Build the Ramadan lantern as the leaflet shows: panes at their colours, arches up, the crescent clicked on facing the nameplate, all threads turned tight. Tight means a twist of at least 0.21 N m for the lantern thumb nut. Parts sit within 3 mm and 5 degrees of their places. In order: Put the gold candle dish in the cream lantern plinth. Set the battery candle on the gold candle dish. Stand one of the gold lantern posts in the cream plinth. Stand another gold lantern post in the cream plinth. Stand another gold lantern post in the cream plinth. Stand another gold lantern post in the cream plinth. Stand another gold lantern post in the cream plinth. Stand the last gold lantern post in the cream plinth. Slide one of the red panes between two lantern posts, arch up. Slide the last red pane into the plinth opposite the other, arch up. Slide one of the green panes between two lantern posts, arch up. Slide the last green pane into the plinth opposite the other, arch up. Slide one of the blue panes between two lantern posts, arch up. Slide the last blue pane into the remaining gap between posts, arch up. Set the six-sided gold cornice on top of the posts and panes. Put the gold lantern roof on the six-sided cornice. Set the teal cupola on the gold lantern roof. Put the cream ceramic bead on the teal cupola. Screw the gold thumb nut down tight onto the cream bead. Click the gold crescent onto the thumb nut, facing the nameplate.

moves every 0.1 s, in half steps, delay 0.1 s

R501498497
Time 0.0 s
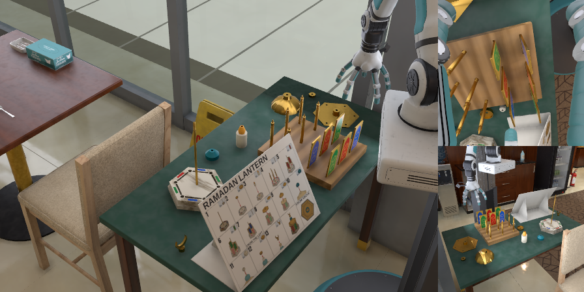C539 R625758645500600500473500404158t500410647i585472647m553573647r447573647l415472647e630611587

B504503500
B515510500
B527518500
B533522500
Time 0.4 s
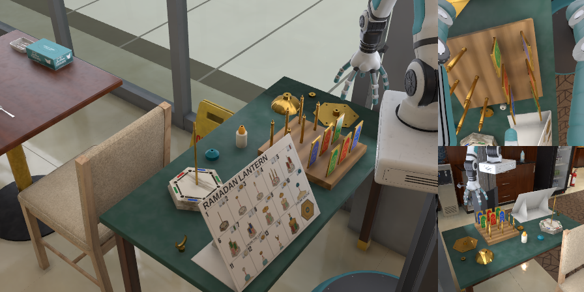C539 R621758644499600500473500404158t500410647i585472647m553573647r447573647l415472647e627611586

B530520500
B520514500
hold
R511500503
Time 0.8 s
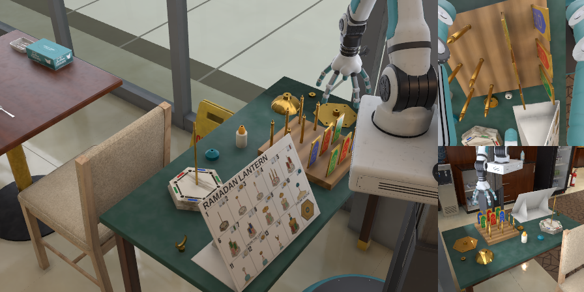C539 R606758639501600500473500404158t500410647i585472647m553573647r447573647l415472647e613611582

hold
hold
hold
hold
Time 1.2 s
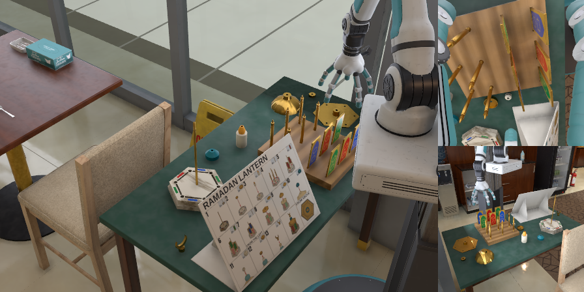C539 R608758640500600500473500404158t500410647i585472647m553573647r447573647l415472647e614611582

hold
hold
Rt500503500i505498497m499498499r501498499l495498497
Rt500507502i515495492m498496501r503496501l485495492
Rt500532508i516495491m497496501r503496501l484495491
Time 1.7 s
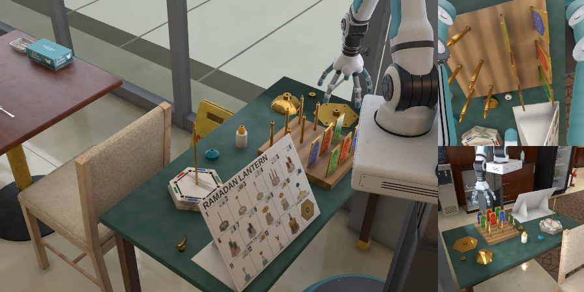C539 R608758640500600500473500404158t500411647i586472646m552572647r448572647l414472646e613611582

Rt500532507i516495490m496494501r504494501l484495490
Rt500532505i513496491l487496491
Rt500532499i511497491m497496500r503495500l489496491
Rt500532497m496495500r504495500
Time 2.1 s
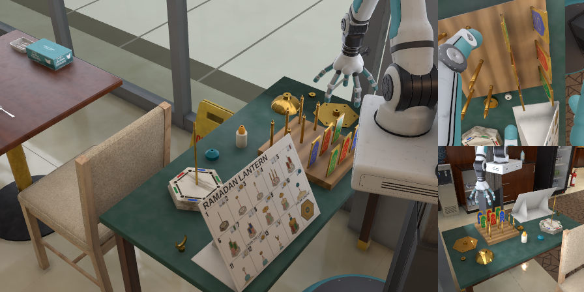C539 R608758640500600500473500404130t500443654i604466636m548566648r452566648l396466636e613611582

Rt500532494i504499496m496495500r504495500l496499496
Rt500529491m496495500r504495500
Rt500526489m496495499r504495499
Rt500521490m496495499r504495499
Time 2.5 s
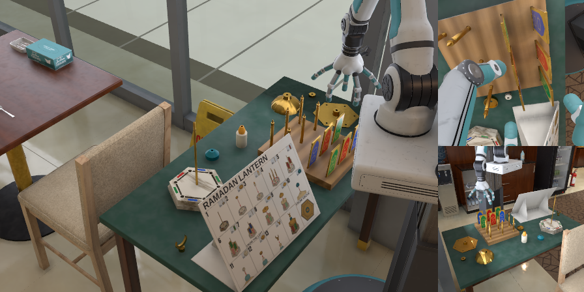C539 R608758640500600500473500404095t500482649i611464630m544560648r456560648l389464630e613611582

Rt500512494m497496499r503496499
hold
hold
R501498497
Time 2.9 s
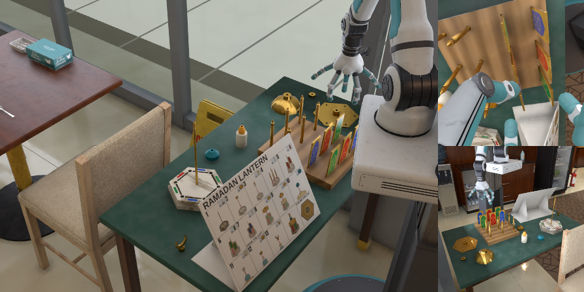C539 R608758639500600500473500404075t500502639i612464629m540555647r460555647l388464629e613611582

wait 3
R490492492498512501500t500500501
R480488487498526501500
R467494481497542502500
R457502477495556503500
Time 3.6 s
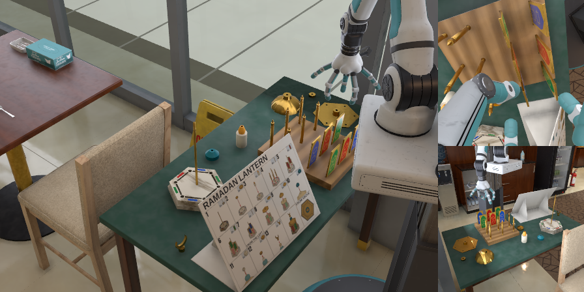C539 R606757638500600499464499407075t500502640i612464629m540555647r460554647l388464629e613610581

R454508475497560502500
R454512472497560502500
R454512472498562504500
R453512473498562504500
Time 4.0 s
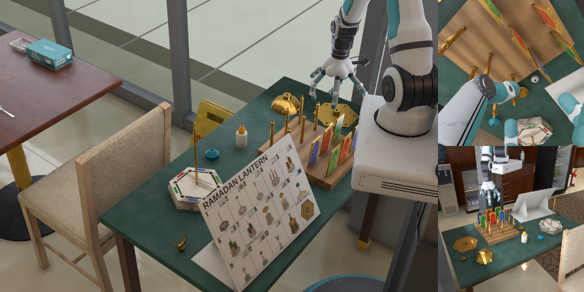C539 R596758633497600497428496431075t500502640i612464629m540555647r460554647l388464629e608610580

R453514473496562505500
R454514472497562507500
R455512474499560506500
R455512474500560504500
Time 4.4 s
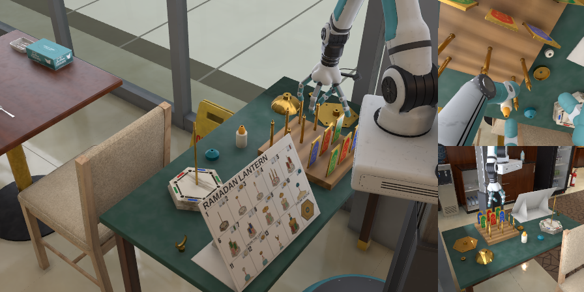C539 R585762627492600497404492472075t500502640i612464629m540555647r460554647l388464629e604611580

R454514472502562503500
R454514472502562503500
R454512472504560502500
R455512474503558501500
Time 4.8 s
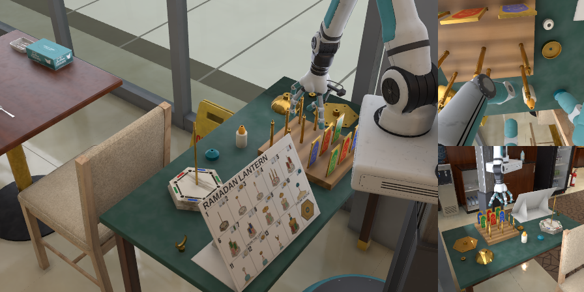C539 R575765622490599503402490519075t500502640i612464629m540555647r460554647l388464629e598611578

R462510477504550502500
R470508481507542503500
R472508482507538503500
R472508482505536504500
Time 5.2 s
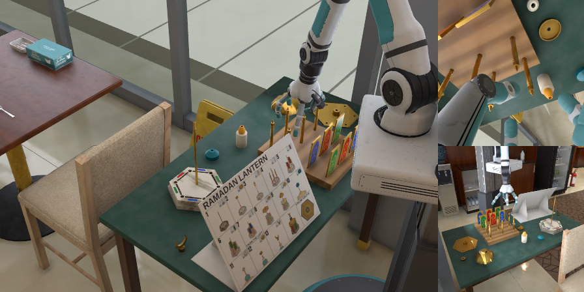C539 R566767617492599510416488554075t500502640i612464629m540555647r460554647l388464629e592612576

R473506484504536507500
R474506485503536508500
R473506484501536509500
R473508484500534507500
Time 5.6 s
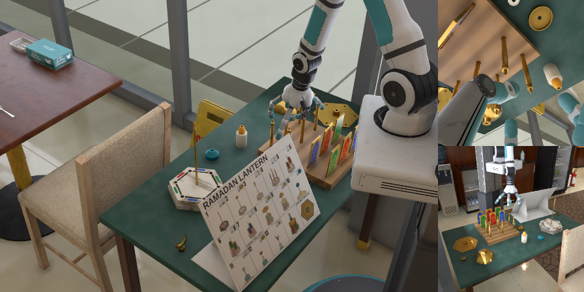C539 R560769614491598515435483574075t500502640i612464629m540555647r460554647l388464629e587613574

R476508484498534504500
R476508484498534504500
R476506484498534504500
R476506484498534501500
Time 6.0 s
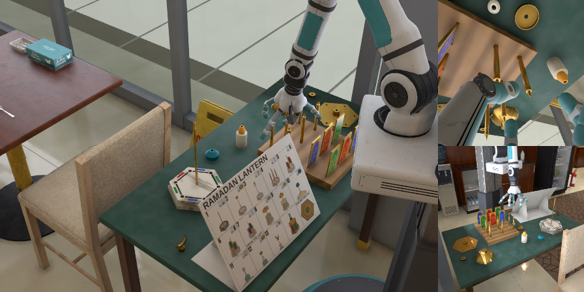C539 R554771611492598516456482588075t500502640i612464629m540555647r460554647l388464629e582614573

R477506486500532500500
R477508486502532499500
R477508486502534499500
R474512485504534500500
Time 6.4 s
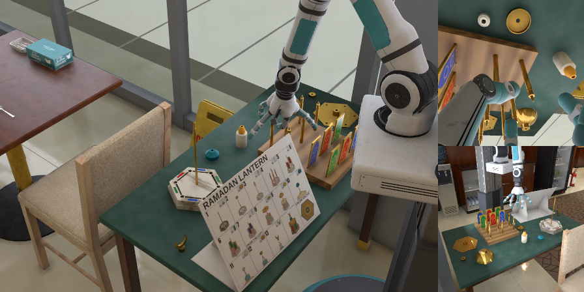C539 R549773608496598518479482596075t500502640i612464629m540555647r460554647l388464629e577616571

R475514483506536499500
R473520484506536499500
R471540483507538500500
R471562483508540502500
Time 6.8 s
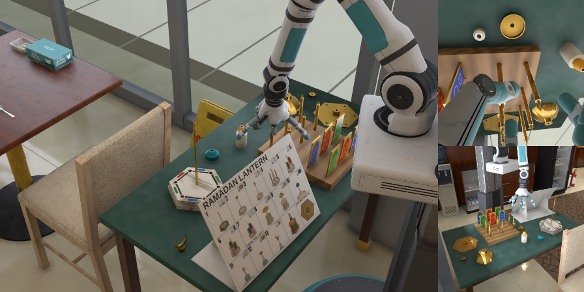C539 R543776605503598522505478597075t500502640i612464629m540555647r460554647l388464629e569620568

R476582484506534501500
R485598491503524501500
R492606495501514502500
R499606498
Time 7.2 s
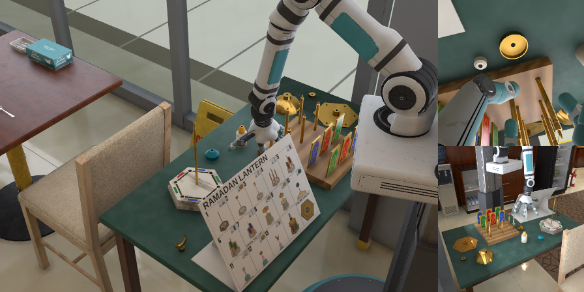C539 R537794602509597525529474592075t500502640i612464629m540555647r460554647l388464629e556636570

R502590499
R502568499
R500540500
hold
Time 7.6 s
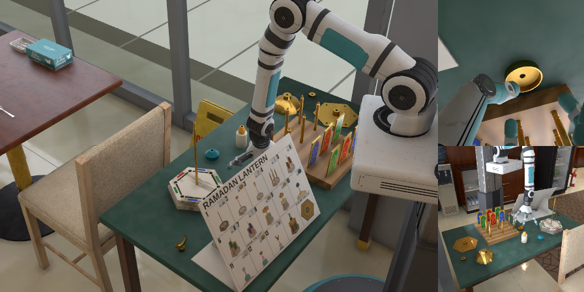C539 R537814601509597524531474591075t500502640i612464629m540555647r460554647l388464629e549654575

hold
hold
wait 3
R503498501
hold
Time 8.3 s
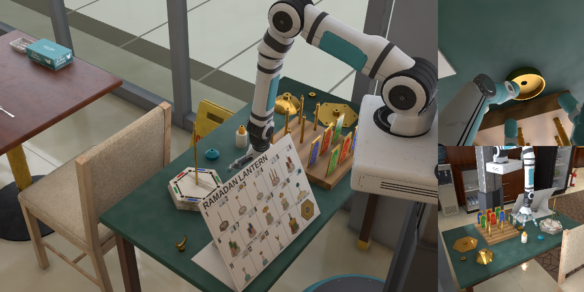C539 R537816602508597524531474591075t500502640i612464629m540555647r460554647l388464629e548656575

R503500501
hold
hold
R500516500
R500534500
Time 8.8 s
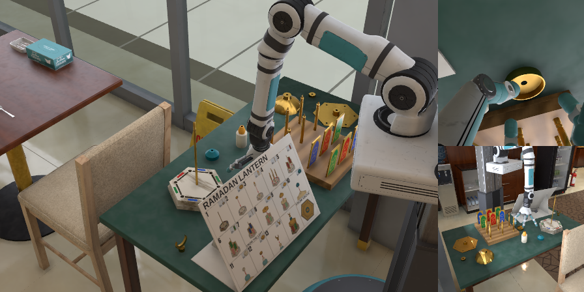C539 R537816602508597524531474591075t500502640i612464629m540555647r460554647l388464629e548656575

R502540499
R502532499
R502518499
Rt500498501
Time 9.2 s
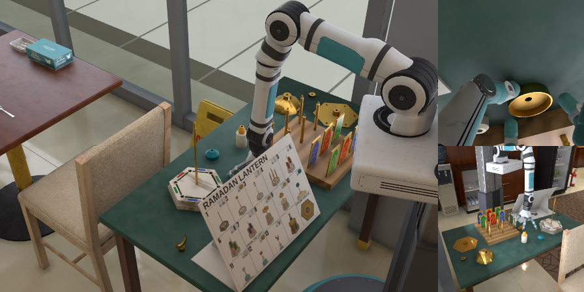C539 R537824602509597524531474591076t500503640i612464629m540555647r460554647l388464629e547663576

Rt500493504i499500500l501500500
Rt500490506i498499501l502500501
Rt500495503m495493500r505493500
Rt500505495
Rt500507494i500499499l499499499
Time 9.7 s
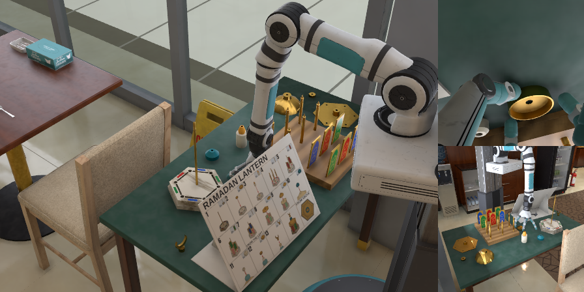C539 R537824602508597524531474591075t500503639i611464630m539554647r461554647l390464630e547664576

Ri501499499m495493500r505493500l498499499
Ri502499499m495494500r504494500
Rt500502498m495494500r504494500l499498499
Rt500503497i502500498m495494499r505494499l501499500
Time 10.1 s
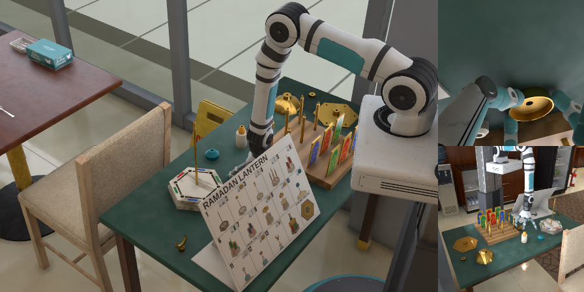C539 R537825602508597524531475592067t500509634i612463629m534546647r466546647l387463628e547664577

hold
hold
hold
R501476502496500500500
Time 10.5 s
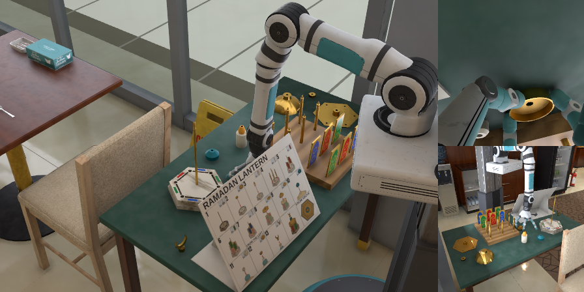C539 R537825602508597524531474592064t500510632i612464629m534543646r466543646l388463629e547664576

R501452502489500502500
R494428501486498508500i500499500r506497500l500501500
R489414497486498516500r507499501
R475406494491498515500
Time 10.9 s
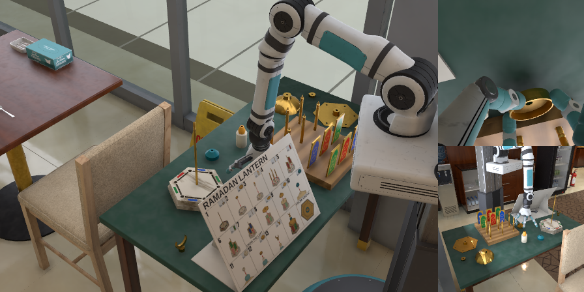C539 R536816602506598518531481593064t500511631i611464629m534543646r466543646l389463629e550655578

R464406492497500511500r509498500
R453408489502500503500m495499499r509497499
R445412487502498496500t500500501m495499500
R438416487499498494500
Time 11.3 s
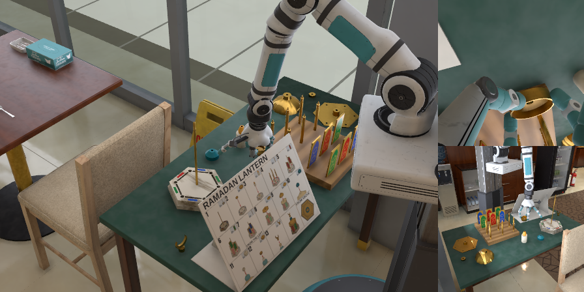C539 R528795600497599515532487594064t500512631i612463629m535542646r468544647l389464630e556637572

R433418487495500492500
R433420487487500494500
R433420487480498498500
R434418489480498503500
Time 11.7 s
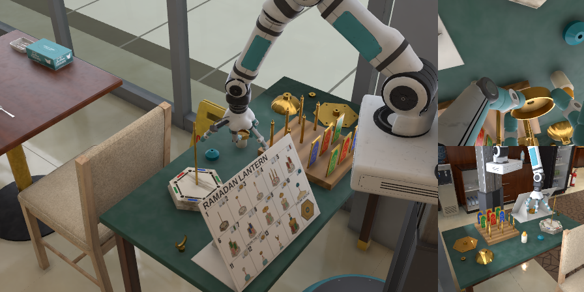C539 R513778597502599511530489595064t500511633i612463629m535543646r468543647l389464630e558628564

R434418489488498503500
R433418487494498501500
R435420486497498502500
R433422483
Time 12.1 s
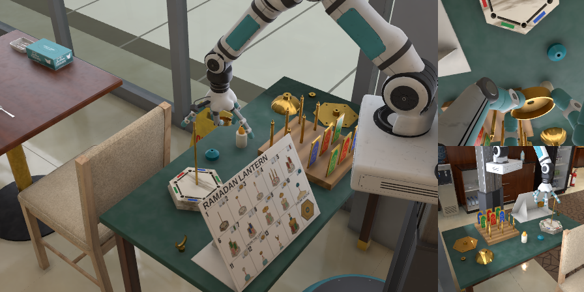C539 R498760594501600501529499596064t500511633i612463629m535543646r468543647l389464630e560623560

R434424477
R440434464
R447448453500498500500
R463474441504498500500
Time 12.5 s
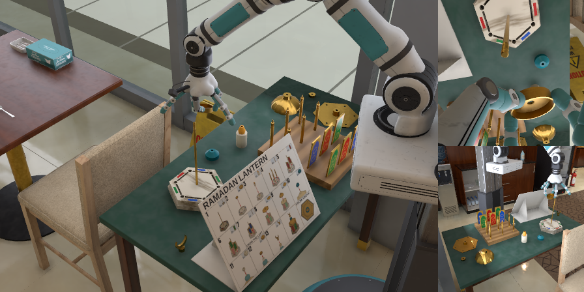C539 R484744589500600500528500596064t500511633i612463629m535543646r468543647l389464630e559621555

R479498435512498497500
R491514447522500493500
R495518465528500492500
R498518482526500493500
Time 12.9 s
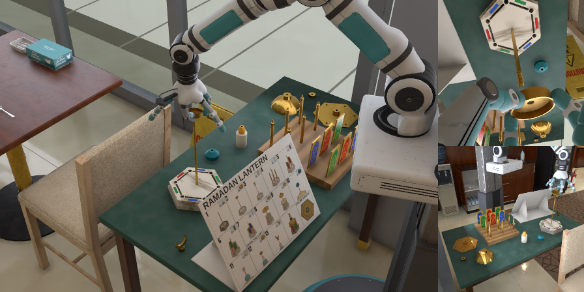C539 R478742576503599510527490596064t500511633i612463629m535543646r468543647l389464630e556621546

R501516494520500495500
R503510501512500497500
hold
hold
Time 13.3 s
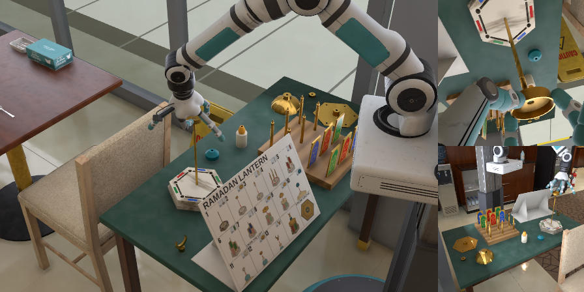C539 R477746574507597525526474593064t500511633i612463629m535543646r468543647l389464630e553624542

hold
R503498501
R504498500503500501500
R505500497509500499500
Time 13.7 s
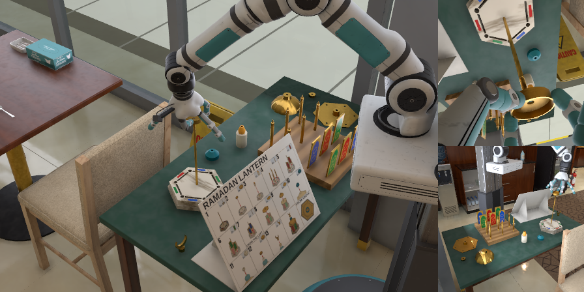C539 R477746574507597525526474593064t500511633i612463629m535543646r468543647l389464630e553624542

R504502495512500497500
R502508496
R502510499504500500500
R503508501
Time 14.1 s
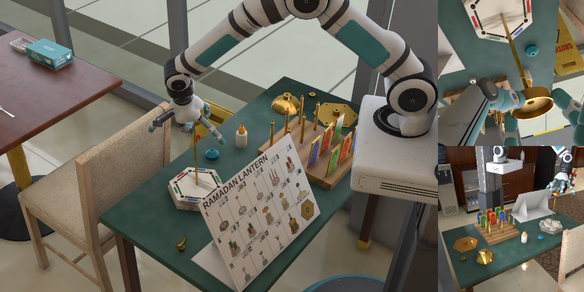C539 R477748573509595531526468591064t500511633i612463629m535543646r468543647l389464630e551625540

R504506500
R504506502
R504506502
hold
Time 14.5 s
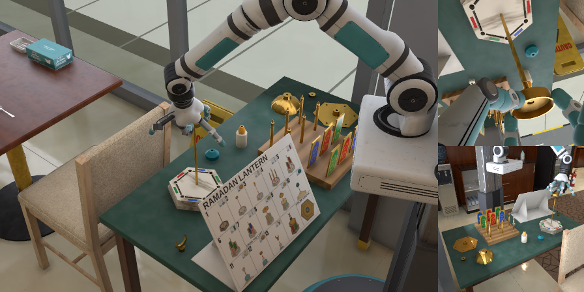C539 R478750573509594532526467591064t500511633i612463629m535543646r468543647l389464630e551626540

hold
hold
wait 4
R504510502
R504526502
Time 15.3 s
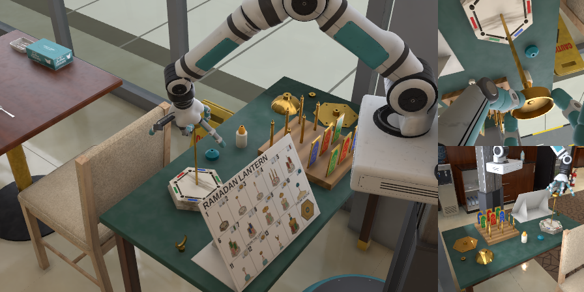C539 R478750573508594532526467591064t500511633i612463629m535543646r468543647l389464630e550626540

R503546501
R503562501
R501574502
R502580503
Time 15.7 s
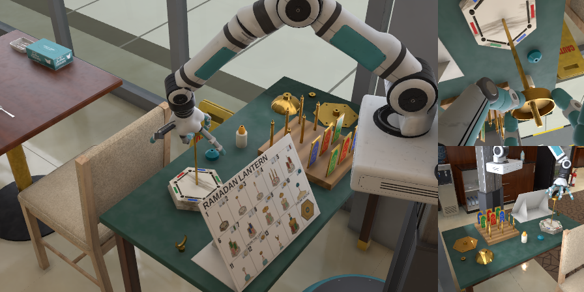C539 R478760573509594532526467591064t500511633i612463629m536543646r469543647l389464630e547631540

R504580502
R503578501
R504580500
R503580501
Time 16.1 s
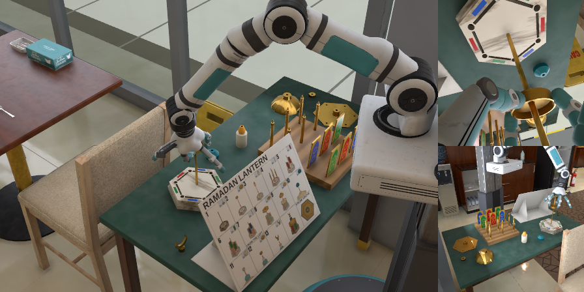C539 R478778574509594532526467591064t500511633i612463629m536543646r469543647l389464630e540643542

R503580501
R503580501
R503580501
R503578501
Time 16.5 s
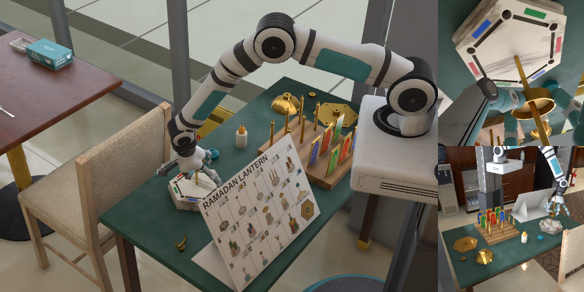C539 R478796573509594532526467591064t500511633i612463629m536543646r469543647l389464630e535657543

R503570501
R503558501
R503540501
R503522501
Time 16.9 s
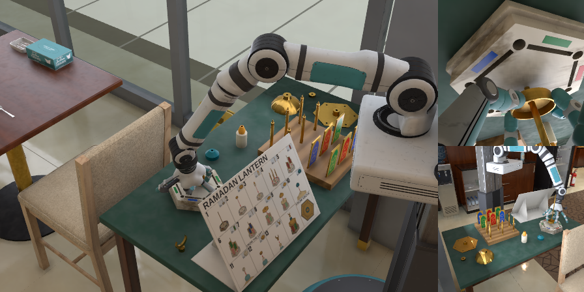C539 R478812573509594532526467591064t500511633i612463629m536543646r469543647l389464630e532671543

R501508502
hold
hold
Rt500491508m505507500r495507500
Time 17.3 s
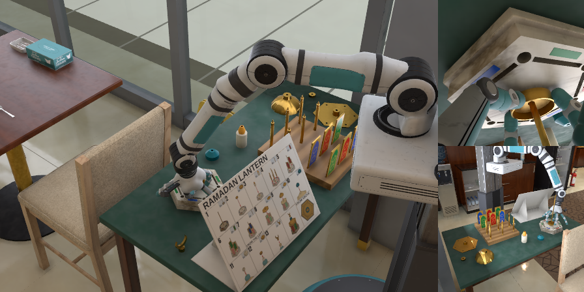C539 R478816573509594532526467591064t500511633i612463629m536543646r469543647l389464630e532674543

Rt500488509
Rt500488509
Rt500487509m505507500r495507500
Rt500487509m503503500
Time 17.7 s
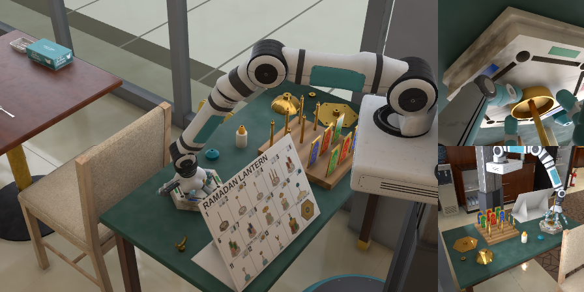C539 R478815574509594532526467591071t500506637i612463629m540549647r464549647l389464630e532674543

Rt500487509m501502500r497503500
Rt500487509m500499500r499501500
Rt500486509m499499500
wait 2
R500486488
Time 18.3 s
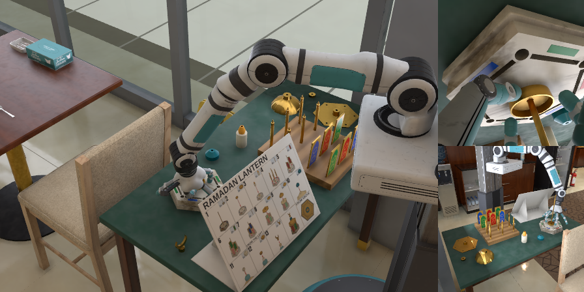C539 R478815574509594532526467591075t500505638i612463629m542551647r461553647l389464630e532673543

R497462480498500501500
R500434486497500502500t500489506
R507412496494502501500t500501499m499501500
R509398504492504503500t500506496m499502500r499501500
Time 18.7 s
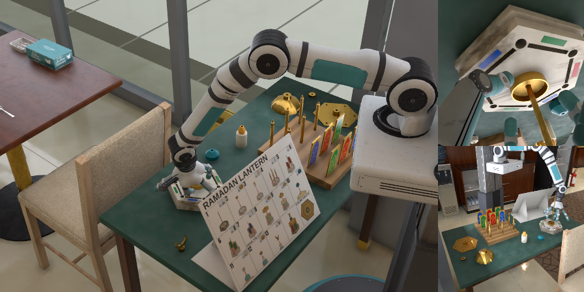C539 R477805571508595531526468591078t500491647i612463629m542551647r461553647l389464630e532666542

R509392506491504501500t500508495m499503500
R509388506491504501500t500506496m499502500
R509388506491504501500t500504498m499502500
R512390509491504501500r500501499
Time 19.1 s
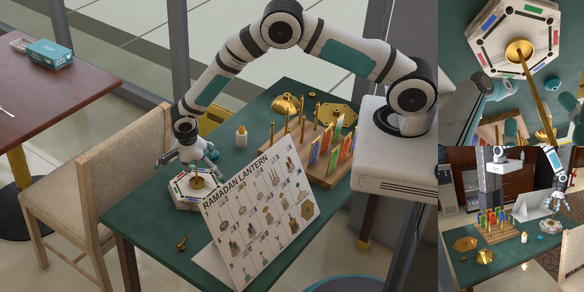C539 R479781571507597525529474592074t500499642i612463629m540554647r461554647l389464630e539646543

R517394516491504501500
R525410532489506502500
R534432547488506503500
R545468569488506503500
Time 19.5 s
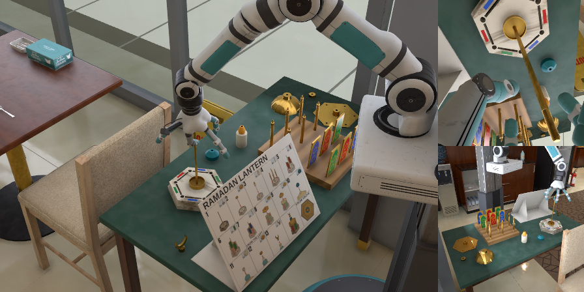C539 R483761576505598517533482593074t500501641i612463629m539554647r461554646l389464630e549629545

R552498583487508506500
R551524590485514507500
R549540590487518506500
R545552587494518501500
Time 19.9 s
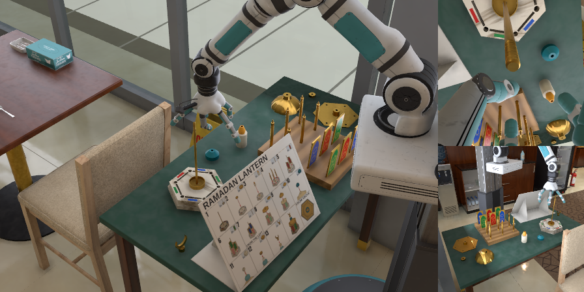C539 R493762594502600507541493591074t500501641i612463629m539554647r461555646l389464630e556626556

R543556584503516498500
R539558582512512493500
R538558580518510491500
R538558580521510489500
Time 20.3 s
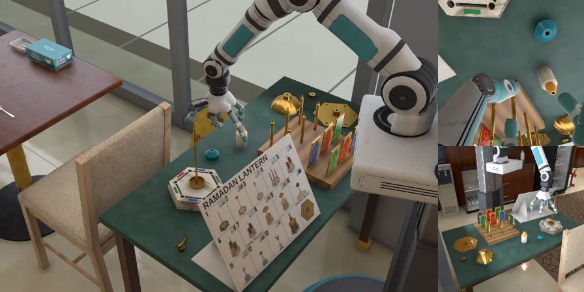C539 R502775612506599509550489586074t500501641i612463629m539554647r461555646l389464630e555634568

R538560580522510486500
R537560578522508486500
R537560578523508488500
R532554574521506489500
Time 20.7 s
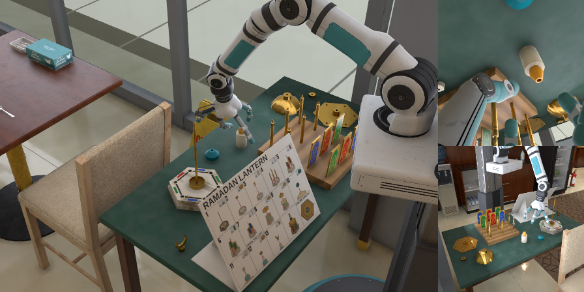C539 R510788630517596523554471579074t500501641i612463629m539554647r461555646l389464630e553647576

R527548563515504491500
R516538542508502495500
R508528521
R504514507
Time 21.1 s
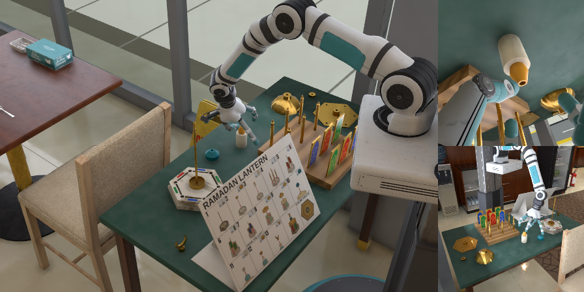C539 R515798643523592530555462574074t500501641i612463629m539554647r461555646l389464630e552661582

hold
hold
hold
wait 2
R498498497
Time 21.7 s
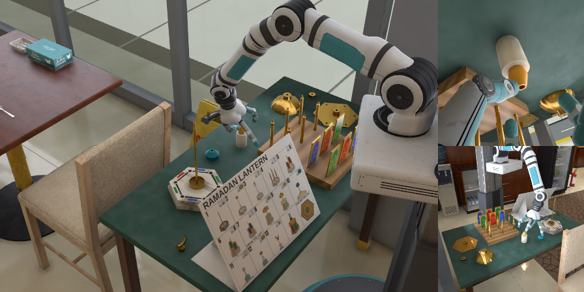C539 R516800643523592531555461574074t500501641i612463629m539554647r461555646l389464630e552663583

hold
hold
hold
R502518499502500499500
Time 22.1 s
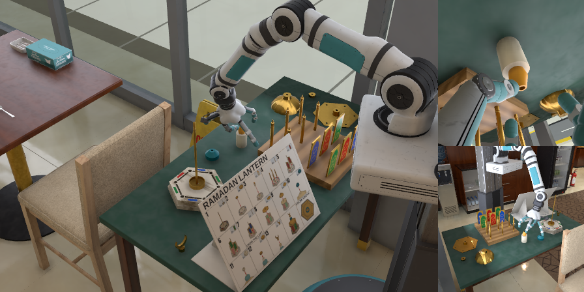C539 R515800643523592531555461574074t500501641i612463629m539554647r461555646l389464630e551663582

R502540499
R501556497
R502560499
R503552498
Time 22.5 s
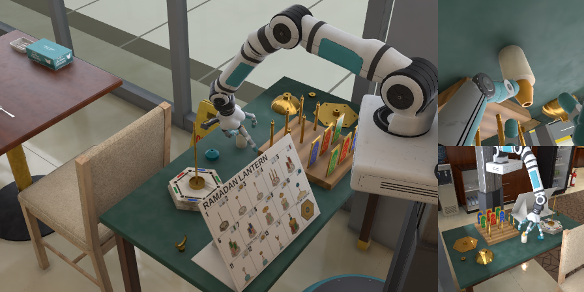C539 R515807643524592531555461574074t500501641i612463629m539554647r461555646l389464630e550670583

R502538499
R500520500
hold
hold
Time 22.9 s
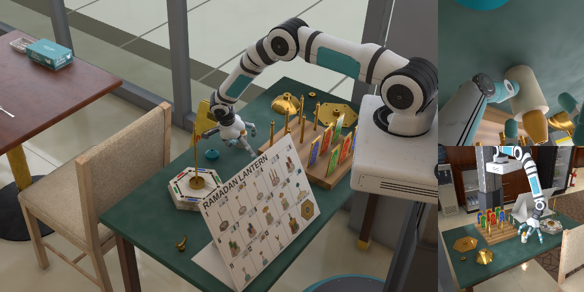C539 R515817643524592532554461574074t500501641i612463629m539554647r461555646l389464630e550678583

hold
R502498499500502500500t500513489m495493500r505493500
hold
Rt500511490r505493500
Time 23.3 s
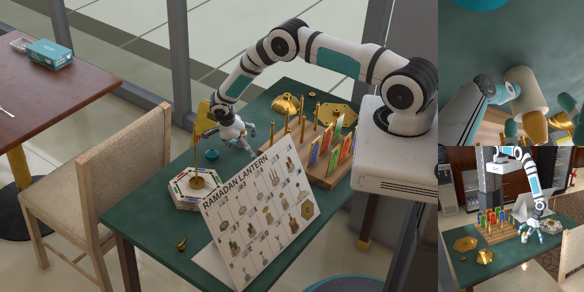C539 R515817643524592531555461574074t500507637i612463629m538552647r463552646l389464630e550678583

Rt500505495m496494500r504494500
Rm496494500r503495500
Rm496495500r503495500
Rm496495500r503496501
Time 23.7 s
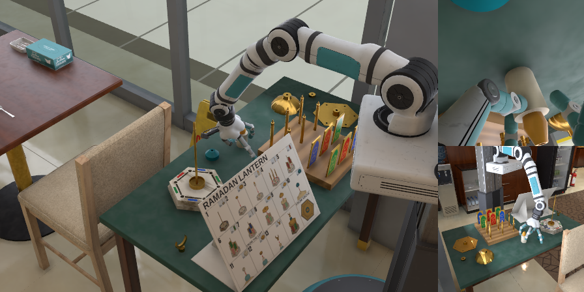C539 R515817643524592531555461574067t500515629i612463629m532545647r468545646l389464630e550679583

Rt500501499m497496501r503496501
Rt500501498m497496500r503496500
Rm497496500r503495500
Rm497495500r503495500
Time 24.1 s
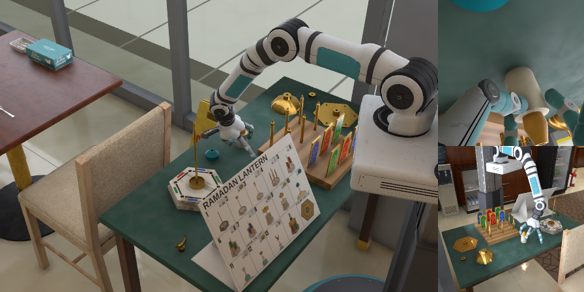C539 R515817643524592531555461574060t500516628i612463629m529540647r471540647l389464630e550679583

Rt500499500m497496500r503496500
R502494499t500499501m497496500r503496500
R502480499493500504500m497496500r504496500
R502462499483500511500m496496500r504496500
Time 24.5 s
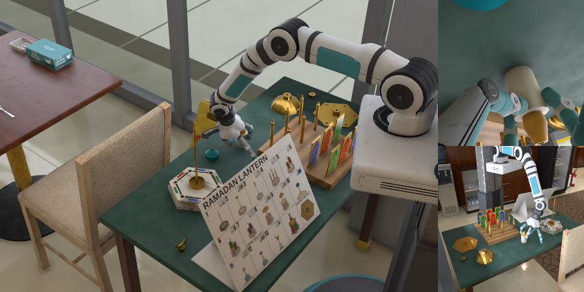C539 R515816642524592531555461574053t500515628i612463629m527535647r473536647l389464630e550678583

R499444494476500518500r504498500
R493432485473500524500t500500502m497499500r503499500
R483418468473500524500
R474410455472500520500
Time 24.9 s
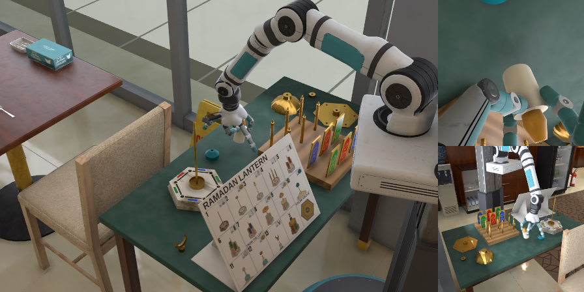C539 R514804640510599514559483579051t500515629i612463629m526534648r474535648l389464630e554665587

R467410443480498513500t500499502
R463414436488500507500
R461416430495500503500
R461418430
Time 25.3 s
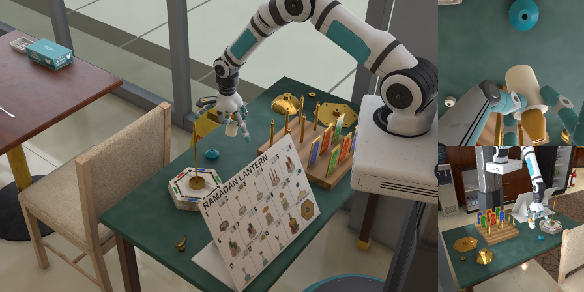C539 R506785627501600502560498580051t500514631i612463629m526534648r474535648l389464630e557648582

R461420430
R461420433501500497500
R461420433504500495500
R461420433506500494500
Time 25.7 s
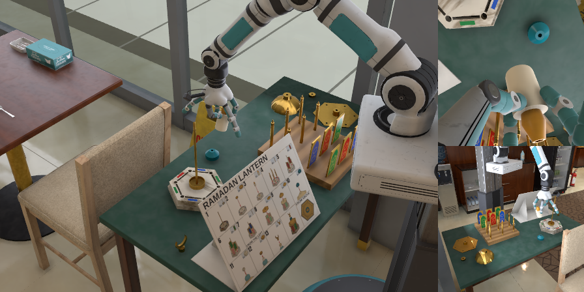C539 R497768612502600503559496580050t500514632i612463629m526534648r474535648l389464630e557635571

R462420432507500493500
R461420433512500493500
R461420433514498492500
R461420433514498489500
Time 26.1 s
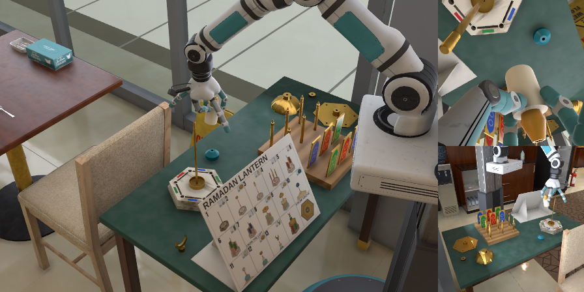C539 R488750597507599511559487580050t500514632i612463629m526534648r474535648l389464630e556626558

R459424431516500488500
R459430431518500487500
R464450438517500485500
R470476448515500486500t500501497
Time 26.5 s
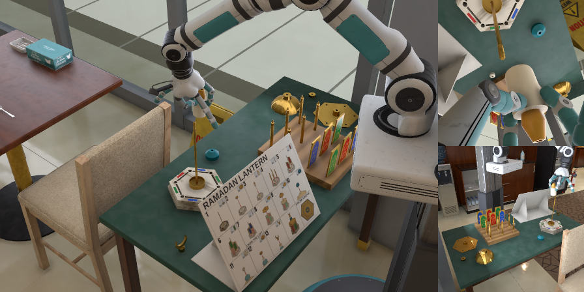C539 R479735583516596523556472578050t500514632i612463629m526534648r474535648l389464630e555623546

R483510468513500490500t500501496
R494530487510500494500t500500497
R502524499507500496500t500500499
R503506501
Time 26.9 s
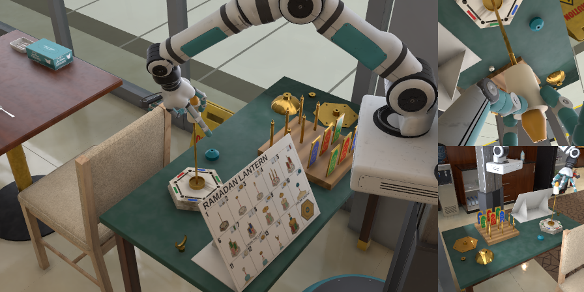C539 R475737577523592532554461574051t500514628i612463629m526534648r474534648l389464630e549628541

hold
hold
hold
hold
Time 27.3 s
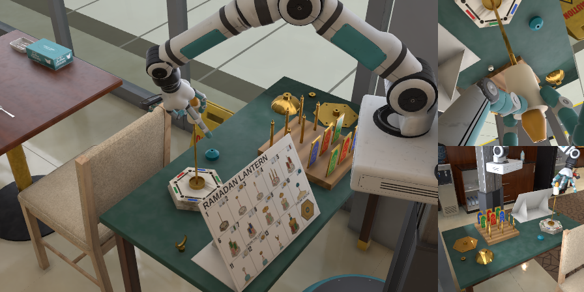C539 R475738577523592532554460574051t500514628i612463629m526534648r474534648l389464630e548629541

R502500503
hold
R505498504
hold
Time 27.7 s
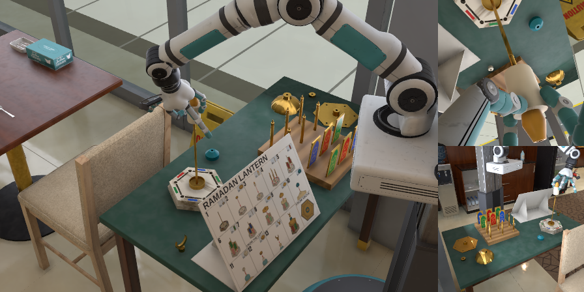C539 R475738577523592532554460574051t500514628i612463629m526534648r474534648l389464630e548629541

hold
R503498501
R502498499
R501500497502500496500
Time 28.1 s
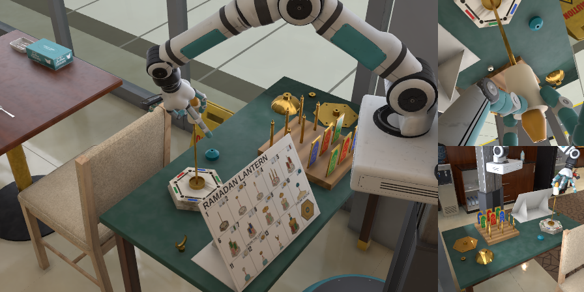C539 R475738577523592532554460574051t500514628i612463629m526534648r474534648l389464630e548629541

R499502498503500493500
R500504500501500494500
R501504502501500497500
R503506501
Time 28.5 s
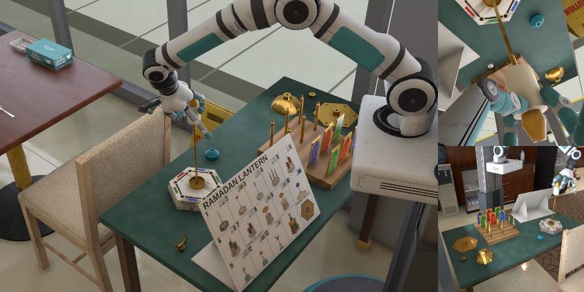C539 R475739577527590534552457574051t500514628i612463629m526534648r474534648l389464630e546632540

R503506501
R504506502
R504504502
hold
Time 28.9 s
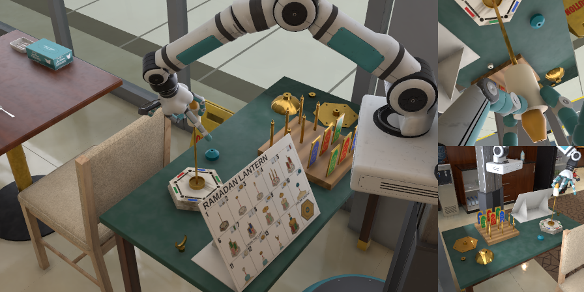C539 R475741577527590534552457574051t500514628i612463629m526534648r474534648l389464630e546633540

hold
hold
R501510502
R501526502
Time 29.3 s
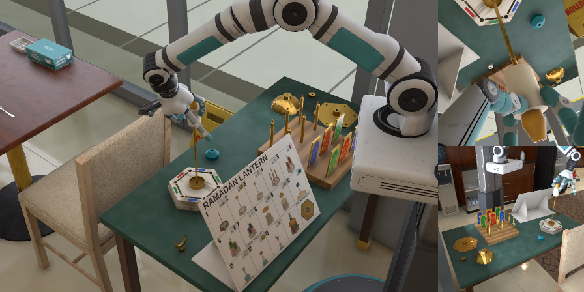C539 R475741577527590534552457574051t500514628i612463629m526534648r474534648l389464630e546633540

R503546501
R504560502
R504572502
R504578502
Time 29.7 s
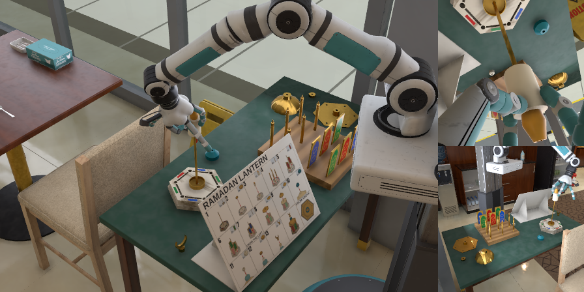C539 R475752577527590534552457574051t500514628i612463629m526534648r474534648l389464630e542638541

R503580501
R503578501
R503580501
R503580501
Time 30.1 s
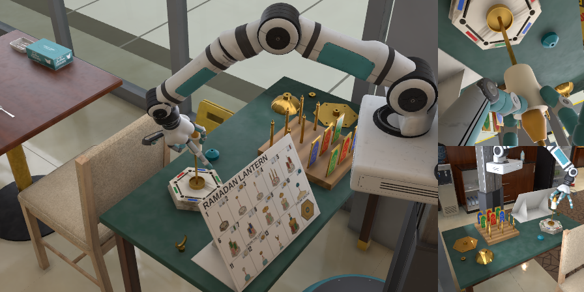C539 R475771577527590534552457574051t500514628i612463629m526534648r474534648l389464630e537649542

R503580501
R503578501
R503578501
R503578501
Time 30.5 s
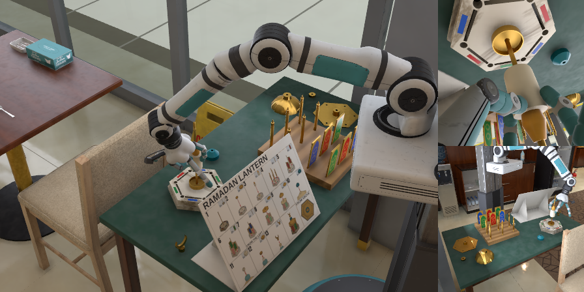C539 R475789577527590534552457574051t500514628i612463629m526534648r474534648l389464630e533662543

R503570501
R503558501
R503538501
R504522502
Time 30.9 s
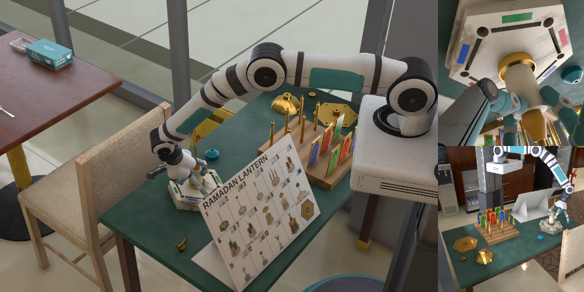C539 R475803577527590534552457574051t500514628i612463629m526534648r474534648l389464630e531676543

hold
R503500501
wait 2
Rt500492507m504506501r496506501
Rt500491508m505507501r495507501
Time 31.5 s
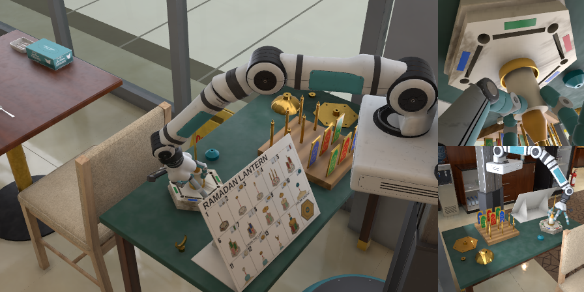C539 R475805577527590534552457574051t500514628i612463629m526534648r474534648l389464630e531678543

Rt500491507
Rt500495505m503505500r496505500
Rt500496504m502504499r498504499
R501498502
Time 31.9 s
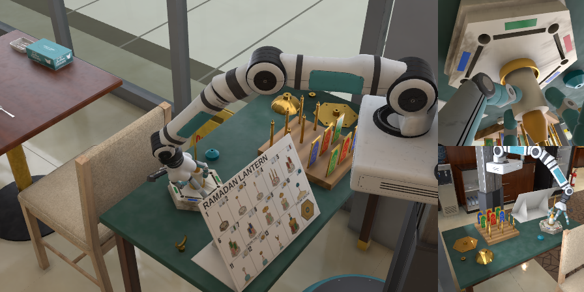C539 R475805577527590534552457574055t500505636i612463629m531540649r469541649l389464630e531678543

Rt500497503m501503499r499503499
Rm502504499r498503499
Rm502504499r497504499
Rm503504499
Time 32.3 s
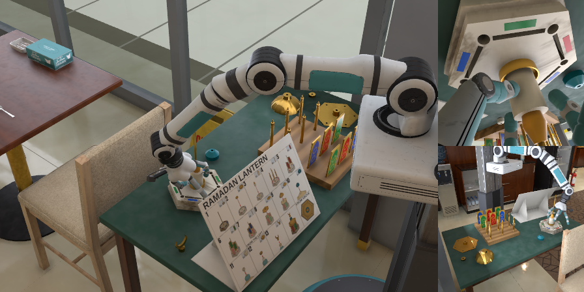C539 R475805577527590534552457574059t500501641i612463629m533545647r467545647l389464630e531678543

hold
hold
R489480483m500501500
R475462464
R471454457
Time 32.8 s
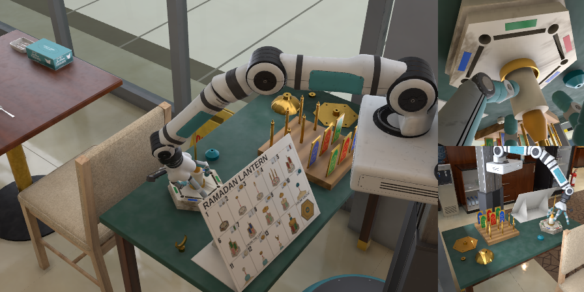C539 R474804575527590534552457574063t500501641i612463629m535548647r465548647l389464630e531678542

R477460463
R487476480
hold
hold
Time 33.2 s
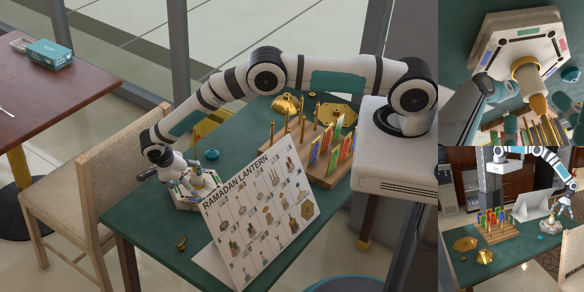C539 R468796567527590534552457574063t500501641i612463629m535548647r465548647l389464630e531675538

hold
R512474493498500501500t500487504i477508516m499499500r501499500l522507515
R521448485496500505500t500477506i469511518m497496500r503496500l530510517
R534426479493500507500i469511515m495493500r505493500l531510515
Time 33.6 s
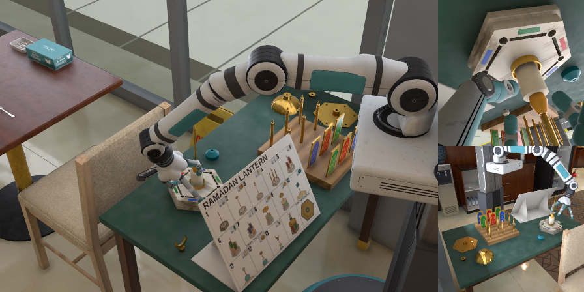C539 R469795567527590533552457574064t500499642i609464632m535548647r465548647l392465632e531673537

R547414478490500506500i478507506m494491500r506491500l522507506
R553406479488500507500i486504501m493490500r507490500l515505502
R558402483488502507500i489503500m493490500r507490500l512504500
R561404500486502511500i489503500m493490500r507490500l511504500
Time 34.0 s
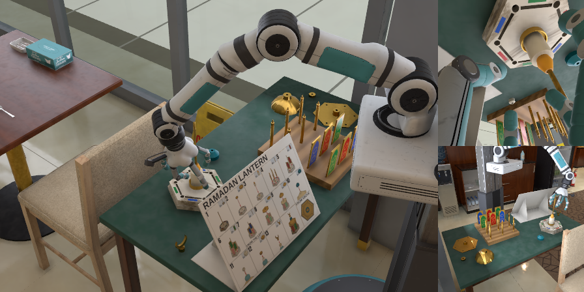C539 R478777562521594528554466577064t500478647i575475647m529540647r471539647l425476647e537647537

R561406519481500514500i489504500m493490500r507490500l511504500
R562418544477500516500i489504500m493490500r507490500l511503500
R563434567476502518500i489504500m493490500r507490500l511503500
R562458584478502514500i489504500m493490500r508490500l511503500
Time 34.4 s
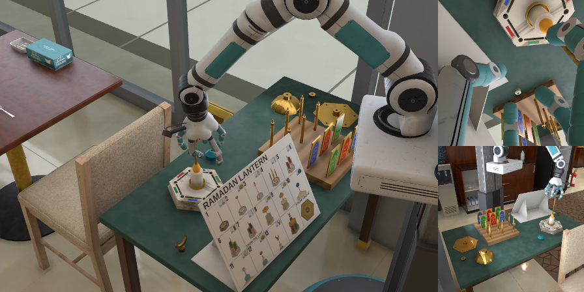C539 R490758565510598515557482580045t500478647i562480647m521528647r479528647l438480647e554623541

R561482594483500511500i489504500m496495500r504495500l511504500
R563504593490500506500i489504500m496495499r504496499l511504500
R567518588495500503500i489504500r502498499l511504500
R569530584497500502500i488503500l511504500
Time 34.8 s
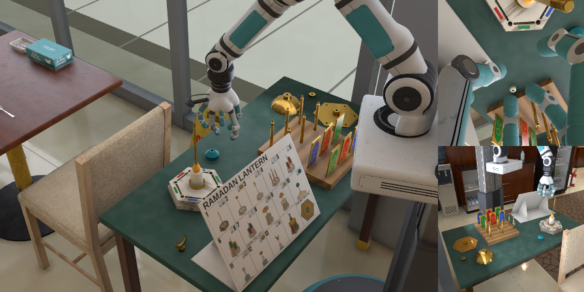C539 R503753584501600502559498581032t500478647i550484647m515520647r486520647l450484647e565615553

R570534582i488503500l512504500
R570536579i488503500l512504500
R570538579i489504500l512504500
R570538579i489504500l511504500
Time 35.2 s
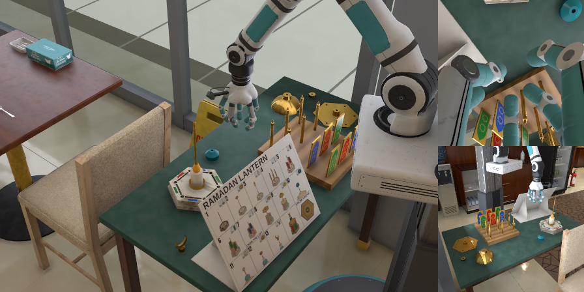C539 R518761602500600500559500581029t500478647i537488647m513518646r487518647l464488647e569618564

R570536579i489504500l511504500
R570536579t500502499i498501499m498498499r502497499l502501499
R569536577t500506497i494502496m494492496r506492496l507502496
R567534574t500499500i498501500m500500501r500500501l503500500
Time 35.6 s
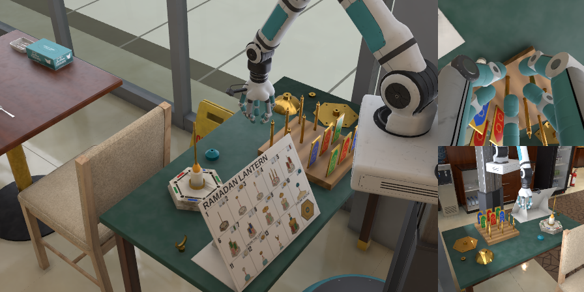C539 R533769619500600500559500581028t500478647i525492647m513518646r487518646l475492647e573623577

R561532568t500498501i497501501m502502501r498502501
R546530547l501500502
R526524526i497501501
R511514510l501501500
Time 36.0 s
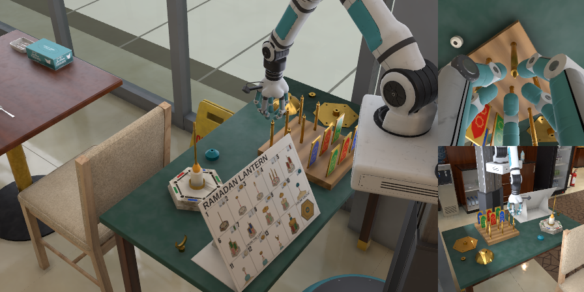C539 R546777634500600500559500581027t500478647i523493647m512517646r488517646l478492647e578629587

hold
R502498499
hold
hold
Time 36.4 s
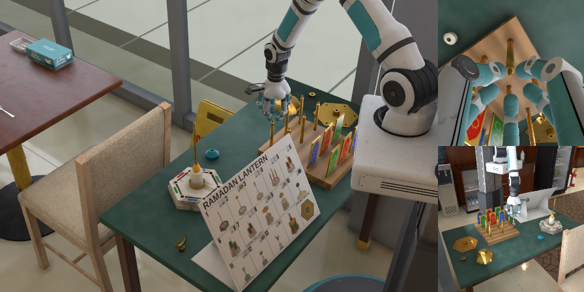C539 R547779635500600500559500581028t500478647i521493647m513518646r487518647l479493647e578631588

hold
R501498497
R500496496
hold
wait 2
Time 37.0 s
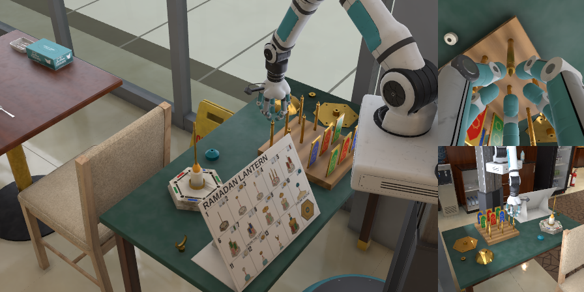C539 R547779635500600500559500581028t500478647i521493647m513518646r487518647l479493647e578631588

R503520498t500504500i496501499m498498500r502498500l503501500
R503542498t500505500i494502499m497496500r503496500l505501500
R502546496t500505500l505501500
R501538497t500505500i495502500m497496500r503496500l505502500
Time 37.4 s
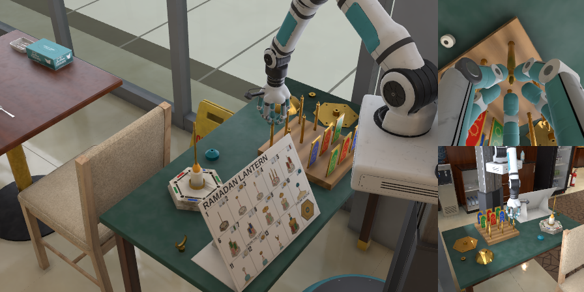C539 R547785635500600500559500581022t500482647i517494646m511516647r488516647l481494647e577634590

R502520499t500505500i496501500m497496500r503496500l505502500
R502506499t500505500i496501500m497496500r503496500l505502500
R502498499t500506500i495501500m497496500r503495500l506502500
Rt500506500i495502500m497496500r503495500l506502500
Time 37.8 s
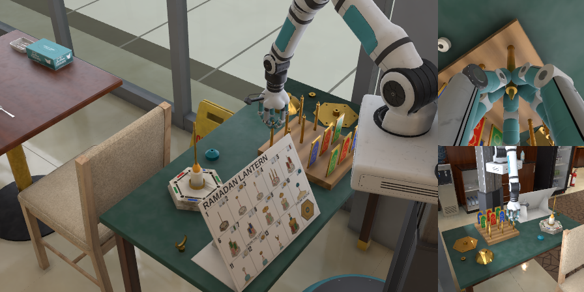C539 R547789635500600500559500581012t500487647i513496647m508512647r492512647l487496647e576638592

Rt500501500i495502500m498497500r501499500l506502500
Rt500507496i491503495m495492495r506492494l510503494
R501496497t500519487i475508481m484478481r516477480l526508480
R502480499t500530477i463512464m477468465r524467464l538512463
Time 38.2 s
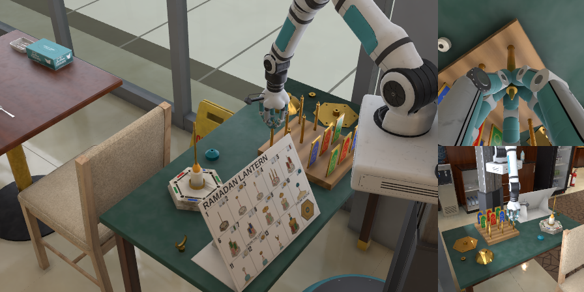C539 R547789635500600500559500581008t500489647i511497648m507510647r492510647l489497648e576638592

R501462497t500532473i460513458m475466459r525465459l540513457
R492456495t500531475i461512460m476467460r525466460l539513459
R481458488t500530475
R463462464
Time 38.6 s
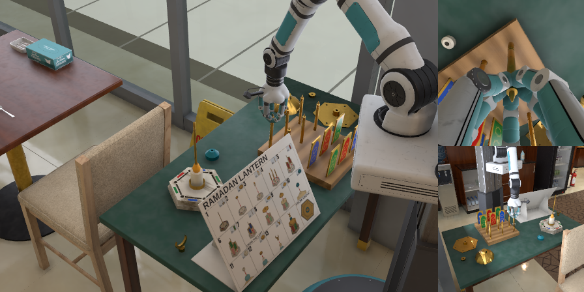C539 R546782634500600501559500581005t500491646i509497646m507509646r493509646l491497646e577633589

R451464436
R448472420
R450480411498500501500
R447486408
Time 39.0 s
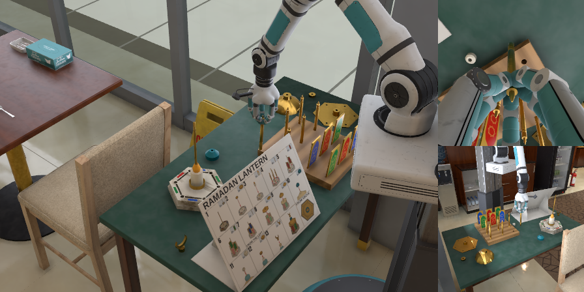C539 R535775620500600501559499581005t500491646i509497646m507509646r493509646l491497646e573627581

R444490410
R441496412
R440498415
R438500416
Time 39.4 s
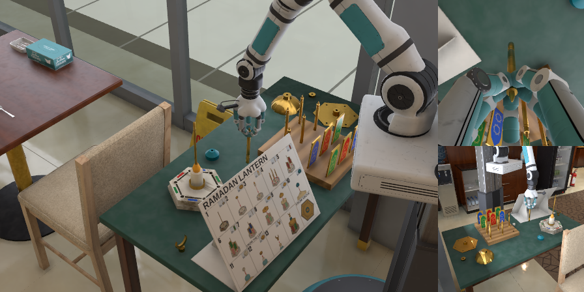C539 R522774601500600500559500581005t500491646i509497646m507509646r493509646l491497646e566624570

R437500417
R437500417
R437502417
R433502422
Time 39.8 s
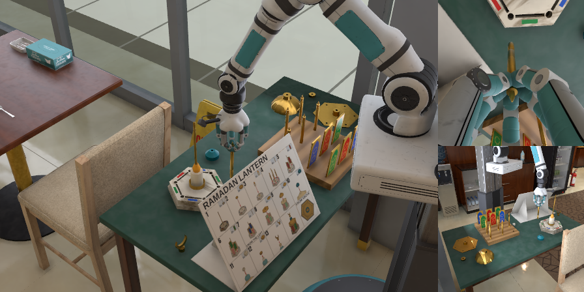C539 R508775582500600500559500581005t500491646i509497646m507509646r493509646l491497646e558625559

R427502428
R419502437
R414504450
R411504471t500529477i462513461m475467461
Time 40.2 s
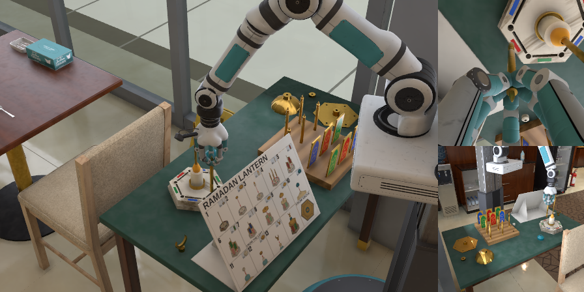C539 R490776567500600500559500581005t500491646i509497646m507509646r493509646l491497646e550630550

R413506493
R427504515
R444504530
R463506528
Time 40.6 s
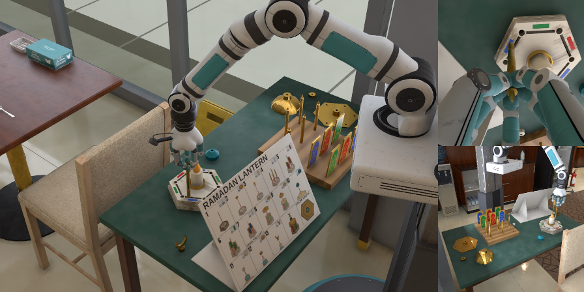C539 R472777566501600500559500581005t500491646i509497646m507509646r493509646l491497646e542641548

R480508513
R492504503
R500500500501500502500
hold
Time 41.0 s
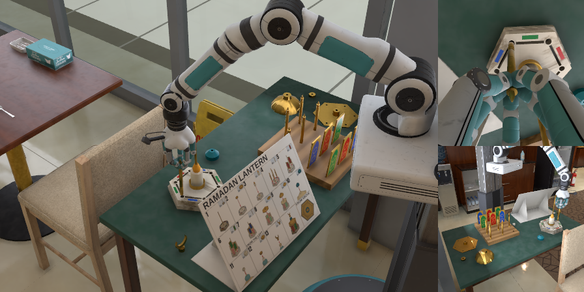C539 R468779569500600500559500581005t500491646i509497646m507509646r493509646l491497646e540646549

hold
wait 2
R502498503
hold
hold
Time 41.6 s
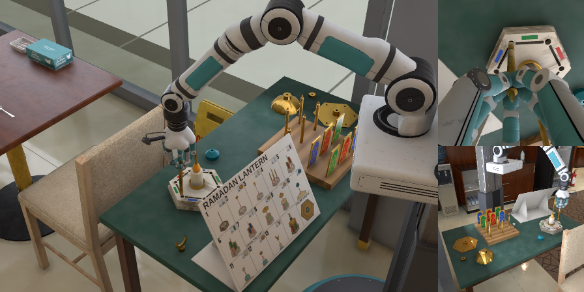C539 R468779569500600500559500581005t500491646i509497646m507509646r493509646l491497646e540646549

hold
R503498501502500499500
R502502499
R502506499501500497500
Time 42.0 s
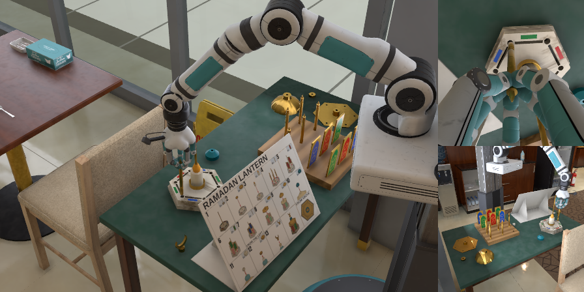C539 R468780569500600501559499581005t500491646i509497646m507509646r493509646l491497646e540647549

R503506501i462513460m475467460r526467460l539514460
R501504502
R501506502
R503512501
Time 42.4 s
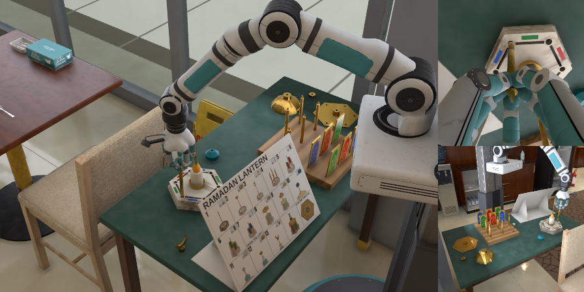C539 R468781569502600501559498581005t500491646i509497646m507509646r493510646l491498646e539648549

R503516501
R503518501
R503520501
R504512502
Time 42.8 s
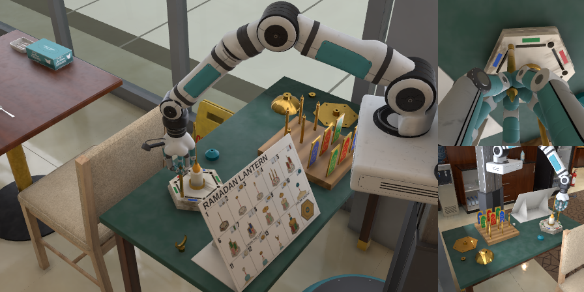C539 R468786569502600501559498581005t500491646i509497646m507509646r493510646l491498646e538651549

hold
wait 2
Rt500515490i478508483m485480483r515480483l523508483
Rt500499500i499500500m500499500r500499500l501500500
R503496501i501500500m500501500r500501500l499500500
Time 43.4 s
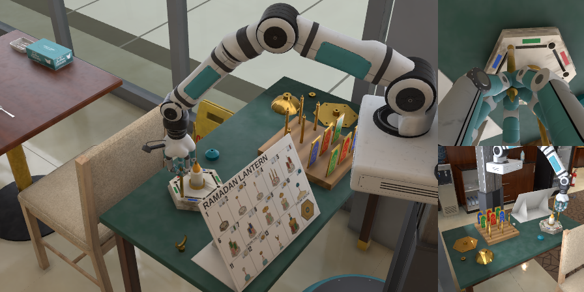C539 R468787569501600501559498581006t500491646i510497646m507510646r493510647l490497647e538652550

R503492501
R503476501t500500499i500500499m500500499r500500499l500500499
R503458498i500500499m500500499r500500499l500500499
R514452492t500495499i503499499m502503499r498503499l496499499
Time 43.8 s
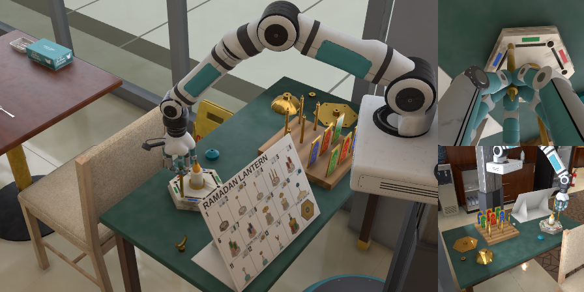C539 R468783569501600501559498581011t500489646i512496647m508512647r491512647l488497647e538651549

R526454481t500490500i508497499m505507499r495507499l491497499
R545456467i509497500
R560458460t500493501m504504501
R566470473r499502501
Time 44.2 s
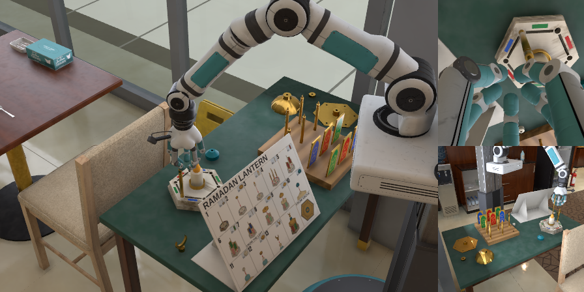C539 R475774564501600501559498581026t500480646i519494646m512517646r488517646l481494646e543640547

R564484498498500501500
R573496530
R585500553
R591504566
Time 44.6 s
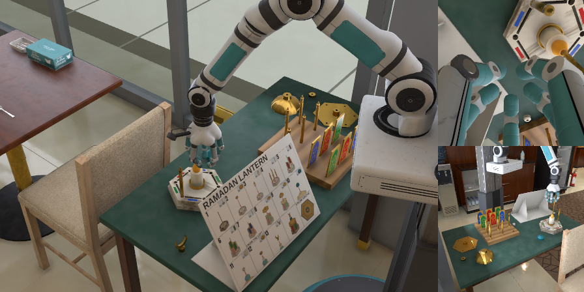C539 R490771565500600501559499581029t500478647i521493646m514518647r487518647l479494646e550629547

R589504572
R588504573
R588506573
R587506571
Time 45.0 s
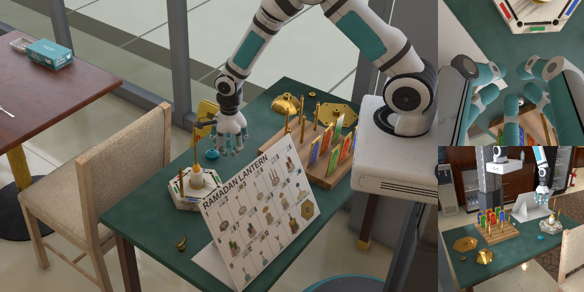C539 R509772581500600500559500581029t500478647i521493646m514518647r487518647l479494646e557624556

R587506571500500500500
R587504571
R587504571
R588506570
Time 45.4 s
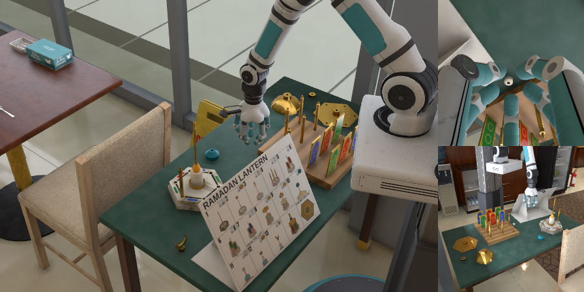C539 R528774596500600500559500581029t500478647i521493646m514518647r487518647l479494646e566621566

R588506573
R587506571
R585506569
R580506568
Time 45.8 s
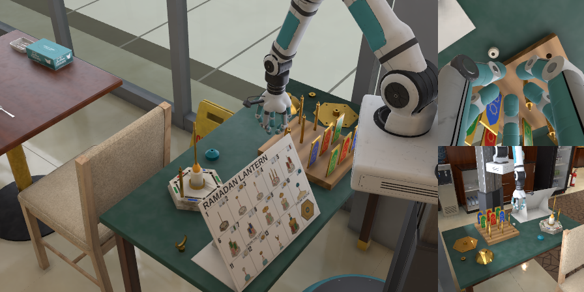C539 R547775612500600500559501581029t500478647i521493646m514518647r487518647l479494646e575621577

R570506560
R550512539
R527516521
R511510507
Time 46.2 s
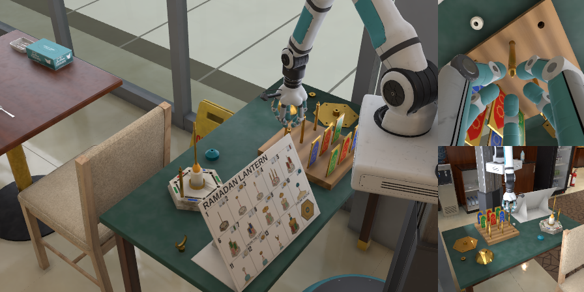C539 R560778623500600499559501581029t500478647i521493646m514518647r487518647l479494646e583623585

R503500501
hold
hold
hold
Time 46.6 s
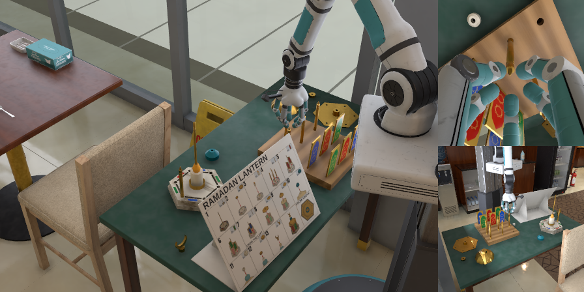C539 R561779624500600500559500581029t500478647i521493646m514518647r487518647l479494646e584624586

hold
R501498497
hold
R501498497
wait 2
R503520498t500502500i499500501m498498500r501498500l501500501
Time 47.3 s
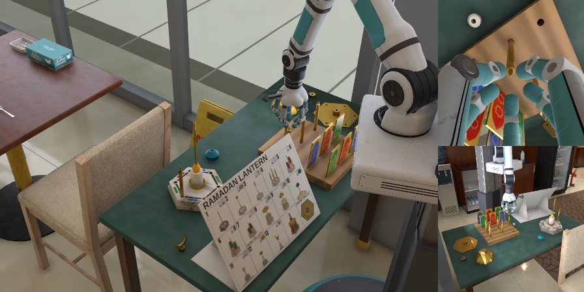C539 R561779624500600500559500581029t500478647i521493646m514518647r487518647l479494646e584624586

R503542498t500505500i496501500m496496500r503495500l504501500
R502546499t500505500i495501500m496496500
R502538499501500502500t500505500i494502500m496495500r503495500l506501500
R501522497t500505500i495502500m496495500r504495500l505501500
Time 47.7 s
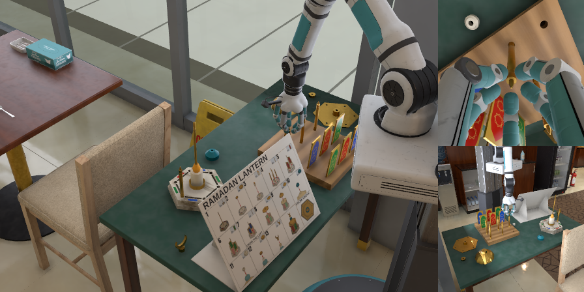C539 R561786624500600500559500581021t500482647i519494647m511515647r489515647l481494647e581630589

Rt500505500i495502500m496495500r504495500l505501500
Rt500505499i494502499m496494499r504495499l505502499
Rt500506500i494502500m496494499r504495499l505502500
Rt500501500i495502500m499498499r501498499l505502500
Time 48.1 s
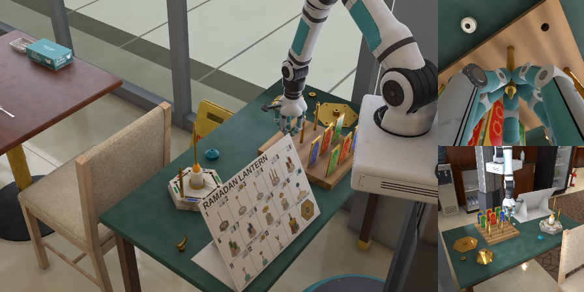C539 R561789624500600500559500581010t500487647i513496647m507510648r492510648l487495647e581632591

Rt500506496i492502495m494491494r506492494l508503495
R503496498t500518487i476508481m484477480r516478480l524508482
R502480499t500529478i464512465m476467464r524467465l536511466
R500460500t500531475i461513460m475465458r525466460l538512461
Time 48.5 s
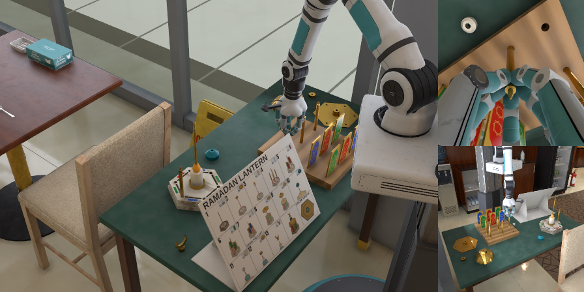C539 R561789624500600500559500581006t500488646i511496647m506509647r493509647l489496646e581632591

R493456497i462513461
R481464495l537513463
R450474496
R420482496
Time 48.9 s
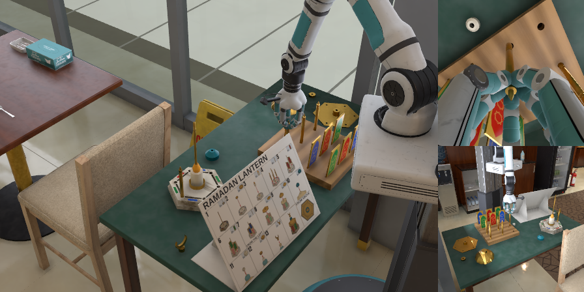C539 R559781623500600500559500581005t500489646i510497646m506508647r494509646l490497645e582626586

R400488494
R393490491
R393492491
R393492491
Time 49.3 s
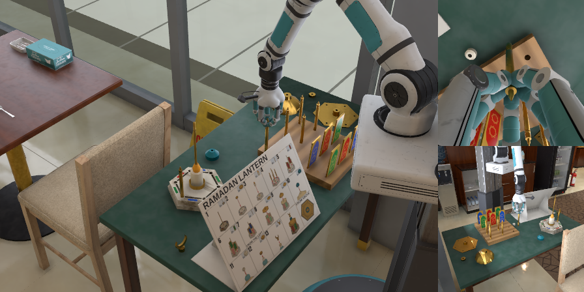C539 R538778622500600500559500581005t500489646i510497646m506508647r494509646l490497645e572629582

R394492493
R393492494
R393494494
R393494491
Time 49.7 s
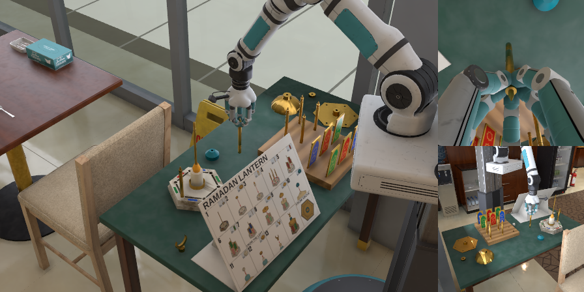C539 R514777621500600500559500581005t500489646i510497646m506508647r494509646l490497645e562635578

R393492491
R393492491
R394494486
R398494476
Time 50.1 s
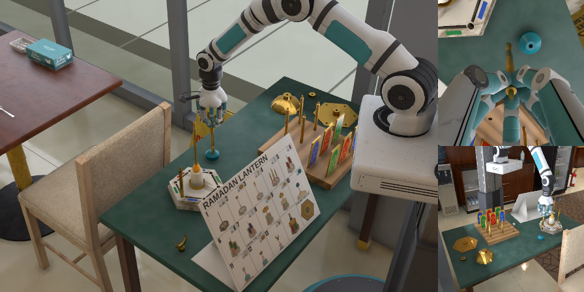C539 R490776619500600500559500581005t500489646i510497646m506508647r494509646l490497645e552646575

R405492460
R416492441
R439494420
R460496405
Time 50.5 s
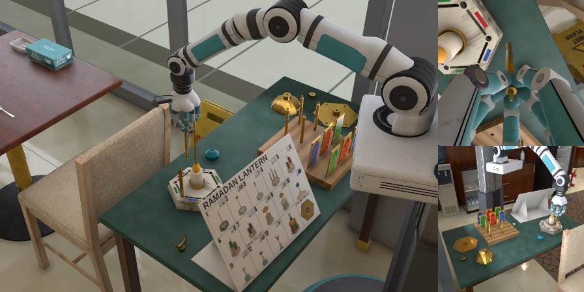C539 R469775611500600500559500581005t500489646i510497646m506508647r494509646l490497645e544657569

R477498402r523466461
R486504412
R492516441
R496522472
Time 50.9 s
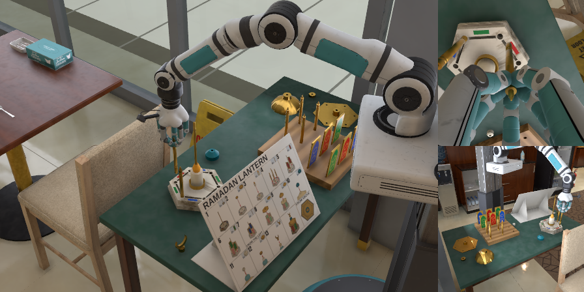C539 R462776590500600501559499581005t500489646i510497646m505508647r494508646l490497645e540655559

R502514492
R503502501498500501500
hold
hold
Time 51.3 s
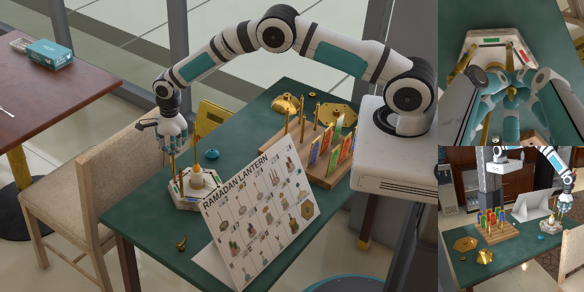C539 R461779587500600500559500581005t500489646i510497646m505508647r494508646l490497645e539657558

hold
hold
hold
R504496502
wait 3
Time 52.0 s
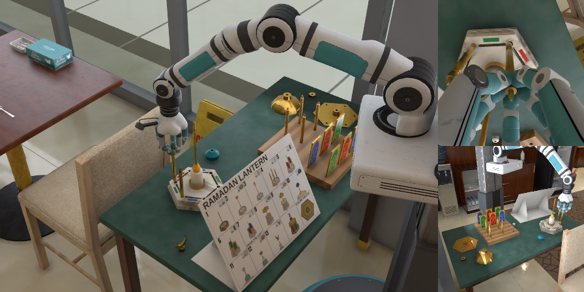C539 R461779587500600500559500581005t500489646i510497646m505508647r494508646l490497645e539656558

R503500501503500501500
hold
R504502500503500501500
R504504502
R503504501
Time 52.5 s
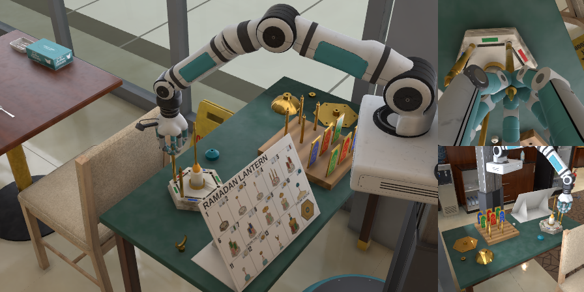C539 R461780587499600502559499581005t500489646i510497646m505508647r494508646l490497645e539656557

R503504501
R503506501
R503506501
R503510501
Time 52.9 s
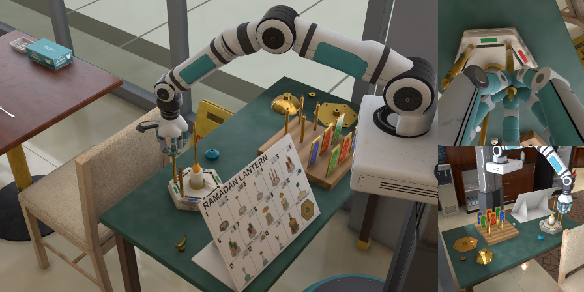C539 R461782587499600502559499581005t500489646i510497646m505508647r494508646l490497645e539658558

R503516501t500529477i462514461m476465458r524467462
R503520501
R503518501
R503510501
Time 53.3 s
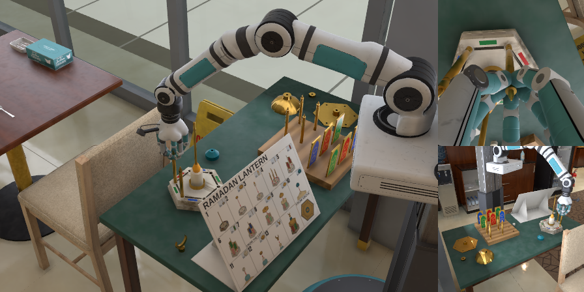C539 R461786587499600502559499581005t500489646i510497646m506508647r494508646l490497645e538660558

hold
hold
Rt500516490i478508483m486479482r513480484l521507484
R502496499t500499500i499500500m500499500r500499500l501500500
Ri501500500m500501500r500501500l499500500
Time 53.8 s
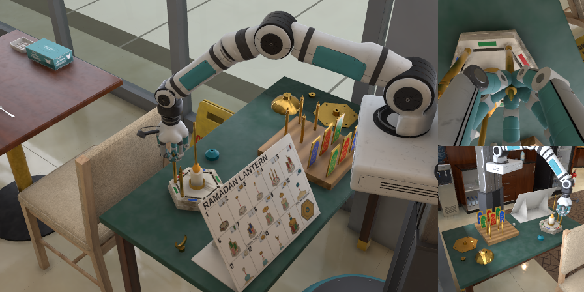C539 R461787587499600502559499581005t500489646i510497646m506509647r494509646l490496646e538661558

R501492502
R503478501t500500499i500500499m500500499r500500499l500500499
R501460502t500500499i500500499m500500499r500500499l500500499
R501454506t500496499i504499499m502503499r498503499l496499499
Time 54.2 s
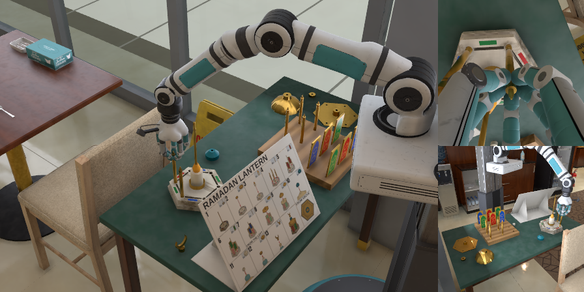C539 R461784587499600502559499581010t500487646i512496647m507511648r493511647l487496646e538660558

R503460517t500490500i509497499m507509499r494508499l491497500
R504472545t500492501i509497501m506508500l492497501
R503482573i506498501m504505500r496505501l494498501
R506490593
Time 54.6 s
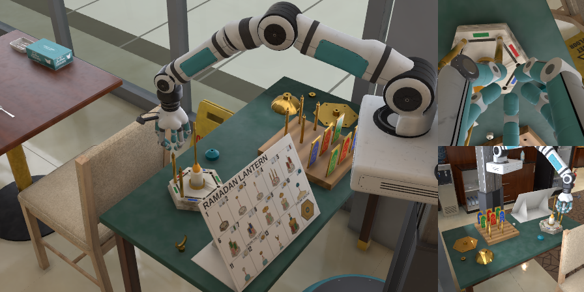C539 R461776594499600502559499581026t500478646i520494646m512517646r488517646l480493646e540656559

R511496601
R530496597
R550496589500500500500
R570496574
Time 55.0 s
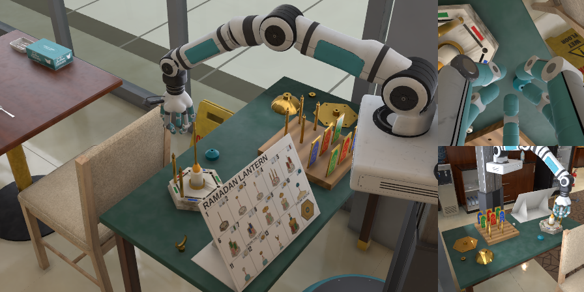C539 R466776615499600502559499581028t500478647i521494646m513518646r487518647l479493646e543662569

R585496560
R593494548500500500500
R597496539
R598498533
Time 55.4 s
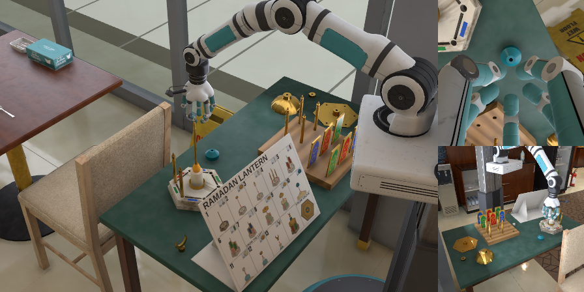C539 R484775628499600501559499581028t500478647i521494646m513518646r487518647l479493646e550654577

R600496532
R601496534
R601496534
R600496532
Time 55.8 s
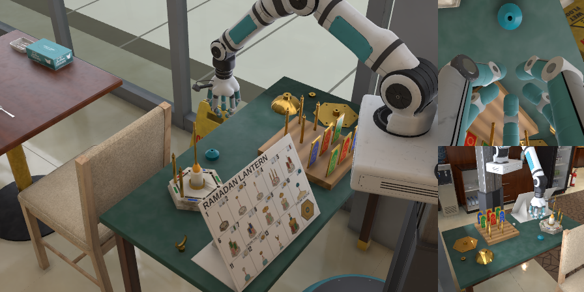C539 R506775635499600501559499581028t500478647i521494646m513518646r487518647l479493646e560644582

R600496532499500498500
R600496532
R600496532
R600496532
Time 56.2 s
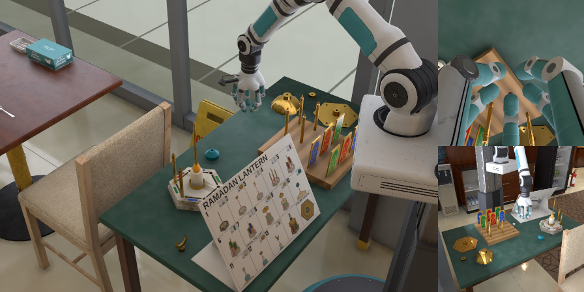C539 R528775643499600501559500581028t500478647i521494646m513518646r487518647l479493646e570637587

R600496532
R599498530
R597500531
R590504527
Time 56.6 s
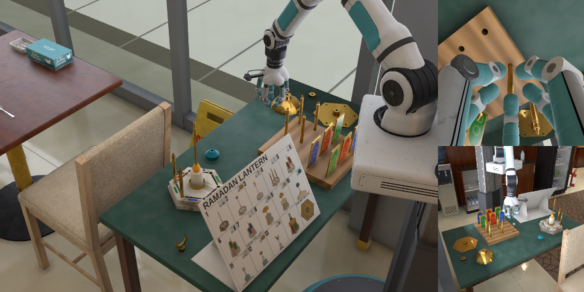C539 R549774650499600501559500581028t500478647i521494646m513518646r487518647l479493646e581634592

R573508523
R545518512
R519522505
R506514499
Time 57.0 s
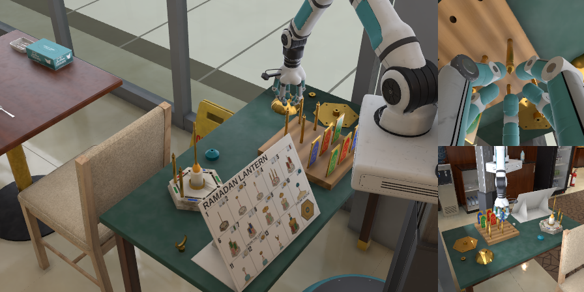C539 R563778654500600500559500581028t500478647i521494646m513518646r487518647l479493646e588634596

R501502497500500500500
R501498497
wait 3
R500496496
hold
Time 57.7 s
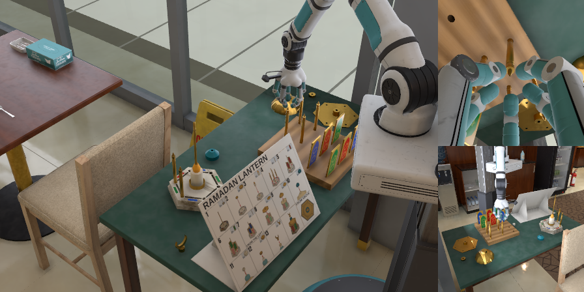C539 R563779655500600500559500581028t500478647i521494646m513518646r487518647l479493646e588636597

hold
R502498496
hold
hold
R501518497t500504500i497501500m498497500r502497500l503501500
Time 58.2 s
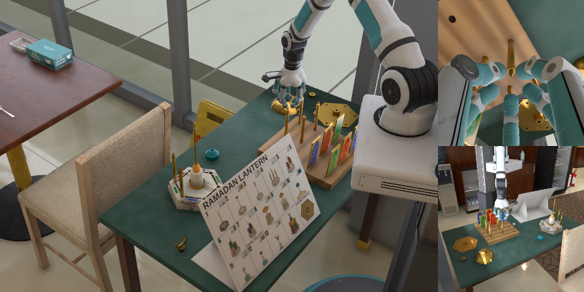C539 R563779654500600500559500581028t500478647i521494646m513518646r487518647l479493646e588635597

R502540496t500505500i496501500m497496500r503495500l504501500
R503546498t500505500i495501500r503495500
R502536499t500505500i495501500m497496500r504495499l504502500
R501520497t500505500i495501500m497496500r504495499l504502500
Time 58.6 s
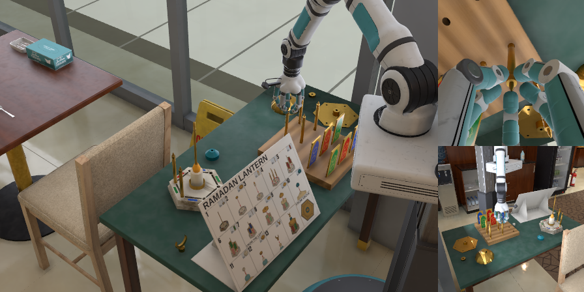C539 R563787654500600500559500581019t500483647i517495647m510514647r490514647l482494646e587640600

R501506497t500505500i495502500m497496500r504495500l504502500
Rt500505500i495502500m497495500r503496500l505501500
Rt500505500i495502500m497495500r503496500l505501500
Rt500500499i499500499m500499499r500500499l505501500
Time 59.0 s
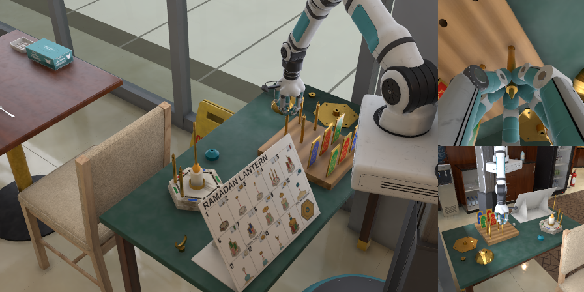C539 R563789654500600500559500581009t500488647i513496647m508511648r493510648l487496647e586642601

Ri500500499l505502500
R501496497l506502500
R502478499t500507497i490503495m494491495r506492495l509503495
R502460496t500520489i473509482m483477482r516477482l525508480
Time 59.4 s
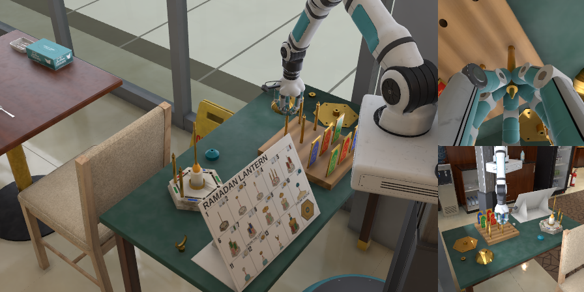C539 R563788654500600500559500581011t500487647i513496647m508511647r492511647l489496649e586642601

R498458489t500525484i467511474m479472474r520472474l532511471
R492464479
R479472454t500525481i466511470m479471470r521471470l534511468
R465480428t500528478i463512465m477468465r523469465l537512463
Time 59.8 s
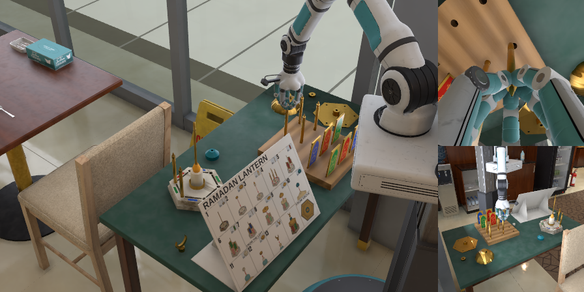C539 R561780651500600501559500581005t500490646i511497646m507509646r494508646l490497647e587636597

R454486411t500530475i460512461m475466460r525466460l539513459
R451490403
R451492403
R451492403l538512461
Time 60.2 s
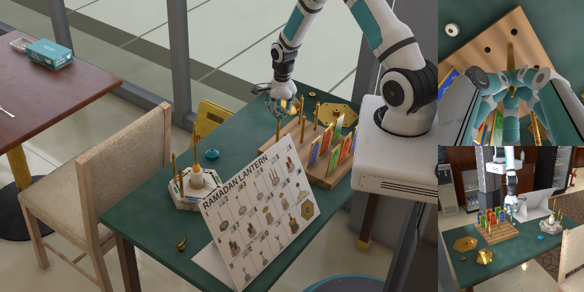C539 R551778632500600501559499581005t500490646i510497646m507509646r494508646l491497647e581629588

R450492404
R448494405
R441494409
R436494412
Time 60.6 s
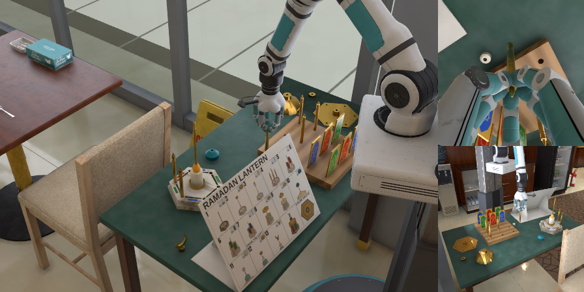C539 R539777611500600501559499581005t500490646i510497646m507509646r494508646l491497647e573624578

R432494417
R428494422
R422494428
R420494432498500501500
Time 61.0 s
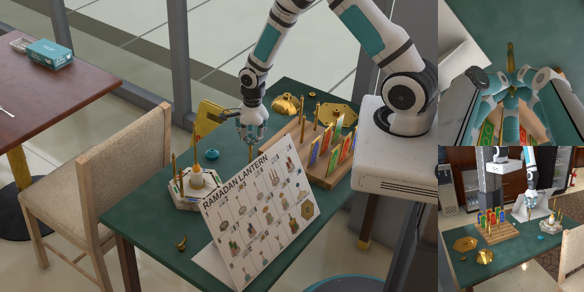C539 R523776593500600501559499581005t500490646i510497646m507509646r494508646l491497647e564624567

R417492434
R416492437
R414496438
R414496438
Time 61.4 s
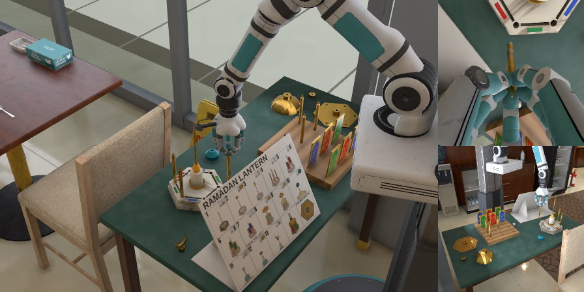C539 R504775579500600501559499581005t500490646i510497646m506509646r494508646l491497647e556626557

R422500443
R433504450
R458514467
R480518487m475466459l538512462
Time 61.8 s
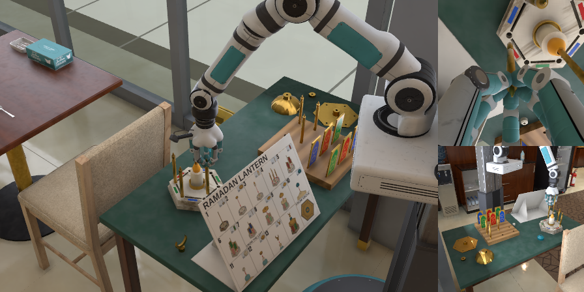C539 R488777567500600501559499581005t500490646i510497646m507509646r494508646l491497647e548632550

R496512498
hold
R503498501
hold
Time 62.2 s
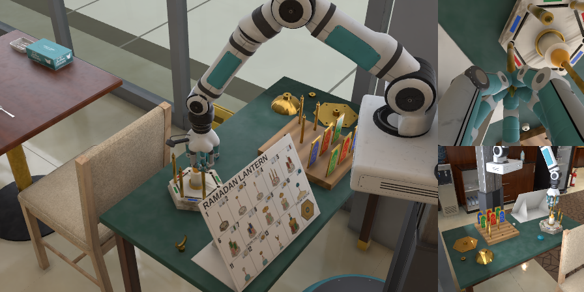C539 R486779566500600500559500581005t500490646i510497646m506509646r494508646l491497647e546635549

hold
hold
R502498503t499530475l537512463
R503498505
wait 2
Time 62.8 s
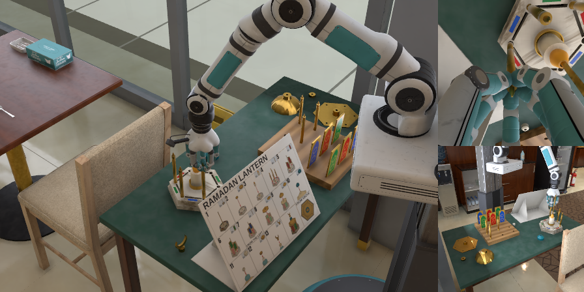C539 R486779566500600500559500581005t500490646i510497646m506509646r494508646l491497647e546635549

hold
R503500501
R504502502501500502500
R504504502
R503506501
R503512501
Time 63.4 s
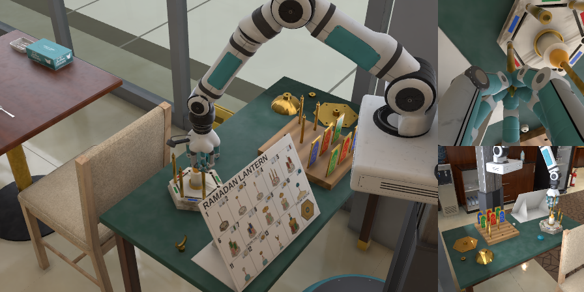C539 R487780567499600501559500581005t500490646i510497646m506509646r494508646l491497647e546636549

R503516501
R503520501
R503520501
R503512501t499530475i460511461r525466459l537512464
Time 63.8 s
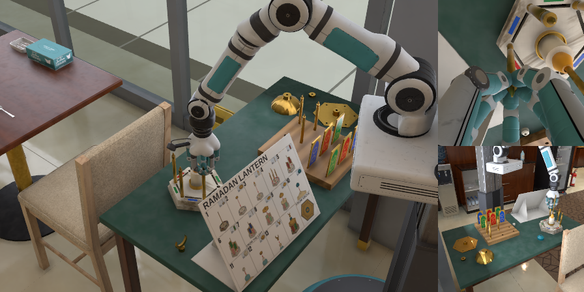C539 R487784566499600501559500581005t500490646i510497646m506509646r494508646l491497647e544638550

Rt499530475m474466458
Rt499530475l536512465
Rt499530475
Rt499524482i468509473m479472471r521472472l529510476
Rt500509495i487503493m492489492r508489492l511504493
R503498501t500499500i500500501m500499500r500499500l500499500
Ri501500500m500501500r500501500
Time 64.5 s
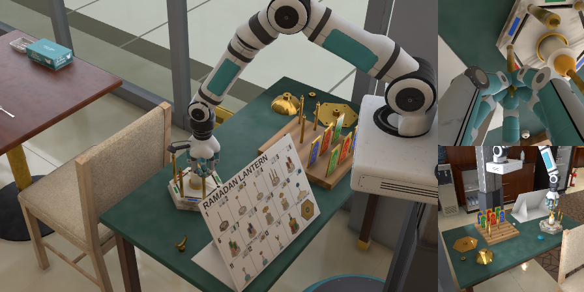C539 R487786566499600501559500581005t500490646i511497646m506509646r493508646l490497647e544639550

R503494501t500500499m500501499l500500499
R503478501t500500499i500500498m500500499r500501499l500501499
R503460501t500498499i502499499m501502499r499502499l498500499
R509454504500502500500t500494499i506498499m504505499r496505499l493498499
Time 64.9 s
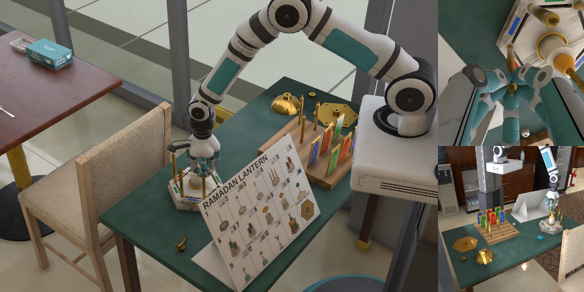C539 R487784566499600501559500581010t500487646i513496647m508511647r492510647l488496647e544638549

R521462511500504500500t500491500i508497500m505507500r495507500l491497499
R546474525500510500500t500493501l492497500
R572484540499516498500
R591490547499518498500
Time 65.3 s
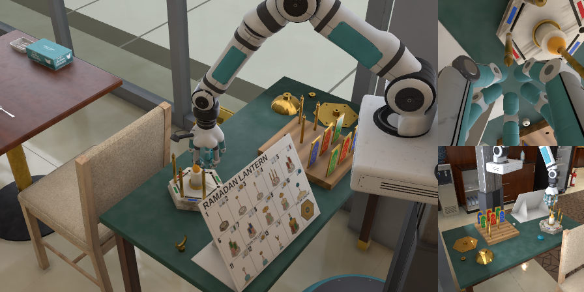C539 R491776569499600501562500579024t500479646i519494646m512516646r488516646l481494646e550631550

R598494552500518500500
R600496551500516500500
R600498551500516500500
R598498555500518500500
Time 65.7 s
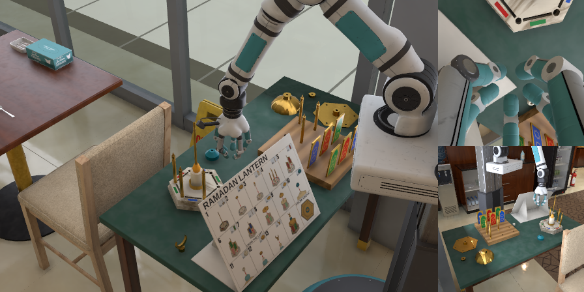C539 R512775580499600500572500570027t500478647i521493646m513518646r487517646l479493647e558623557

R597498557502518499500
R595496561501518497500
R591498566499518498500
R585498572500518500500
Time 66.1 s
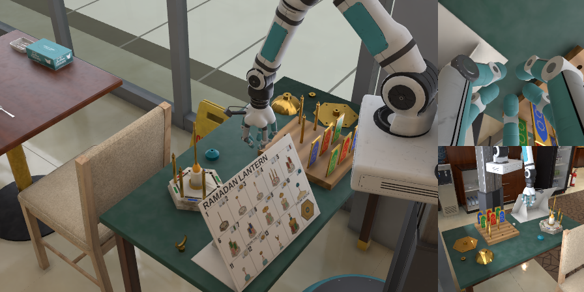C539 R533774592499600500580500559027t500478647i521493646m513518646r487517646l479493647e568619566

R581498577502518499500
R576498580502518499500
R573498584502516499500
R568498587501516497500
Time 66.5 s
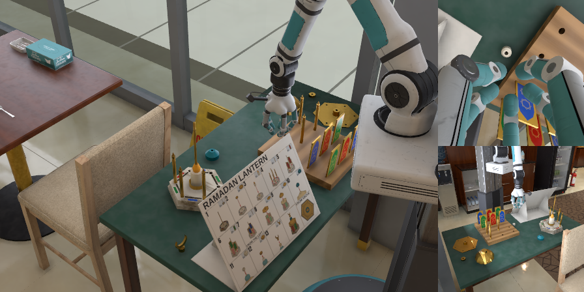C539 R551774609499600500588501548027t500478647i521493646m513518646r487517646l479493647e578619576

R567498588499518498500
R567498588500518500500
R565500586502518499500
R561504580502516499500
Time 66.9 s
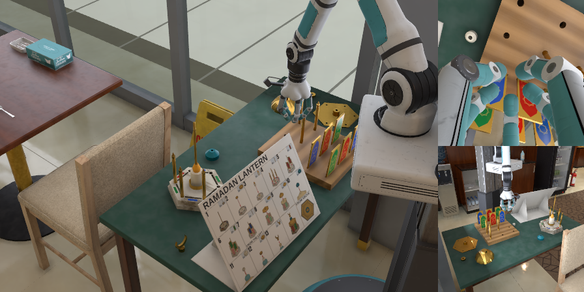C539 R565774628499600499593501536027t500478647i521493646m513518646r487517646l479493647e588622586

R551510567502514499500
R533516541502510499500
R515522517502506499500
R505514504
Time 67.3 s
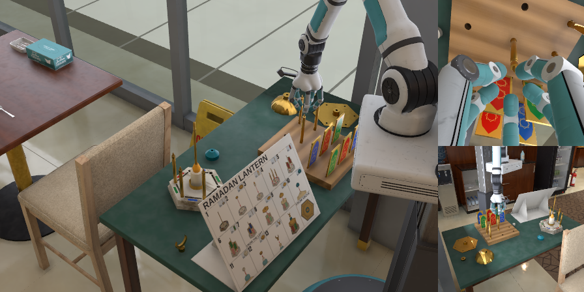C539 R576777643500600500597500526027t500478647i521493646m513518646r487517646l479493647e595627593

hold
hold
hold
hold
hold
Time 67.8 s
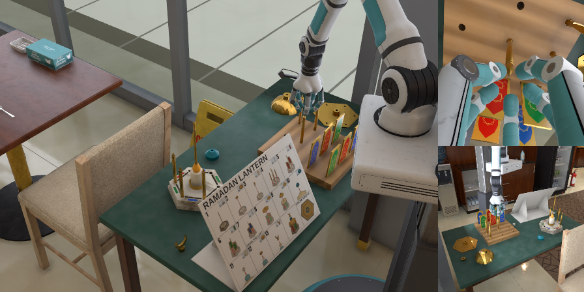C539 R577779644500600500597500524027t500478647i521493646m513518646r487517646l479493647e594628595

R499498494
hold
hold
hold
R501520497t500503500i497501500m498498500r502498500l503501500
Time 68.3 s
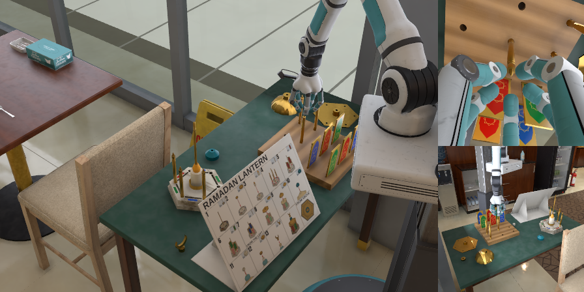C539 R576779643500600500597500525027t500478647i521493646m513518646r487517646l479493647e594628594

R501542497t500505500i496501500m498496500r503497500l505502500
R502546499t500505500m498496500r503496500
R502536499t500505500i496501500m497496500r503496500l505502500
R501520497t500505500i496502500m497496500r502496500l505502500
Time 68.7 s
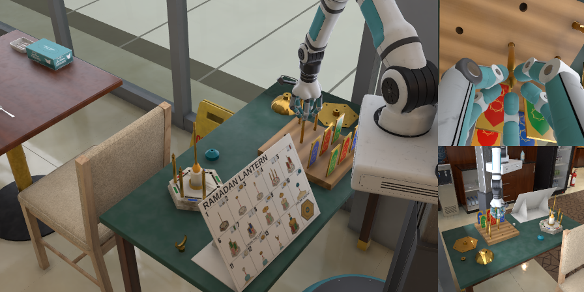C539 R576786643500600500597500525021t500482647i518494646m511515646r489515646l482494647e593633598

R501506497t500505500i496502500m497496500r503496500l505502500
Rt500505500i495502500m497496500r503496500l505502500
Rt500505500i495501500m497496500r503496500l506502500
Rt500501500i495501500m500499500l506502500
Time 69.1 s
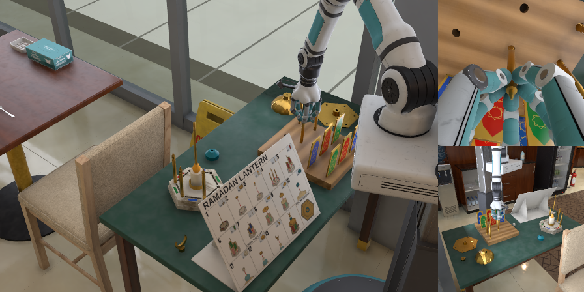C539 R576789643500600500597500525011t500488647i514496647m508511647r492511647l487496647e592636599

Rt500500499i494502499m500500499r500500499l502500499
R502496499t500513492i483505489m489485489r511485489l518506488
R502480499t500525483i469510474m479472474r519472474l532510472
R499460498t500532474i460513458m474465459r525465459l542513457
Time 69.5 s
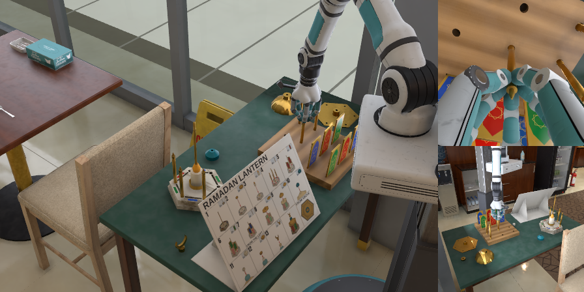C539 R576789643500600500597500525009t500489647i511497648m508511647r493510647l489497648e593635599

R491456494t500531475i461512460m475466461l541513458
R480464487i462512461l540513459
R450474477t500530476r525466460
R421480467
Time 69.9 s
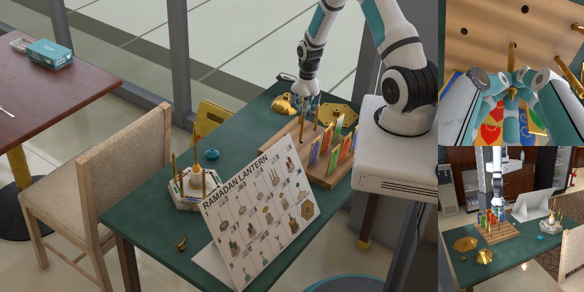C539 R574781642500600500597500525005t500491646i510497646m507509646r494509646l491497647e592630595

R405488458
R400490456
R398492457
R398492457
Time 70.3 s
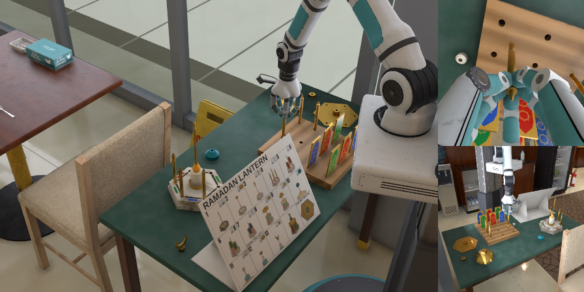C539 R554778634501600500597499525005t500491646i510497646m507509646r494509646l491497647e582628589

R399494455
R400494456
R400494456
R400492456
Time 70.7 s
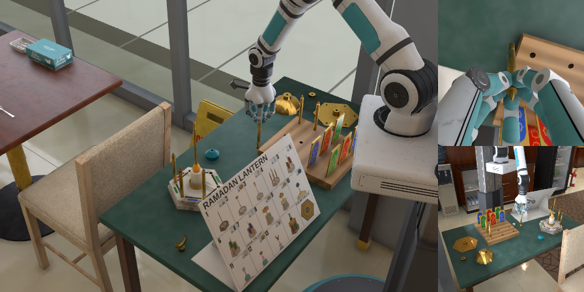C539 R532777625501600501597499525005t500491646i510498646m507509646r494509646l491497647e570631582

R400492456i462511461m474468462l540514459
R398492457
R398492457
R400494456
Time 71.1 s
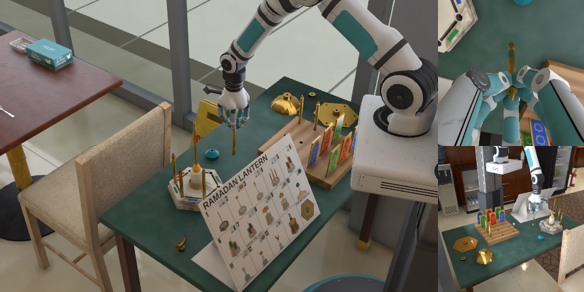C539 R509776616501600501597499525005t500491646i510498646m507509646r494509646l490497647e560635575

R400494456
R401496458
R407500461
R418504466
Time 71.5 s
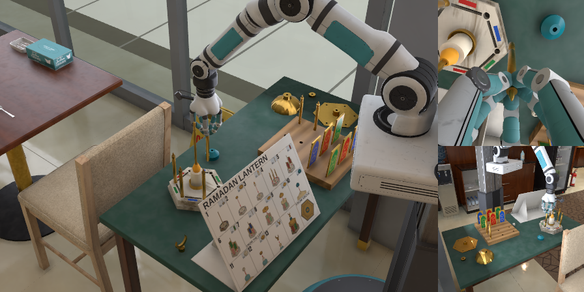C539 R486776606501600500597499524005t500491646i510498646m507509646r494509646l490498647e550643568

R446512477
R475518490
R493512497
hold
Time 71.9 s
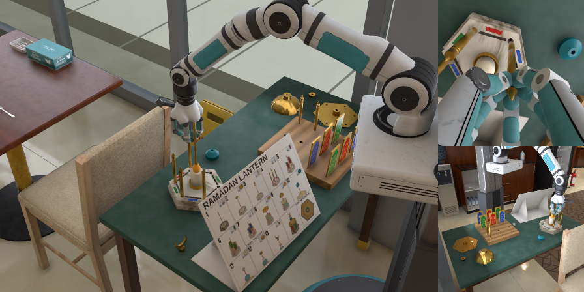C539 R473779601501600500597499524005t500491646i510498646m507509646r494509646l490498647e544651565

Rt500529477m474468462l540513458
R503498501
hold
hold
R504498502
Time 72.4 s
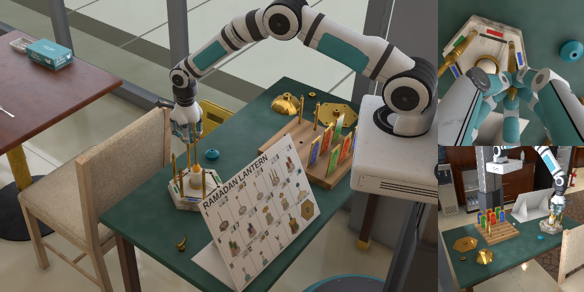C539 R473779601500600500597500525005t500491646i510498646m507509646r494509646l490497647e544652565

hold
hold
hold
R503500498
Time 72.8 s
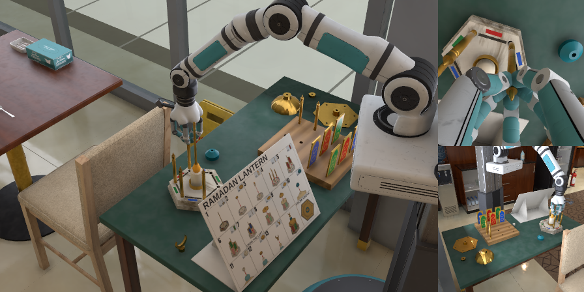C539 R473779601500600500597500525005t500491646i510498646m507509646r494509646l490497647e544652565

R505502497
R503504498
R502504499
R502504499
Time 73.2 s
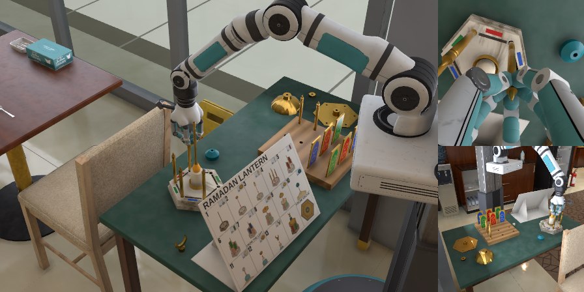C539 R473781601500600500597500525005t500491646i510498646m507509646r494509646l490497647e544652565

R502506499
R503512501
R503516501
R503518501
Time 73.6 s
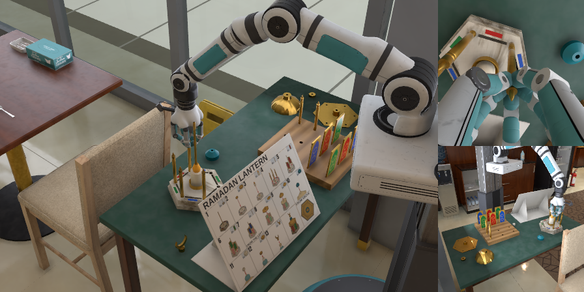C539 R473783601500600500597500525005t500491646i510498646m507509646r494509646l490497647e543654566

R502518499
hold
hold
R503498501i461511460m473469462l540514457
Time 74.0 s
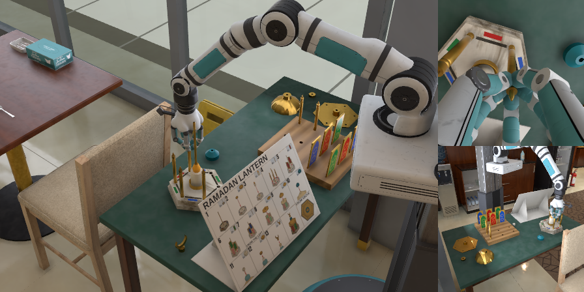C539 R473786601500600500597500525005t500491646i510498646m507509646r494509646l490497647e542657566

hold
Rt500522484i468509472m478474474r521472472l533512470
Rt500508495i488503492m492490493r508489492l513504492
R502496499t500499500i501500500m501500500r500500501l500499500
R502494499r500501500
R503492501t500500499m500500499r500501499l500500499
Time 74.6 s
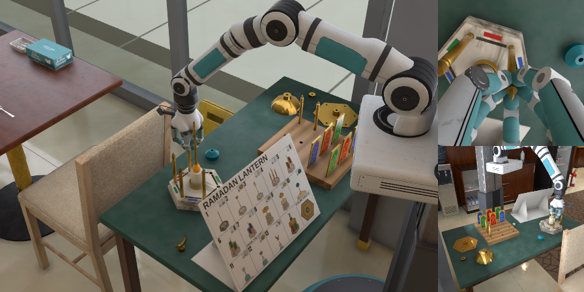C539 R473786601500600500597500525009t500489646i512497647m508510647r493510647l489497647e542657566

R503476501t500500499i500500499m500500499r500500499l500500499
R503460501t500498499i501499499m501502499r499502499l498500499
R507454503t500493500i506498499m503505499r496505499l493498499
R517462508t500490501i509497500m505508500r494507500l490497500
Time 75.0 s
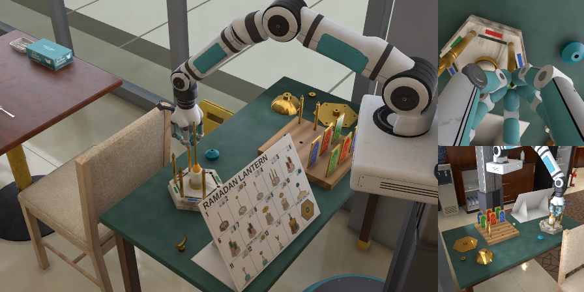C539 R473781601500600501597500525012t500487646i513496646m509512646r492512646l487496647e543653566

R539474525m504506500r495506500l492497500
R562484544i505498501m502503501r497503501
R580490556
R589492560
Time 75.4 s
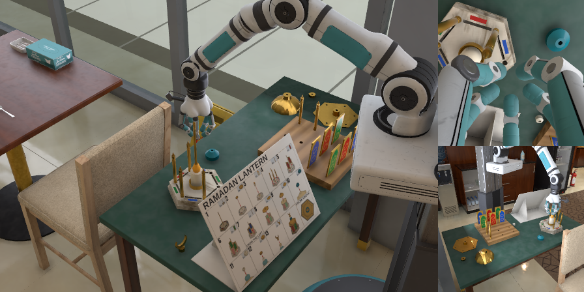C539 R483776608500600500597500525028t500478647i521494646m513518646r487518646l479494646e548646568

R590494562
R590496562
R590498562
R590496562
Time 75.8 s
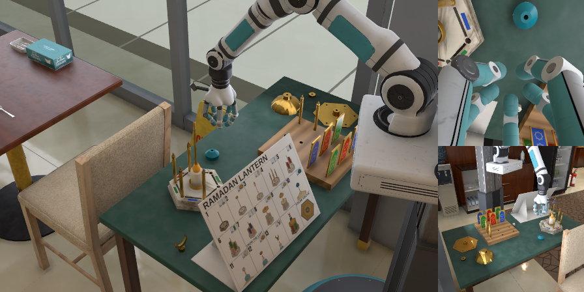C539 R503775621500600500597500525028t500478647i521493647m513518647r487518647l479493646e557639576

R591498559
R589496560
R589496560
R589498560
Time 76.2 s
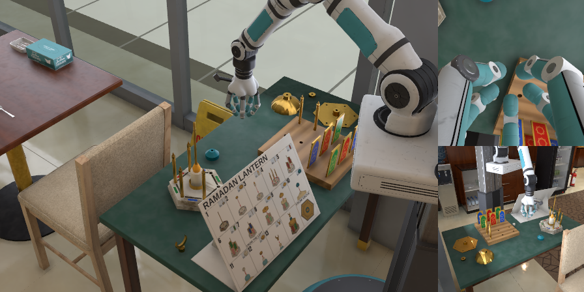C539 R522775635500600500597500525028t500478647i521493647m513518647r487518647l479493646e567636583

R589498560
R589496560
R589496560
R589496560
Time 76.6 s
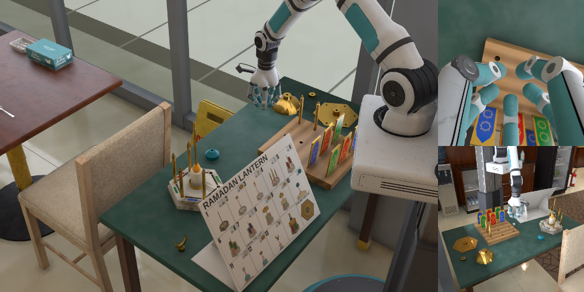C539 R542775649500600500597500525028t500478647i521493647m513518647r487518647l479493646e577635591

R591496559
R589496560
R589498560
R588502558
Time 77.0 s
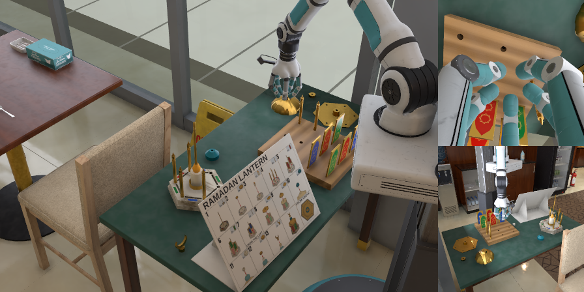C539 R561774662500600500597500525028t500478647i521493647m513518647r487518647l479493646e587636597

R579504552
R567508543
R542516526
R518520510
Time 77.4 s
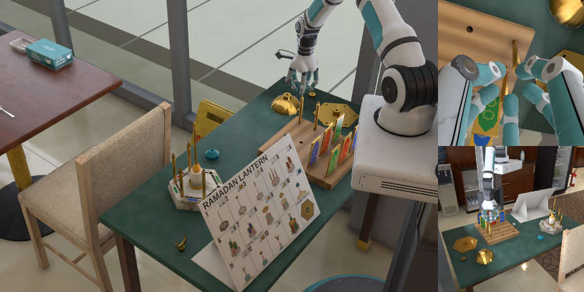C539 R577776673500600500597500525028t500478647i521493647m513518647r487518647l479493646e597641603

R506514501
hold
hold
hold
hold
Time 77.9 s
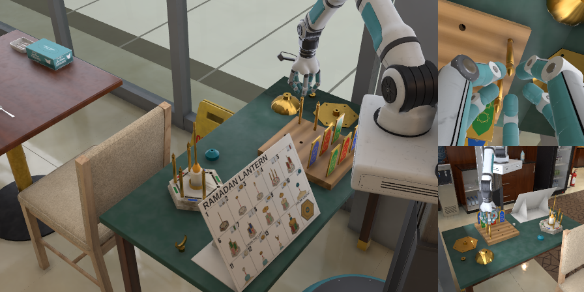C539 R579779674500600500597500525028t500478647i521493647m513518647r487518647l479493646e597643605

R501498497
R500498496
hold
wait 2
R502518496t500504500i497501500m498497500r503497500l503501500
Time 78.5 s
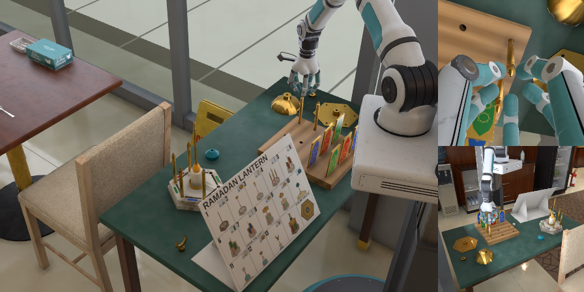C539 R578779674500600500597500525028t500478647i521493647m513518647r487518647l479493646e597643605

R502540496t500506500i495501500m497496500r503496500l504501500
R501546497m497496500r504496500l504501500
R500536500t500506500i495502500m497495500r504495500l505501500
R501520497t500506500i495502500m497495500r503495500l505501500
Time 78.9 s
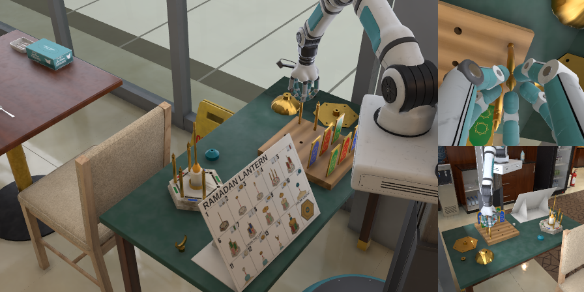C539 R578787674500600500597500525019t500483647i517494647m510514647r490514647l482494647e597648607

Rt500506500i495502500m497495500r503495500l505502500
Rt500506500i495502500m496495500r504495500l505502500
Rt500501499i494502499m497497499r504495499l505502499
Ri494502500m499499499r501499499l505502500
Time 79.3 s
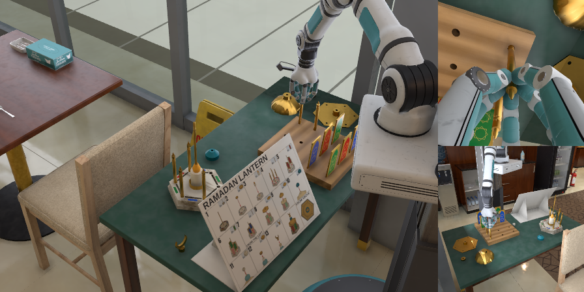C539 R578789674500600500597500525009t500488648i513496648m508511648r492510648l487496647e596650608

Ri498500499l506502499
R502496499t500515492i482506488m488484488r512484487l516505489
R502478499t500526483i468510472m479471473r522470472l531510473
R501460497t500533474i459513457m474463457r527463457l539513458
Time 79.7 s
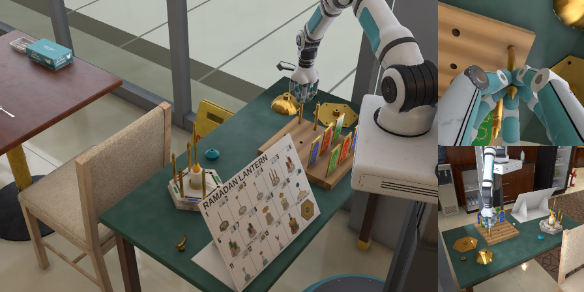C539 R578788674500600500597500525007t500490646i511497647m507510647r493509647l490497647e596650608

R495456489500496500500t500532475m474464458r526464458l538512460
R486464478500490500500i460513459m474465459l538512461
R465472458500482500500r526465459l538512462
R445480435500474500500
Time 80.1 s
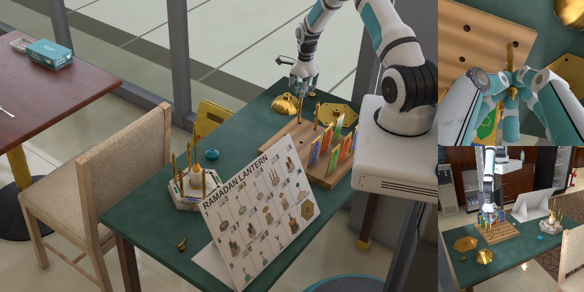C539 R576780671500600501596500530005t500491646i510497647m507509647r494509647l490497646e596643605

R434486421500470500500
R430490414498470501500
R430492414498470501500
R430494414500470500500
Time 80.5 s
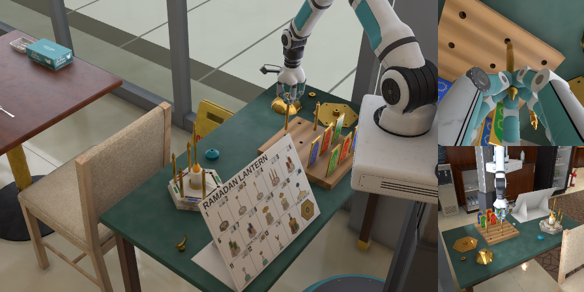C539 R561778654500600500587500550005t500491646i510498647m507509647r494509647l490497646e588636597

R430494414500470500500
R430494414498470501500
R430492414498470501500
R430492414498470501500
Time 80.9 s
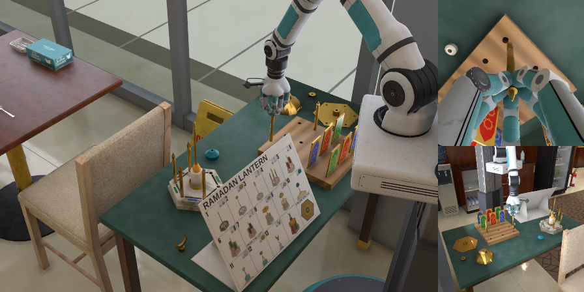C539 R545777635500600500573500569005t500491646i510498647m507509647r494509647l490497646e579631589

R430492414498470501500
R430494414500470500500
R430494414500470500500
R429494417498470501500
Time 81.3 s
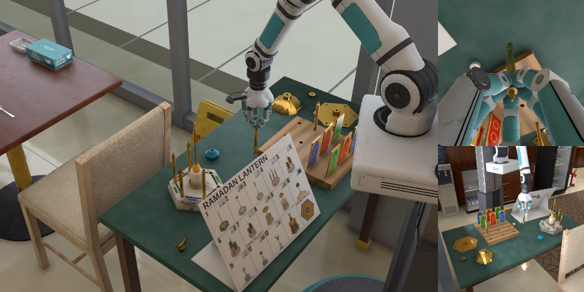C539 R529776616501600500555499583005t500491646i510498647m507509647r494509647l490497646e570628579

R431494416498470501500t500530476l538512461
R431494416498470501500
R431494416498470501500
R429496417499470503500
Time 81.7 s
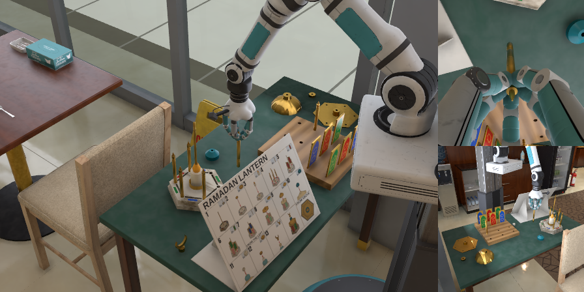C539 R513776598501600500534500594005t500491646i510498647m507509647r494509647l491497646e561628568

R435500422499470503500
R443504432500472500500i460512458m473466459
R463512455500480500500
R483520480498490501500
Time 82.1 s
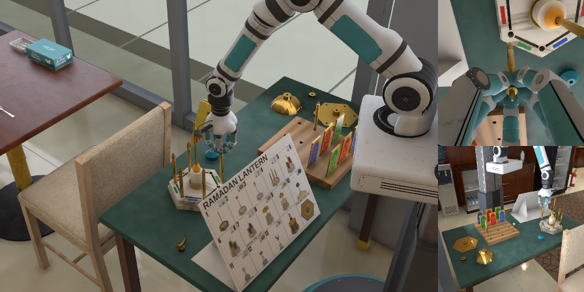C539 R499776582500600501513499599005t500491646i510498646m507509647r494509647l490497646e554630558

R497512495498496501500
hold
R503498501
hold
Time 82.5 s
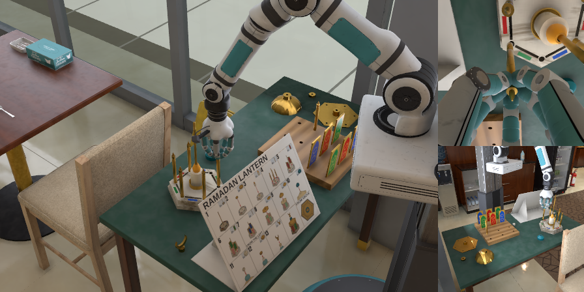C539 R498779580500600500510500599005t500491646i510498646m506509647r494509647l490497646e551632557

R503498501
hold
R504498502
R505498504
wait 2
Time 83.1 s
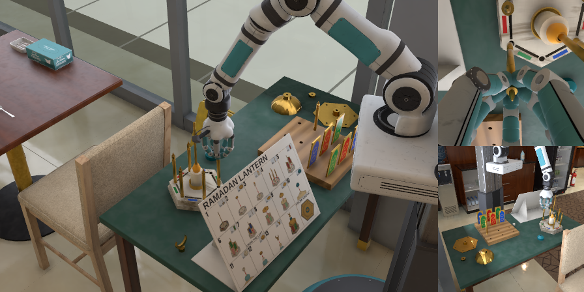C539 R499779581500600500510500599005t500491646i510498646m506509647r494509647l490497646e551632558

hold
R502498499503500501500
R500502500504500502500
R500504500
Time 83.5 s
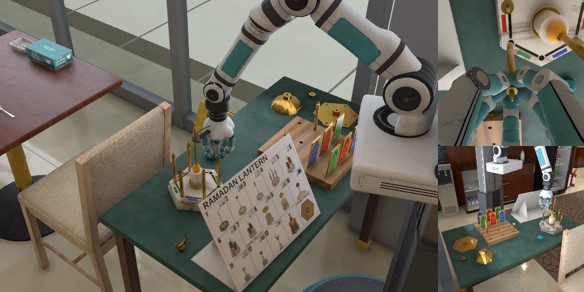C539 R498779581500600501510499599005t500491646i510498646m506509647r494509647l490497646e551632557

R503506501
R503506501t500530477m475465459r527466459l538513460
R503508501
R501512502
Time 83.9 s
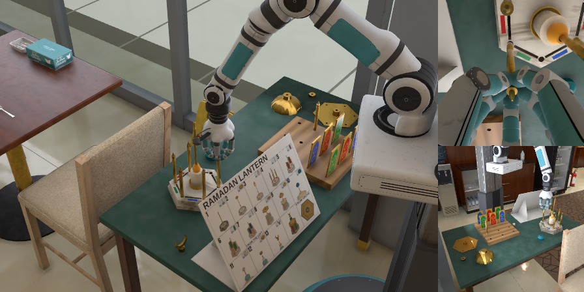C539 R498781581499600501510499599005t500491646i510498646m506509647r494509647l490497646e551633558

R503516501
R503520501
R502520499
R502512499
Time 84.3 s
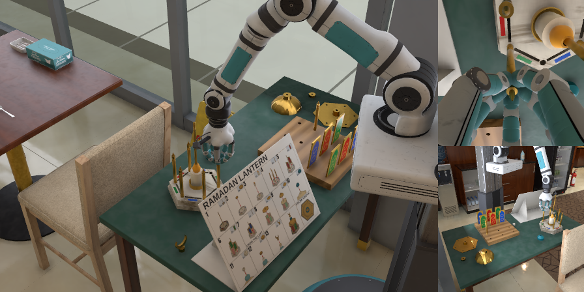C539 R498786581499600501510499599005t500491646i510498646m507509647r494509647l490498646e549636558

hold
R503498501
hold
Rt500523484i466510470m478472472r522472472l531510472
Rt500508496i487504492m491489493r508489493l512504493
R503496501t500499500i501500500m500499500r500500501l499500500
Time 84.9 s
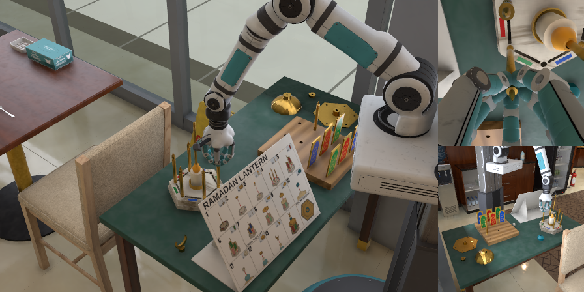C539 R498787581499600501510499599005t500491646i510497647m507509647r494509647l490498646e548637559

R503496501m501500500r500500499
R501492502t500500499m500500499r500500499l500500499
R500478500t500500499i500500499m500500499r500500499l500500499
R503462501t500498499i502499499m501502499r499502499l498499499
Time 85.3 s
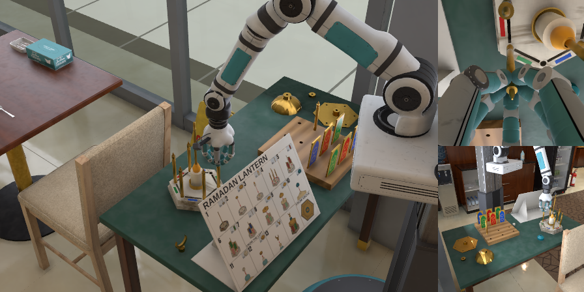C539 R498785581499600501510499599010t500488647i513497647m508511648r492511648l488497647e549637558

R508456505500504500500t500493500i506498499m503505499r496505499l494498500
R516458511500508500500t500489500i510496499m506508499r494508499l490496500
R535466530500514500500t500492500i508497500m504506500r495506500l492497501
R557476550499522498500t500496500i504498500
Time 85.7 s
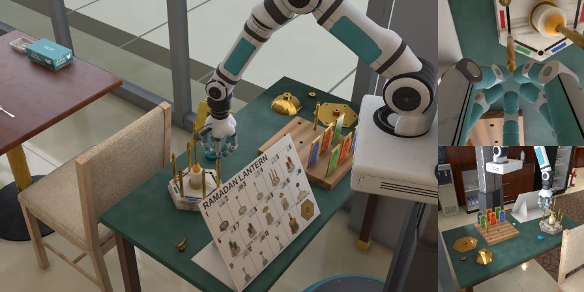C539 R501777583499600502515498599023t500480646i518494646m512516646r489516646l482495646e553630558

R571482562499528498500
R577484567500528500500
R580486568500528500500
R581490570500528500500
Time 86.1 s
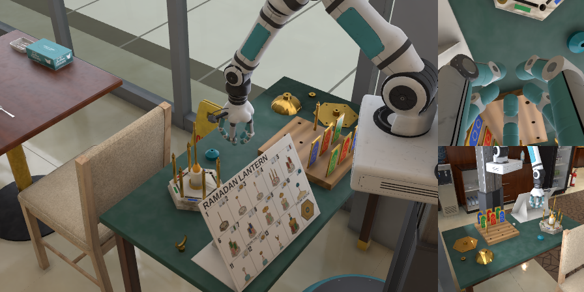C539 R516773596500600501534499594028t500478646i521493646m513518647r487518647l479493647e561625564

R581492570500528500500
R580494568500528500500
R580498568502528499500
R580498568501528497500
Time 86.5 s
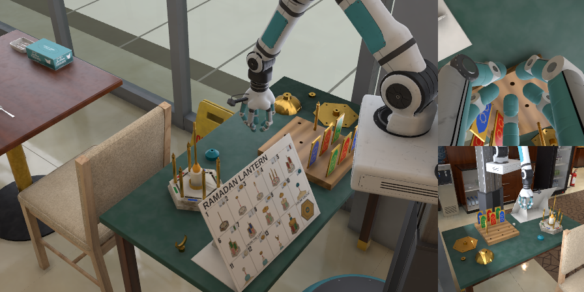C539 R533772612499600501554500584028t500478646i521493646m513518647r487518647l479493647e571622573

R580500568499528498500
R581500570500528500500
R581502570500528500500
R580502568502528499500
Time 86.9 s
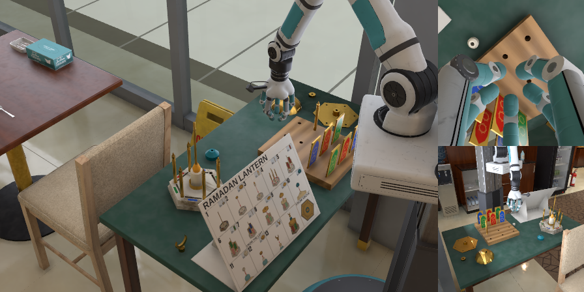C539 R551772627500600500570500571028t500478646i521493646m513518647r487518647l479493647e580622582

R581502565502528499500
R579500566500528500500
R580500568500528500500
R580502568502528499500
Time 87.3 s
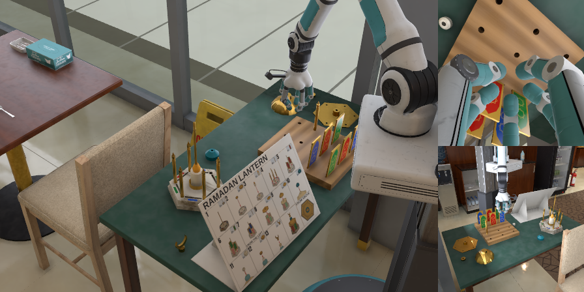C539 R568773642499600500584501554028t500478646i521493646m513518647r487518647l479493647e590625590

R582502567502530499500
R579504566502528499500
R572508559500526500500
R558512548500524500500
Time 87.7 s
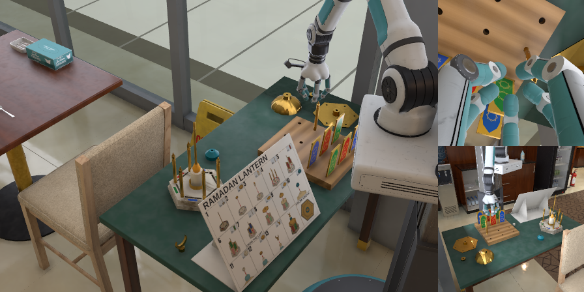C539 R586774657500600500594500535028t500478646i521493646m513518647r487518647l479493647e600629597

R537518529502516499500
R516522511502508499500
R504514502
hold
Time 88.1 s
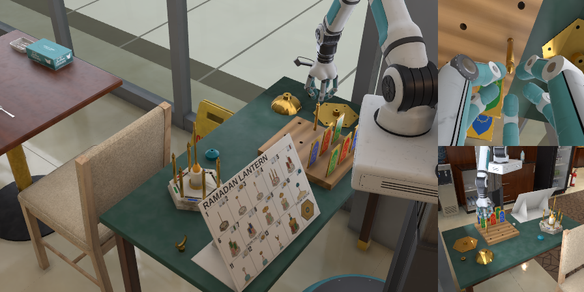C539 R592778663500600500597500524028t500478646i521493646m513518647r487518647l479493647e604635602

hold
hold
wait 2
R499498494
hold
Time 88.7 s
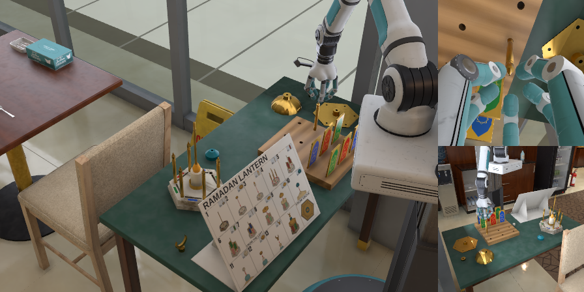C539 R592779663500600500597500525028t500478646i521493646m513518647r487518647l479493647e604635602

hold
hold
R499520498t500503500i498501500m498497500r502497500l503501500
R499540498t500505500i496501500m497496500r503496500l505501500
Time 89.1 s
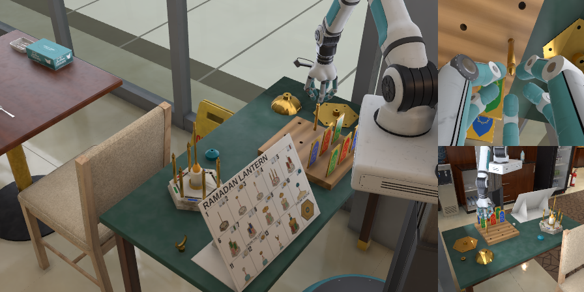C539 R592779663500600500597500525028t500478646i521493646m513518647r487518647l479493647e604635602

R501546497m497496500r503496500
R501538497t500505500i496501500m497496500r503496500l505501500
R501522497t500505500i496501500m497496500r503496500l505502500
Rt500505500i496501500m497495500r503496500l505502500
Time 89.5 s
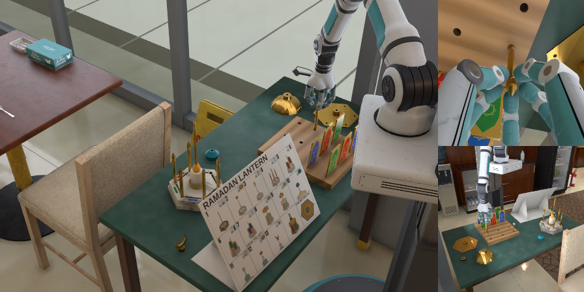C539 R592789663500600500597500525017t500484647i517494646m510514647r490514647l484495647e603641605

Rt500505500i496502500m497495499r504495499l505502499
Rt500505500i496502500m496495499r504495499l506502499
Rt500500499i496502501m499499500r504495500l505502500
Rt500500499i495501500m499499499r500499499l501500499
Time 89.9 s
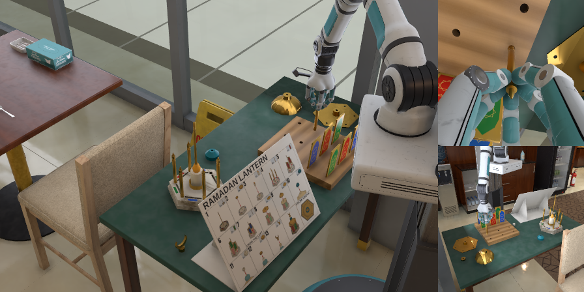C539 R592789663500600500597500525009t500488648i513496647m508510648r493510647l488496647e603642606

R501496497t500503499i498500499m498497498r502497498l502501499
R501480497t500515492i482506487m487483487r511484487l518506487
R501462497t500526483i469510473m479472473r520472473l533511473
R494456494r520472473
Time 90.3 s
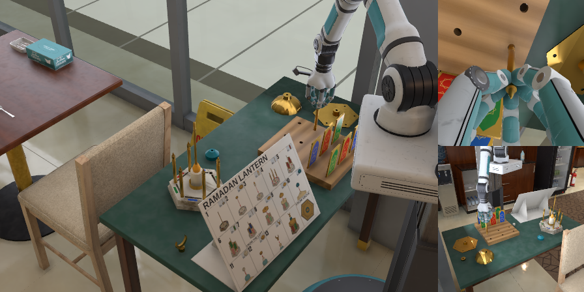C539 R592786663500600500597500525006t500489647i511496646m507509647r493509647l489497647e603641605

R483462487t500525482i469510474m480472472r521472471l533510472
R458474470t500527480i467511470m478469468r522469467l536511468
R434482454t500530477i464512465m476467463r524467462l538512463
R417486446t500531475i462512462m475466460r524466459l540512460
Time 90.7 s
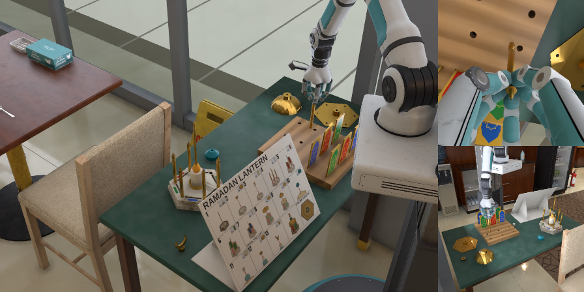C539 R585780658500600500597500525005t500490646i510497646m506509646r494509646l490497646e601635601

R412490442
R411492440
R410494438
R410492438
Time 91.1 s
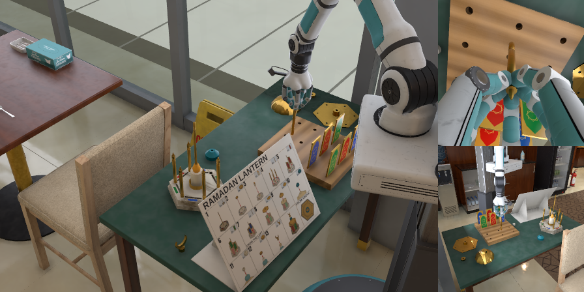C539 R566778646500600500597500525005t500490646i510497646m506509646r494509646l490497646e590631595

R411492440
R411492440
R411494440
R411494440
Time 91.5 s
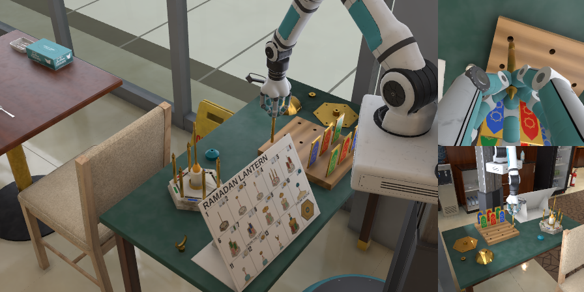C539 R545777633500600501597500525005t500490646i510497646m506509646r494509646l490497646e579629587

R411494440
R411494440
R411494440
R411492440i463513463m477465460r524465460l539512461
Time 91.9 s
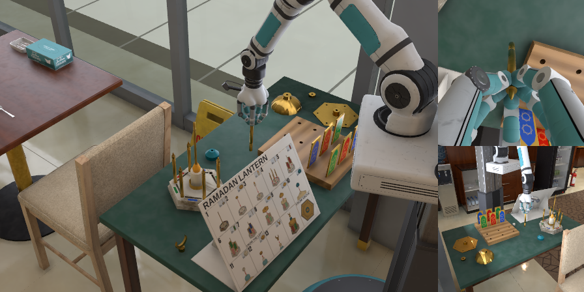C539 R525776620500600500597500525005t500490646i510497646m506509646r494508646l490498646e568630579

R411492440
R411494440
R412496442
R420500446
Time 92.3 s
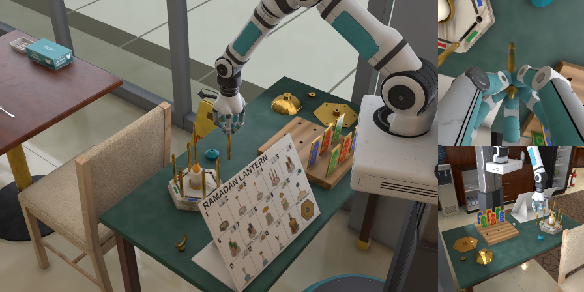C539 R505775607500600501597500525005t500490646i510497646m506509646r494509646l490497646e559632571

R429506454
R455514469
R479518485
R495512496
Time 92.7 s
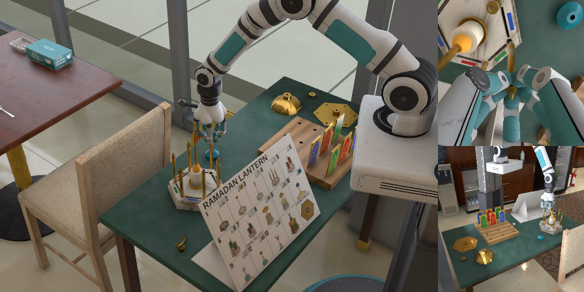C539 R492778598500600500597500525005t500490646i510497646m506509646r494508646l490497646e551638566

hold
hold
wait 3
R504498502
hold
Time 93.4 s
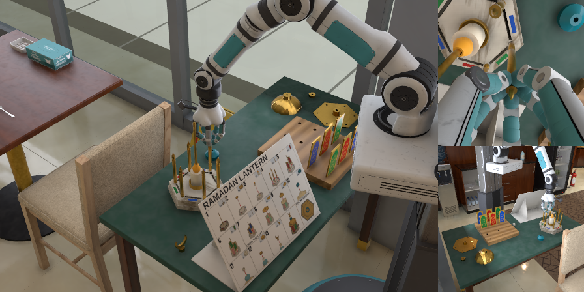C539 R491779598500600500597500525005t500490646i510497646m506509646r494508646l491497646e550639566

hold
hold
R503500498
R505502497
R503504498
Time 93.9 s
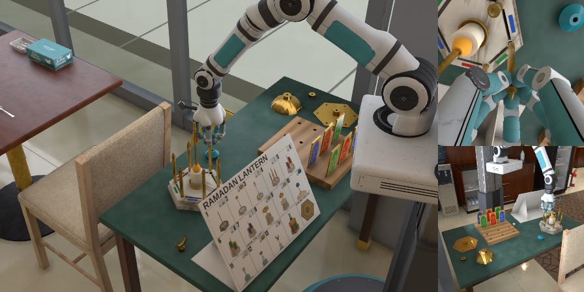C539 R492779598500600500597500525005t500490646i510497646m506509646r494509646l490497646e550639566

R502504499
R502506499
R502506499
R502512499
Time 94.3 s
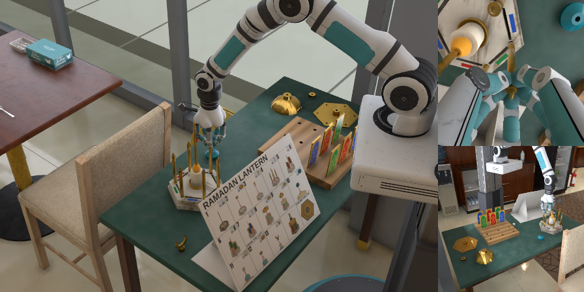C539 R492781598500600500597500525005t500490646i510497646m506509646r494508646l491497646e550640566

R503516501
R503520501
R503518501t499531475r523465460l539513461
R502512499
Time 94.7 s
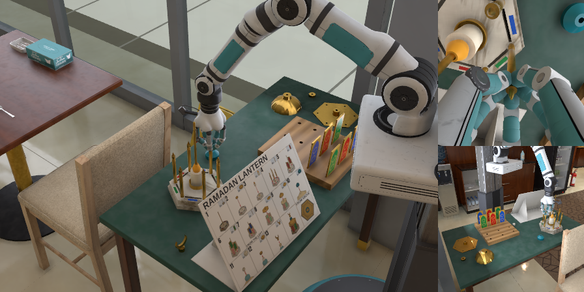C539 R492785598500600500597500525005t500490646i510497646m506509646r494509646l491497646e549643567

hold
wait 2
Rt499526480i468512472m479469468r520468468l534511469
Rt499517488i480508486m485476479r515475478l525508481
Rt500488504i520495507m505504502r494504502l483494506
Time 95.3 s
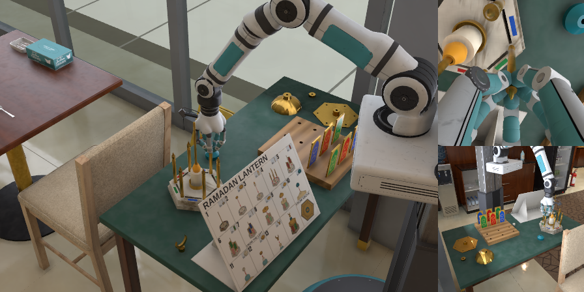C539 R492787598500600500597500525005t500490646i510497646m506509646r494509646l490497646e548644567

Rt500447508i575476502m530540507r469540507l429477503
R503500501499500498500t500427503i593470490m543560502r457559503l402469487
Rt500441498i579473481m536552500r462555499l419474483
Rt500468494i544485478m522532495r476536493l452484476
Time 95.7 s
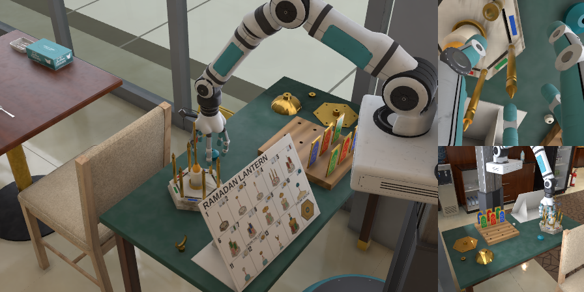C539 R492787598501600500597499525108t500433654i581474650m536548654r464547654l419474650e548645567

Rt500484494i519494486m512517494r488517494l480493485
Ri510497492
Ri506498495
Rr499501499
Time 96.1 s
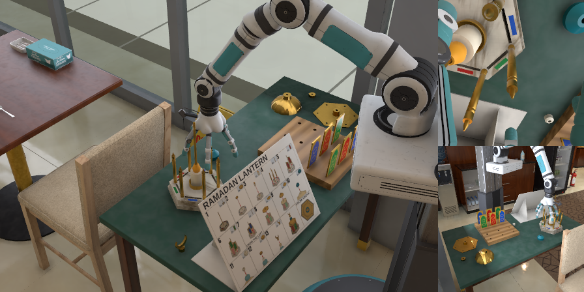C539 R492787598501600500597499525158t500410647i611464631m552572648r448572647l388463630e548645567

hold
R502490499t500506500m498497499r502498499
R502474499t500509501m496494500r504495500
R503464501t500512500m494492500r506492500
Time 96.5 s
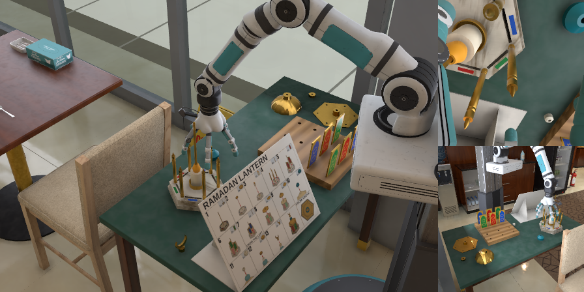C539 R492785598501600500597499525158t500412647i612463630m552571647r448571647l388463629e548644567

R505464504t500511500m494492500r506491500
R510468508500496500500t500508500m494492500r506491500
R516470514500490500500t500506500m494492500r506491500
R525474525500482500500t500505500m494491500r506491500
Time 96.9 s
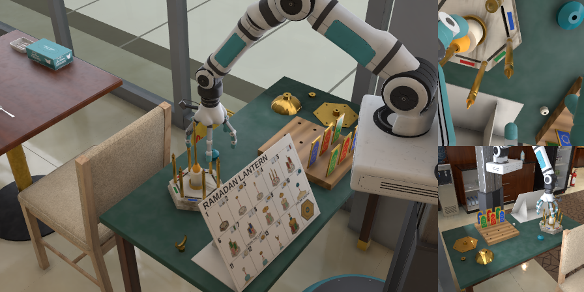C539 R493778599500600500596500527134t500425647i612463630m544561647r456560647l388463629e551639566

R537480536500474500500t500505500m493491500r507491500
R548486543500468500500t500506500m494491500r507491500
R560490543500462500500t500507500m493491500r507491500
R565492537500460500500t500508500m493491500r507491500
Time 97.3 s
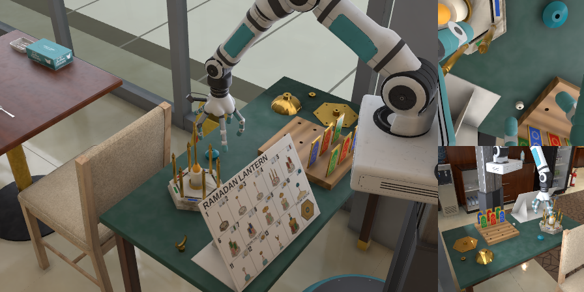C539 R502774607500600500588500547113t500431647i612463630m537550647r464550647l388463629e556635569

R570496529500458500500t500508500m493491500r507491500
R573498523500458500500t500508500m493491500r507490500
R574498517500460500500t500508500m493491500r507490500
R576498512500460500500t500508500m493490500r507490500
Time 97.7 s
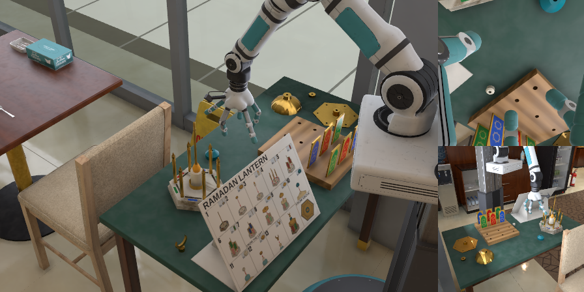C539 R517774613500600500569500572089t500441647i612463630m529540647r471539647l388463629e563630574

R577500506500460500500t500509500m493490500r507490500
R578500504502460499500t500510500m493490500r507490500
R579502503501460497500t500511500m493490500r507490500
R578502501499462498500t500512499m493490499r507490499
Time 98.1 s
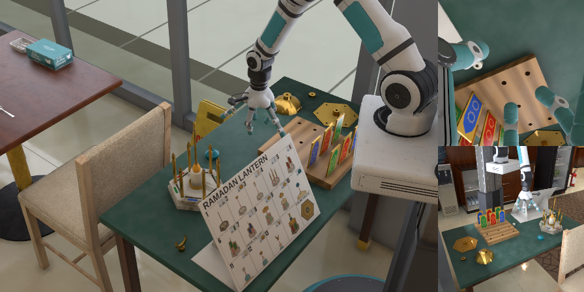C539 R533774615500600500544500590063t500452647i612463630m521529647r479528647l388463629e570625576

R577502502500462500500t500512499m496495499r504495499
R577502502500462500500t500512500i501500499m496495500r504495500
R578502501500460500500t500511500m497496500
R578500501502460499500t500511500m498497500
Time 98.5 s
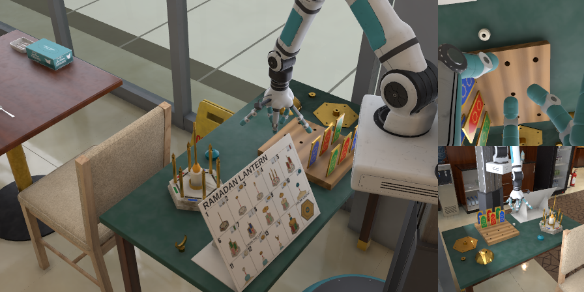C539 R550775615500600500516500599041t500467647i612464630m516522647r485521647l388463629e578622579

R578502501502462499500t500504498i501500499m497496498r503496498
R578502501499462498500t500512494i499500501m493490494r507490494l502501502
R577502502499462498500t500502500i502499498m500499500r500501500l500500499
R578502501500460500500t500502500i502499498m499499500r501499500l500501500
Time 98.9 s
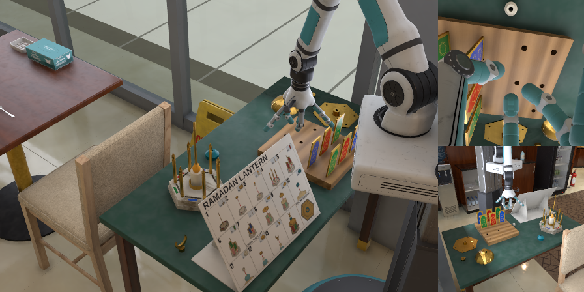C539 R567776616500600500486500599022t500478643i610464632m511515644r490514644l388463630e586619582

R578502501500460500500t500505498i499500500m497496498r503496498l502501502
R578500501502462499500t500497502i501500499m502503502r498503502l498500499
R577500502502462499500t500498502i502500498m503504502r497504502
R577502499500460500500i503499498
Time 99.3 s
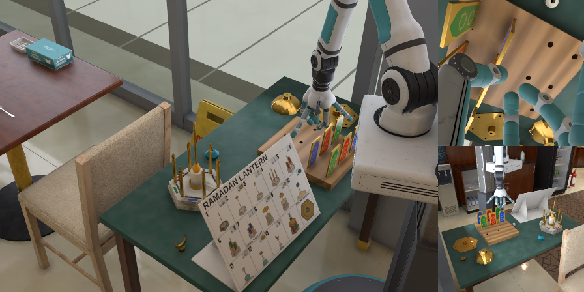C539 R584776616500600500458500591022t500479645i609464633m511515645r490515645l388464630e595618585

R578504501500460500500i504499496
R574506501501464497500i503499497r499501500
R567508501501466497500i502499498
R557510500500470500500
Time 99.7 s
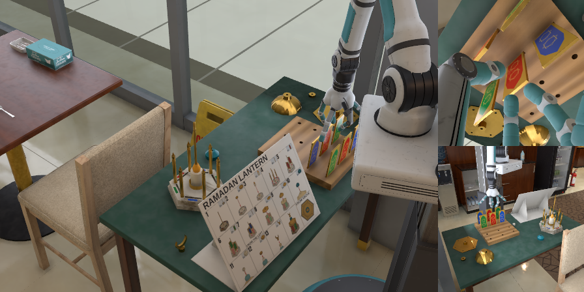C539 R600777617500600500434500575031t500476646i613464629m514519647r487519647l388464630e605617587

R547512499500476500500
R532514499501484497500
R518518498501492497500
R506516499
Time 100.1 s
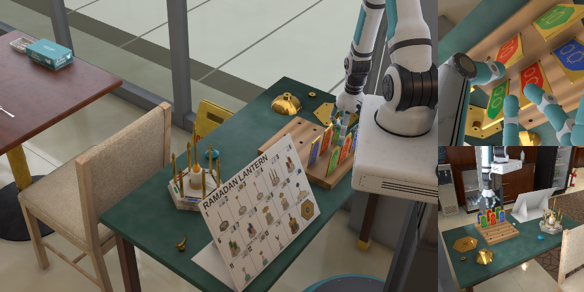C539 R609781617500600500423500563031t500476646i613463629m514519647r486519646l388464630e612619590

R502506499500498500500
hold
hold
hold
hold
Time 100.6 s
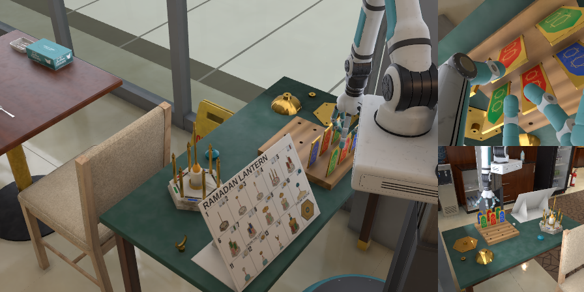C539 R610782617500600500422500562031t500476646i613463629m514519647r486519646l388464630e612621592

R499500498
R498500497
hold
R499498498
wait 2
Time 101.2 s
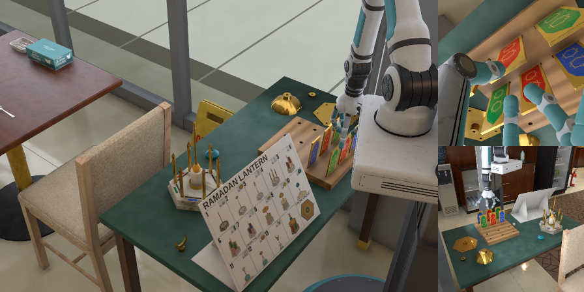C539 R610782617500600500422500562031t500476646i613463629m514519647r486519646l388464630e612621592

R504522495t500501500m499499500r501499500
R506546494t500504500m497496500r503496500
R502564499t500504500
R498572501t500504500m497496500r503496500
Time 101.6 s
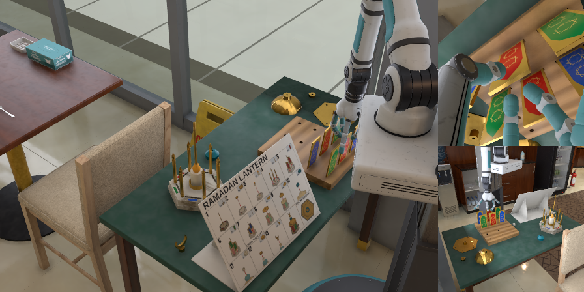C539 R610789616500600499422500562027t500478646i613463629m512517647r488517647l388464630e612625596

R497564502t500504500m497496500r503496500
R496548500t500504500m497496500r503496500
R499526498t500504500m497496500r503496500
Rt500504500m497495500r503495500
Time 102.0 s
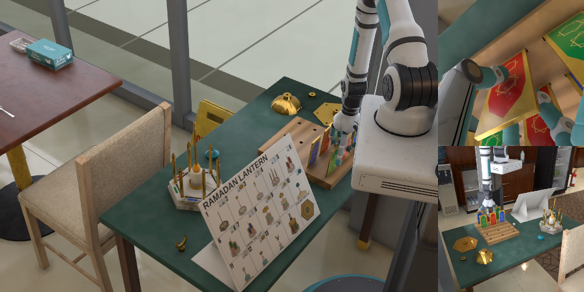C539 R609802617500600499422500562016t500483646i613463629m509513647r491513647l388464630e611637604

Rt500504500m497495500r503495500
Rt500505500m497495499r503495499
Rt500505500m496495500r504495500
Rt500505500m495494502r505494502
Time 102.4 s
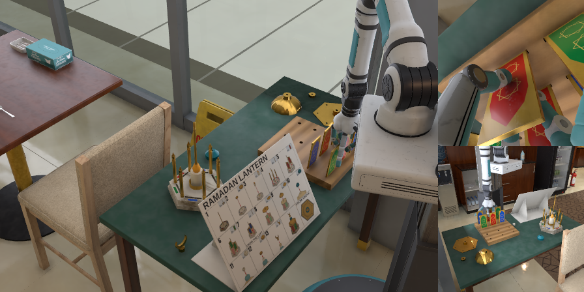C539 R610802617500600500422500562006t500488647i613463629m507508647r493508647l388464630e611638605

R499496498t500501499m496496501r504496501
R499480498t500512492i497501503m491489490r509490490l501500501
R499460498t500524482i495502505m484480478r516480478l504501503
R491444496t500531474i494502505m481476470r519476470l507502506
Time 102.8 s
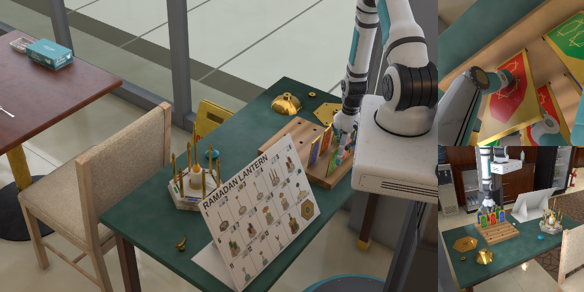C539 R609799617500600500422500562002t500489647i612463630m506505650r494506650l388464630e611637604

R480434494t500529476i493502506m482477473r518477473l507502505
R466422491t500527478i494502505m481474474r519474474l506502505
R458412489t500525481i494502505l506502505
R451414481i494502505l506502504
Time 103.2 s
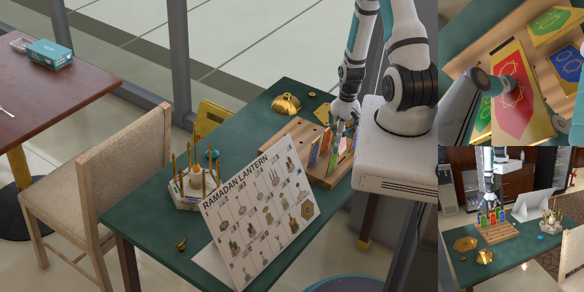C539 R604784616500600500422500562001t500494643i605466636m506508648r495508647l396466636e608624595

R446424474500502500500l506502504
R435436467
R424444460l505501503
R417450457
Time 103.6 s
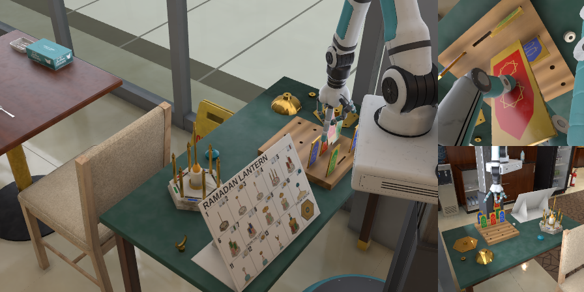C539 R591768610501600500422500563001t500495643i600467640m506508648r495508648l402468641e602611579

R414452457
R413454455l503501501
R413456455
R410462457
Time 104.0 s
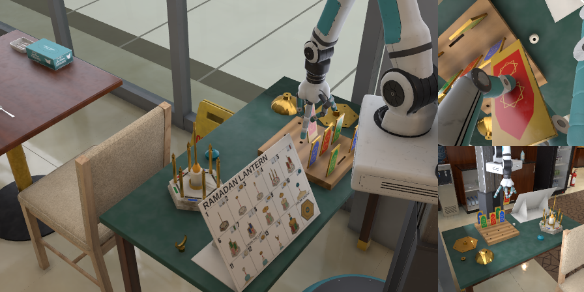C539 R572758600501600501422500563001t500495643i600467640m506508648r495508648l407469643e596604565

R406470459l504501502
R403482461
R402492464
R401506465
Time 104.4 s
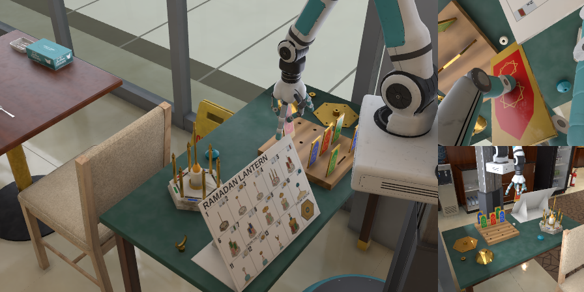C539 R551753591501600501422500563001t500495643i600467640m506508648r495508648l410470645e590602556

R400516468
R403526469
R404532468
R409540467
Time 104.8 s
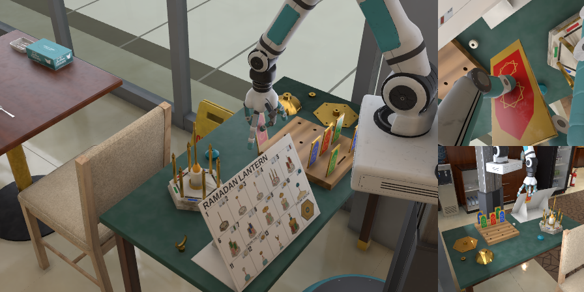C539 R529757584501600500422501563001t500495643i600467640m506508648r495508648l411471645e578607555

R412546468
R415552466
R417554465
R421556467
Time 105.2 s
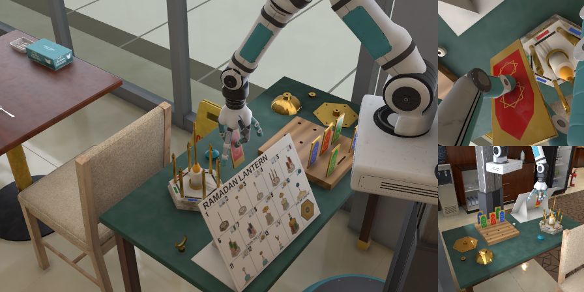C539 R510767576501600500422501563001t500495643i600467640m506508648r495508648l411471645e563618554

R428556472
R448554485
R468552498
R483550506m480473474
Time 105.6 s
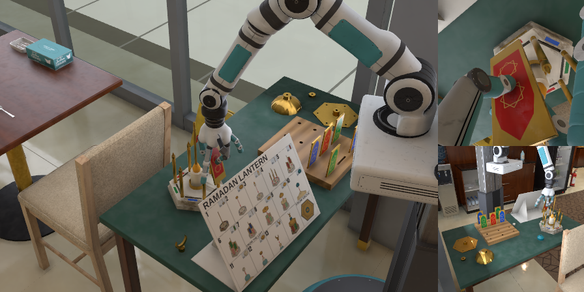C539 R496779571501600500422501563001t500495643i600467640m506508648r495508648l411471645e550631552

R489550509
R490548511
R492542510
R496524505
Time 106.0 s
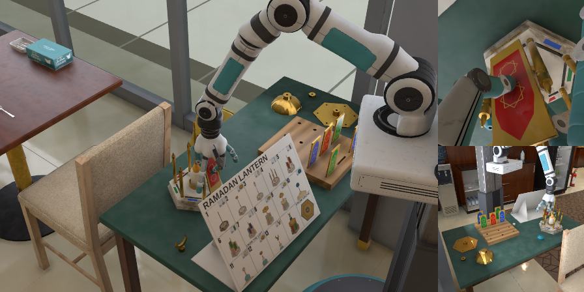C539 R493791573501600500422501563001t500495643i600467640m505508648r495508648l411471645e544641554

R501506502
hold
hold
hold
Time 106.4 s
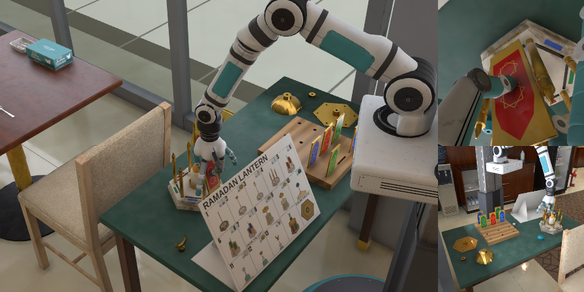C539 R492793573500600500422500563001t500495643i600467640m505508648r495508648l411471645e543644555

hold
R503498501
R504498502
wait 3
R503498501503500505500
R503498501506500510500
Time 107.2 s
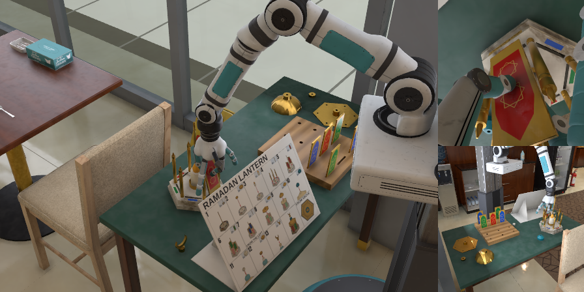C539 R492793574500600500422500563001t500495643i600467640m505508648r495508648l411471645e543644555

R503498501508500509500
R503498501508500509500
R503500501509500511500
R503500501507500512500m479474474r520473474
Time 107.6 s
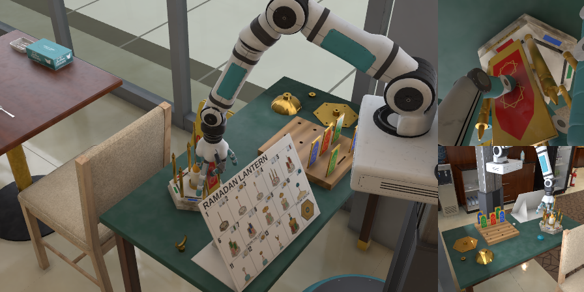C539 R492793574494600505423492563001t500495643i600467640m505508648r495508648l411471645e544642554

R503500501506500510500
R503500501506502510500
R502504499
R502506499501500502500
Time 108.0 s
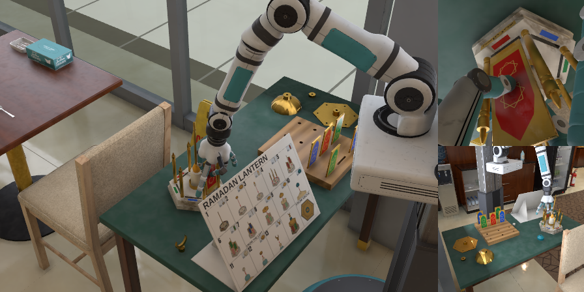C539 R492794574486598511424482563001t500495643i600467640m505509648r495509648l411471645e544640553

R501506502
R503506501
R503508501
R503508501
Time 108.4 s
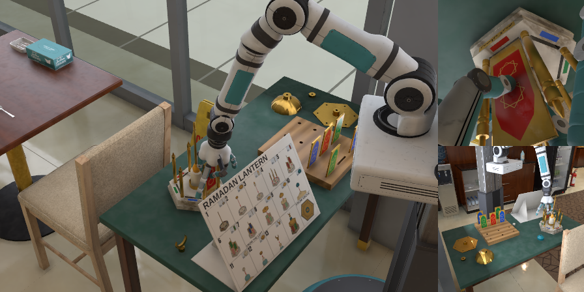C539 R492796574485598511424481563001t500495643i600467640m505509648r495509648l411471645e543642553

hold
hold
hold
R504504500
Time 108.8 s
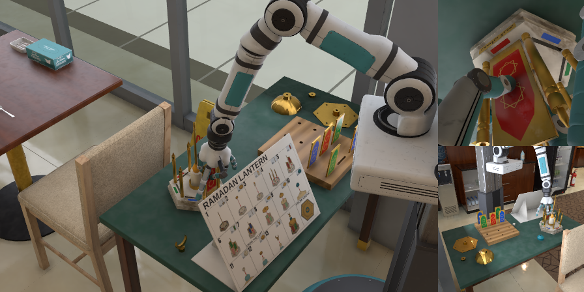C539 R492797574485598511424481563001t500495643i600467640m505509648r495509648l411471645e543643553

R507512496
R505516497
R504514500
hold
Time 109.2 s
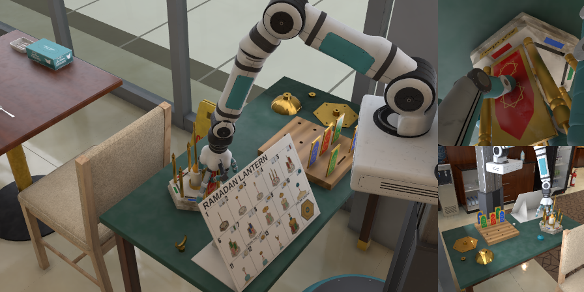C539 R493800573485598511424481563001t500495643i600467640m505509648r495509648l411471645e542645553

R503500501
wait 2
Rt500518486m483479481r516479481
R503496501t500507496m494492495r506492495
R503494501t500499500m500501500r500501500
R502490499
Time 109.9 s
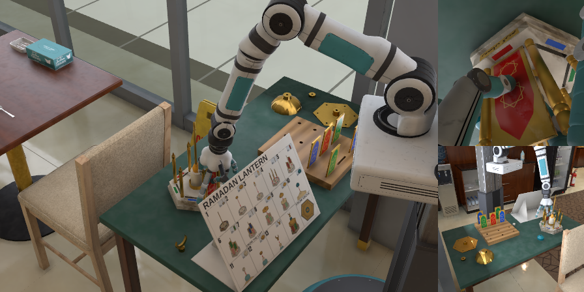C539 R493800573485598511424481563002t500495643i600467640m506509648r494509648l411471645e542645553

R502476499t500499499m500500499r500500499
R503460501t500500499m500500499r500500499
R503448501t500498499m501501499r499501499
R503442501t500492501i504499497m504505499r496505499l492498496
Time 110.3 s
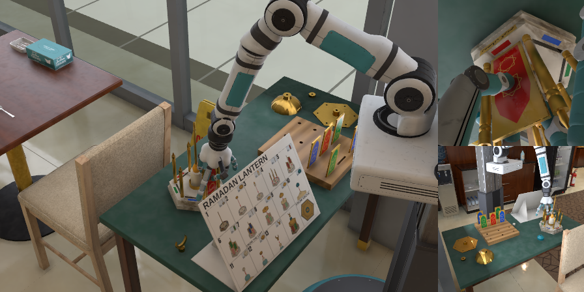C539 R493796573485598511424481563007t500492644i600467640m507511649r493511648l411471645e543642553

R503442501t500485502i507498495m505507499r495507499l487496492
R504442502t500485502i510497492m506508499r494508499l482494488
R510440508499500498500t500491502i507498494l485495489
R521440518498500497500t500498501i506498495r497503500l490497492
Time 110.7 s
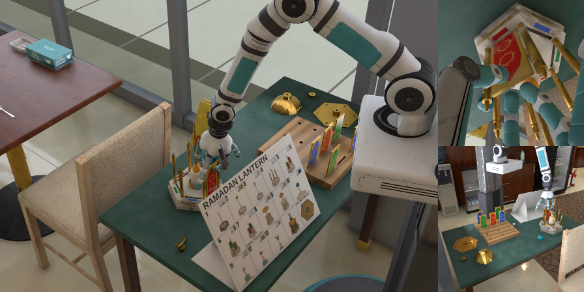C539 R493783573485598511424481563024t500479645i605466636m511516647r489516647l400467639e549632551

R543452539498500497500i504499496m501501500r499501500l493498494
R566466560498500497500i504499497
R579484571497500495500
R580496573497500495500l498499499
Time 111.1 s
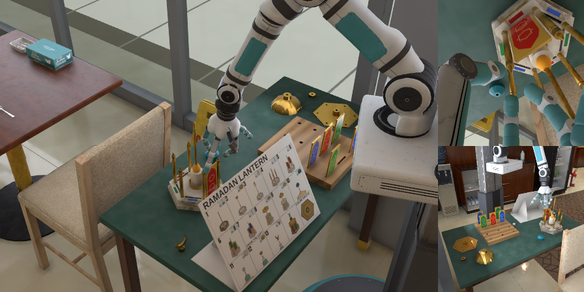C539 R502773581487599510424484563031t500477646i611464631m514519647r486519647l389464630e557623555

R580502573497500495500
R580502573498500497500
R585504569498500497500
R586504567498498497500
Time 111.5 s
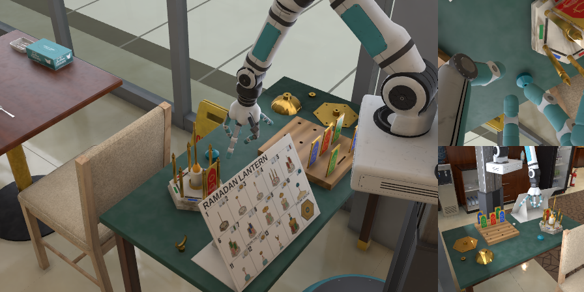C539 R519773597490599507423488563031t500477646i613464629m514519647r486519647l387463629e565621565

R589504560498498497500
R593504555497500495500
R597504550
R598504545500500496500
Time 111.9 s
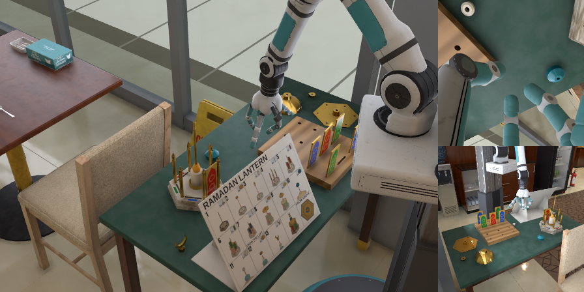C539 R539774611492600505423491563031t500477646i613464629m514519647r486519647l387463629e575620575

R601504538499500494500
R603504533
R602504528498500497500
R602504528497500495500
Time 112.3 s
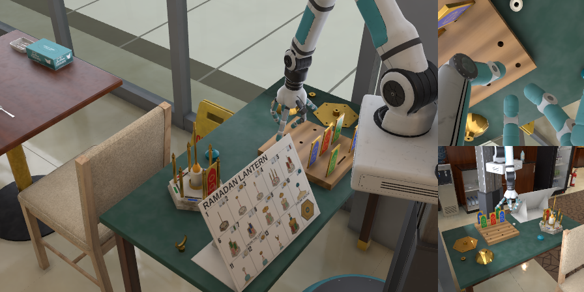C539 R561776619495600503422494563031t500477646i613464629m514519647r486519647l387463629e586620582

R604506527499500494500
R603508526499500494500
R595510524
R579514521498500497500
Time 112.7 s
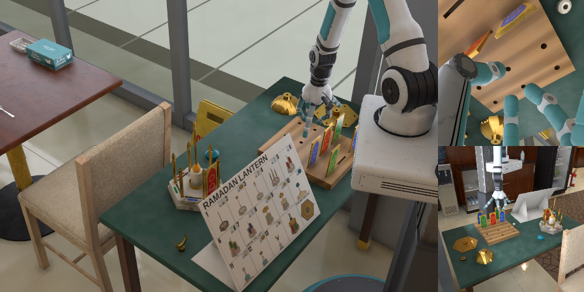C539 R583777626498600501422498563031t500477646i613464629m514519647r486519647l387463629e598620588

R550522512
R521524503
R504514500501500497500
hold
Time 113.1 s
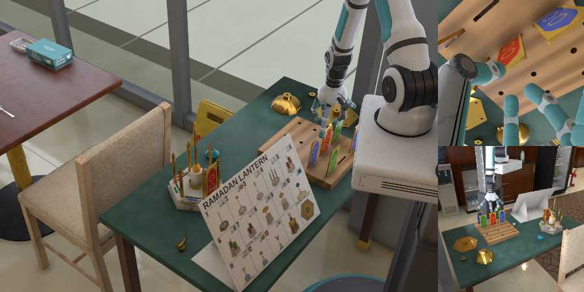C539 R595782629499600500422499563031t500477646i613464629m514519647r486519647l387463629e604624593

hold
hold
hold
hold
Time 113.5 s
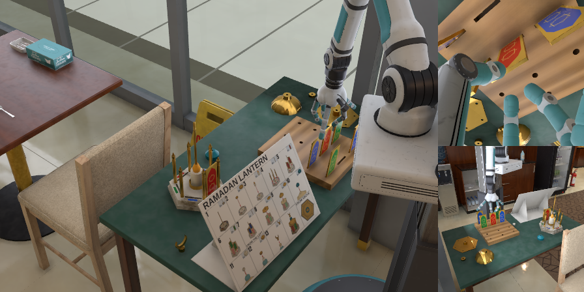C539 R595782629500600500422500563031t500477646i613464629m514519647r486519647l387463629e603624594

R500500496
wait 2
R500498500
hold
R501502497t500501500m499498500r501498500
R504520495t500504500m497495500r503496500
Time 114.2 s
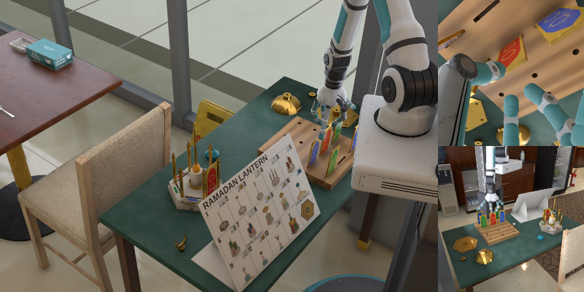C539 R595782629500600500422500563031t500477646i613464629m514519647r486519647l387463629e603624594

R507542493t500504500r503496500
R505562497t500504501m497495500r503495500
R498574501t500504500m496495499r503495499
R495566503t500505500m496495500r503495500
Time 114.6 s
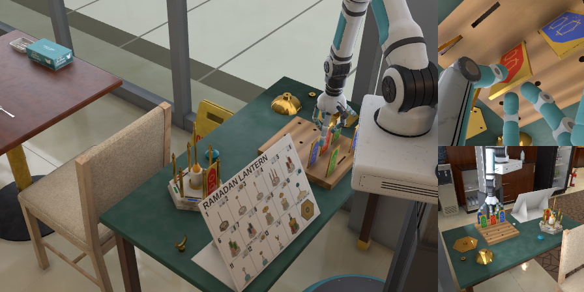C539 R596791628500600500422500563022t500481647i613464629m511515647r489515647l387463629e603631599

R496550500t500506500m496495500r503496500
R499526498t500505500m497496500r503496500
Rt500505500m496495500r504495500
Rt500506500m496495500r504495500
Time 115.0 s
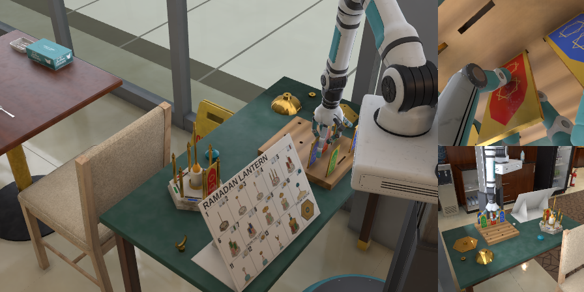C539 R595803629500600500422500563009t500487647i613464629m507510647r492511647l387463629e601641605

Rt500505500m495494502r504495501
Rt500502499m496496500r505494501
Rt500513491i497501502m491488489r509489491l502501502
R501496497t500524481i494502505m484478477r516480479l504502504
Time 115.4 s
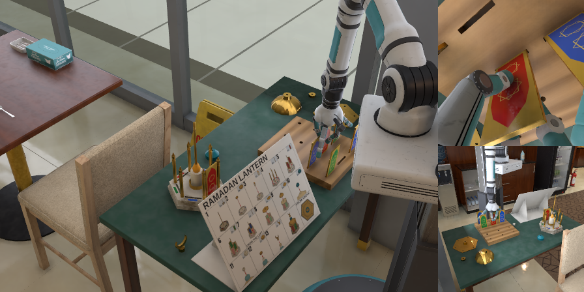C539 R595802629500600500422500563005t500490648i613464629m507508652r493508651l387463629e601641605

R501478497t500532472i494502505m480474469r520475470l506502505
R502458499t500530475i494502505m481475472r518476474l506502505
R502440503500494500500t500529477i494502505m481473474r518474476l506502505
R503428508500488500500t500527478i494502505r518474476l506502505
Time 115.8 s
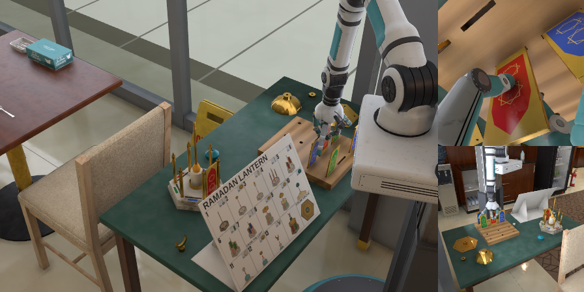C539 R595798629500600500422500563001t500493644i607466634m505508648r495508647l393465634e601637603

R503428508500486500500i494502504l506502505
R500436504500482500500i493502504r518473475l506502504
R481454495500472500500i493502504l503501502
R454472491500462500500i493502504
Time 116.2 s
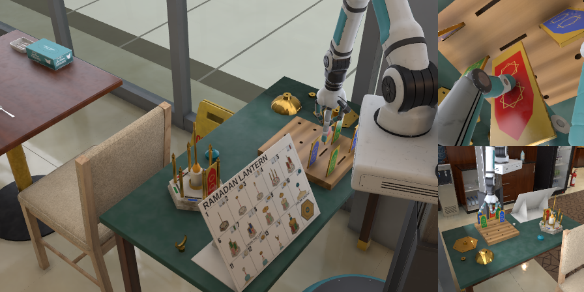C539 R595783630500600500416500554001t500494644i599468640m506508648r495508648l399467639e603626595

R428484486500450500500i493502504m480472474l503501502
R408490484500442500500
R398492483500440500500
R397494482500438500500
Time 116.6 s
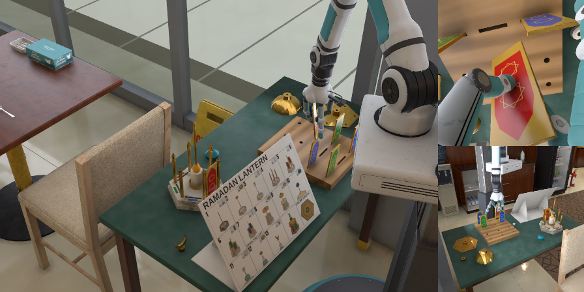C539 R581779628500600500402500520001t500494644i592470644m505508648r494508648l402468641e595623590

R397494482500438500500
R397494482498438501500
R397494482499438503500
R400494482501440502500
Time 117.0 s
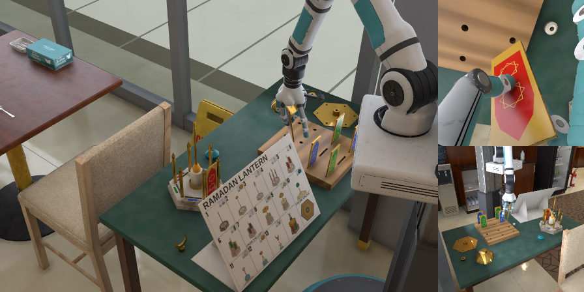C539 R557778624501600500404501473001t500494644i590471645m505508648r494508648l404469642e582625585

R398494483501440502500
R398494483498438501500
R398494483498438501500
R398494483501440502500
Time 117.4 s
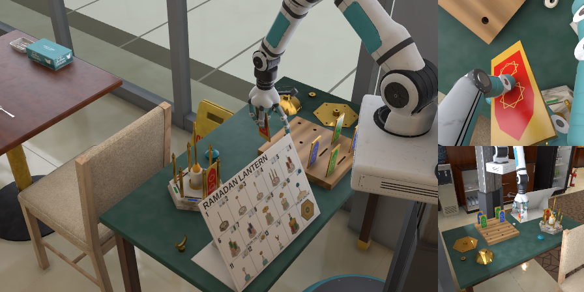C539 R535778621501600500427500432001t500494644i590471645m505508648r494508648l404469642e571629581

R400494482501440502500
R398494483498438501500
R398494483498438501500
R398494483501440502500
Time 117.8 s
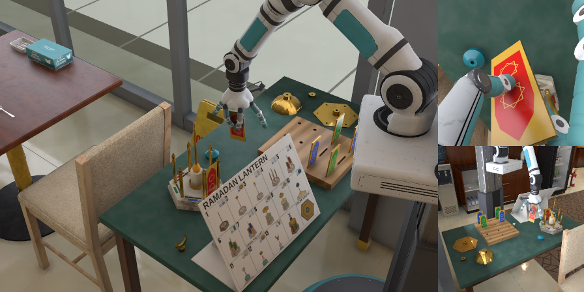C539 R512777617501600500466500406001t500494644i590471645m505508648r494508648l404469642e561635576

R398492483501440502500
R400494482499438503500
R400494482499438503500
R401494481501438502500
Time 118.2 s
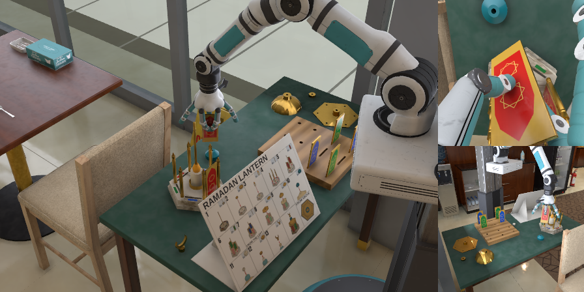C539 R489776614501600500512500401001t500494644i590471645m505508648r494508648l404469642e551645572

R411496471500438500500
R424498460500440500500
R447500448499444503500
R468504440499450503500i499500500m480473473r519474476
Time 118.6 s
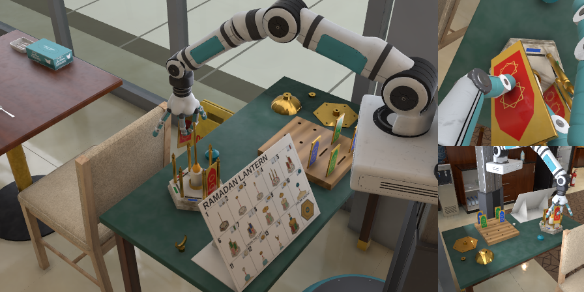C539 R468776608501600500556499417001t500494644i590471645m505508648r494508648l404469642e543657568

R491520447501464502500
R505536462501480502500
R511546476498492501500
R513550487
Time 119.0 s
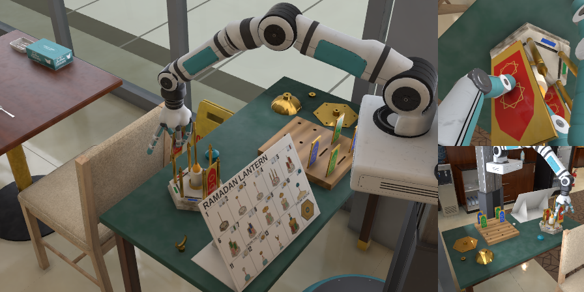C539 R464781596500600500577500436001t500494644i589471645m505508648r494508648l404469642e540658563

R515550491
R512544493
R510524496
R504506500
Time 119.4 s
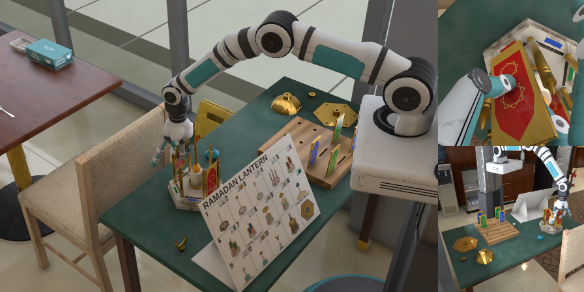C539 R467792594500600500577499437001t500494644i589471645m505508648r494508648l404469642e539664563

hold
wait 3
R503496501
R504496502
hold
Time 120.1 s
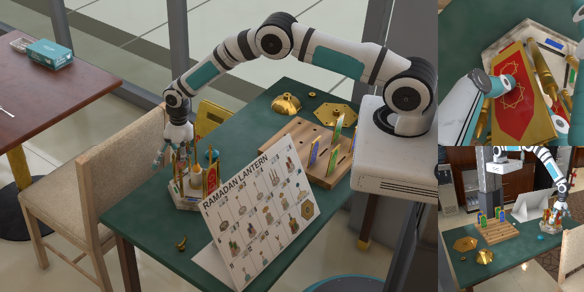C539 R467793594500600500577500437001t500494644i589471645m505508648r494508648l404469642e539664563

hold
Rt500526479m479472472
hold
R502498499499500498500
R502498499496500493500
R502500499491500489500
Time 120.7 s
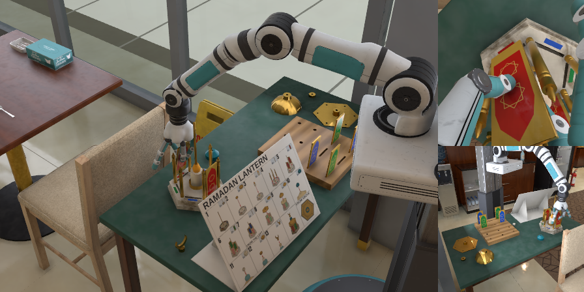C539 R467793594502600499577498437001t500494644i589471645m505508648r494508648l404469642e539665563

R503500501491500489500
R501500502491498489500
R500500500491498489500
R502502499492500491500
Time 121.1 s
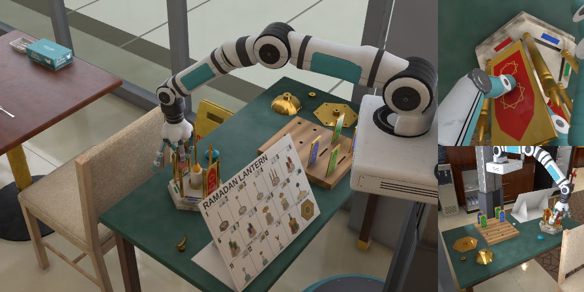C539 R467793594510599492577487438001t500494644i589471645m505508648r494508648l404469642e538672564

R503506501
R504508500
R503508501
R502508499
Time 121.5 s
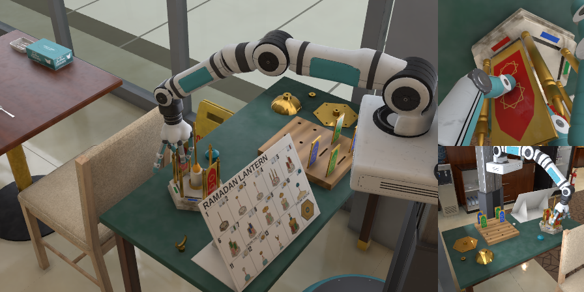C539 R468795594513599489577483438001t500494644i589471645m505508648r494508648l404469642e538678565

R502508499
R502506499
hold
hold
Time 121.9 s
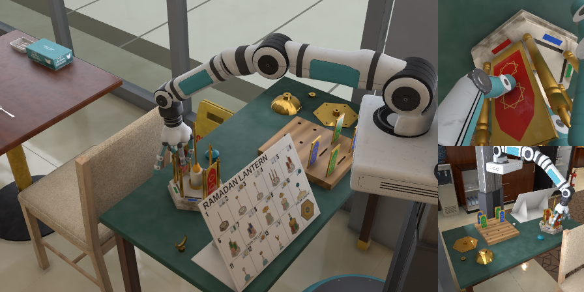C539 R467797594513599489577483438001t500495644i589471645m505508648r494508648l404469642e538680565

R503496501
hold
R501500502
R499508503
R499516503
R501518502
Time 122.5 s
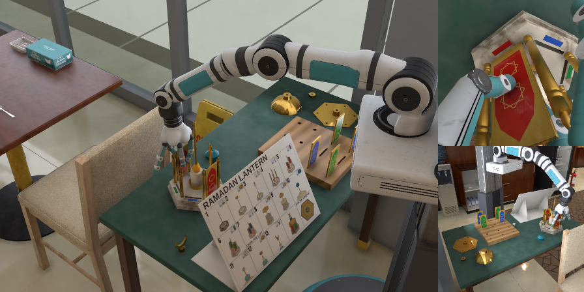C539 R467798594513599489577483438001t500494644i589471645m505508648r494508648l404469642e538682565

R501510502
R503504501
hold
hold
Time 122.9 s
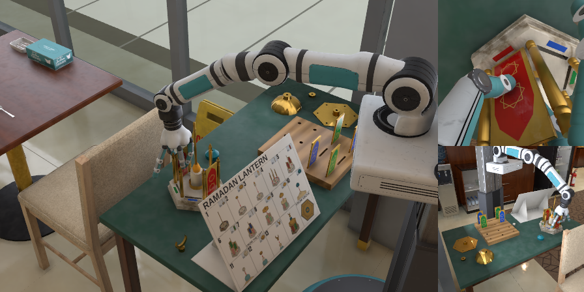C539 R467801594513599489577483438001t500495644i589471645m505508648r494508648l404469642e538686565

Rt500514491m488485488r511486489
R502498499t500499500m500499500r500499500
R502496499m500501500r500501500
R503492501
R503476501t500500499m500500499r500500499
R503458501t500500499m500500499r500500499
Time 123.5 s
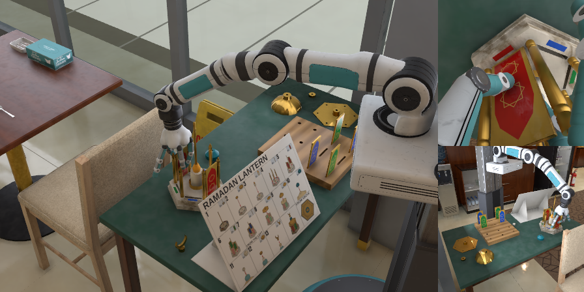C539 R467800594513599489577483438006t500492645i589471645m507510650r493510649l404469642e538685565

R503446498t500496500i502500499m502503499r498503499l499500499
R503442498t500489501i511496494m504506498r496505499l492497494
R502440499t500484501i513496492m506508498r494507498l488496491
R503440501500502500500t500487501i513496492r494507499l487496490
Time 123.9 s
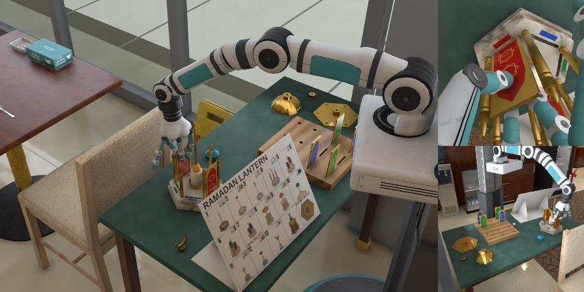C539 R467790594513599490577484438012t500488645i592470644m508512648r492512648l403468641e538674565

R507438503500516500500t500494501i512496491l490497492
R512436509500532500500i509497493r498503500
R530446521503546501500t500501501i507498494l497499497
R546460533503556501500i505499496
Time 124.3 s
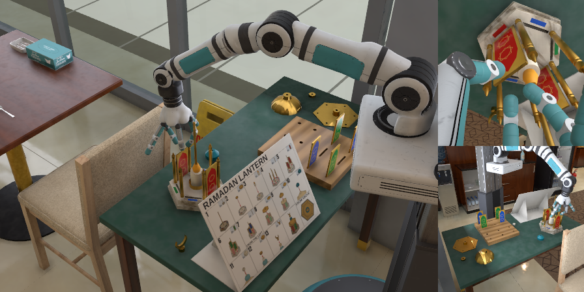C539 R468777595511599489568484429031t500476646i607465634m513519647r486519646l389464631e540662565

R564478543501560502500l499500499
R576492547503560501500i502499499
R585500539503560501500i501499499
R591502526503560501500
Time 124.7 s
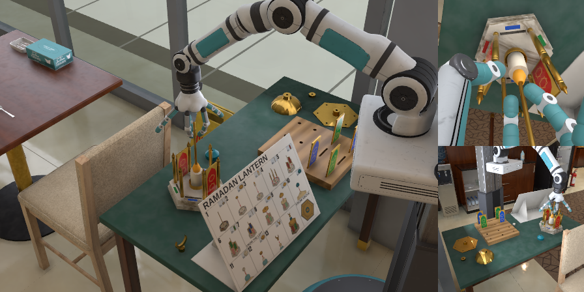C539 R480772603505599487531487406031t500477647i612464629m513519647r486519646l388464629e548648570

R596502514504560500500
R596502506503558498500i503499497
R598502498503558498500i504499496
R599504493503560498500i504499496
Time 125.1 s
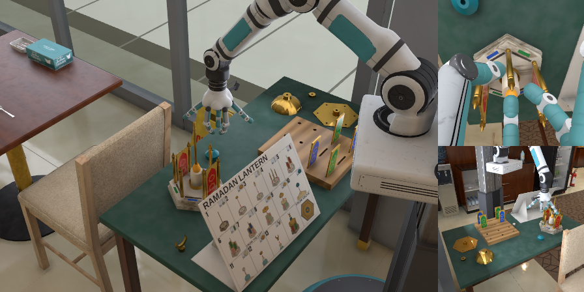C539 R500773607499599489486489402031t500477647i610464632m513519647r486519646l387464629e557636573

R599502493503560498500
R599502493503558498500i503499497
R600504490502558496500
R600504490502560496500
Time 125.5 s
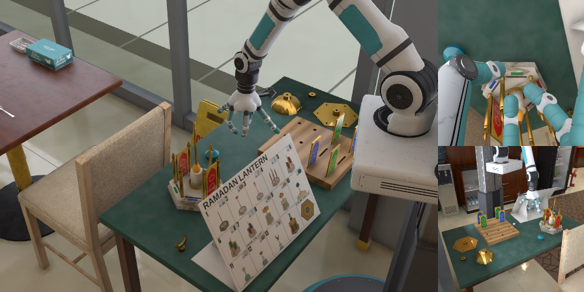C539 R522774606495600493444492418031t500477647i610464631m513519647r486519646l387464629e567626574

R601502492502560496500
R601502492502558496500
R598504491502558496500
R598504491500560496500
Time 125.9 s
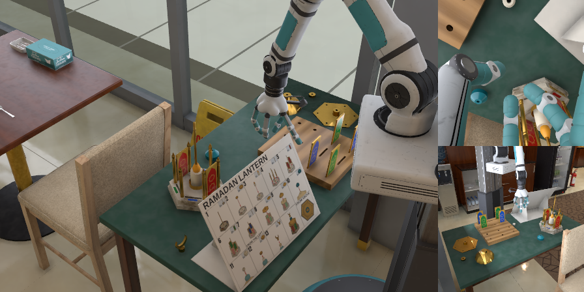C539 R544775604495600497413494451031t500477647i612464630m513519647r486519646l387464629e576620575

R599504493500560496500
R599502493500560496500
R600504490500558496500
R600504490500558496500
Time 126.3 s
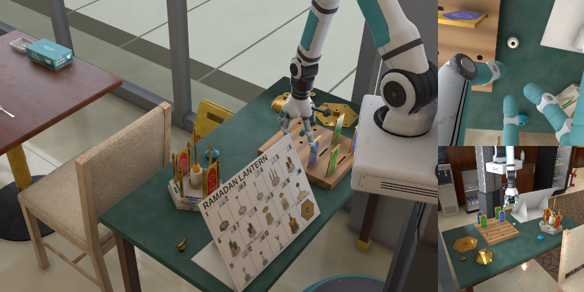C539 R565776603497600499400497495031t500477647i612464630m513519647r486519646l387464629e585616578

R598504491500560496500
R595506493500560496500
R585512492500554496500
R568516493498548497500
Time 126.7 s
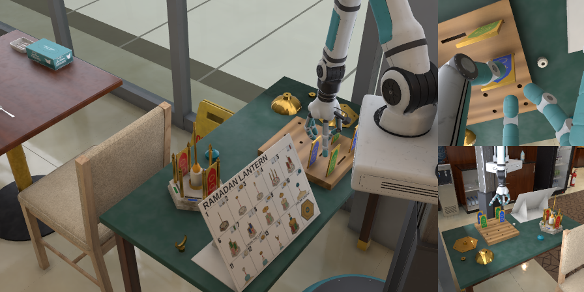C539 R586777601499600499408499540031t500477647i612464630m513519647r486519646l387464629e596615582

R542522495498532497500
R518524498499516498500
R504516500
R502504499502502499500
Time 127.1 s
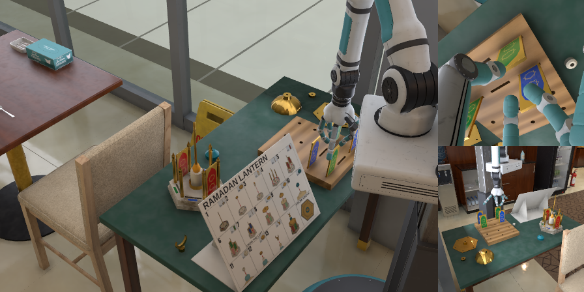C539 R596782600500600498421501562031t500477647i612464630m513519647r486519646l387464629e601618587

hold
hold
R504520495t500502500i501500499m499498500r501499500
R507542493503500501500t500505500m497495500r503496500
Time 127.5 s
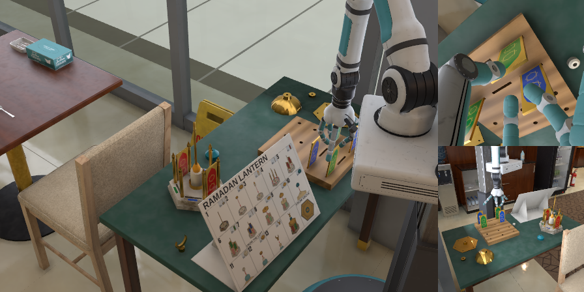C539 R597782600500600499422501563031t500477647i612464630m513519647r486519646l387464629e601619588

R503562498t500505500
R498572501t500505500m497495500r503496500
R497568502t500505500m496495499r503496500
R497552502t500505500m496495499r503496500
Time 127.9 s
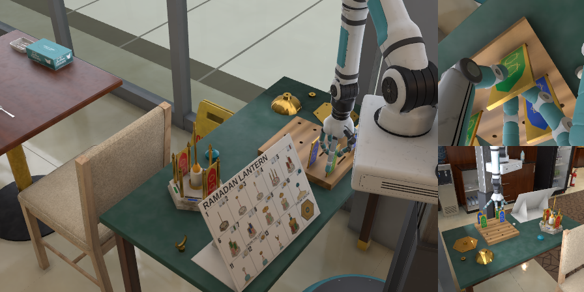C539 R597795600500600499422500563021t500482647i610464632m511515647r489516646l387464629e598631597

R498526501t500505500m496495500r503496500
R501506497t500505500m497496500r503496500
Rt500505500m497496500r503496500
Rt500505500m496495501r503496500
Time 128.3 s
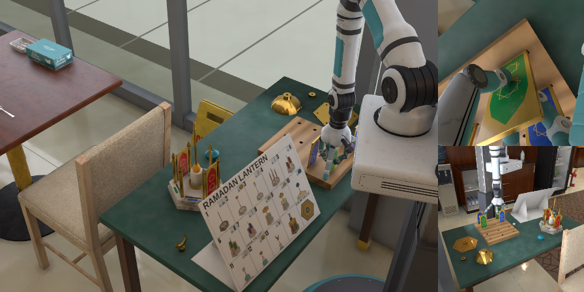C539 R597802600500600500422500563009t500488647i610464632m507509647r492511647l387464629e596638602

Rt500502500r504495500
Rt500500499m499499498r504494500
Rr506493501
Rt500515491i501500499m490487491r509490491l502500502
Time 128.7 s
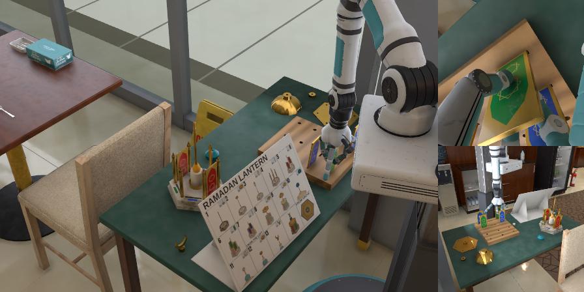C539 R597802600500600500422500563005t500489648i610464632m506508649r493508649l387464629e596638602

R500500500t500527482i498500501m483479484r515482481l506502505
R499500498t500534473i495501504m479473477r519476471
Ri494502505m480473476r519476474l506502505
Rt500532474i496502503m480473475r518477476l506502505
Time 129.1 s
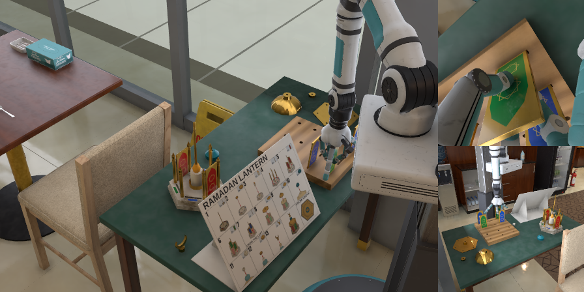C539 R597802600500600500422500563001t500491646i606465635m505506648r494506647l392465633e596638602

Ri497501502l506502505
Rl506502504
R502490499m480473474l506502504
R502470499i502499499r518478477l506502504
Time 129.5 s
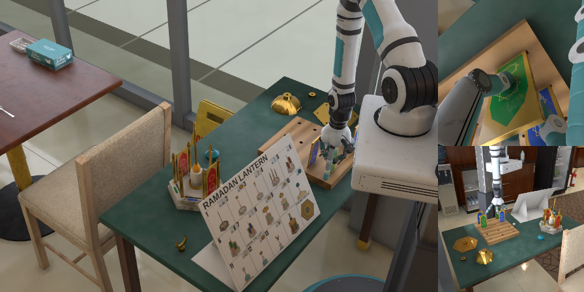C539 R596802600500600500422500563000t500491646i598468641m505506648r494506647l398467638e596638602

R495456496l507502504
R484450493500498500500
R468444490500492500500
R449434482500480500500t500531475m480472473l503501501
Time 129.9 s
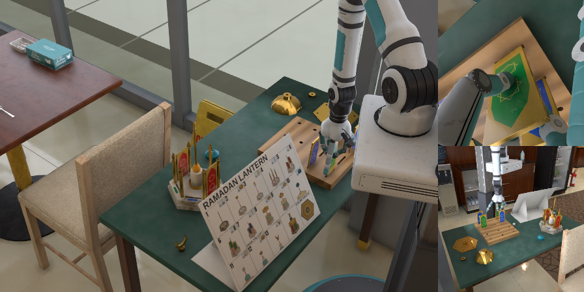C539 R595794600500600500422500562000t500492646i599468640m504506648r494506647l406469643e596630596

R436426481500472500500l503501501
R431422479500468500500
R427424484500470500500i499500500r518478478l502501501
R424426491500476500500
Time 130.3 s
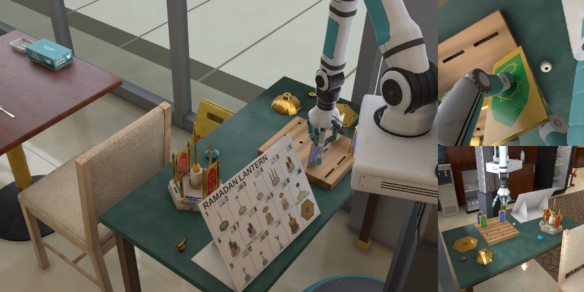C539 R582779596500600500411500546000t500492646i600467640m504506648r494506647l409471644e590616580

R421428497498480501500i499501501m480471472
R417430502498484501500i496502502
R414436506498484501500
R413440507498480501500i498500501
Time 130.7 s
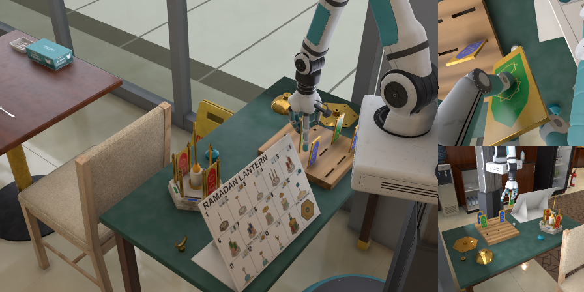C539 R564763595501600500405500532000t500492646i598468641m505506648r494506647l411471645e589606564

R408452510498474501500i497501501m480471471
R402468514501466502500i496501502
R400492513501460502500i497501502r518479479
R400514506498458501500i496501502m480470471
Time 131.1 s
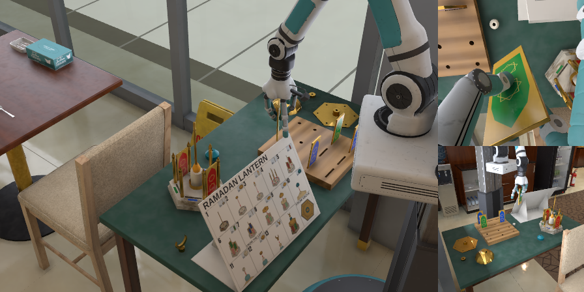C539 R544753597500600500401500512000t500492646i593470643m505506648r494506647l411471645e585605559

R404534496498462501500
R410548488501470502500t499531476i499500500
R414556483501474502500t499531476i499500500m479470470
R419558480499478503500
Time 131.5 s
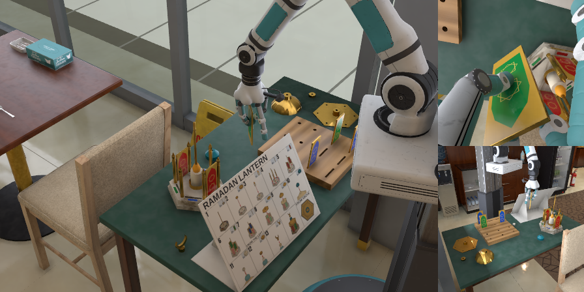C539 R522760597501600500401501484000t500492646i590471645m505506648r494506647l411471645e571615562

R422560478499480503500
R426560480501482502500
R440558483501486502500
R461554487499492503500
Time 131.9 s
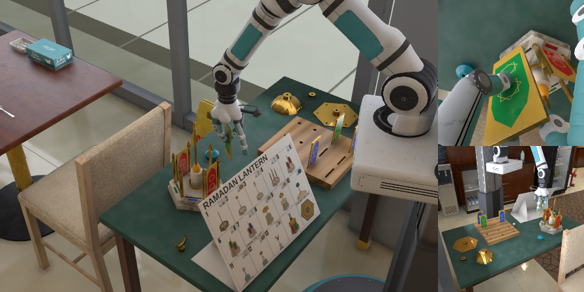C539 R504773592501600500405501468000t500492647i589471645m505506648r494506647l411471645e557629563

R476550491
R485550495501500502500t499531476m479469469r517480480
R488548496
R490546495
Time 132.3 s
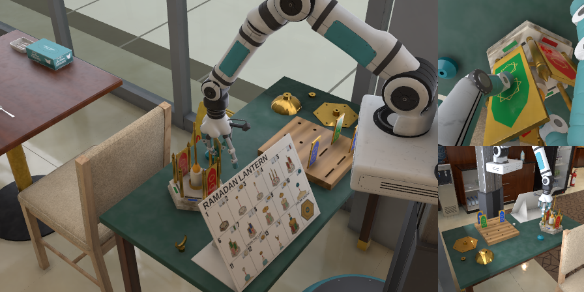C539 R497785590500600500406500465000t500492647i589471645m505506648r494506647l411471645e549639563

R493532497
R499514498
hold
Rt499530476m479468468
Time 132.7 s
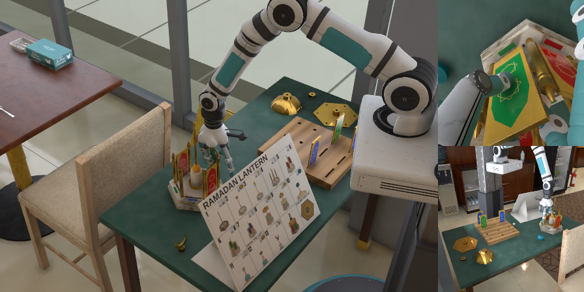C539 R495793589500600500406500465000t500492647i589471645m505506648r494506647l411471645e546645564

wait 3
R503496501
Rt499530476m479468467r517481481
hold
hold
R499500498498500501500
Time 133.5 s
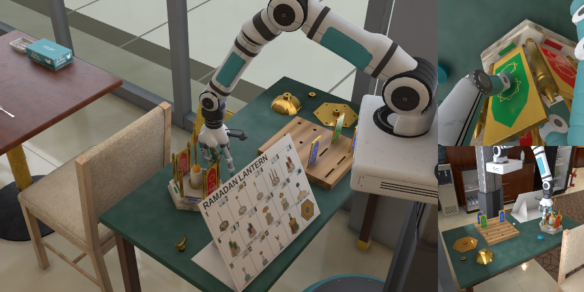C539 R495793589500600500406500465000t500492647i589471645m505506648r494506647l411471645e546645564

R498502497
R501502497497502499500t499530476m478468466r517481482
R501502497
R502504499
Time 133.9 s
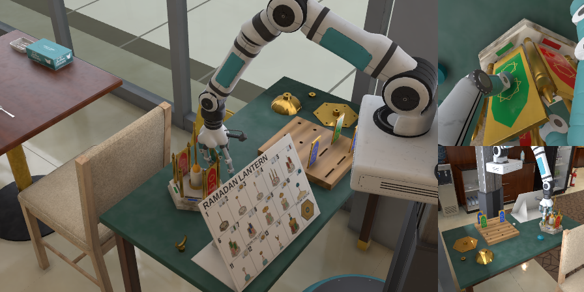C539 R495793589500600499406500465000t500492647i589471645m505506648r494506647l411471645e546646564

R502506499t499530476m478467465
R501508502t499530476
R501506502t499530476
R503502501t499530476
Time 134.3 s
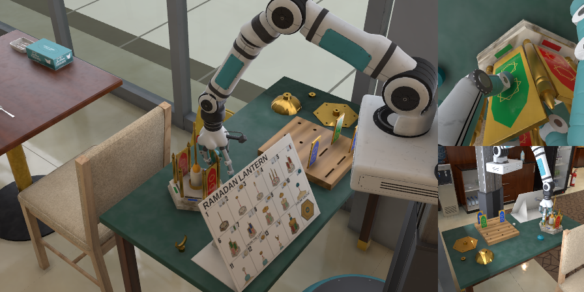C539 R495795589500600498406500466000t500492647i589471645m505505648r494506647l411471645e545648564

Rt499530476
Rt499530476m478467464r517482482
Rt499530476
Rt498530476
R501506502t499530477m479467465r518477476
R503514505t499530477
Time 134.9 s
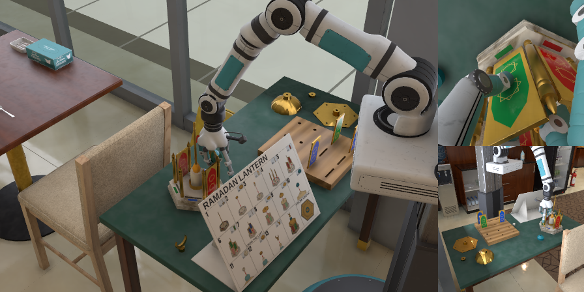C539 R495796589500600498406500466000t500492647i589471645m505505648r494506647l411471645e545648565

R505518504t498530477m478467465r518477477
R503514501t498530477r518478478
R500506500t498530477
Rt498530477
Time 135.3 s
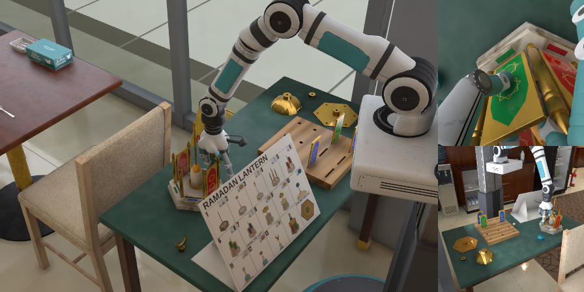C539 R495800589500600498406500466000t500491647i589471645m505505648r494506647l411471645e544651565

R503500501t498530477
Rt498530477m478467464
Rt499524484m483473475r514483485
Rt500508495m494490493r505494495
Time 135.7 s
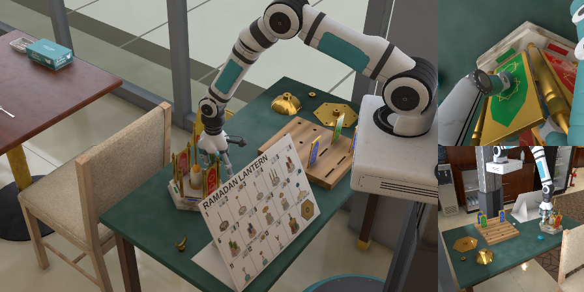C539 R495800589500600498406500466000t500491647i589471645m505505648r494506647l411471645e544651565

R502498499t500499500m500500499r500501500
R502496499m500501500
R502492499t500500499m500501499r500500499
R503478501t500500499m500500499r500500499
R503460501t500498499m501502499r499502499
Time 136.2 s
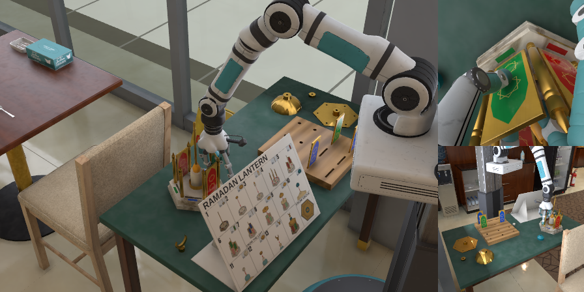C539 R495799589500600498406500466006t500488648i589471645m506507648r492508647l411471645e544651565

R503446501t500494499i508498496m504505499r498505499l492497496
R502442499t500490499i513496492m505508499r496507500l487496492
R500442500t500490499i513496492m506510499r495509500l485495490
R503442501500502500500t500493500i513496491m505508500r495508500l487496491
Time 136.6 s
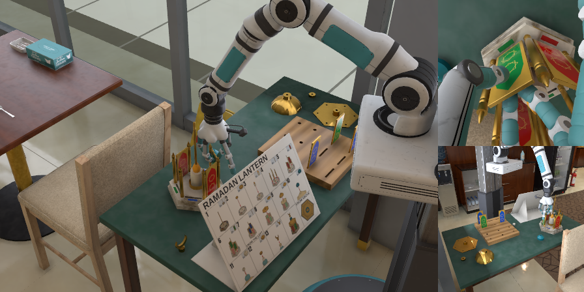C539 R495787589500600499406499466018t500481646i597468641m510512646r490513646l402469641e547643564

R512438504500510500500i510497493r497505500l491497493
R522438510500520500500i508497494l494498495
R538452519500536500500i506498495l495498496
R551470525500550500500i504499496
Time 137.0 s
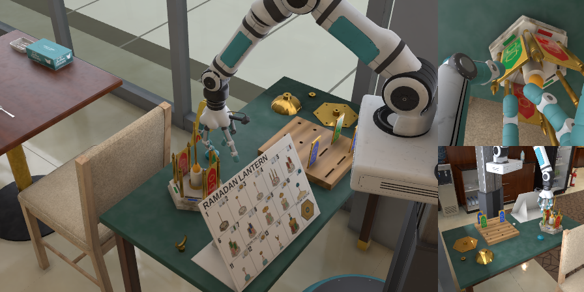C539 R498775591499600499403499477030t500476646i609464632m513518647r486518646l391465632e553633562

R556486526500558500500
R557496528500560500500l499499499
R557500528499560498500l499500499
R557502528499560498500
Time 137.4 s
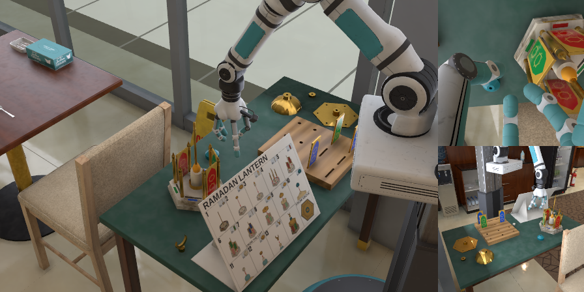C539 R510772597499600499402499520031t500476646i612464629m514519647r486519646l388463630e560627565

R558502530500558500500
R559502527500558500500
R559500527500560500500
R557500528502560499500
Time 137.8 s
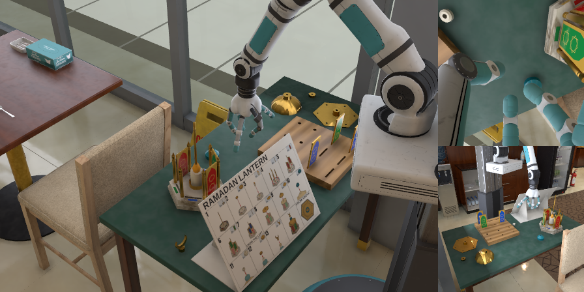C539 R522773603499600499421500561031t500476646i612464629m514519647r486519646l387464629e565624569

R557502528502558499500
R559502527500558500500
R559502527500560500500
R555502525500556500500
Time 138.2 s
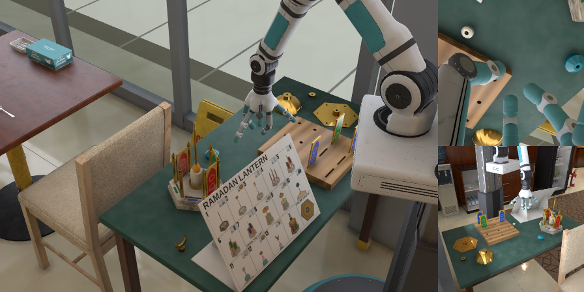C539 R535774609499600500456499590031t500476646i612464629m514519647r486519646l387464629e571622573

R533500515500534500500
hold
hold
hold
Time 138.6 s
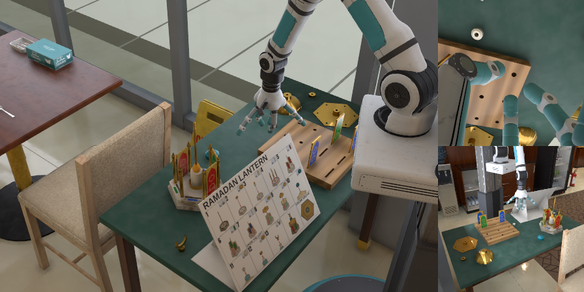C539 R540774612499600500476500597031t500476646i612464629m514519647r486519646l387464629e574622576

hold
hold
R526498512500524500500
R550500523500550500500
R560502529500560500500
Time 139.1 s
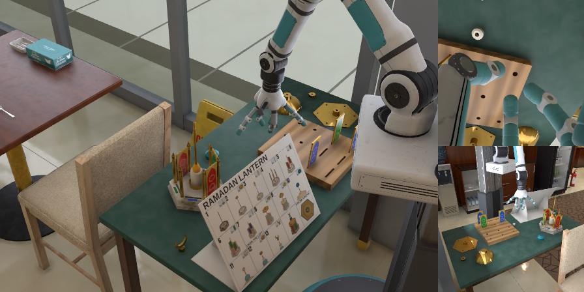C539 R542774613499600500483500599031t500476646i612464629m514519647r486519646l387464629e575621577

R559502527500560500500
R558502525499560498500
R558502525501560497500
R559502527502560499500
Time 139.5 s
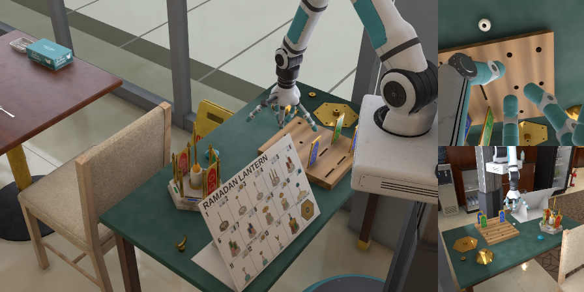C539 R555775619499600500529500596031t500476646i612464629m514519647r486519646l387464629e582621581

R557500528500558500500
R557500528500558500500
R559502527500560500500
R558502525500560500500
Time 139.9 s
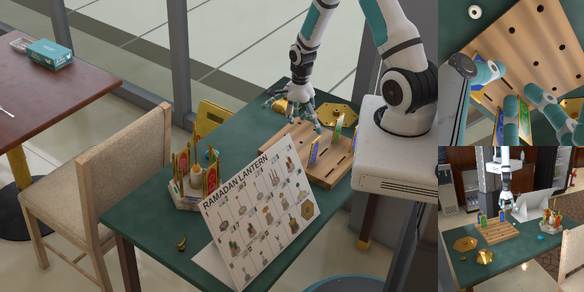C539 R567775625500600500568500573031t500476646i612464629m514519647r486519646l387464629e589621585

R558502525502558499500
R558500525501558497500
R556500526500560500500
R557502528500560500500
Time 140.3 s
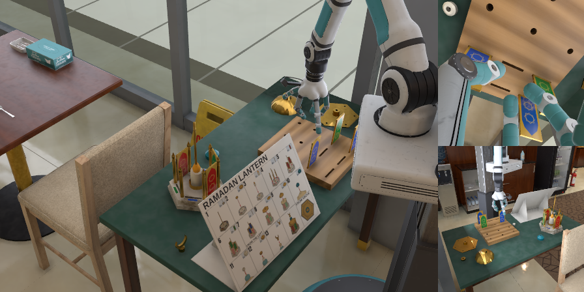C539 R580776631500600500593500536031t500476646i612464629m514519647r486519646l387464629e596622589

R559502527500558500500
R558500525500558500500
R556500526502560499500
R556502526501560497500
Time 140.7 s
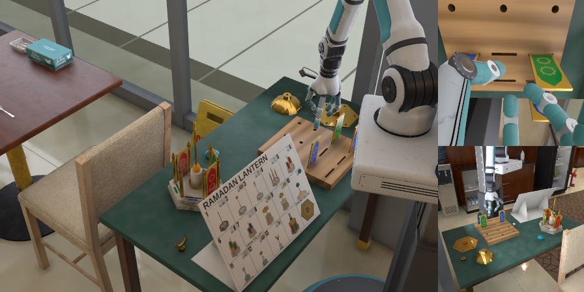C539 R593777637499600500600501491031t500476646i612464629m514519647r486519646l387464629e603623593

R555506525499558498500
R551508522500552500500
R545512519500544500500
R528520511502530499500
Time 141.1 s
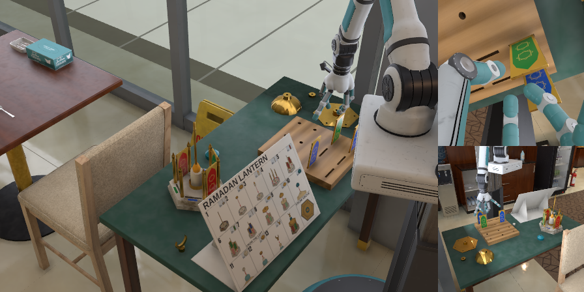C539 R605778643500600500586500449031t500476646i612464629m514519647r486519646l387464629e610625596

R512524504502514499500
R503516498
hold
hold
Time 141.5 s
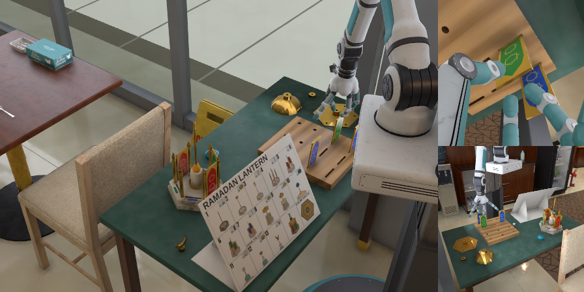C539 R609782645500600500578500437031t500476646i612464629m514519647r486519646l387464629e613629599

hold
R500498500
R504504495t500503500m498497500r502498500
R511512488t500505500m497496500r503497500
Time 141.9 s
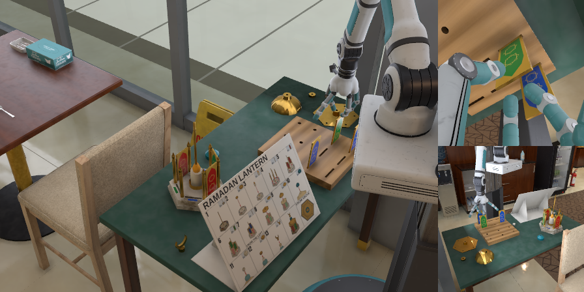C539 R609783645500600500578500438031t500476646i612464629m514519647r486519646l387464629e612629599

R511526488m497496500r503496500
R504544495t500505500m497496500r503496500
R495556503t500505500m497496500r503496500
R490562506t500505500m497496500r503496500
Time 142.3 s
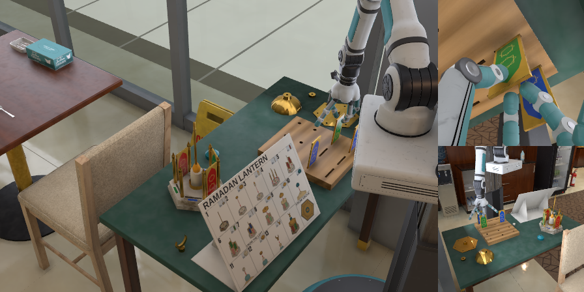C539 R610790644500600500578500438020t500482647i612464629m510514647r489515647l387464629e613633602

R492556505t500505500m497495500r503496500
R494544501t500505500m496495500r503496500
R497528499t500505500m496495500r503496500
Rt500505500m496495499r503495500
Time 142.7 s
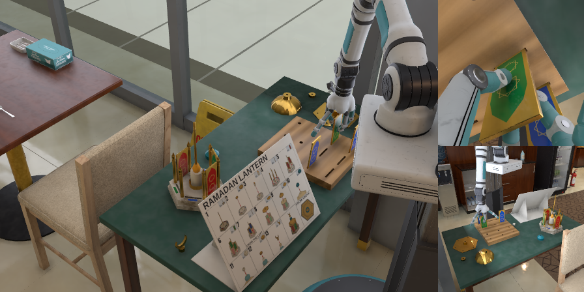C539 R608802645500600500578500438008t500488647i612464629m507509647r492510647l387464629e612644608

Rt500505500m495494501r504495499
Rt500500499m498498499r505494501
Rt500507496m495493495r506493497l501500501
Rt500520487i498500502m488484485r512485487l504501504
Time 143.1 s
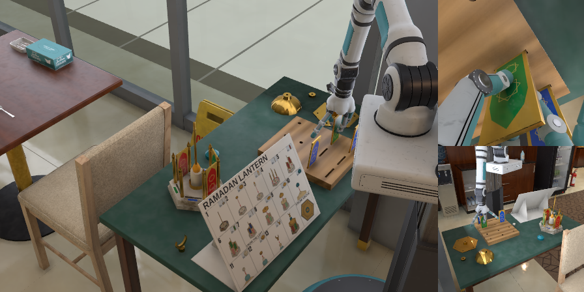C539 R608802645500600500578500438005t500489648i612464629m506508650r493508650l387464629e612645608

Rt500530477i496501503m482476477r518478476l506502505
R500498500t500532473i494502505m480475474r519476473l506502505
R499494498t500531474i494502505m481474475r519475475l506502505
R499478498i494502505r519476476l506502505
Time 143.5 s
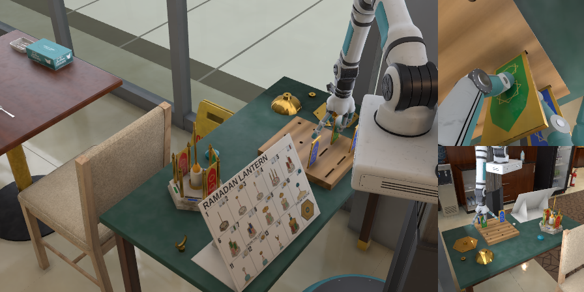C539 R608803645500600500578500438001t500492646i608465633m505507647r494507647l393465634e612645608

R498460497t500530475i494502505l506502505
R486454490500496500500i494502504l506502504
R470456481500494500500i494502504l506502504
R445456468500490500500i494502504
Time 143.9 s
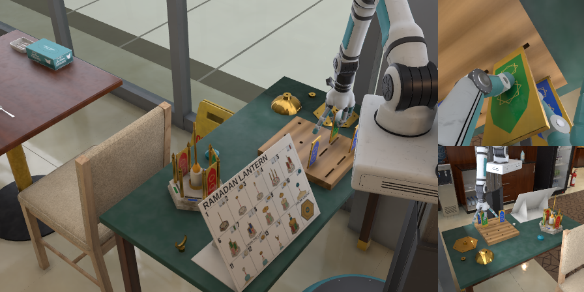C539 R606795644500600500579500439001t500492646i601467638m505507647r494507647l400468640e611639605

R426454457500486500500i494502504l505502503
R416456448500484500500i494502504m481474474
R414460445500484500500i494502504l504501502
R412464446498484501500i494502503l503501502
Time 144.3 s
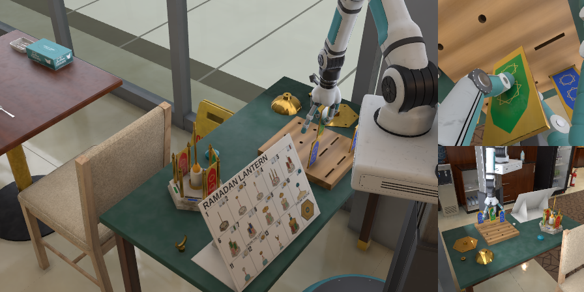C539 R590786635501600500585500448000t500492646i595469642m505507647r494507647l405470643e601630598

R411468444498484501500
R413472443498484501500
R413472443498482501500
R413472443499482503500m481473474r518476477l500500499
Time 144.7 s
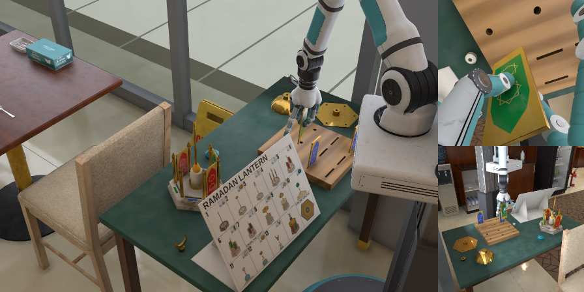C539 R570779623501600500591499459000t500492646i589471645m505507647r494507647l407470644e590623588

R411472444501484502500
R411470444500484500500
R413470443498482501500l503501501
R413472443498482501500
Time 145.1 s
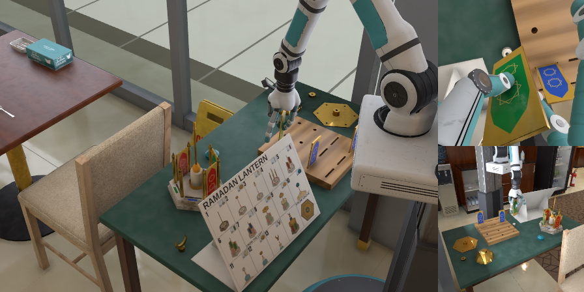C539 R550773611501600501596499471000t500492646i589471645m505507647r494507647l408470643e580619577

R413472443498482501500
R411470444499484503500
R412470446499484503500
R414472445498482501500
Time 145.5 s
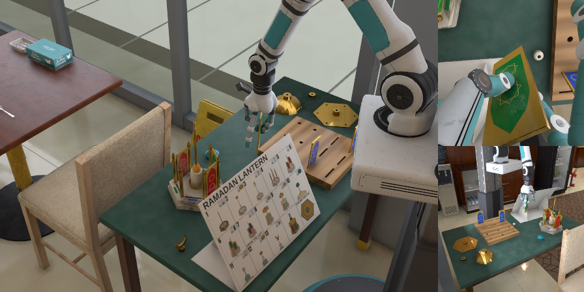C539 R531767598500600501599500484000t500492646i589471645m505507647r494507647l411471645e572617567

R414472445498482501500t499530475r518477478
R412472446500484500500
R412472446500484500500
R412472446498482501500
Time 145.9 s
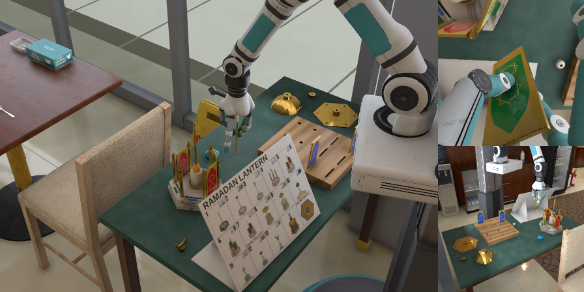C539 R511761586501600501600499497001t500492646i589471645m505507647r494507647l411471645e566617558

R412472446498482501500
R410476450498484501500
R408484454498484501500
R403494461499486503500
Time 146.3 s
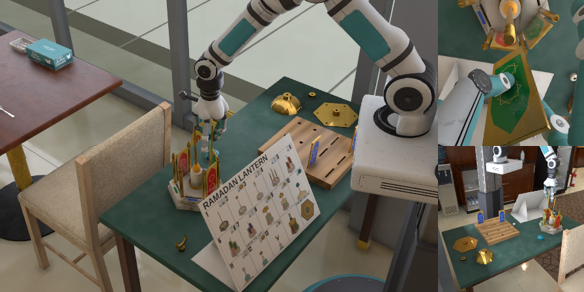C539 R491756575501600500599499511001t500492646i589471645m505507647r494507647l411471645e559620551

R401504470499488503500t499530475m481472473r518478479
R399514478500488500500
R402520486500488500500
R415524492499488503500
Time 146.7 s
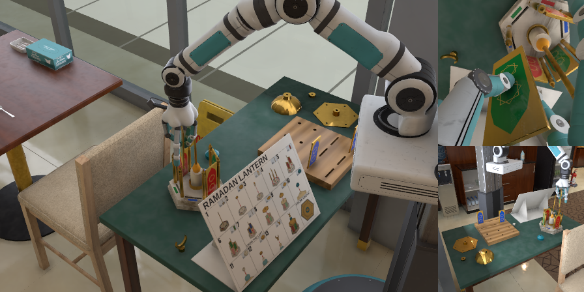C539 R468759568501600500598499520001t500493646i589471645m505507647r494507647l411471645e548632547

R436524500499488503500
R470526512499486503500
R500532526499486503500
R519552538501490502500
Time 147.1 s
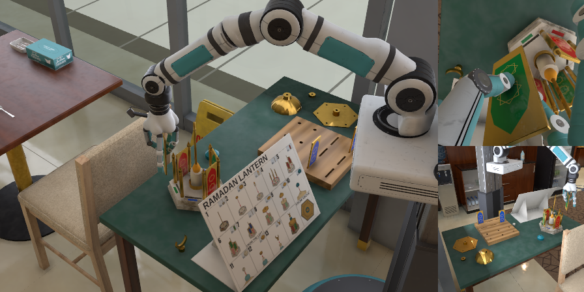C539 R456765569501600500595499530001t500493646i589471645m505507647r494507647l411471645e540646548

R526570542501492502500
R525568532
R522558520500498500500
R519554512
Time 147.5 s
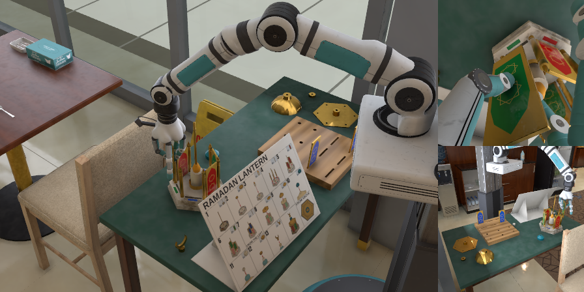C539 R461779576500600500594500535001t500493646i589471645m505507647r494507647l411471645e538653552

R517552508t499530475m480472472
R515548505t499530475
R515542505t499530475
R509524504t499530475r518479480
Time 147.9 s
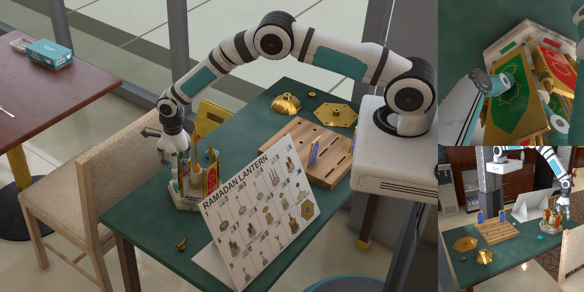C539 R464791578501600500594499535001t500493646i589471645m505507647r494507647l411471645e537660554

Rt499530475
Rt499530475
Rt499530475
Rt499530475
R503498501t499530475m480472471
R506500501502498499500t499530475
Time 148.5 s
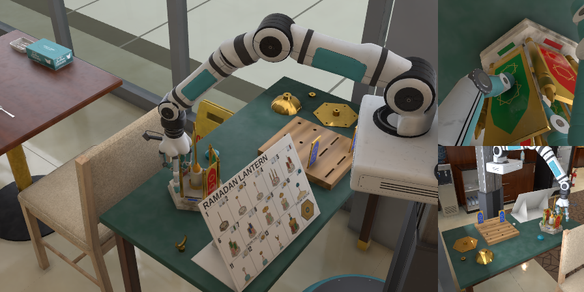C539 R465793578501600500594499535001t500493646i589471645m505507647r494507647l411471645e536661555

R507502503t498530475
R504504502502500499500t498530475
R503504501t498530475
R503504501t498530475m480471471
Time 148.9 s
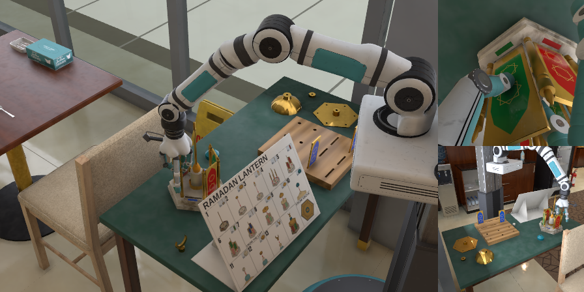C539 R465794579501600502593498535001t500493646i589471645m505507647r494507647l411471645e536662555

R503504501t498530475
R503506501t498530475
R503506501t498531475
R501504502t498531475
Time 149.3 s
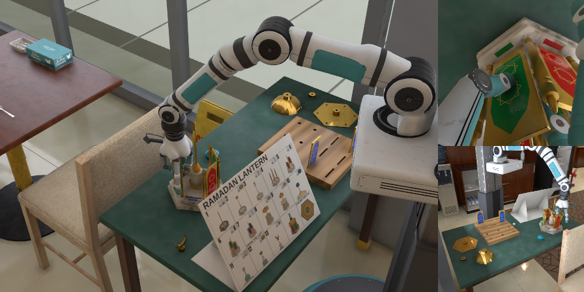C539 R465796579502600502593498536001t500493646i589471645m505507647r494507647l411471645e536663555

R501502502500500500500t498530475r518479481
Rt498530475
Rt498530475
Rt498530475m480471470r518479480
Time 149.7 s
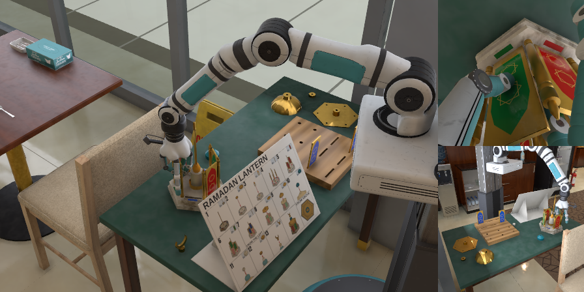C539 R465797579502600502593498536001t500493646i589471645m505507647r494507648l411471645e536665555

R502498499t498530475
R499504498t498530475
R498512497t498530475
R501516497t498530475
R500514500t498530475
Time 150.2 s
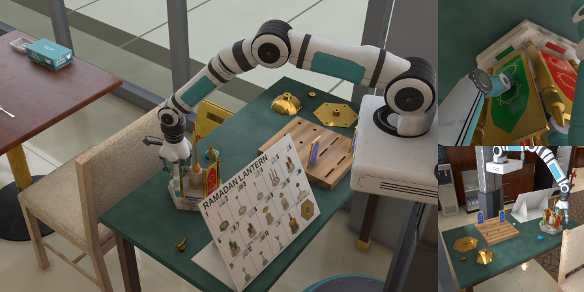C539 R465798578502600502593498536001t500493646i589471645m505507647r494507648l411471645e535666554

R501508502t498530475
R503502501t498530475
Rt498530475
Rt498530475r518480481
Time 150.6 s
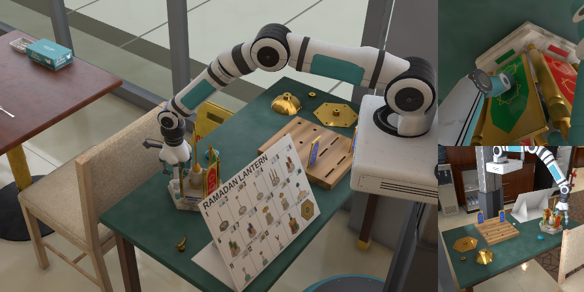C539 R465801578502600502593498536001t500493646i589471645m505507647r494507648l411471645e535668554

Rt498524482m484477479r514484486
Rt499509495m494491494r505494496
R503498501t500499500m500501500r500501500
R503496501
R503494501t500499499m500500499r500500499
R503478501t500500499m500500499r500500499
R503458501t500498499m501501499r499502499
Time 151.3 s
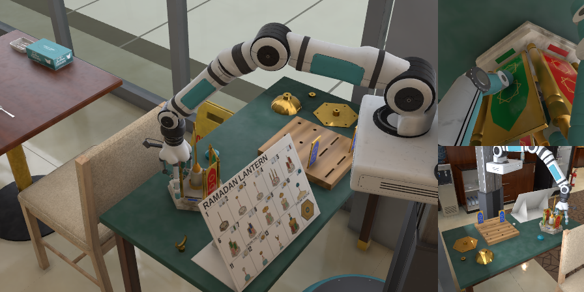C539 R465800578502600502593498536006t500490646i589471645m506509648r492509648l411471645e535668554

R503446501t500494499i508498496m504505499r497505499l492497496
R503444501t500488500i515495491m505507499r496507499l487496493
R501442502t500488501i516495490m507509500r495509500l487496492
R502440499i515495490m505507500r496507500l487496491
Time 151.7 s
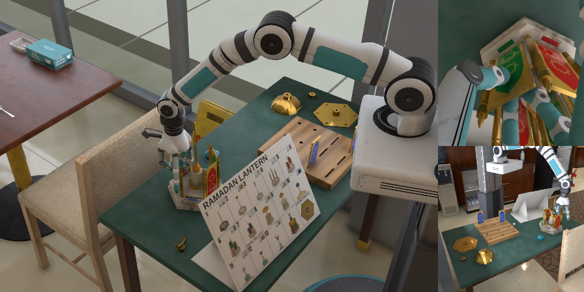C539 R465788578501600502593498536019t500482646i598468640m510513647r490514647l402468641e537659554

R502438487t500497501i510497493l489496491
R500438474i507498494
R502446454l494498495
R509454438i502499498
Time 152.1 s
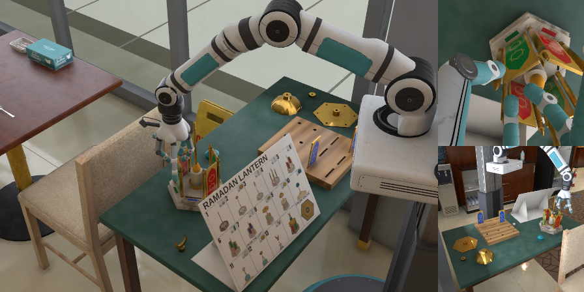C539 R464776574501600502593498536031t500476647i610464632m514519647r486519647l390464632e539649552

R521458440500504500500
R542456458498508501500l499500499
R565458490497516499500
R581460520497522499500
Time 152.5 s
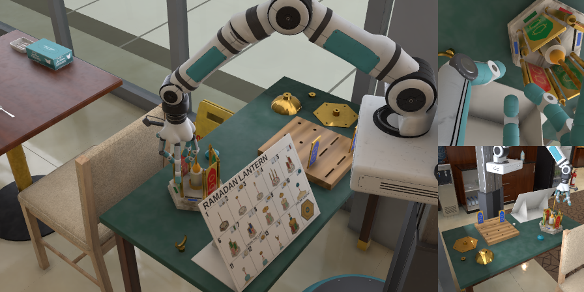C539 R471766563501600501595499531031t500476647i612463630m514519647r486519647l388464629e544637545

R585466542498522501500
R583472550500520500500
R583482554499520498500
R589492556500522500500
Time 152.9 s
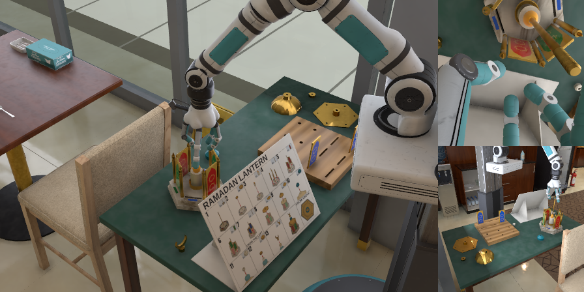C539 R489760572500600501599499515031t500476647i613463629m514519647r486519647l387464629e554624548

R594500557500526500500
R595504554500526500500
R595506551500526500500
R594508550500526500500
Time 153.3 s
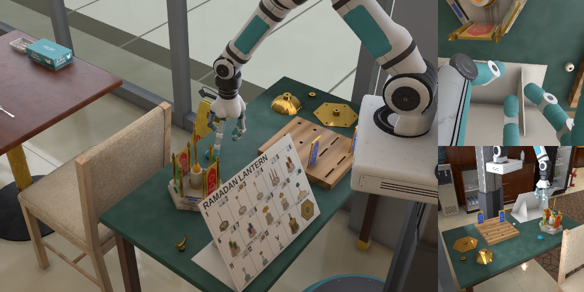C539 R509760584500600500600500496031t500476647i613463629m514519647r486519647l387464629e563617555

R595512547500526500500
R597514546500526500500
R597516546501526497500
R596516544501526497500
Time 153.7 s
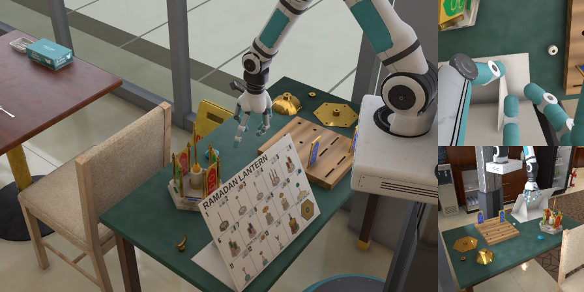C539 R530763594499600500597501476031t500476647i613463629m514519647r486519647l387464629e572614561

R595520542502524499500
R597522539502524499500
R598526536500524500500
R598530533500524500500
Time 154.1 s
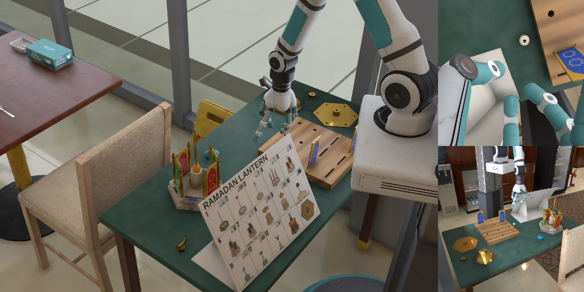C539 R551768603500600500591500458031t500476647i613463629m514519647r486519647l387464629e579614569

R598534529502524499500
R596536525502522499500
R591536521502518499500
R580532519502516499500
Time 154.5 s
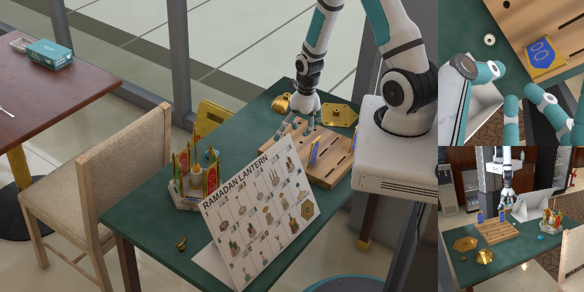C539 R571776609499600500582500443031t500476647i613463629m514519647r486519647l387464629e587616579

R555530513500510500500
R530524507500504500500
R513514502501502497500
hold
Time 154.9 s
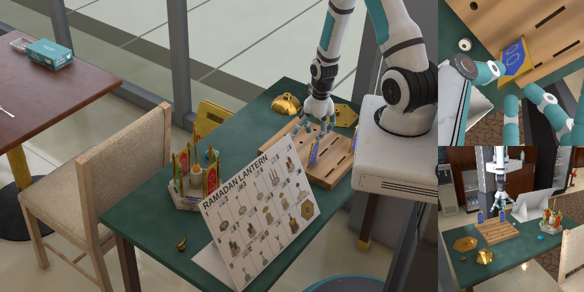C539 R582782612499600499578500438031t500476647i613463629m514519647r486519647l387464629e593621587

hold
hold
hold
hold
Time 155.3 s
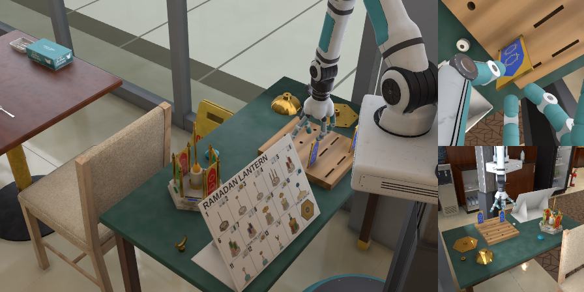C539 R582782612500600500578500437031t500476647i613463629m514519647r486519647l387464629e592621588

hold
R501498497
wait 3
R507508493t500504500m498497500r502496500
R513520487t500506500m497496500r503495500
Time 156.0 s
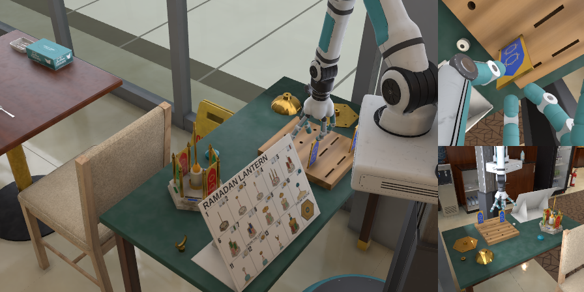C539 R582783612500600500578500438031t500476647i613463629m514519647r486519647l387464629e592621587

R511538491m497496500r503495500
R502552499t500506500m497496500r504495500
R496560505t500506500m497496500r504495500
R492560505t500506500m497495500r504495500
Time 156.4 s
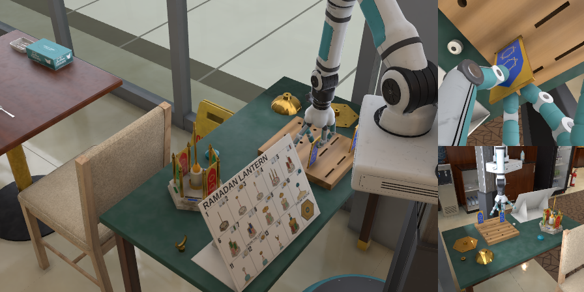C539 R583792611500600500578499438018t500483647i613463629m511515647r490514647l387464629e591628593

R493550504t500506499m497495499r504495499
R497536502501500502500t500506499m496495499r504494499
R500518500t500506499m496496499r504495499
Rt500499500m497496500r502497500
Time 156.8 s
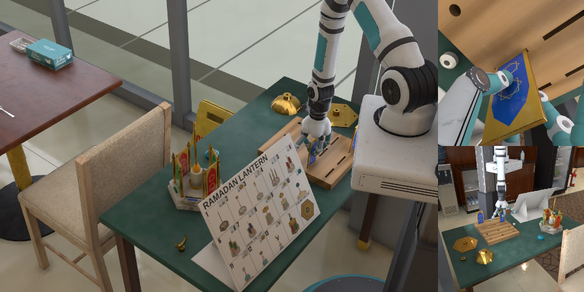C539 R582802612500600500578500438006t500490647i613463629m508510647r493509647l387464629e588638599

Rt500501499m499499499r502498498
Rt500513492i499501501m493491493r508489492l502500502
Rt500526482i496501504m486483484r515481483l504501503
Rt500532474i493502506m482477478r519475476l506502505
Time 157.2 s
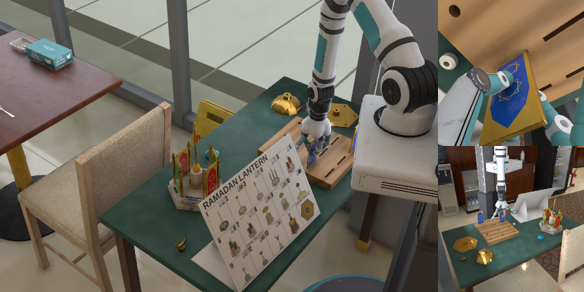C539 R582802612500600500578500438003t500491646i612464630m507508646r494507647l388464630e587639599

Rt500530475i492502506l506502505
Rt500529476i493502505l506502505
R501498497i494502505l506502505
Ri494502504l506502504
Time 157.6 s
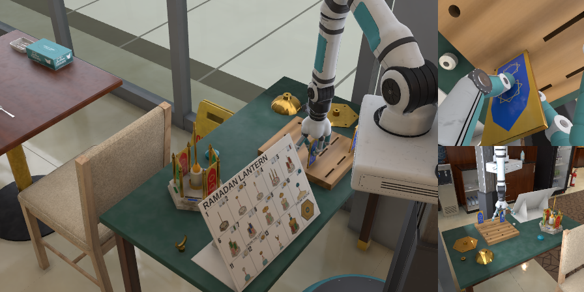C539 R582802612500600500578500438001t500493646i603466637m506507646r495507647l395466635e587639599

Ri494502504l506502504
R502494499i498501502l506502504
R502478499l507502504
R501458497l507502504
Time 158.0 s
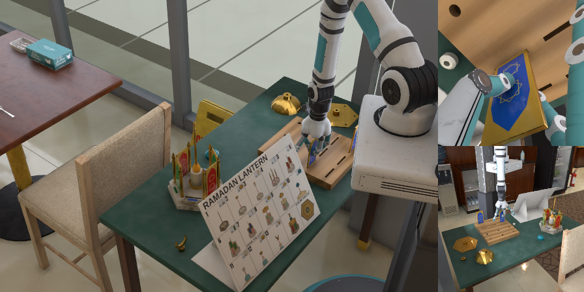C539 R582802612500600500578500438001t500493646i595469643m506507646r495507647l402468640e587639599

R492440495500496500500l507502504
R480430491500490500500
R456424485500478500500l504501502
R437422478500468500500
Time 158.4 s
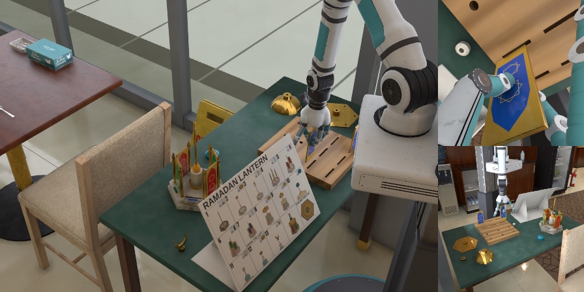C539 R578789611500600500581500442001t500493646i598468642m506507646r495507647l409470644e589628592

R423426475500462500500
R419430472500460500500
R417432472500458500500
R418432471498456501500
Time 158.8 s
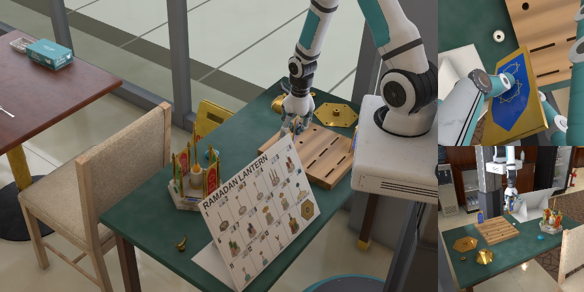C539 R561773605500600501595500468001t500493646i598468641m506507646r495507647l411471645e584616577

R417434469498454501500
R415438466498450501500
R416442463498446501500
R415444458498444501500
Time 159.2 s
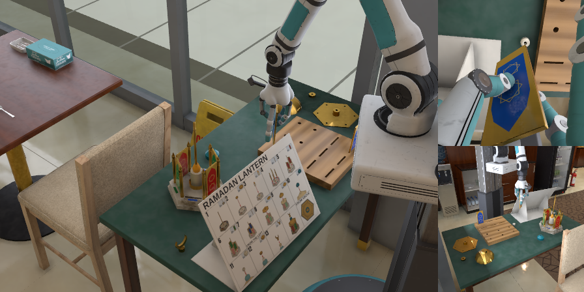C539 R542759598500600500600500505001t500493646i598468641m506507646r495507647l411471645e581609564

R414448452498444501500
R417456446498444501500
R420462439498444501500
R419466435500444500500
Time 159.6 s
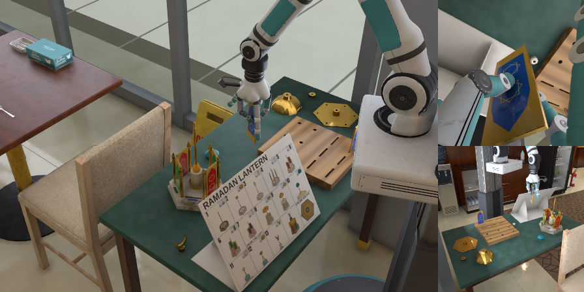C539 R524749587500600500589500546001t500493646i598468641m506507646r495507647l411471645e579607554

R419472435500446500500
R419480437498446501500
R420500444498448501500
R422522450498450501500
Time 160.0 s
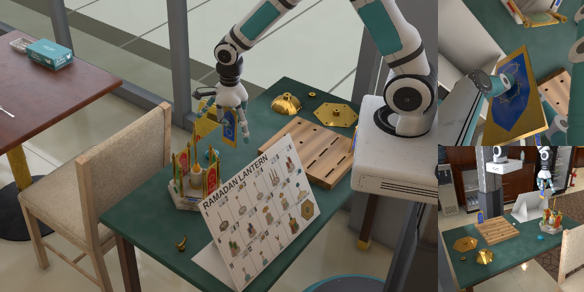C539 R505744573501600501562499578001t500493646i598468641m506507646r495507647l411471645e573608547

R427546454498452501500
R430564459499454503500
R436578469499460503500t500528477m482478478
R441584480498468501500
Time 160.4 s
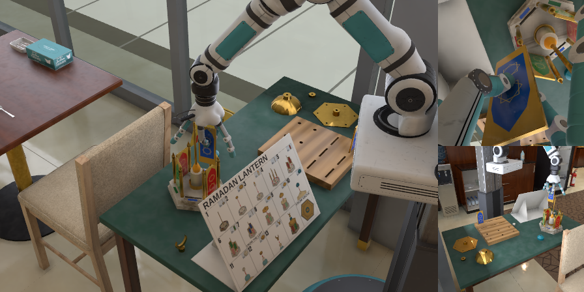C539 R488755563501600500530499595001t500493646i598468641m506507646r495507647l411471645e559618544

R450590498498478501500
R460592511499488503500
R476580518499494503500
R491564520
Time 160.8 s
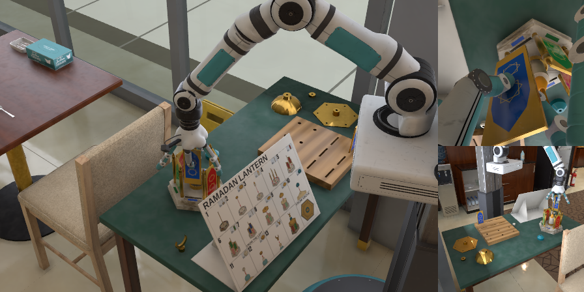C539 R478775562501600500516500599001t500493646i598468641m506507646r495507647l411471645e545635546

R500556519
R504554518
R506550517
R505542516
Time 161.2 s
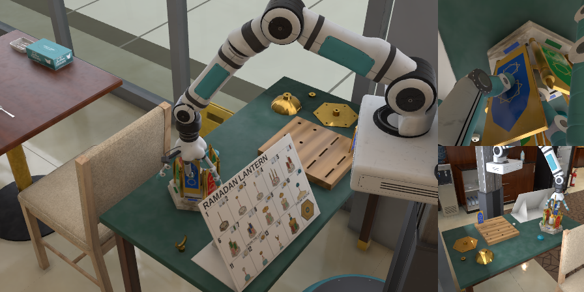C539 R477788566501600500515500599001t500493646i598468641m506507646r495507647l411471645e540646549

R504524510
R502506503
hold
hold
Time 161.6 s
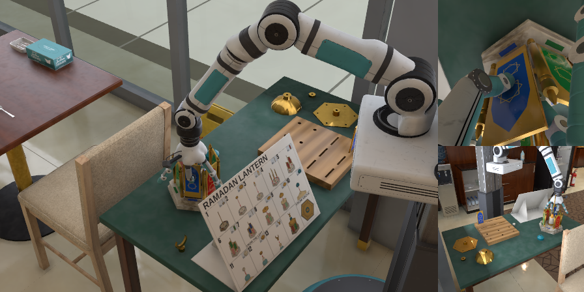C539 R477793567500600500515500599001t500493646i598468641m506507646r495507647l411471645e539651550

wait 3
R504496502
hold
hold
R501498502
hold
R504500502m481478478r518475476
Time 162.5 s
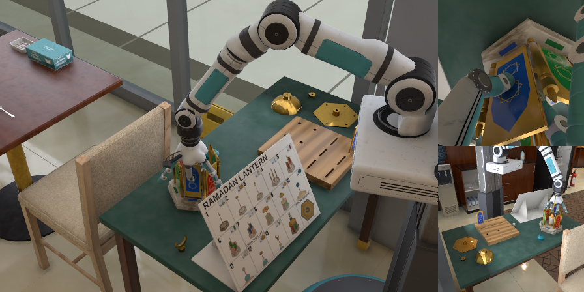C539 R477793568500600500515500599001t500493646i598468641m506507646r495507647l411471645e539650551

R505502504500498500500
R505504504
R502504503
R503504501
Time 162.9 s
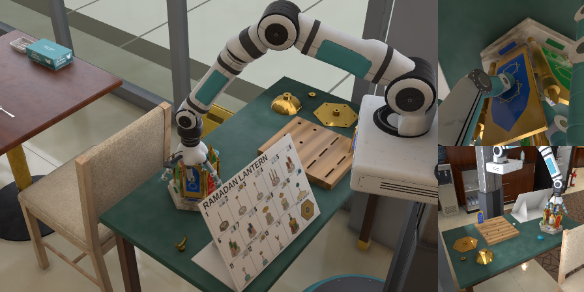C539 R478794568500600500515500599001t500493646i598468641m506507646r495507647l411471645e539651551

R503506501
R503508501
R503506501
R503502501
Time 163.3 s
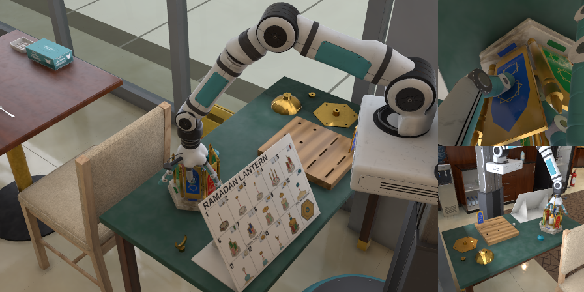C539 R478796568501600500515500599001t500493646i598468641m506507646r495507647l411471645e538653551

hold
hold
R500504500
R499514498
R499518498
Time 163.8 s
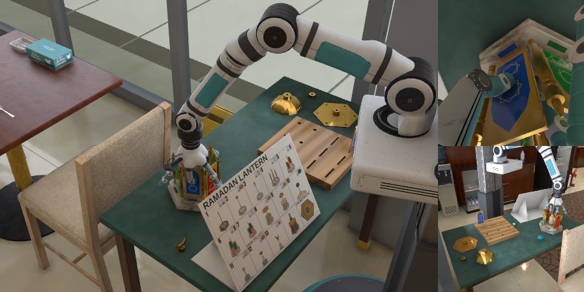C539 R478797568500600500515500599001t500493646i598468641m506507646r495507647l411471645e538653551

R502514499
R502506499
hold
R503500501
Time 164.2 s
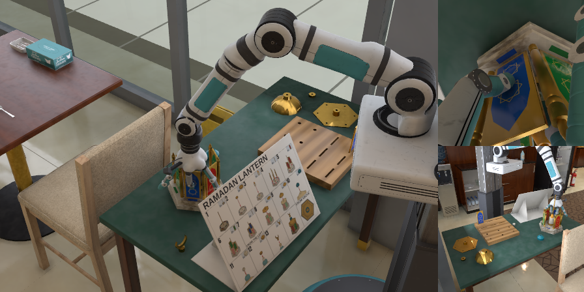C539 R477800568500600500515500599001t500493646i598468641m506507646r495507647l411471645e537656551

hold
Rt500521484i501500499m485483484r514480482
Rt500508495i501500500m495494495r505493495
R503498501t500499500m500501500r500501500
R503496501
R503492501m500501500r500501500
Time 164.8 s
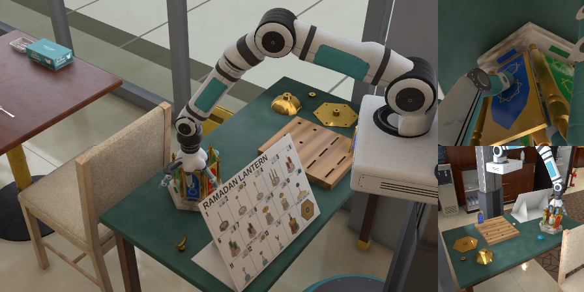C539 R477800568500600500515500599004t500491646i597469642m507509646r494508647l411471645e537656551

R503476501t500500499i499500501m500500499r500500499
R503458501t500498499m501501499r499501499
R501446502t500493499i505498497m503504499r496505499l492498496
R501442502t500488500i508497494m505508500r495508500l485495491
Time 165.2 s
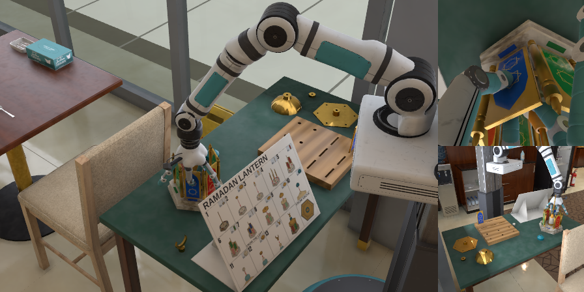C539 R477794568500600500515500599008t500489646i598468642m508510646r493510647l411471645e538652551

R503440501t500488501i510497492m506509501r494509500l484495490
R506440499500500500500i507498495m504506501l485495490
R515440491t500497501l490497493
R529444482500498500500i508497492l493498494
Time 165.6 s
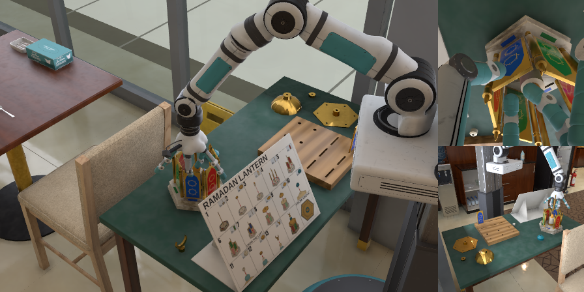C539 R478781567500600500515500599029t500477646i605466636m513518646r487518646l393465634e542643550

R544460480500492500500i505498495
R556478484500484500500i506498495l498499498
R564490505499478498500l498499498
R572496528499476498500
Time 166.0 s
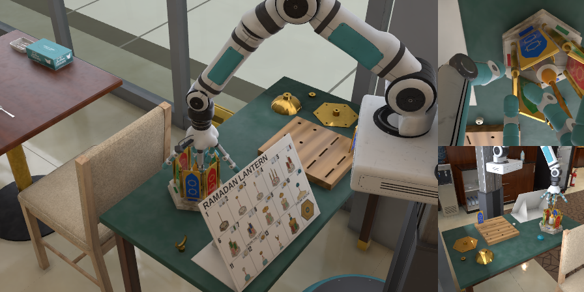C539 R488774564500600500506500600030t500476647i612464630m514518646r486519647l390464632e548631547

R582500548500478500500l497499497
R589500560500480500500
R591498566500482500500
R590498569500484500500
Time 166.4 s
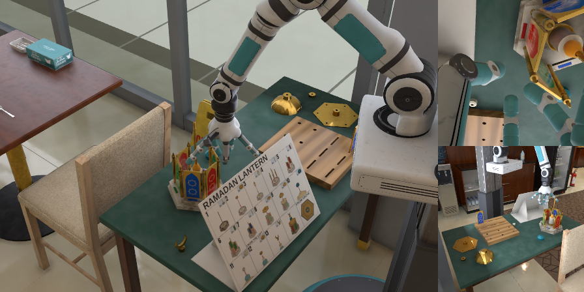C539 R506774574500600500489500599030t500476647i613463629m514518646r486519647l389464631e555625553

R591498566502484499500
R591498566502482499500
R589498567499482498500
R589500567499484498500
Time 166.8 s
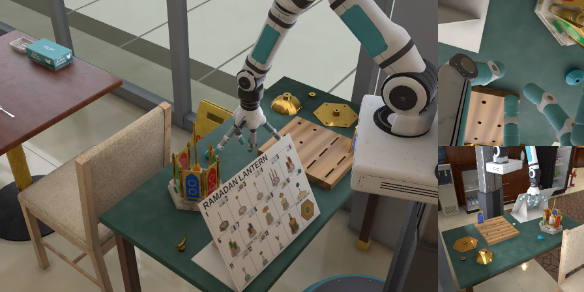C539 R525774589499600500476500597030t500476647i613463629m514518646r486519647l389464631e564621562

R591500566502484499500
R590498564502482499500
R590500562502480499500
R594502557502478499500
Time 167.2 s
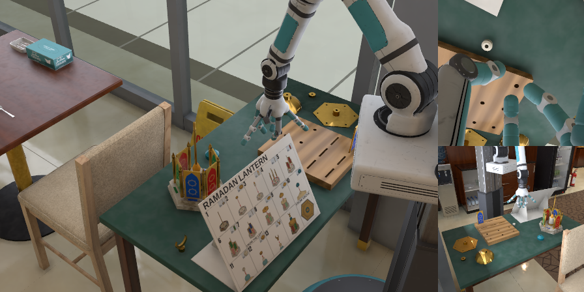C539 R545774604500600499464500593030t500476647i613463629m514518646r486519647l389464631e574619572

R597504553502476499500
R601506548502474499500
R602508543502470499500
R604508539500468500500
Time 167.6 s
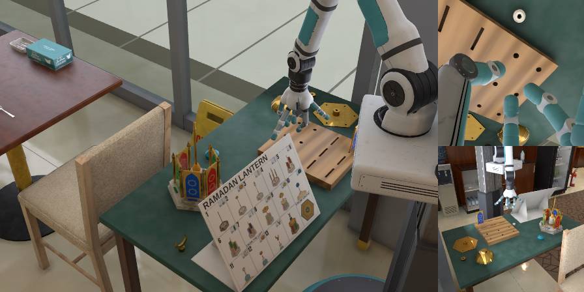C539 R566775615499600500446500584030t500476647i613463629m514518646r486519647l389464631e585619581

R605510536499468498500
R605510533501470497500
R605508533502474499500
R604508532502480499500
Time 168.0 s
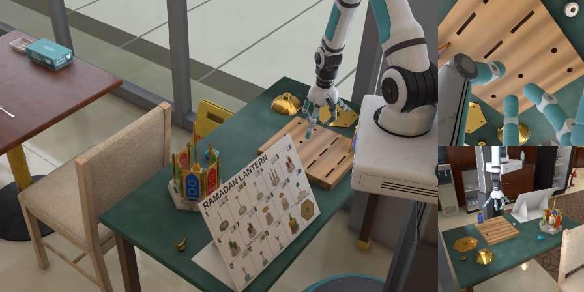C539 R589778623499600499428500570030t500476647i613463629m514518646r486519647l389464631e598620588

R604508532502486499500
R603506530501492497500
R598506529501496497500
R587506526
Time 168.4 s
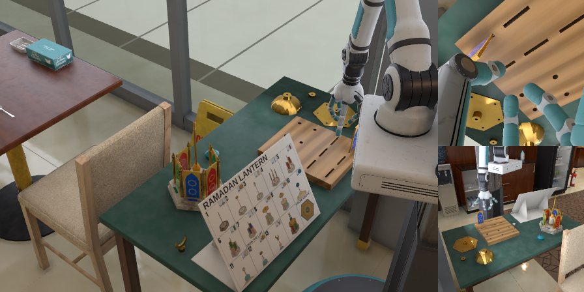C539 R612780630499600499422500563030t500476647i613463629m514518646r486519647l389464631e613622593

R560510517
R531514509
R511510503
hold
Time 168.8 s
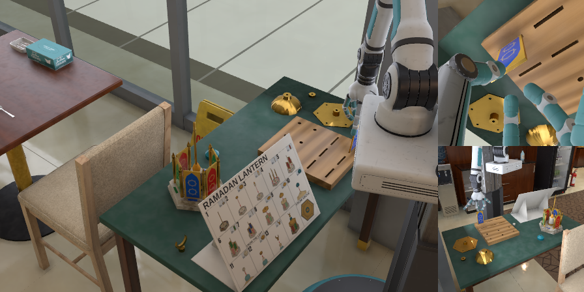C539 R623782634500600500422500562030t500476647i613463629m514518646r486519647l389464631e621625596

hold
hold
hold
R498498497
hold
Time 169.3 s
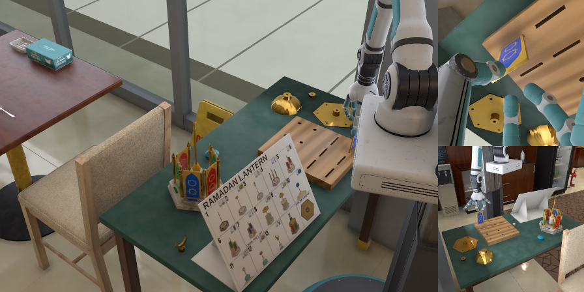C539 R623782634500600500422500562030t500476647i613463629m514518646r486519647l389464631e621625596

R498498497
hold
hold
hold
R504520495t500504500m498497500r502497500
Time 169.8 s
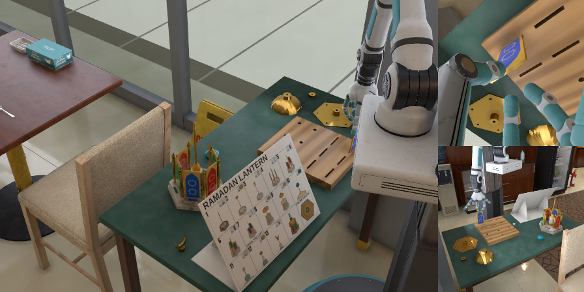C539 R623782633500600500422500562030t500476647i613463629m514518646r486519647l389464631e621625596

R507544493t500506500m497496500r503496500
R502564496r503496500
R497572499t500506500m497496500r503496500
R494566501t500506500m497496500r503496500
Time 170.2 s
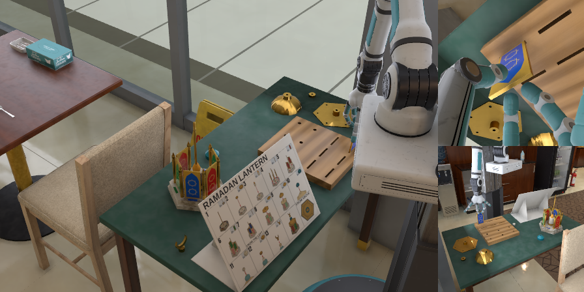C539 R624791633500600499422500562022t500481647i613463629m511515647r489516647l389464631e622632601

R496550500t500506500m497496500r503496500
R499526498t500506500m497496500r503495500
Rt500506500m497496500r503495500
Rt500506500m497496500r503495500
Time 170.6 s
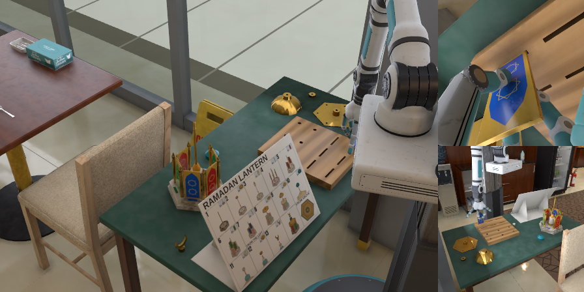C539 R623802633500600500422500562011t500488647i613463629m508511647r492512647l389464631e622641607

Rt500506499m496495499r504495499
Rt500507496m496495496r504495496l499500499
Rt500519486i497501503m490486488r511486488l501501501
Rt500529476i494502505m484478480r517478479l504501503
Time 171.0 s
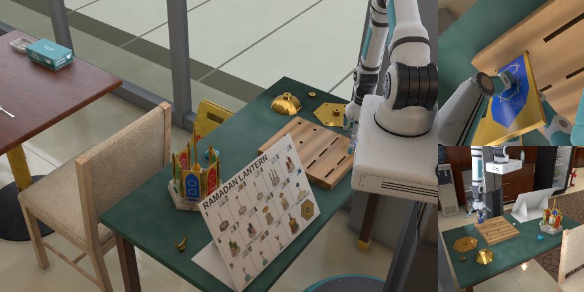C539 R623802633500600500422500562005t500492648i613463629m507509648r493509648l389464631e622641607

Rt500531473i494502505m483476478r518476477l506502505
Ri494502505l506502505
Rt500529475i494502505l504501503
R499494498i494502505
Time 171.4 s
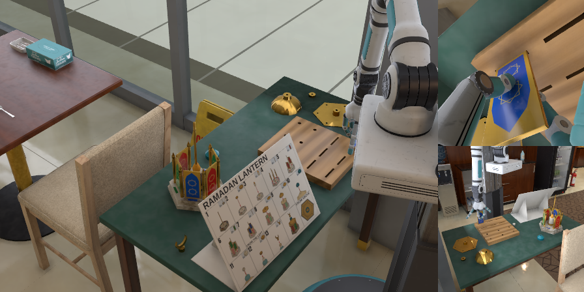C539 R623802633500600500422500562002t500494646i607465634m506508646r494508646l397466638e622641607

R500478500i494502504l502501501
R499462498i494502504
R493458497500496500500i495502503l503501502
R481464493500488500500i494502503l505502503
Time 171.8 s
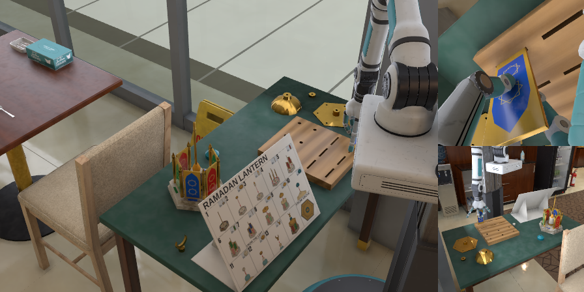C539 R623798633500600500422500562002t500494646i600468640m506508646r494508646l400468640e622638605

R453470489500476500500
R425474485500464500500i495502503r516476478
R405478479500458500500i495502503l503501502
R399482478500458500500
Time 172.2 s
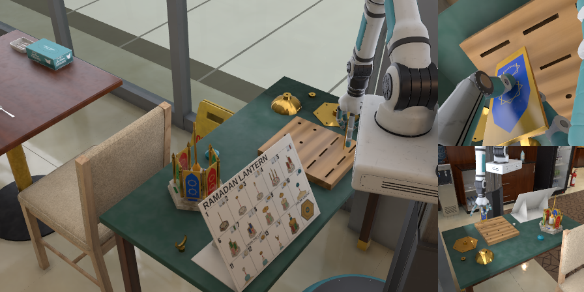C539 R613792631500600500412500548001t500494646i594470643m506508646r494508646l405469642e615632601

R398484476500458500500
R398484476499458503500
R398484476499458503500
R398484476498458501500t500529476l499500499
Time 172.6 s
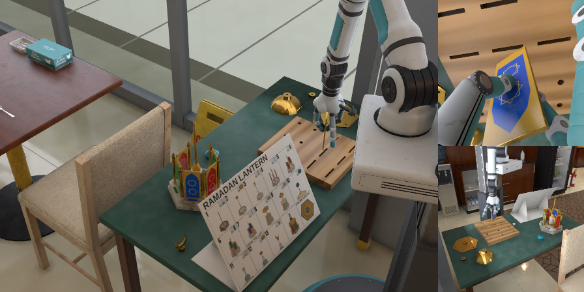C539 R591788627500600500402500517001t500494646i590471645m506508646r494508646l407470644e599629596

R396484477500456500500
R397484479501456502500
R399484478499458503500m483476478r516475478l502500501
R401484477498458501500
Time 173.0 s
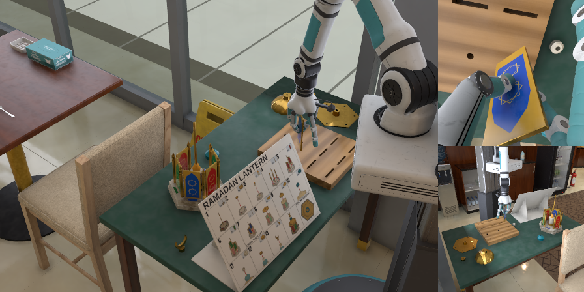C539 R568785622501600500401501484001t500494646i590471645m506508646r494508646l406470643e585627590

R400486475500458500500
R398486476501458502500
R399484478499458503500
R399482478498458501500
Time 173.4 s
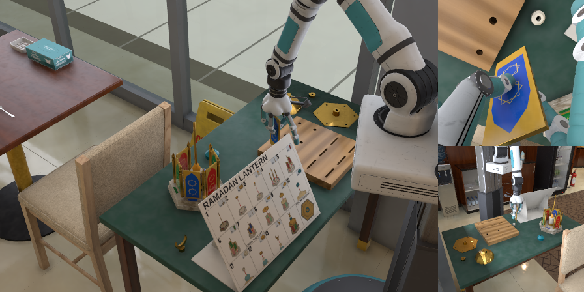C539 R545783617501600500411501454001t500494646i590471645m506508646r494508646l408470644e573628582

R399484478498458501500
R399484478499458503500
R401484477501458502500
R401484477501458502500
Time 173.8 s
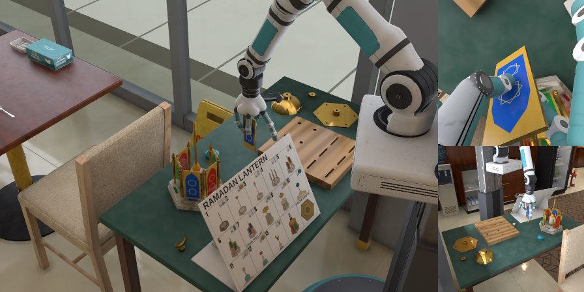C539 R522779612500600500431500428001t500494646i590471645m506508646r494508646l408470644e564631576

R399486478498458501500
R400484480498458501500
R402488479501458502500
R407492480501460502500
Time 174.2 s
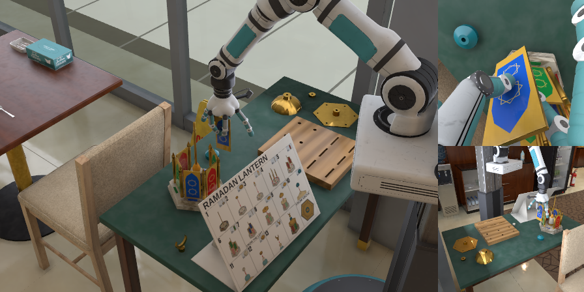C539 R500776608501600500458500409001t500494646i590471645m506508646r494508646l408470644e555637571

R431498484500466500500
R456508490498476501500
R480524491499486503500
R495540489
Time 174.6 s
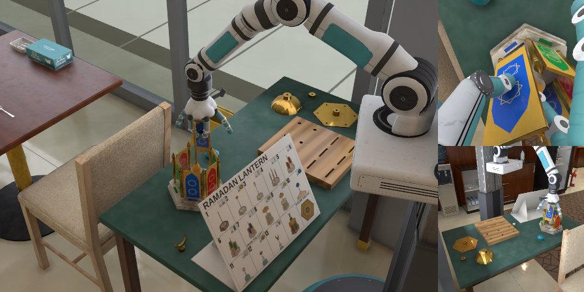C539 R484777604501600500482500402001t500494646i590471645m506508646r494508646l408470644e549644568

R500548486
R500550486
R499548487
R500542488
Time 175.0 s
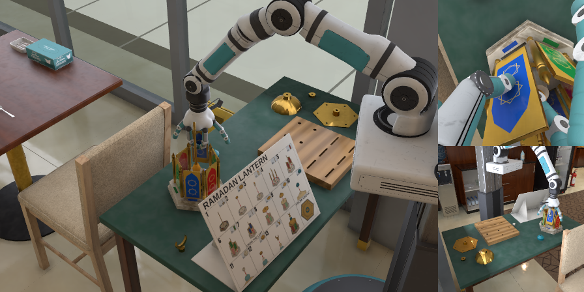C539 R483787601500600500484500401001t500494646i590471645m506508646r494508646l408470644e545651568

R502522492
R503504498
hold
Rt500528477r517475477
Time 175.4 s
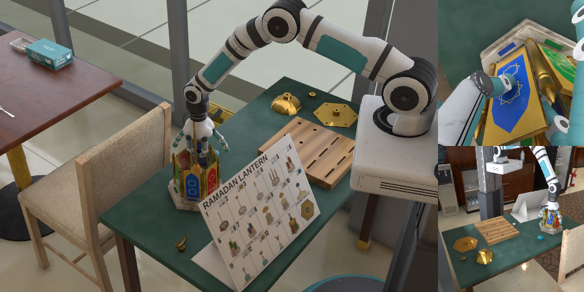C539 R482793600500600500484500401001t500494646i590471645m506508646r494508646l408470644e544655567

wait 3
R503498501
hold
hold
R503496501
hold
R502498499
R501502497
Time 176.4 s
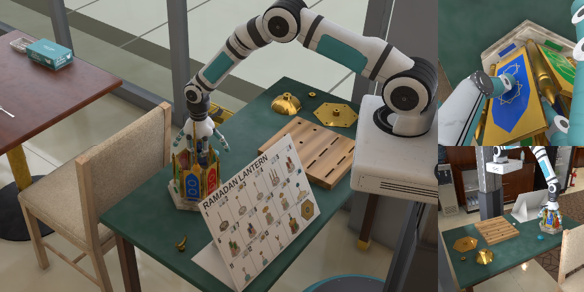C539 R483793600500600500484500401001t500494646i590471645m506508646r494508646l408470644e544655568

R500504496
R501504497
R502504499
R503506501
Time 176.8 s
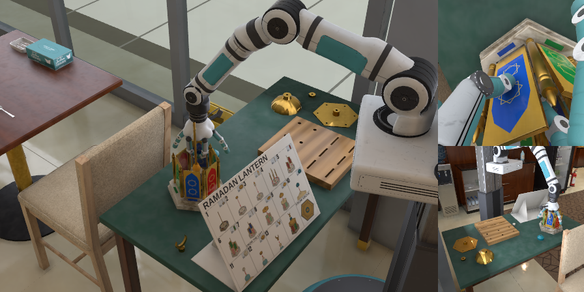C539 R482794599500600500484500401001t500494646i590471645m506508646r494508646l408470644e543656567

R503506501
R503506501
R502506499
hold
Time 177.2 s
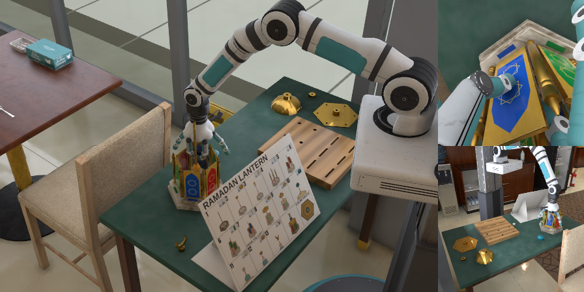C539 R482796599500600500484500401001t500494646i590471645m506508646r494508646l408470644e543657568

hold
hold
R504504502
R504512502
R502516503
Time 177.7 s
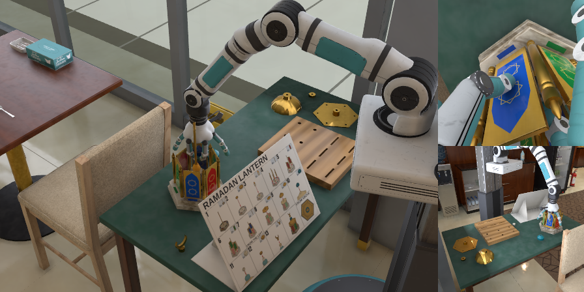C539 R483797600500600500484500401001t500494646i590471645m506508646r494508646l408470644e543658568

R501516502
hold
hold
hold
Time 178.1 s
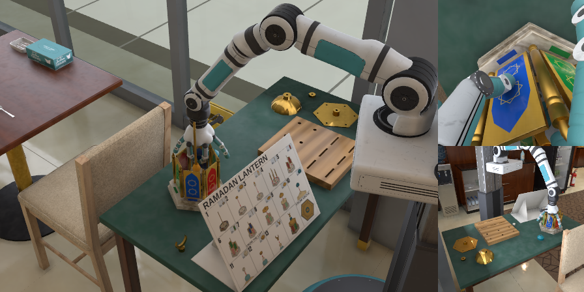C539 R483800600500600500484500401001t500494646i590471645m506508646r494508646l408470644e542661568

Rt500522484m487481484r513480483
Rt500508495m495493495r505493495
R503496501t500499500m500501500r500501500
R503492501
R503478501t500500499m500501499r500501499
R502458499t500500499m500500499r500500499
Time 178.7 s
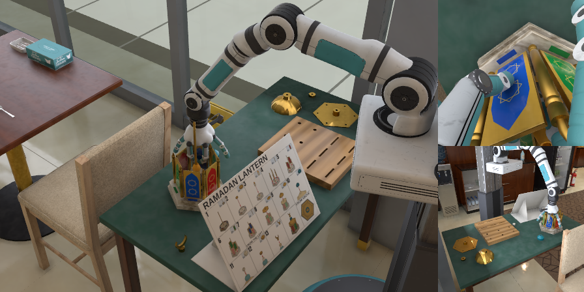C539 R483800600500600500484500401006t500491647i590471645m507510647r493510647l408470644e543661568

R502446499t500498499m501502499r499501499
R502440499t500492500i508497496m503504500r497504500l493498496
R502440499t500487499i513496492m505507500r495507500l488496492
R503440501t500489500i516495489l487496492
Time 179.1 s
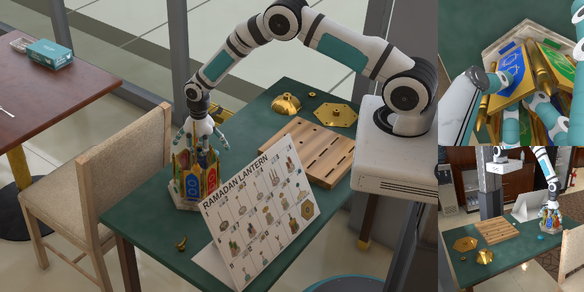C539 R483789600500600500484500401010t500489646i591471645m508512646r492511646l408470644e545652567

R508438505500508500500t500494500i514495490l488496491
R519438512500518500500t500499501i511496491l489497491
R543458527499524498500t500500501i507497494l495499495
R564484543499526498500i504499496l497499497
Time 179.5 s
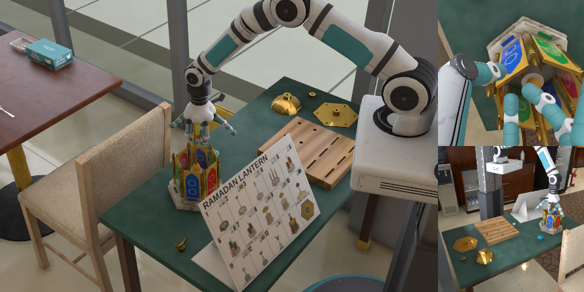C539 R484776601499600500478500403027t500478646i608465633m512517646r488517646l394465635e549642566

R580506554500526500500
R587516557500526500500
R591522559500526500500
R589522560500526500500l495499496
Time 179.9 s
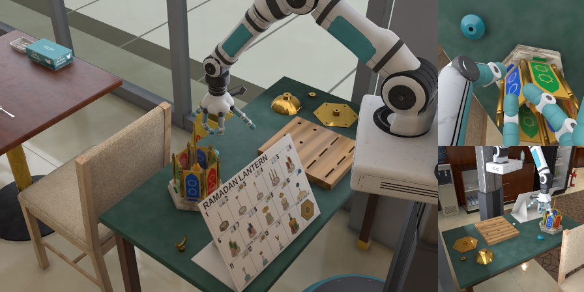C539 R500776612500600500459500409027t500478647i612464630m512518646r488517646l394466636e556637572

R589522560500526500500
R590522557502526499500l496499496
R590520557502526499500l496498496
R588520558500526500500l496498496
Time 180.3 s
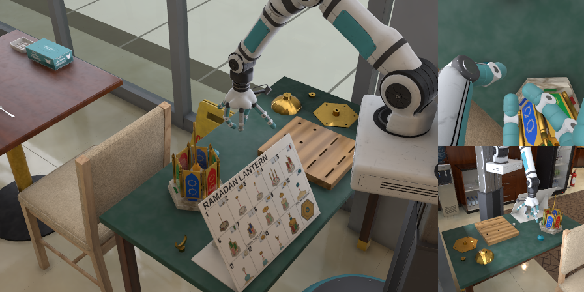C539 R520782625500600500442500419027t500478647i612464629m512518646r488517646l391465633e564637582

R590522557500526500500
R590522557501526497500
R590522557501526497500
R588522558500526500500
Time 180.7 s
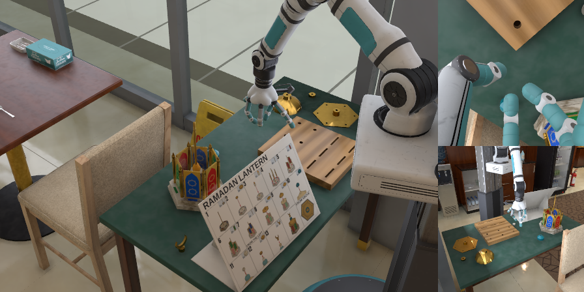C539 R539787638500600500426500432027t500478647i612464629m512518646r488517646l387463629e573640591

R589520560499526503500
R591520559499526506500
R591522556495526508500
R590522557496526509500
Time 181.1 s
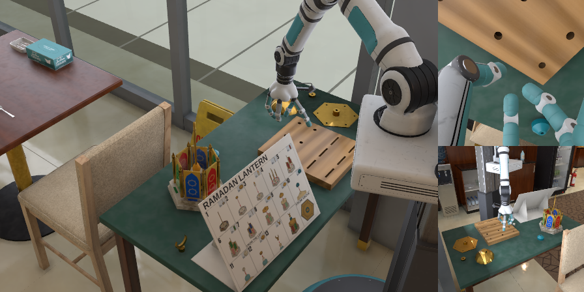C539 R559792651498600498414497448027t500478647i612464629m512518646r488517646l387463629e585644601

R590520557496526509500
R590520557497526511500
R590522557497526511500
R590522557497526511500
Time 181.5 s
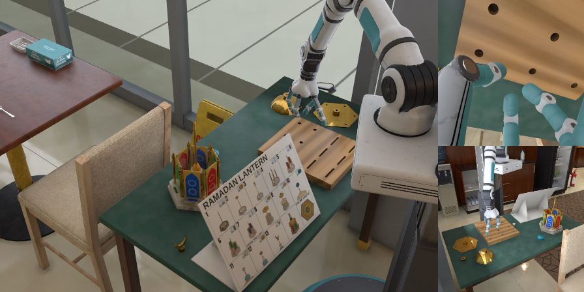C539 R578797664489599496406488466027t500478647i612464629m512518646r488517646l387463629e599652609

R589520556497526511500
R590520555498526513500
R591520556500526512500
R590522557500526512500
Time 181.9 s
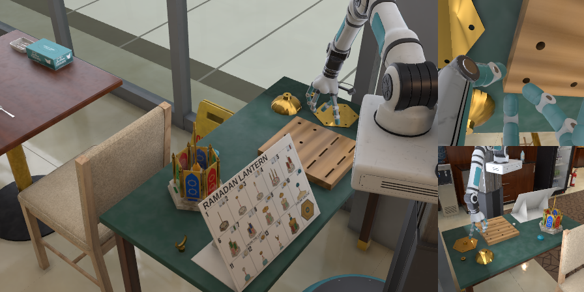C539 R598802677480598496403479486027t500478647i612464629m512518646r488517646l387463629e614662614

R590522557500526512500
R588522554501526513500
R577524549503524517500
R564530538504522518500
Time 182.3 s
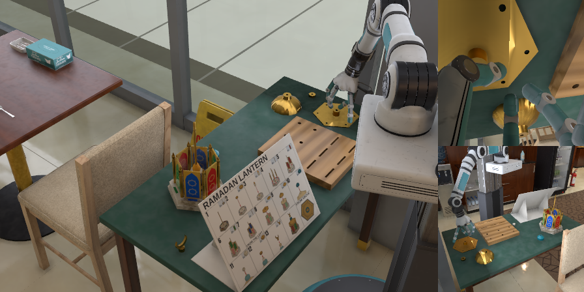C539 R617807690470595501405470505027t500478647i612464629m512518646r488517646l387463629e628677616

R537530522502514515500
R513528506502508511500
R500516500
hold
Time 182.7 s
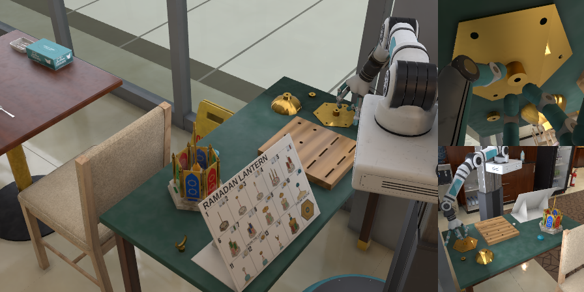C539 R626814696460591506410459515027t500478647i612464629m512518646r488517646l387463629e636692614

hold
hold
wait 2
R498498497
hold
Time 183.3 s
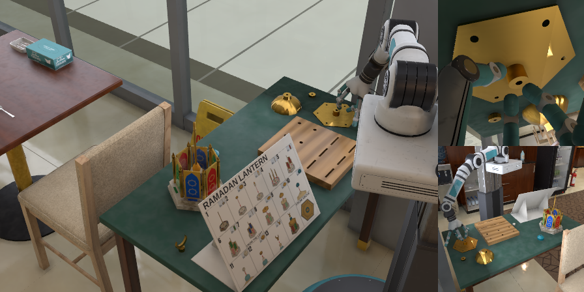C539 R626814696459591507410459516027t500478647i612464629m512518646r488517646l387463629e636693614

hold
hold
Rt500516497m505507499r495507499l498500498
Rt500518496
Rt500519494m506507499r495507499
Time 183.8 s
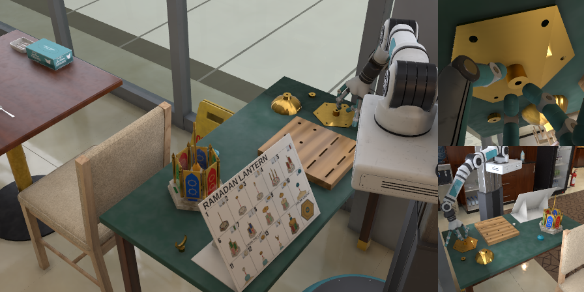C539 R626814696459591507410459516026t500481647i612464629m513518646r487518646l387463629e636693614

Rt500514493m507509501r493509501l501500500
Rm508510501r492510501
Rm508511501r492510501l502500501
Rr494508501l501500501
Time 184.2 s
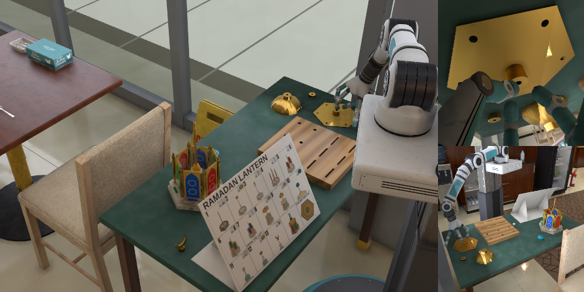C539 R626814696459591507410459516032t500502639i612464629m521528646r479528646l387463628e636693614

Rr497505500
hold
hold
hold
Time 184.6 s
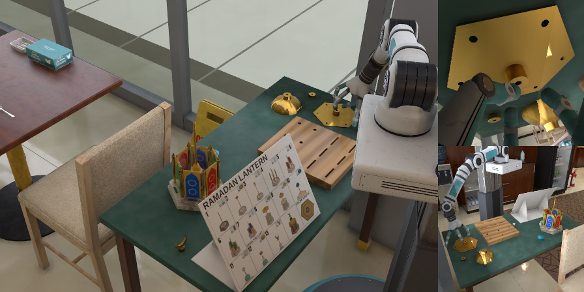C539 R626815696459591507410459516046t500504638i612464629m526536646r474536647l388463629e636693614

R501518497
R503538498501500502500
R501538497
R494524499
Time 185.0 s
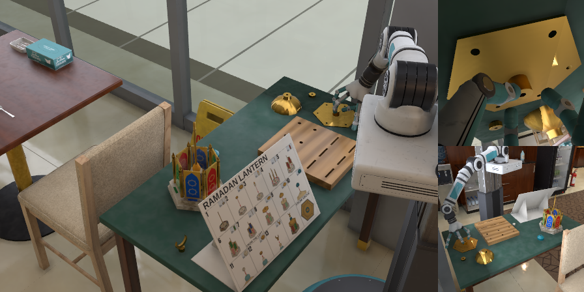C539 R626820696459591507410458516046t500504638i612464629m526536646r474536646l388463629e636698613

R494512499
hold
hold
hold
Rm495494502r505493502
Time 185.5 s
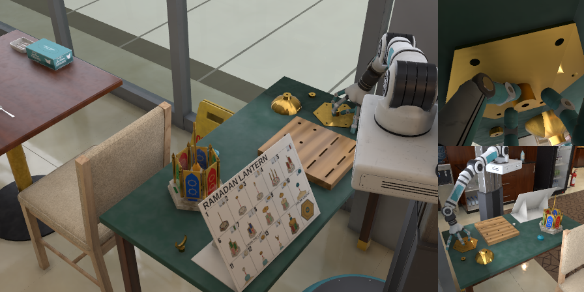C539 R625823696459591507411458515046t500504638i612464629m526536646r474536646l388463629e635703612

hold
Rm495494502r505493502
Rm495492501r506492501
Rm494491500r506491500
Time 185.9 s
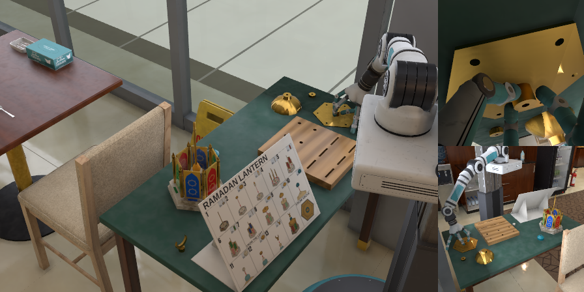C539 R625823696459591507411458515036t500504638i612464629m522531648r478530649l388463629e635703612

Rm493490499r507490499
Rm492490498r508490497
Rm491490497r509491497
Rm490492497
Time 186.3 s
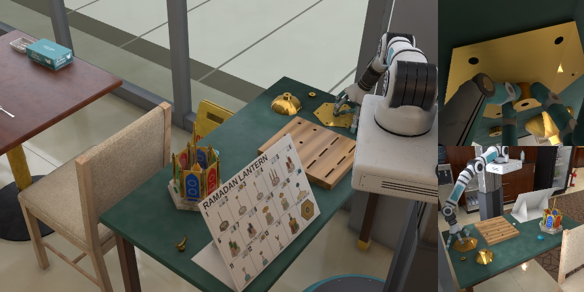C539 R625822696459591507411458515025t500504638i612464629m519523649r481522649l388463629e635703612

Rm491495497r508496498
Rr508498498
Rt500499502
R501496497
R501480497
R499460498
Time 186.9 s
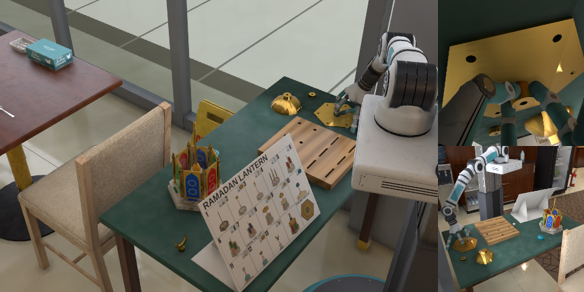C539 R625822696459591507411458516022t500503640i612464629m518521649r481520649l388463629e635703612

R489434493502494499500
R474420481500488500500
R455420465500484500500
R436430450500482500500
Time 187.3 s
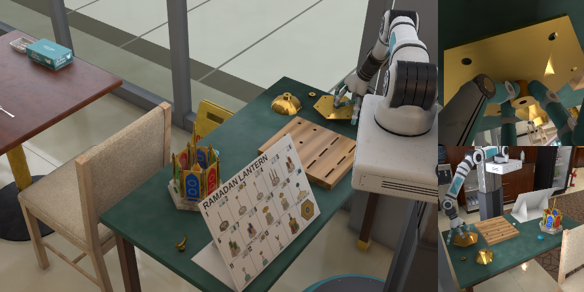C539 R622808693459591505410458510022t500502640i612464629m518519649r481520649l388463629e635686615

R425440443498482501500
R423448440498484501500
R422452438498484501500
R420454439498484501500
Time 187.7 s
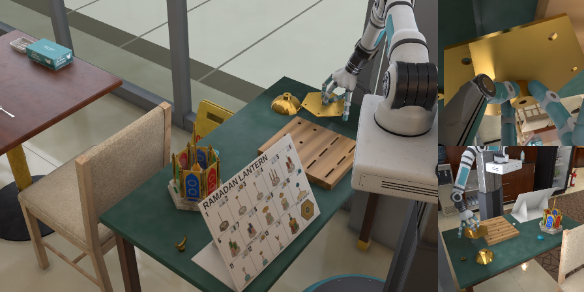C539 R605796681459591500409459499022t500502640i612464629m518519649r481520649l388463629e627664614

R420454439500484500500
R419454437500484500500
R420454436498484501500
R422456438498484501500
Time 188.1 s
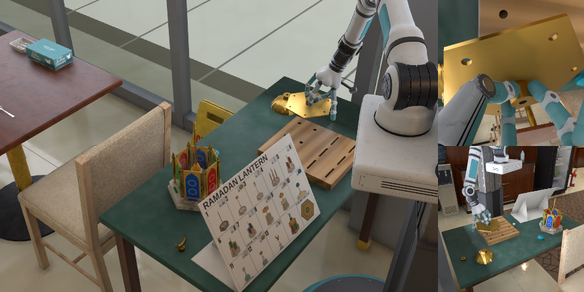C539 R587787667460591495409459488022t500502640i612464629m518519649r481520649l388463629e617649610

R422454438499484503500
R422454438499484503500
R422454438498486501500
R422454438498486501500
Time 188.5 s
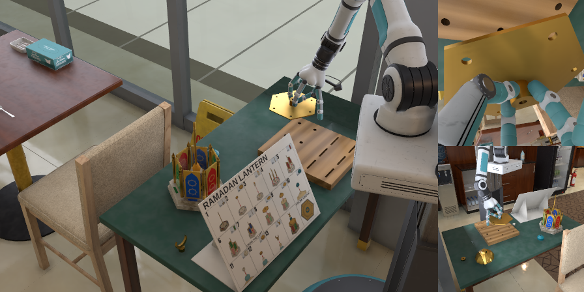C539 R570778654460591490412459478021t500502640i612464629m518519649r481520649l388463629e606638604

R422454438498484501500
R422454438498484501500
R422454438498484501500
R422454438501484502500
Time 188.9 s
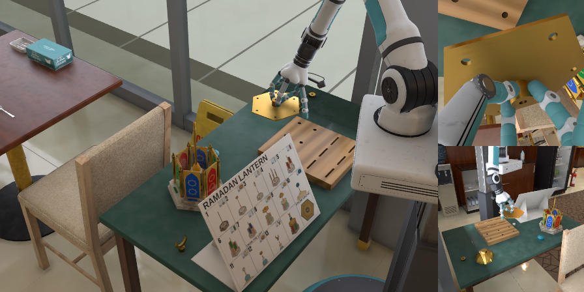C539 R552769640462591485415459468022t500502640i612464629m518519649r481520649l388463629e597629595

R423454437501484502500
R423454437498484501500
R423454437498486501500
R422454438499486503500
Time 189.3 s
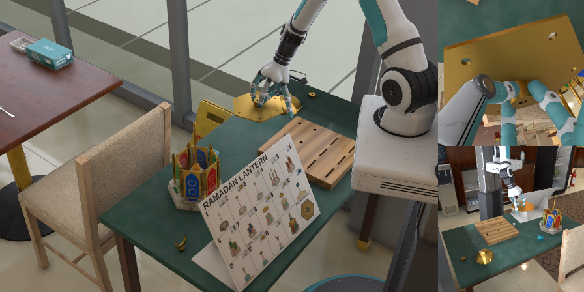C539 R535759627464591481419459458022t500502640i612464629m518519649r481520649l388463629e588622586

R422454438499484503500
R422454438498484501500
R422454438498484501500
R423454440498484501500
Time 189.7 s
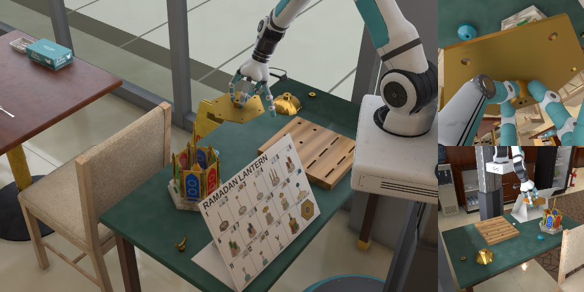C539 R517750613466591477424459449022t500502640i612464629m518519649r481520649l388463629e582617576

R423454440498484501500
R422454438499486503500
R422458438501484502500
R422464438500484500500
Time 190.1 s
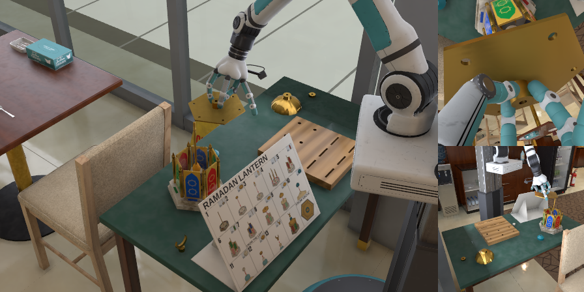C539 R499741600469591473431459440021t500502640i612464629m518519649r481520649l388463629e576615568

R427482444498484501500
R440500453499484503500
R463522471498486501500
R485534488498490501500
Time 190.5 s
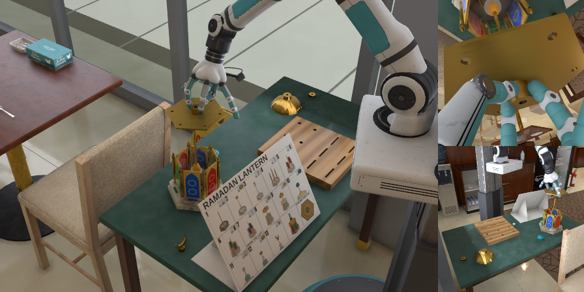C539 R484739588473591470439459432022t500502640i612464629m518519649r481520649l388463629e568617563

R499524498
hold
hold
hold
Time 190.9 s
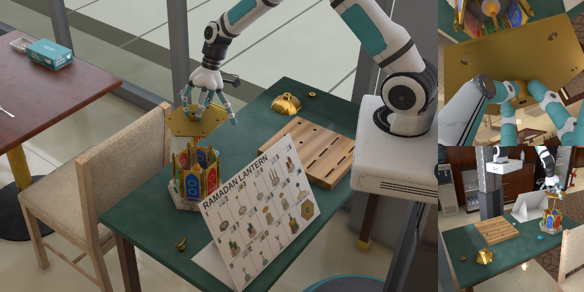C539 R483744587474591468441459431021t500502640i612464629m518519649r481520649l388463629e565621564

hold
hold
hold
R506496501
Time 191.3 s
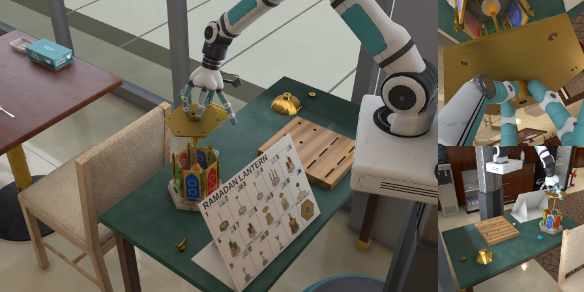C539 R483744587474591468441459431021t500502640i612464629m518519649r481520649l388463629e565621564

hold
R503496501
hold
hold
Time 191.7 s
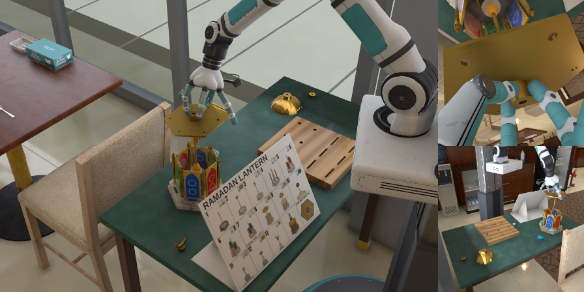C539 R483744588473591468441459431021t500502640i612464629m518519649r481520649l388463629e565621564

R504498500498506504500
R506500499497512507500
R507504500498510504500
R504508502499506503500
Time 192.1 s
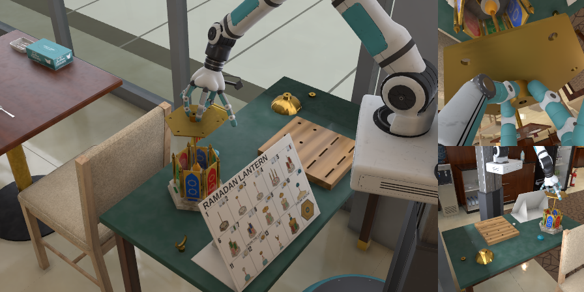C539 R484744587470590469438456434021t500502640i612464629m518519649r481520649l388463629e566620564

R503512501
R503512501
R503520501
R503532501
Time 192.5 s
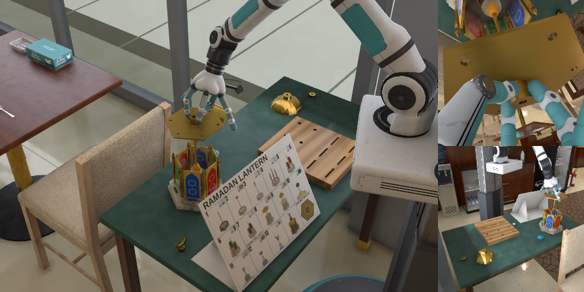C539 R484748588468590469438456435021t500502640i612464629m518519649r481520649l388463629e565621565

R503554498
R502572499
R503582501
R503580501
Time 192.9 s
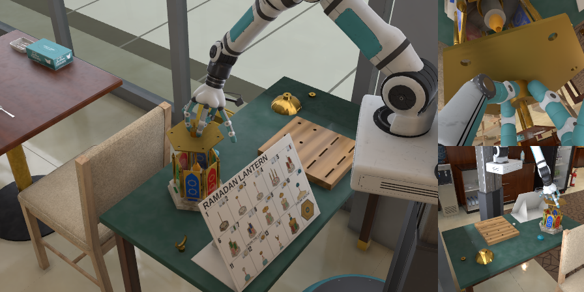C539 R484761588469590469438456435021t500502640i612464629m518519649r481520649l388463629e561628568

R504570500
R503554501
R503528501
R502506499
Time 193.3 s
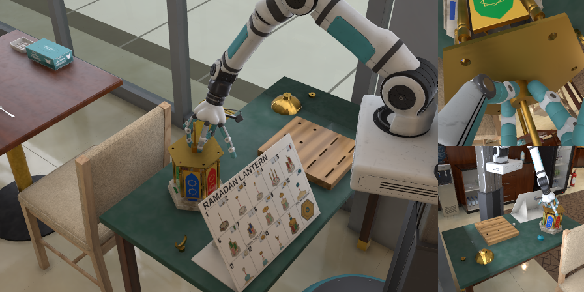C539 R484776588469590469438456435021t500502640i612464629m518519649r481520649l388463629e555638572

hold
hold
R503502501
R503508501498500501500
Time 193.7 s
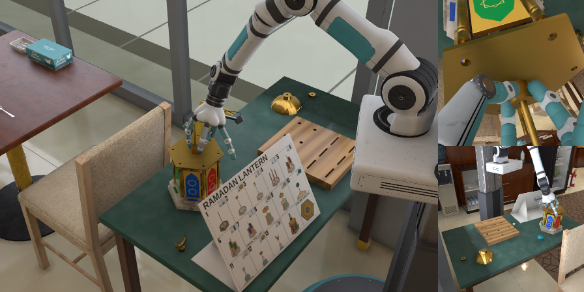C539 R484777588468590469438456435021t500502640i612464629m518519649r481520649l388463629e555639572

R503510501
R502508499
R502508499
R502508499
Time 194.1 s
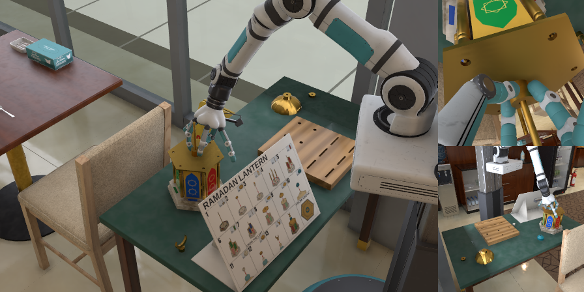C539 R484780588468589469438455436021t500502640i612464629m518519649r481520649l388463629e554641573

R503510501
R503510501
hold
hold
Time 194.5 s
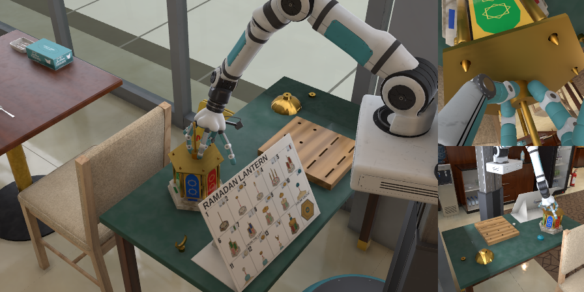C539 R484782588468589469438455436021t500502640i612464629m518519649r481520649l388463629e553643573

hold
Rt500503497m506509501r493509501
Rm505507499r495508500
Rt500502497r495507499
R502500499m506508499r494508499
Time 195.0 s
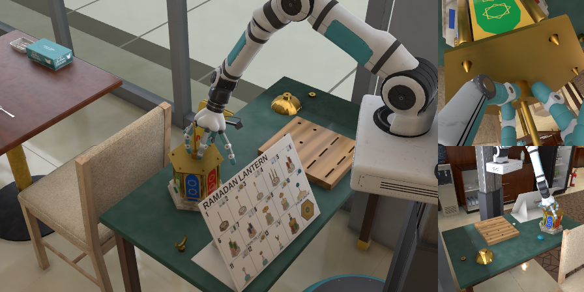C539 R484782588468589469438455436032t500504638i612464629m522525649r477526650l388463629e553643573

Rt500499500m507509501r495506500
Rt500498503m505507501
Rt500495505m503503501r499501501
Rt500496505r500500501
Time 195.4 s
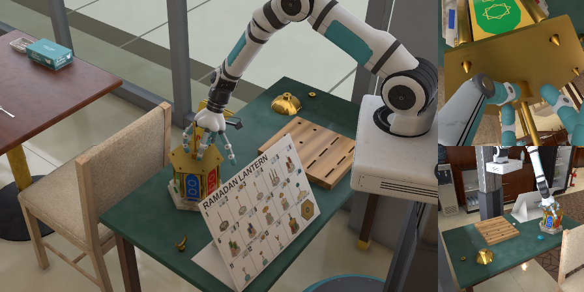C539 R484782588468589469438455436043t500503639i612464629m528533649r472532649l388463629e553643573

Rt500496505
Rt500502499
Rt500505495m499501499r501502499
Rt500505493
hold
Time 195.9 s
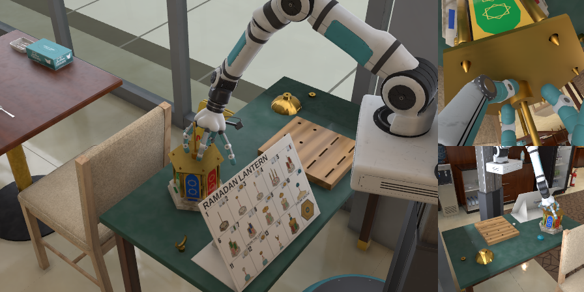C539 R484782588468589469438455436042t500502641i612464629m529533649r472532650l388463629e553643573

Rt500502497
R504494500t500502498
R511478507t500502497
R517460513502500496500t500502497
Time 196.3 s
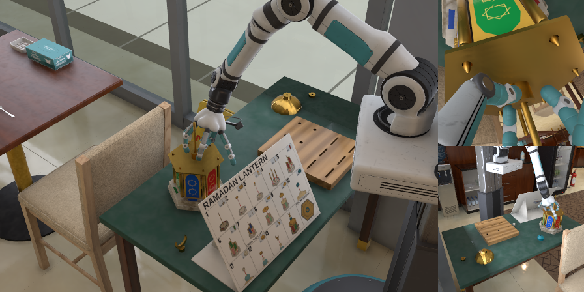C539 R484782588468589469438455436045t500505636i612464629m528534648r473534649l388463629e553643573

R523452514512500485500m500501499r500501499
R527454514522500475500m499502499
R545458519528500473500t500500499r500502498
R559464527531500474500
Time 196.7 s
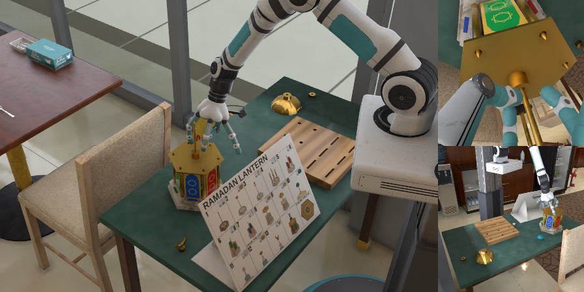C539 R489773591477594476434467433047t500507633i612464629m527534648r473534648l388463629e556635570

R549482522530500472500
R527500514527500471500
R510504505517500482500m500501499
R503502501507500493500
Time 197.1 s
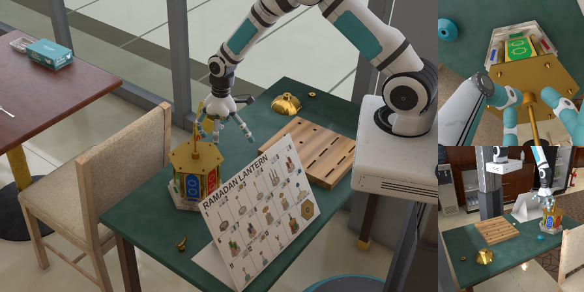C539 R499769596497600497430495429048t500507632i612464629m527536647r473536647l388463629e557629564

hold
hold
R503498501 B500499500
B502491500
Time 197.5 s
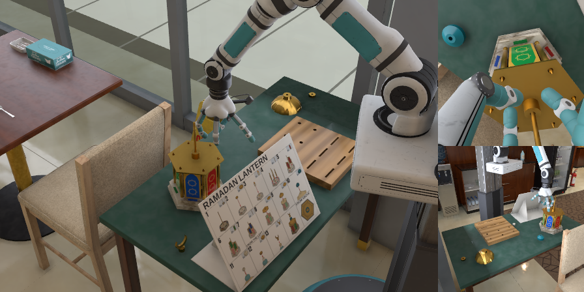C539 R499770596500600500430500429049t500507632i612464629m527536646r473536647l388463629e557629563

B506477500
B510462501
B512452501
B513446500
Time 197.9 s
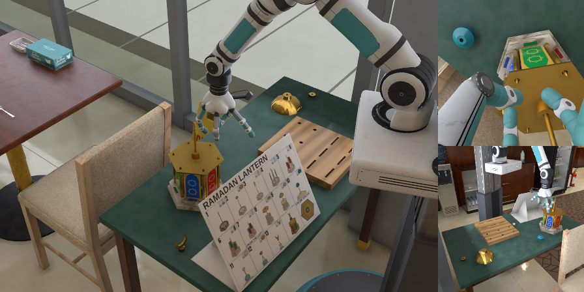C539 R499770605500600500430500428049t500507632i612464629m527536646r473536647l388463629e557629573

B513446500
B512451501
B510460501
B507472500
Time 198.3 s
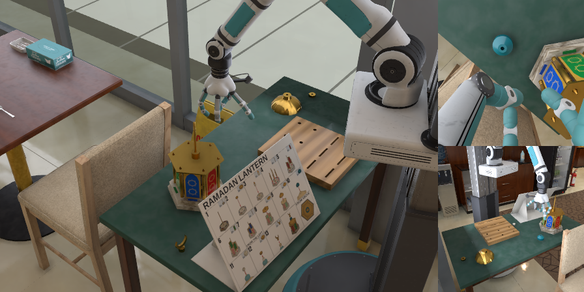C539 R500770630500600500430500428049t500507632i612464629m527536646r473536647l388463629e557629596

B504486500
hold
hold
hold
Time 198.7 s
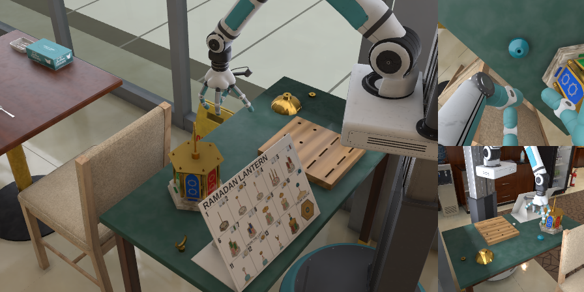C539 R500770637500600500430500428049t500507632i612464629m527536646r473536647l388463629e558629604

hold
hold
hold
hold
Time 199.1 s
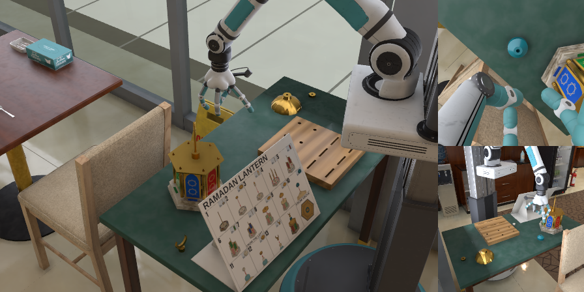C539 R500770637500600500430500428049t500507632i612464629m527536646r473536647l388463629e558629604

hold
R516496514t500477511m492490500r508490500l499500500
R531494530t500465513m493490500r507491500
R548504550
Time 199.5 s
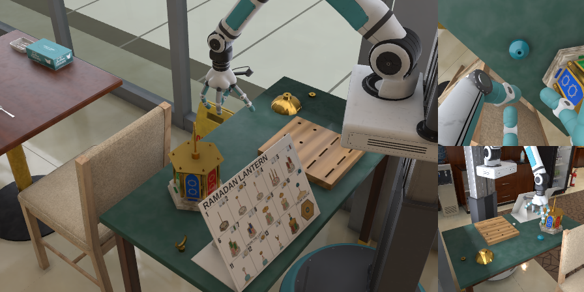C539 R502770639500600500430500428040t500497638i612464629m524533647r476532647l387463629e558629605

R561516568t500477505
R570524574t500489502m499499500
R570526574
R570528574
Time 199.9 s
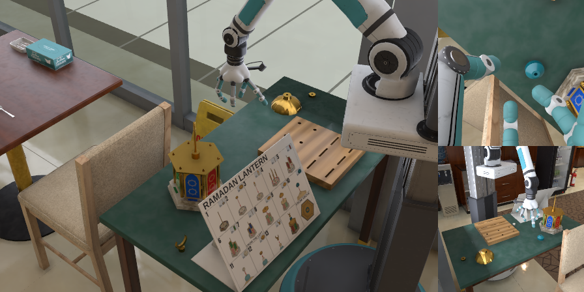C539 R515774653499600500430499428050t500468646i612464629m520527646r480527647l387463629e563630613

R570528574
R570530574
R570530574
R570528574
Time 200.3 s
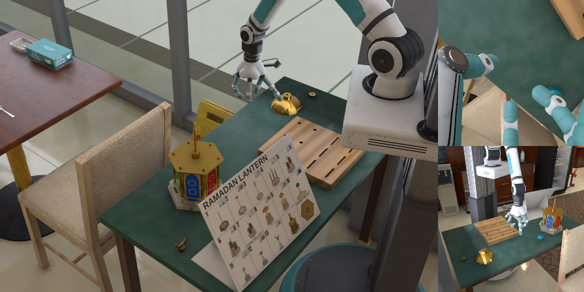C539 R530780670499600499430499428050t500467646i612464629m520527646r480527647l387463629e569634624

R569528573
R569528573
R570528572
R570528572
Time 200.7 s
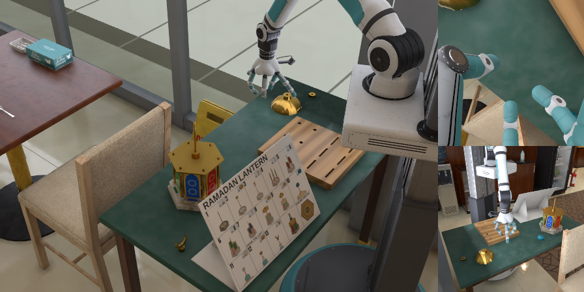C539 R545787687499600499430499428050t500467646i612464629m520527646r480527647l387463629e576641635

R569528573
R569530573
R568532571
R562532565
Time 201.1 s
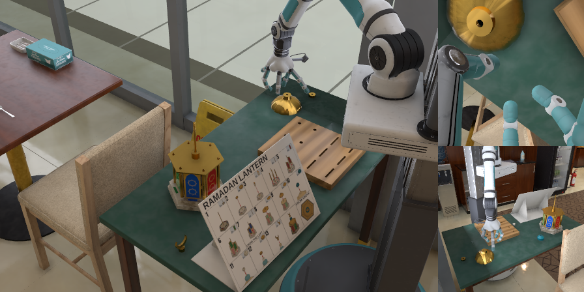C539 R560794703500600499430499428050t500467646i612464629m520527646r480527647l387463629e585650644

R553532554
R533532531
R515528512
R504514502
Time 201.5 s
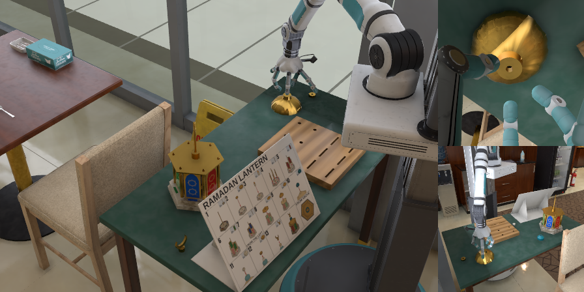C539 R570802713500600499430499428050t500467646i612464629m520527646r480527647l387463629e591661650

hold
hold
R501498497
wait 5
R500514496t500503500m498498500r503497500
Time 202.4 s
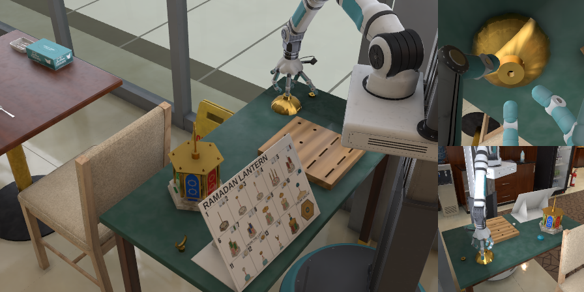C539 R570803713500600500430500428050t500467646i612464629m520527646r480527647l387463629e591663651

R500530496t500504500m497496500r504496500
R501534497t500504500r504496500
R502526499t500504500m497496500r503495500
R502514499t500504500m497496500r503495500
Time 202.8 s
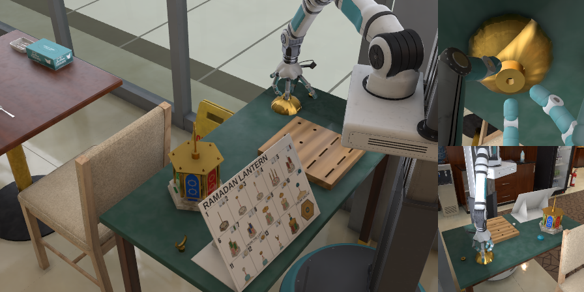C539 R569809713500600500430500428043t500471646i612464629m517524646r483524647l387463629e591667651

Rt500504500m497496500r503495500
Rt500504500m497496500r504495499
Rt500504500m497496500r504495499
Rt500504500m497496500r501499499
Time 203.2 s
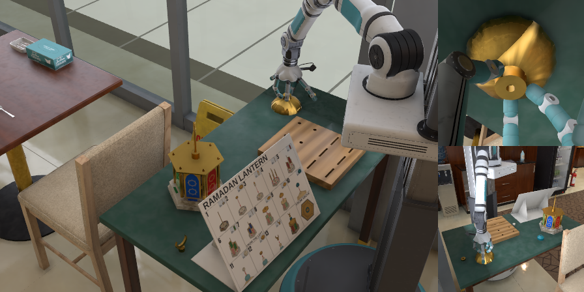C539 R569811713500600500430500428033t500475646i612464629m514520647r486519647l387463629e591669652

Rt500499500m497496500
R501496497t500502499m499499499r502498499
R499482494t500514493i498500502m493491494r509488494l502501502
R494464487t500525485i496501503m488483487r514480487l505502504
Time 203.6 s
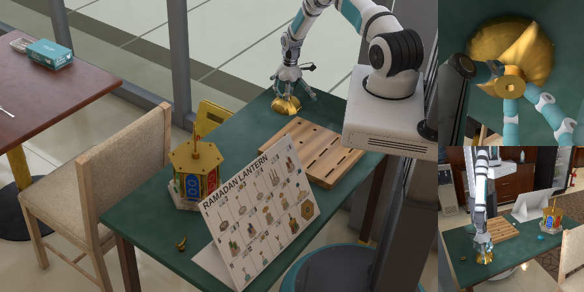C539 R569810713500600500430500428030t500475647i612464629m512517647r487518647l387463629e591669652

R479450466t500526484i494502505m488483488r513480486l507502506
R463444445t500526484i494502505m489483488r513478485l506502505
R452440431t500528482i494502505m488481487r514476483l506502505
R450442423t500530479i494502505m486479484r516474480l506502505
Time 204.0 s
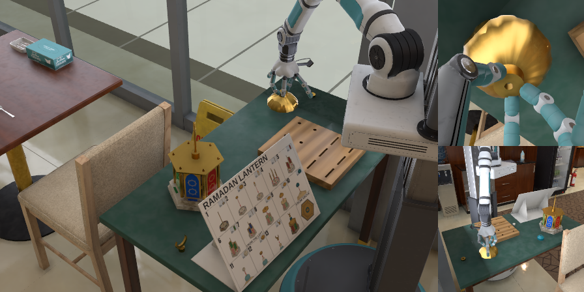C539 R563800704500600500430500428025t500478646i606466634m510515645r489518647l394466635e588658648

R448444420i494502504l506502504
R447444418i494502504r515473480l506502504
R447444418t500516488i493502504m491488490r511483487l506502504
R447450418t500511493i493502504m491491492r511489490l507502504
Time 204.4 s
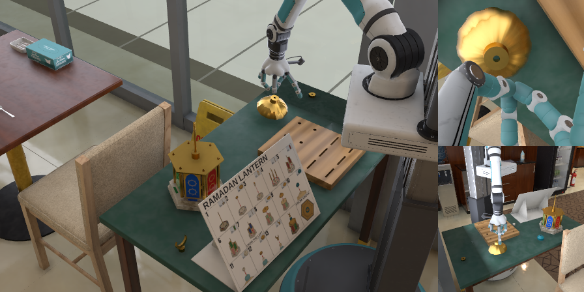C539 R551788687500600501430500428000t500495636i599468639m505504638r494504639l401468640e581642638

R448450420t500483511i514495489m506511508r495511507l486495489
R446448421t500487510m503508508r497507507
R446446421t500492508r499505506
R448446420t500504503m500501503
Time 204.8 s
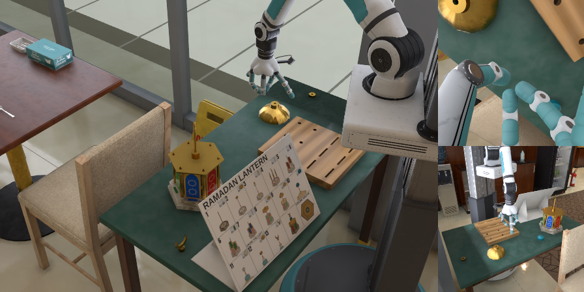C539 R539777670500600501430500428014t500484646i609464632m509511645r491511646l391464632e575631626

R448446420t500510500m498497500r503497500
R448448420t500510500m497496500r504495500
R448448420t500508500m497496500
R446446421t500504500m497496500r504495501
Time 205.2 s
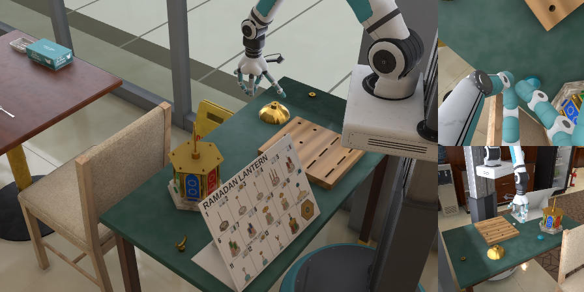C539 R527765652500600501430500428004t500493647i612463629m508510647r493509647l388463630e572621613

R446446421m495495500r505494501
R446448421t500501499m494494501
R448448420t500513492i499501502m492491493r510488492l501501501
R449446421t500507496i494502505m495496495r507493495l507503506
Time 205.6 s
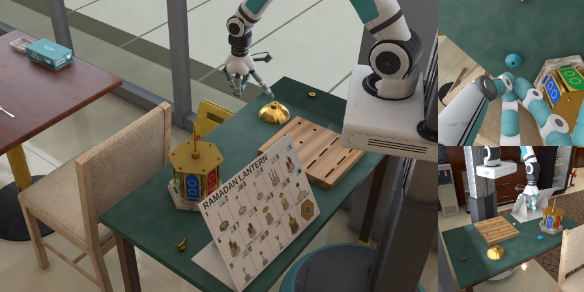C539 R515754634500600501430500428000t500494648i612463629m506506650r494506651l388463630e571614600

R447446422t500504498i494502505m497499496r505496497l506502505
R447448422t500503498i494502505m497498497r505496497
R449448421t500504498i496501503m496497497l504501503
R449446421i497501503
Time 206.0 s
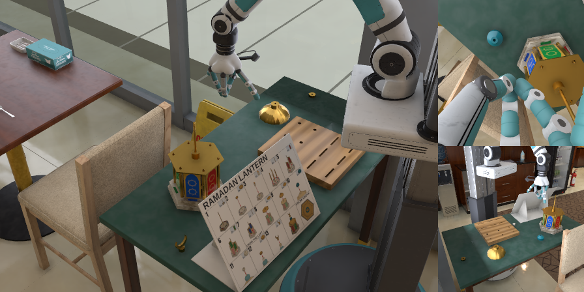C539 R503743617500600501430500428000t500495647i606465634m507507648r494506651l393465635e572610590

R447446422t500503498i497501502l503501502
R447448422i497501502l503501502
R446452421
R448458420
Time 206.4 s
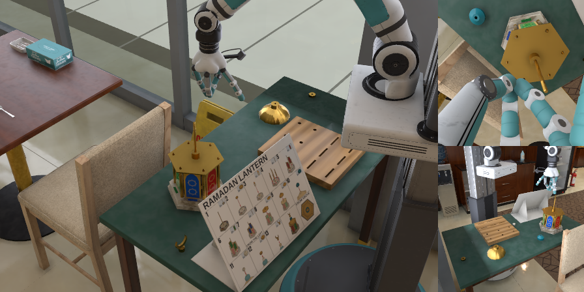C539 R491731599500600501430500428000t500495647i603467637m507507648r494506651l397467637e571608581

R453474428
R460494440t500503498
R475520464
R491534485
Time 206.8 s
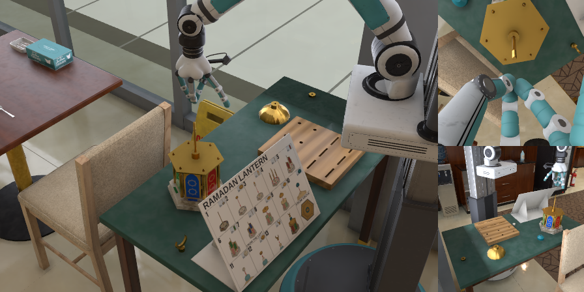C539 R480728584500600501430500428000t500495647i602467638m507507648r494506650l398467638e567610575

R501524497
hold
R504498502
hold
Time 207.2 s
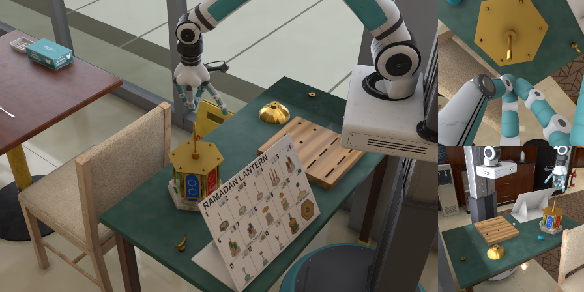C539 R480732583500600500430500428000t500495646i602467638m507507648r494506650l398467638e564612574

Rr505496497
hold
R502498503
R503498505t500503498
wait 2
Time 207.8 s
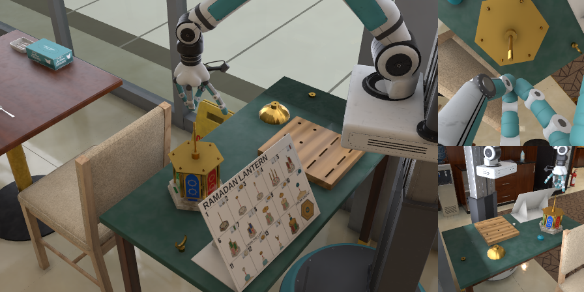C539 R480732584500600500430500428000t500495646i602467638m507507648r494506650l398467638e564613575

hold
R509494511t500501499m497498498r504497498
R519494523t500491500i504499498m502506499r498506499l496499497
R533508545t500479501i508498494m509515499r490516500l492497494
R546526566t500474501i510497492m511517501r486523499l490497492
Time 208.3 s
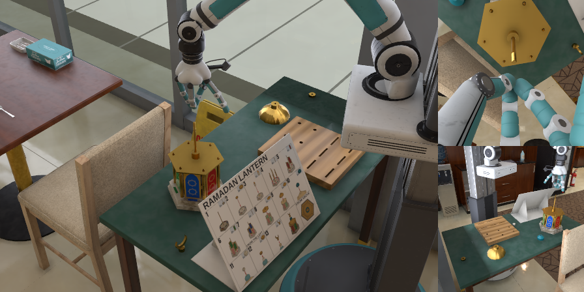C539 R481732586500600500430500428001t500494646i603466637m507507647r494506650l397467637e566612576

R553538578t500479500i505498495m511516500r487520500
R554542579r492511497
R554546579i504499496
R555546581i502499498
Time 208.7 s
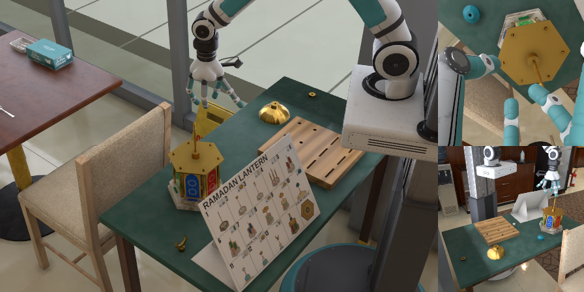C539 R492740601500600500430499428047t500468647i609464633m518524647r481526649l388464630e568611582

R557546580
R557546580i503499498
R554546579t500501500i504499496
R554546579r500499500
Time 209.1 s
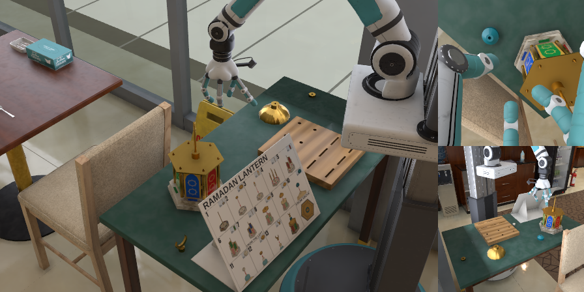C539 R503750619500600500430499428051t500466646i609464632m520527647r480527647l388464629e568613591

R554546579
R556546578
R556546578
R554546579
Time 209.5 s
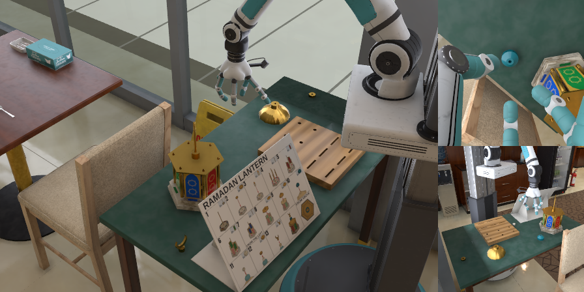C539 R515761636500600499430499428050t500467646i613463629m520527647r480527647l388464629e568618602

R554546579
R556546578
R556546578
R553544578
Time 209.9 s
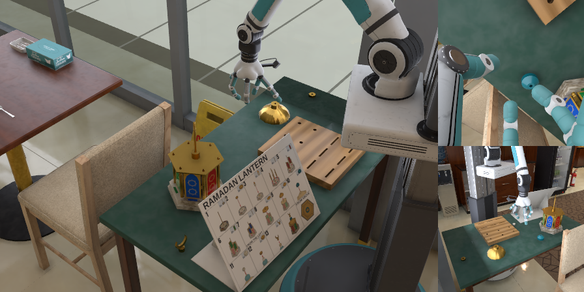C539 R527771654500600499430499428050t500467646i613463629m520527647r480526647l388464629e570625615

R553546578
R555546577
R555546577
R553546578
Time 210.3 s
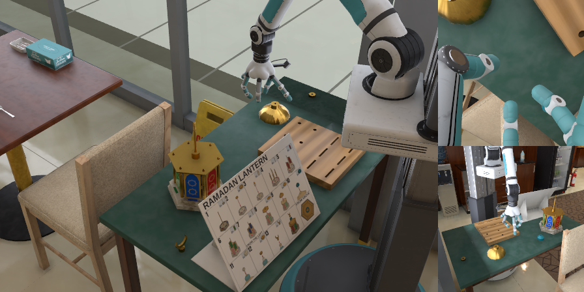C539 R538782671500600499430499428050t500467646i613463629m520527647r480526647l388464629e573634628

R553546578
R554548575
R549548568
R540546557
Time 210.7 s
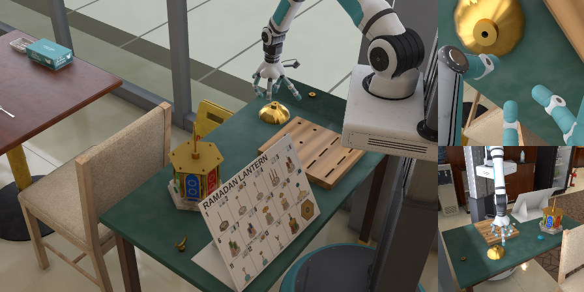C539 R550793689500600499430499428050t500467646i613463629m520527647r480526647l388464629e579646639

R527540535
R513532513
R504516502
hold
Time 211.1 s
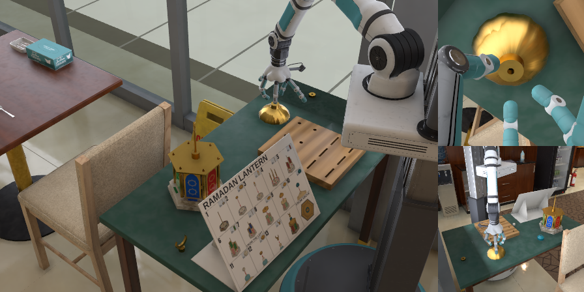C539 R556802698500600499430499428050t500467646i613463629m520527647r480526647l388464629e582656645

R501498497
hold
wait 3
R501498494
hold
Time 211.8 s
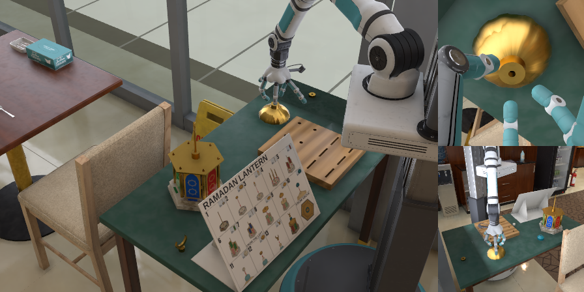C539 R556803698500600500430500428050t500467646i613463629m520527647r480526647l388464629e582657645

hold
R501496497
hold
R501504497t500502500m498498500r502498500
R501520497t500504500m497496500r503496500
R501532497t500504500
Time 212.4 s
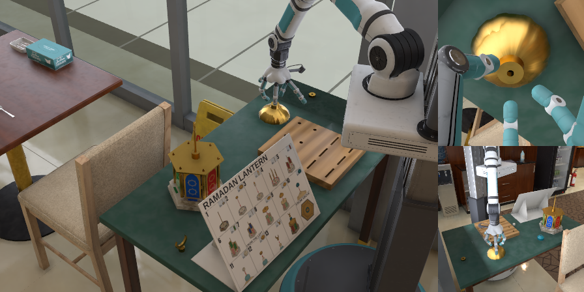C539 R556803697500600500430500428049t500468646i613463629m519526647r480526647l388464629e582657645

R499532498t500504500m497496500r503496500
R500524500t500504500m497496500r503496500
R502510499t500504500m497496500r503496500
Rt500504500m497496500r503496500
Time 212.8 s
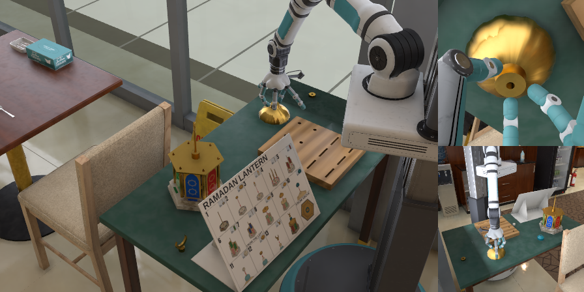C539 R555810697500600500430500428038t500473646i613463629m516522647r484522647l388464629e581663646

Rt500504500m497496500r503496500
Rt500504500m497496500r503496500
Rt500499500m497496500r501500500
R501498497t500510495i498501502m495493495r506492495l501500501
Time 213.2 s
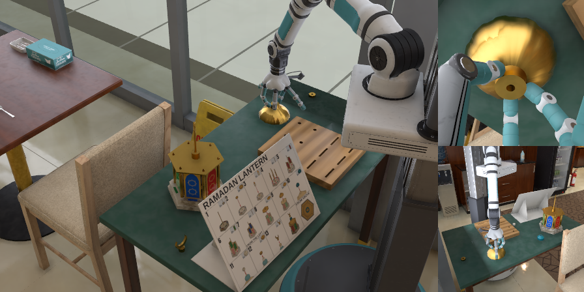C539 R556811697500600500430500428030t500476647i613463629m513518648r486518648l388464629e581663646

Rt500522487i495501504m488484488r512483488l506502505
Rt500528483i494502505m486481485r514479485
Rt500523486i494502505m489484489r512483488l506502505
Rt500522487i494502505l506502505
Ri494502505l506502505
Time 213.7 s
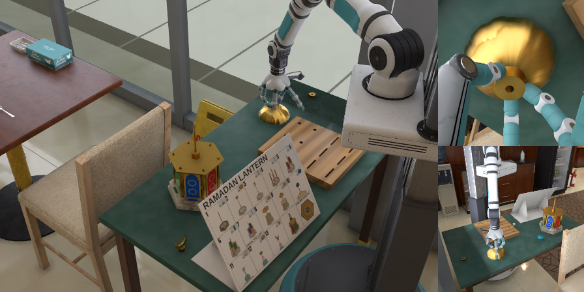C539 R556811697500600500430500428026t500478646i608465633m511516646r488518646l393465634e581663646

Ri494502504r511482488l506502504
R502494499i494502504l506502504
Ri494502504r510482488l507502504
Ri493502504l507502504
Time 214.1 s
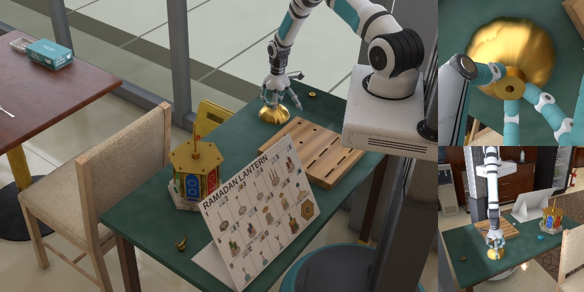C539 R556811697500600500430500428026t500478646i601467639m511516646r488518646l400468639e581663646

Ri493502504l507502504
Ri493502504l506502503
Ri494502503r510481489l505502502
R501488497
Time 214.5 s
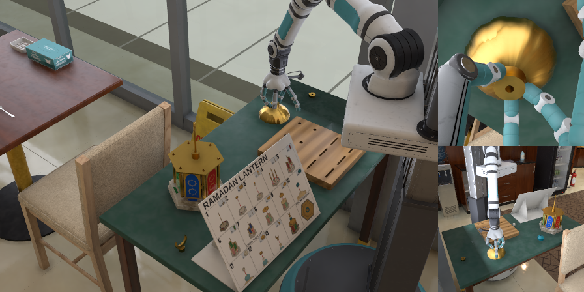C539 R556811697500600500430500428026t500478646i593470643m511516646r488517646l407470644e581663646

R501476497
R502470499
R502472499t500524485m489482488r512479486
R501480497t500527482m487479485r513477483
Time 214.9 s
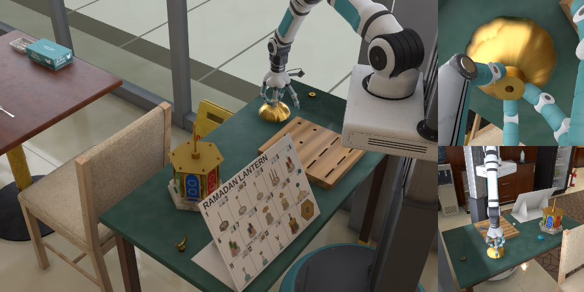C539 R556807697500600500430500428026t500478646i589471645m511516646r488517646l411471645e581660646

Rt500530479m486477483r515475481
Rm486478483
R502496499
hold
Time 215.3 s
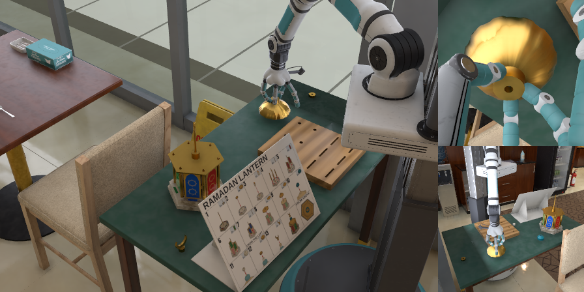C539 R556805697500600500430500428025t500478645i589471645m511515645r488517646l411471645e582658645

hold
R499478494
R494460487
R479448466
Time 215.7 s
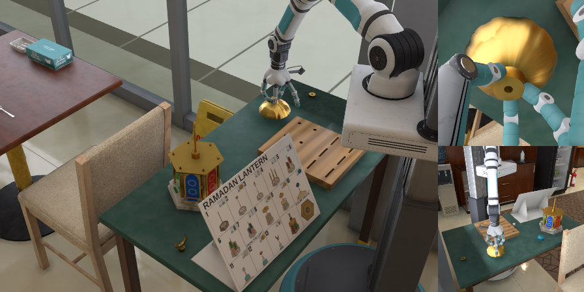C539 R555804697500600500430500428025t500478645i589471645m511515645r488517646l411471645e582657645

R464442442m487479484r514474481
R452440426
R450440420
R449440418
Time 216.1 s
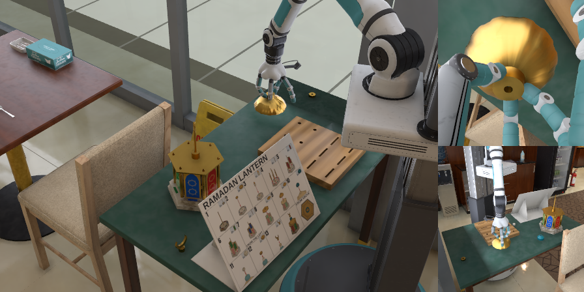C539 R548792686500600500430500428025t500478645i589471645m510515645r487517646l411471645e578644637

R448440420
R448442417
R448442417
R448442420
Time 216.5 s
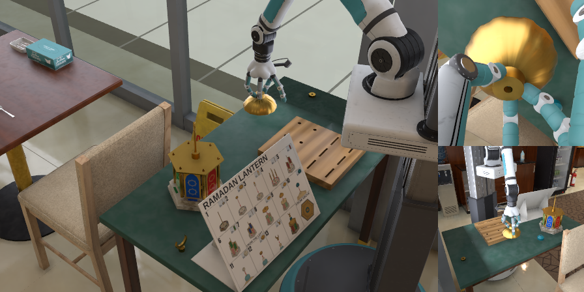C539 R536779668500600501430500428025t500478645i589471645m510515645r487517646l411471645e573631625

R448442420
R448442420m488479485r514474481
R449442418
R449442418
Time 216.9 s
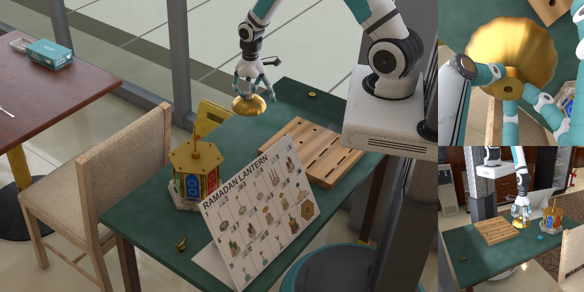C539 R525767651500600501430500428025t500478645i589471645m510515645r487517646l411471645e570622611

R448442420
R448442420
R448442420
R448442420
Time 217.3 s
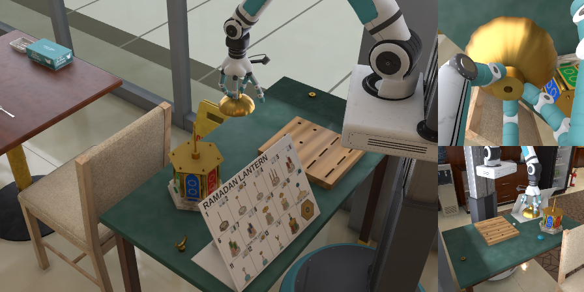C539 R513755633500600501430500428025t500478645i589471645m510515645r487517646l411471645e570614599

R449442421
R449442421
R449442421
R449442421
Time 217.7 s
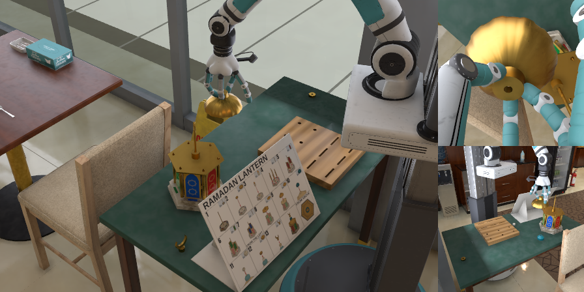C539 R501743615500600501430500428025t500478645i589471645m510515645r487517646l411471645e571610588

R449442421
R448444420t499530479m489479486r514473481
R448450420
R454470425
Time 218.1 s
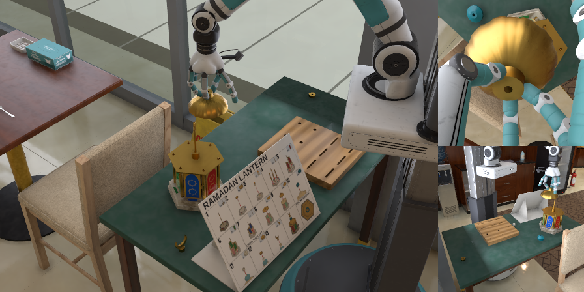C539 R489731597500600501430500428025t500478645i589471645m510515645r487517646l411471645e570609579

R461490437
R477516463
R492532486
R499524498
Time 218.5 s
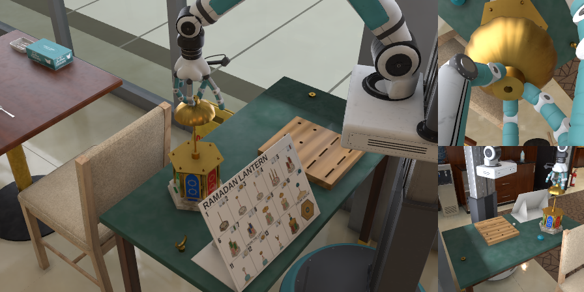C539 R480729583500600501430501428025t500478645i589471645m511515645r487517646l411471645e566611574

hold
hold
hold
Rt499530478m489480486r513473480
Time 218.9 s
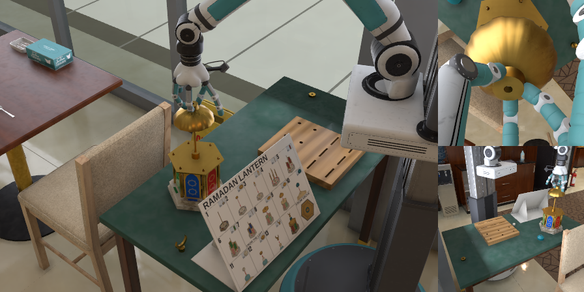C539 R480732583500600500430500428025t500478645i589471645m511515645r487517646l411471645e564612574

hold
R504498502
R505498504
R503498505t499529480m490480487r514473480
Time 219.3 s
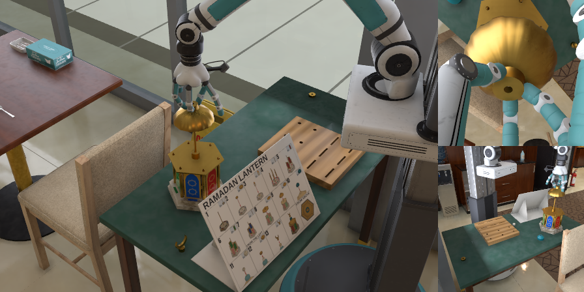C539 R480732583500600500430500428025t500478645i589471645m511515645r487517646l411471645e564612574

hold
Rt499530479
hold
R506504501
R504522500501500502500
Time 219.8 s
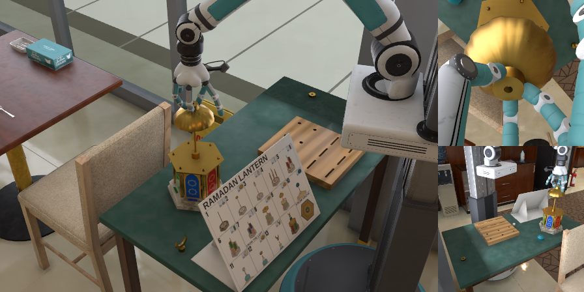C539 R480732584500600500430500428025t500478645i589471645m511515645r487517646l411471645e564613575

R504540500502500503500
R504554500502500503500
R504552500502500503500
R503534501
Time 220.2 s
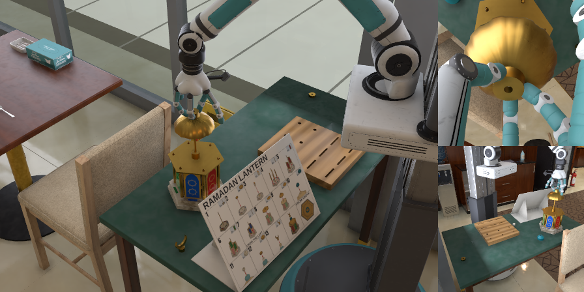C539 R480741583498600501430500428025t500478645i589471645m511515645r487517646l411471645e561615575

R504516502
R506508501
R503506501
hold
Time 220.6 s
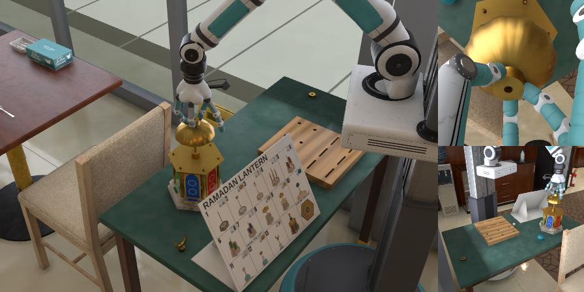C539 R480747583497600502430500428025t500478645i589471645m511515645r487517646l411471645e559617575

hold
Rt499530479m491481487r514472479
R504496502
R504500502t499529479m491481488
R504510502t499529479
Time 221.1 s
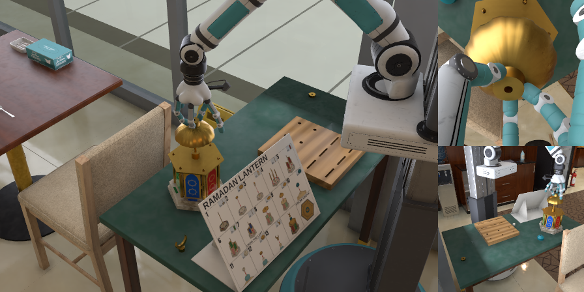C539 R480748583497600502430500428025t500478645i589471645m511515645r487517646l411471645e558618575

R503522501t499530479
R503536501
R503550501
R501560502
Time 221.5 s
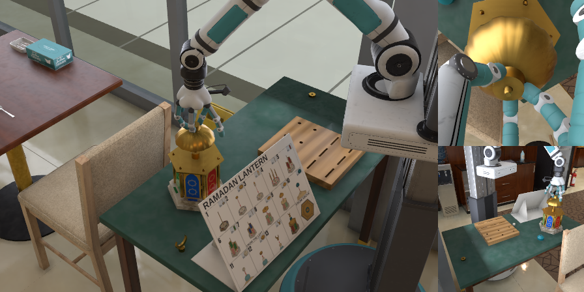C539 R480753583498600502430500428025t500478645i589471645m511515645r487517646l411471645e556620575

R502562503
R504552502
R504536500
R503522501
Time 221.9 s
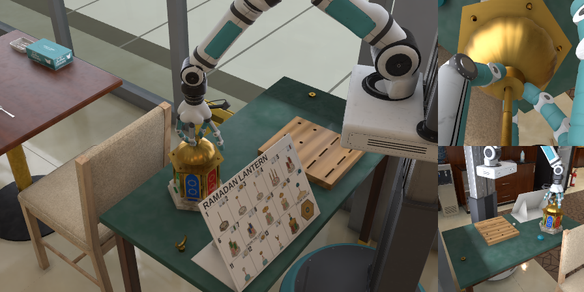C539 R480766583498600502430500428025t500478645i589471645m511515645r487517646l411471645e550628576

R503510501
R504502502
Rt499530479
Rt499530479
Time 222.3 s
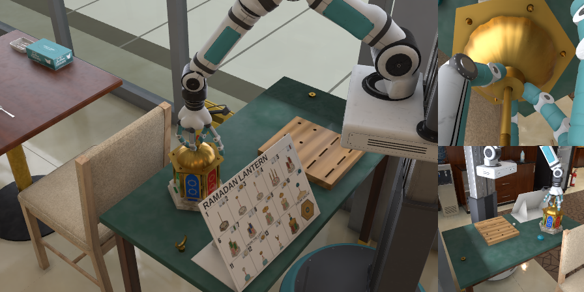C539 R480770583497600502430500428025t500478645i589471645m511515645r487517646l411471645e548630576

Rt499530479
R503500501t499522486m492484490r511479485
Rt499512495i499500501m502497500r505488494l501500501
Rt499479507i498501501m519522508r484517507l502500501
Rt500449506i497501501m531541506r468543505l503501501
Rt500437502i497501501m534549502r465549502l503501501
R501498502t500455497m524536497r475538497
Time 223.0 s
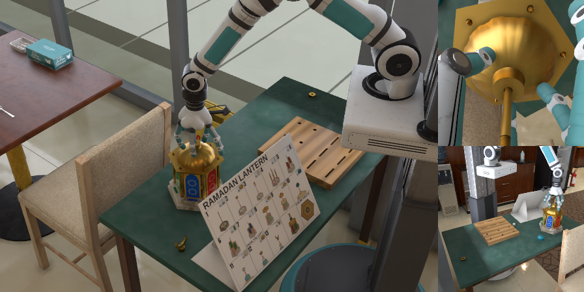C539 R480770583497600502430500428087t500447653i587472646m531540653r468540653l413472646e548630576

Rt500476494m517525493r485524493
Rt500489496m509513495
hold
hold
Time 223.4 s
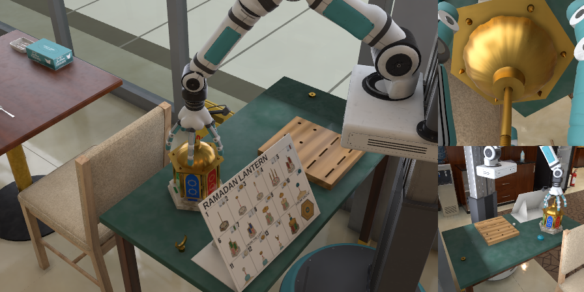C539 R480770583497600502430500428158t500411647i586472646m552571647r449571647l414472646e548630576

R504474502t500504500i498501501m500500499r500499500l502501501
R505450504t500510500i495502500m497496500r503496500l506502500
R508426509t500513500i491503500m495494500r505493500l509503500
R512414516t500510500i490503500m494492500r506492500l510503500
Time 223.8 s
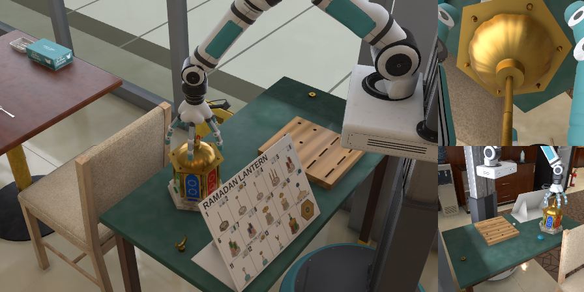C539 R481763584497600502430499428155t500416647i582473647m551570647r450570647l418474647e550626576

R518410522t500507500i490503500m494492500r506491500l510503500
R525420525t500505500i490503500m494491500r506491500l510503500
R529448531499500498500t500504500i489504500m494491500r506491500l511503500
R533484541t500505500i489504500m493491500r507491500l511504500
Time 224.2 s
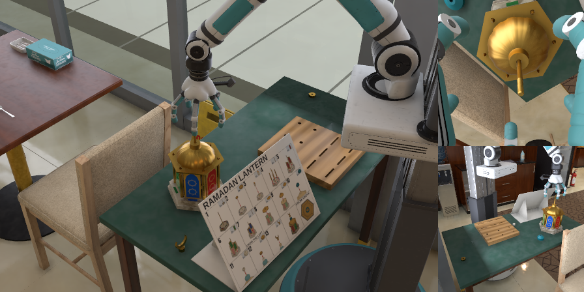C539 R484745588497600502430499428131t500426647i570477647m544560647r457559647l430477647e561616576

R533526553t500506500i489504500m493491500r507491500l511504500
R529556562499500498500t500507500i489503500m493491500r507491500l511504500
R526572564t500507500i489503500m493491500r507491500l511504500
R523578563t500508500i489503500m493491500r507491500l511503500
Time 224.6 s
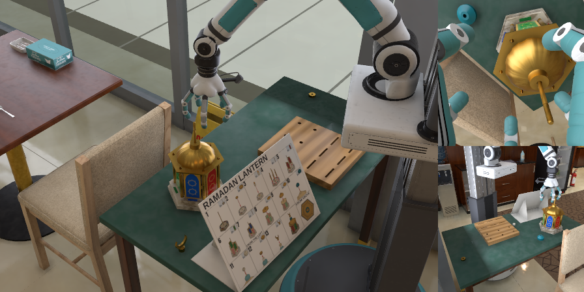C539 R491753600498600501430499428109t500433647i557481647m536549647r465549647l443482647e562616582

R524578561500500500500t500508500i489504500m493490500r507490500l511503500
R524578561t500509500i489504500m493490500r507490500l512503500
R522578562500500500500t500509500i495502500m494491500r503496500l505502500
R522580562t500510500i495502500m497496500r503496500l505502500
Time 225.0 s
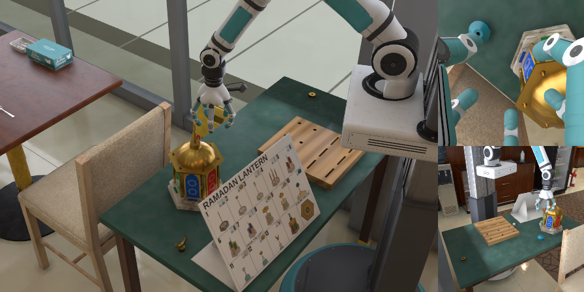C539 R495771613499600500430499428084t500443647i545486647m528538647r473538647l456485647e555625591

R521582560502500499500t500510500i496501500m498497500r502497500l503501500
R518580555i499500500r501499500l501500500
R508576542500500500500t500509498i486504496m492489496r508488496l514504496
R497572530t500502500i499500500m500499500r501499500l501500500
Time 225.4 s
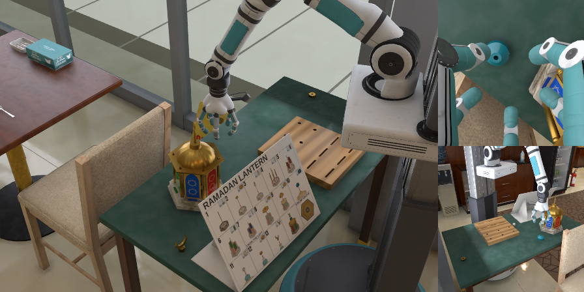C539 R499789626500600500431500428072t500454647i541487647m525534647r475535647l459487647e549638601

R483576522t500501500i499500500m500500499r501499500l501500500
R471580518t500500501i505499502m503505502r497504502l495499502
R472568512m502503501
R484548508i502500500r499502500
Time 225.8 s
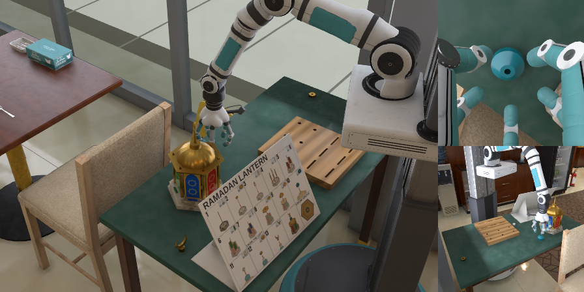C539 R494806631500600500431500428067t500457647i539487647m524533646r476533647l461487647e544655606

R495522503t500501500
R500506500
hold
hold
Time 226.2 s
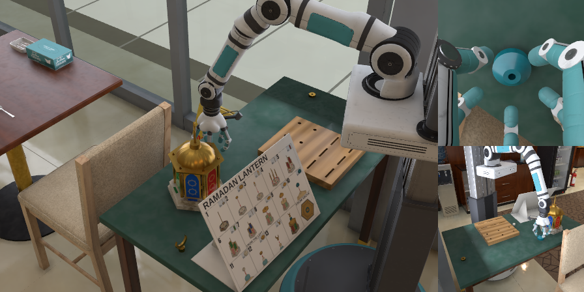C539 R492811631500600500430500428068t500458647i540487646m525534647r476534647l461487647e542662607

hold
hold
R502498499
hold
R502498499
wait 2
R502518499t500504500i497501500m498497500r502497500l504501500
R502540499t500506500i495501500m497496500r503496500l505502500
R502546499t500506500m497496500l506502500
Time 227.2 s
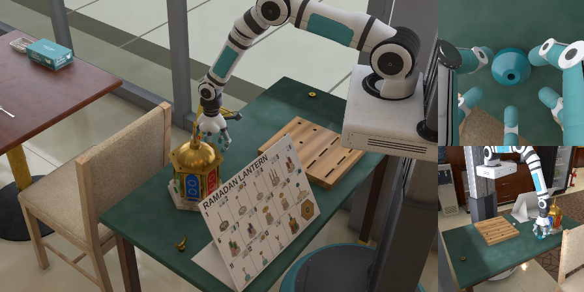C539 R492813631500600500430500428067t500459647i540487646m524534647r476534647l461487647e542664607

R500538500t500506500i495501500m497496500r503496500l506502500
R503522501t500506500i496502500m497496500r503496500l506502500
Rt500506500i496502500m497496500r503496500l506502500
Rt500506500i496502500m497495500r503496500l506502500
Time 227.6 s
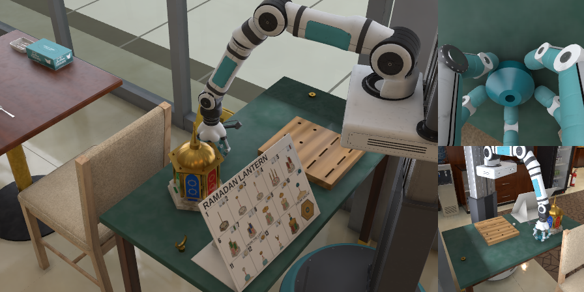C539 R492821631500600500430500428054t500466647i534489646m521529647r479529647l468490647e541671607

Rt500506500i495501500m497495500r503496500l506502500
Rt500501499m500499499r503496500l501500499
Rt500500499i498500500r499500500
Rt500515493i484505492m488484491r510485492l520506490
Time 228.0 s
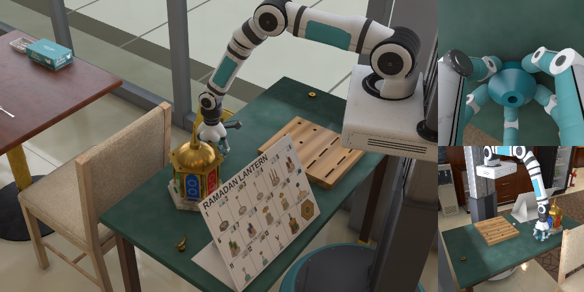C539 R492821631500600500430500428047t500470647i530490647m520527647r482526647l471491648e541671607

Rt500527486i468511481m478471480r520472480l535511479
Rt500535478i459514469m472463468r526464468l544514466
Rt500533479i460513470m473463469r525465469l543513467
R502494499i460512471l542513468
R502474499
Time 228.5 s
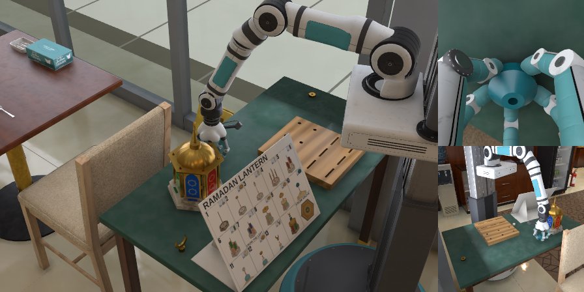C539 R492821631500600500430500428043t500473646i528492645m518525646r483525646l473492646e541671607

R502450499t500532480r525465470
R501424497
R499406491
R498396485
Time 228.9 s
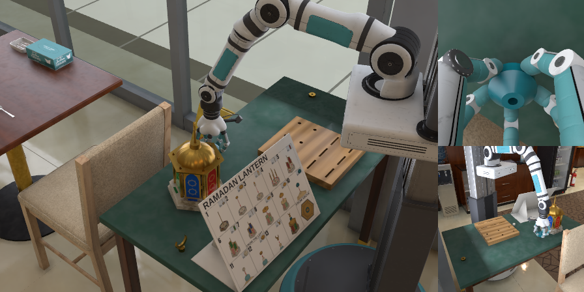C539 R492811631500600500430500428043t500473646i528491645m518525646r483525646l473492646e542662607

R496396479
R495400473
R492402465
R491404459
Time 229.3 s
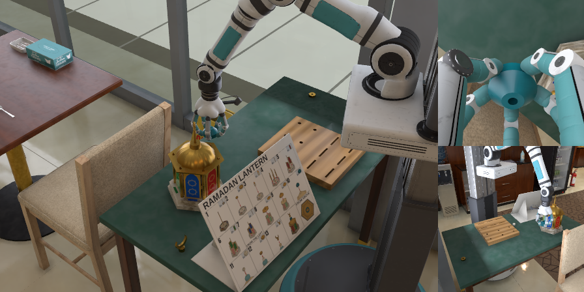C539 R491789626499600500430500428043t500473646i528491645m518525646r483525646l473492646e546644601

R490406454
R489408452
R489408452
R488408451
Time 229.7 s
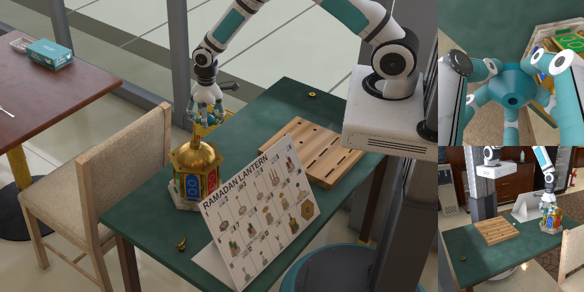C539 R489769616499600500430500428043t500473646i528491645m518525646r483525646l473492646e552629593

R489410448
R488412446
R487416445
R484426437
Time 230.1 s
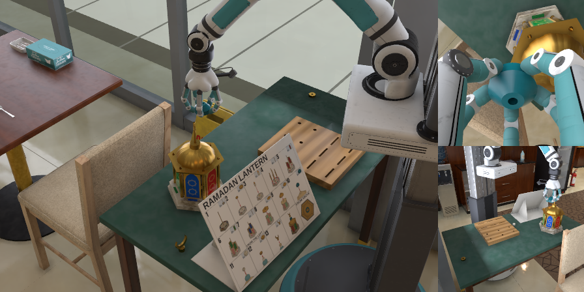C539 R486749605499600501430500428043t500473646i528491645m518525646r483525646l473492646e560618585

R484444432
R483474431
R484502437
R490522457
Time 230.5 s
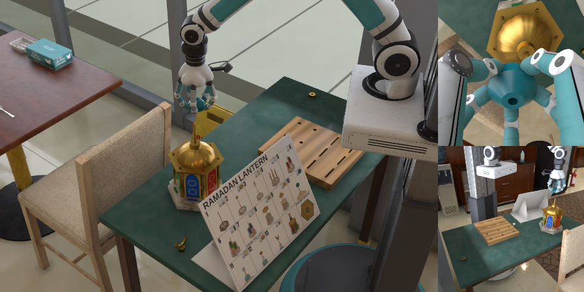C539 R482737590500600501430500428043t500473646i528491645m518525646r483525646l473492646e563614577

R497528480
R501518494
R504504500
hold
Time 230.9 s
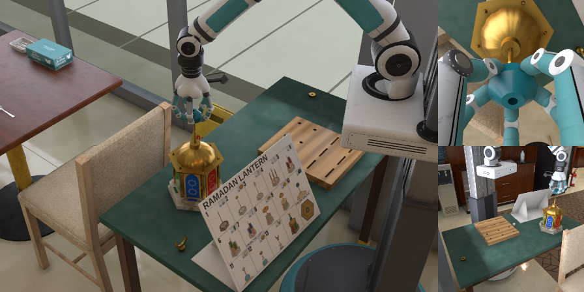C539 R480742583500600500430500428043t500473646i528491645m518525646r483525646l473492646e560616575

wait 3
R502498503
hold
Ri460513471m473464470r525465469l542513469
R504498502
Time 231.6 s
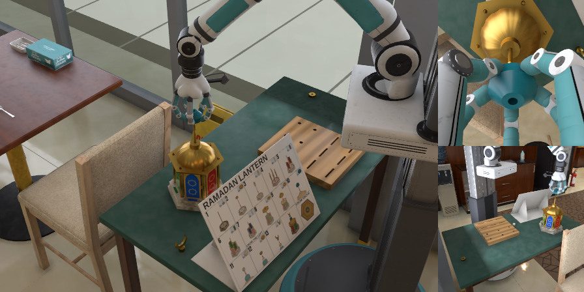C539 R480743584500600500430500428043t500473646i528491645m518525646r483525646l473492646e560616575

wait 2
R502500503
R503502505
R503506505
R504506502
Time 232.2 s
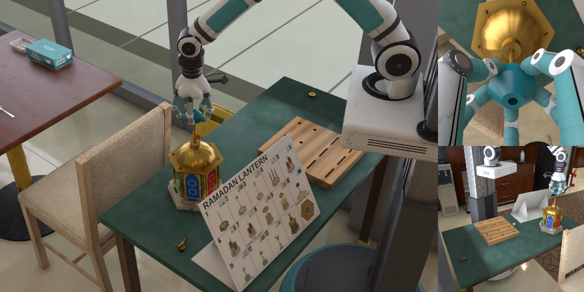C539 R480743584500600500430500428043t500473646i528492645m518525646r483525646l473492646e560617575

R503506501
R503506501
R503508501
R503512501
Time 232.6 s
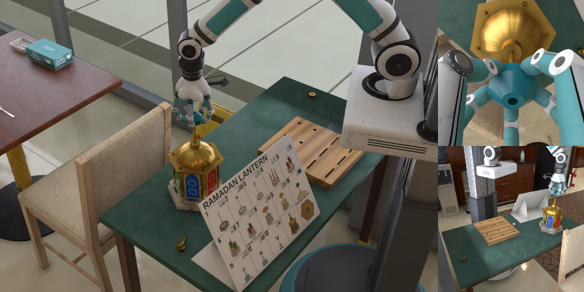C539 R480745584500600500430500428043t500473646i528492645m518525646r483525646l473492646e559617576

R504520502
R502530503
R501548502
R503560501
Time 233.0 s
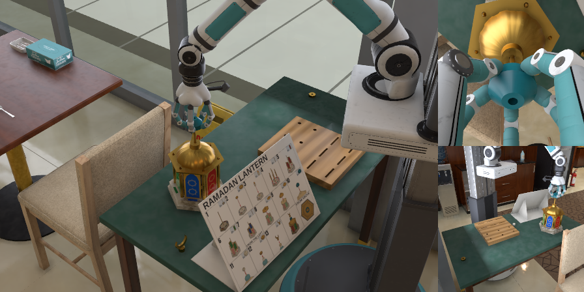C539 R480751584500600500430500428043t500473646i528492645m518525646r483525646l473492646e556620576

R503560501
R503548501
R504532502
R504518502
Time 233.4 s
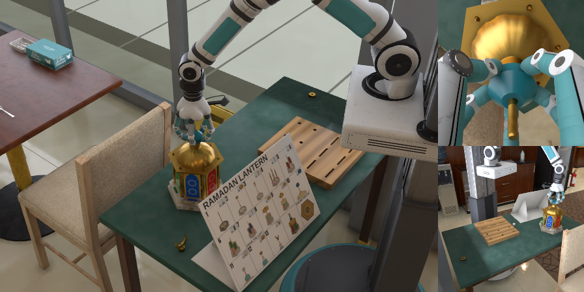C539 R480764584500600500430500428043t500473646i528492645m518525646r483525646l473492646e551626576

R503508501
Rm474464470r526465468
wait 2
Rt500517492i477507488m485479488r515480487l524508488
R504498502t500501500i499500500m499500500r500499500l501500500
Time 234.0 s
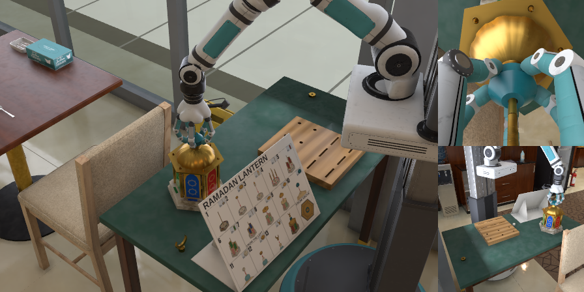C539 R480765584500600500430500428043t500472646i528491645m518525646r483525646l473492646e549628577

Rt500499500i501500500m500501500r499500500l499500500
R501498502
Rt500500499r500500499l500500499
Rt500500499i500500499m500500499
Rt500495500i504499500m502503500r498503500l496499500
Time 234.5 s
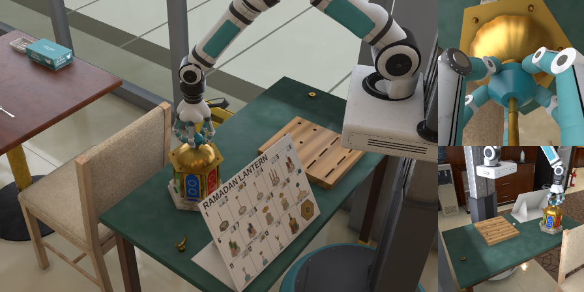C539 R480765584500600500430500428048t500470646i531491646m519527646r481527646l471491646e549628577

Rt500490500i509497500m505507500r495507500l490496500
Rt500487500i512496501m507509501r493509501l488495500
Rt500492500i507497500m505506500r495506500l492497500
Ri503499500m502502500r498502500
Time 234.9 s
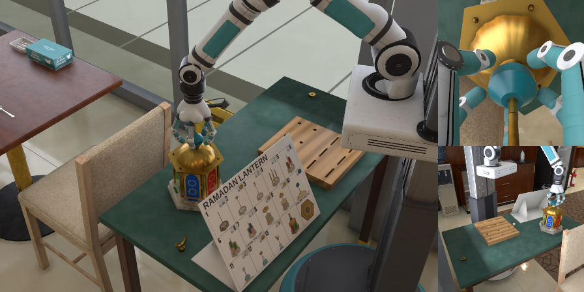C539 R480765584500600500430500428066t500459646i539488646m524534647r476533646l462488646e549628577

R503490501t500503500i497500500m498497500r502497500l503501500
R503470501t500507500i494502500m495494500r504494500l507502500
R504450502t500510500i491503500m494491500r506492500l510503500
R505436504t500511500i490503500m493491500r507491500l511504500
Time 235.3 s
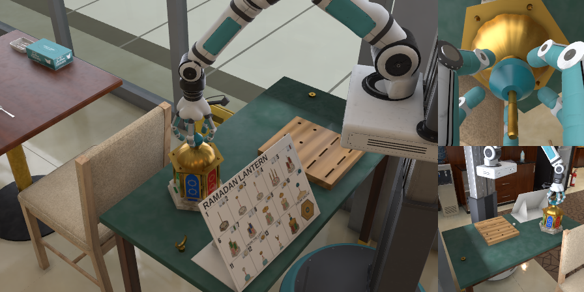C539 R480761584500600500430500428061t500462646i537488646m523532647r477531646l464488646e551626576

R508426505t500511500i490503500m493490500r507491500l511504500
R512416509500502500500t500504500i491503500m497496500r503496500l505502500
R524422516499504498500t500504500i496501500m497496500r503496500l504501500
R535456523499508498500t500501500m499499500r500499500l501500500
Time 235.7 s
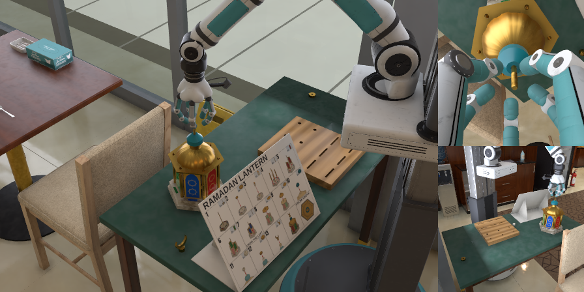C539 R482745585499600500430500429040t500473646i526491646m517523647r484523646l474492647e559618576

R549498526500510500500t500506497i493502496m494492496r505492496l509503496
R564536526500510500500t500501500i499500500m499498500r501499500l501500500
R575560526500510500500t500504499i495502498m496495498r504495498l506502498
R580570523500510500500t500508496i489504495m493490494r507491494l511504494
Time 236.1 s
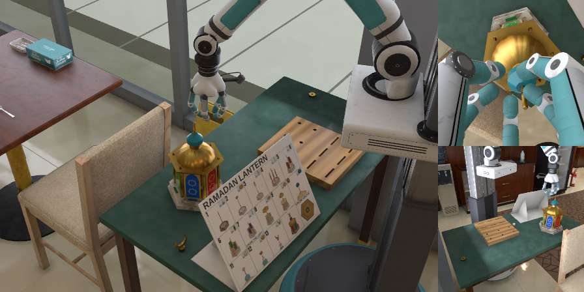C539 R493747591500600500425500434031t500476645i523492645m513518645r486519645l479493645e565612578

R582572518500510500500t500499501i502500501m501502501r499501501l498499501
R581574516500508500500i504499503
R581576516500508500500
R581576516500510500500
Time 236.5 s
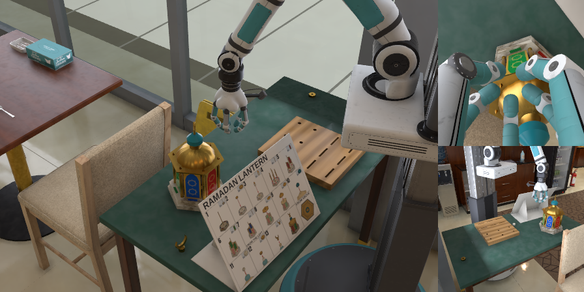C539 R511764594500600500420500439030t500476646i522493646m513518646r487518645l479493645e564614582

R581574516500508500500
R581574516500508500500
R581574516502508499500
R579574514502510499500
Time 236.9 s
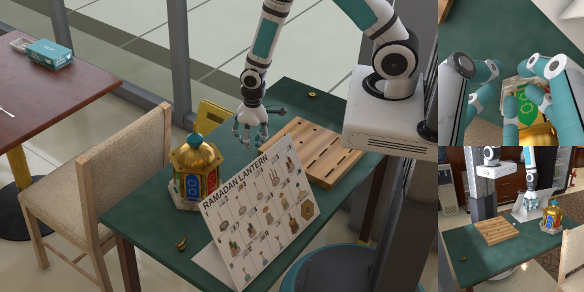C539 R528781598500600500417500445033t500475647i524493647m514520646r486520646l477492646e559620588

R578576515500510500500
R579576514500510500500
R578576515500512500500
R574574513501516502500
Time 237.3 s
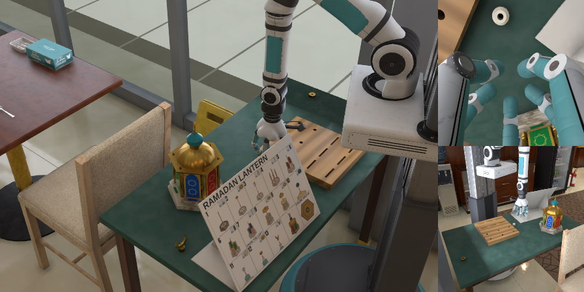C539 R545798601501600500413500452033t500475647i524493647m514520646r486520646l477492646e552632597

R566570511501518502500
R547556508500514500500
R528538504500508500500
R513518502
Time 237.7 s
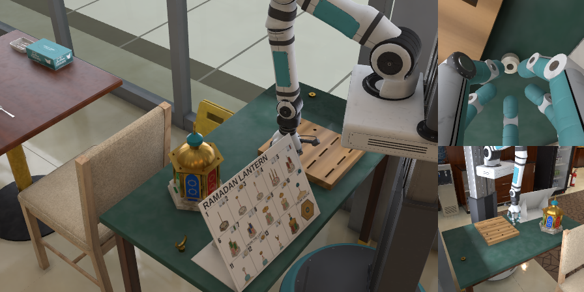C539 R557812603500600500408500462033t500475647i524493647m514520646r486520646l477492646e548647608

hold
hold
hold
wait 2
R501498497
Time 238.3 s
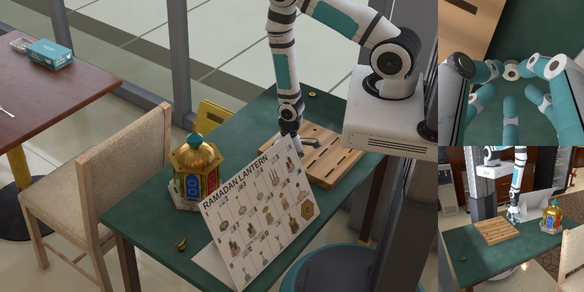C539 R558813603500600500407500462033t500475647i524493647m514520646r486520646l477492646e547650609

hold
hold
R501500502
hold
R503502501501500497500
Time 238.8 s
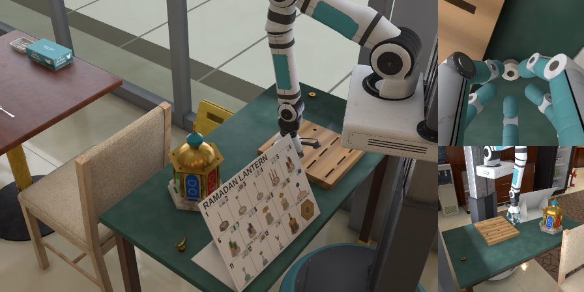C539 R557813603500600500407500462033t500475647i524493647m514520646r486520646l477492646e547650609

R500508500505500492500
R499516498507500489500
R499520498506500487500
R499524498504500488500
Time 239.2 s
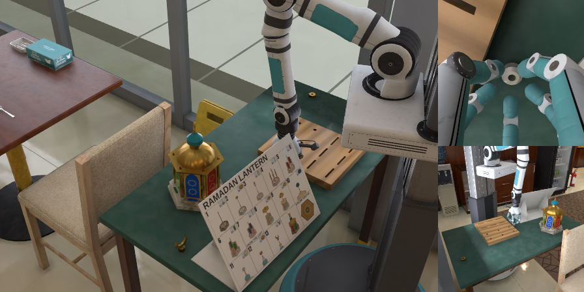C539 R557816603507600503408507462033t500475647i524493647m514520646r486520646l477492646e545652606

R499522498502500492500
R502522499
R502514499
hold
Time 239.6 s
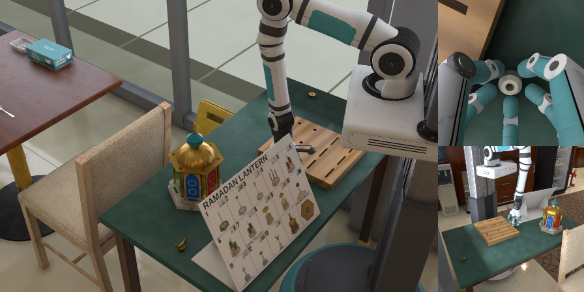C539 R557821603512599505408512462033t500475647i524493647m514520646r486520646l477492646e542657604

hold
R503498501t500501500i499500500
Rt500504500i496501500m498497500r502497500l503501500
Rt500505500i495501500m498496500l504502500
Rt500505500i495502500m497496500r503497500
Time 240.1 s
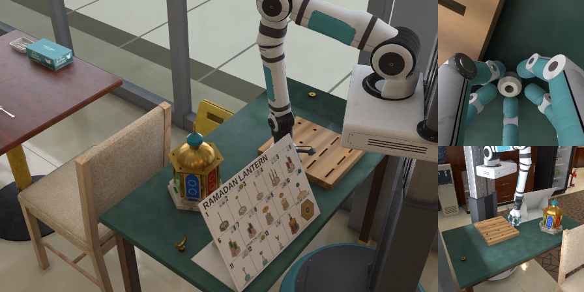C539 R557821602512599505408512462030t500477647i522493647m514519647r486519646l477492646e542658603

Rt500505500i495502500m497496500r503497500l504502500
Rt500505500i495502500m497496500r503497500l504501500
Rt500503500i494502500m497496500r503496500l505501500
Rt500503499i496501498m498497499r502497499l503501499
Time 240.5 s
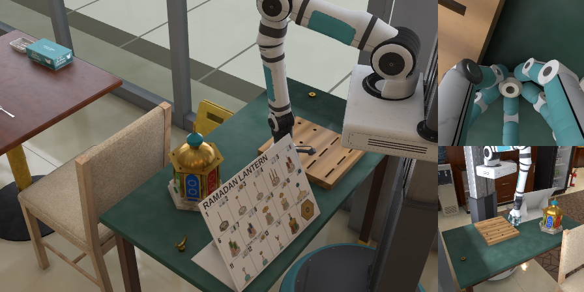C539 R557821602511599505408512462022t500482647i518494648m511515647r488516647l481494647e542658603

Rt500515491i479507486m488483487r512483487l520506487
Rt500526481i465511470m479471472r521471472l534511472
Rt500531476i459513461m476466463r525466463l540512463
Ri460512463m476468464r524467465l539511465
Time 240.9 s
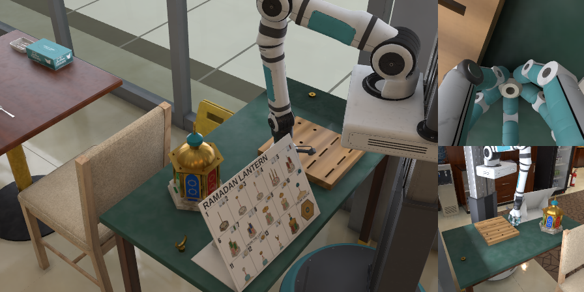C539 R557821602512599505408512462018t500484646i516496646m510513646r489514646l483496646e542658603

Rt500529478l539509466
Rl539508467
Ri460510464m475469465r525468465
hold
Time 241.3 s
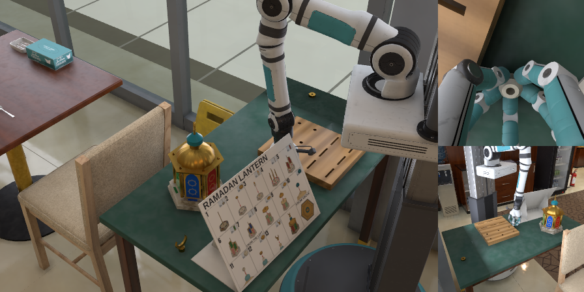C539 R557821602512599505408512462017t500484646i516497646m510513645r489514646l483496645e542658604

R503484501
R503464501
R500448500499500503500
R496436498497500507500i460509465
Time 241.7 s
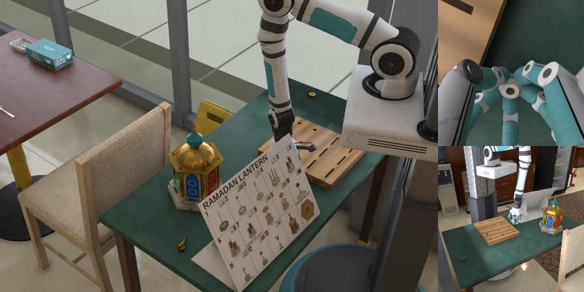C539 R557816603511599505408512462017t500484646i516497646m510513645r489514646l483496645e543654603

R480424494495500510500
R460414489496500512500
R455424488495500510500
R460444489495500508500
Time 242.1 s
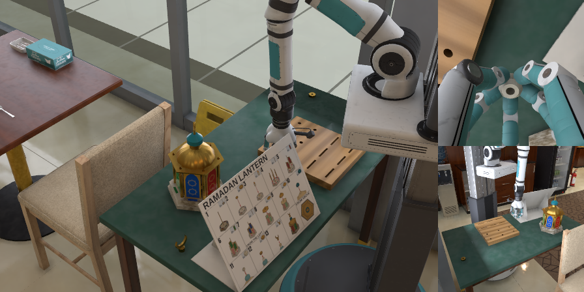C539 R550799601503600502408504462017t500484646i516497646m510513645r489514646l483496645e550637600

R462456493497500507500
R460456492496500505500i460508465r526469466l539508467
R448446488
R432432486498500501500
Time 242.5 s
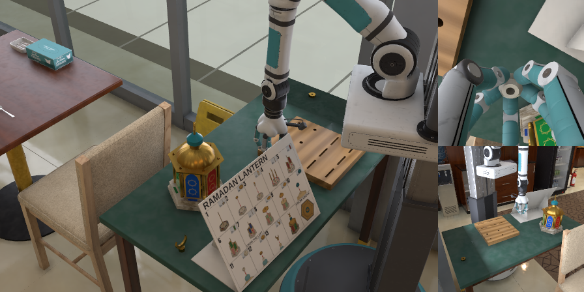C539 R541789598499600499407499462017t500484646i516497646m510513645r490514646l483496645e555627595

R417418481
R419418480
R422424480501500497500
R420424481
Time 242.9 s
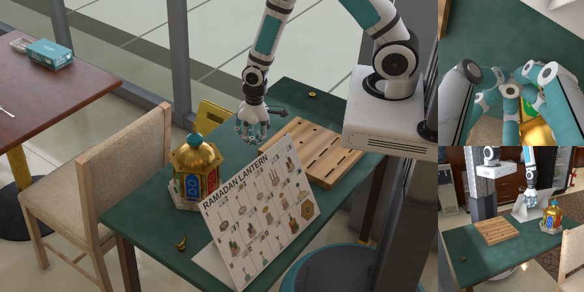C539 R524773594499600499407499462017t500484646i516496646m510513645r490514645l483496645e562617586

R420424481
R422424480500500500500i460507464m474470465r526469465l539507467
R423424482
R423424482
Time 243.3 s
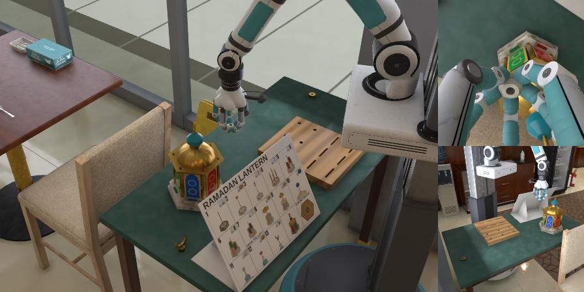C539 R506756590501600500408500462017t500484646i516496646m510513645r490514645l483496645e566612579

R420426481
R420430481
R426448483
R437472485
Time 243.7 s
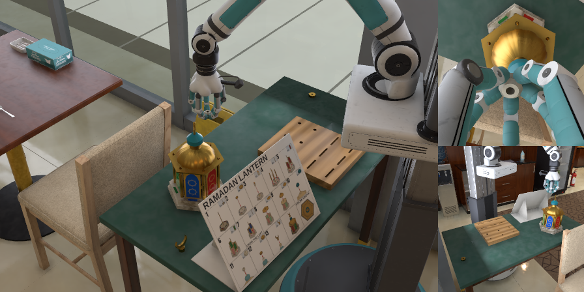C539 R488741586501600500408500462017t500484646i516496646m510513645r490514645l483496645e566611576

R459502490l539506467
R481528495501500502500
R496526500
hold
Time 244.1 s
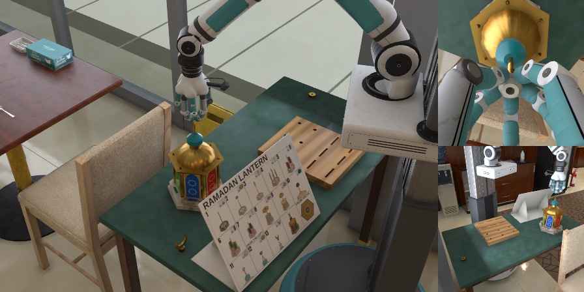C539 R480743583501600500408501462017t500484646i516496646m510513645r490514645l483496645e560616575

hold
hold
Ri459507465m473471466
hold
R501500502501500497500
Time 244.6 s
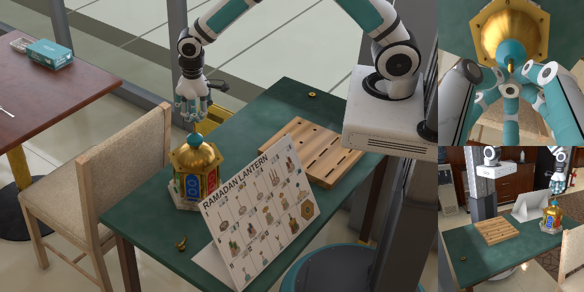C539 R480743584500600500408500462017t500484646i516496646m510513645r490514645l483495645e560617575

R500500500502500492500
R500502500503500486500
R498506501503500489500
R501510502r526470466l540505467
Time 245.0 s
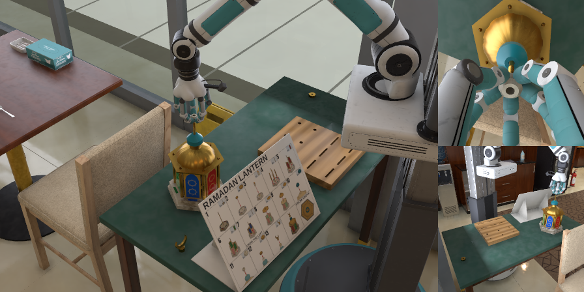C539 R480744583507600502408507462017t500484646i516496646m510513645r490514645l483495645e557619575

R503510501
R503512501
R503520501
R503530501i459506464
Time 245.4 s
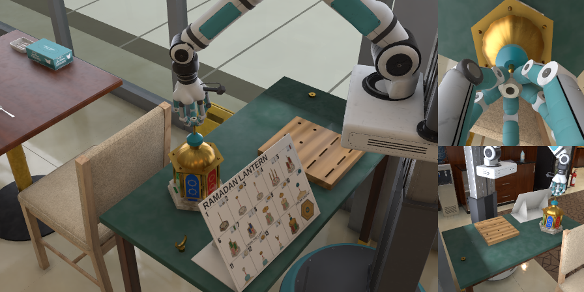C539 R480747583508600502408508462017t500484646i516496646m510513645r490514645l483495645e555621575

R504538502
R502540503
R501530502
R503516501
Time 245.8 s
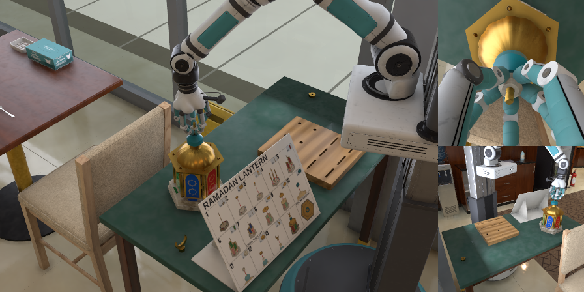C539 R480756584508600502408508462017t500483646i516496646m510513645r490514645l483495645e551625575

R503504501
hold
hold
Rt500520488i472504481m482480482r518480482l527505483
R504498502t500504499i494501498m496496498r504496498l505501498
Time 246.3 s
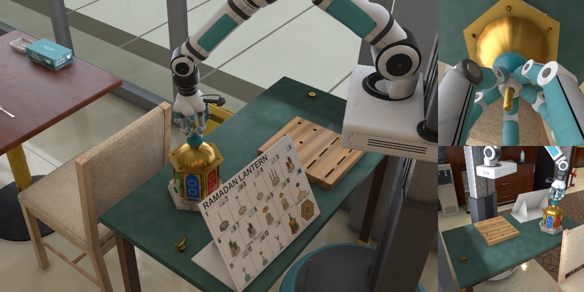C539 R480757583508600502408508462017t500483646i516496646m510513645r490514645l483495645e551626575

R504496502t500499500i501500500m500501500r500501500l500499500
R503492501
R503476501t500500499i500500499m500500499r500500499l500500499
R504454502t500500499i500500499m500500499r500500499l500500499
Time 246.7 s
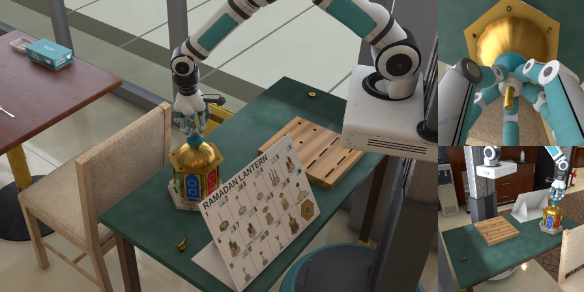C539 R480756583508600502408508462022t500481647i518495647m511515646r489516646l481495646e551626575

R507428503500500507500t500497499i502499499m502503499r498502499l497499499
R510416508497498511500t500491500i508496500m505507500r495507500l492497500
R523434526496498509500t500487500i513494499m507511500r493511500l488495500
R537468545497498507500t500491500i510496500m505508501r495508501l491496501
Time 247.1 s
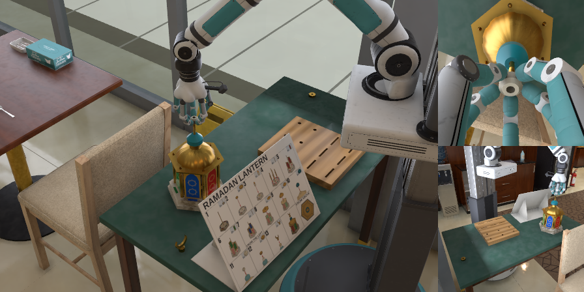C539 R480743584503600502408504461028t500478646i521494646m513517645r487518645l478494645e559617575

R551502563498496504500i505498501r497504501l496498501
R561526575t500499501
R565538582500498500500t500500501
R568538583
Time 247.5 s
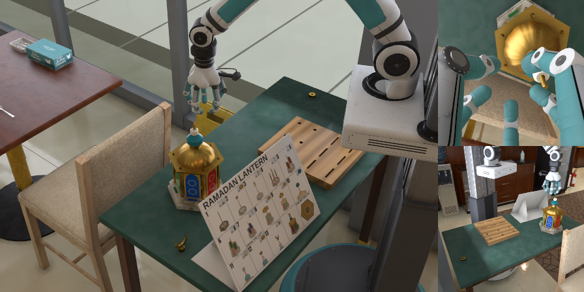C539 R490742597500600500409500459046t500469646i530490647m518524646r482525646l470490646e566612581

R568538583500498500500
R567538581
R567540581502498499500
R567540581502496499500
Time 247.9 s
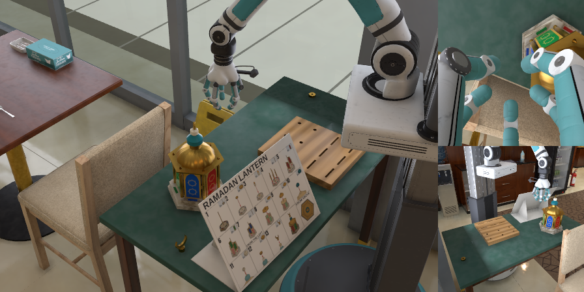C539 R505751614500600499409500458046t500469647i530490647m518525646r482525646l471491647e568612590

R567540581
R567538581501498502500
R567538581
R568538580502498499500
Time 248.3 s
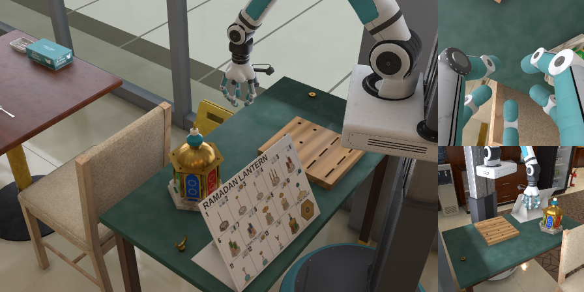C539 R519760632500600499410499456046t500469647i530490647m518525646r482525646l471491647e570615600

R567538581502496499500
R567538581
R566540579502498499500
R566538579502498499500
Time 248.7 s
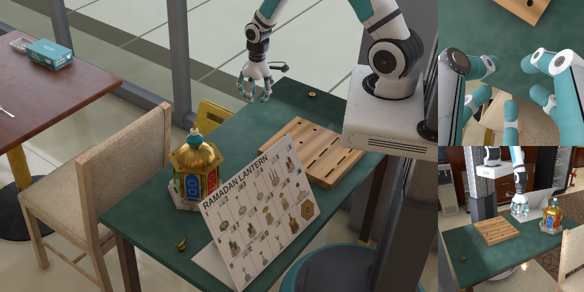C539 R533769650500600499411499454046t500469647i530490647m518525646r482525646l471491647e573620613

R566538579502498499500
R567538578
R567540578503498501500
R566538579501496502500
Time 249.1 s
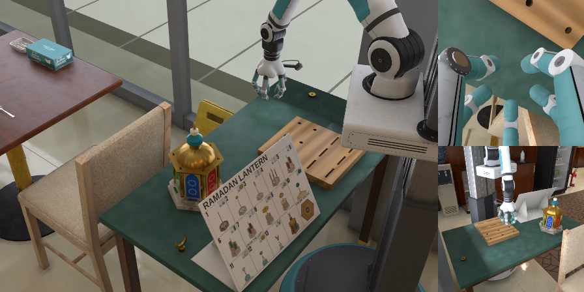C539 R548778668500600499412500453046t500469647i530490647m518525646r482525646l471491647e578628626

R566538579
R566538579502498499500
R566538579
R566538579502498499500
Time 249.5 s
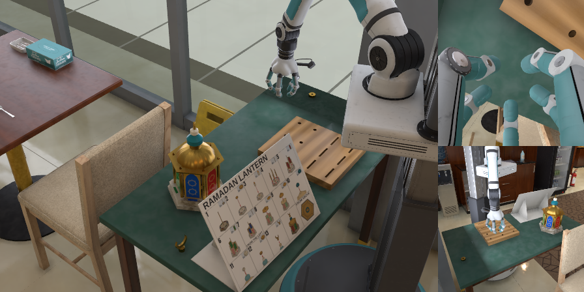C539 R562787686500600499413499451046t500469647i530490647m518525646r482525646l471491647e586637638

R567538578
R566538576502496499500
R565538578
R565538578
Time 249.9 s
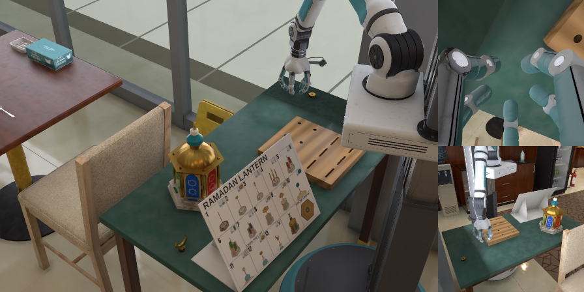C539 R577796704500600499414500449046t500469647i530490647m518525646r482525646l471491647e595650648

R565538578503498501500
R565538578
R561538572502498499500
R555540565502498499500
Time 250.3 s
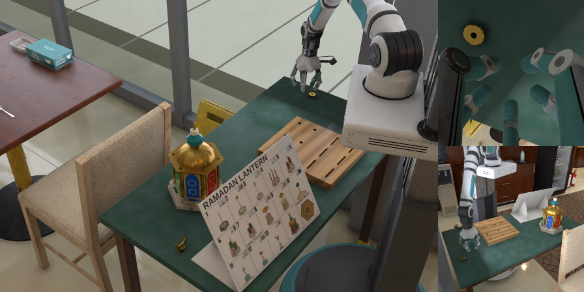C539 R591805721500600499415499448046t500469647i530490647m518525646r482525646l471491647e604666655

R535540542
R518536517
R505522504503498501500
hold
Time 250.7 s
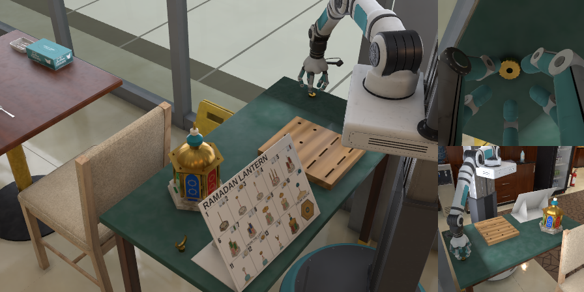C539 R599814731500600499415500447046t500469647i530490647m518525646r482525646l471491647e608682657

hold
hold
hold
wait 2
R500496496
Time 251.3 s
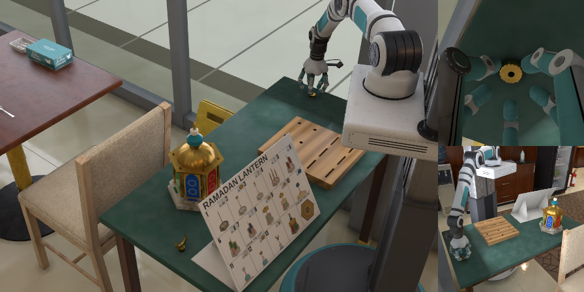C539 R599815731500600500416500446046t500469647i530490647m518525646r482525646l471491647e609683657

hold
hold
hold
R499514498t500504500i496501500m498498500r502498500l503501500
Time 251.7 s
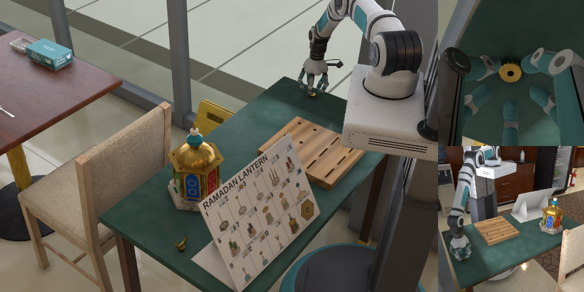C539 R599815731500600500416500446046t500469647i530490647m518525646r482525646l471491647e609682657

R500530500t500508500i493502500m496495500r504495500l506502500
R500534500t500506500i494502500m494492500r506492500l509503500
R502526499t500506500i494502500m497496500r503496500l505501500
R501514497t500505500i494502500m497496500r503496500l505502500
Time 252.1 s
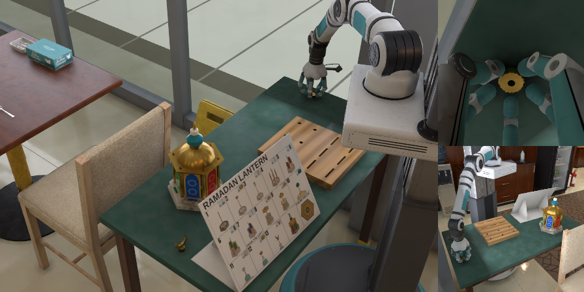C539 R599821731500600500416500446033t500476647i524492647m514520647r485520647l477492647e608689656

Rt500504498i494502497m498497498r503496498l504501498
Rt500511495i485505492m491488493r509487493l515505493
Rt500514492i481506488m488484489r512484489l519506489
Ri481506489m488483489r512483489l519506489
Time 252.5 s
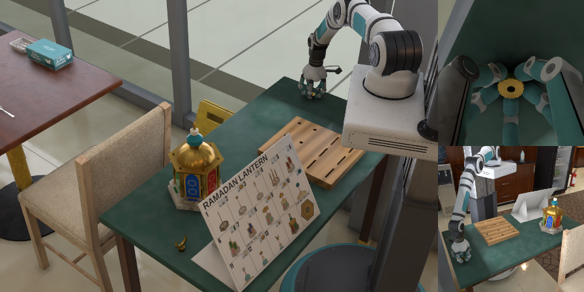C539 R599822731500600500416500446025t500480646i519494646m512517645r487517646l481494646e608691656

Rt500512494i483505491m490486491r511486490l516505491
Rt500509495i487504493m492489493r509489493l512504493
hold
R501494497
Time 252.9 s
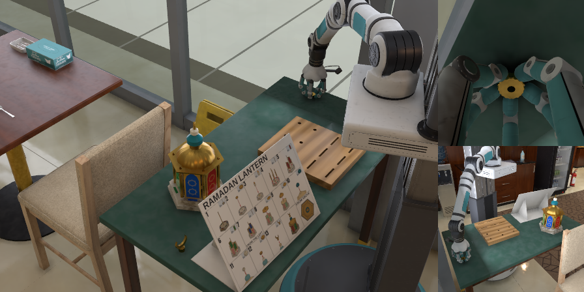C539 R599822731500600500416500446024t500480646i519494646m512516645r488516646l481494645e608691656

R501472497500496500500m491489493l513505493
R497444495500490500500t500510495i486504492m491488492r510489492
R486420481500478500500
R474410462500468500500
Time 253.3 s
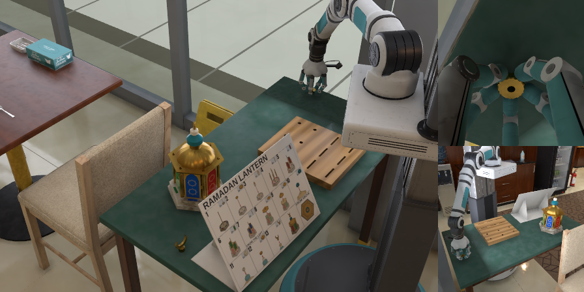C539 R598814731500600500419500442024t500480646i519494646m512516645r488516646l481494645e608684657

R459414445500466500500t500511494i484504491m490487491r511488491l515505491
R448430431497466499500t500513493i482505490m488485490r512486489l517506490
R440446422497466499500t500514492i480505488m487483488r513484488l519506488
R438456419500468500500t500515492i479506487m486482487r514483487l520507488
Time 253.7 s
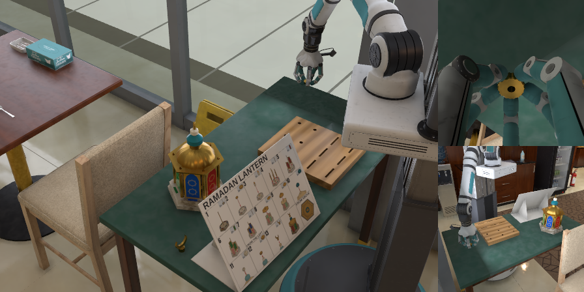C539 R588798718500600500437500423024t500480646i519494646m512516645r488516645l482494645e603660653

R435460418500468500500
R434462416497468499500t500513493i482505489m488485489r512486489l517506490
R436462415497470499500t500511494i484504491m489487491r511487491l515505492
R437462417498470501500r511488491
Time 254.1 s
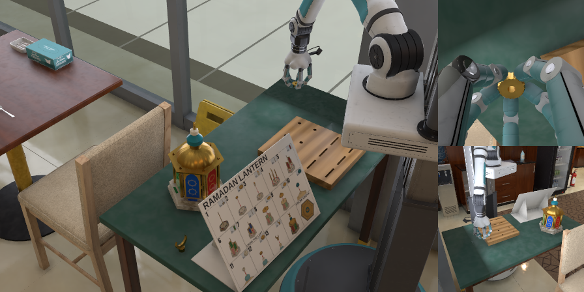C539 R574789700501600500457500410024t500480645i519494646m512516645r488516645l482494645e594645645

R437462417498470501500t500513493i481505489m487485489r512486489l517505490
R436464415498470501500t500515492i479506488m486483487r513484488l520506488
R434464416500470500500t500516491i478506487m485482486r514483487l521506487
R436462415500470500500
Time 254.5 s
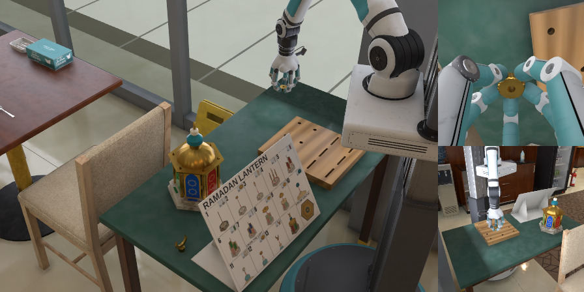C539 R559782682500600500479500402024t500480645i519494646m512516645r488516645l482494645e586634635

R436462415498470501500
R437462417498470501500
R435464418498470501500
R435464418498470501500
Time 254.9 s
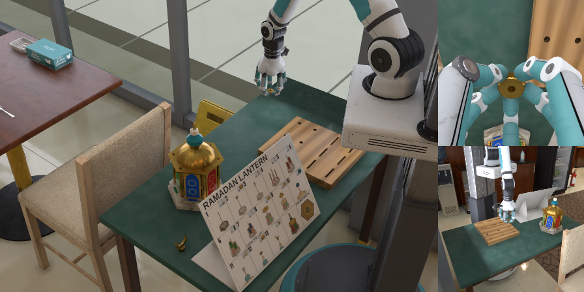C539 R544774664500600500502500400024t500480645i519494646m512516645r488516645l482494645e578625623

R437462417498470501500
R436462415500470500500
R436464415500470500500
R437464417498468501500
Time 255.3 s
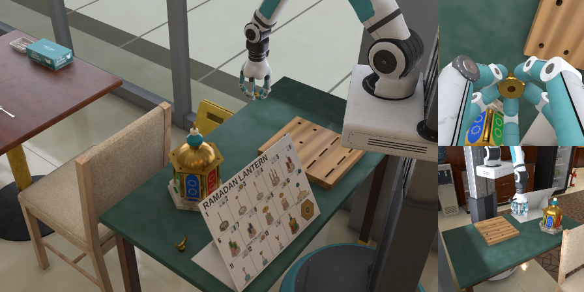C539 R530766646501600501525501403024t500480645i519494646m512516645r488516645l482494645e573619610

R436462420498468501500
R436462420498470501500
R435464418498470501500
R437464417498470501500
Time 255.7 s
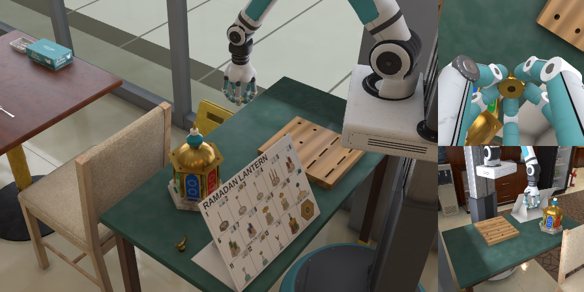C539 R515758628500600501547500412024t500480645i519494646m512516645r488516645l482494645e570615598

R435462418498470501500
R436462420498470501500
R438464419498470501500
R436464420500470500500
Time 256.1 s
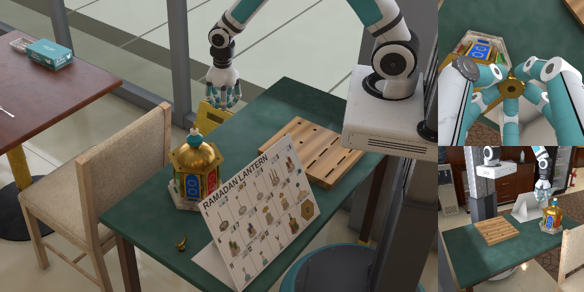C539 R501750609500600500566500425024t500480645i519494646m512516645r488516645l482494645e567613588

R435464418500470500500
R436466420498470501500
R442472425498470501500
R451482436498472501500t501515492i479506487m485483486r514484487l520506488
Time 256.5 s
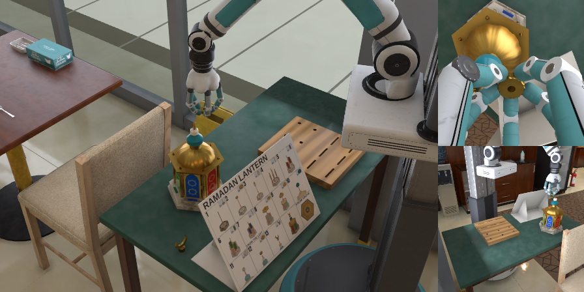C539 R486743591500600501582500442024t500480645i519494646m512516645r488516645l482494645e563614579

R469498458498480501500
R487512482498490501500
R497510495498496501500
hold
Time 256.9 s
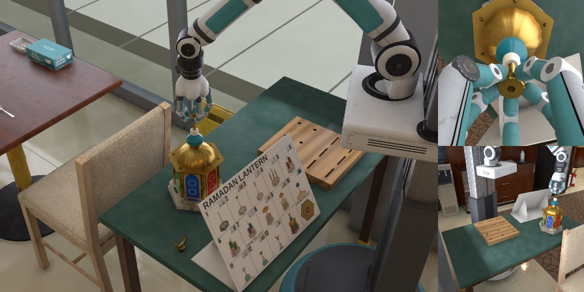C539 R480744583500600500588500453023t500480646i519494646m512516645r488516645l482494645e559617575

hold
hold
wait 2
R504498507
hold
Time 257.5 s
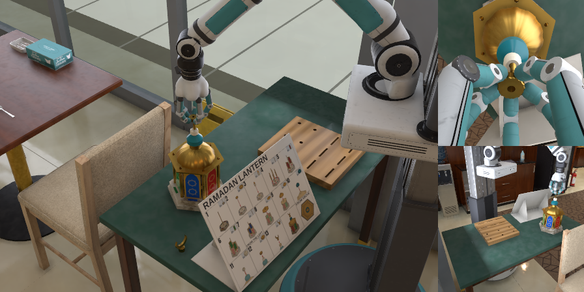C539 R479744583500600500589500454023t500480646i519494646m512516645r488516645l482494645e559617575

hold
hold
R503500501
R503504501503500501500
R503506501
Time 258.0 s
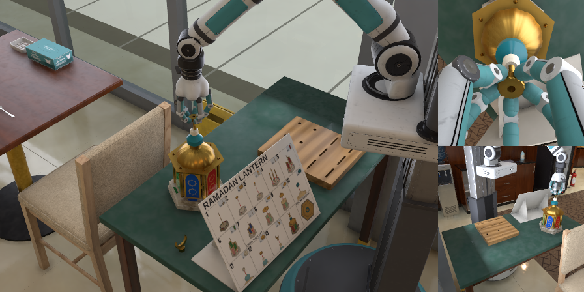C539 R480744584500600500588500453023t500480646i519494646m512516645r488516645l482494645e559617575

R504504502500500500500
R504504502
R504506502t501513493i482504490m487485489r513487490l517505490
R503506501t501510495i485503492m489488492r511490493l513504493
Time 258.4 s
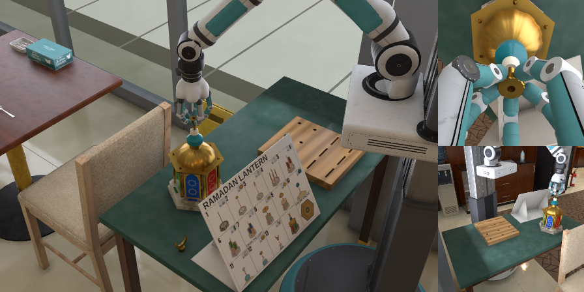C539 R480746584500600501588501453023t500480646i519494646m512516645r488516645l482494645e558618575

R503504501t501510495
Rt501511495
Rt501511494r510489492
Rt501510495
Rt501510495i486503493m489489492r510489493
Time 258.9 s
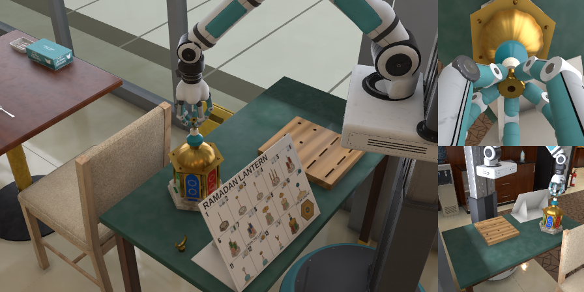C539 R480747584500600501588501453024t500480646i519493646m512516645r489517645l482494645e558618575

R504500502
R504508502
R503516501t501510495r509490493l512503494
R501520502
R501516502t501509495i487503493
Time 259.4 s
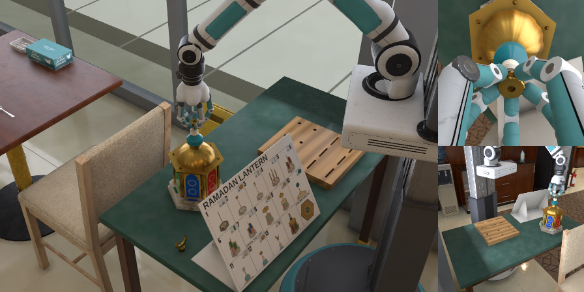C539 R480749584500600501588501453024t500480646i519493646m512516645r489517646l482494645e557619575

R504508502t501509495
Rt501510495i486504493r509489493l513504493
Rt501512494i484504491m488486490r511487491l515505491
Rt501514492i481505489m486484488r513485489l518506489
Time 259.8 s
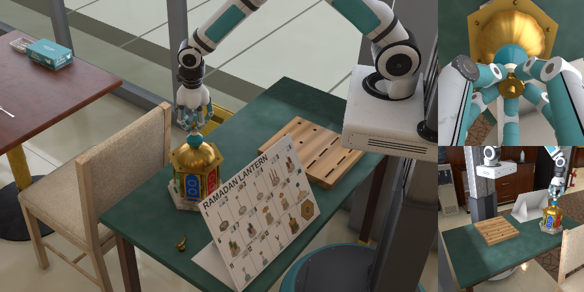C539 R480751584500600501588501453024t500480646i519493646m512516645r488516646l482493645e556620575

R503502501500508500500t501515492i480506488m486483487r513484488l519506488
R503502501500544500500t501514492l519506489
R503500501500584500500t501515492i479506488m485483486r513484488l519506488
R504500502498602501500t501515492
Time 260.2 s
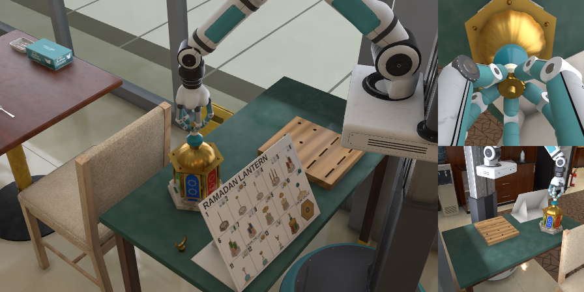C539 R480752584500600501576501435024t500480646i519493646m512516645r489516645l482494645e556621575

R504500502498606501500t501515491i479506487m484483486r514484488l520506488
R503500501499606498500t501515491
R503500501499606498500t501515491
R503500501500604500500t501516491i478506487m484482485r514483487
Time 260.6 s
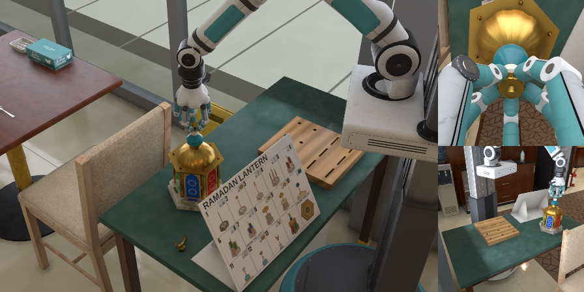C539 R480752584501600500506500400023t500480645i519493646m512516645r489516645l482494645e555621576

R503500501500604500500t501516491i477506486r515483486l521506487
R503500501500606500500t501517491i477507486m483481485r515482486
R503500501500606500500t501517491
R503500501500604500500t501517491
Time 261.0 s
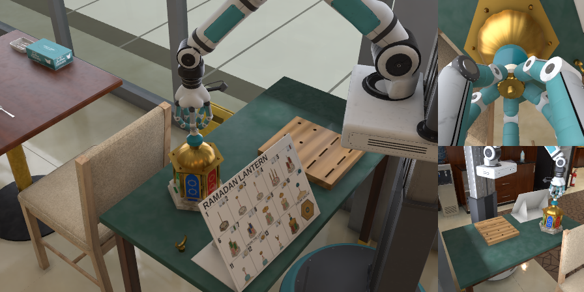C539 R480752584501600500433500426023t500480645i519493646m512516645r488516645l482494645e555621576

R503500501500606500500t501516491r515483487
R503500501501606502500t502516491i478506487m484482485r514484487
R503500501501604502500t502515491i479506487m484483486r514484488l520506488
R503500501498604501500t502515491
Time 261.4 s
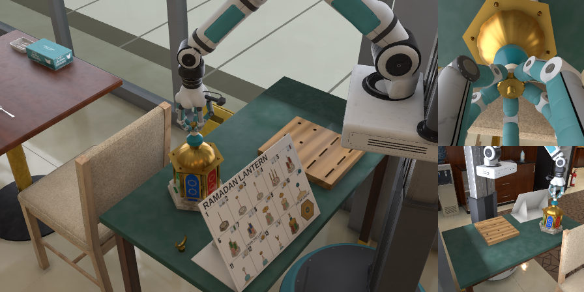C539 R480752584500600501400500496023t500480646i519493646m512516645r488516645l482494645e555621576

R501500502498606501500t502515491
R501500502500606500500t502515492
R503500501500604500500t502516491i478506486m484482485r515483487l521506487
R501500502500604500500t502516491i477506486m484481485
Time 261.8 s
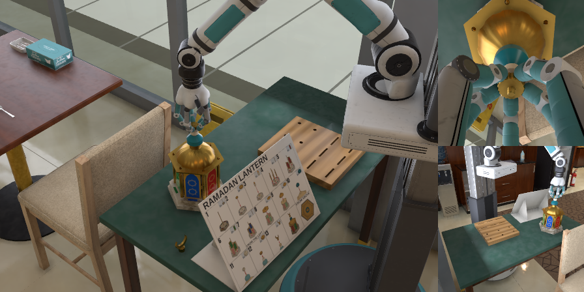C539 R480752584500600500428500569023t500480645i519494645m512516645r488516645l482494645e555621576

R501500502500606500500t502516491
R501500502501606502500t502516491
R501500502501606502500t502516491
R501500502500604500500t502516491
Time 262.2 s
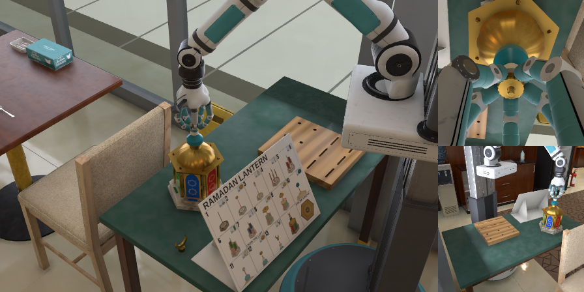C539 R480752584500600500499500600023t500480645i519493645m512516645r488516645l482493645e555621576

R501500502498604501500t502516491
R501500502501606502500t502516491
R501500502500606500500t502516491
R501500502500604500500t502516491
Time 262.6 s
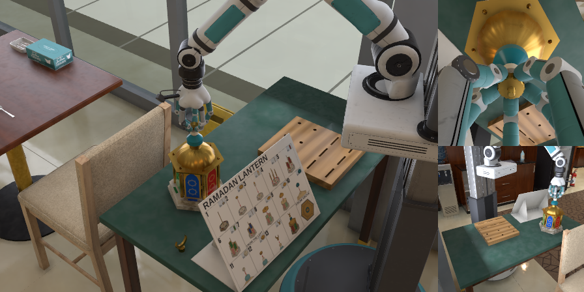C539 R480752584500600500571500571023t500480645i519493645m512516645r488516645l482494645e555621576

R501500502500604500500t502516491
R501500502501586502500t502516491
R501500502501544502500t502516491
R501500502500512500500t502516491
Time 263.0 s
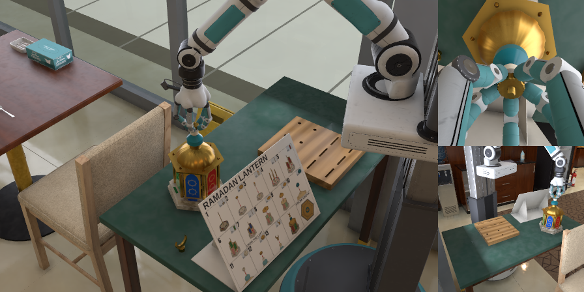C539 R480752584500600500599500511023t500480645i519493645m512516645r488516645l482494645e555621576

Rt502516491
Rt502516491
Rt501509496i487503494m490489493r509490494l512503494
R501500502500494500500t500501500i499500500m499499500r501499500l501500500
R501498502500490500500t500499500i501500500m500501500r500501500l499500500
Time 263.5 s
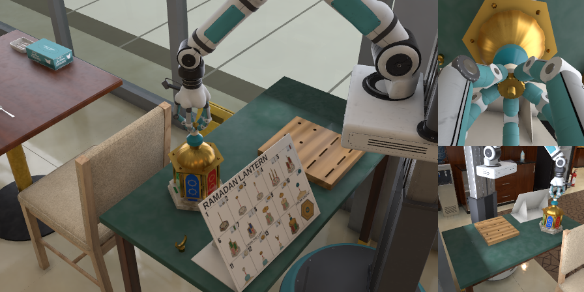C539 R480752584500600500600500509024t500480645i519493645m512516645r488516645l482494645e555621576

R501498502500486500500
R504498502500470500500t500499499i500499499m500500499r500500499l500500499
R504498502498448501500i500499499m501500499r500500499l499500499
R503498501498426501500t500497500i503498500m502502500r499502500l497499500
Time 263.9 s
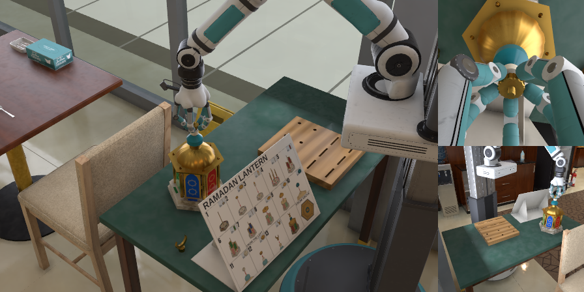C539 R480752584501600500598499522028t500478646i521494646m513518646r487518646l480493645e555621576

R503498501500410500500t500497500m503502500r499503500
R503498501501402502500i502499500r499502500l498500500
R501498502500398500500t500498500i502500500m501501500r499502500l498500500
R502498503500398500500t500498501m501502501l498500501
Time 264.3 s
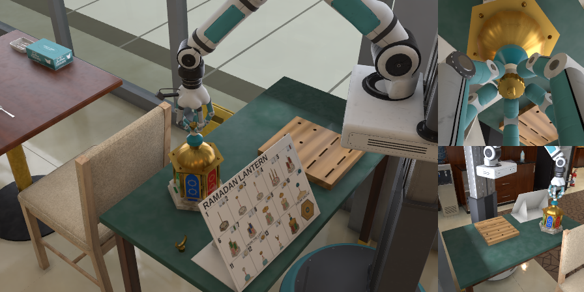C539 R480752584500600500565500576033t500475645i523492646m515520645r486520646l477492645e555621576

R504498502500398500500i502500501r499502501l498500501
R503498501498398501500r499501501l498500501
R503498501498400501500
R504498502500400500500t500499500i501500500
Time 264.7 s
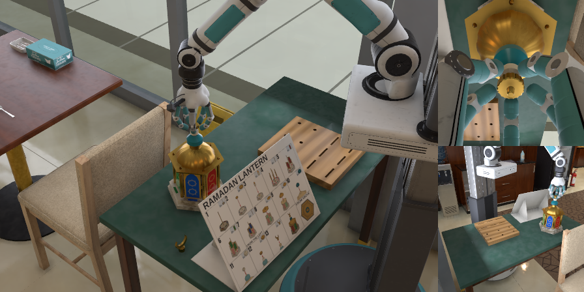C539 R480752584500600500493500600037t500474646i525492646m516521646r485521646l475492646e556621576

R503498501500398500500
R501498502500398500500m500501500
R501498502500398500500
R504498502500398500500
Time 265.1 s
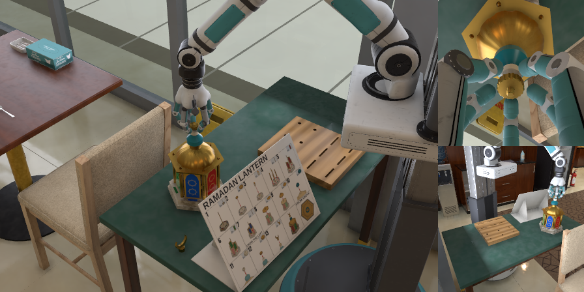C539 R480752584500600500426500567038t500473646i526492646m516521646r484522647l475492646e555621576

R503498501500398500500
R503498501500400500500
R503498501500400500500
R504498502500398500500
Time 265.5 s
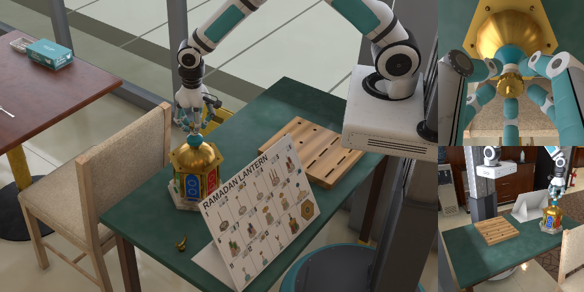C539 R480752584500600500400500496038t500473646i526492646m516522646r484522647l475492646e555621576

R504498502500398500500
R503498501500398500500
R501498502500398500500
R501498502500398500500
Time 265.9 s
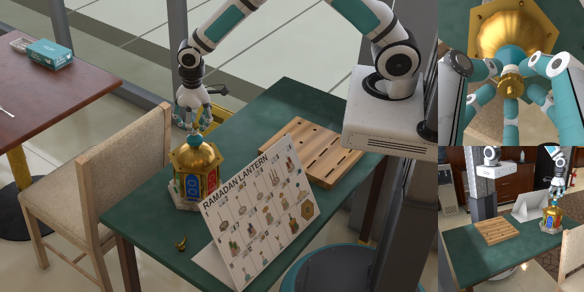C539 R480752584500600500431500427038t500473646i526492646m516522646r484522647l475492646e555621576

R503498501500400500500
R503498501500400500500
R504498502500398500500
R504498502498398501500
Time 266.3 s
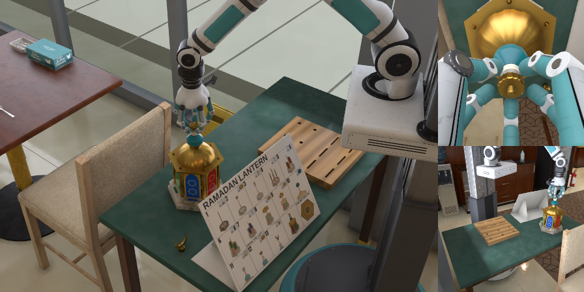C539 R480752584501600500501500400038t500473646i526492646m516522646r484522647l475492646e555621576

R503498501498398501500
R503498501500398500500
R503498501501398502500
R501498502500402500500
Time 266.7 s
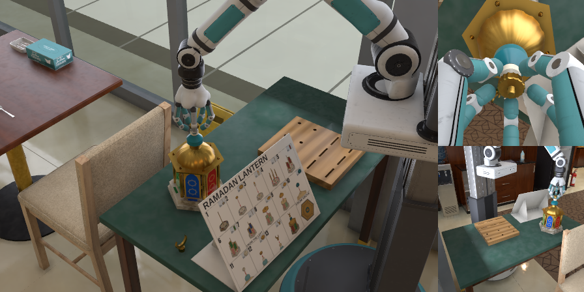C539 R480752584501600500571500430038t500473646i526492646m516522646r484522647l475492646e555621576

R502498503500434500500
R504498502500474500500
hold
hold
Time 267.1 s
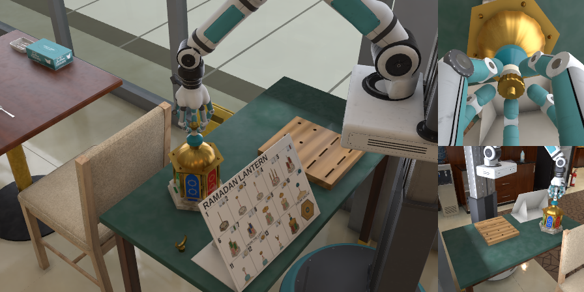C539 R480752584500600500596500472038t500473646i526492646m516522646r484522647l475492646e555621576

R503498501498506501500t500501500r501499500
R503498501498514501500t500504500i496501500m498497500r503496500l504501500
R503498501500532500500t500505500m498496500
R503498501500552500500i496501500m497496500r503496500l504501500
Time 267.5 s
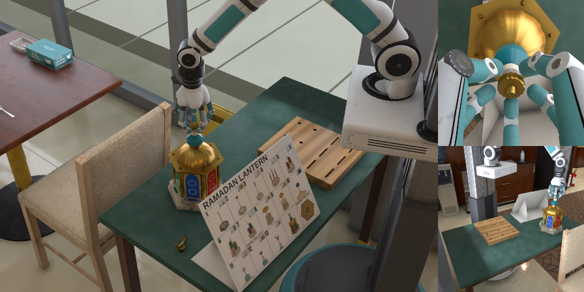C539 R480752584500600500594500467036t500474646i525492646m516522646r485521647l475492646e555621576

R503498501500574500500t500504500i496501500m497496500r502497500l504501500
R504498502500594500500t500503499i495501498m497496498r503495498l505501498
R504498502500602500500t500512494i484505491m490487491r510486490l516505491
R503498501500604500500t500519489i474509483m484479483r516477482l526508483
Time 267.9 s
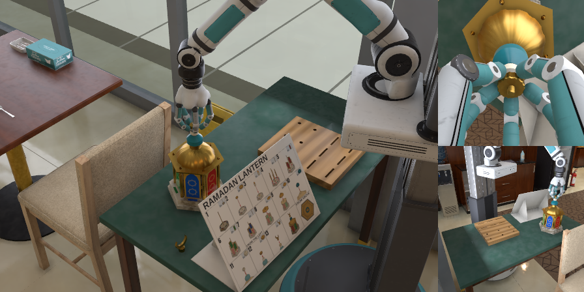C539 R480752584500600500564500423027t500478647i521493647m513517646r488517647l480493646e555621576

R503498501500604500500i476509485m486481485l524508484
R504496502500604500500i477508485
R504496502500604500500
R503496501500604500500i477507485
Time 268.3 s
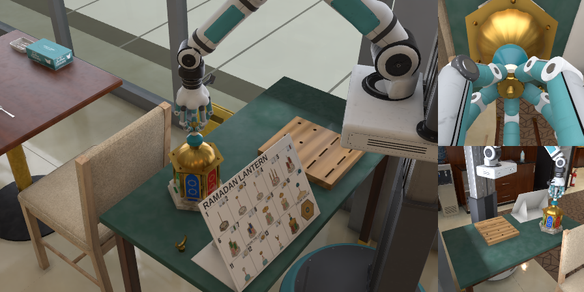C539 R480752584500600500490500400023t500480646i519494645m511516645r490516645l481494645e555621576

R503496501500604500500r514478484
R506496501500604500500
R506496501500604500500
R504496500500604500500
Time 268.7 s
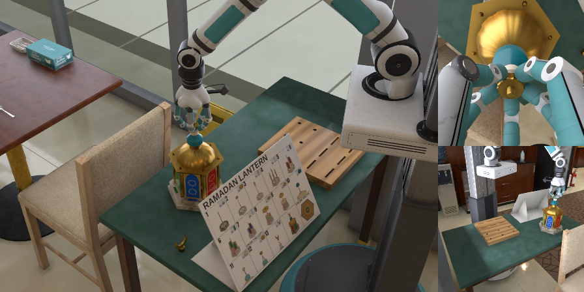C539 R480752584500600500423500437023t500480646i519494645m511516645r490516645l481494645e555621576

R504496500498604501500
R504496500498604501500i477506486m487482487r513477484
R504496500500604500500
R504496500500604500500
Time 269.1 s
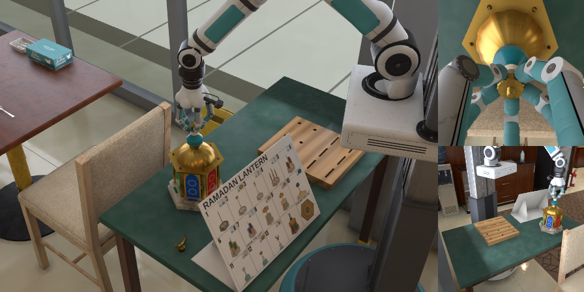C539 R480752584500600500401500510023t500480645i519494645m511516645r489516646l481494645e556621576

R504496500498604501500
R504496500498604501500
R504496500500604500500i478505487m488482487r513477484l522509486
R504496500500604500500
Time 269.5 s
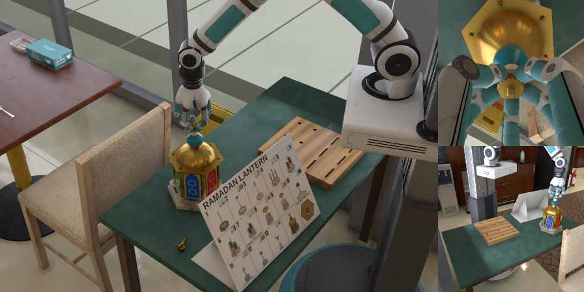C539 R480752584500600500437500578023t500480645i519494645m511516645r489516646l481494645e556621576

R503496501500604500500
R503496501498604501500r512477484l522508486
R502496499498604501500
R502496499500604500500
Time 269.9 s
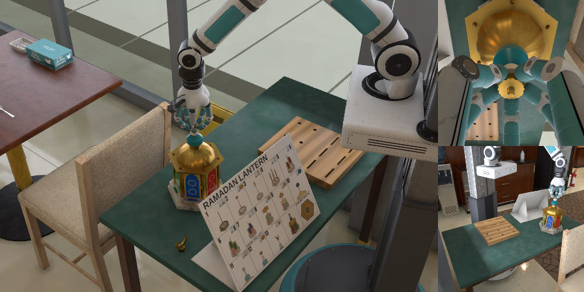C539 R480752584500600500511500599023t500480645i519494645m512516645r489516646l481495645e555621576

R502496499500604500500
R503496501500604500500m487483488r512478485l521507487
R503496501500604500500
R503496501500604500500
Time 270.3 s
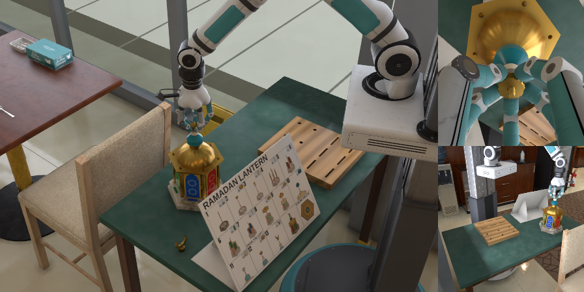C539 R480752584500600500578500562023t500480646i519494645m512515645r489516646l482495645e555621576

R503496501501584502500
R503496501501542502500
hold
Rt500516490m487484488r513479485
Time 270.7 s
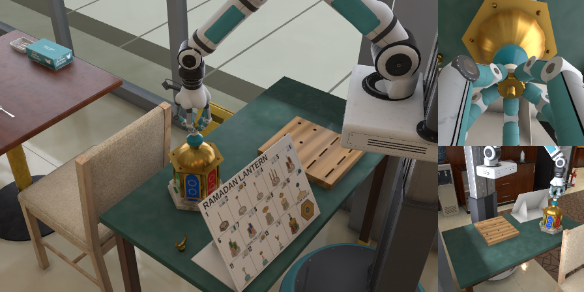C539 R480752584500600501600500509023t500480646i519494645m512516645r489515646l482494645e555621575

R503496501500500500500
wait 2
R503496501498498501500t500510495i487503493m492490494r508487492l512504493
R503496501498494501500t500501500i499500500m499499500r501499500l501500500
R503496501500488500500t500499500i501500500m501500500r499500500l499500500
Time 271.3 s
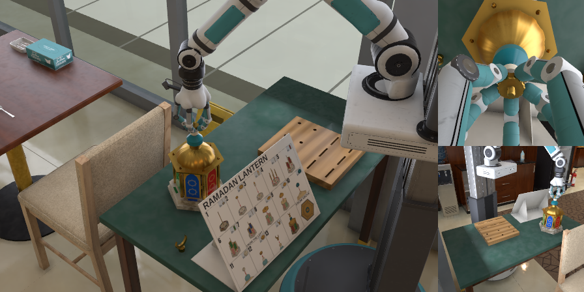C539 R480752584500600500600500509023t500480645i519494645m512516645r489516646l482494645e555621576

R503496501500480500500m501500500r499500500
R503498501500458500500t500500499i500500499m501500499r499500499l500501499
R501498502500436500500t500499499i500499499m501500499r500501499l499500499
R501498502500416500500t500497499i502498499m502502499r499503499l497500499
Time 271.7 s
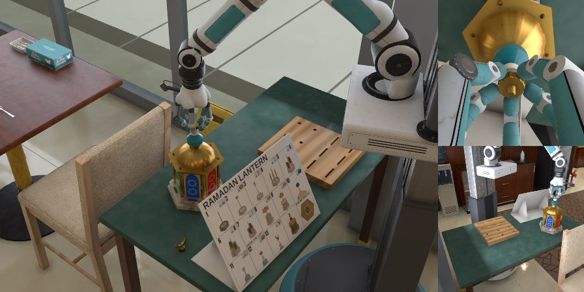C539 R480752584500600500596500528027t500478646i522494646m513517646r487517646l480493646e555621575

R504498502500404500500t500497500r498503500l497499500
R504498502500400500500t500499500i501499500
R503498501500398500500t500499501i501500501m501501501r498502501l498499501
R503498501500398500500t500499501i501500501m501502501l498499501
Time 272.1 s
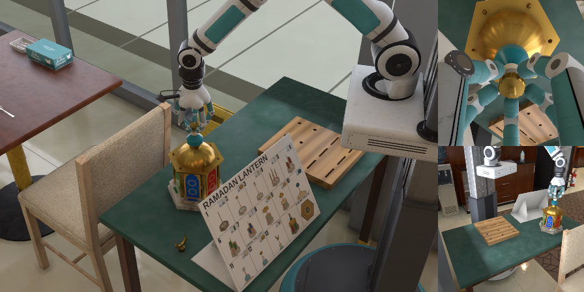C539 R480752584500600501556499583033t500475645i524492645m515519645r486520646l477493645e555621575

R504498502500398500500t500498501i502500501r499502500l498499501
R502498503498398501500m501502501l498499501
R501498502499398498500
R503498501500400500500r499501501
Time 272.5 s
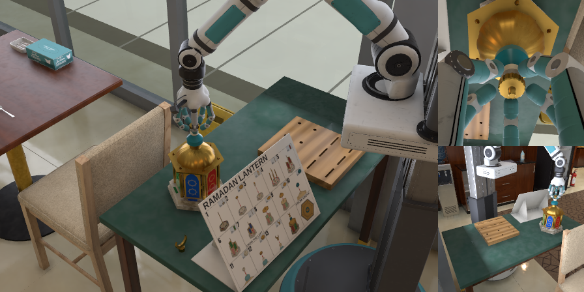C539 R480752584499600500482500598036t500474646i525492646m516521646r485521646l475492646e556621576

R503498501500400500500t500499500
R504498502500398500500
R503498501500398500500
R503498501500398500500
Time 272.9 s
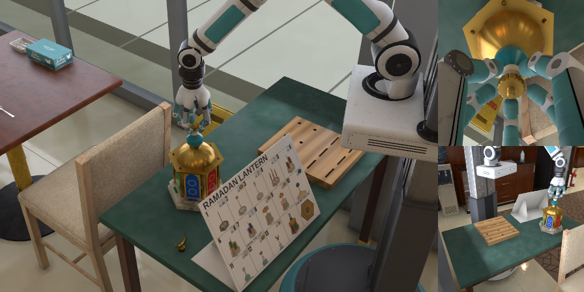C539 R480752584500600500419500558038t500473646i525492646m516522646r484522647l475492646e555621576

R501498502500398500500
R502498503500398500500
R504498502500398500500
R503498501500398500500
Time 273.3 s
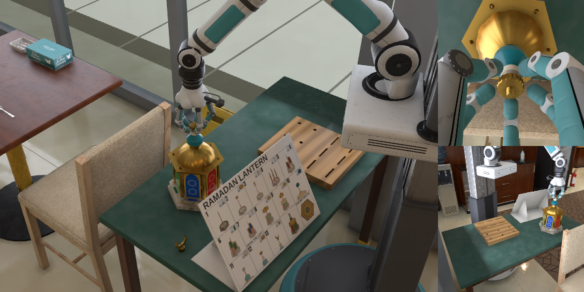C539 R480752584500600500401500485039t500473646i525492646m516522646r484522647l475492646e555621576

R503498501500398500500
R503498501500400500500
R503498501500400500500i501499500
R503498501500398500500
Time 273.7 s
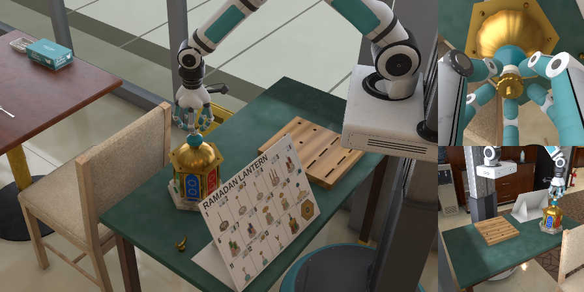C539 R480752584500600500440500420039t500473646i525492646m516522646r484522647l475492646e555621576

R503498501500398500500
R502498503500398500500
R502498503500398500500
R503498501500398500500
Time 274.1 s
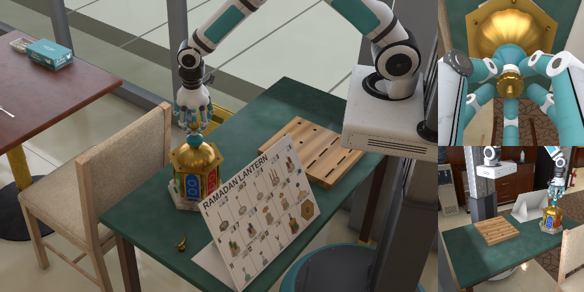C539 R480752584500600500513500401039t500473646i526491646m516522646r484522647l475492646e555621576

R503498501500398500500
R503498501500398500500
R504496502498400501500
R504496502498418501500
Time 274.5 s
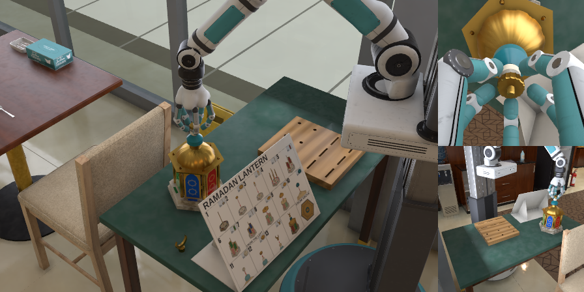C539 R480752583501600500579500438039t500473646i526491646m516522646r484522647l475492646e555621575

R504498502500458500500
hold
hold
R501498502
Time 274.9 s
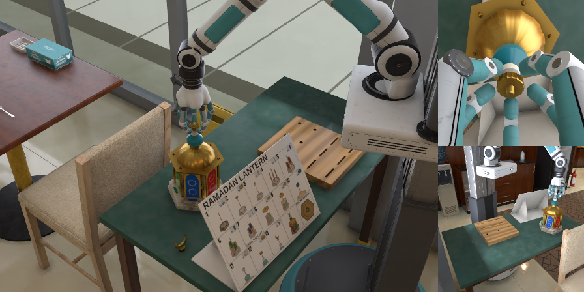C539 R480752584501600500596499472039t500473646i526491646m516522646r484522647l475492646e555621576

R501498502500502500500t500502500i498501500m498498500r502497499l502501500
R501498502500508500500t500504500i496501500m497496500r503495499l504502500
R501498502501520502500r503496500
R501498502501538502500t500504500i496501500m497496500r503496500l504501500
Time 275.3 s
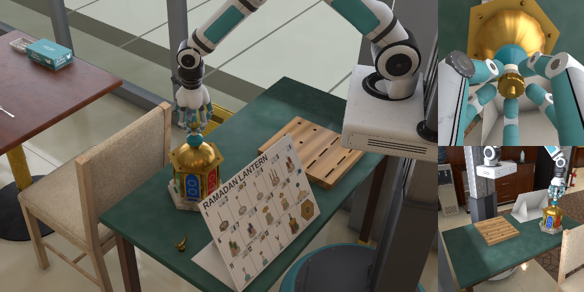C539 R480752584501600500594500467033t500475646i524492646m514520647r486520646l477493646e555621576

R503498501498560501500t500504500i496502500l504501500
R504498502498584501500t500501500i497501499m498497499r502497499l503501499
R502498503500598500500t500509495i487505492m490488491r508489492l513504492
R501498502500602500500t500516490i477508485m484479484r515480484l524507484
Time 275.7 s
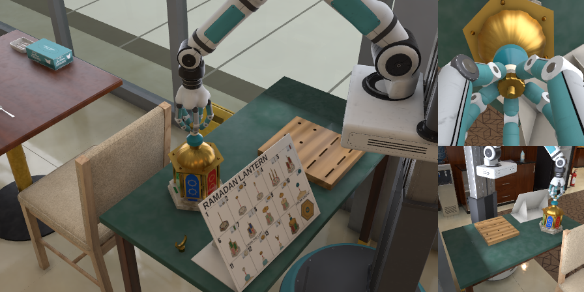C539 R480752584500600500566500424027t500478646i521493646m513517647r488518647l479494647e555621576

R503498501500604500500t500517490i477508485m484479484r515478484l525507484
R503496501500604500500t500517490i475509484m484479483r514477483l526508483
R503494501500604500500t500519488i473510481m482476480r516475480l529509480
R501494502500604500500r515475480l528509480
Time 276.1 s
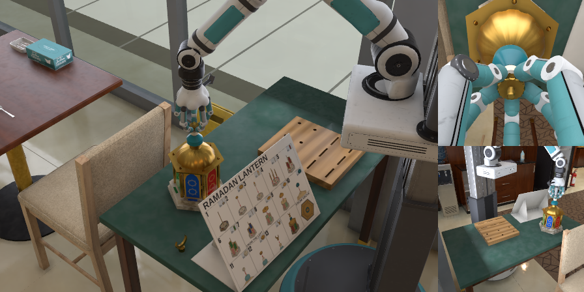C539 R480752584500600500493500400023t500480645i519493645m512515645r490516645l482494645e555621576

R501496502500604500500m482477480
R503494501500604500500
R503494501500604500500
R503496501500604500500
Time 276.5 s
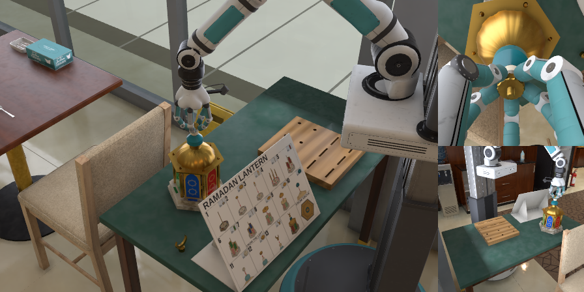C539 R480753584501600500424500435023t500480645i519493645m512515645r490516645l482494645e555621576

R503494501501604502500
R503494501501604502500t500520488r515474480
R503496501498604501500i473510480l529510479
R503494501498604501500
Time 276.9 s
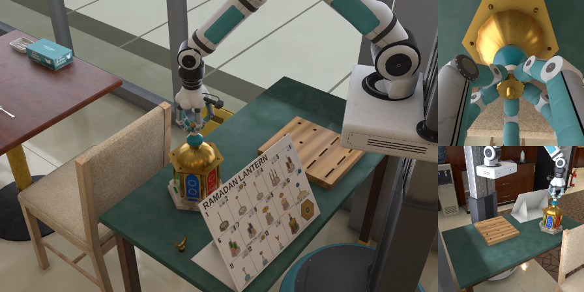C539 R480753584500600500400500508023t500480645i519493645m511515645r489516645l482493645e555621576

R503494501500604500500
R503496501500604500500
R503494501500604500500
R503494501500604500500
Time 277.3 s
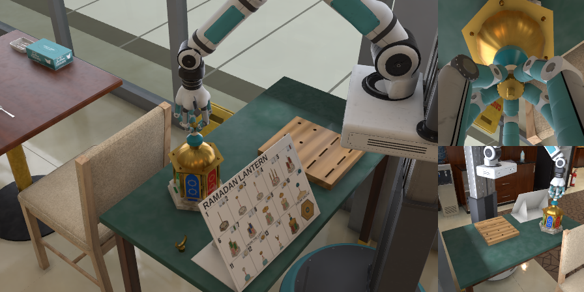C539 R480753584500600500435500576023t500481645i519493645m511516645r489516645l482493645e555621576

R503496501500604500500
R503494501498604501500t500519488i474510481m483476480r515474479l528511479
R503494501499604503500
R503496501501604502500
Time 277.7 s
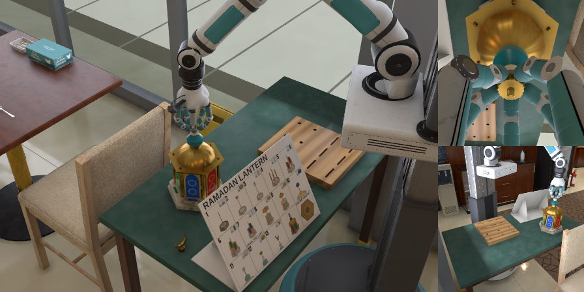C539 R480753584500600500509500600023t500481645i519493645m511516645r489516645l482494645e555621576

R503496501500604500500
R501494502500604500500
R501494502500604500500
R503496501500604500500
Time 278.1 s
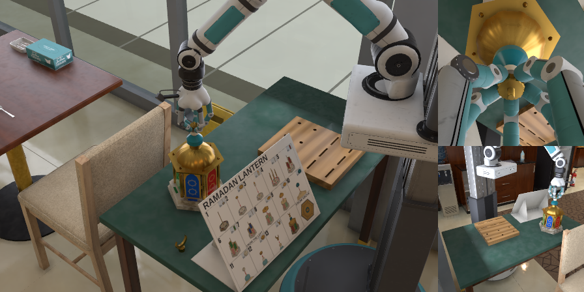C539 R480753584500600501577499564023t500481645i519493645m511516645r489516645l482494645e555621576

R501496502500602500500
R501494502500570500500
hold
R503494501501504502500m483475480r514473479
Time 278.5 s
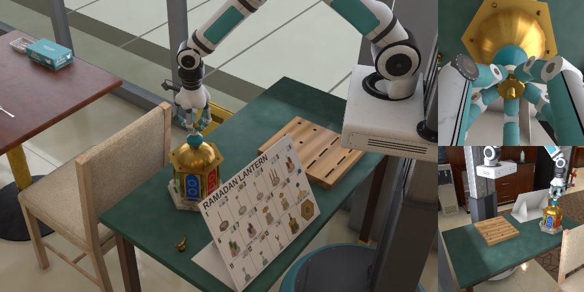C539 R480753584501600500600499509023t500481645i519493645m511516645r489516645l482494645e555621576

hold
Rt500518489i475510483m484477481r513474480l527511480
Rt500515492i479509487m487481486r512479485l522509485
R501494502498498501500t500506497i491504495m494491495r505490495l510504495
R501494502498496501500t500499500i499500500m500499500r501500500l501500500
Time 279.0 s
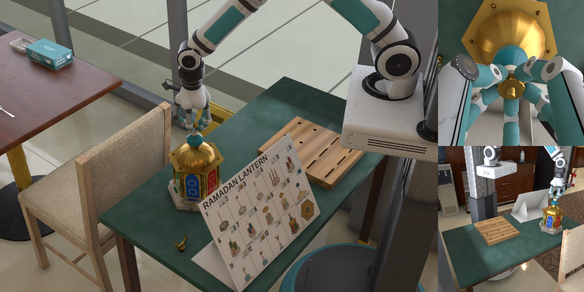C539 R480753584500600501600500509023t500480645i519494645m512516645r489516645l481494645e555621576

R501496502500490500500i500499500m501500500r500501500l499500500
R503496501500482500500i500499499m500500499r500500499
R503496501500464500500t500499499i500499499m500500499r500500499l500500499
R503498501500440500500t500498500i501499499m501500499r499501499l499500499
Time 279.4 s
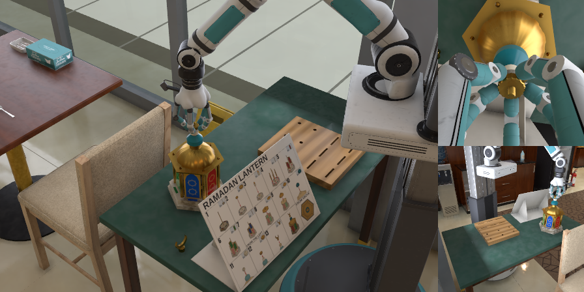C539 R480752584500600500598500520027t500479645i521493645m513518646r487518646l480493646e555621576

R503498501500420500500t500497500i502499500m501500499l498500499
R504498502500406500500t500499500
R504498502500400500500i501500500m501500499
R504498502500398500500t500501500
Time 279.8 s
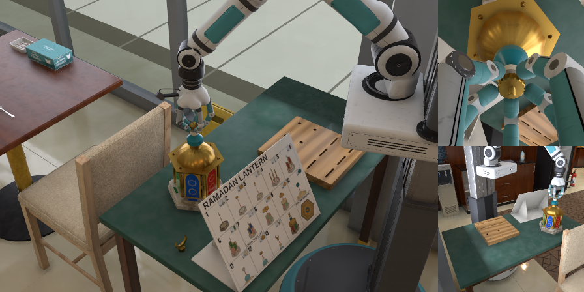C539 R480752584500600501567500574030t500476645i522492645m514519645r487519645l478493645e555621576

R503498501500398500500m501501500r499501500l499499501
R503498501498398501500t500500501m501502501
R502500503498398501500t500498501i502500501m501503501r498502501l498499501
R502498503500398500500t500497501m501502501
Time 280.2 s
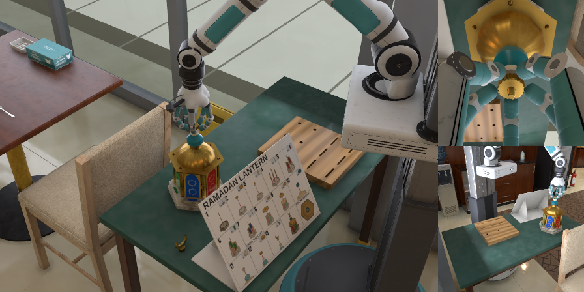C539 R480752584500600500496500600032t500477645i522492645m515519645r486520645l477492645e555621576

R503498501500398500500t500497501i503500501m501502501r499502501l498500501
R503498501500398500500l498500501
R503498501500400500500t500498501i502499501r499501501
R503498501500400500500
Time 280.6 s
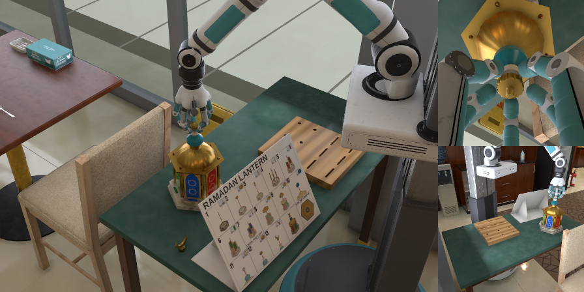C539 R480752584500600500427500569036t500474646i525492646m516521646r485521646l475492646e555621576

R503498501500398500500t500499500
R504498502500398500500
R502498503500398500500
R501498502500398500500
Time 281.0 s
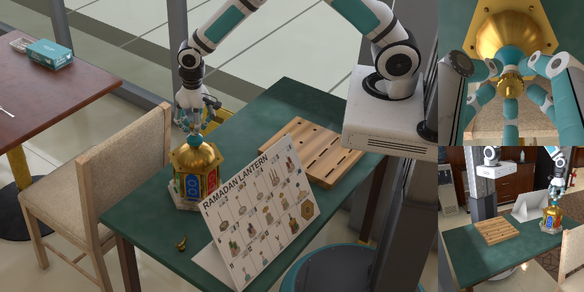C539 R480752584500600500400500499038t500473646i526491646m516522646r484522647l475492647e555621576

R503498501500398500500
R503498501500398500500
R503498501500398500500
R503498501500400500500
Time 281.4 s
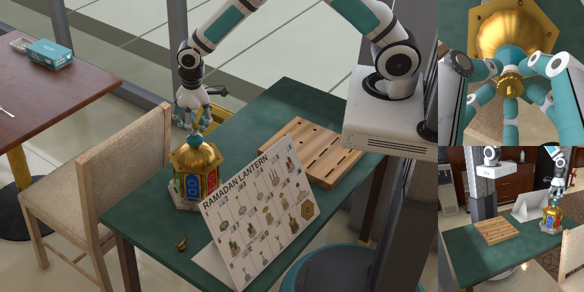C539 R480752584500600500430500429038t500473646i526491646m516522646r484522647l475492647e555621576

R504498502500400500500
R504498502500398500500
R503498501500398500500
R503496501500398500500
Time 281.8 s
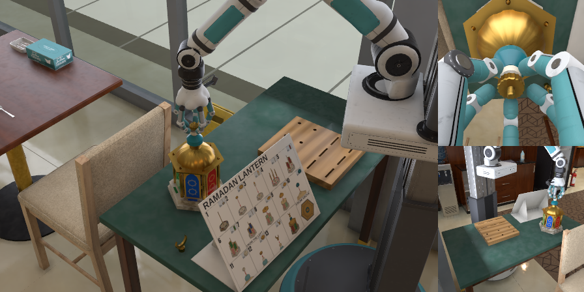C539 R480752584501600500499500400038t500473646i526491646m516522646r484522647l475492647e555621576

R501496502498398501500
R501498502498398501500
R504498502500400500500
R504498502501400502500
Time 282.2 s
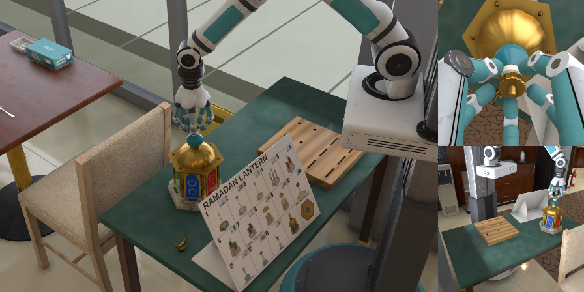C539 R480752584501600500569500428038t500473646i526491646m516522646r484522647l475492647e555621576

R503498501500410500500
R503498501500448500500
hold
hold
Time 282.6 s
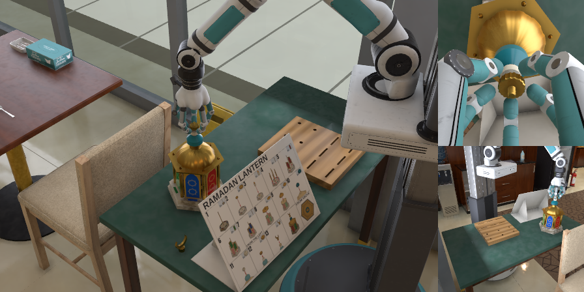C539 R480752584500600500596500472038t500473646i526491646m516522646r484522647l475492647e555621576

R504498502500508500500r501499500l501500500
R504498502500516500500t500504500i496501500m498497500r503496500l504501500
R503498501498530501500t500505500i496502500m497496500r504496500l505501500
R503498501498550501500i495502500r504495500l505501500
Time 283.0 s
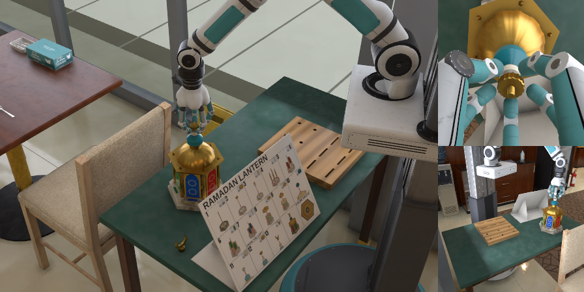C539 R480752584500600500593500463035t500475646i525492647m515521647r485520647l476492647e555621576

R503498501500574500500t500504500i495502500m497496500l504501500
R501498502500594500500t500507497i490503496m494492496r506491495l510503496
R501498502500602500500t500514493i481506489m488484489r512483488l519506489
R504498502500604500500t500516491i477508485m486481485r514480485l523507485
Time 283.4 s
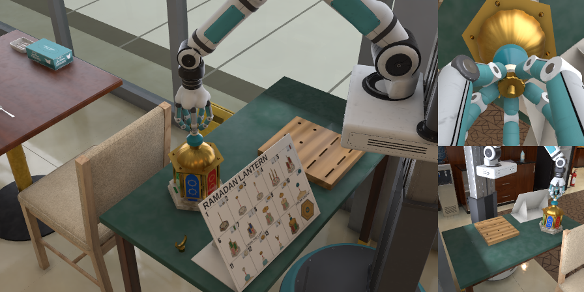C539 R480752584500600500556500417025t500479646i520493647m512517646r489516647l481494646e555621576

R504498502500604500500t500513493i481508488m488484488r512483488l520505488
R504496502500604500500i483508489m489485490r511484489l519504489
R504496502500604500500i482508489
R503496501500604500500
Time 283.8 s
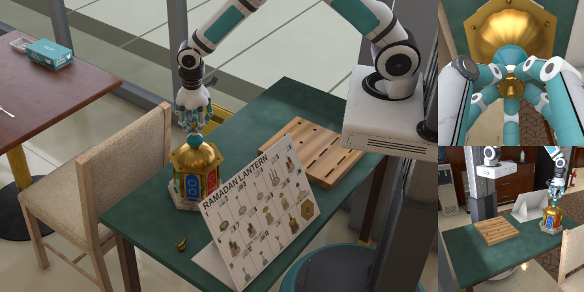C539 R480753584500600500481500402023t500480646i519493646m511516645r489516646l481495646e555621576

R503496501500604500500
R503496501500604500500
R503496501500604500500
R503496501500604500500
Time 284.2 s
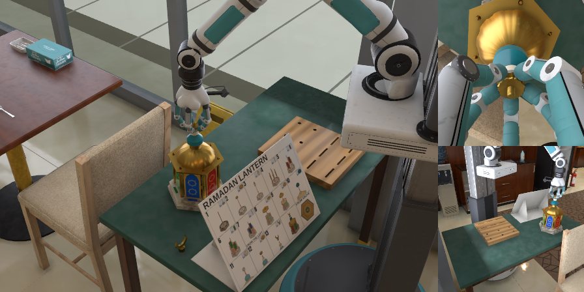C539 R480753584500600500417500445023t500480646i519493646m511516645r489516646l481495646e555621576

R503496501498604501500i482509489m490484489l519503489
R503496501498604501500
R503496501500604500500
R503496501500604500500
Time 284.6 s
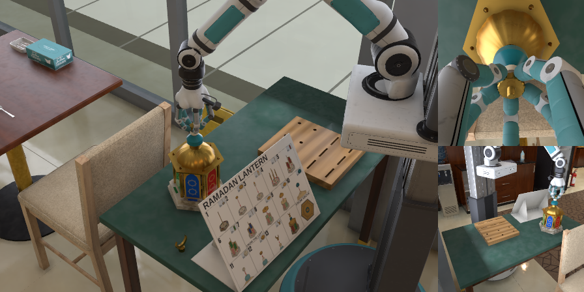C539 R480753584500600500402500520023t500480646i519493646m511516645r489515646l481494646e555621576

R503496501500604500500
R503496501500604500500
R503496501500604500500
R502496499501604502500
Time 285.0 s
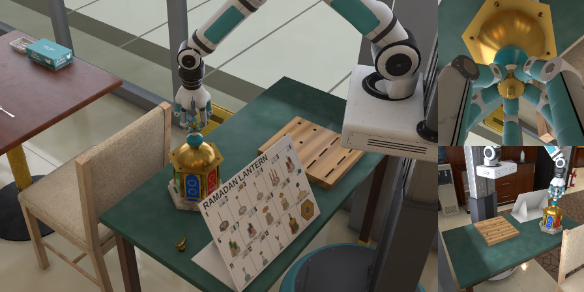C539 R480753584500600500445500584023t500480646i519493646m511516645r489515646l481494646e555621576

R502496499501604502500
R503496501498604501500t500513493l520502489
R503496501498604501500
R503496501500604500500
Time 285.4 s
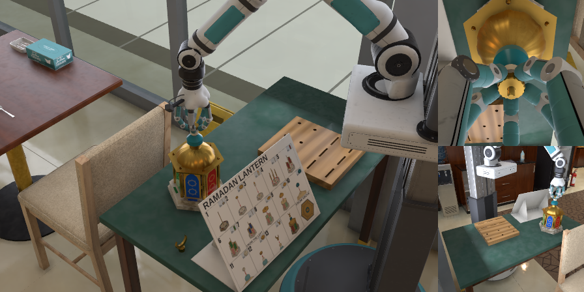C539 R480753584500600500521500598023t500480646i519493646m511516645r489515646l481494646e555621576

R500496500500604500500
R500496500501604502500
R501496502501604502500
R501496502500604500500
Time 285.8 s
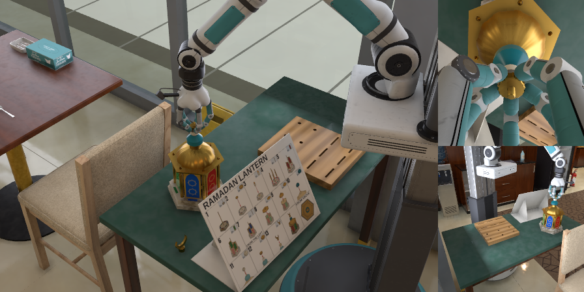C539 R480753584500600500584500554023t500480646i519494646m511516645r489515646l481494646e555621576

R501496502500584500500
R501496502500542500500
hold
hold
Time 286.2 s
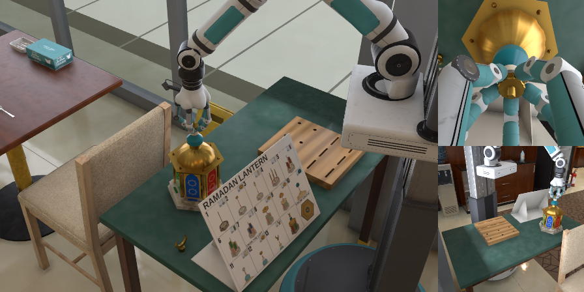C539 R480753584501600500600499509023t500480646i519494646m511516645r489515646l481494646e555621576

R501496502501498502500t500510495i485507492m493486492r509488492l516502492
R501496502501494502500t500504498i494503497m497495497r504495497l506501497
R501496502500488500500t500499500i500499500m500501500r500501500l499500500
R501496502500480500500
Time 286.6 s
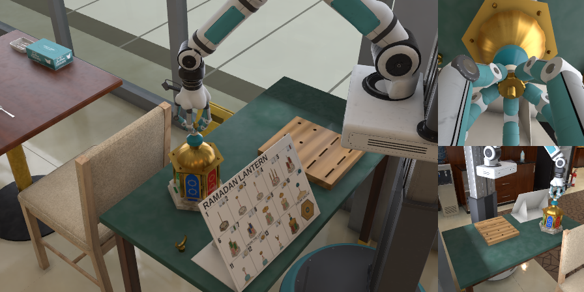C539 R480753584500600500599500512025t500479646i520494646m512517646r488516646l481494646e555621576

R503496501500458500500t500499500i501499500m501500500r500500499
R503498501500434500500r500500499l500499499
R504498502500416500500t500497499i502499499m502500499r499501499l498499499
R504498502500404500500t500496500i503499499m502502499r499503500l497499500
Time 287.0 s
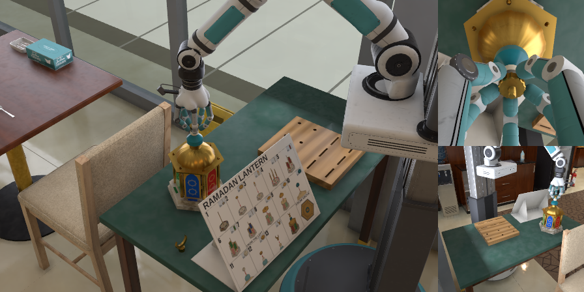C539 R480752584500600501588500548028t500478646i522493646m513519646r486517646l480493646e555621575

R504498502498400501500t500497500m502502499
R504498502498398501500l498499500
R504498502500398500500t500499501i502500501m501501501r498502501l497499501
R503498501500400500500m501501501r498502500
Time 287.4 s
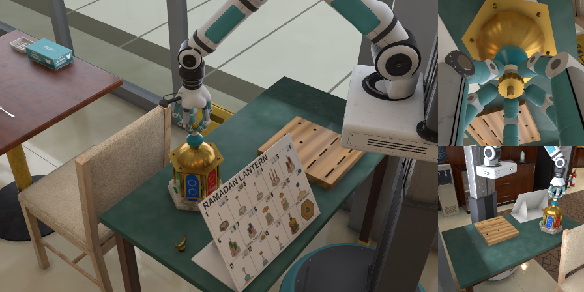C539 R480752584499600500530500595034t500475646i524492646m514521645r486520646l477492646e555621576

R503500501500400500500t500498501m501501501
R503500501500398500500
R503498501500398500500l499500500
R501496502500398500500
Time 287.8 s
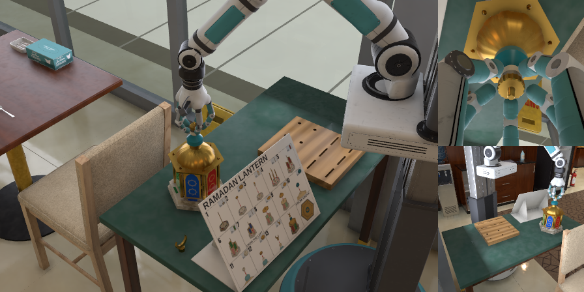C539 R480753584500600500455500590037t500473647i525492646m515522646r484522646l475492646e555621576

R502498503500398500500
R504498502500398500500
R503498501500400500500
R503498501500400500500
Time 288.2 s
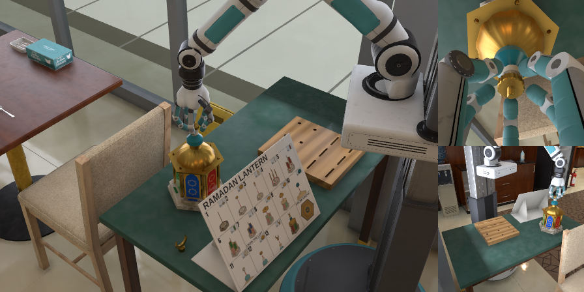C539 R480752584500600500406500533038t500473647i525492646m515522646r484522646l474492646e555621576

R503498501500398500500
R503498501500398500500
R501498502500398500500
R501498502500398500500
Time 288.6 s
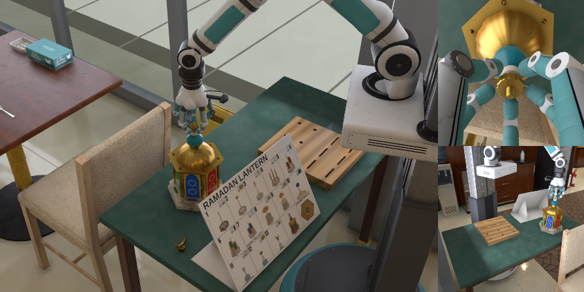C539 R480753584500600500409500458038t500473647i525492646m515522646r484522646l474492646e555621576

R504498502500400500500
R504498502500400500500
R503498501500398500500
R503498501500398500500
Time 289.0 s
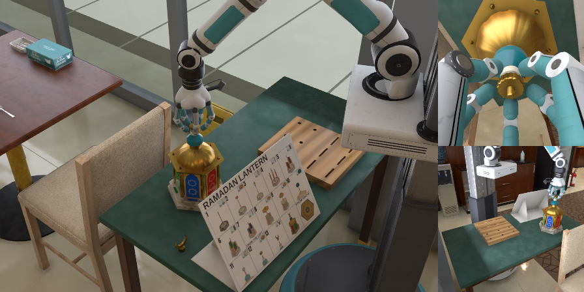C539 R480753584501600500464500407038t500473647i525492646m515522646r484522646l474492646e555621576

R503498501500398500500
R503496501500398500500
R501496502498398501500
R502498503498400501500
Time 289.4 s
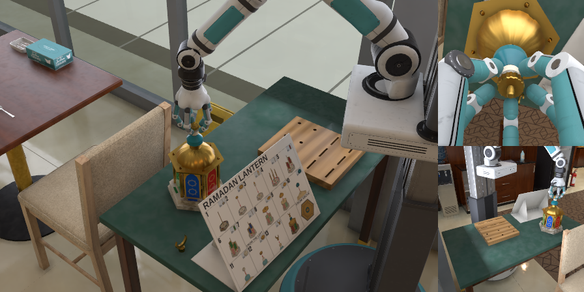C539 R480752583501600500540500408038t500473647i525492646m515522646r484522646l474492646e555621576

R504498502500400500500
R503498501500398500500
R503498501500418500500
R504498502501458502500
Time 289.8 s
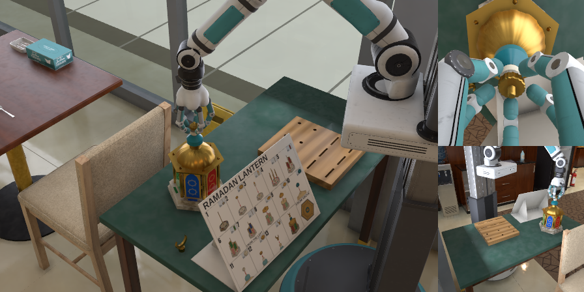C539 R480752584501600500592499460038t500473647i525492646m515522646r484522646l474492646e555621576

hold
R503498501498500501500
hold
hold
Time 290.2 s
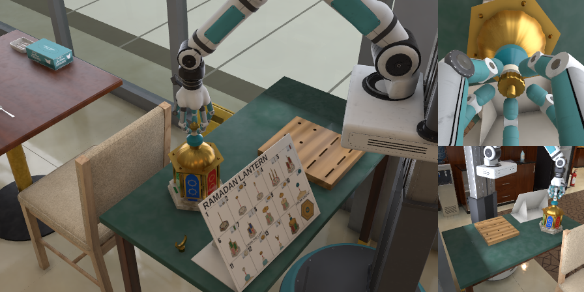C539 R480752584500600500596500470038t500473647i525492646m515522646r484522646l474492646e555621576

R501498502500506500500t500504500i497501500m499498500r502498500l503501500
R501498502500514500500t500505500i496501500m498497500r503497500l504501500
R504498502500532500500t500505500i495501500m498496500l504501500
R504498502500550500500t500504500i495501500m498496500r503497500l505502500
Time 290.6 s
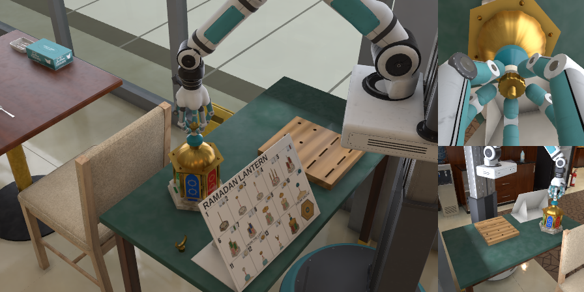C539 R480753584500600500593500463032t500477647i523493647m514520646r486520646l477492647e555621576

R503498501500574500500t500501500i499500500m499499500r501498500l502501500
R503498501500592500500t500509495i488504494m493491494r507490494l512504494
R503498501500600500500t500517490i478508486m487482487r513482487l521507486
R503498501500602500500t500518490i477508485m485481486r513481486l523507485
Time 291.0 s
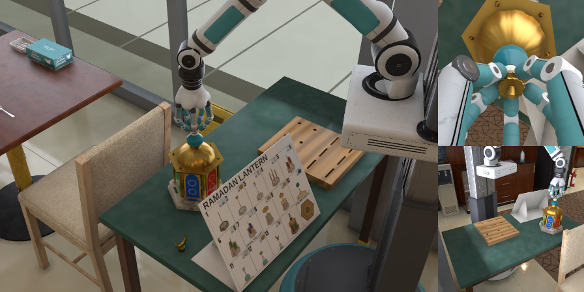C539 R480753584500600500556500417025t500479646i519493646m513517646r488517645l480494646e555621576

R503496501500602500500t500516491i479508486m487482487r512483488l521505487
R503496501500602500500t500517490i478509485m486481486r512482487l523504486
R503496501500604500500
R503496501500604500500r512481487
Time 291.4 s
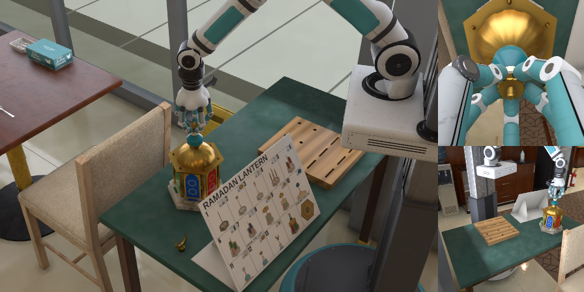C539 R480753584500600500482500402023t500480646i518493645m512516645r489516645l481495645e555621576

R503496501500602500500m486481486
R503498501500602500500
R503498501500602500500t500518490
R503498501500602500500
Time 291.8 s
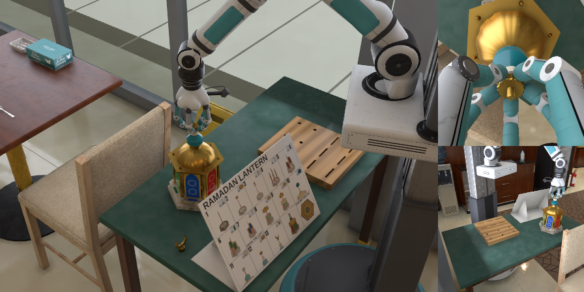C539 R480753584500600500418500443023t500480646i518493645m512516645r489516645l481495645e555621576

R503498501500602500500
R503498501500602500500
R503498501501602502500
R503498501501602502500
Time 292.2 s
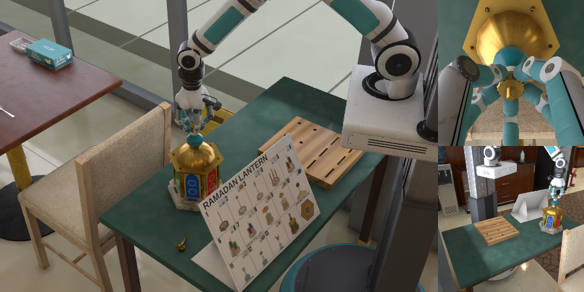C539 R480753584500600500401500517023t500480646i518493645m512516645r488516645l481495645e555621576

R503498501498602501500t500517490i479510486m486482486r513482487l523503486
R503498501498584501500
R503498501500544500500
hold
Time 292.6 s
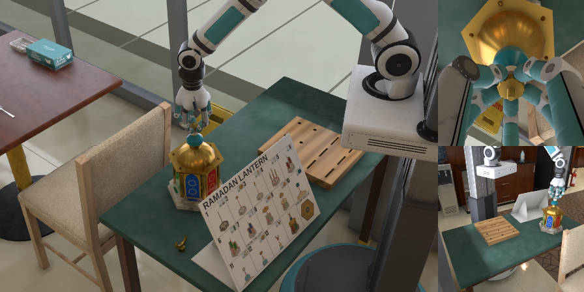C539 R480753584500600500432500574023t500480645i518494645m511517645r488516645l481494645e555621576

hold
R503498501500536500500
R503498501500576500500
R503498501498588501500i479508486m487480486r514482486
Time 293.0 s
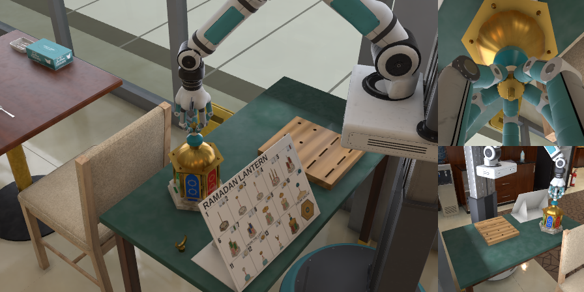C539 R480753584500600500449500586023t500481645i518494645m511517645r488516645l481494645e555621576

R503498501498588501500
R503498501500590500500
R503498501500590500500
R503498501501590502500
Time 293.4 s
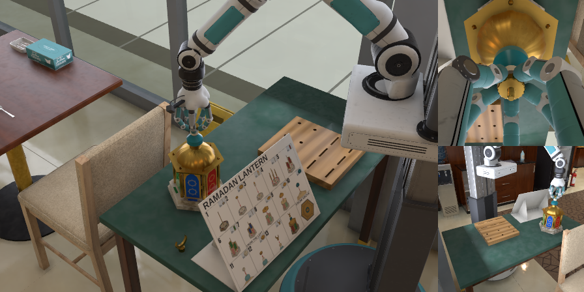C539 R480753584500600500514500599023t500481645i518493645m512516645r489516645l481495645e555621576

R501498502500584500500
R501498502500552500500t500515492i482510489m488483488r510484489l521501489
Rt500516491i480511487m486482487r510481488l523501487
Rt500517490i479512486m485481486r511480487l524501486
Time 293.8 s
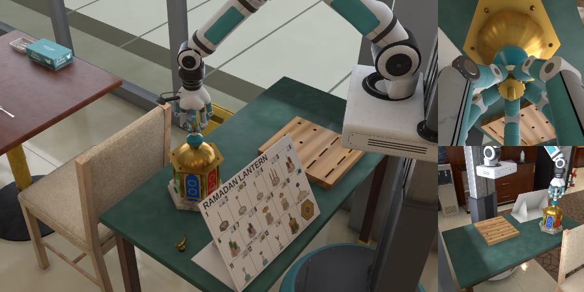C539 R480753584500600500559500581023t500480645i518492645m513516645r490517645l481496645e555621576

R501498502500502500500
Rl524500486
hold
R501498502500506500500
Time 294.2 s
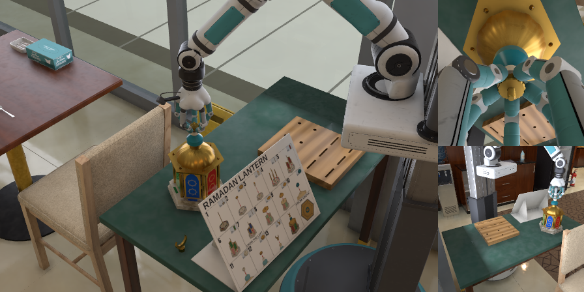C539 R480753584500600500559500581023t500481645i518493645m512516645r490516645l481495645e555621576

R501498502500542500500
R501498502500574500500
R501498502500556500500
R501498502501522502500i480512486m486482486r510481487l523499487
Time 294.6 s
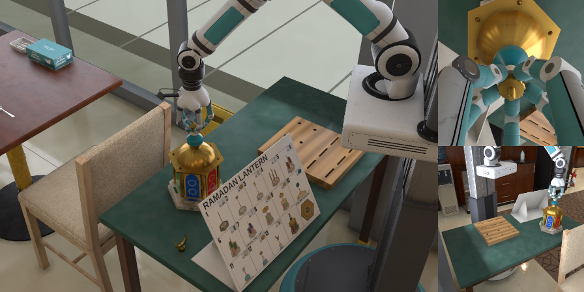C539 R480753584501600500582499557023t500481645i518492645m513516645r490516645l481495645e555622576

hold
R501498502498502501500
hold
Ri480513486m484482486r509480487l524499487
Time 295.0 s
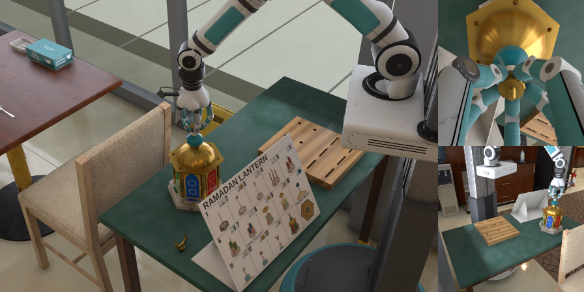C539 R480753584500600500585500553023t500481645i518492645m513516645r490517645l481495645e555621576

R501498502500508500500
R501498502500544500500
R501498502500576500500
R501498502500558500500
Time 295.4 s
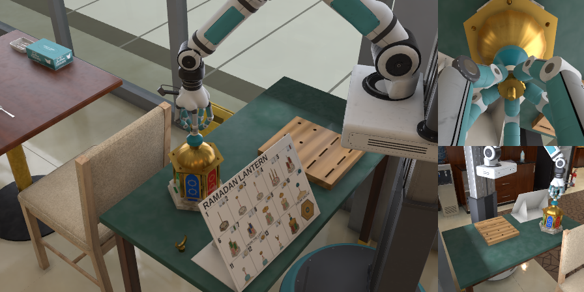C539 R480753584500600500594500534023t500481645i518492645m513516645r490516645l481494645e555622576

Ri480514486r508479487
Rt500516491m483483486r507477487l519507488
hold
Rt500512494i484508491m487487490r507484491l515506492
R504496502500500500500t500504498i495504497m495495497r502493497l506501497
R504496502500496500500t500499500i501500500m501500500r500500499l500499500
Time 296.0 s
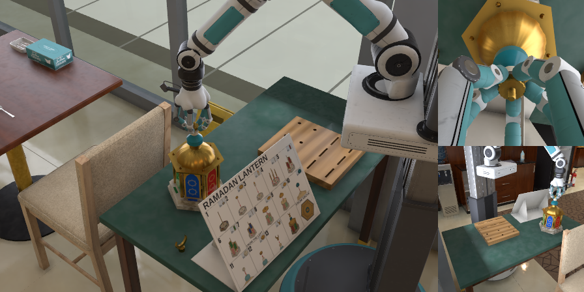C539 R480753584500600500598500518024t500481645i518492645m514515645r491518645l483491645e555622576

R503496501501490502500r499500500
R503496501501482502500t500499500i501500500m500501500r499500500l500499500
R504498502500460500500r499500499l500499499
R504498502500436500500t500497499i502500499m501502499r498502499l498499499
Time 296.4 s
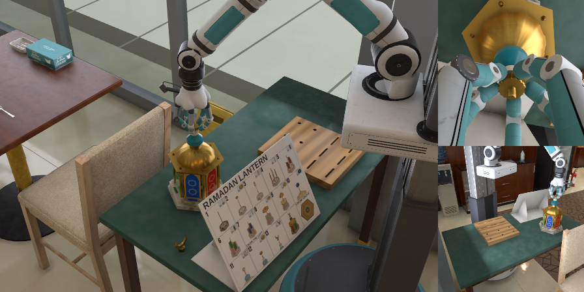C539 R480753584500600501597500526028t500479646i520491646m515517646r490519645l482490646e555621576

R503498501500416500500t500497499i503499499m502502499l497500499
R503498501500404500500t500497499r499503500l497500500
R504498502500398500500t500498500i502500500m501501500r499501500l497500500
R504498502500396500500t500498501i502501501m500502501r498500501l496501501
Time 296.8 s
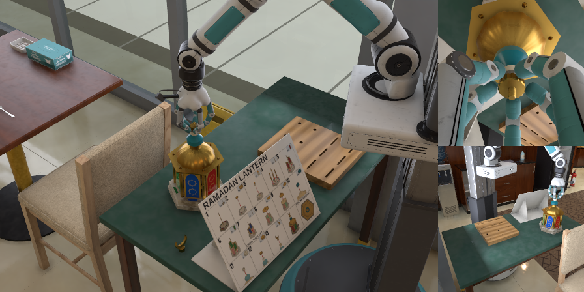C539 R480753584500600501565500576033t500476645i522490645m516519645r488521645l480489645e555621575

R501498502499398498500i503501501r497500501l496502501
R501498502499398498500t500498501m500502501l497502501
R503498501498398501500i502500501m500502501r498500501l498502501
R504498502498398501500
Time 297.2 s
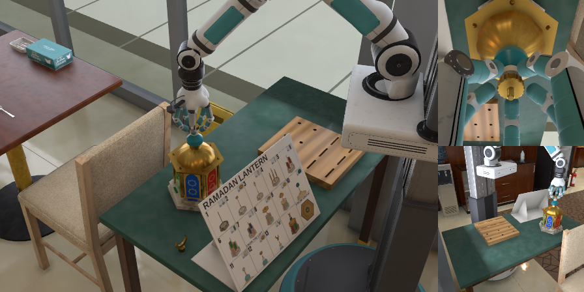C539 R480753584500600500492500600036t500474646i525491646m516520646r485521645l476490646e555621576

R504498502500396500500
R503498501500396500500
R503498501500404500500i500501500
R501498502500442500500
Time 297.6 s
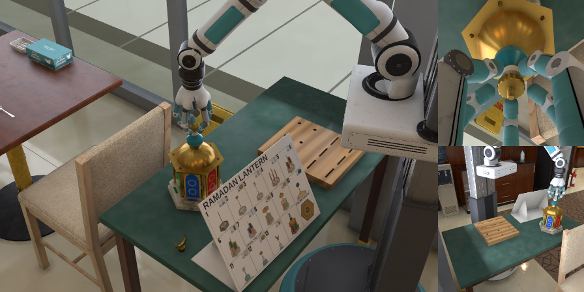C539 R480753584500600500424500565038t500473646i526491646m516522646r484522646l475491646e555621576

R501498502500480500500
hold
hold
Rt500501500i499500500m499499500l501501500
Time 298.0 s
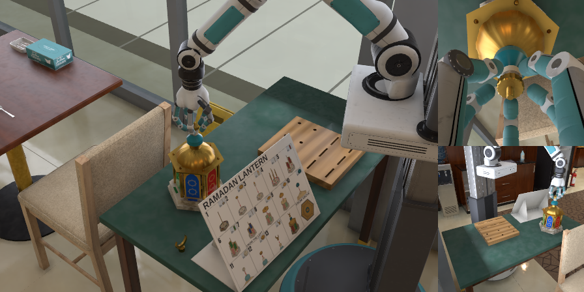C539 R480753584500600500410500543038t500473646i526492646m516522647r484522646l475491646e555621576

Rt500504500i496501500m497496500r502497500l504502500
hold
Rt500504500i496501500m497496500r503497500l504501500
Rt500504500i495501500m497497500r503497500l504501500
Rt500502499i495501498m497496498r503497498l505501498
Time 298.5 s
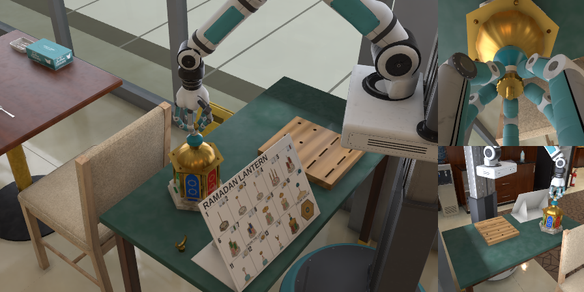C539 R480753584500600500410500543030t500477646i522493647m514518647r486519646l478493646e555621576

Rt500511494i483506490m489486490r510486491l517505490
R503500501t500516491i478508486m486480485r513481486l523507485
Rt500514492i481506488m487483487r512483488l521507487
hold
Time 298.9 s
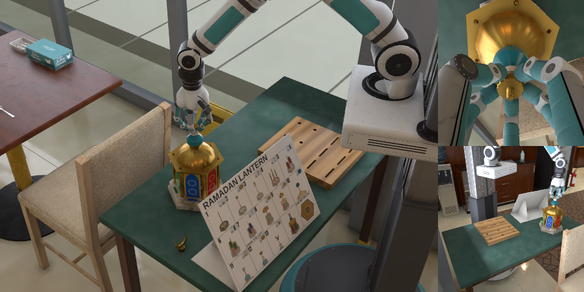C539 R480753584500600500410500543024t500479645i519494645m512515645r488517645l481494645e555622576

Rt500514492i481506488m487483487r512483488
Ri480506488l521507487
Rm487482487r512482488l522507487
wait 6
R503496501500528500500
R503496501500554500500
R503496501500540500500m485484487r512483488l522505487
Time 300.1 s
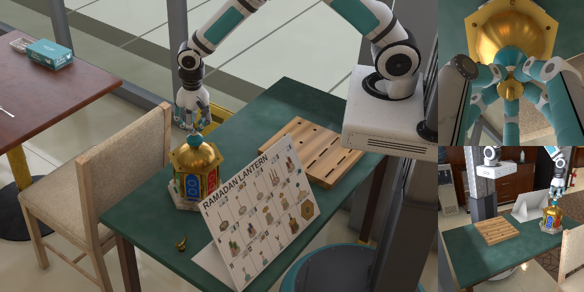C539 R480753584500600500417500556023t500480645i518492645m513514645r489517645l480496645e555621576

Rt500515492i480509487m482484486r511480487l524502486
Rt500517490i478512485m479483483r511477484l528501483
Rt500519488i476513482m477481480r512474481l531501480
R503496501498506501500t500520488i475514481m476480479r513473480l532501479
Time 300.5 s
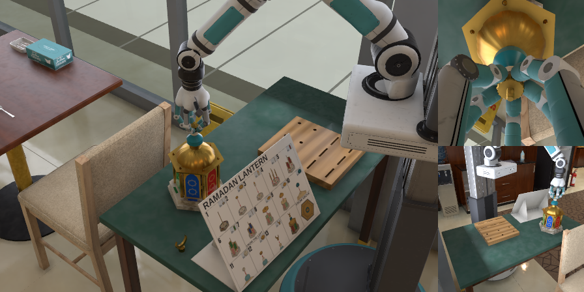C539 R480753584501600500424500565023t500480645i517491645m514513645r491518645l480497645e555622576

R503496501499530503500r512473480l532501479
R503496501501552502500i476515481m476481479l532500478
R503496501500538500500m475482480l533499479
Ri477517482r511473481l533498479
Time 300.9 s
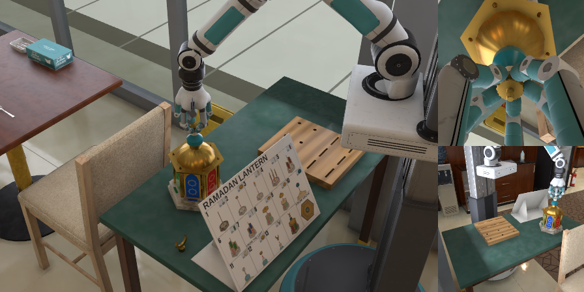C539 R480753584500600500441500581022t500481645i516491644m514512645r491517645l480497645e555621576

R503496501500504500500
Rm474483480r510472481l533496479
hold
Rt500515492i481510487m481484485r510480487l527500484
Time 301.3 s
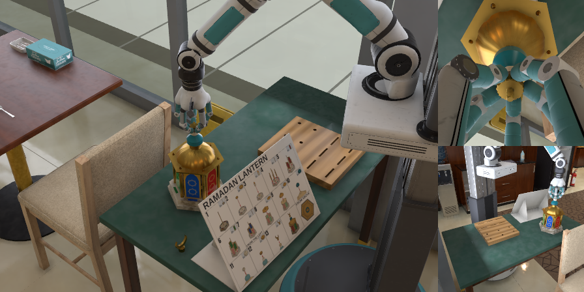C539 R480753584500600500443500582022t500481645i516491644m514513645r491517645l480497645e555621576

Rt500505497i494505496m493495496r503492496l510499496
R504494500t500499500i501500500m501500500r500501500l500501500
R504492500m500501500l499500500
R503490501t500499500r499500500
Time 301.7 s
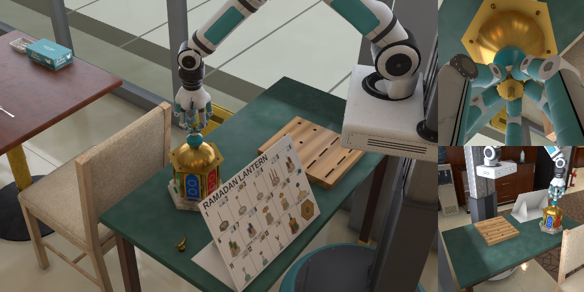C539 R480753584500600500443500582026t500479645i518490645m516514646r491520645l479498646e555621576

R503474501498502501500i500500499m499500499l500498499
R503456501498506501500t500497500i502499500m501502499r498501499l498498499
R503442493500522500500t500492501i509498501m504508500r495504500l493495500
R501442483500536500500t500488501i513498502m505512501r491508501l490494501
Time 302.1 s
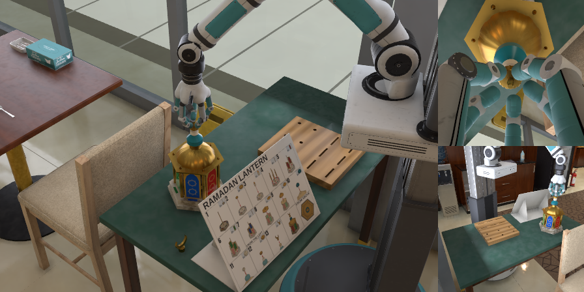C539 R480746583499600500447500585028t500477645i519490645m516515645r489520645l477496645e557619575

R496464463500546500500t500489501i513499501m505512501r491508501l490494501
R492496441499552498500i509500501m503509501r494506501
R490532426499552498500r496503501l496497501
R488554420500548500500t500498501i503500501
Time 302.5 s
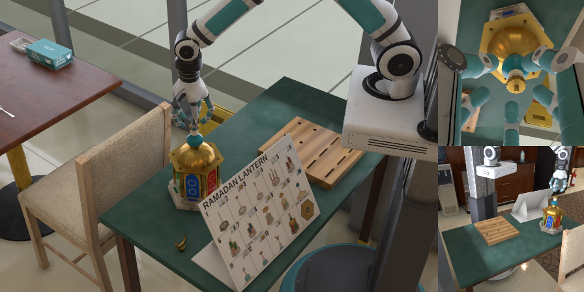C539 R478742573500600500480500598053t500465646i532489646m521527646r481528646l467490646e560616571

R491566421500544500500
R491568421501542502500i501500500
R492568423499542503500
R492568423498542501500
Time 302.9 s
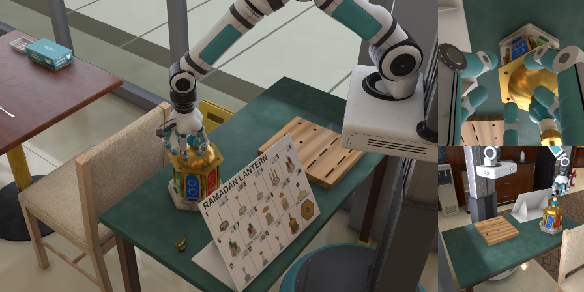C539 R475757555500600501514499599055t500464647i534489647m521528646r479529647l466489647e552624563

R490568424498542501500
R489570422499542503500
R490570424498542501500
R492572427498542501500
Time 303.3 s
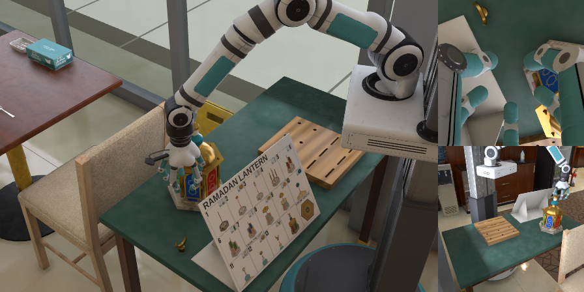C539 R472772538500600501544499590055t500464647i534489646m521529646r479529647l466489647e545636554

R492578434499542503500
R492586441499544503500
R495592454498544501500
R497592469498542501500
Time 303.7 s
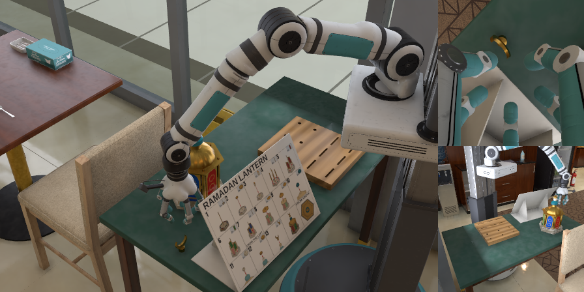C539 R470791523500600501571499570055t500464647i534489646m521529646r479529647l466489647e539653545

R499578484498532501500
R502558496499520503500
R503528501
R504506502500502500500
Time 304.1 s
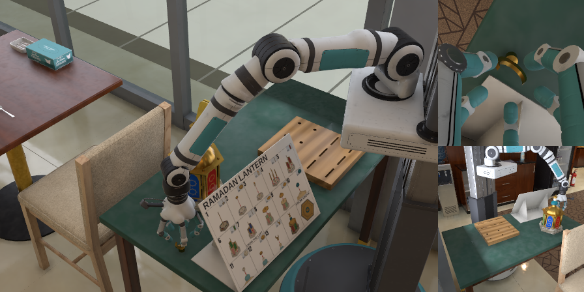C539 R470807520500600500584500554055t500464647i534489646m521529646r479529647l466489647e536668542

hold
hold
R503516501t500503500i499500500m499500501r501499500l502501500
R503534501t500506500i495502500m497497501r503496500l505502500
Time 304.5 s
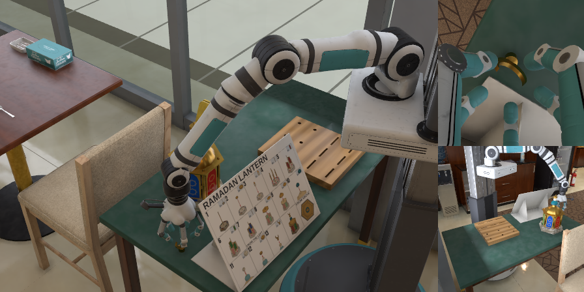C539 R470807520500600500584500554055t500464647i534489646m521529646r479528647l466489647e536669542

R504550502t500509500i492503500m495494500r505493500l509503500
R501554502t500511500i490503500m494491500r507491500l511503500
R504546502t500511500i489504500m493490500r507490500l512504500
R503532501t500512500i488504500m493490500r508490500l512504500
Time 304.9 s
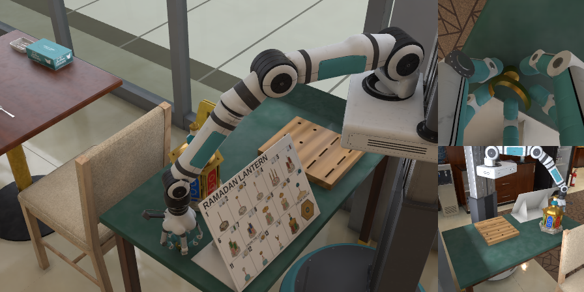C539 R470819520501600500584499554038t500474647i526492647m516523647r484522647l475492647e535679541

R503516501t500506500i488504500m493490500r507491500l511504500
Rt500506499i495502499m496495499r504495499l506502499
Rt500504499i495501499m497495499r503496499l504501499
Rt500509495i489503493m494491493r507491493l511504493
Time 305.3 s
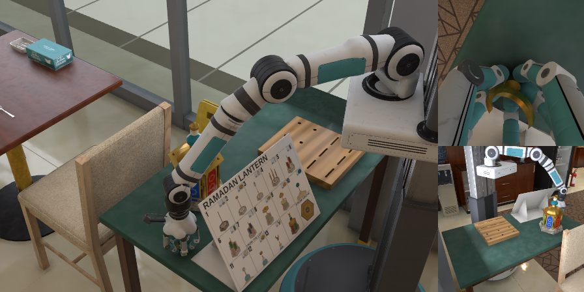C539 R470822520500600500584500554018t500483647i517495647m510514647r490513647l484495647e535684541

Rt500515491i480506487m488483487r512483486l520507486
Rt500518489i476508483m485480483r515479482l525508482
Rl524507483
Rt500519488i474508481m484479481r515478481l526507481
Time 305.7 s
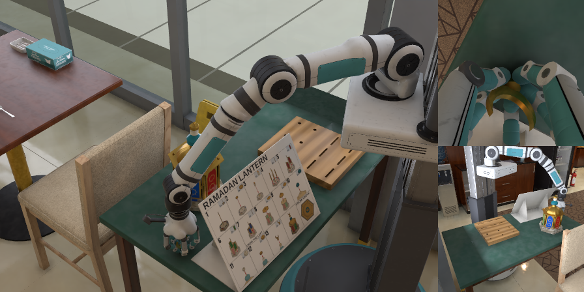C539 R470822520500600500584500554013t500485646i515496646m509512646r492512646l486496646e535684541

R501492502t500520487i473507480r516477480l527508480
R502472503m484478481
R503446508
R504420521t500521486i472506480m484478480r517476479l528509479
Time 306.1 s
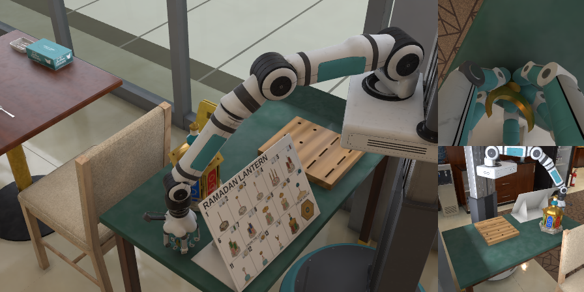C539 R470819521500600500584500554013t500485646i515497645m509512645r492512645l486496646e535681541

R507408538500502500500
R510404550m483478480
R513408558500502500500
R512412565
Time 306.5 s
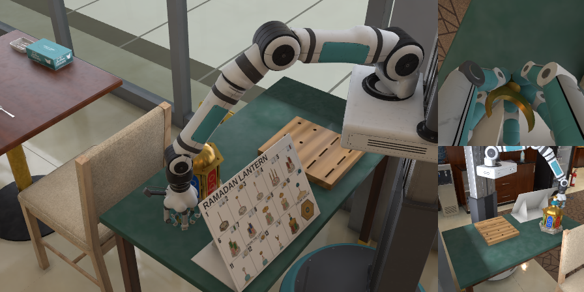C539 R471799529499600500585500553013t500485646i515497645m509512645r492512645l486496646e536662546

R512414568
R512414568501502497500
R512414568
R513414570
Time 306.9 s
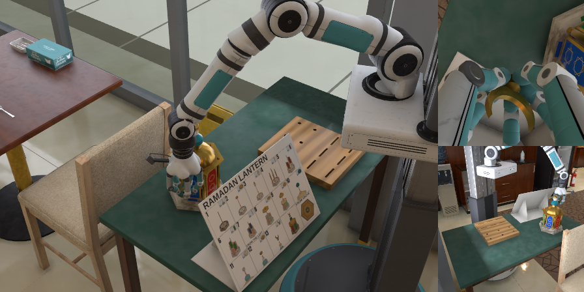C539 R474781544500600500586500552013t500485646i515497645m508512645r492512645l486496646e541644554

R513414570500502500500
R514416569
R514416569502502499500i471505479l528509478
R512414568
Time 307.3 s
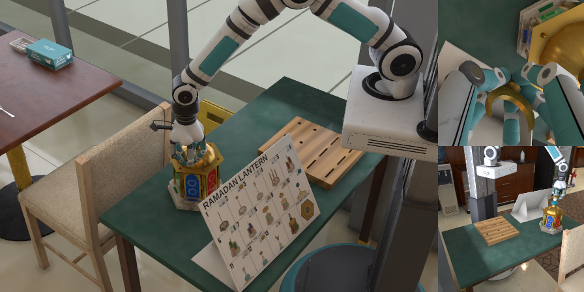C539 R476762559499600500586501551013t500485646i515497645m508512645r492512645l486496646e548629563

R512416568
R513418570499502498500
R514424571
R511446564500502500500
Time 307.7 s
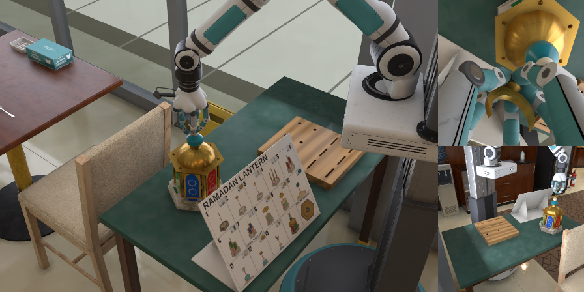C539 R478745574500600499587501550013t500485646i514496645m509512645r492512645l486496646e557619570

R510474550
R506506532502502499500
R504528514t500522485m483478481r516476479
R503524505
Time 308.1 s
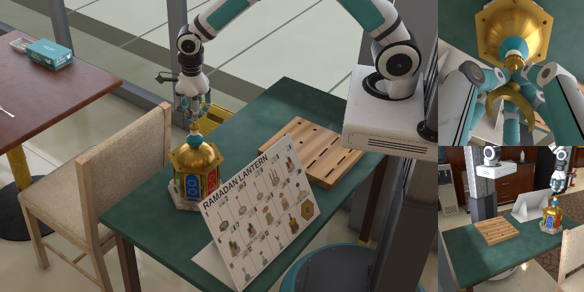C539 R480742583500600500587500549013t500485646i515496645m509512645r492512645l486496646e561616575

hold
hold
hold
R502500503501500497500
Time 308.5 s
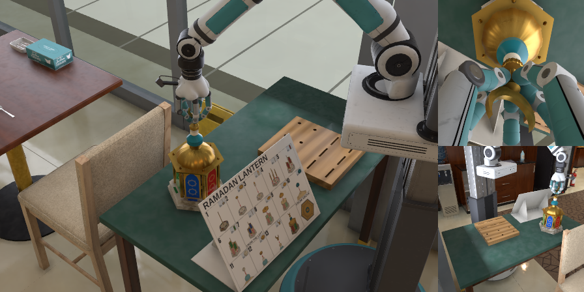C539 R480744583500600500587500548013t500485646i514496645m509512645r492512645l486496646e559617575

R502502503500498493500
R502504503501498494500
R501504502501500497500
R503506501
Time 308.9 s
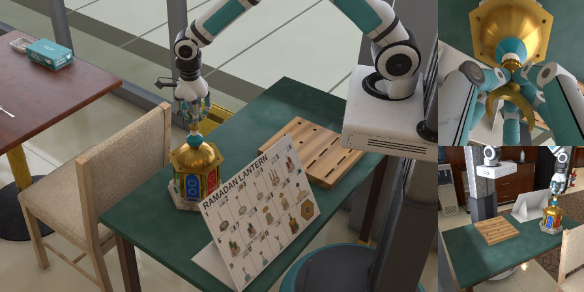C539 R480745584504600501587496549013t500485646i514496645m509512645r492512645l486496646e558618575

R504506502i471504480l529509478
R504506502
R504506502
R503504501
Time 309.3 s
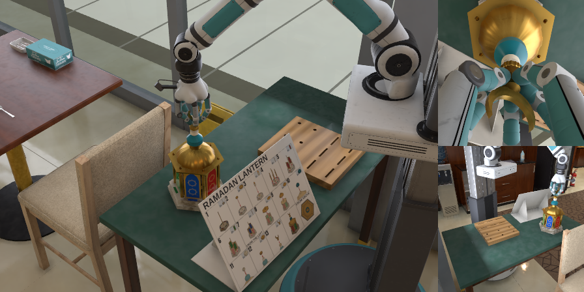C539 R480747584504600501587496549013t500485646i514496645m509511645r492512645l486496646e557619575

hold
hold
hold
R503504501
R503512501
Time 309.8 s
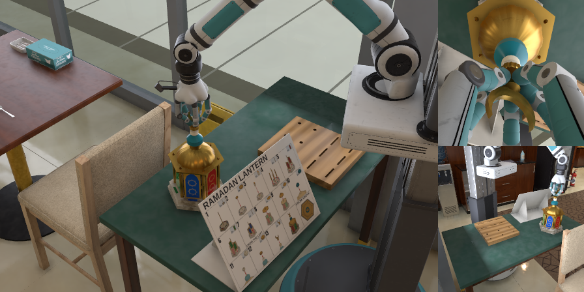C539 R480747584504600501587496549013t500485646i515496645m509511645r492512645l486496646e556620575

R501516502500502500500
R503518501
R503520501t500523484i471504479r515475478l530508477
R504518502t500521486i471509478m482476478r517475477
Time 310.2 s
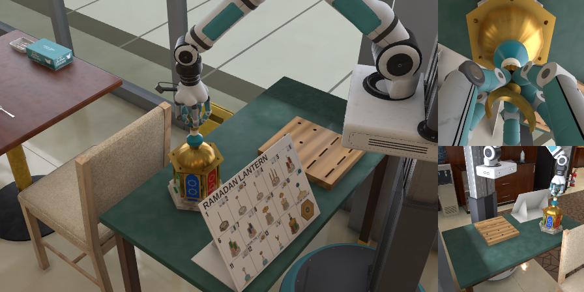C539 R480749584504600501588496548012t500486645i514496645m509511645r493512645l487497645e555621575

R503510501t500522485i470509477m482476477r518474476l530508476
R503502501i470508476m481475476l531508475
R503496501i469508476r518473475
R503490501
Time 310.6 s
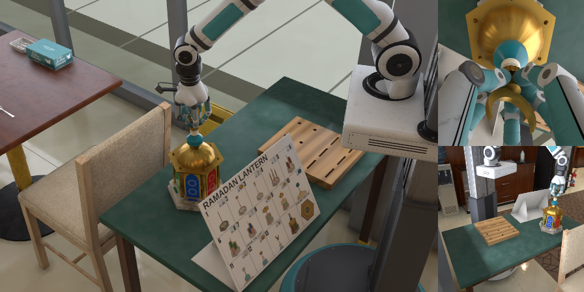C539 R480749584504600501588496548012t500486645i514498645m509511645r493512645l487497645e555621575

R503490501
R503490501
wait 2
R503490501t500512493i483504489m490486489r510485489l517505489
R503488501t500501500i499500500m500499500r500499500l501500500
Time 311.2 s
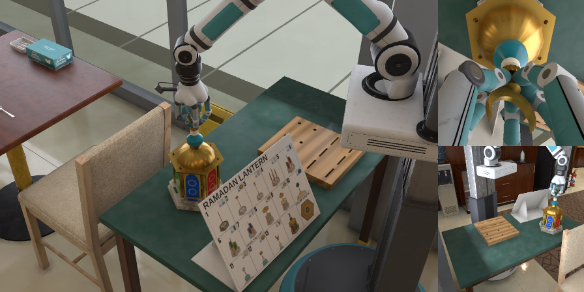C539 R480749584504600501587496548012t500486645i515497645m509511645r493512645l487497645e556620575

R503488501t500499500i501500500m500501500r500501500l499500500
R503488501
Rt500500499m500500499r500500499l500500499
R504494502t500500499i500500499l500500499
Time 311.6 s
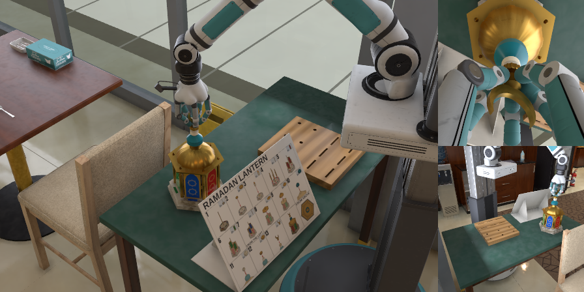C539 R480747583504600501588496548018t500483646i517497646m511514646r492514646l485496646e556620575

Rt500496499i503499499m502503499r497503499l495498499
R503494501t500490499i508496499m505507499r493508500l490496500
R503494501t500485499i512494500m508512499r490511500l486495500
Rt500486500i513494501m510515499r490511501l487495501
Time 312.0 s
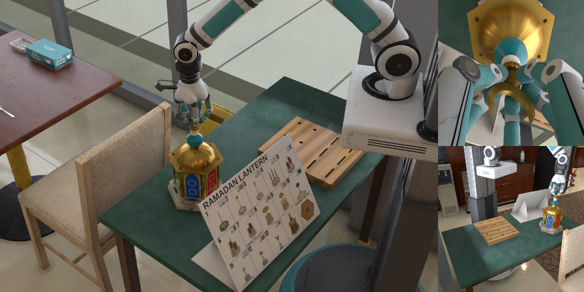C539 R480747583504600501588496548025t500479645i520496645m513517646r490516645l481495645e556620575

R504496502t500488501i512495501m509513500r492510501l488496501
R504494502t500490501i512496501m507510501r493509501l489496501
R504490502t500490501i511496501m505508502r493510501l488496501
R503482501t500489500i512496500m505508501r493510500l488496500
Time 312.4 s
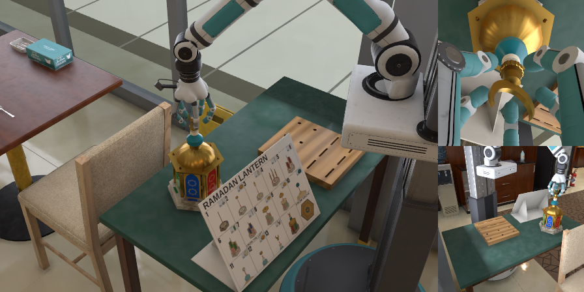C539 R480746583504600501588496548058t500463646i534489646m523531645r479529646l466489646e557619575

R503464501t500492500i508497500
R503446501l495498500
R504432502
R510428501
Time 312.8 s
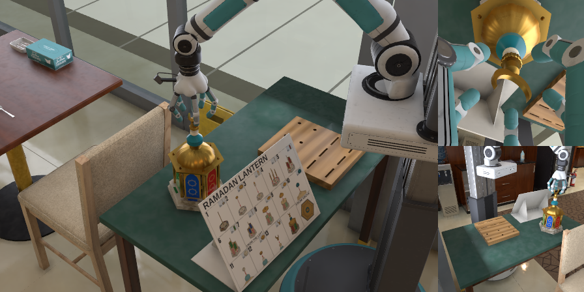C539 R480739583504600501588496548078t500452646i545486646m527538646r473538646l455486646e560616575

R525428494
R542434488
R559440485
R565446483
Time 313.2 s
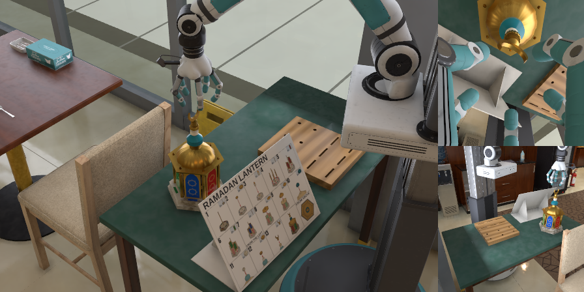C539 R485724582504600501588496548080t500452646i545485646m528539646r472539646l455485646e570608573

R554458485
R540472489
R520486495
R507494500
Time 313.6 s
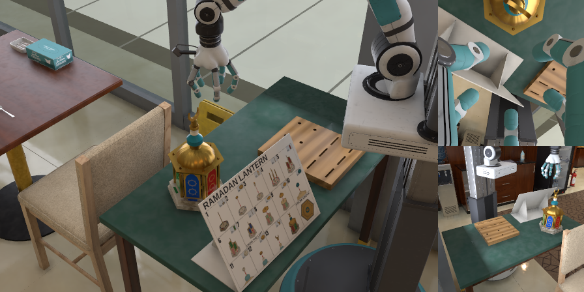C539 R496715578504600501588496548080t500452646i545485646m528539646r472539646l455485646e582601572

hold
hold
hold
hold
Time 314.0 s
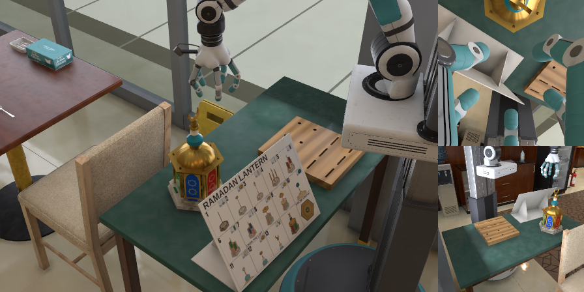C539 R497714578504600501588496548080t500452646i545485646m528539646r472539646l455485646e583601571

hold
hold
R504500502
hold
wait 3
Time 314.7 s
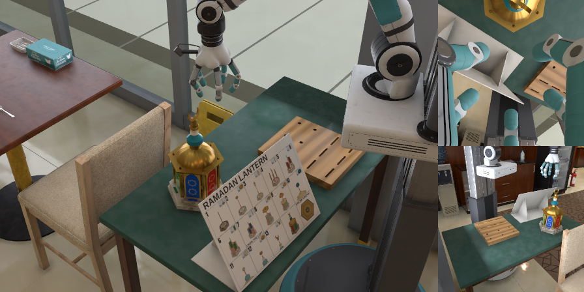C539 R497714578504600501588496548080t500452646i545485646m528539646r472539646l455485646e583601571

hold
hold
hold
hold
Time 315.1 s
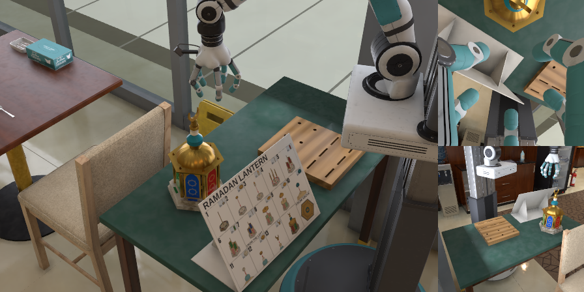C539 R497714578504600501588496548080t500452646i545485646m528539646r472539646l455485646e583601571

hold
hold
hold
hold
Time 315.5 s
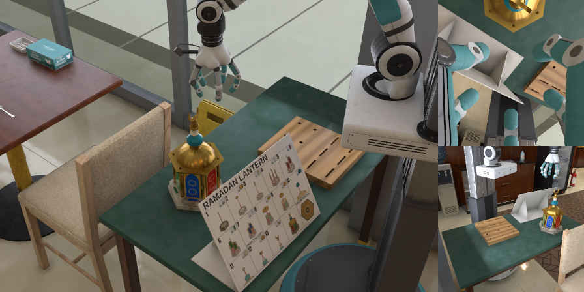C539 R497714578504600501588496548080t500452646i545485646m528539646r472539646l455485646e583601571

done
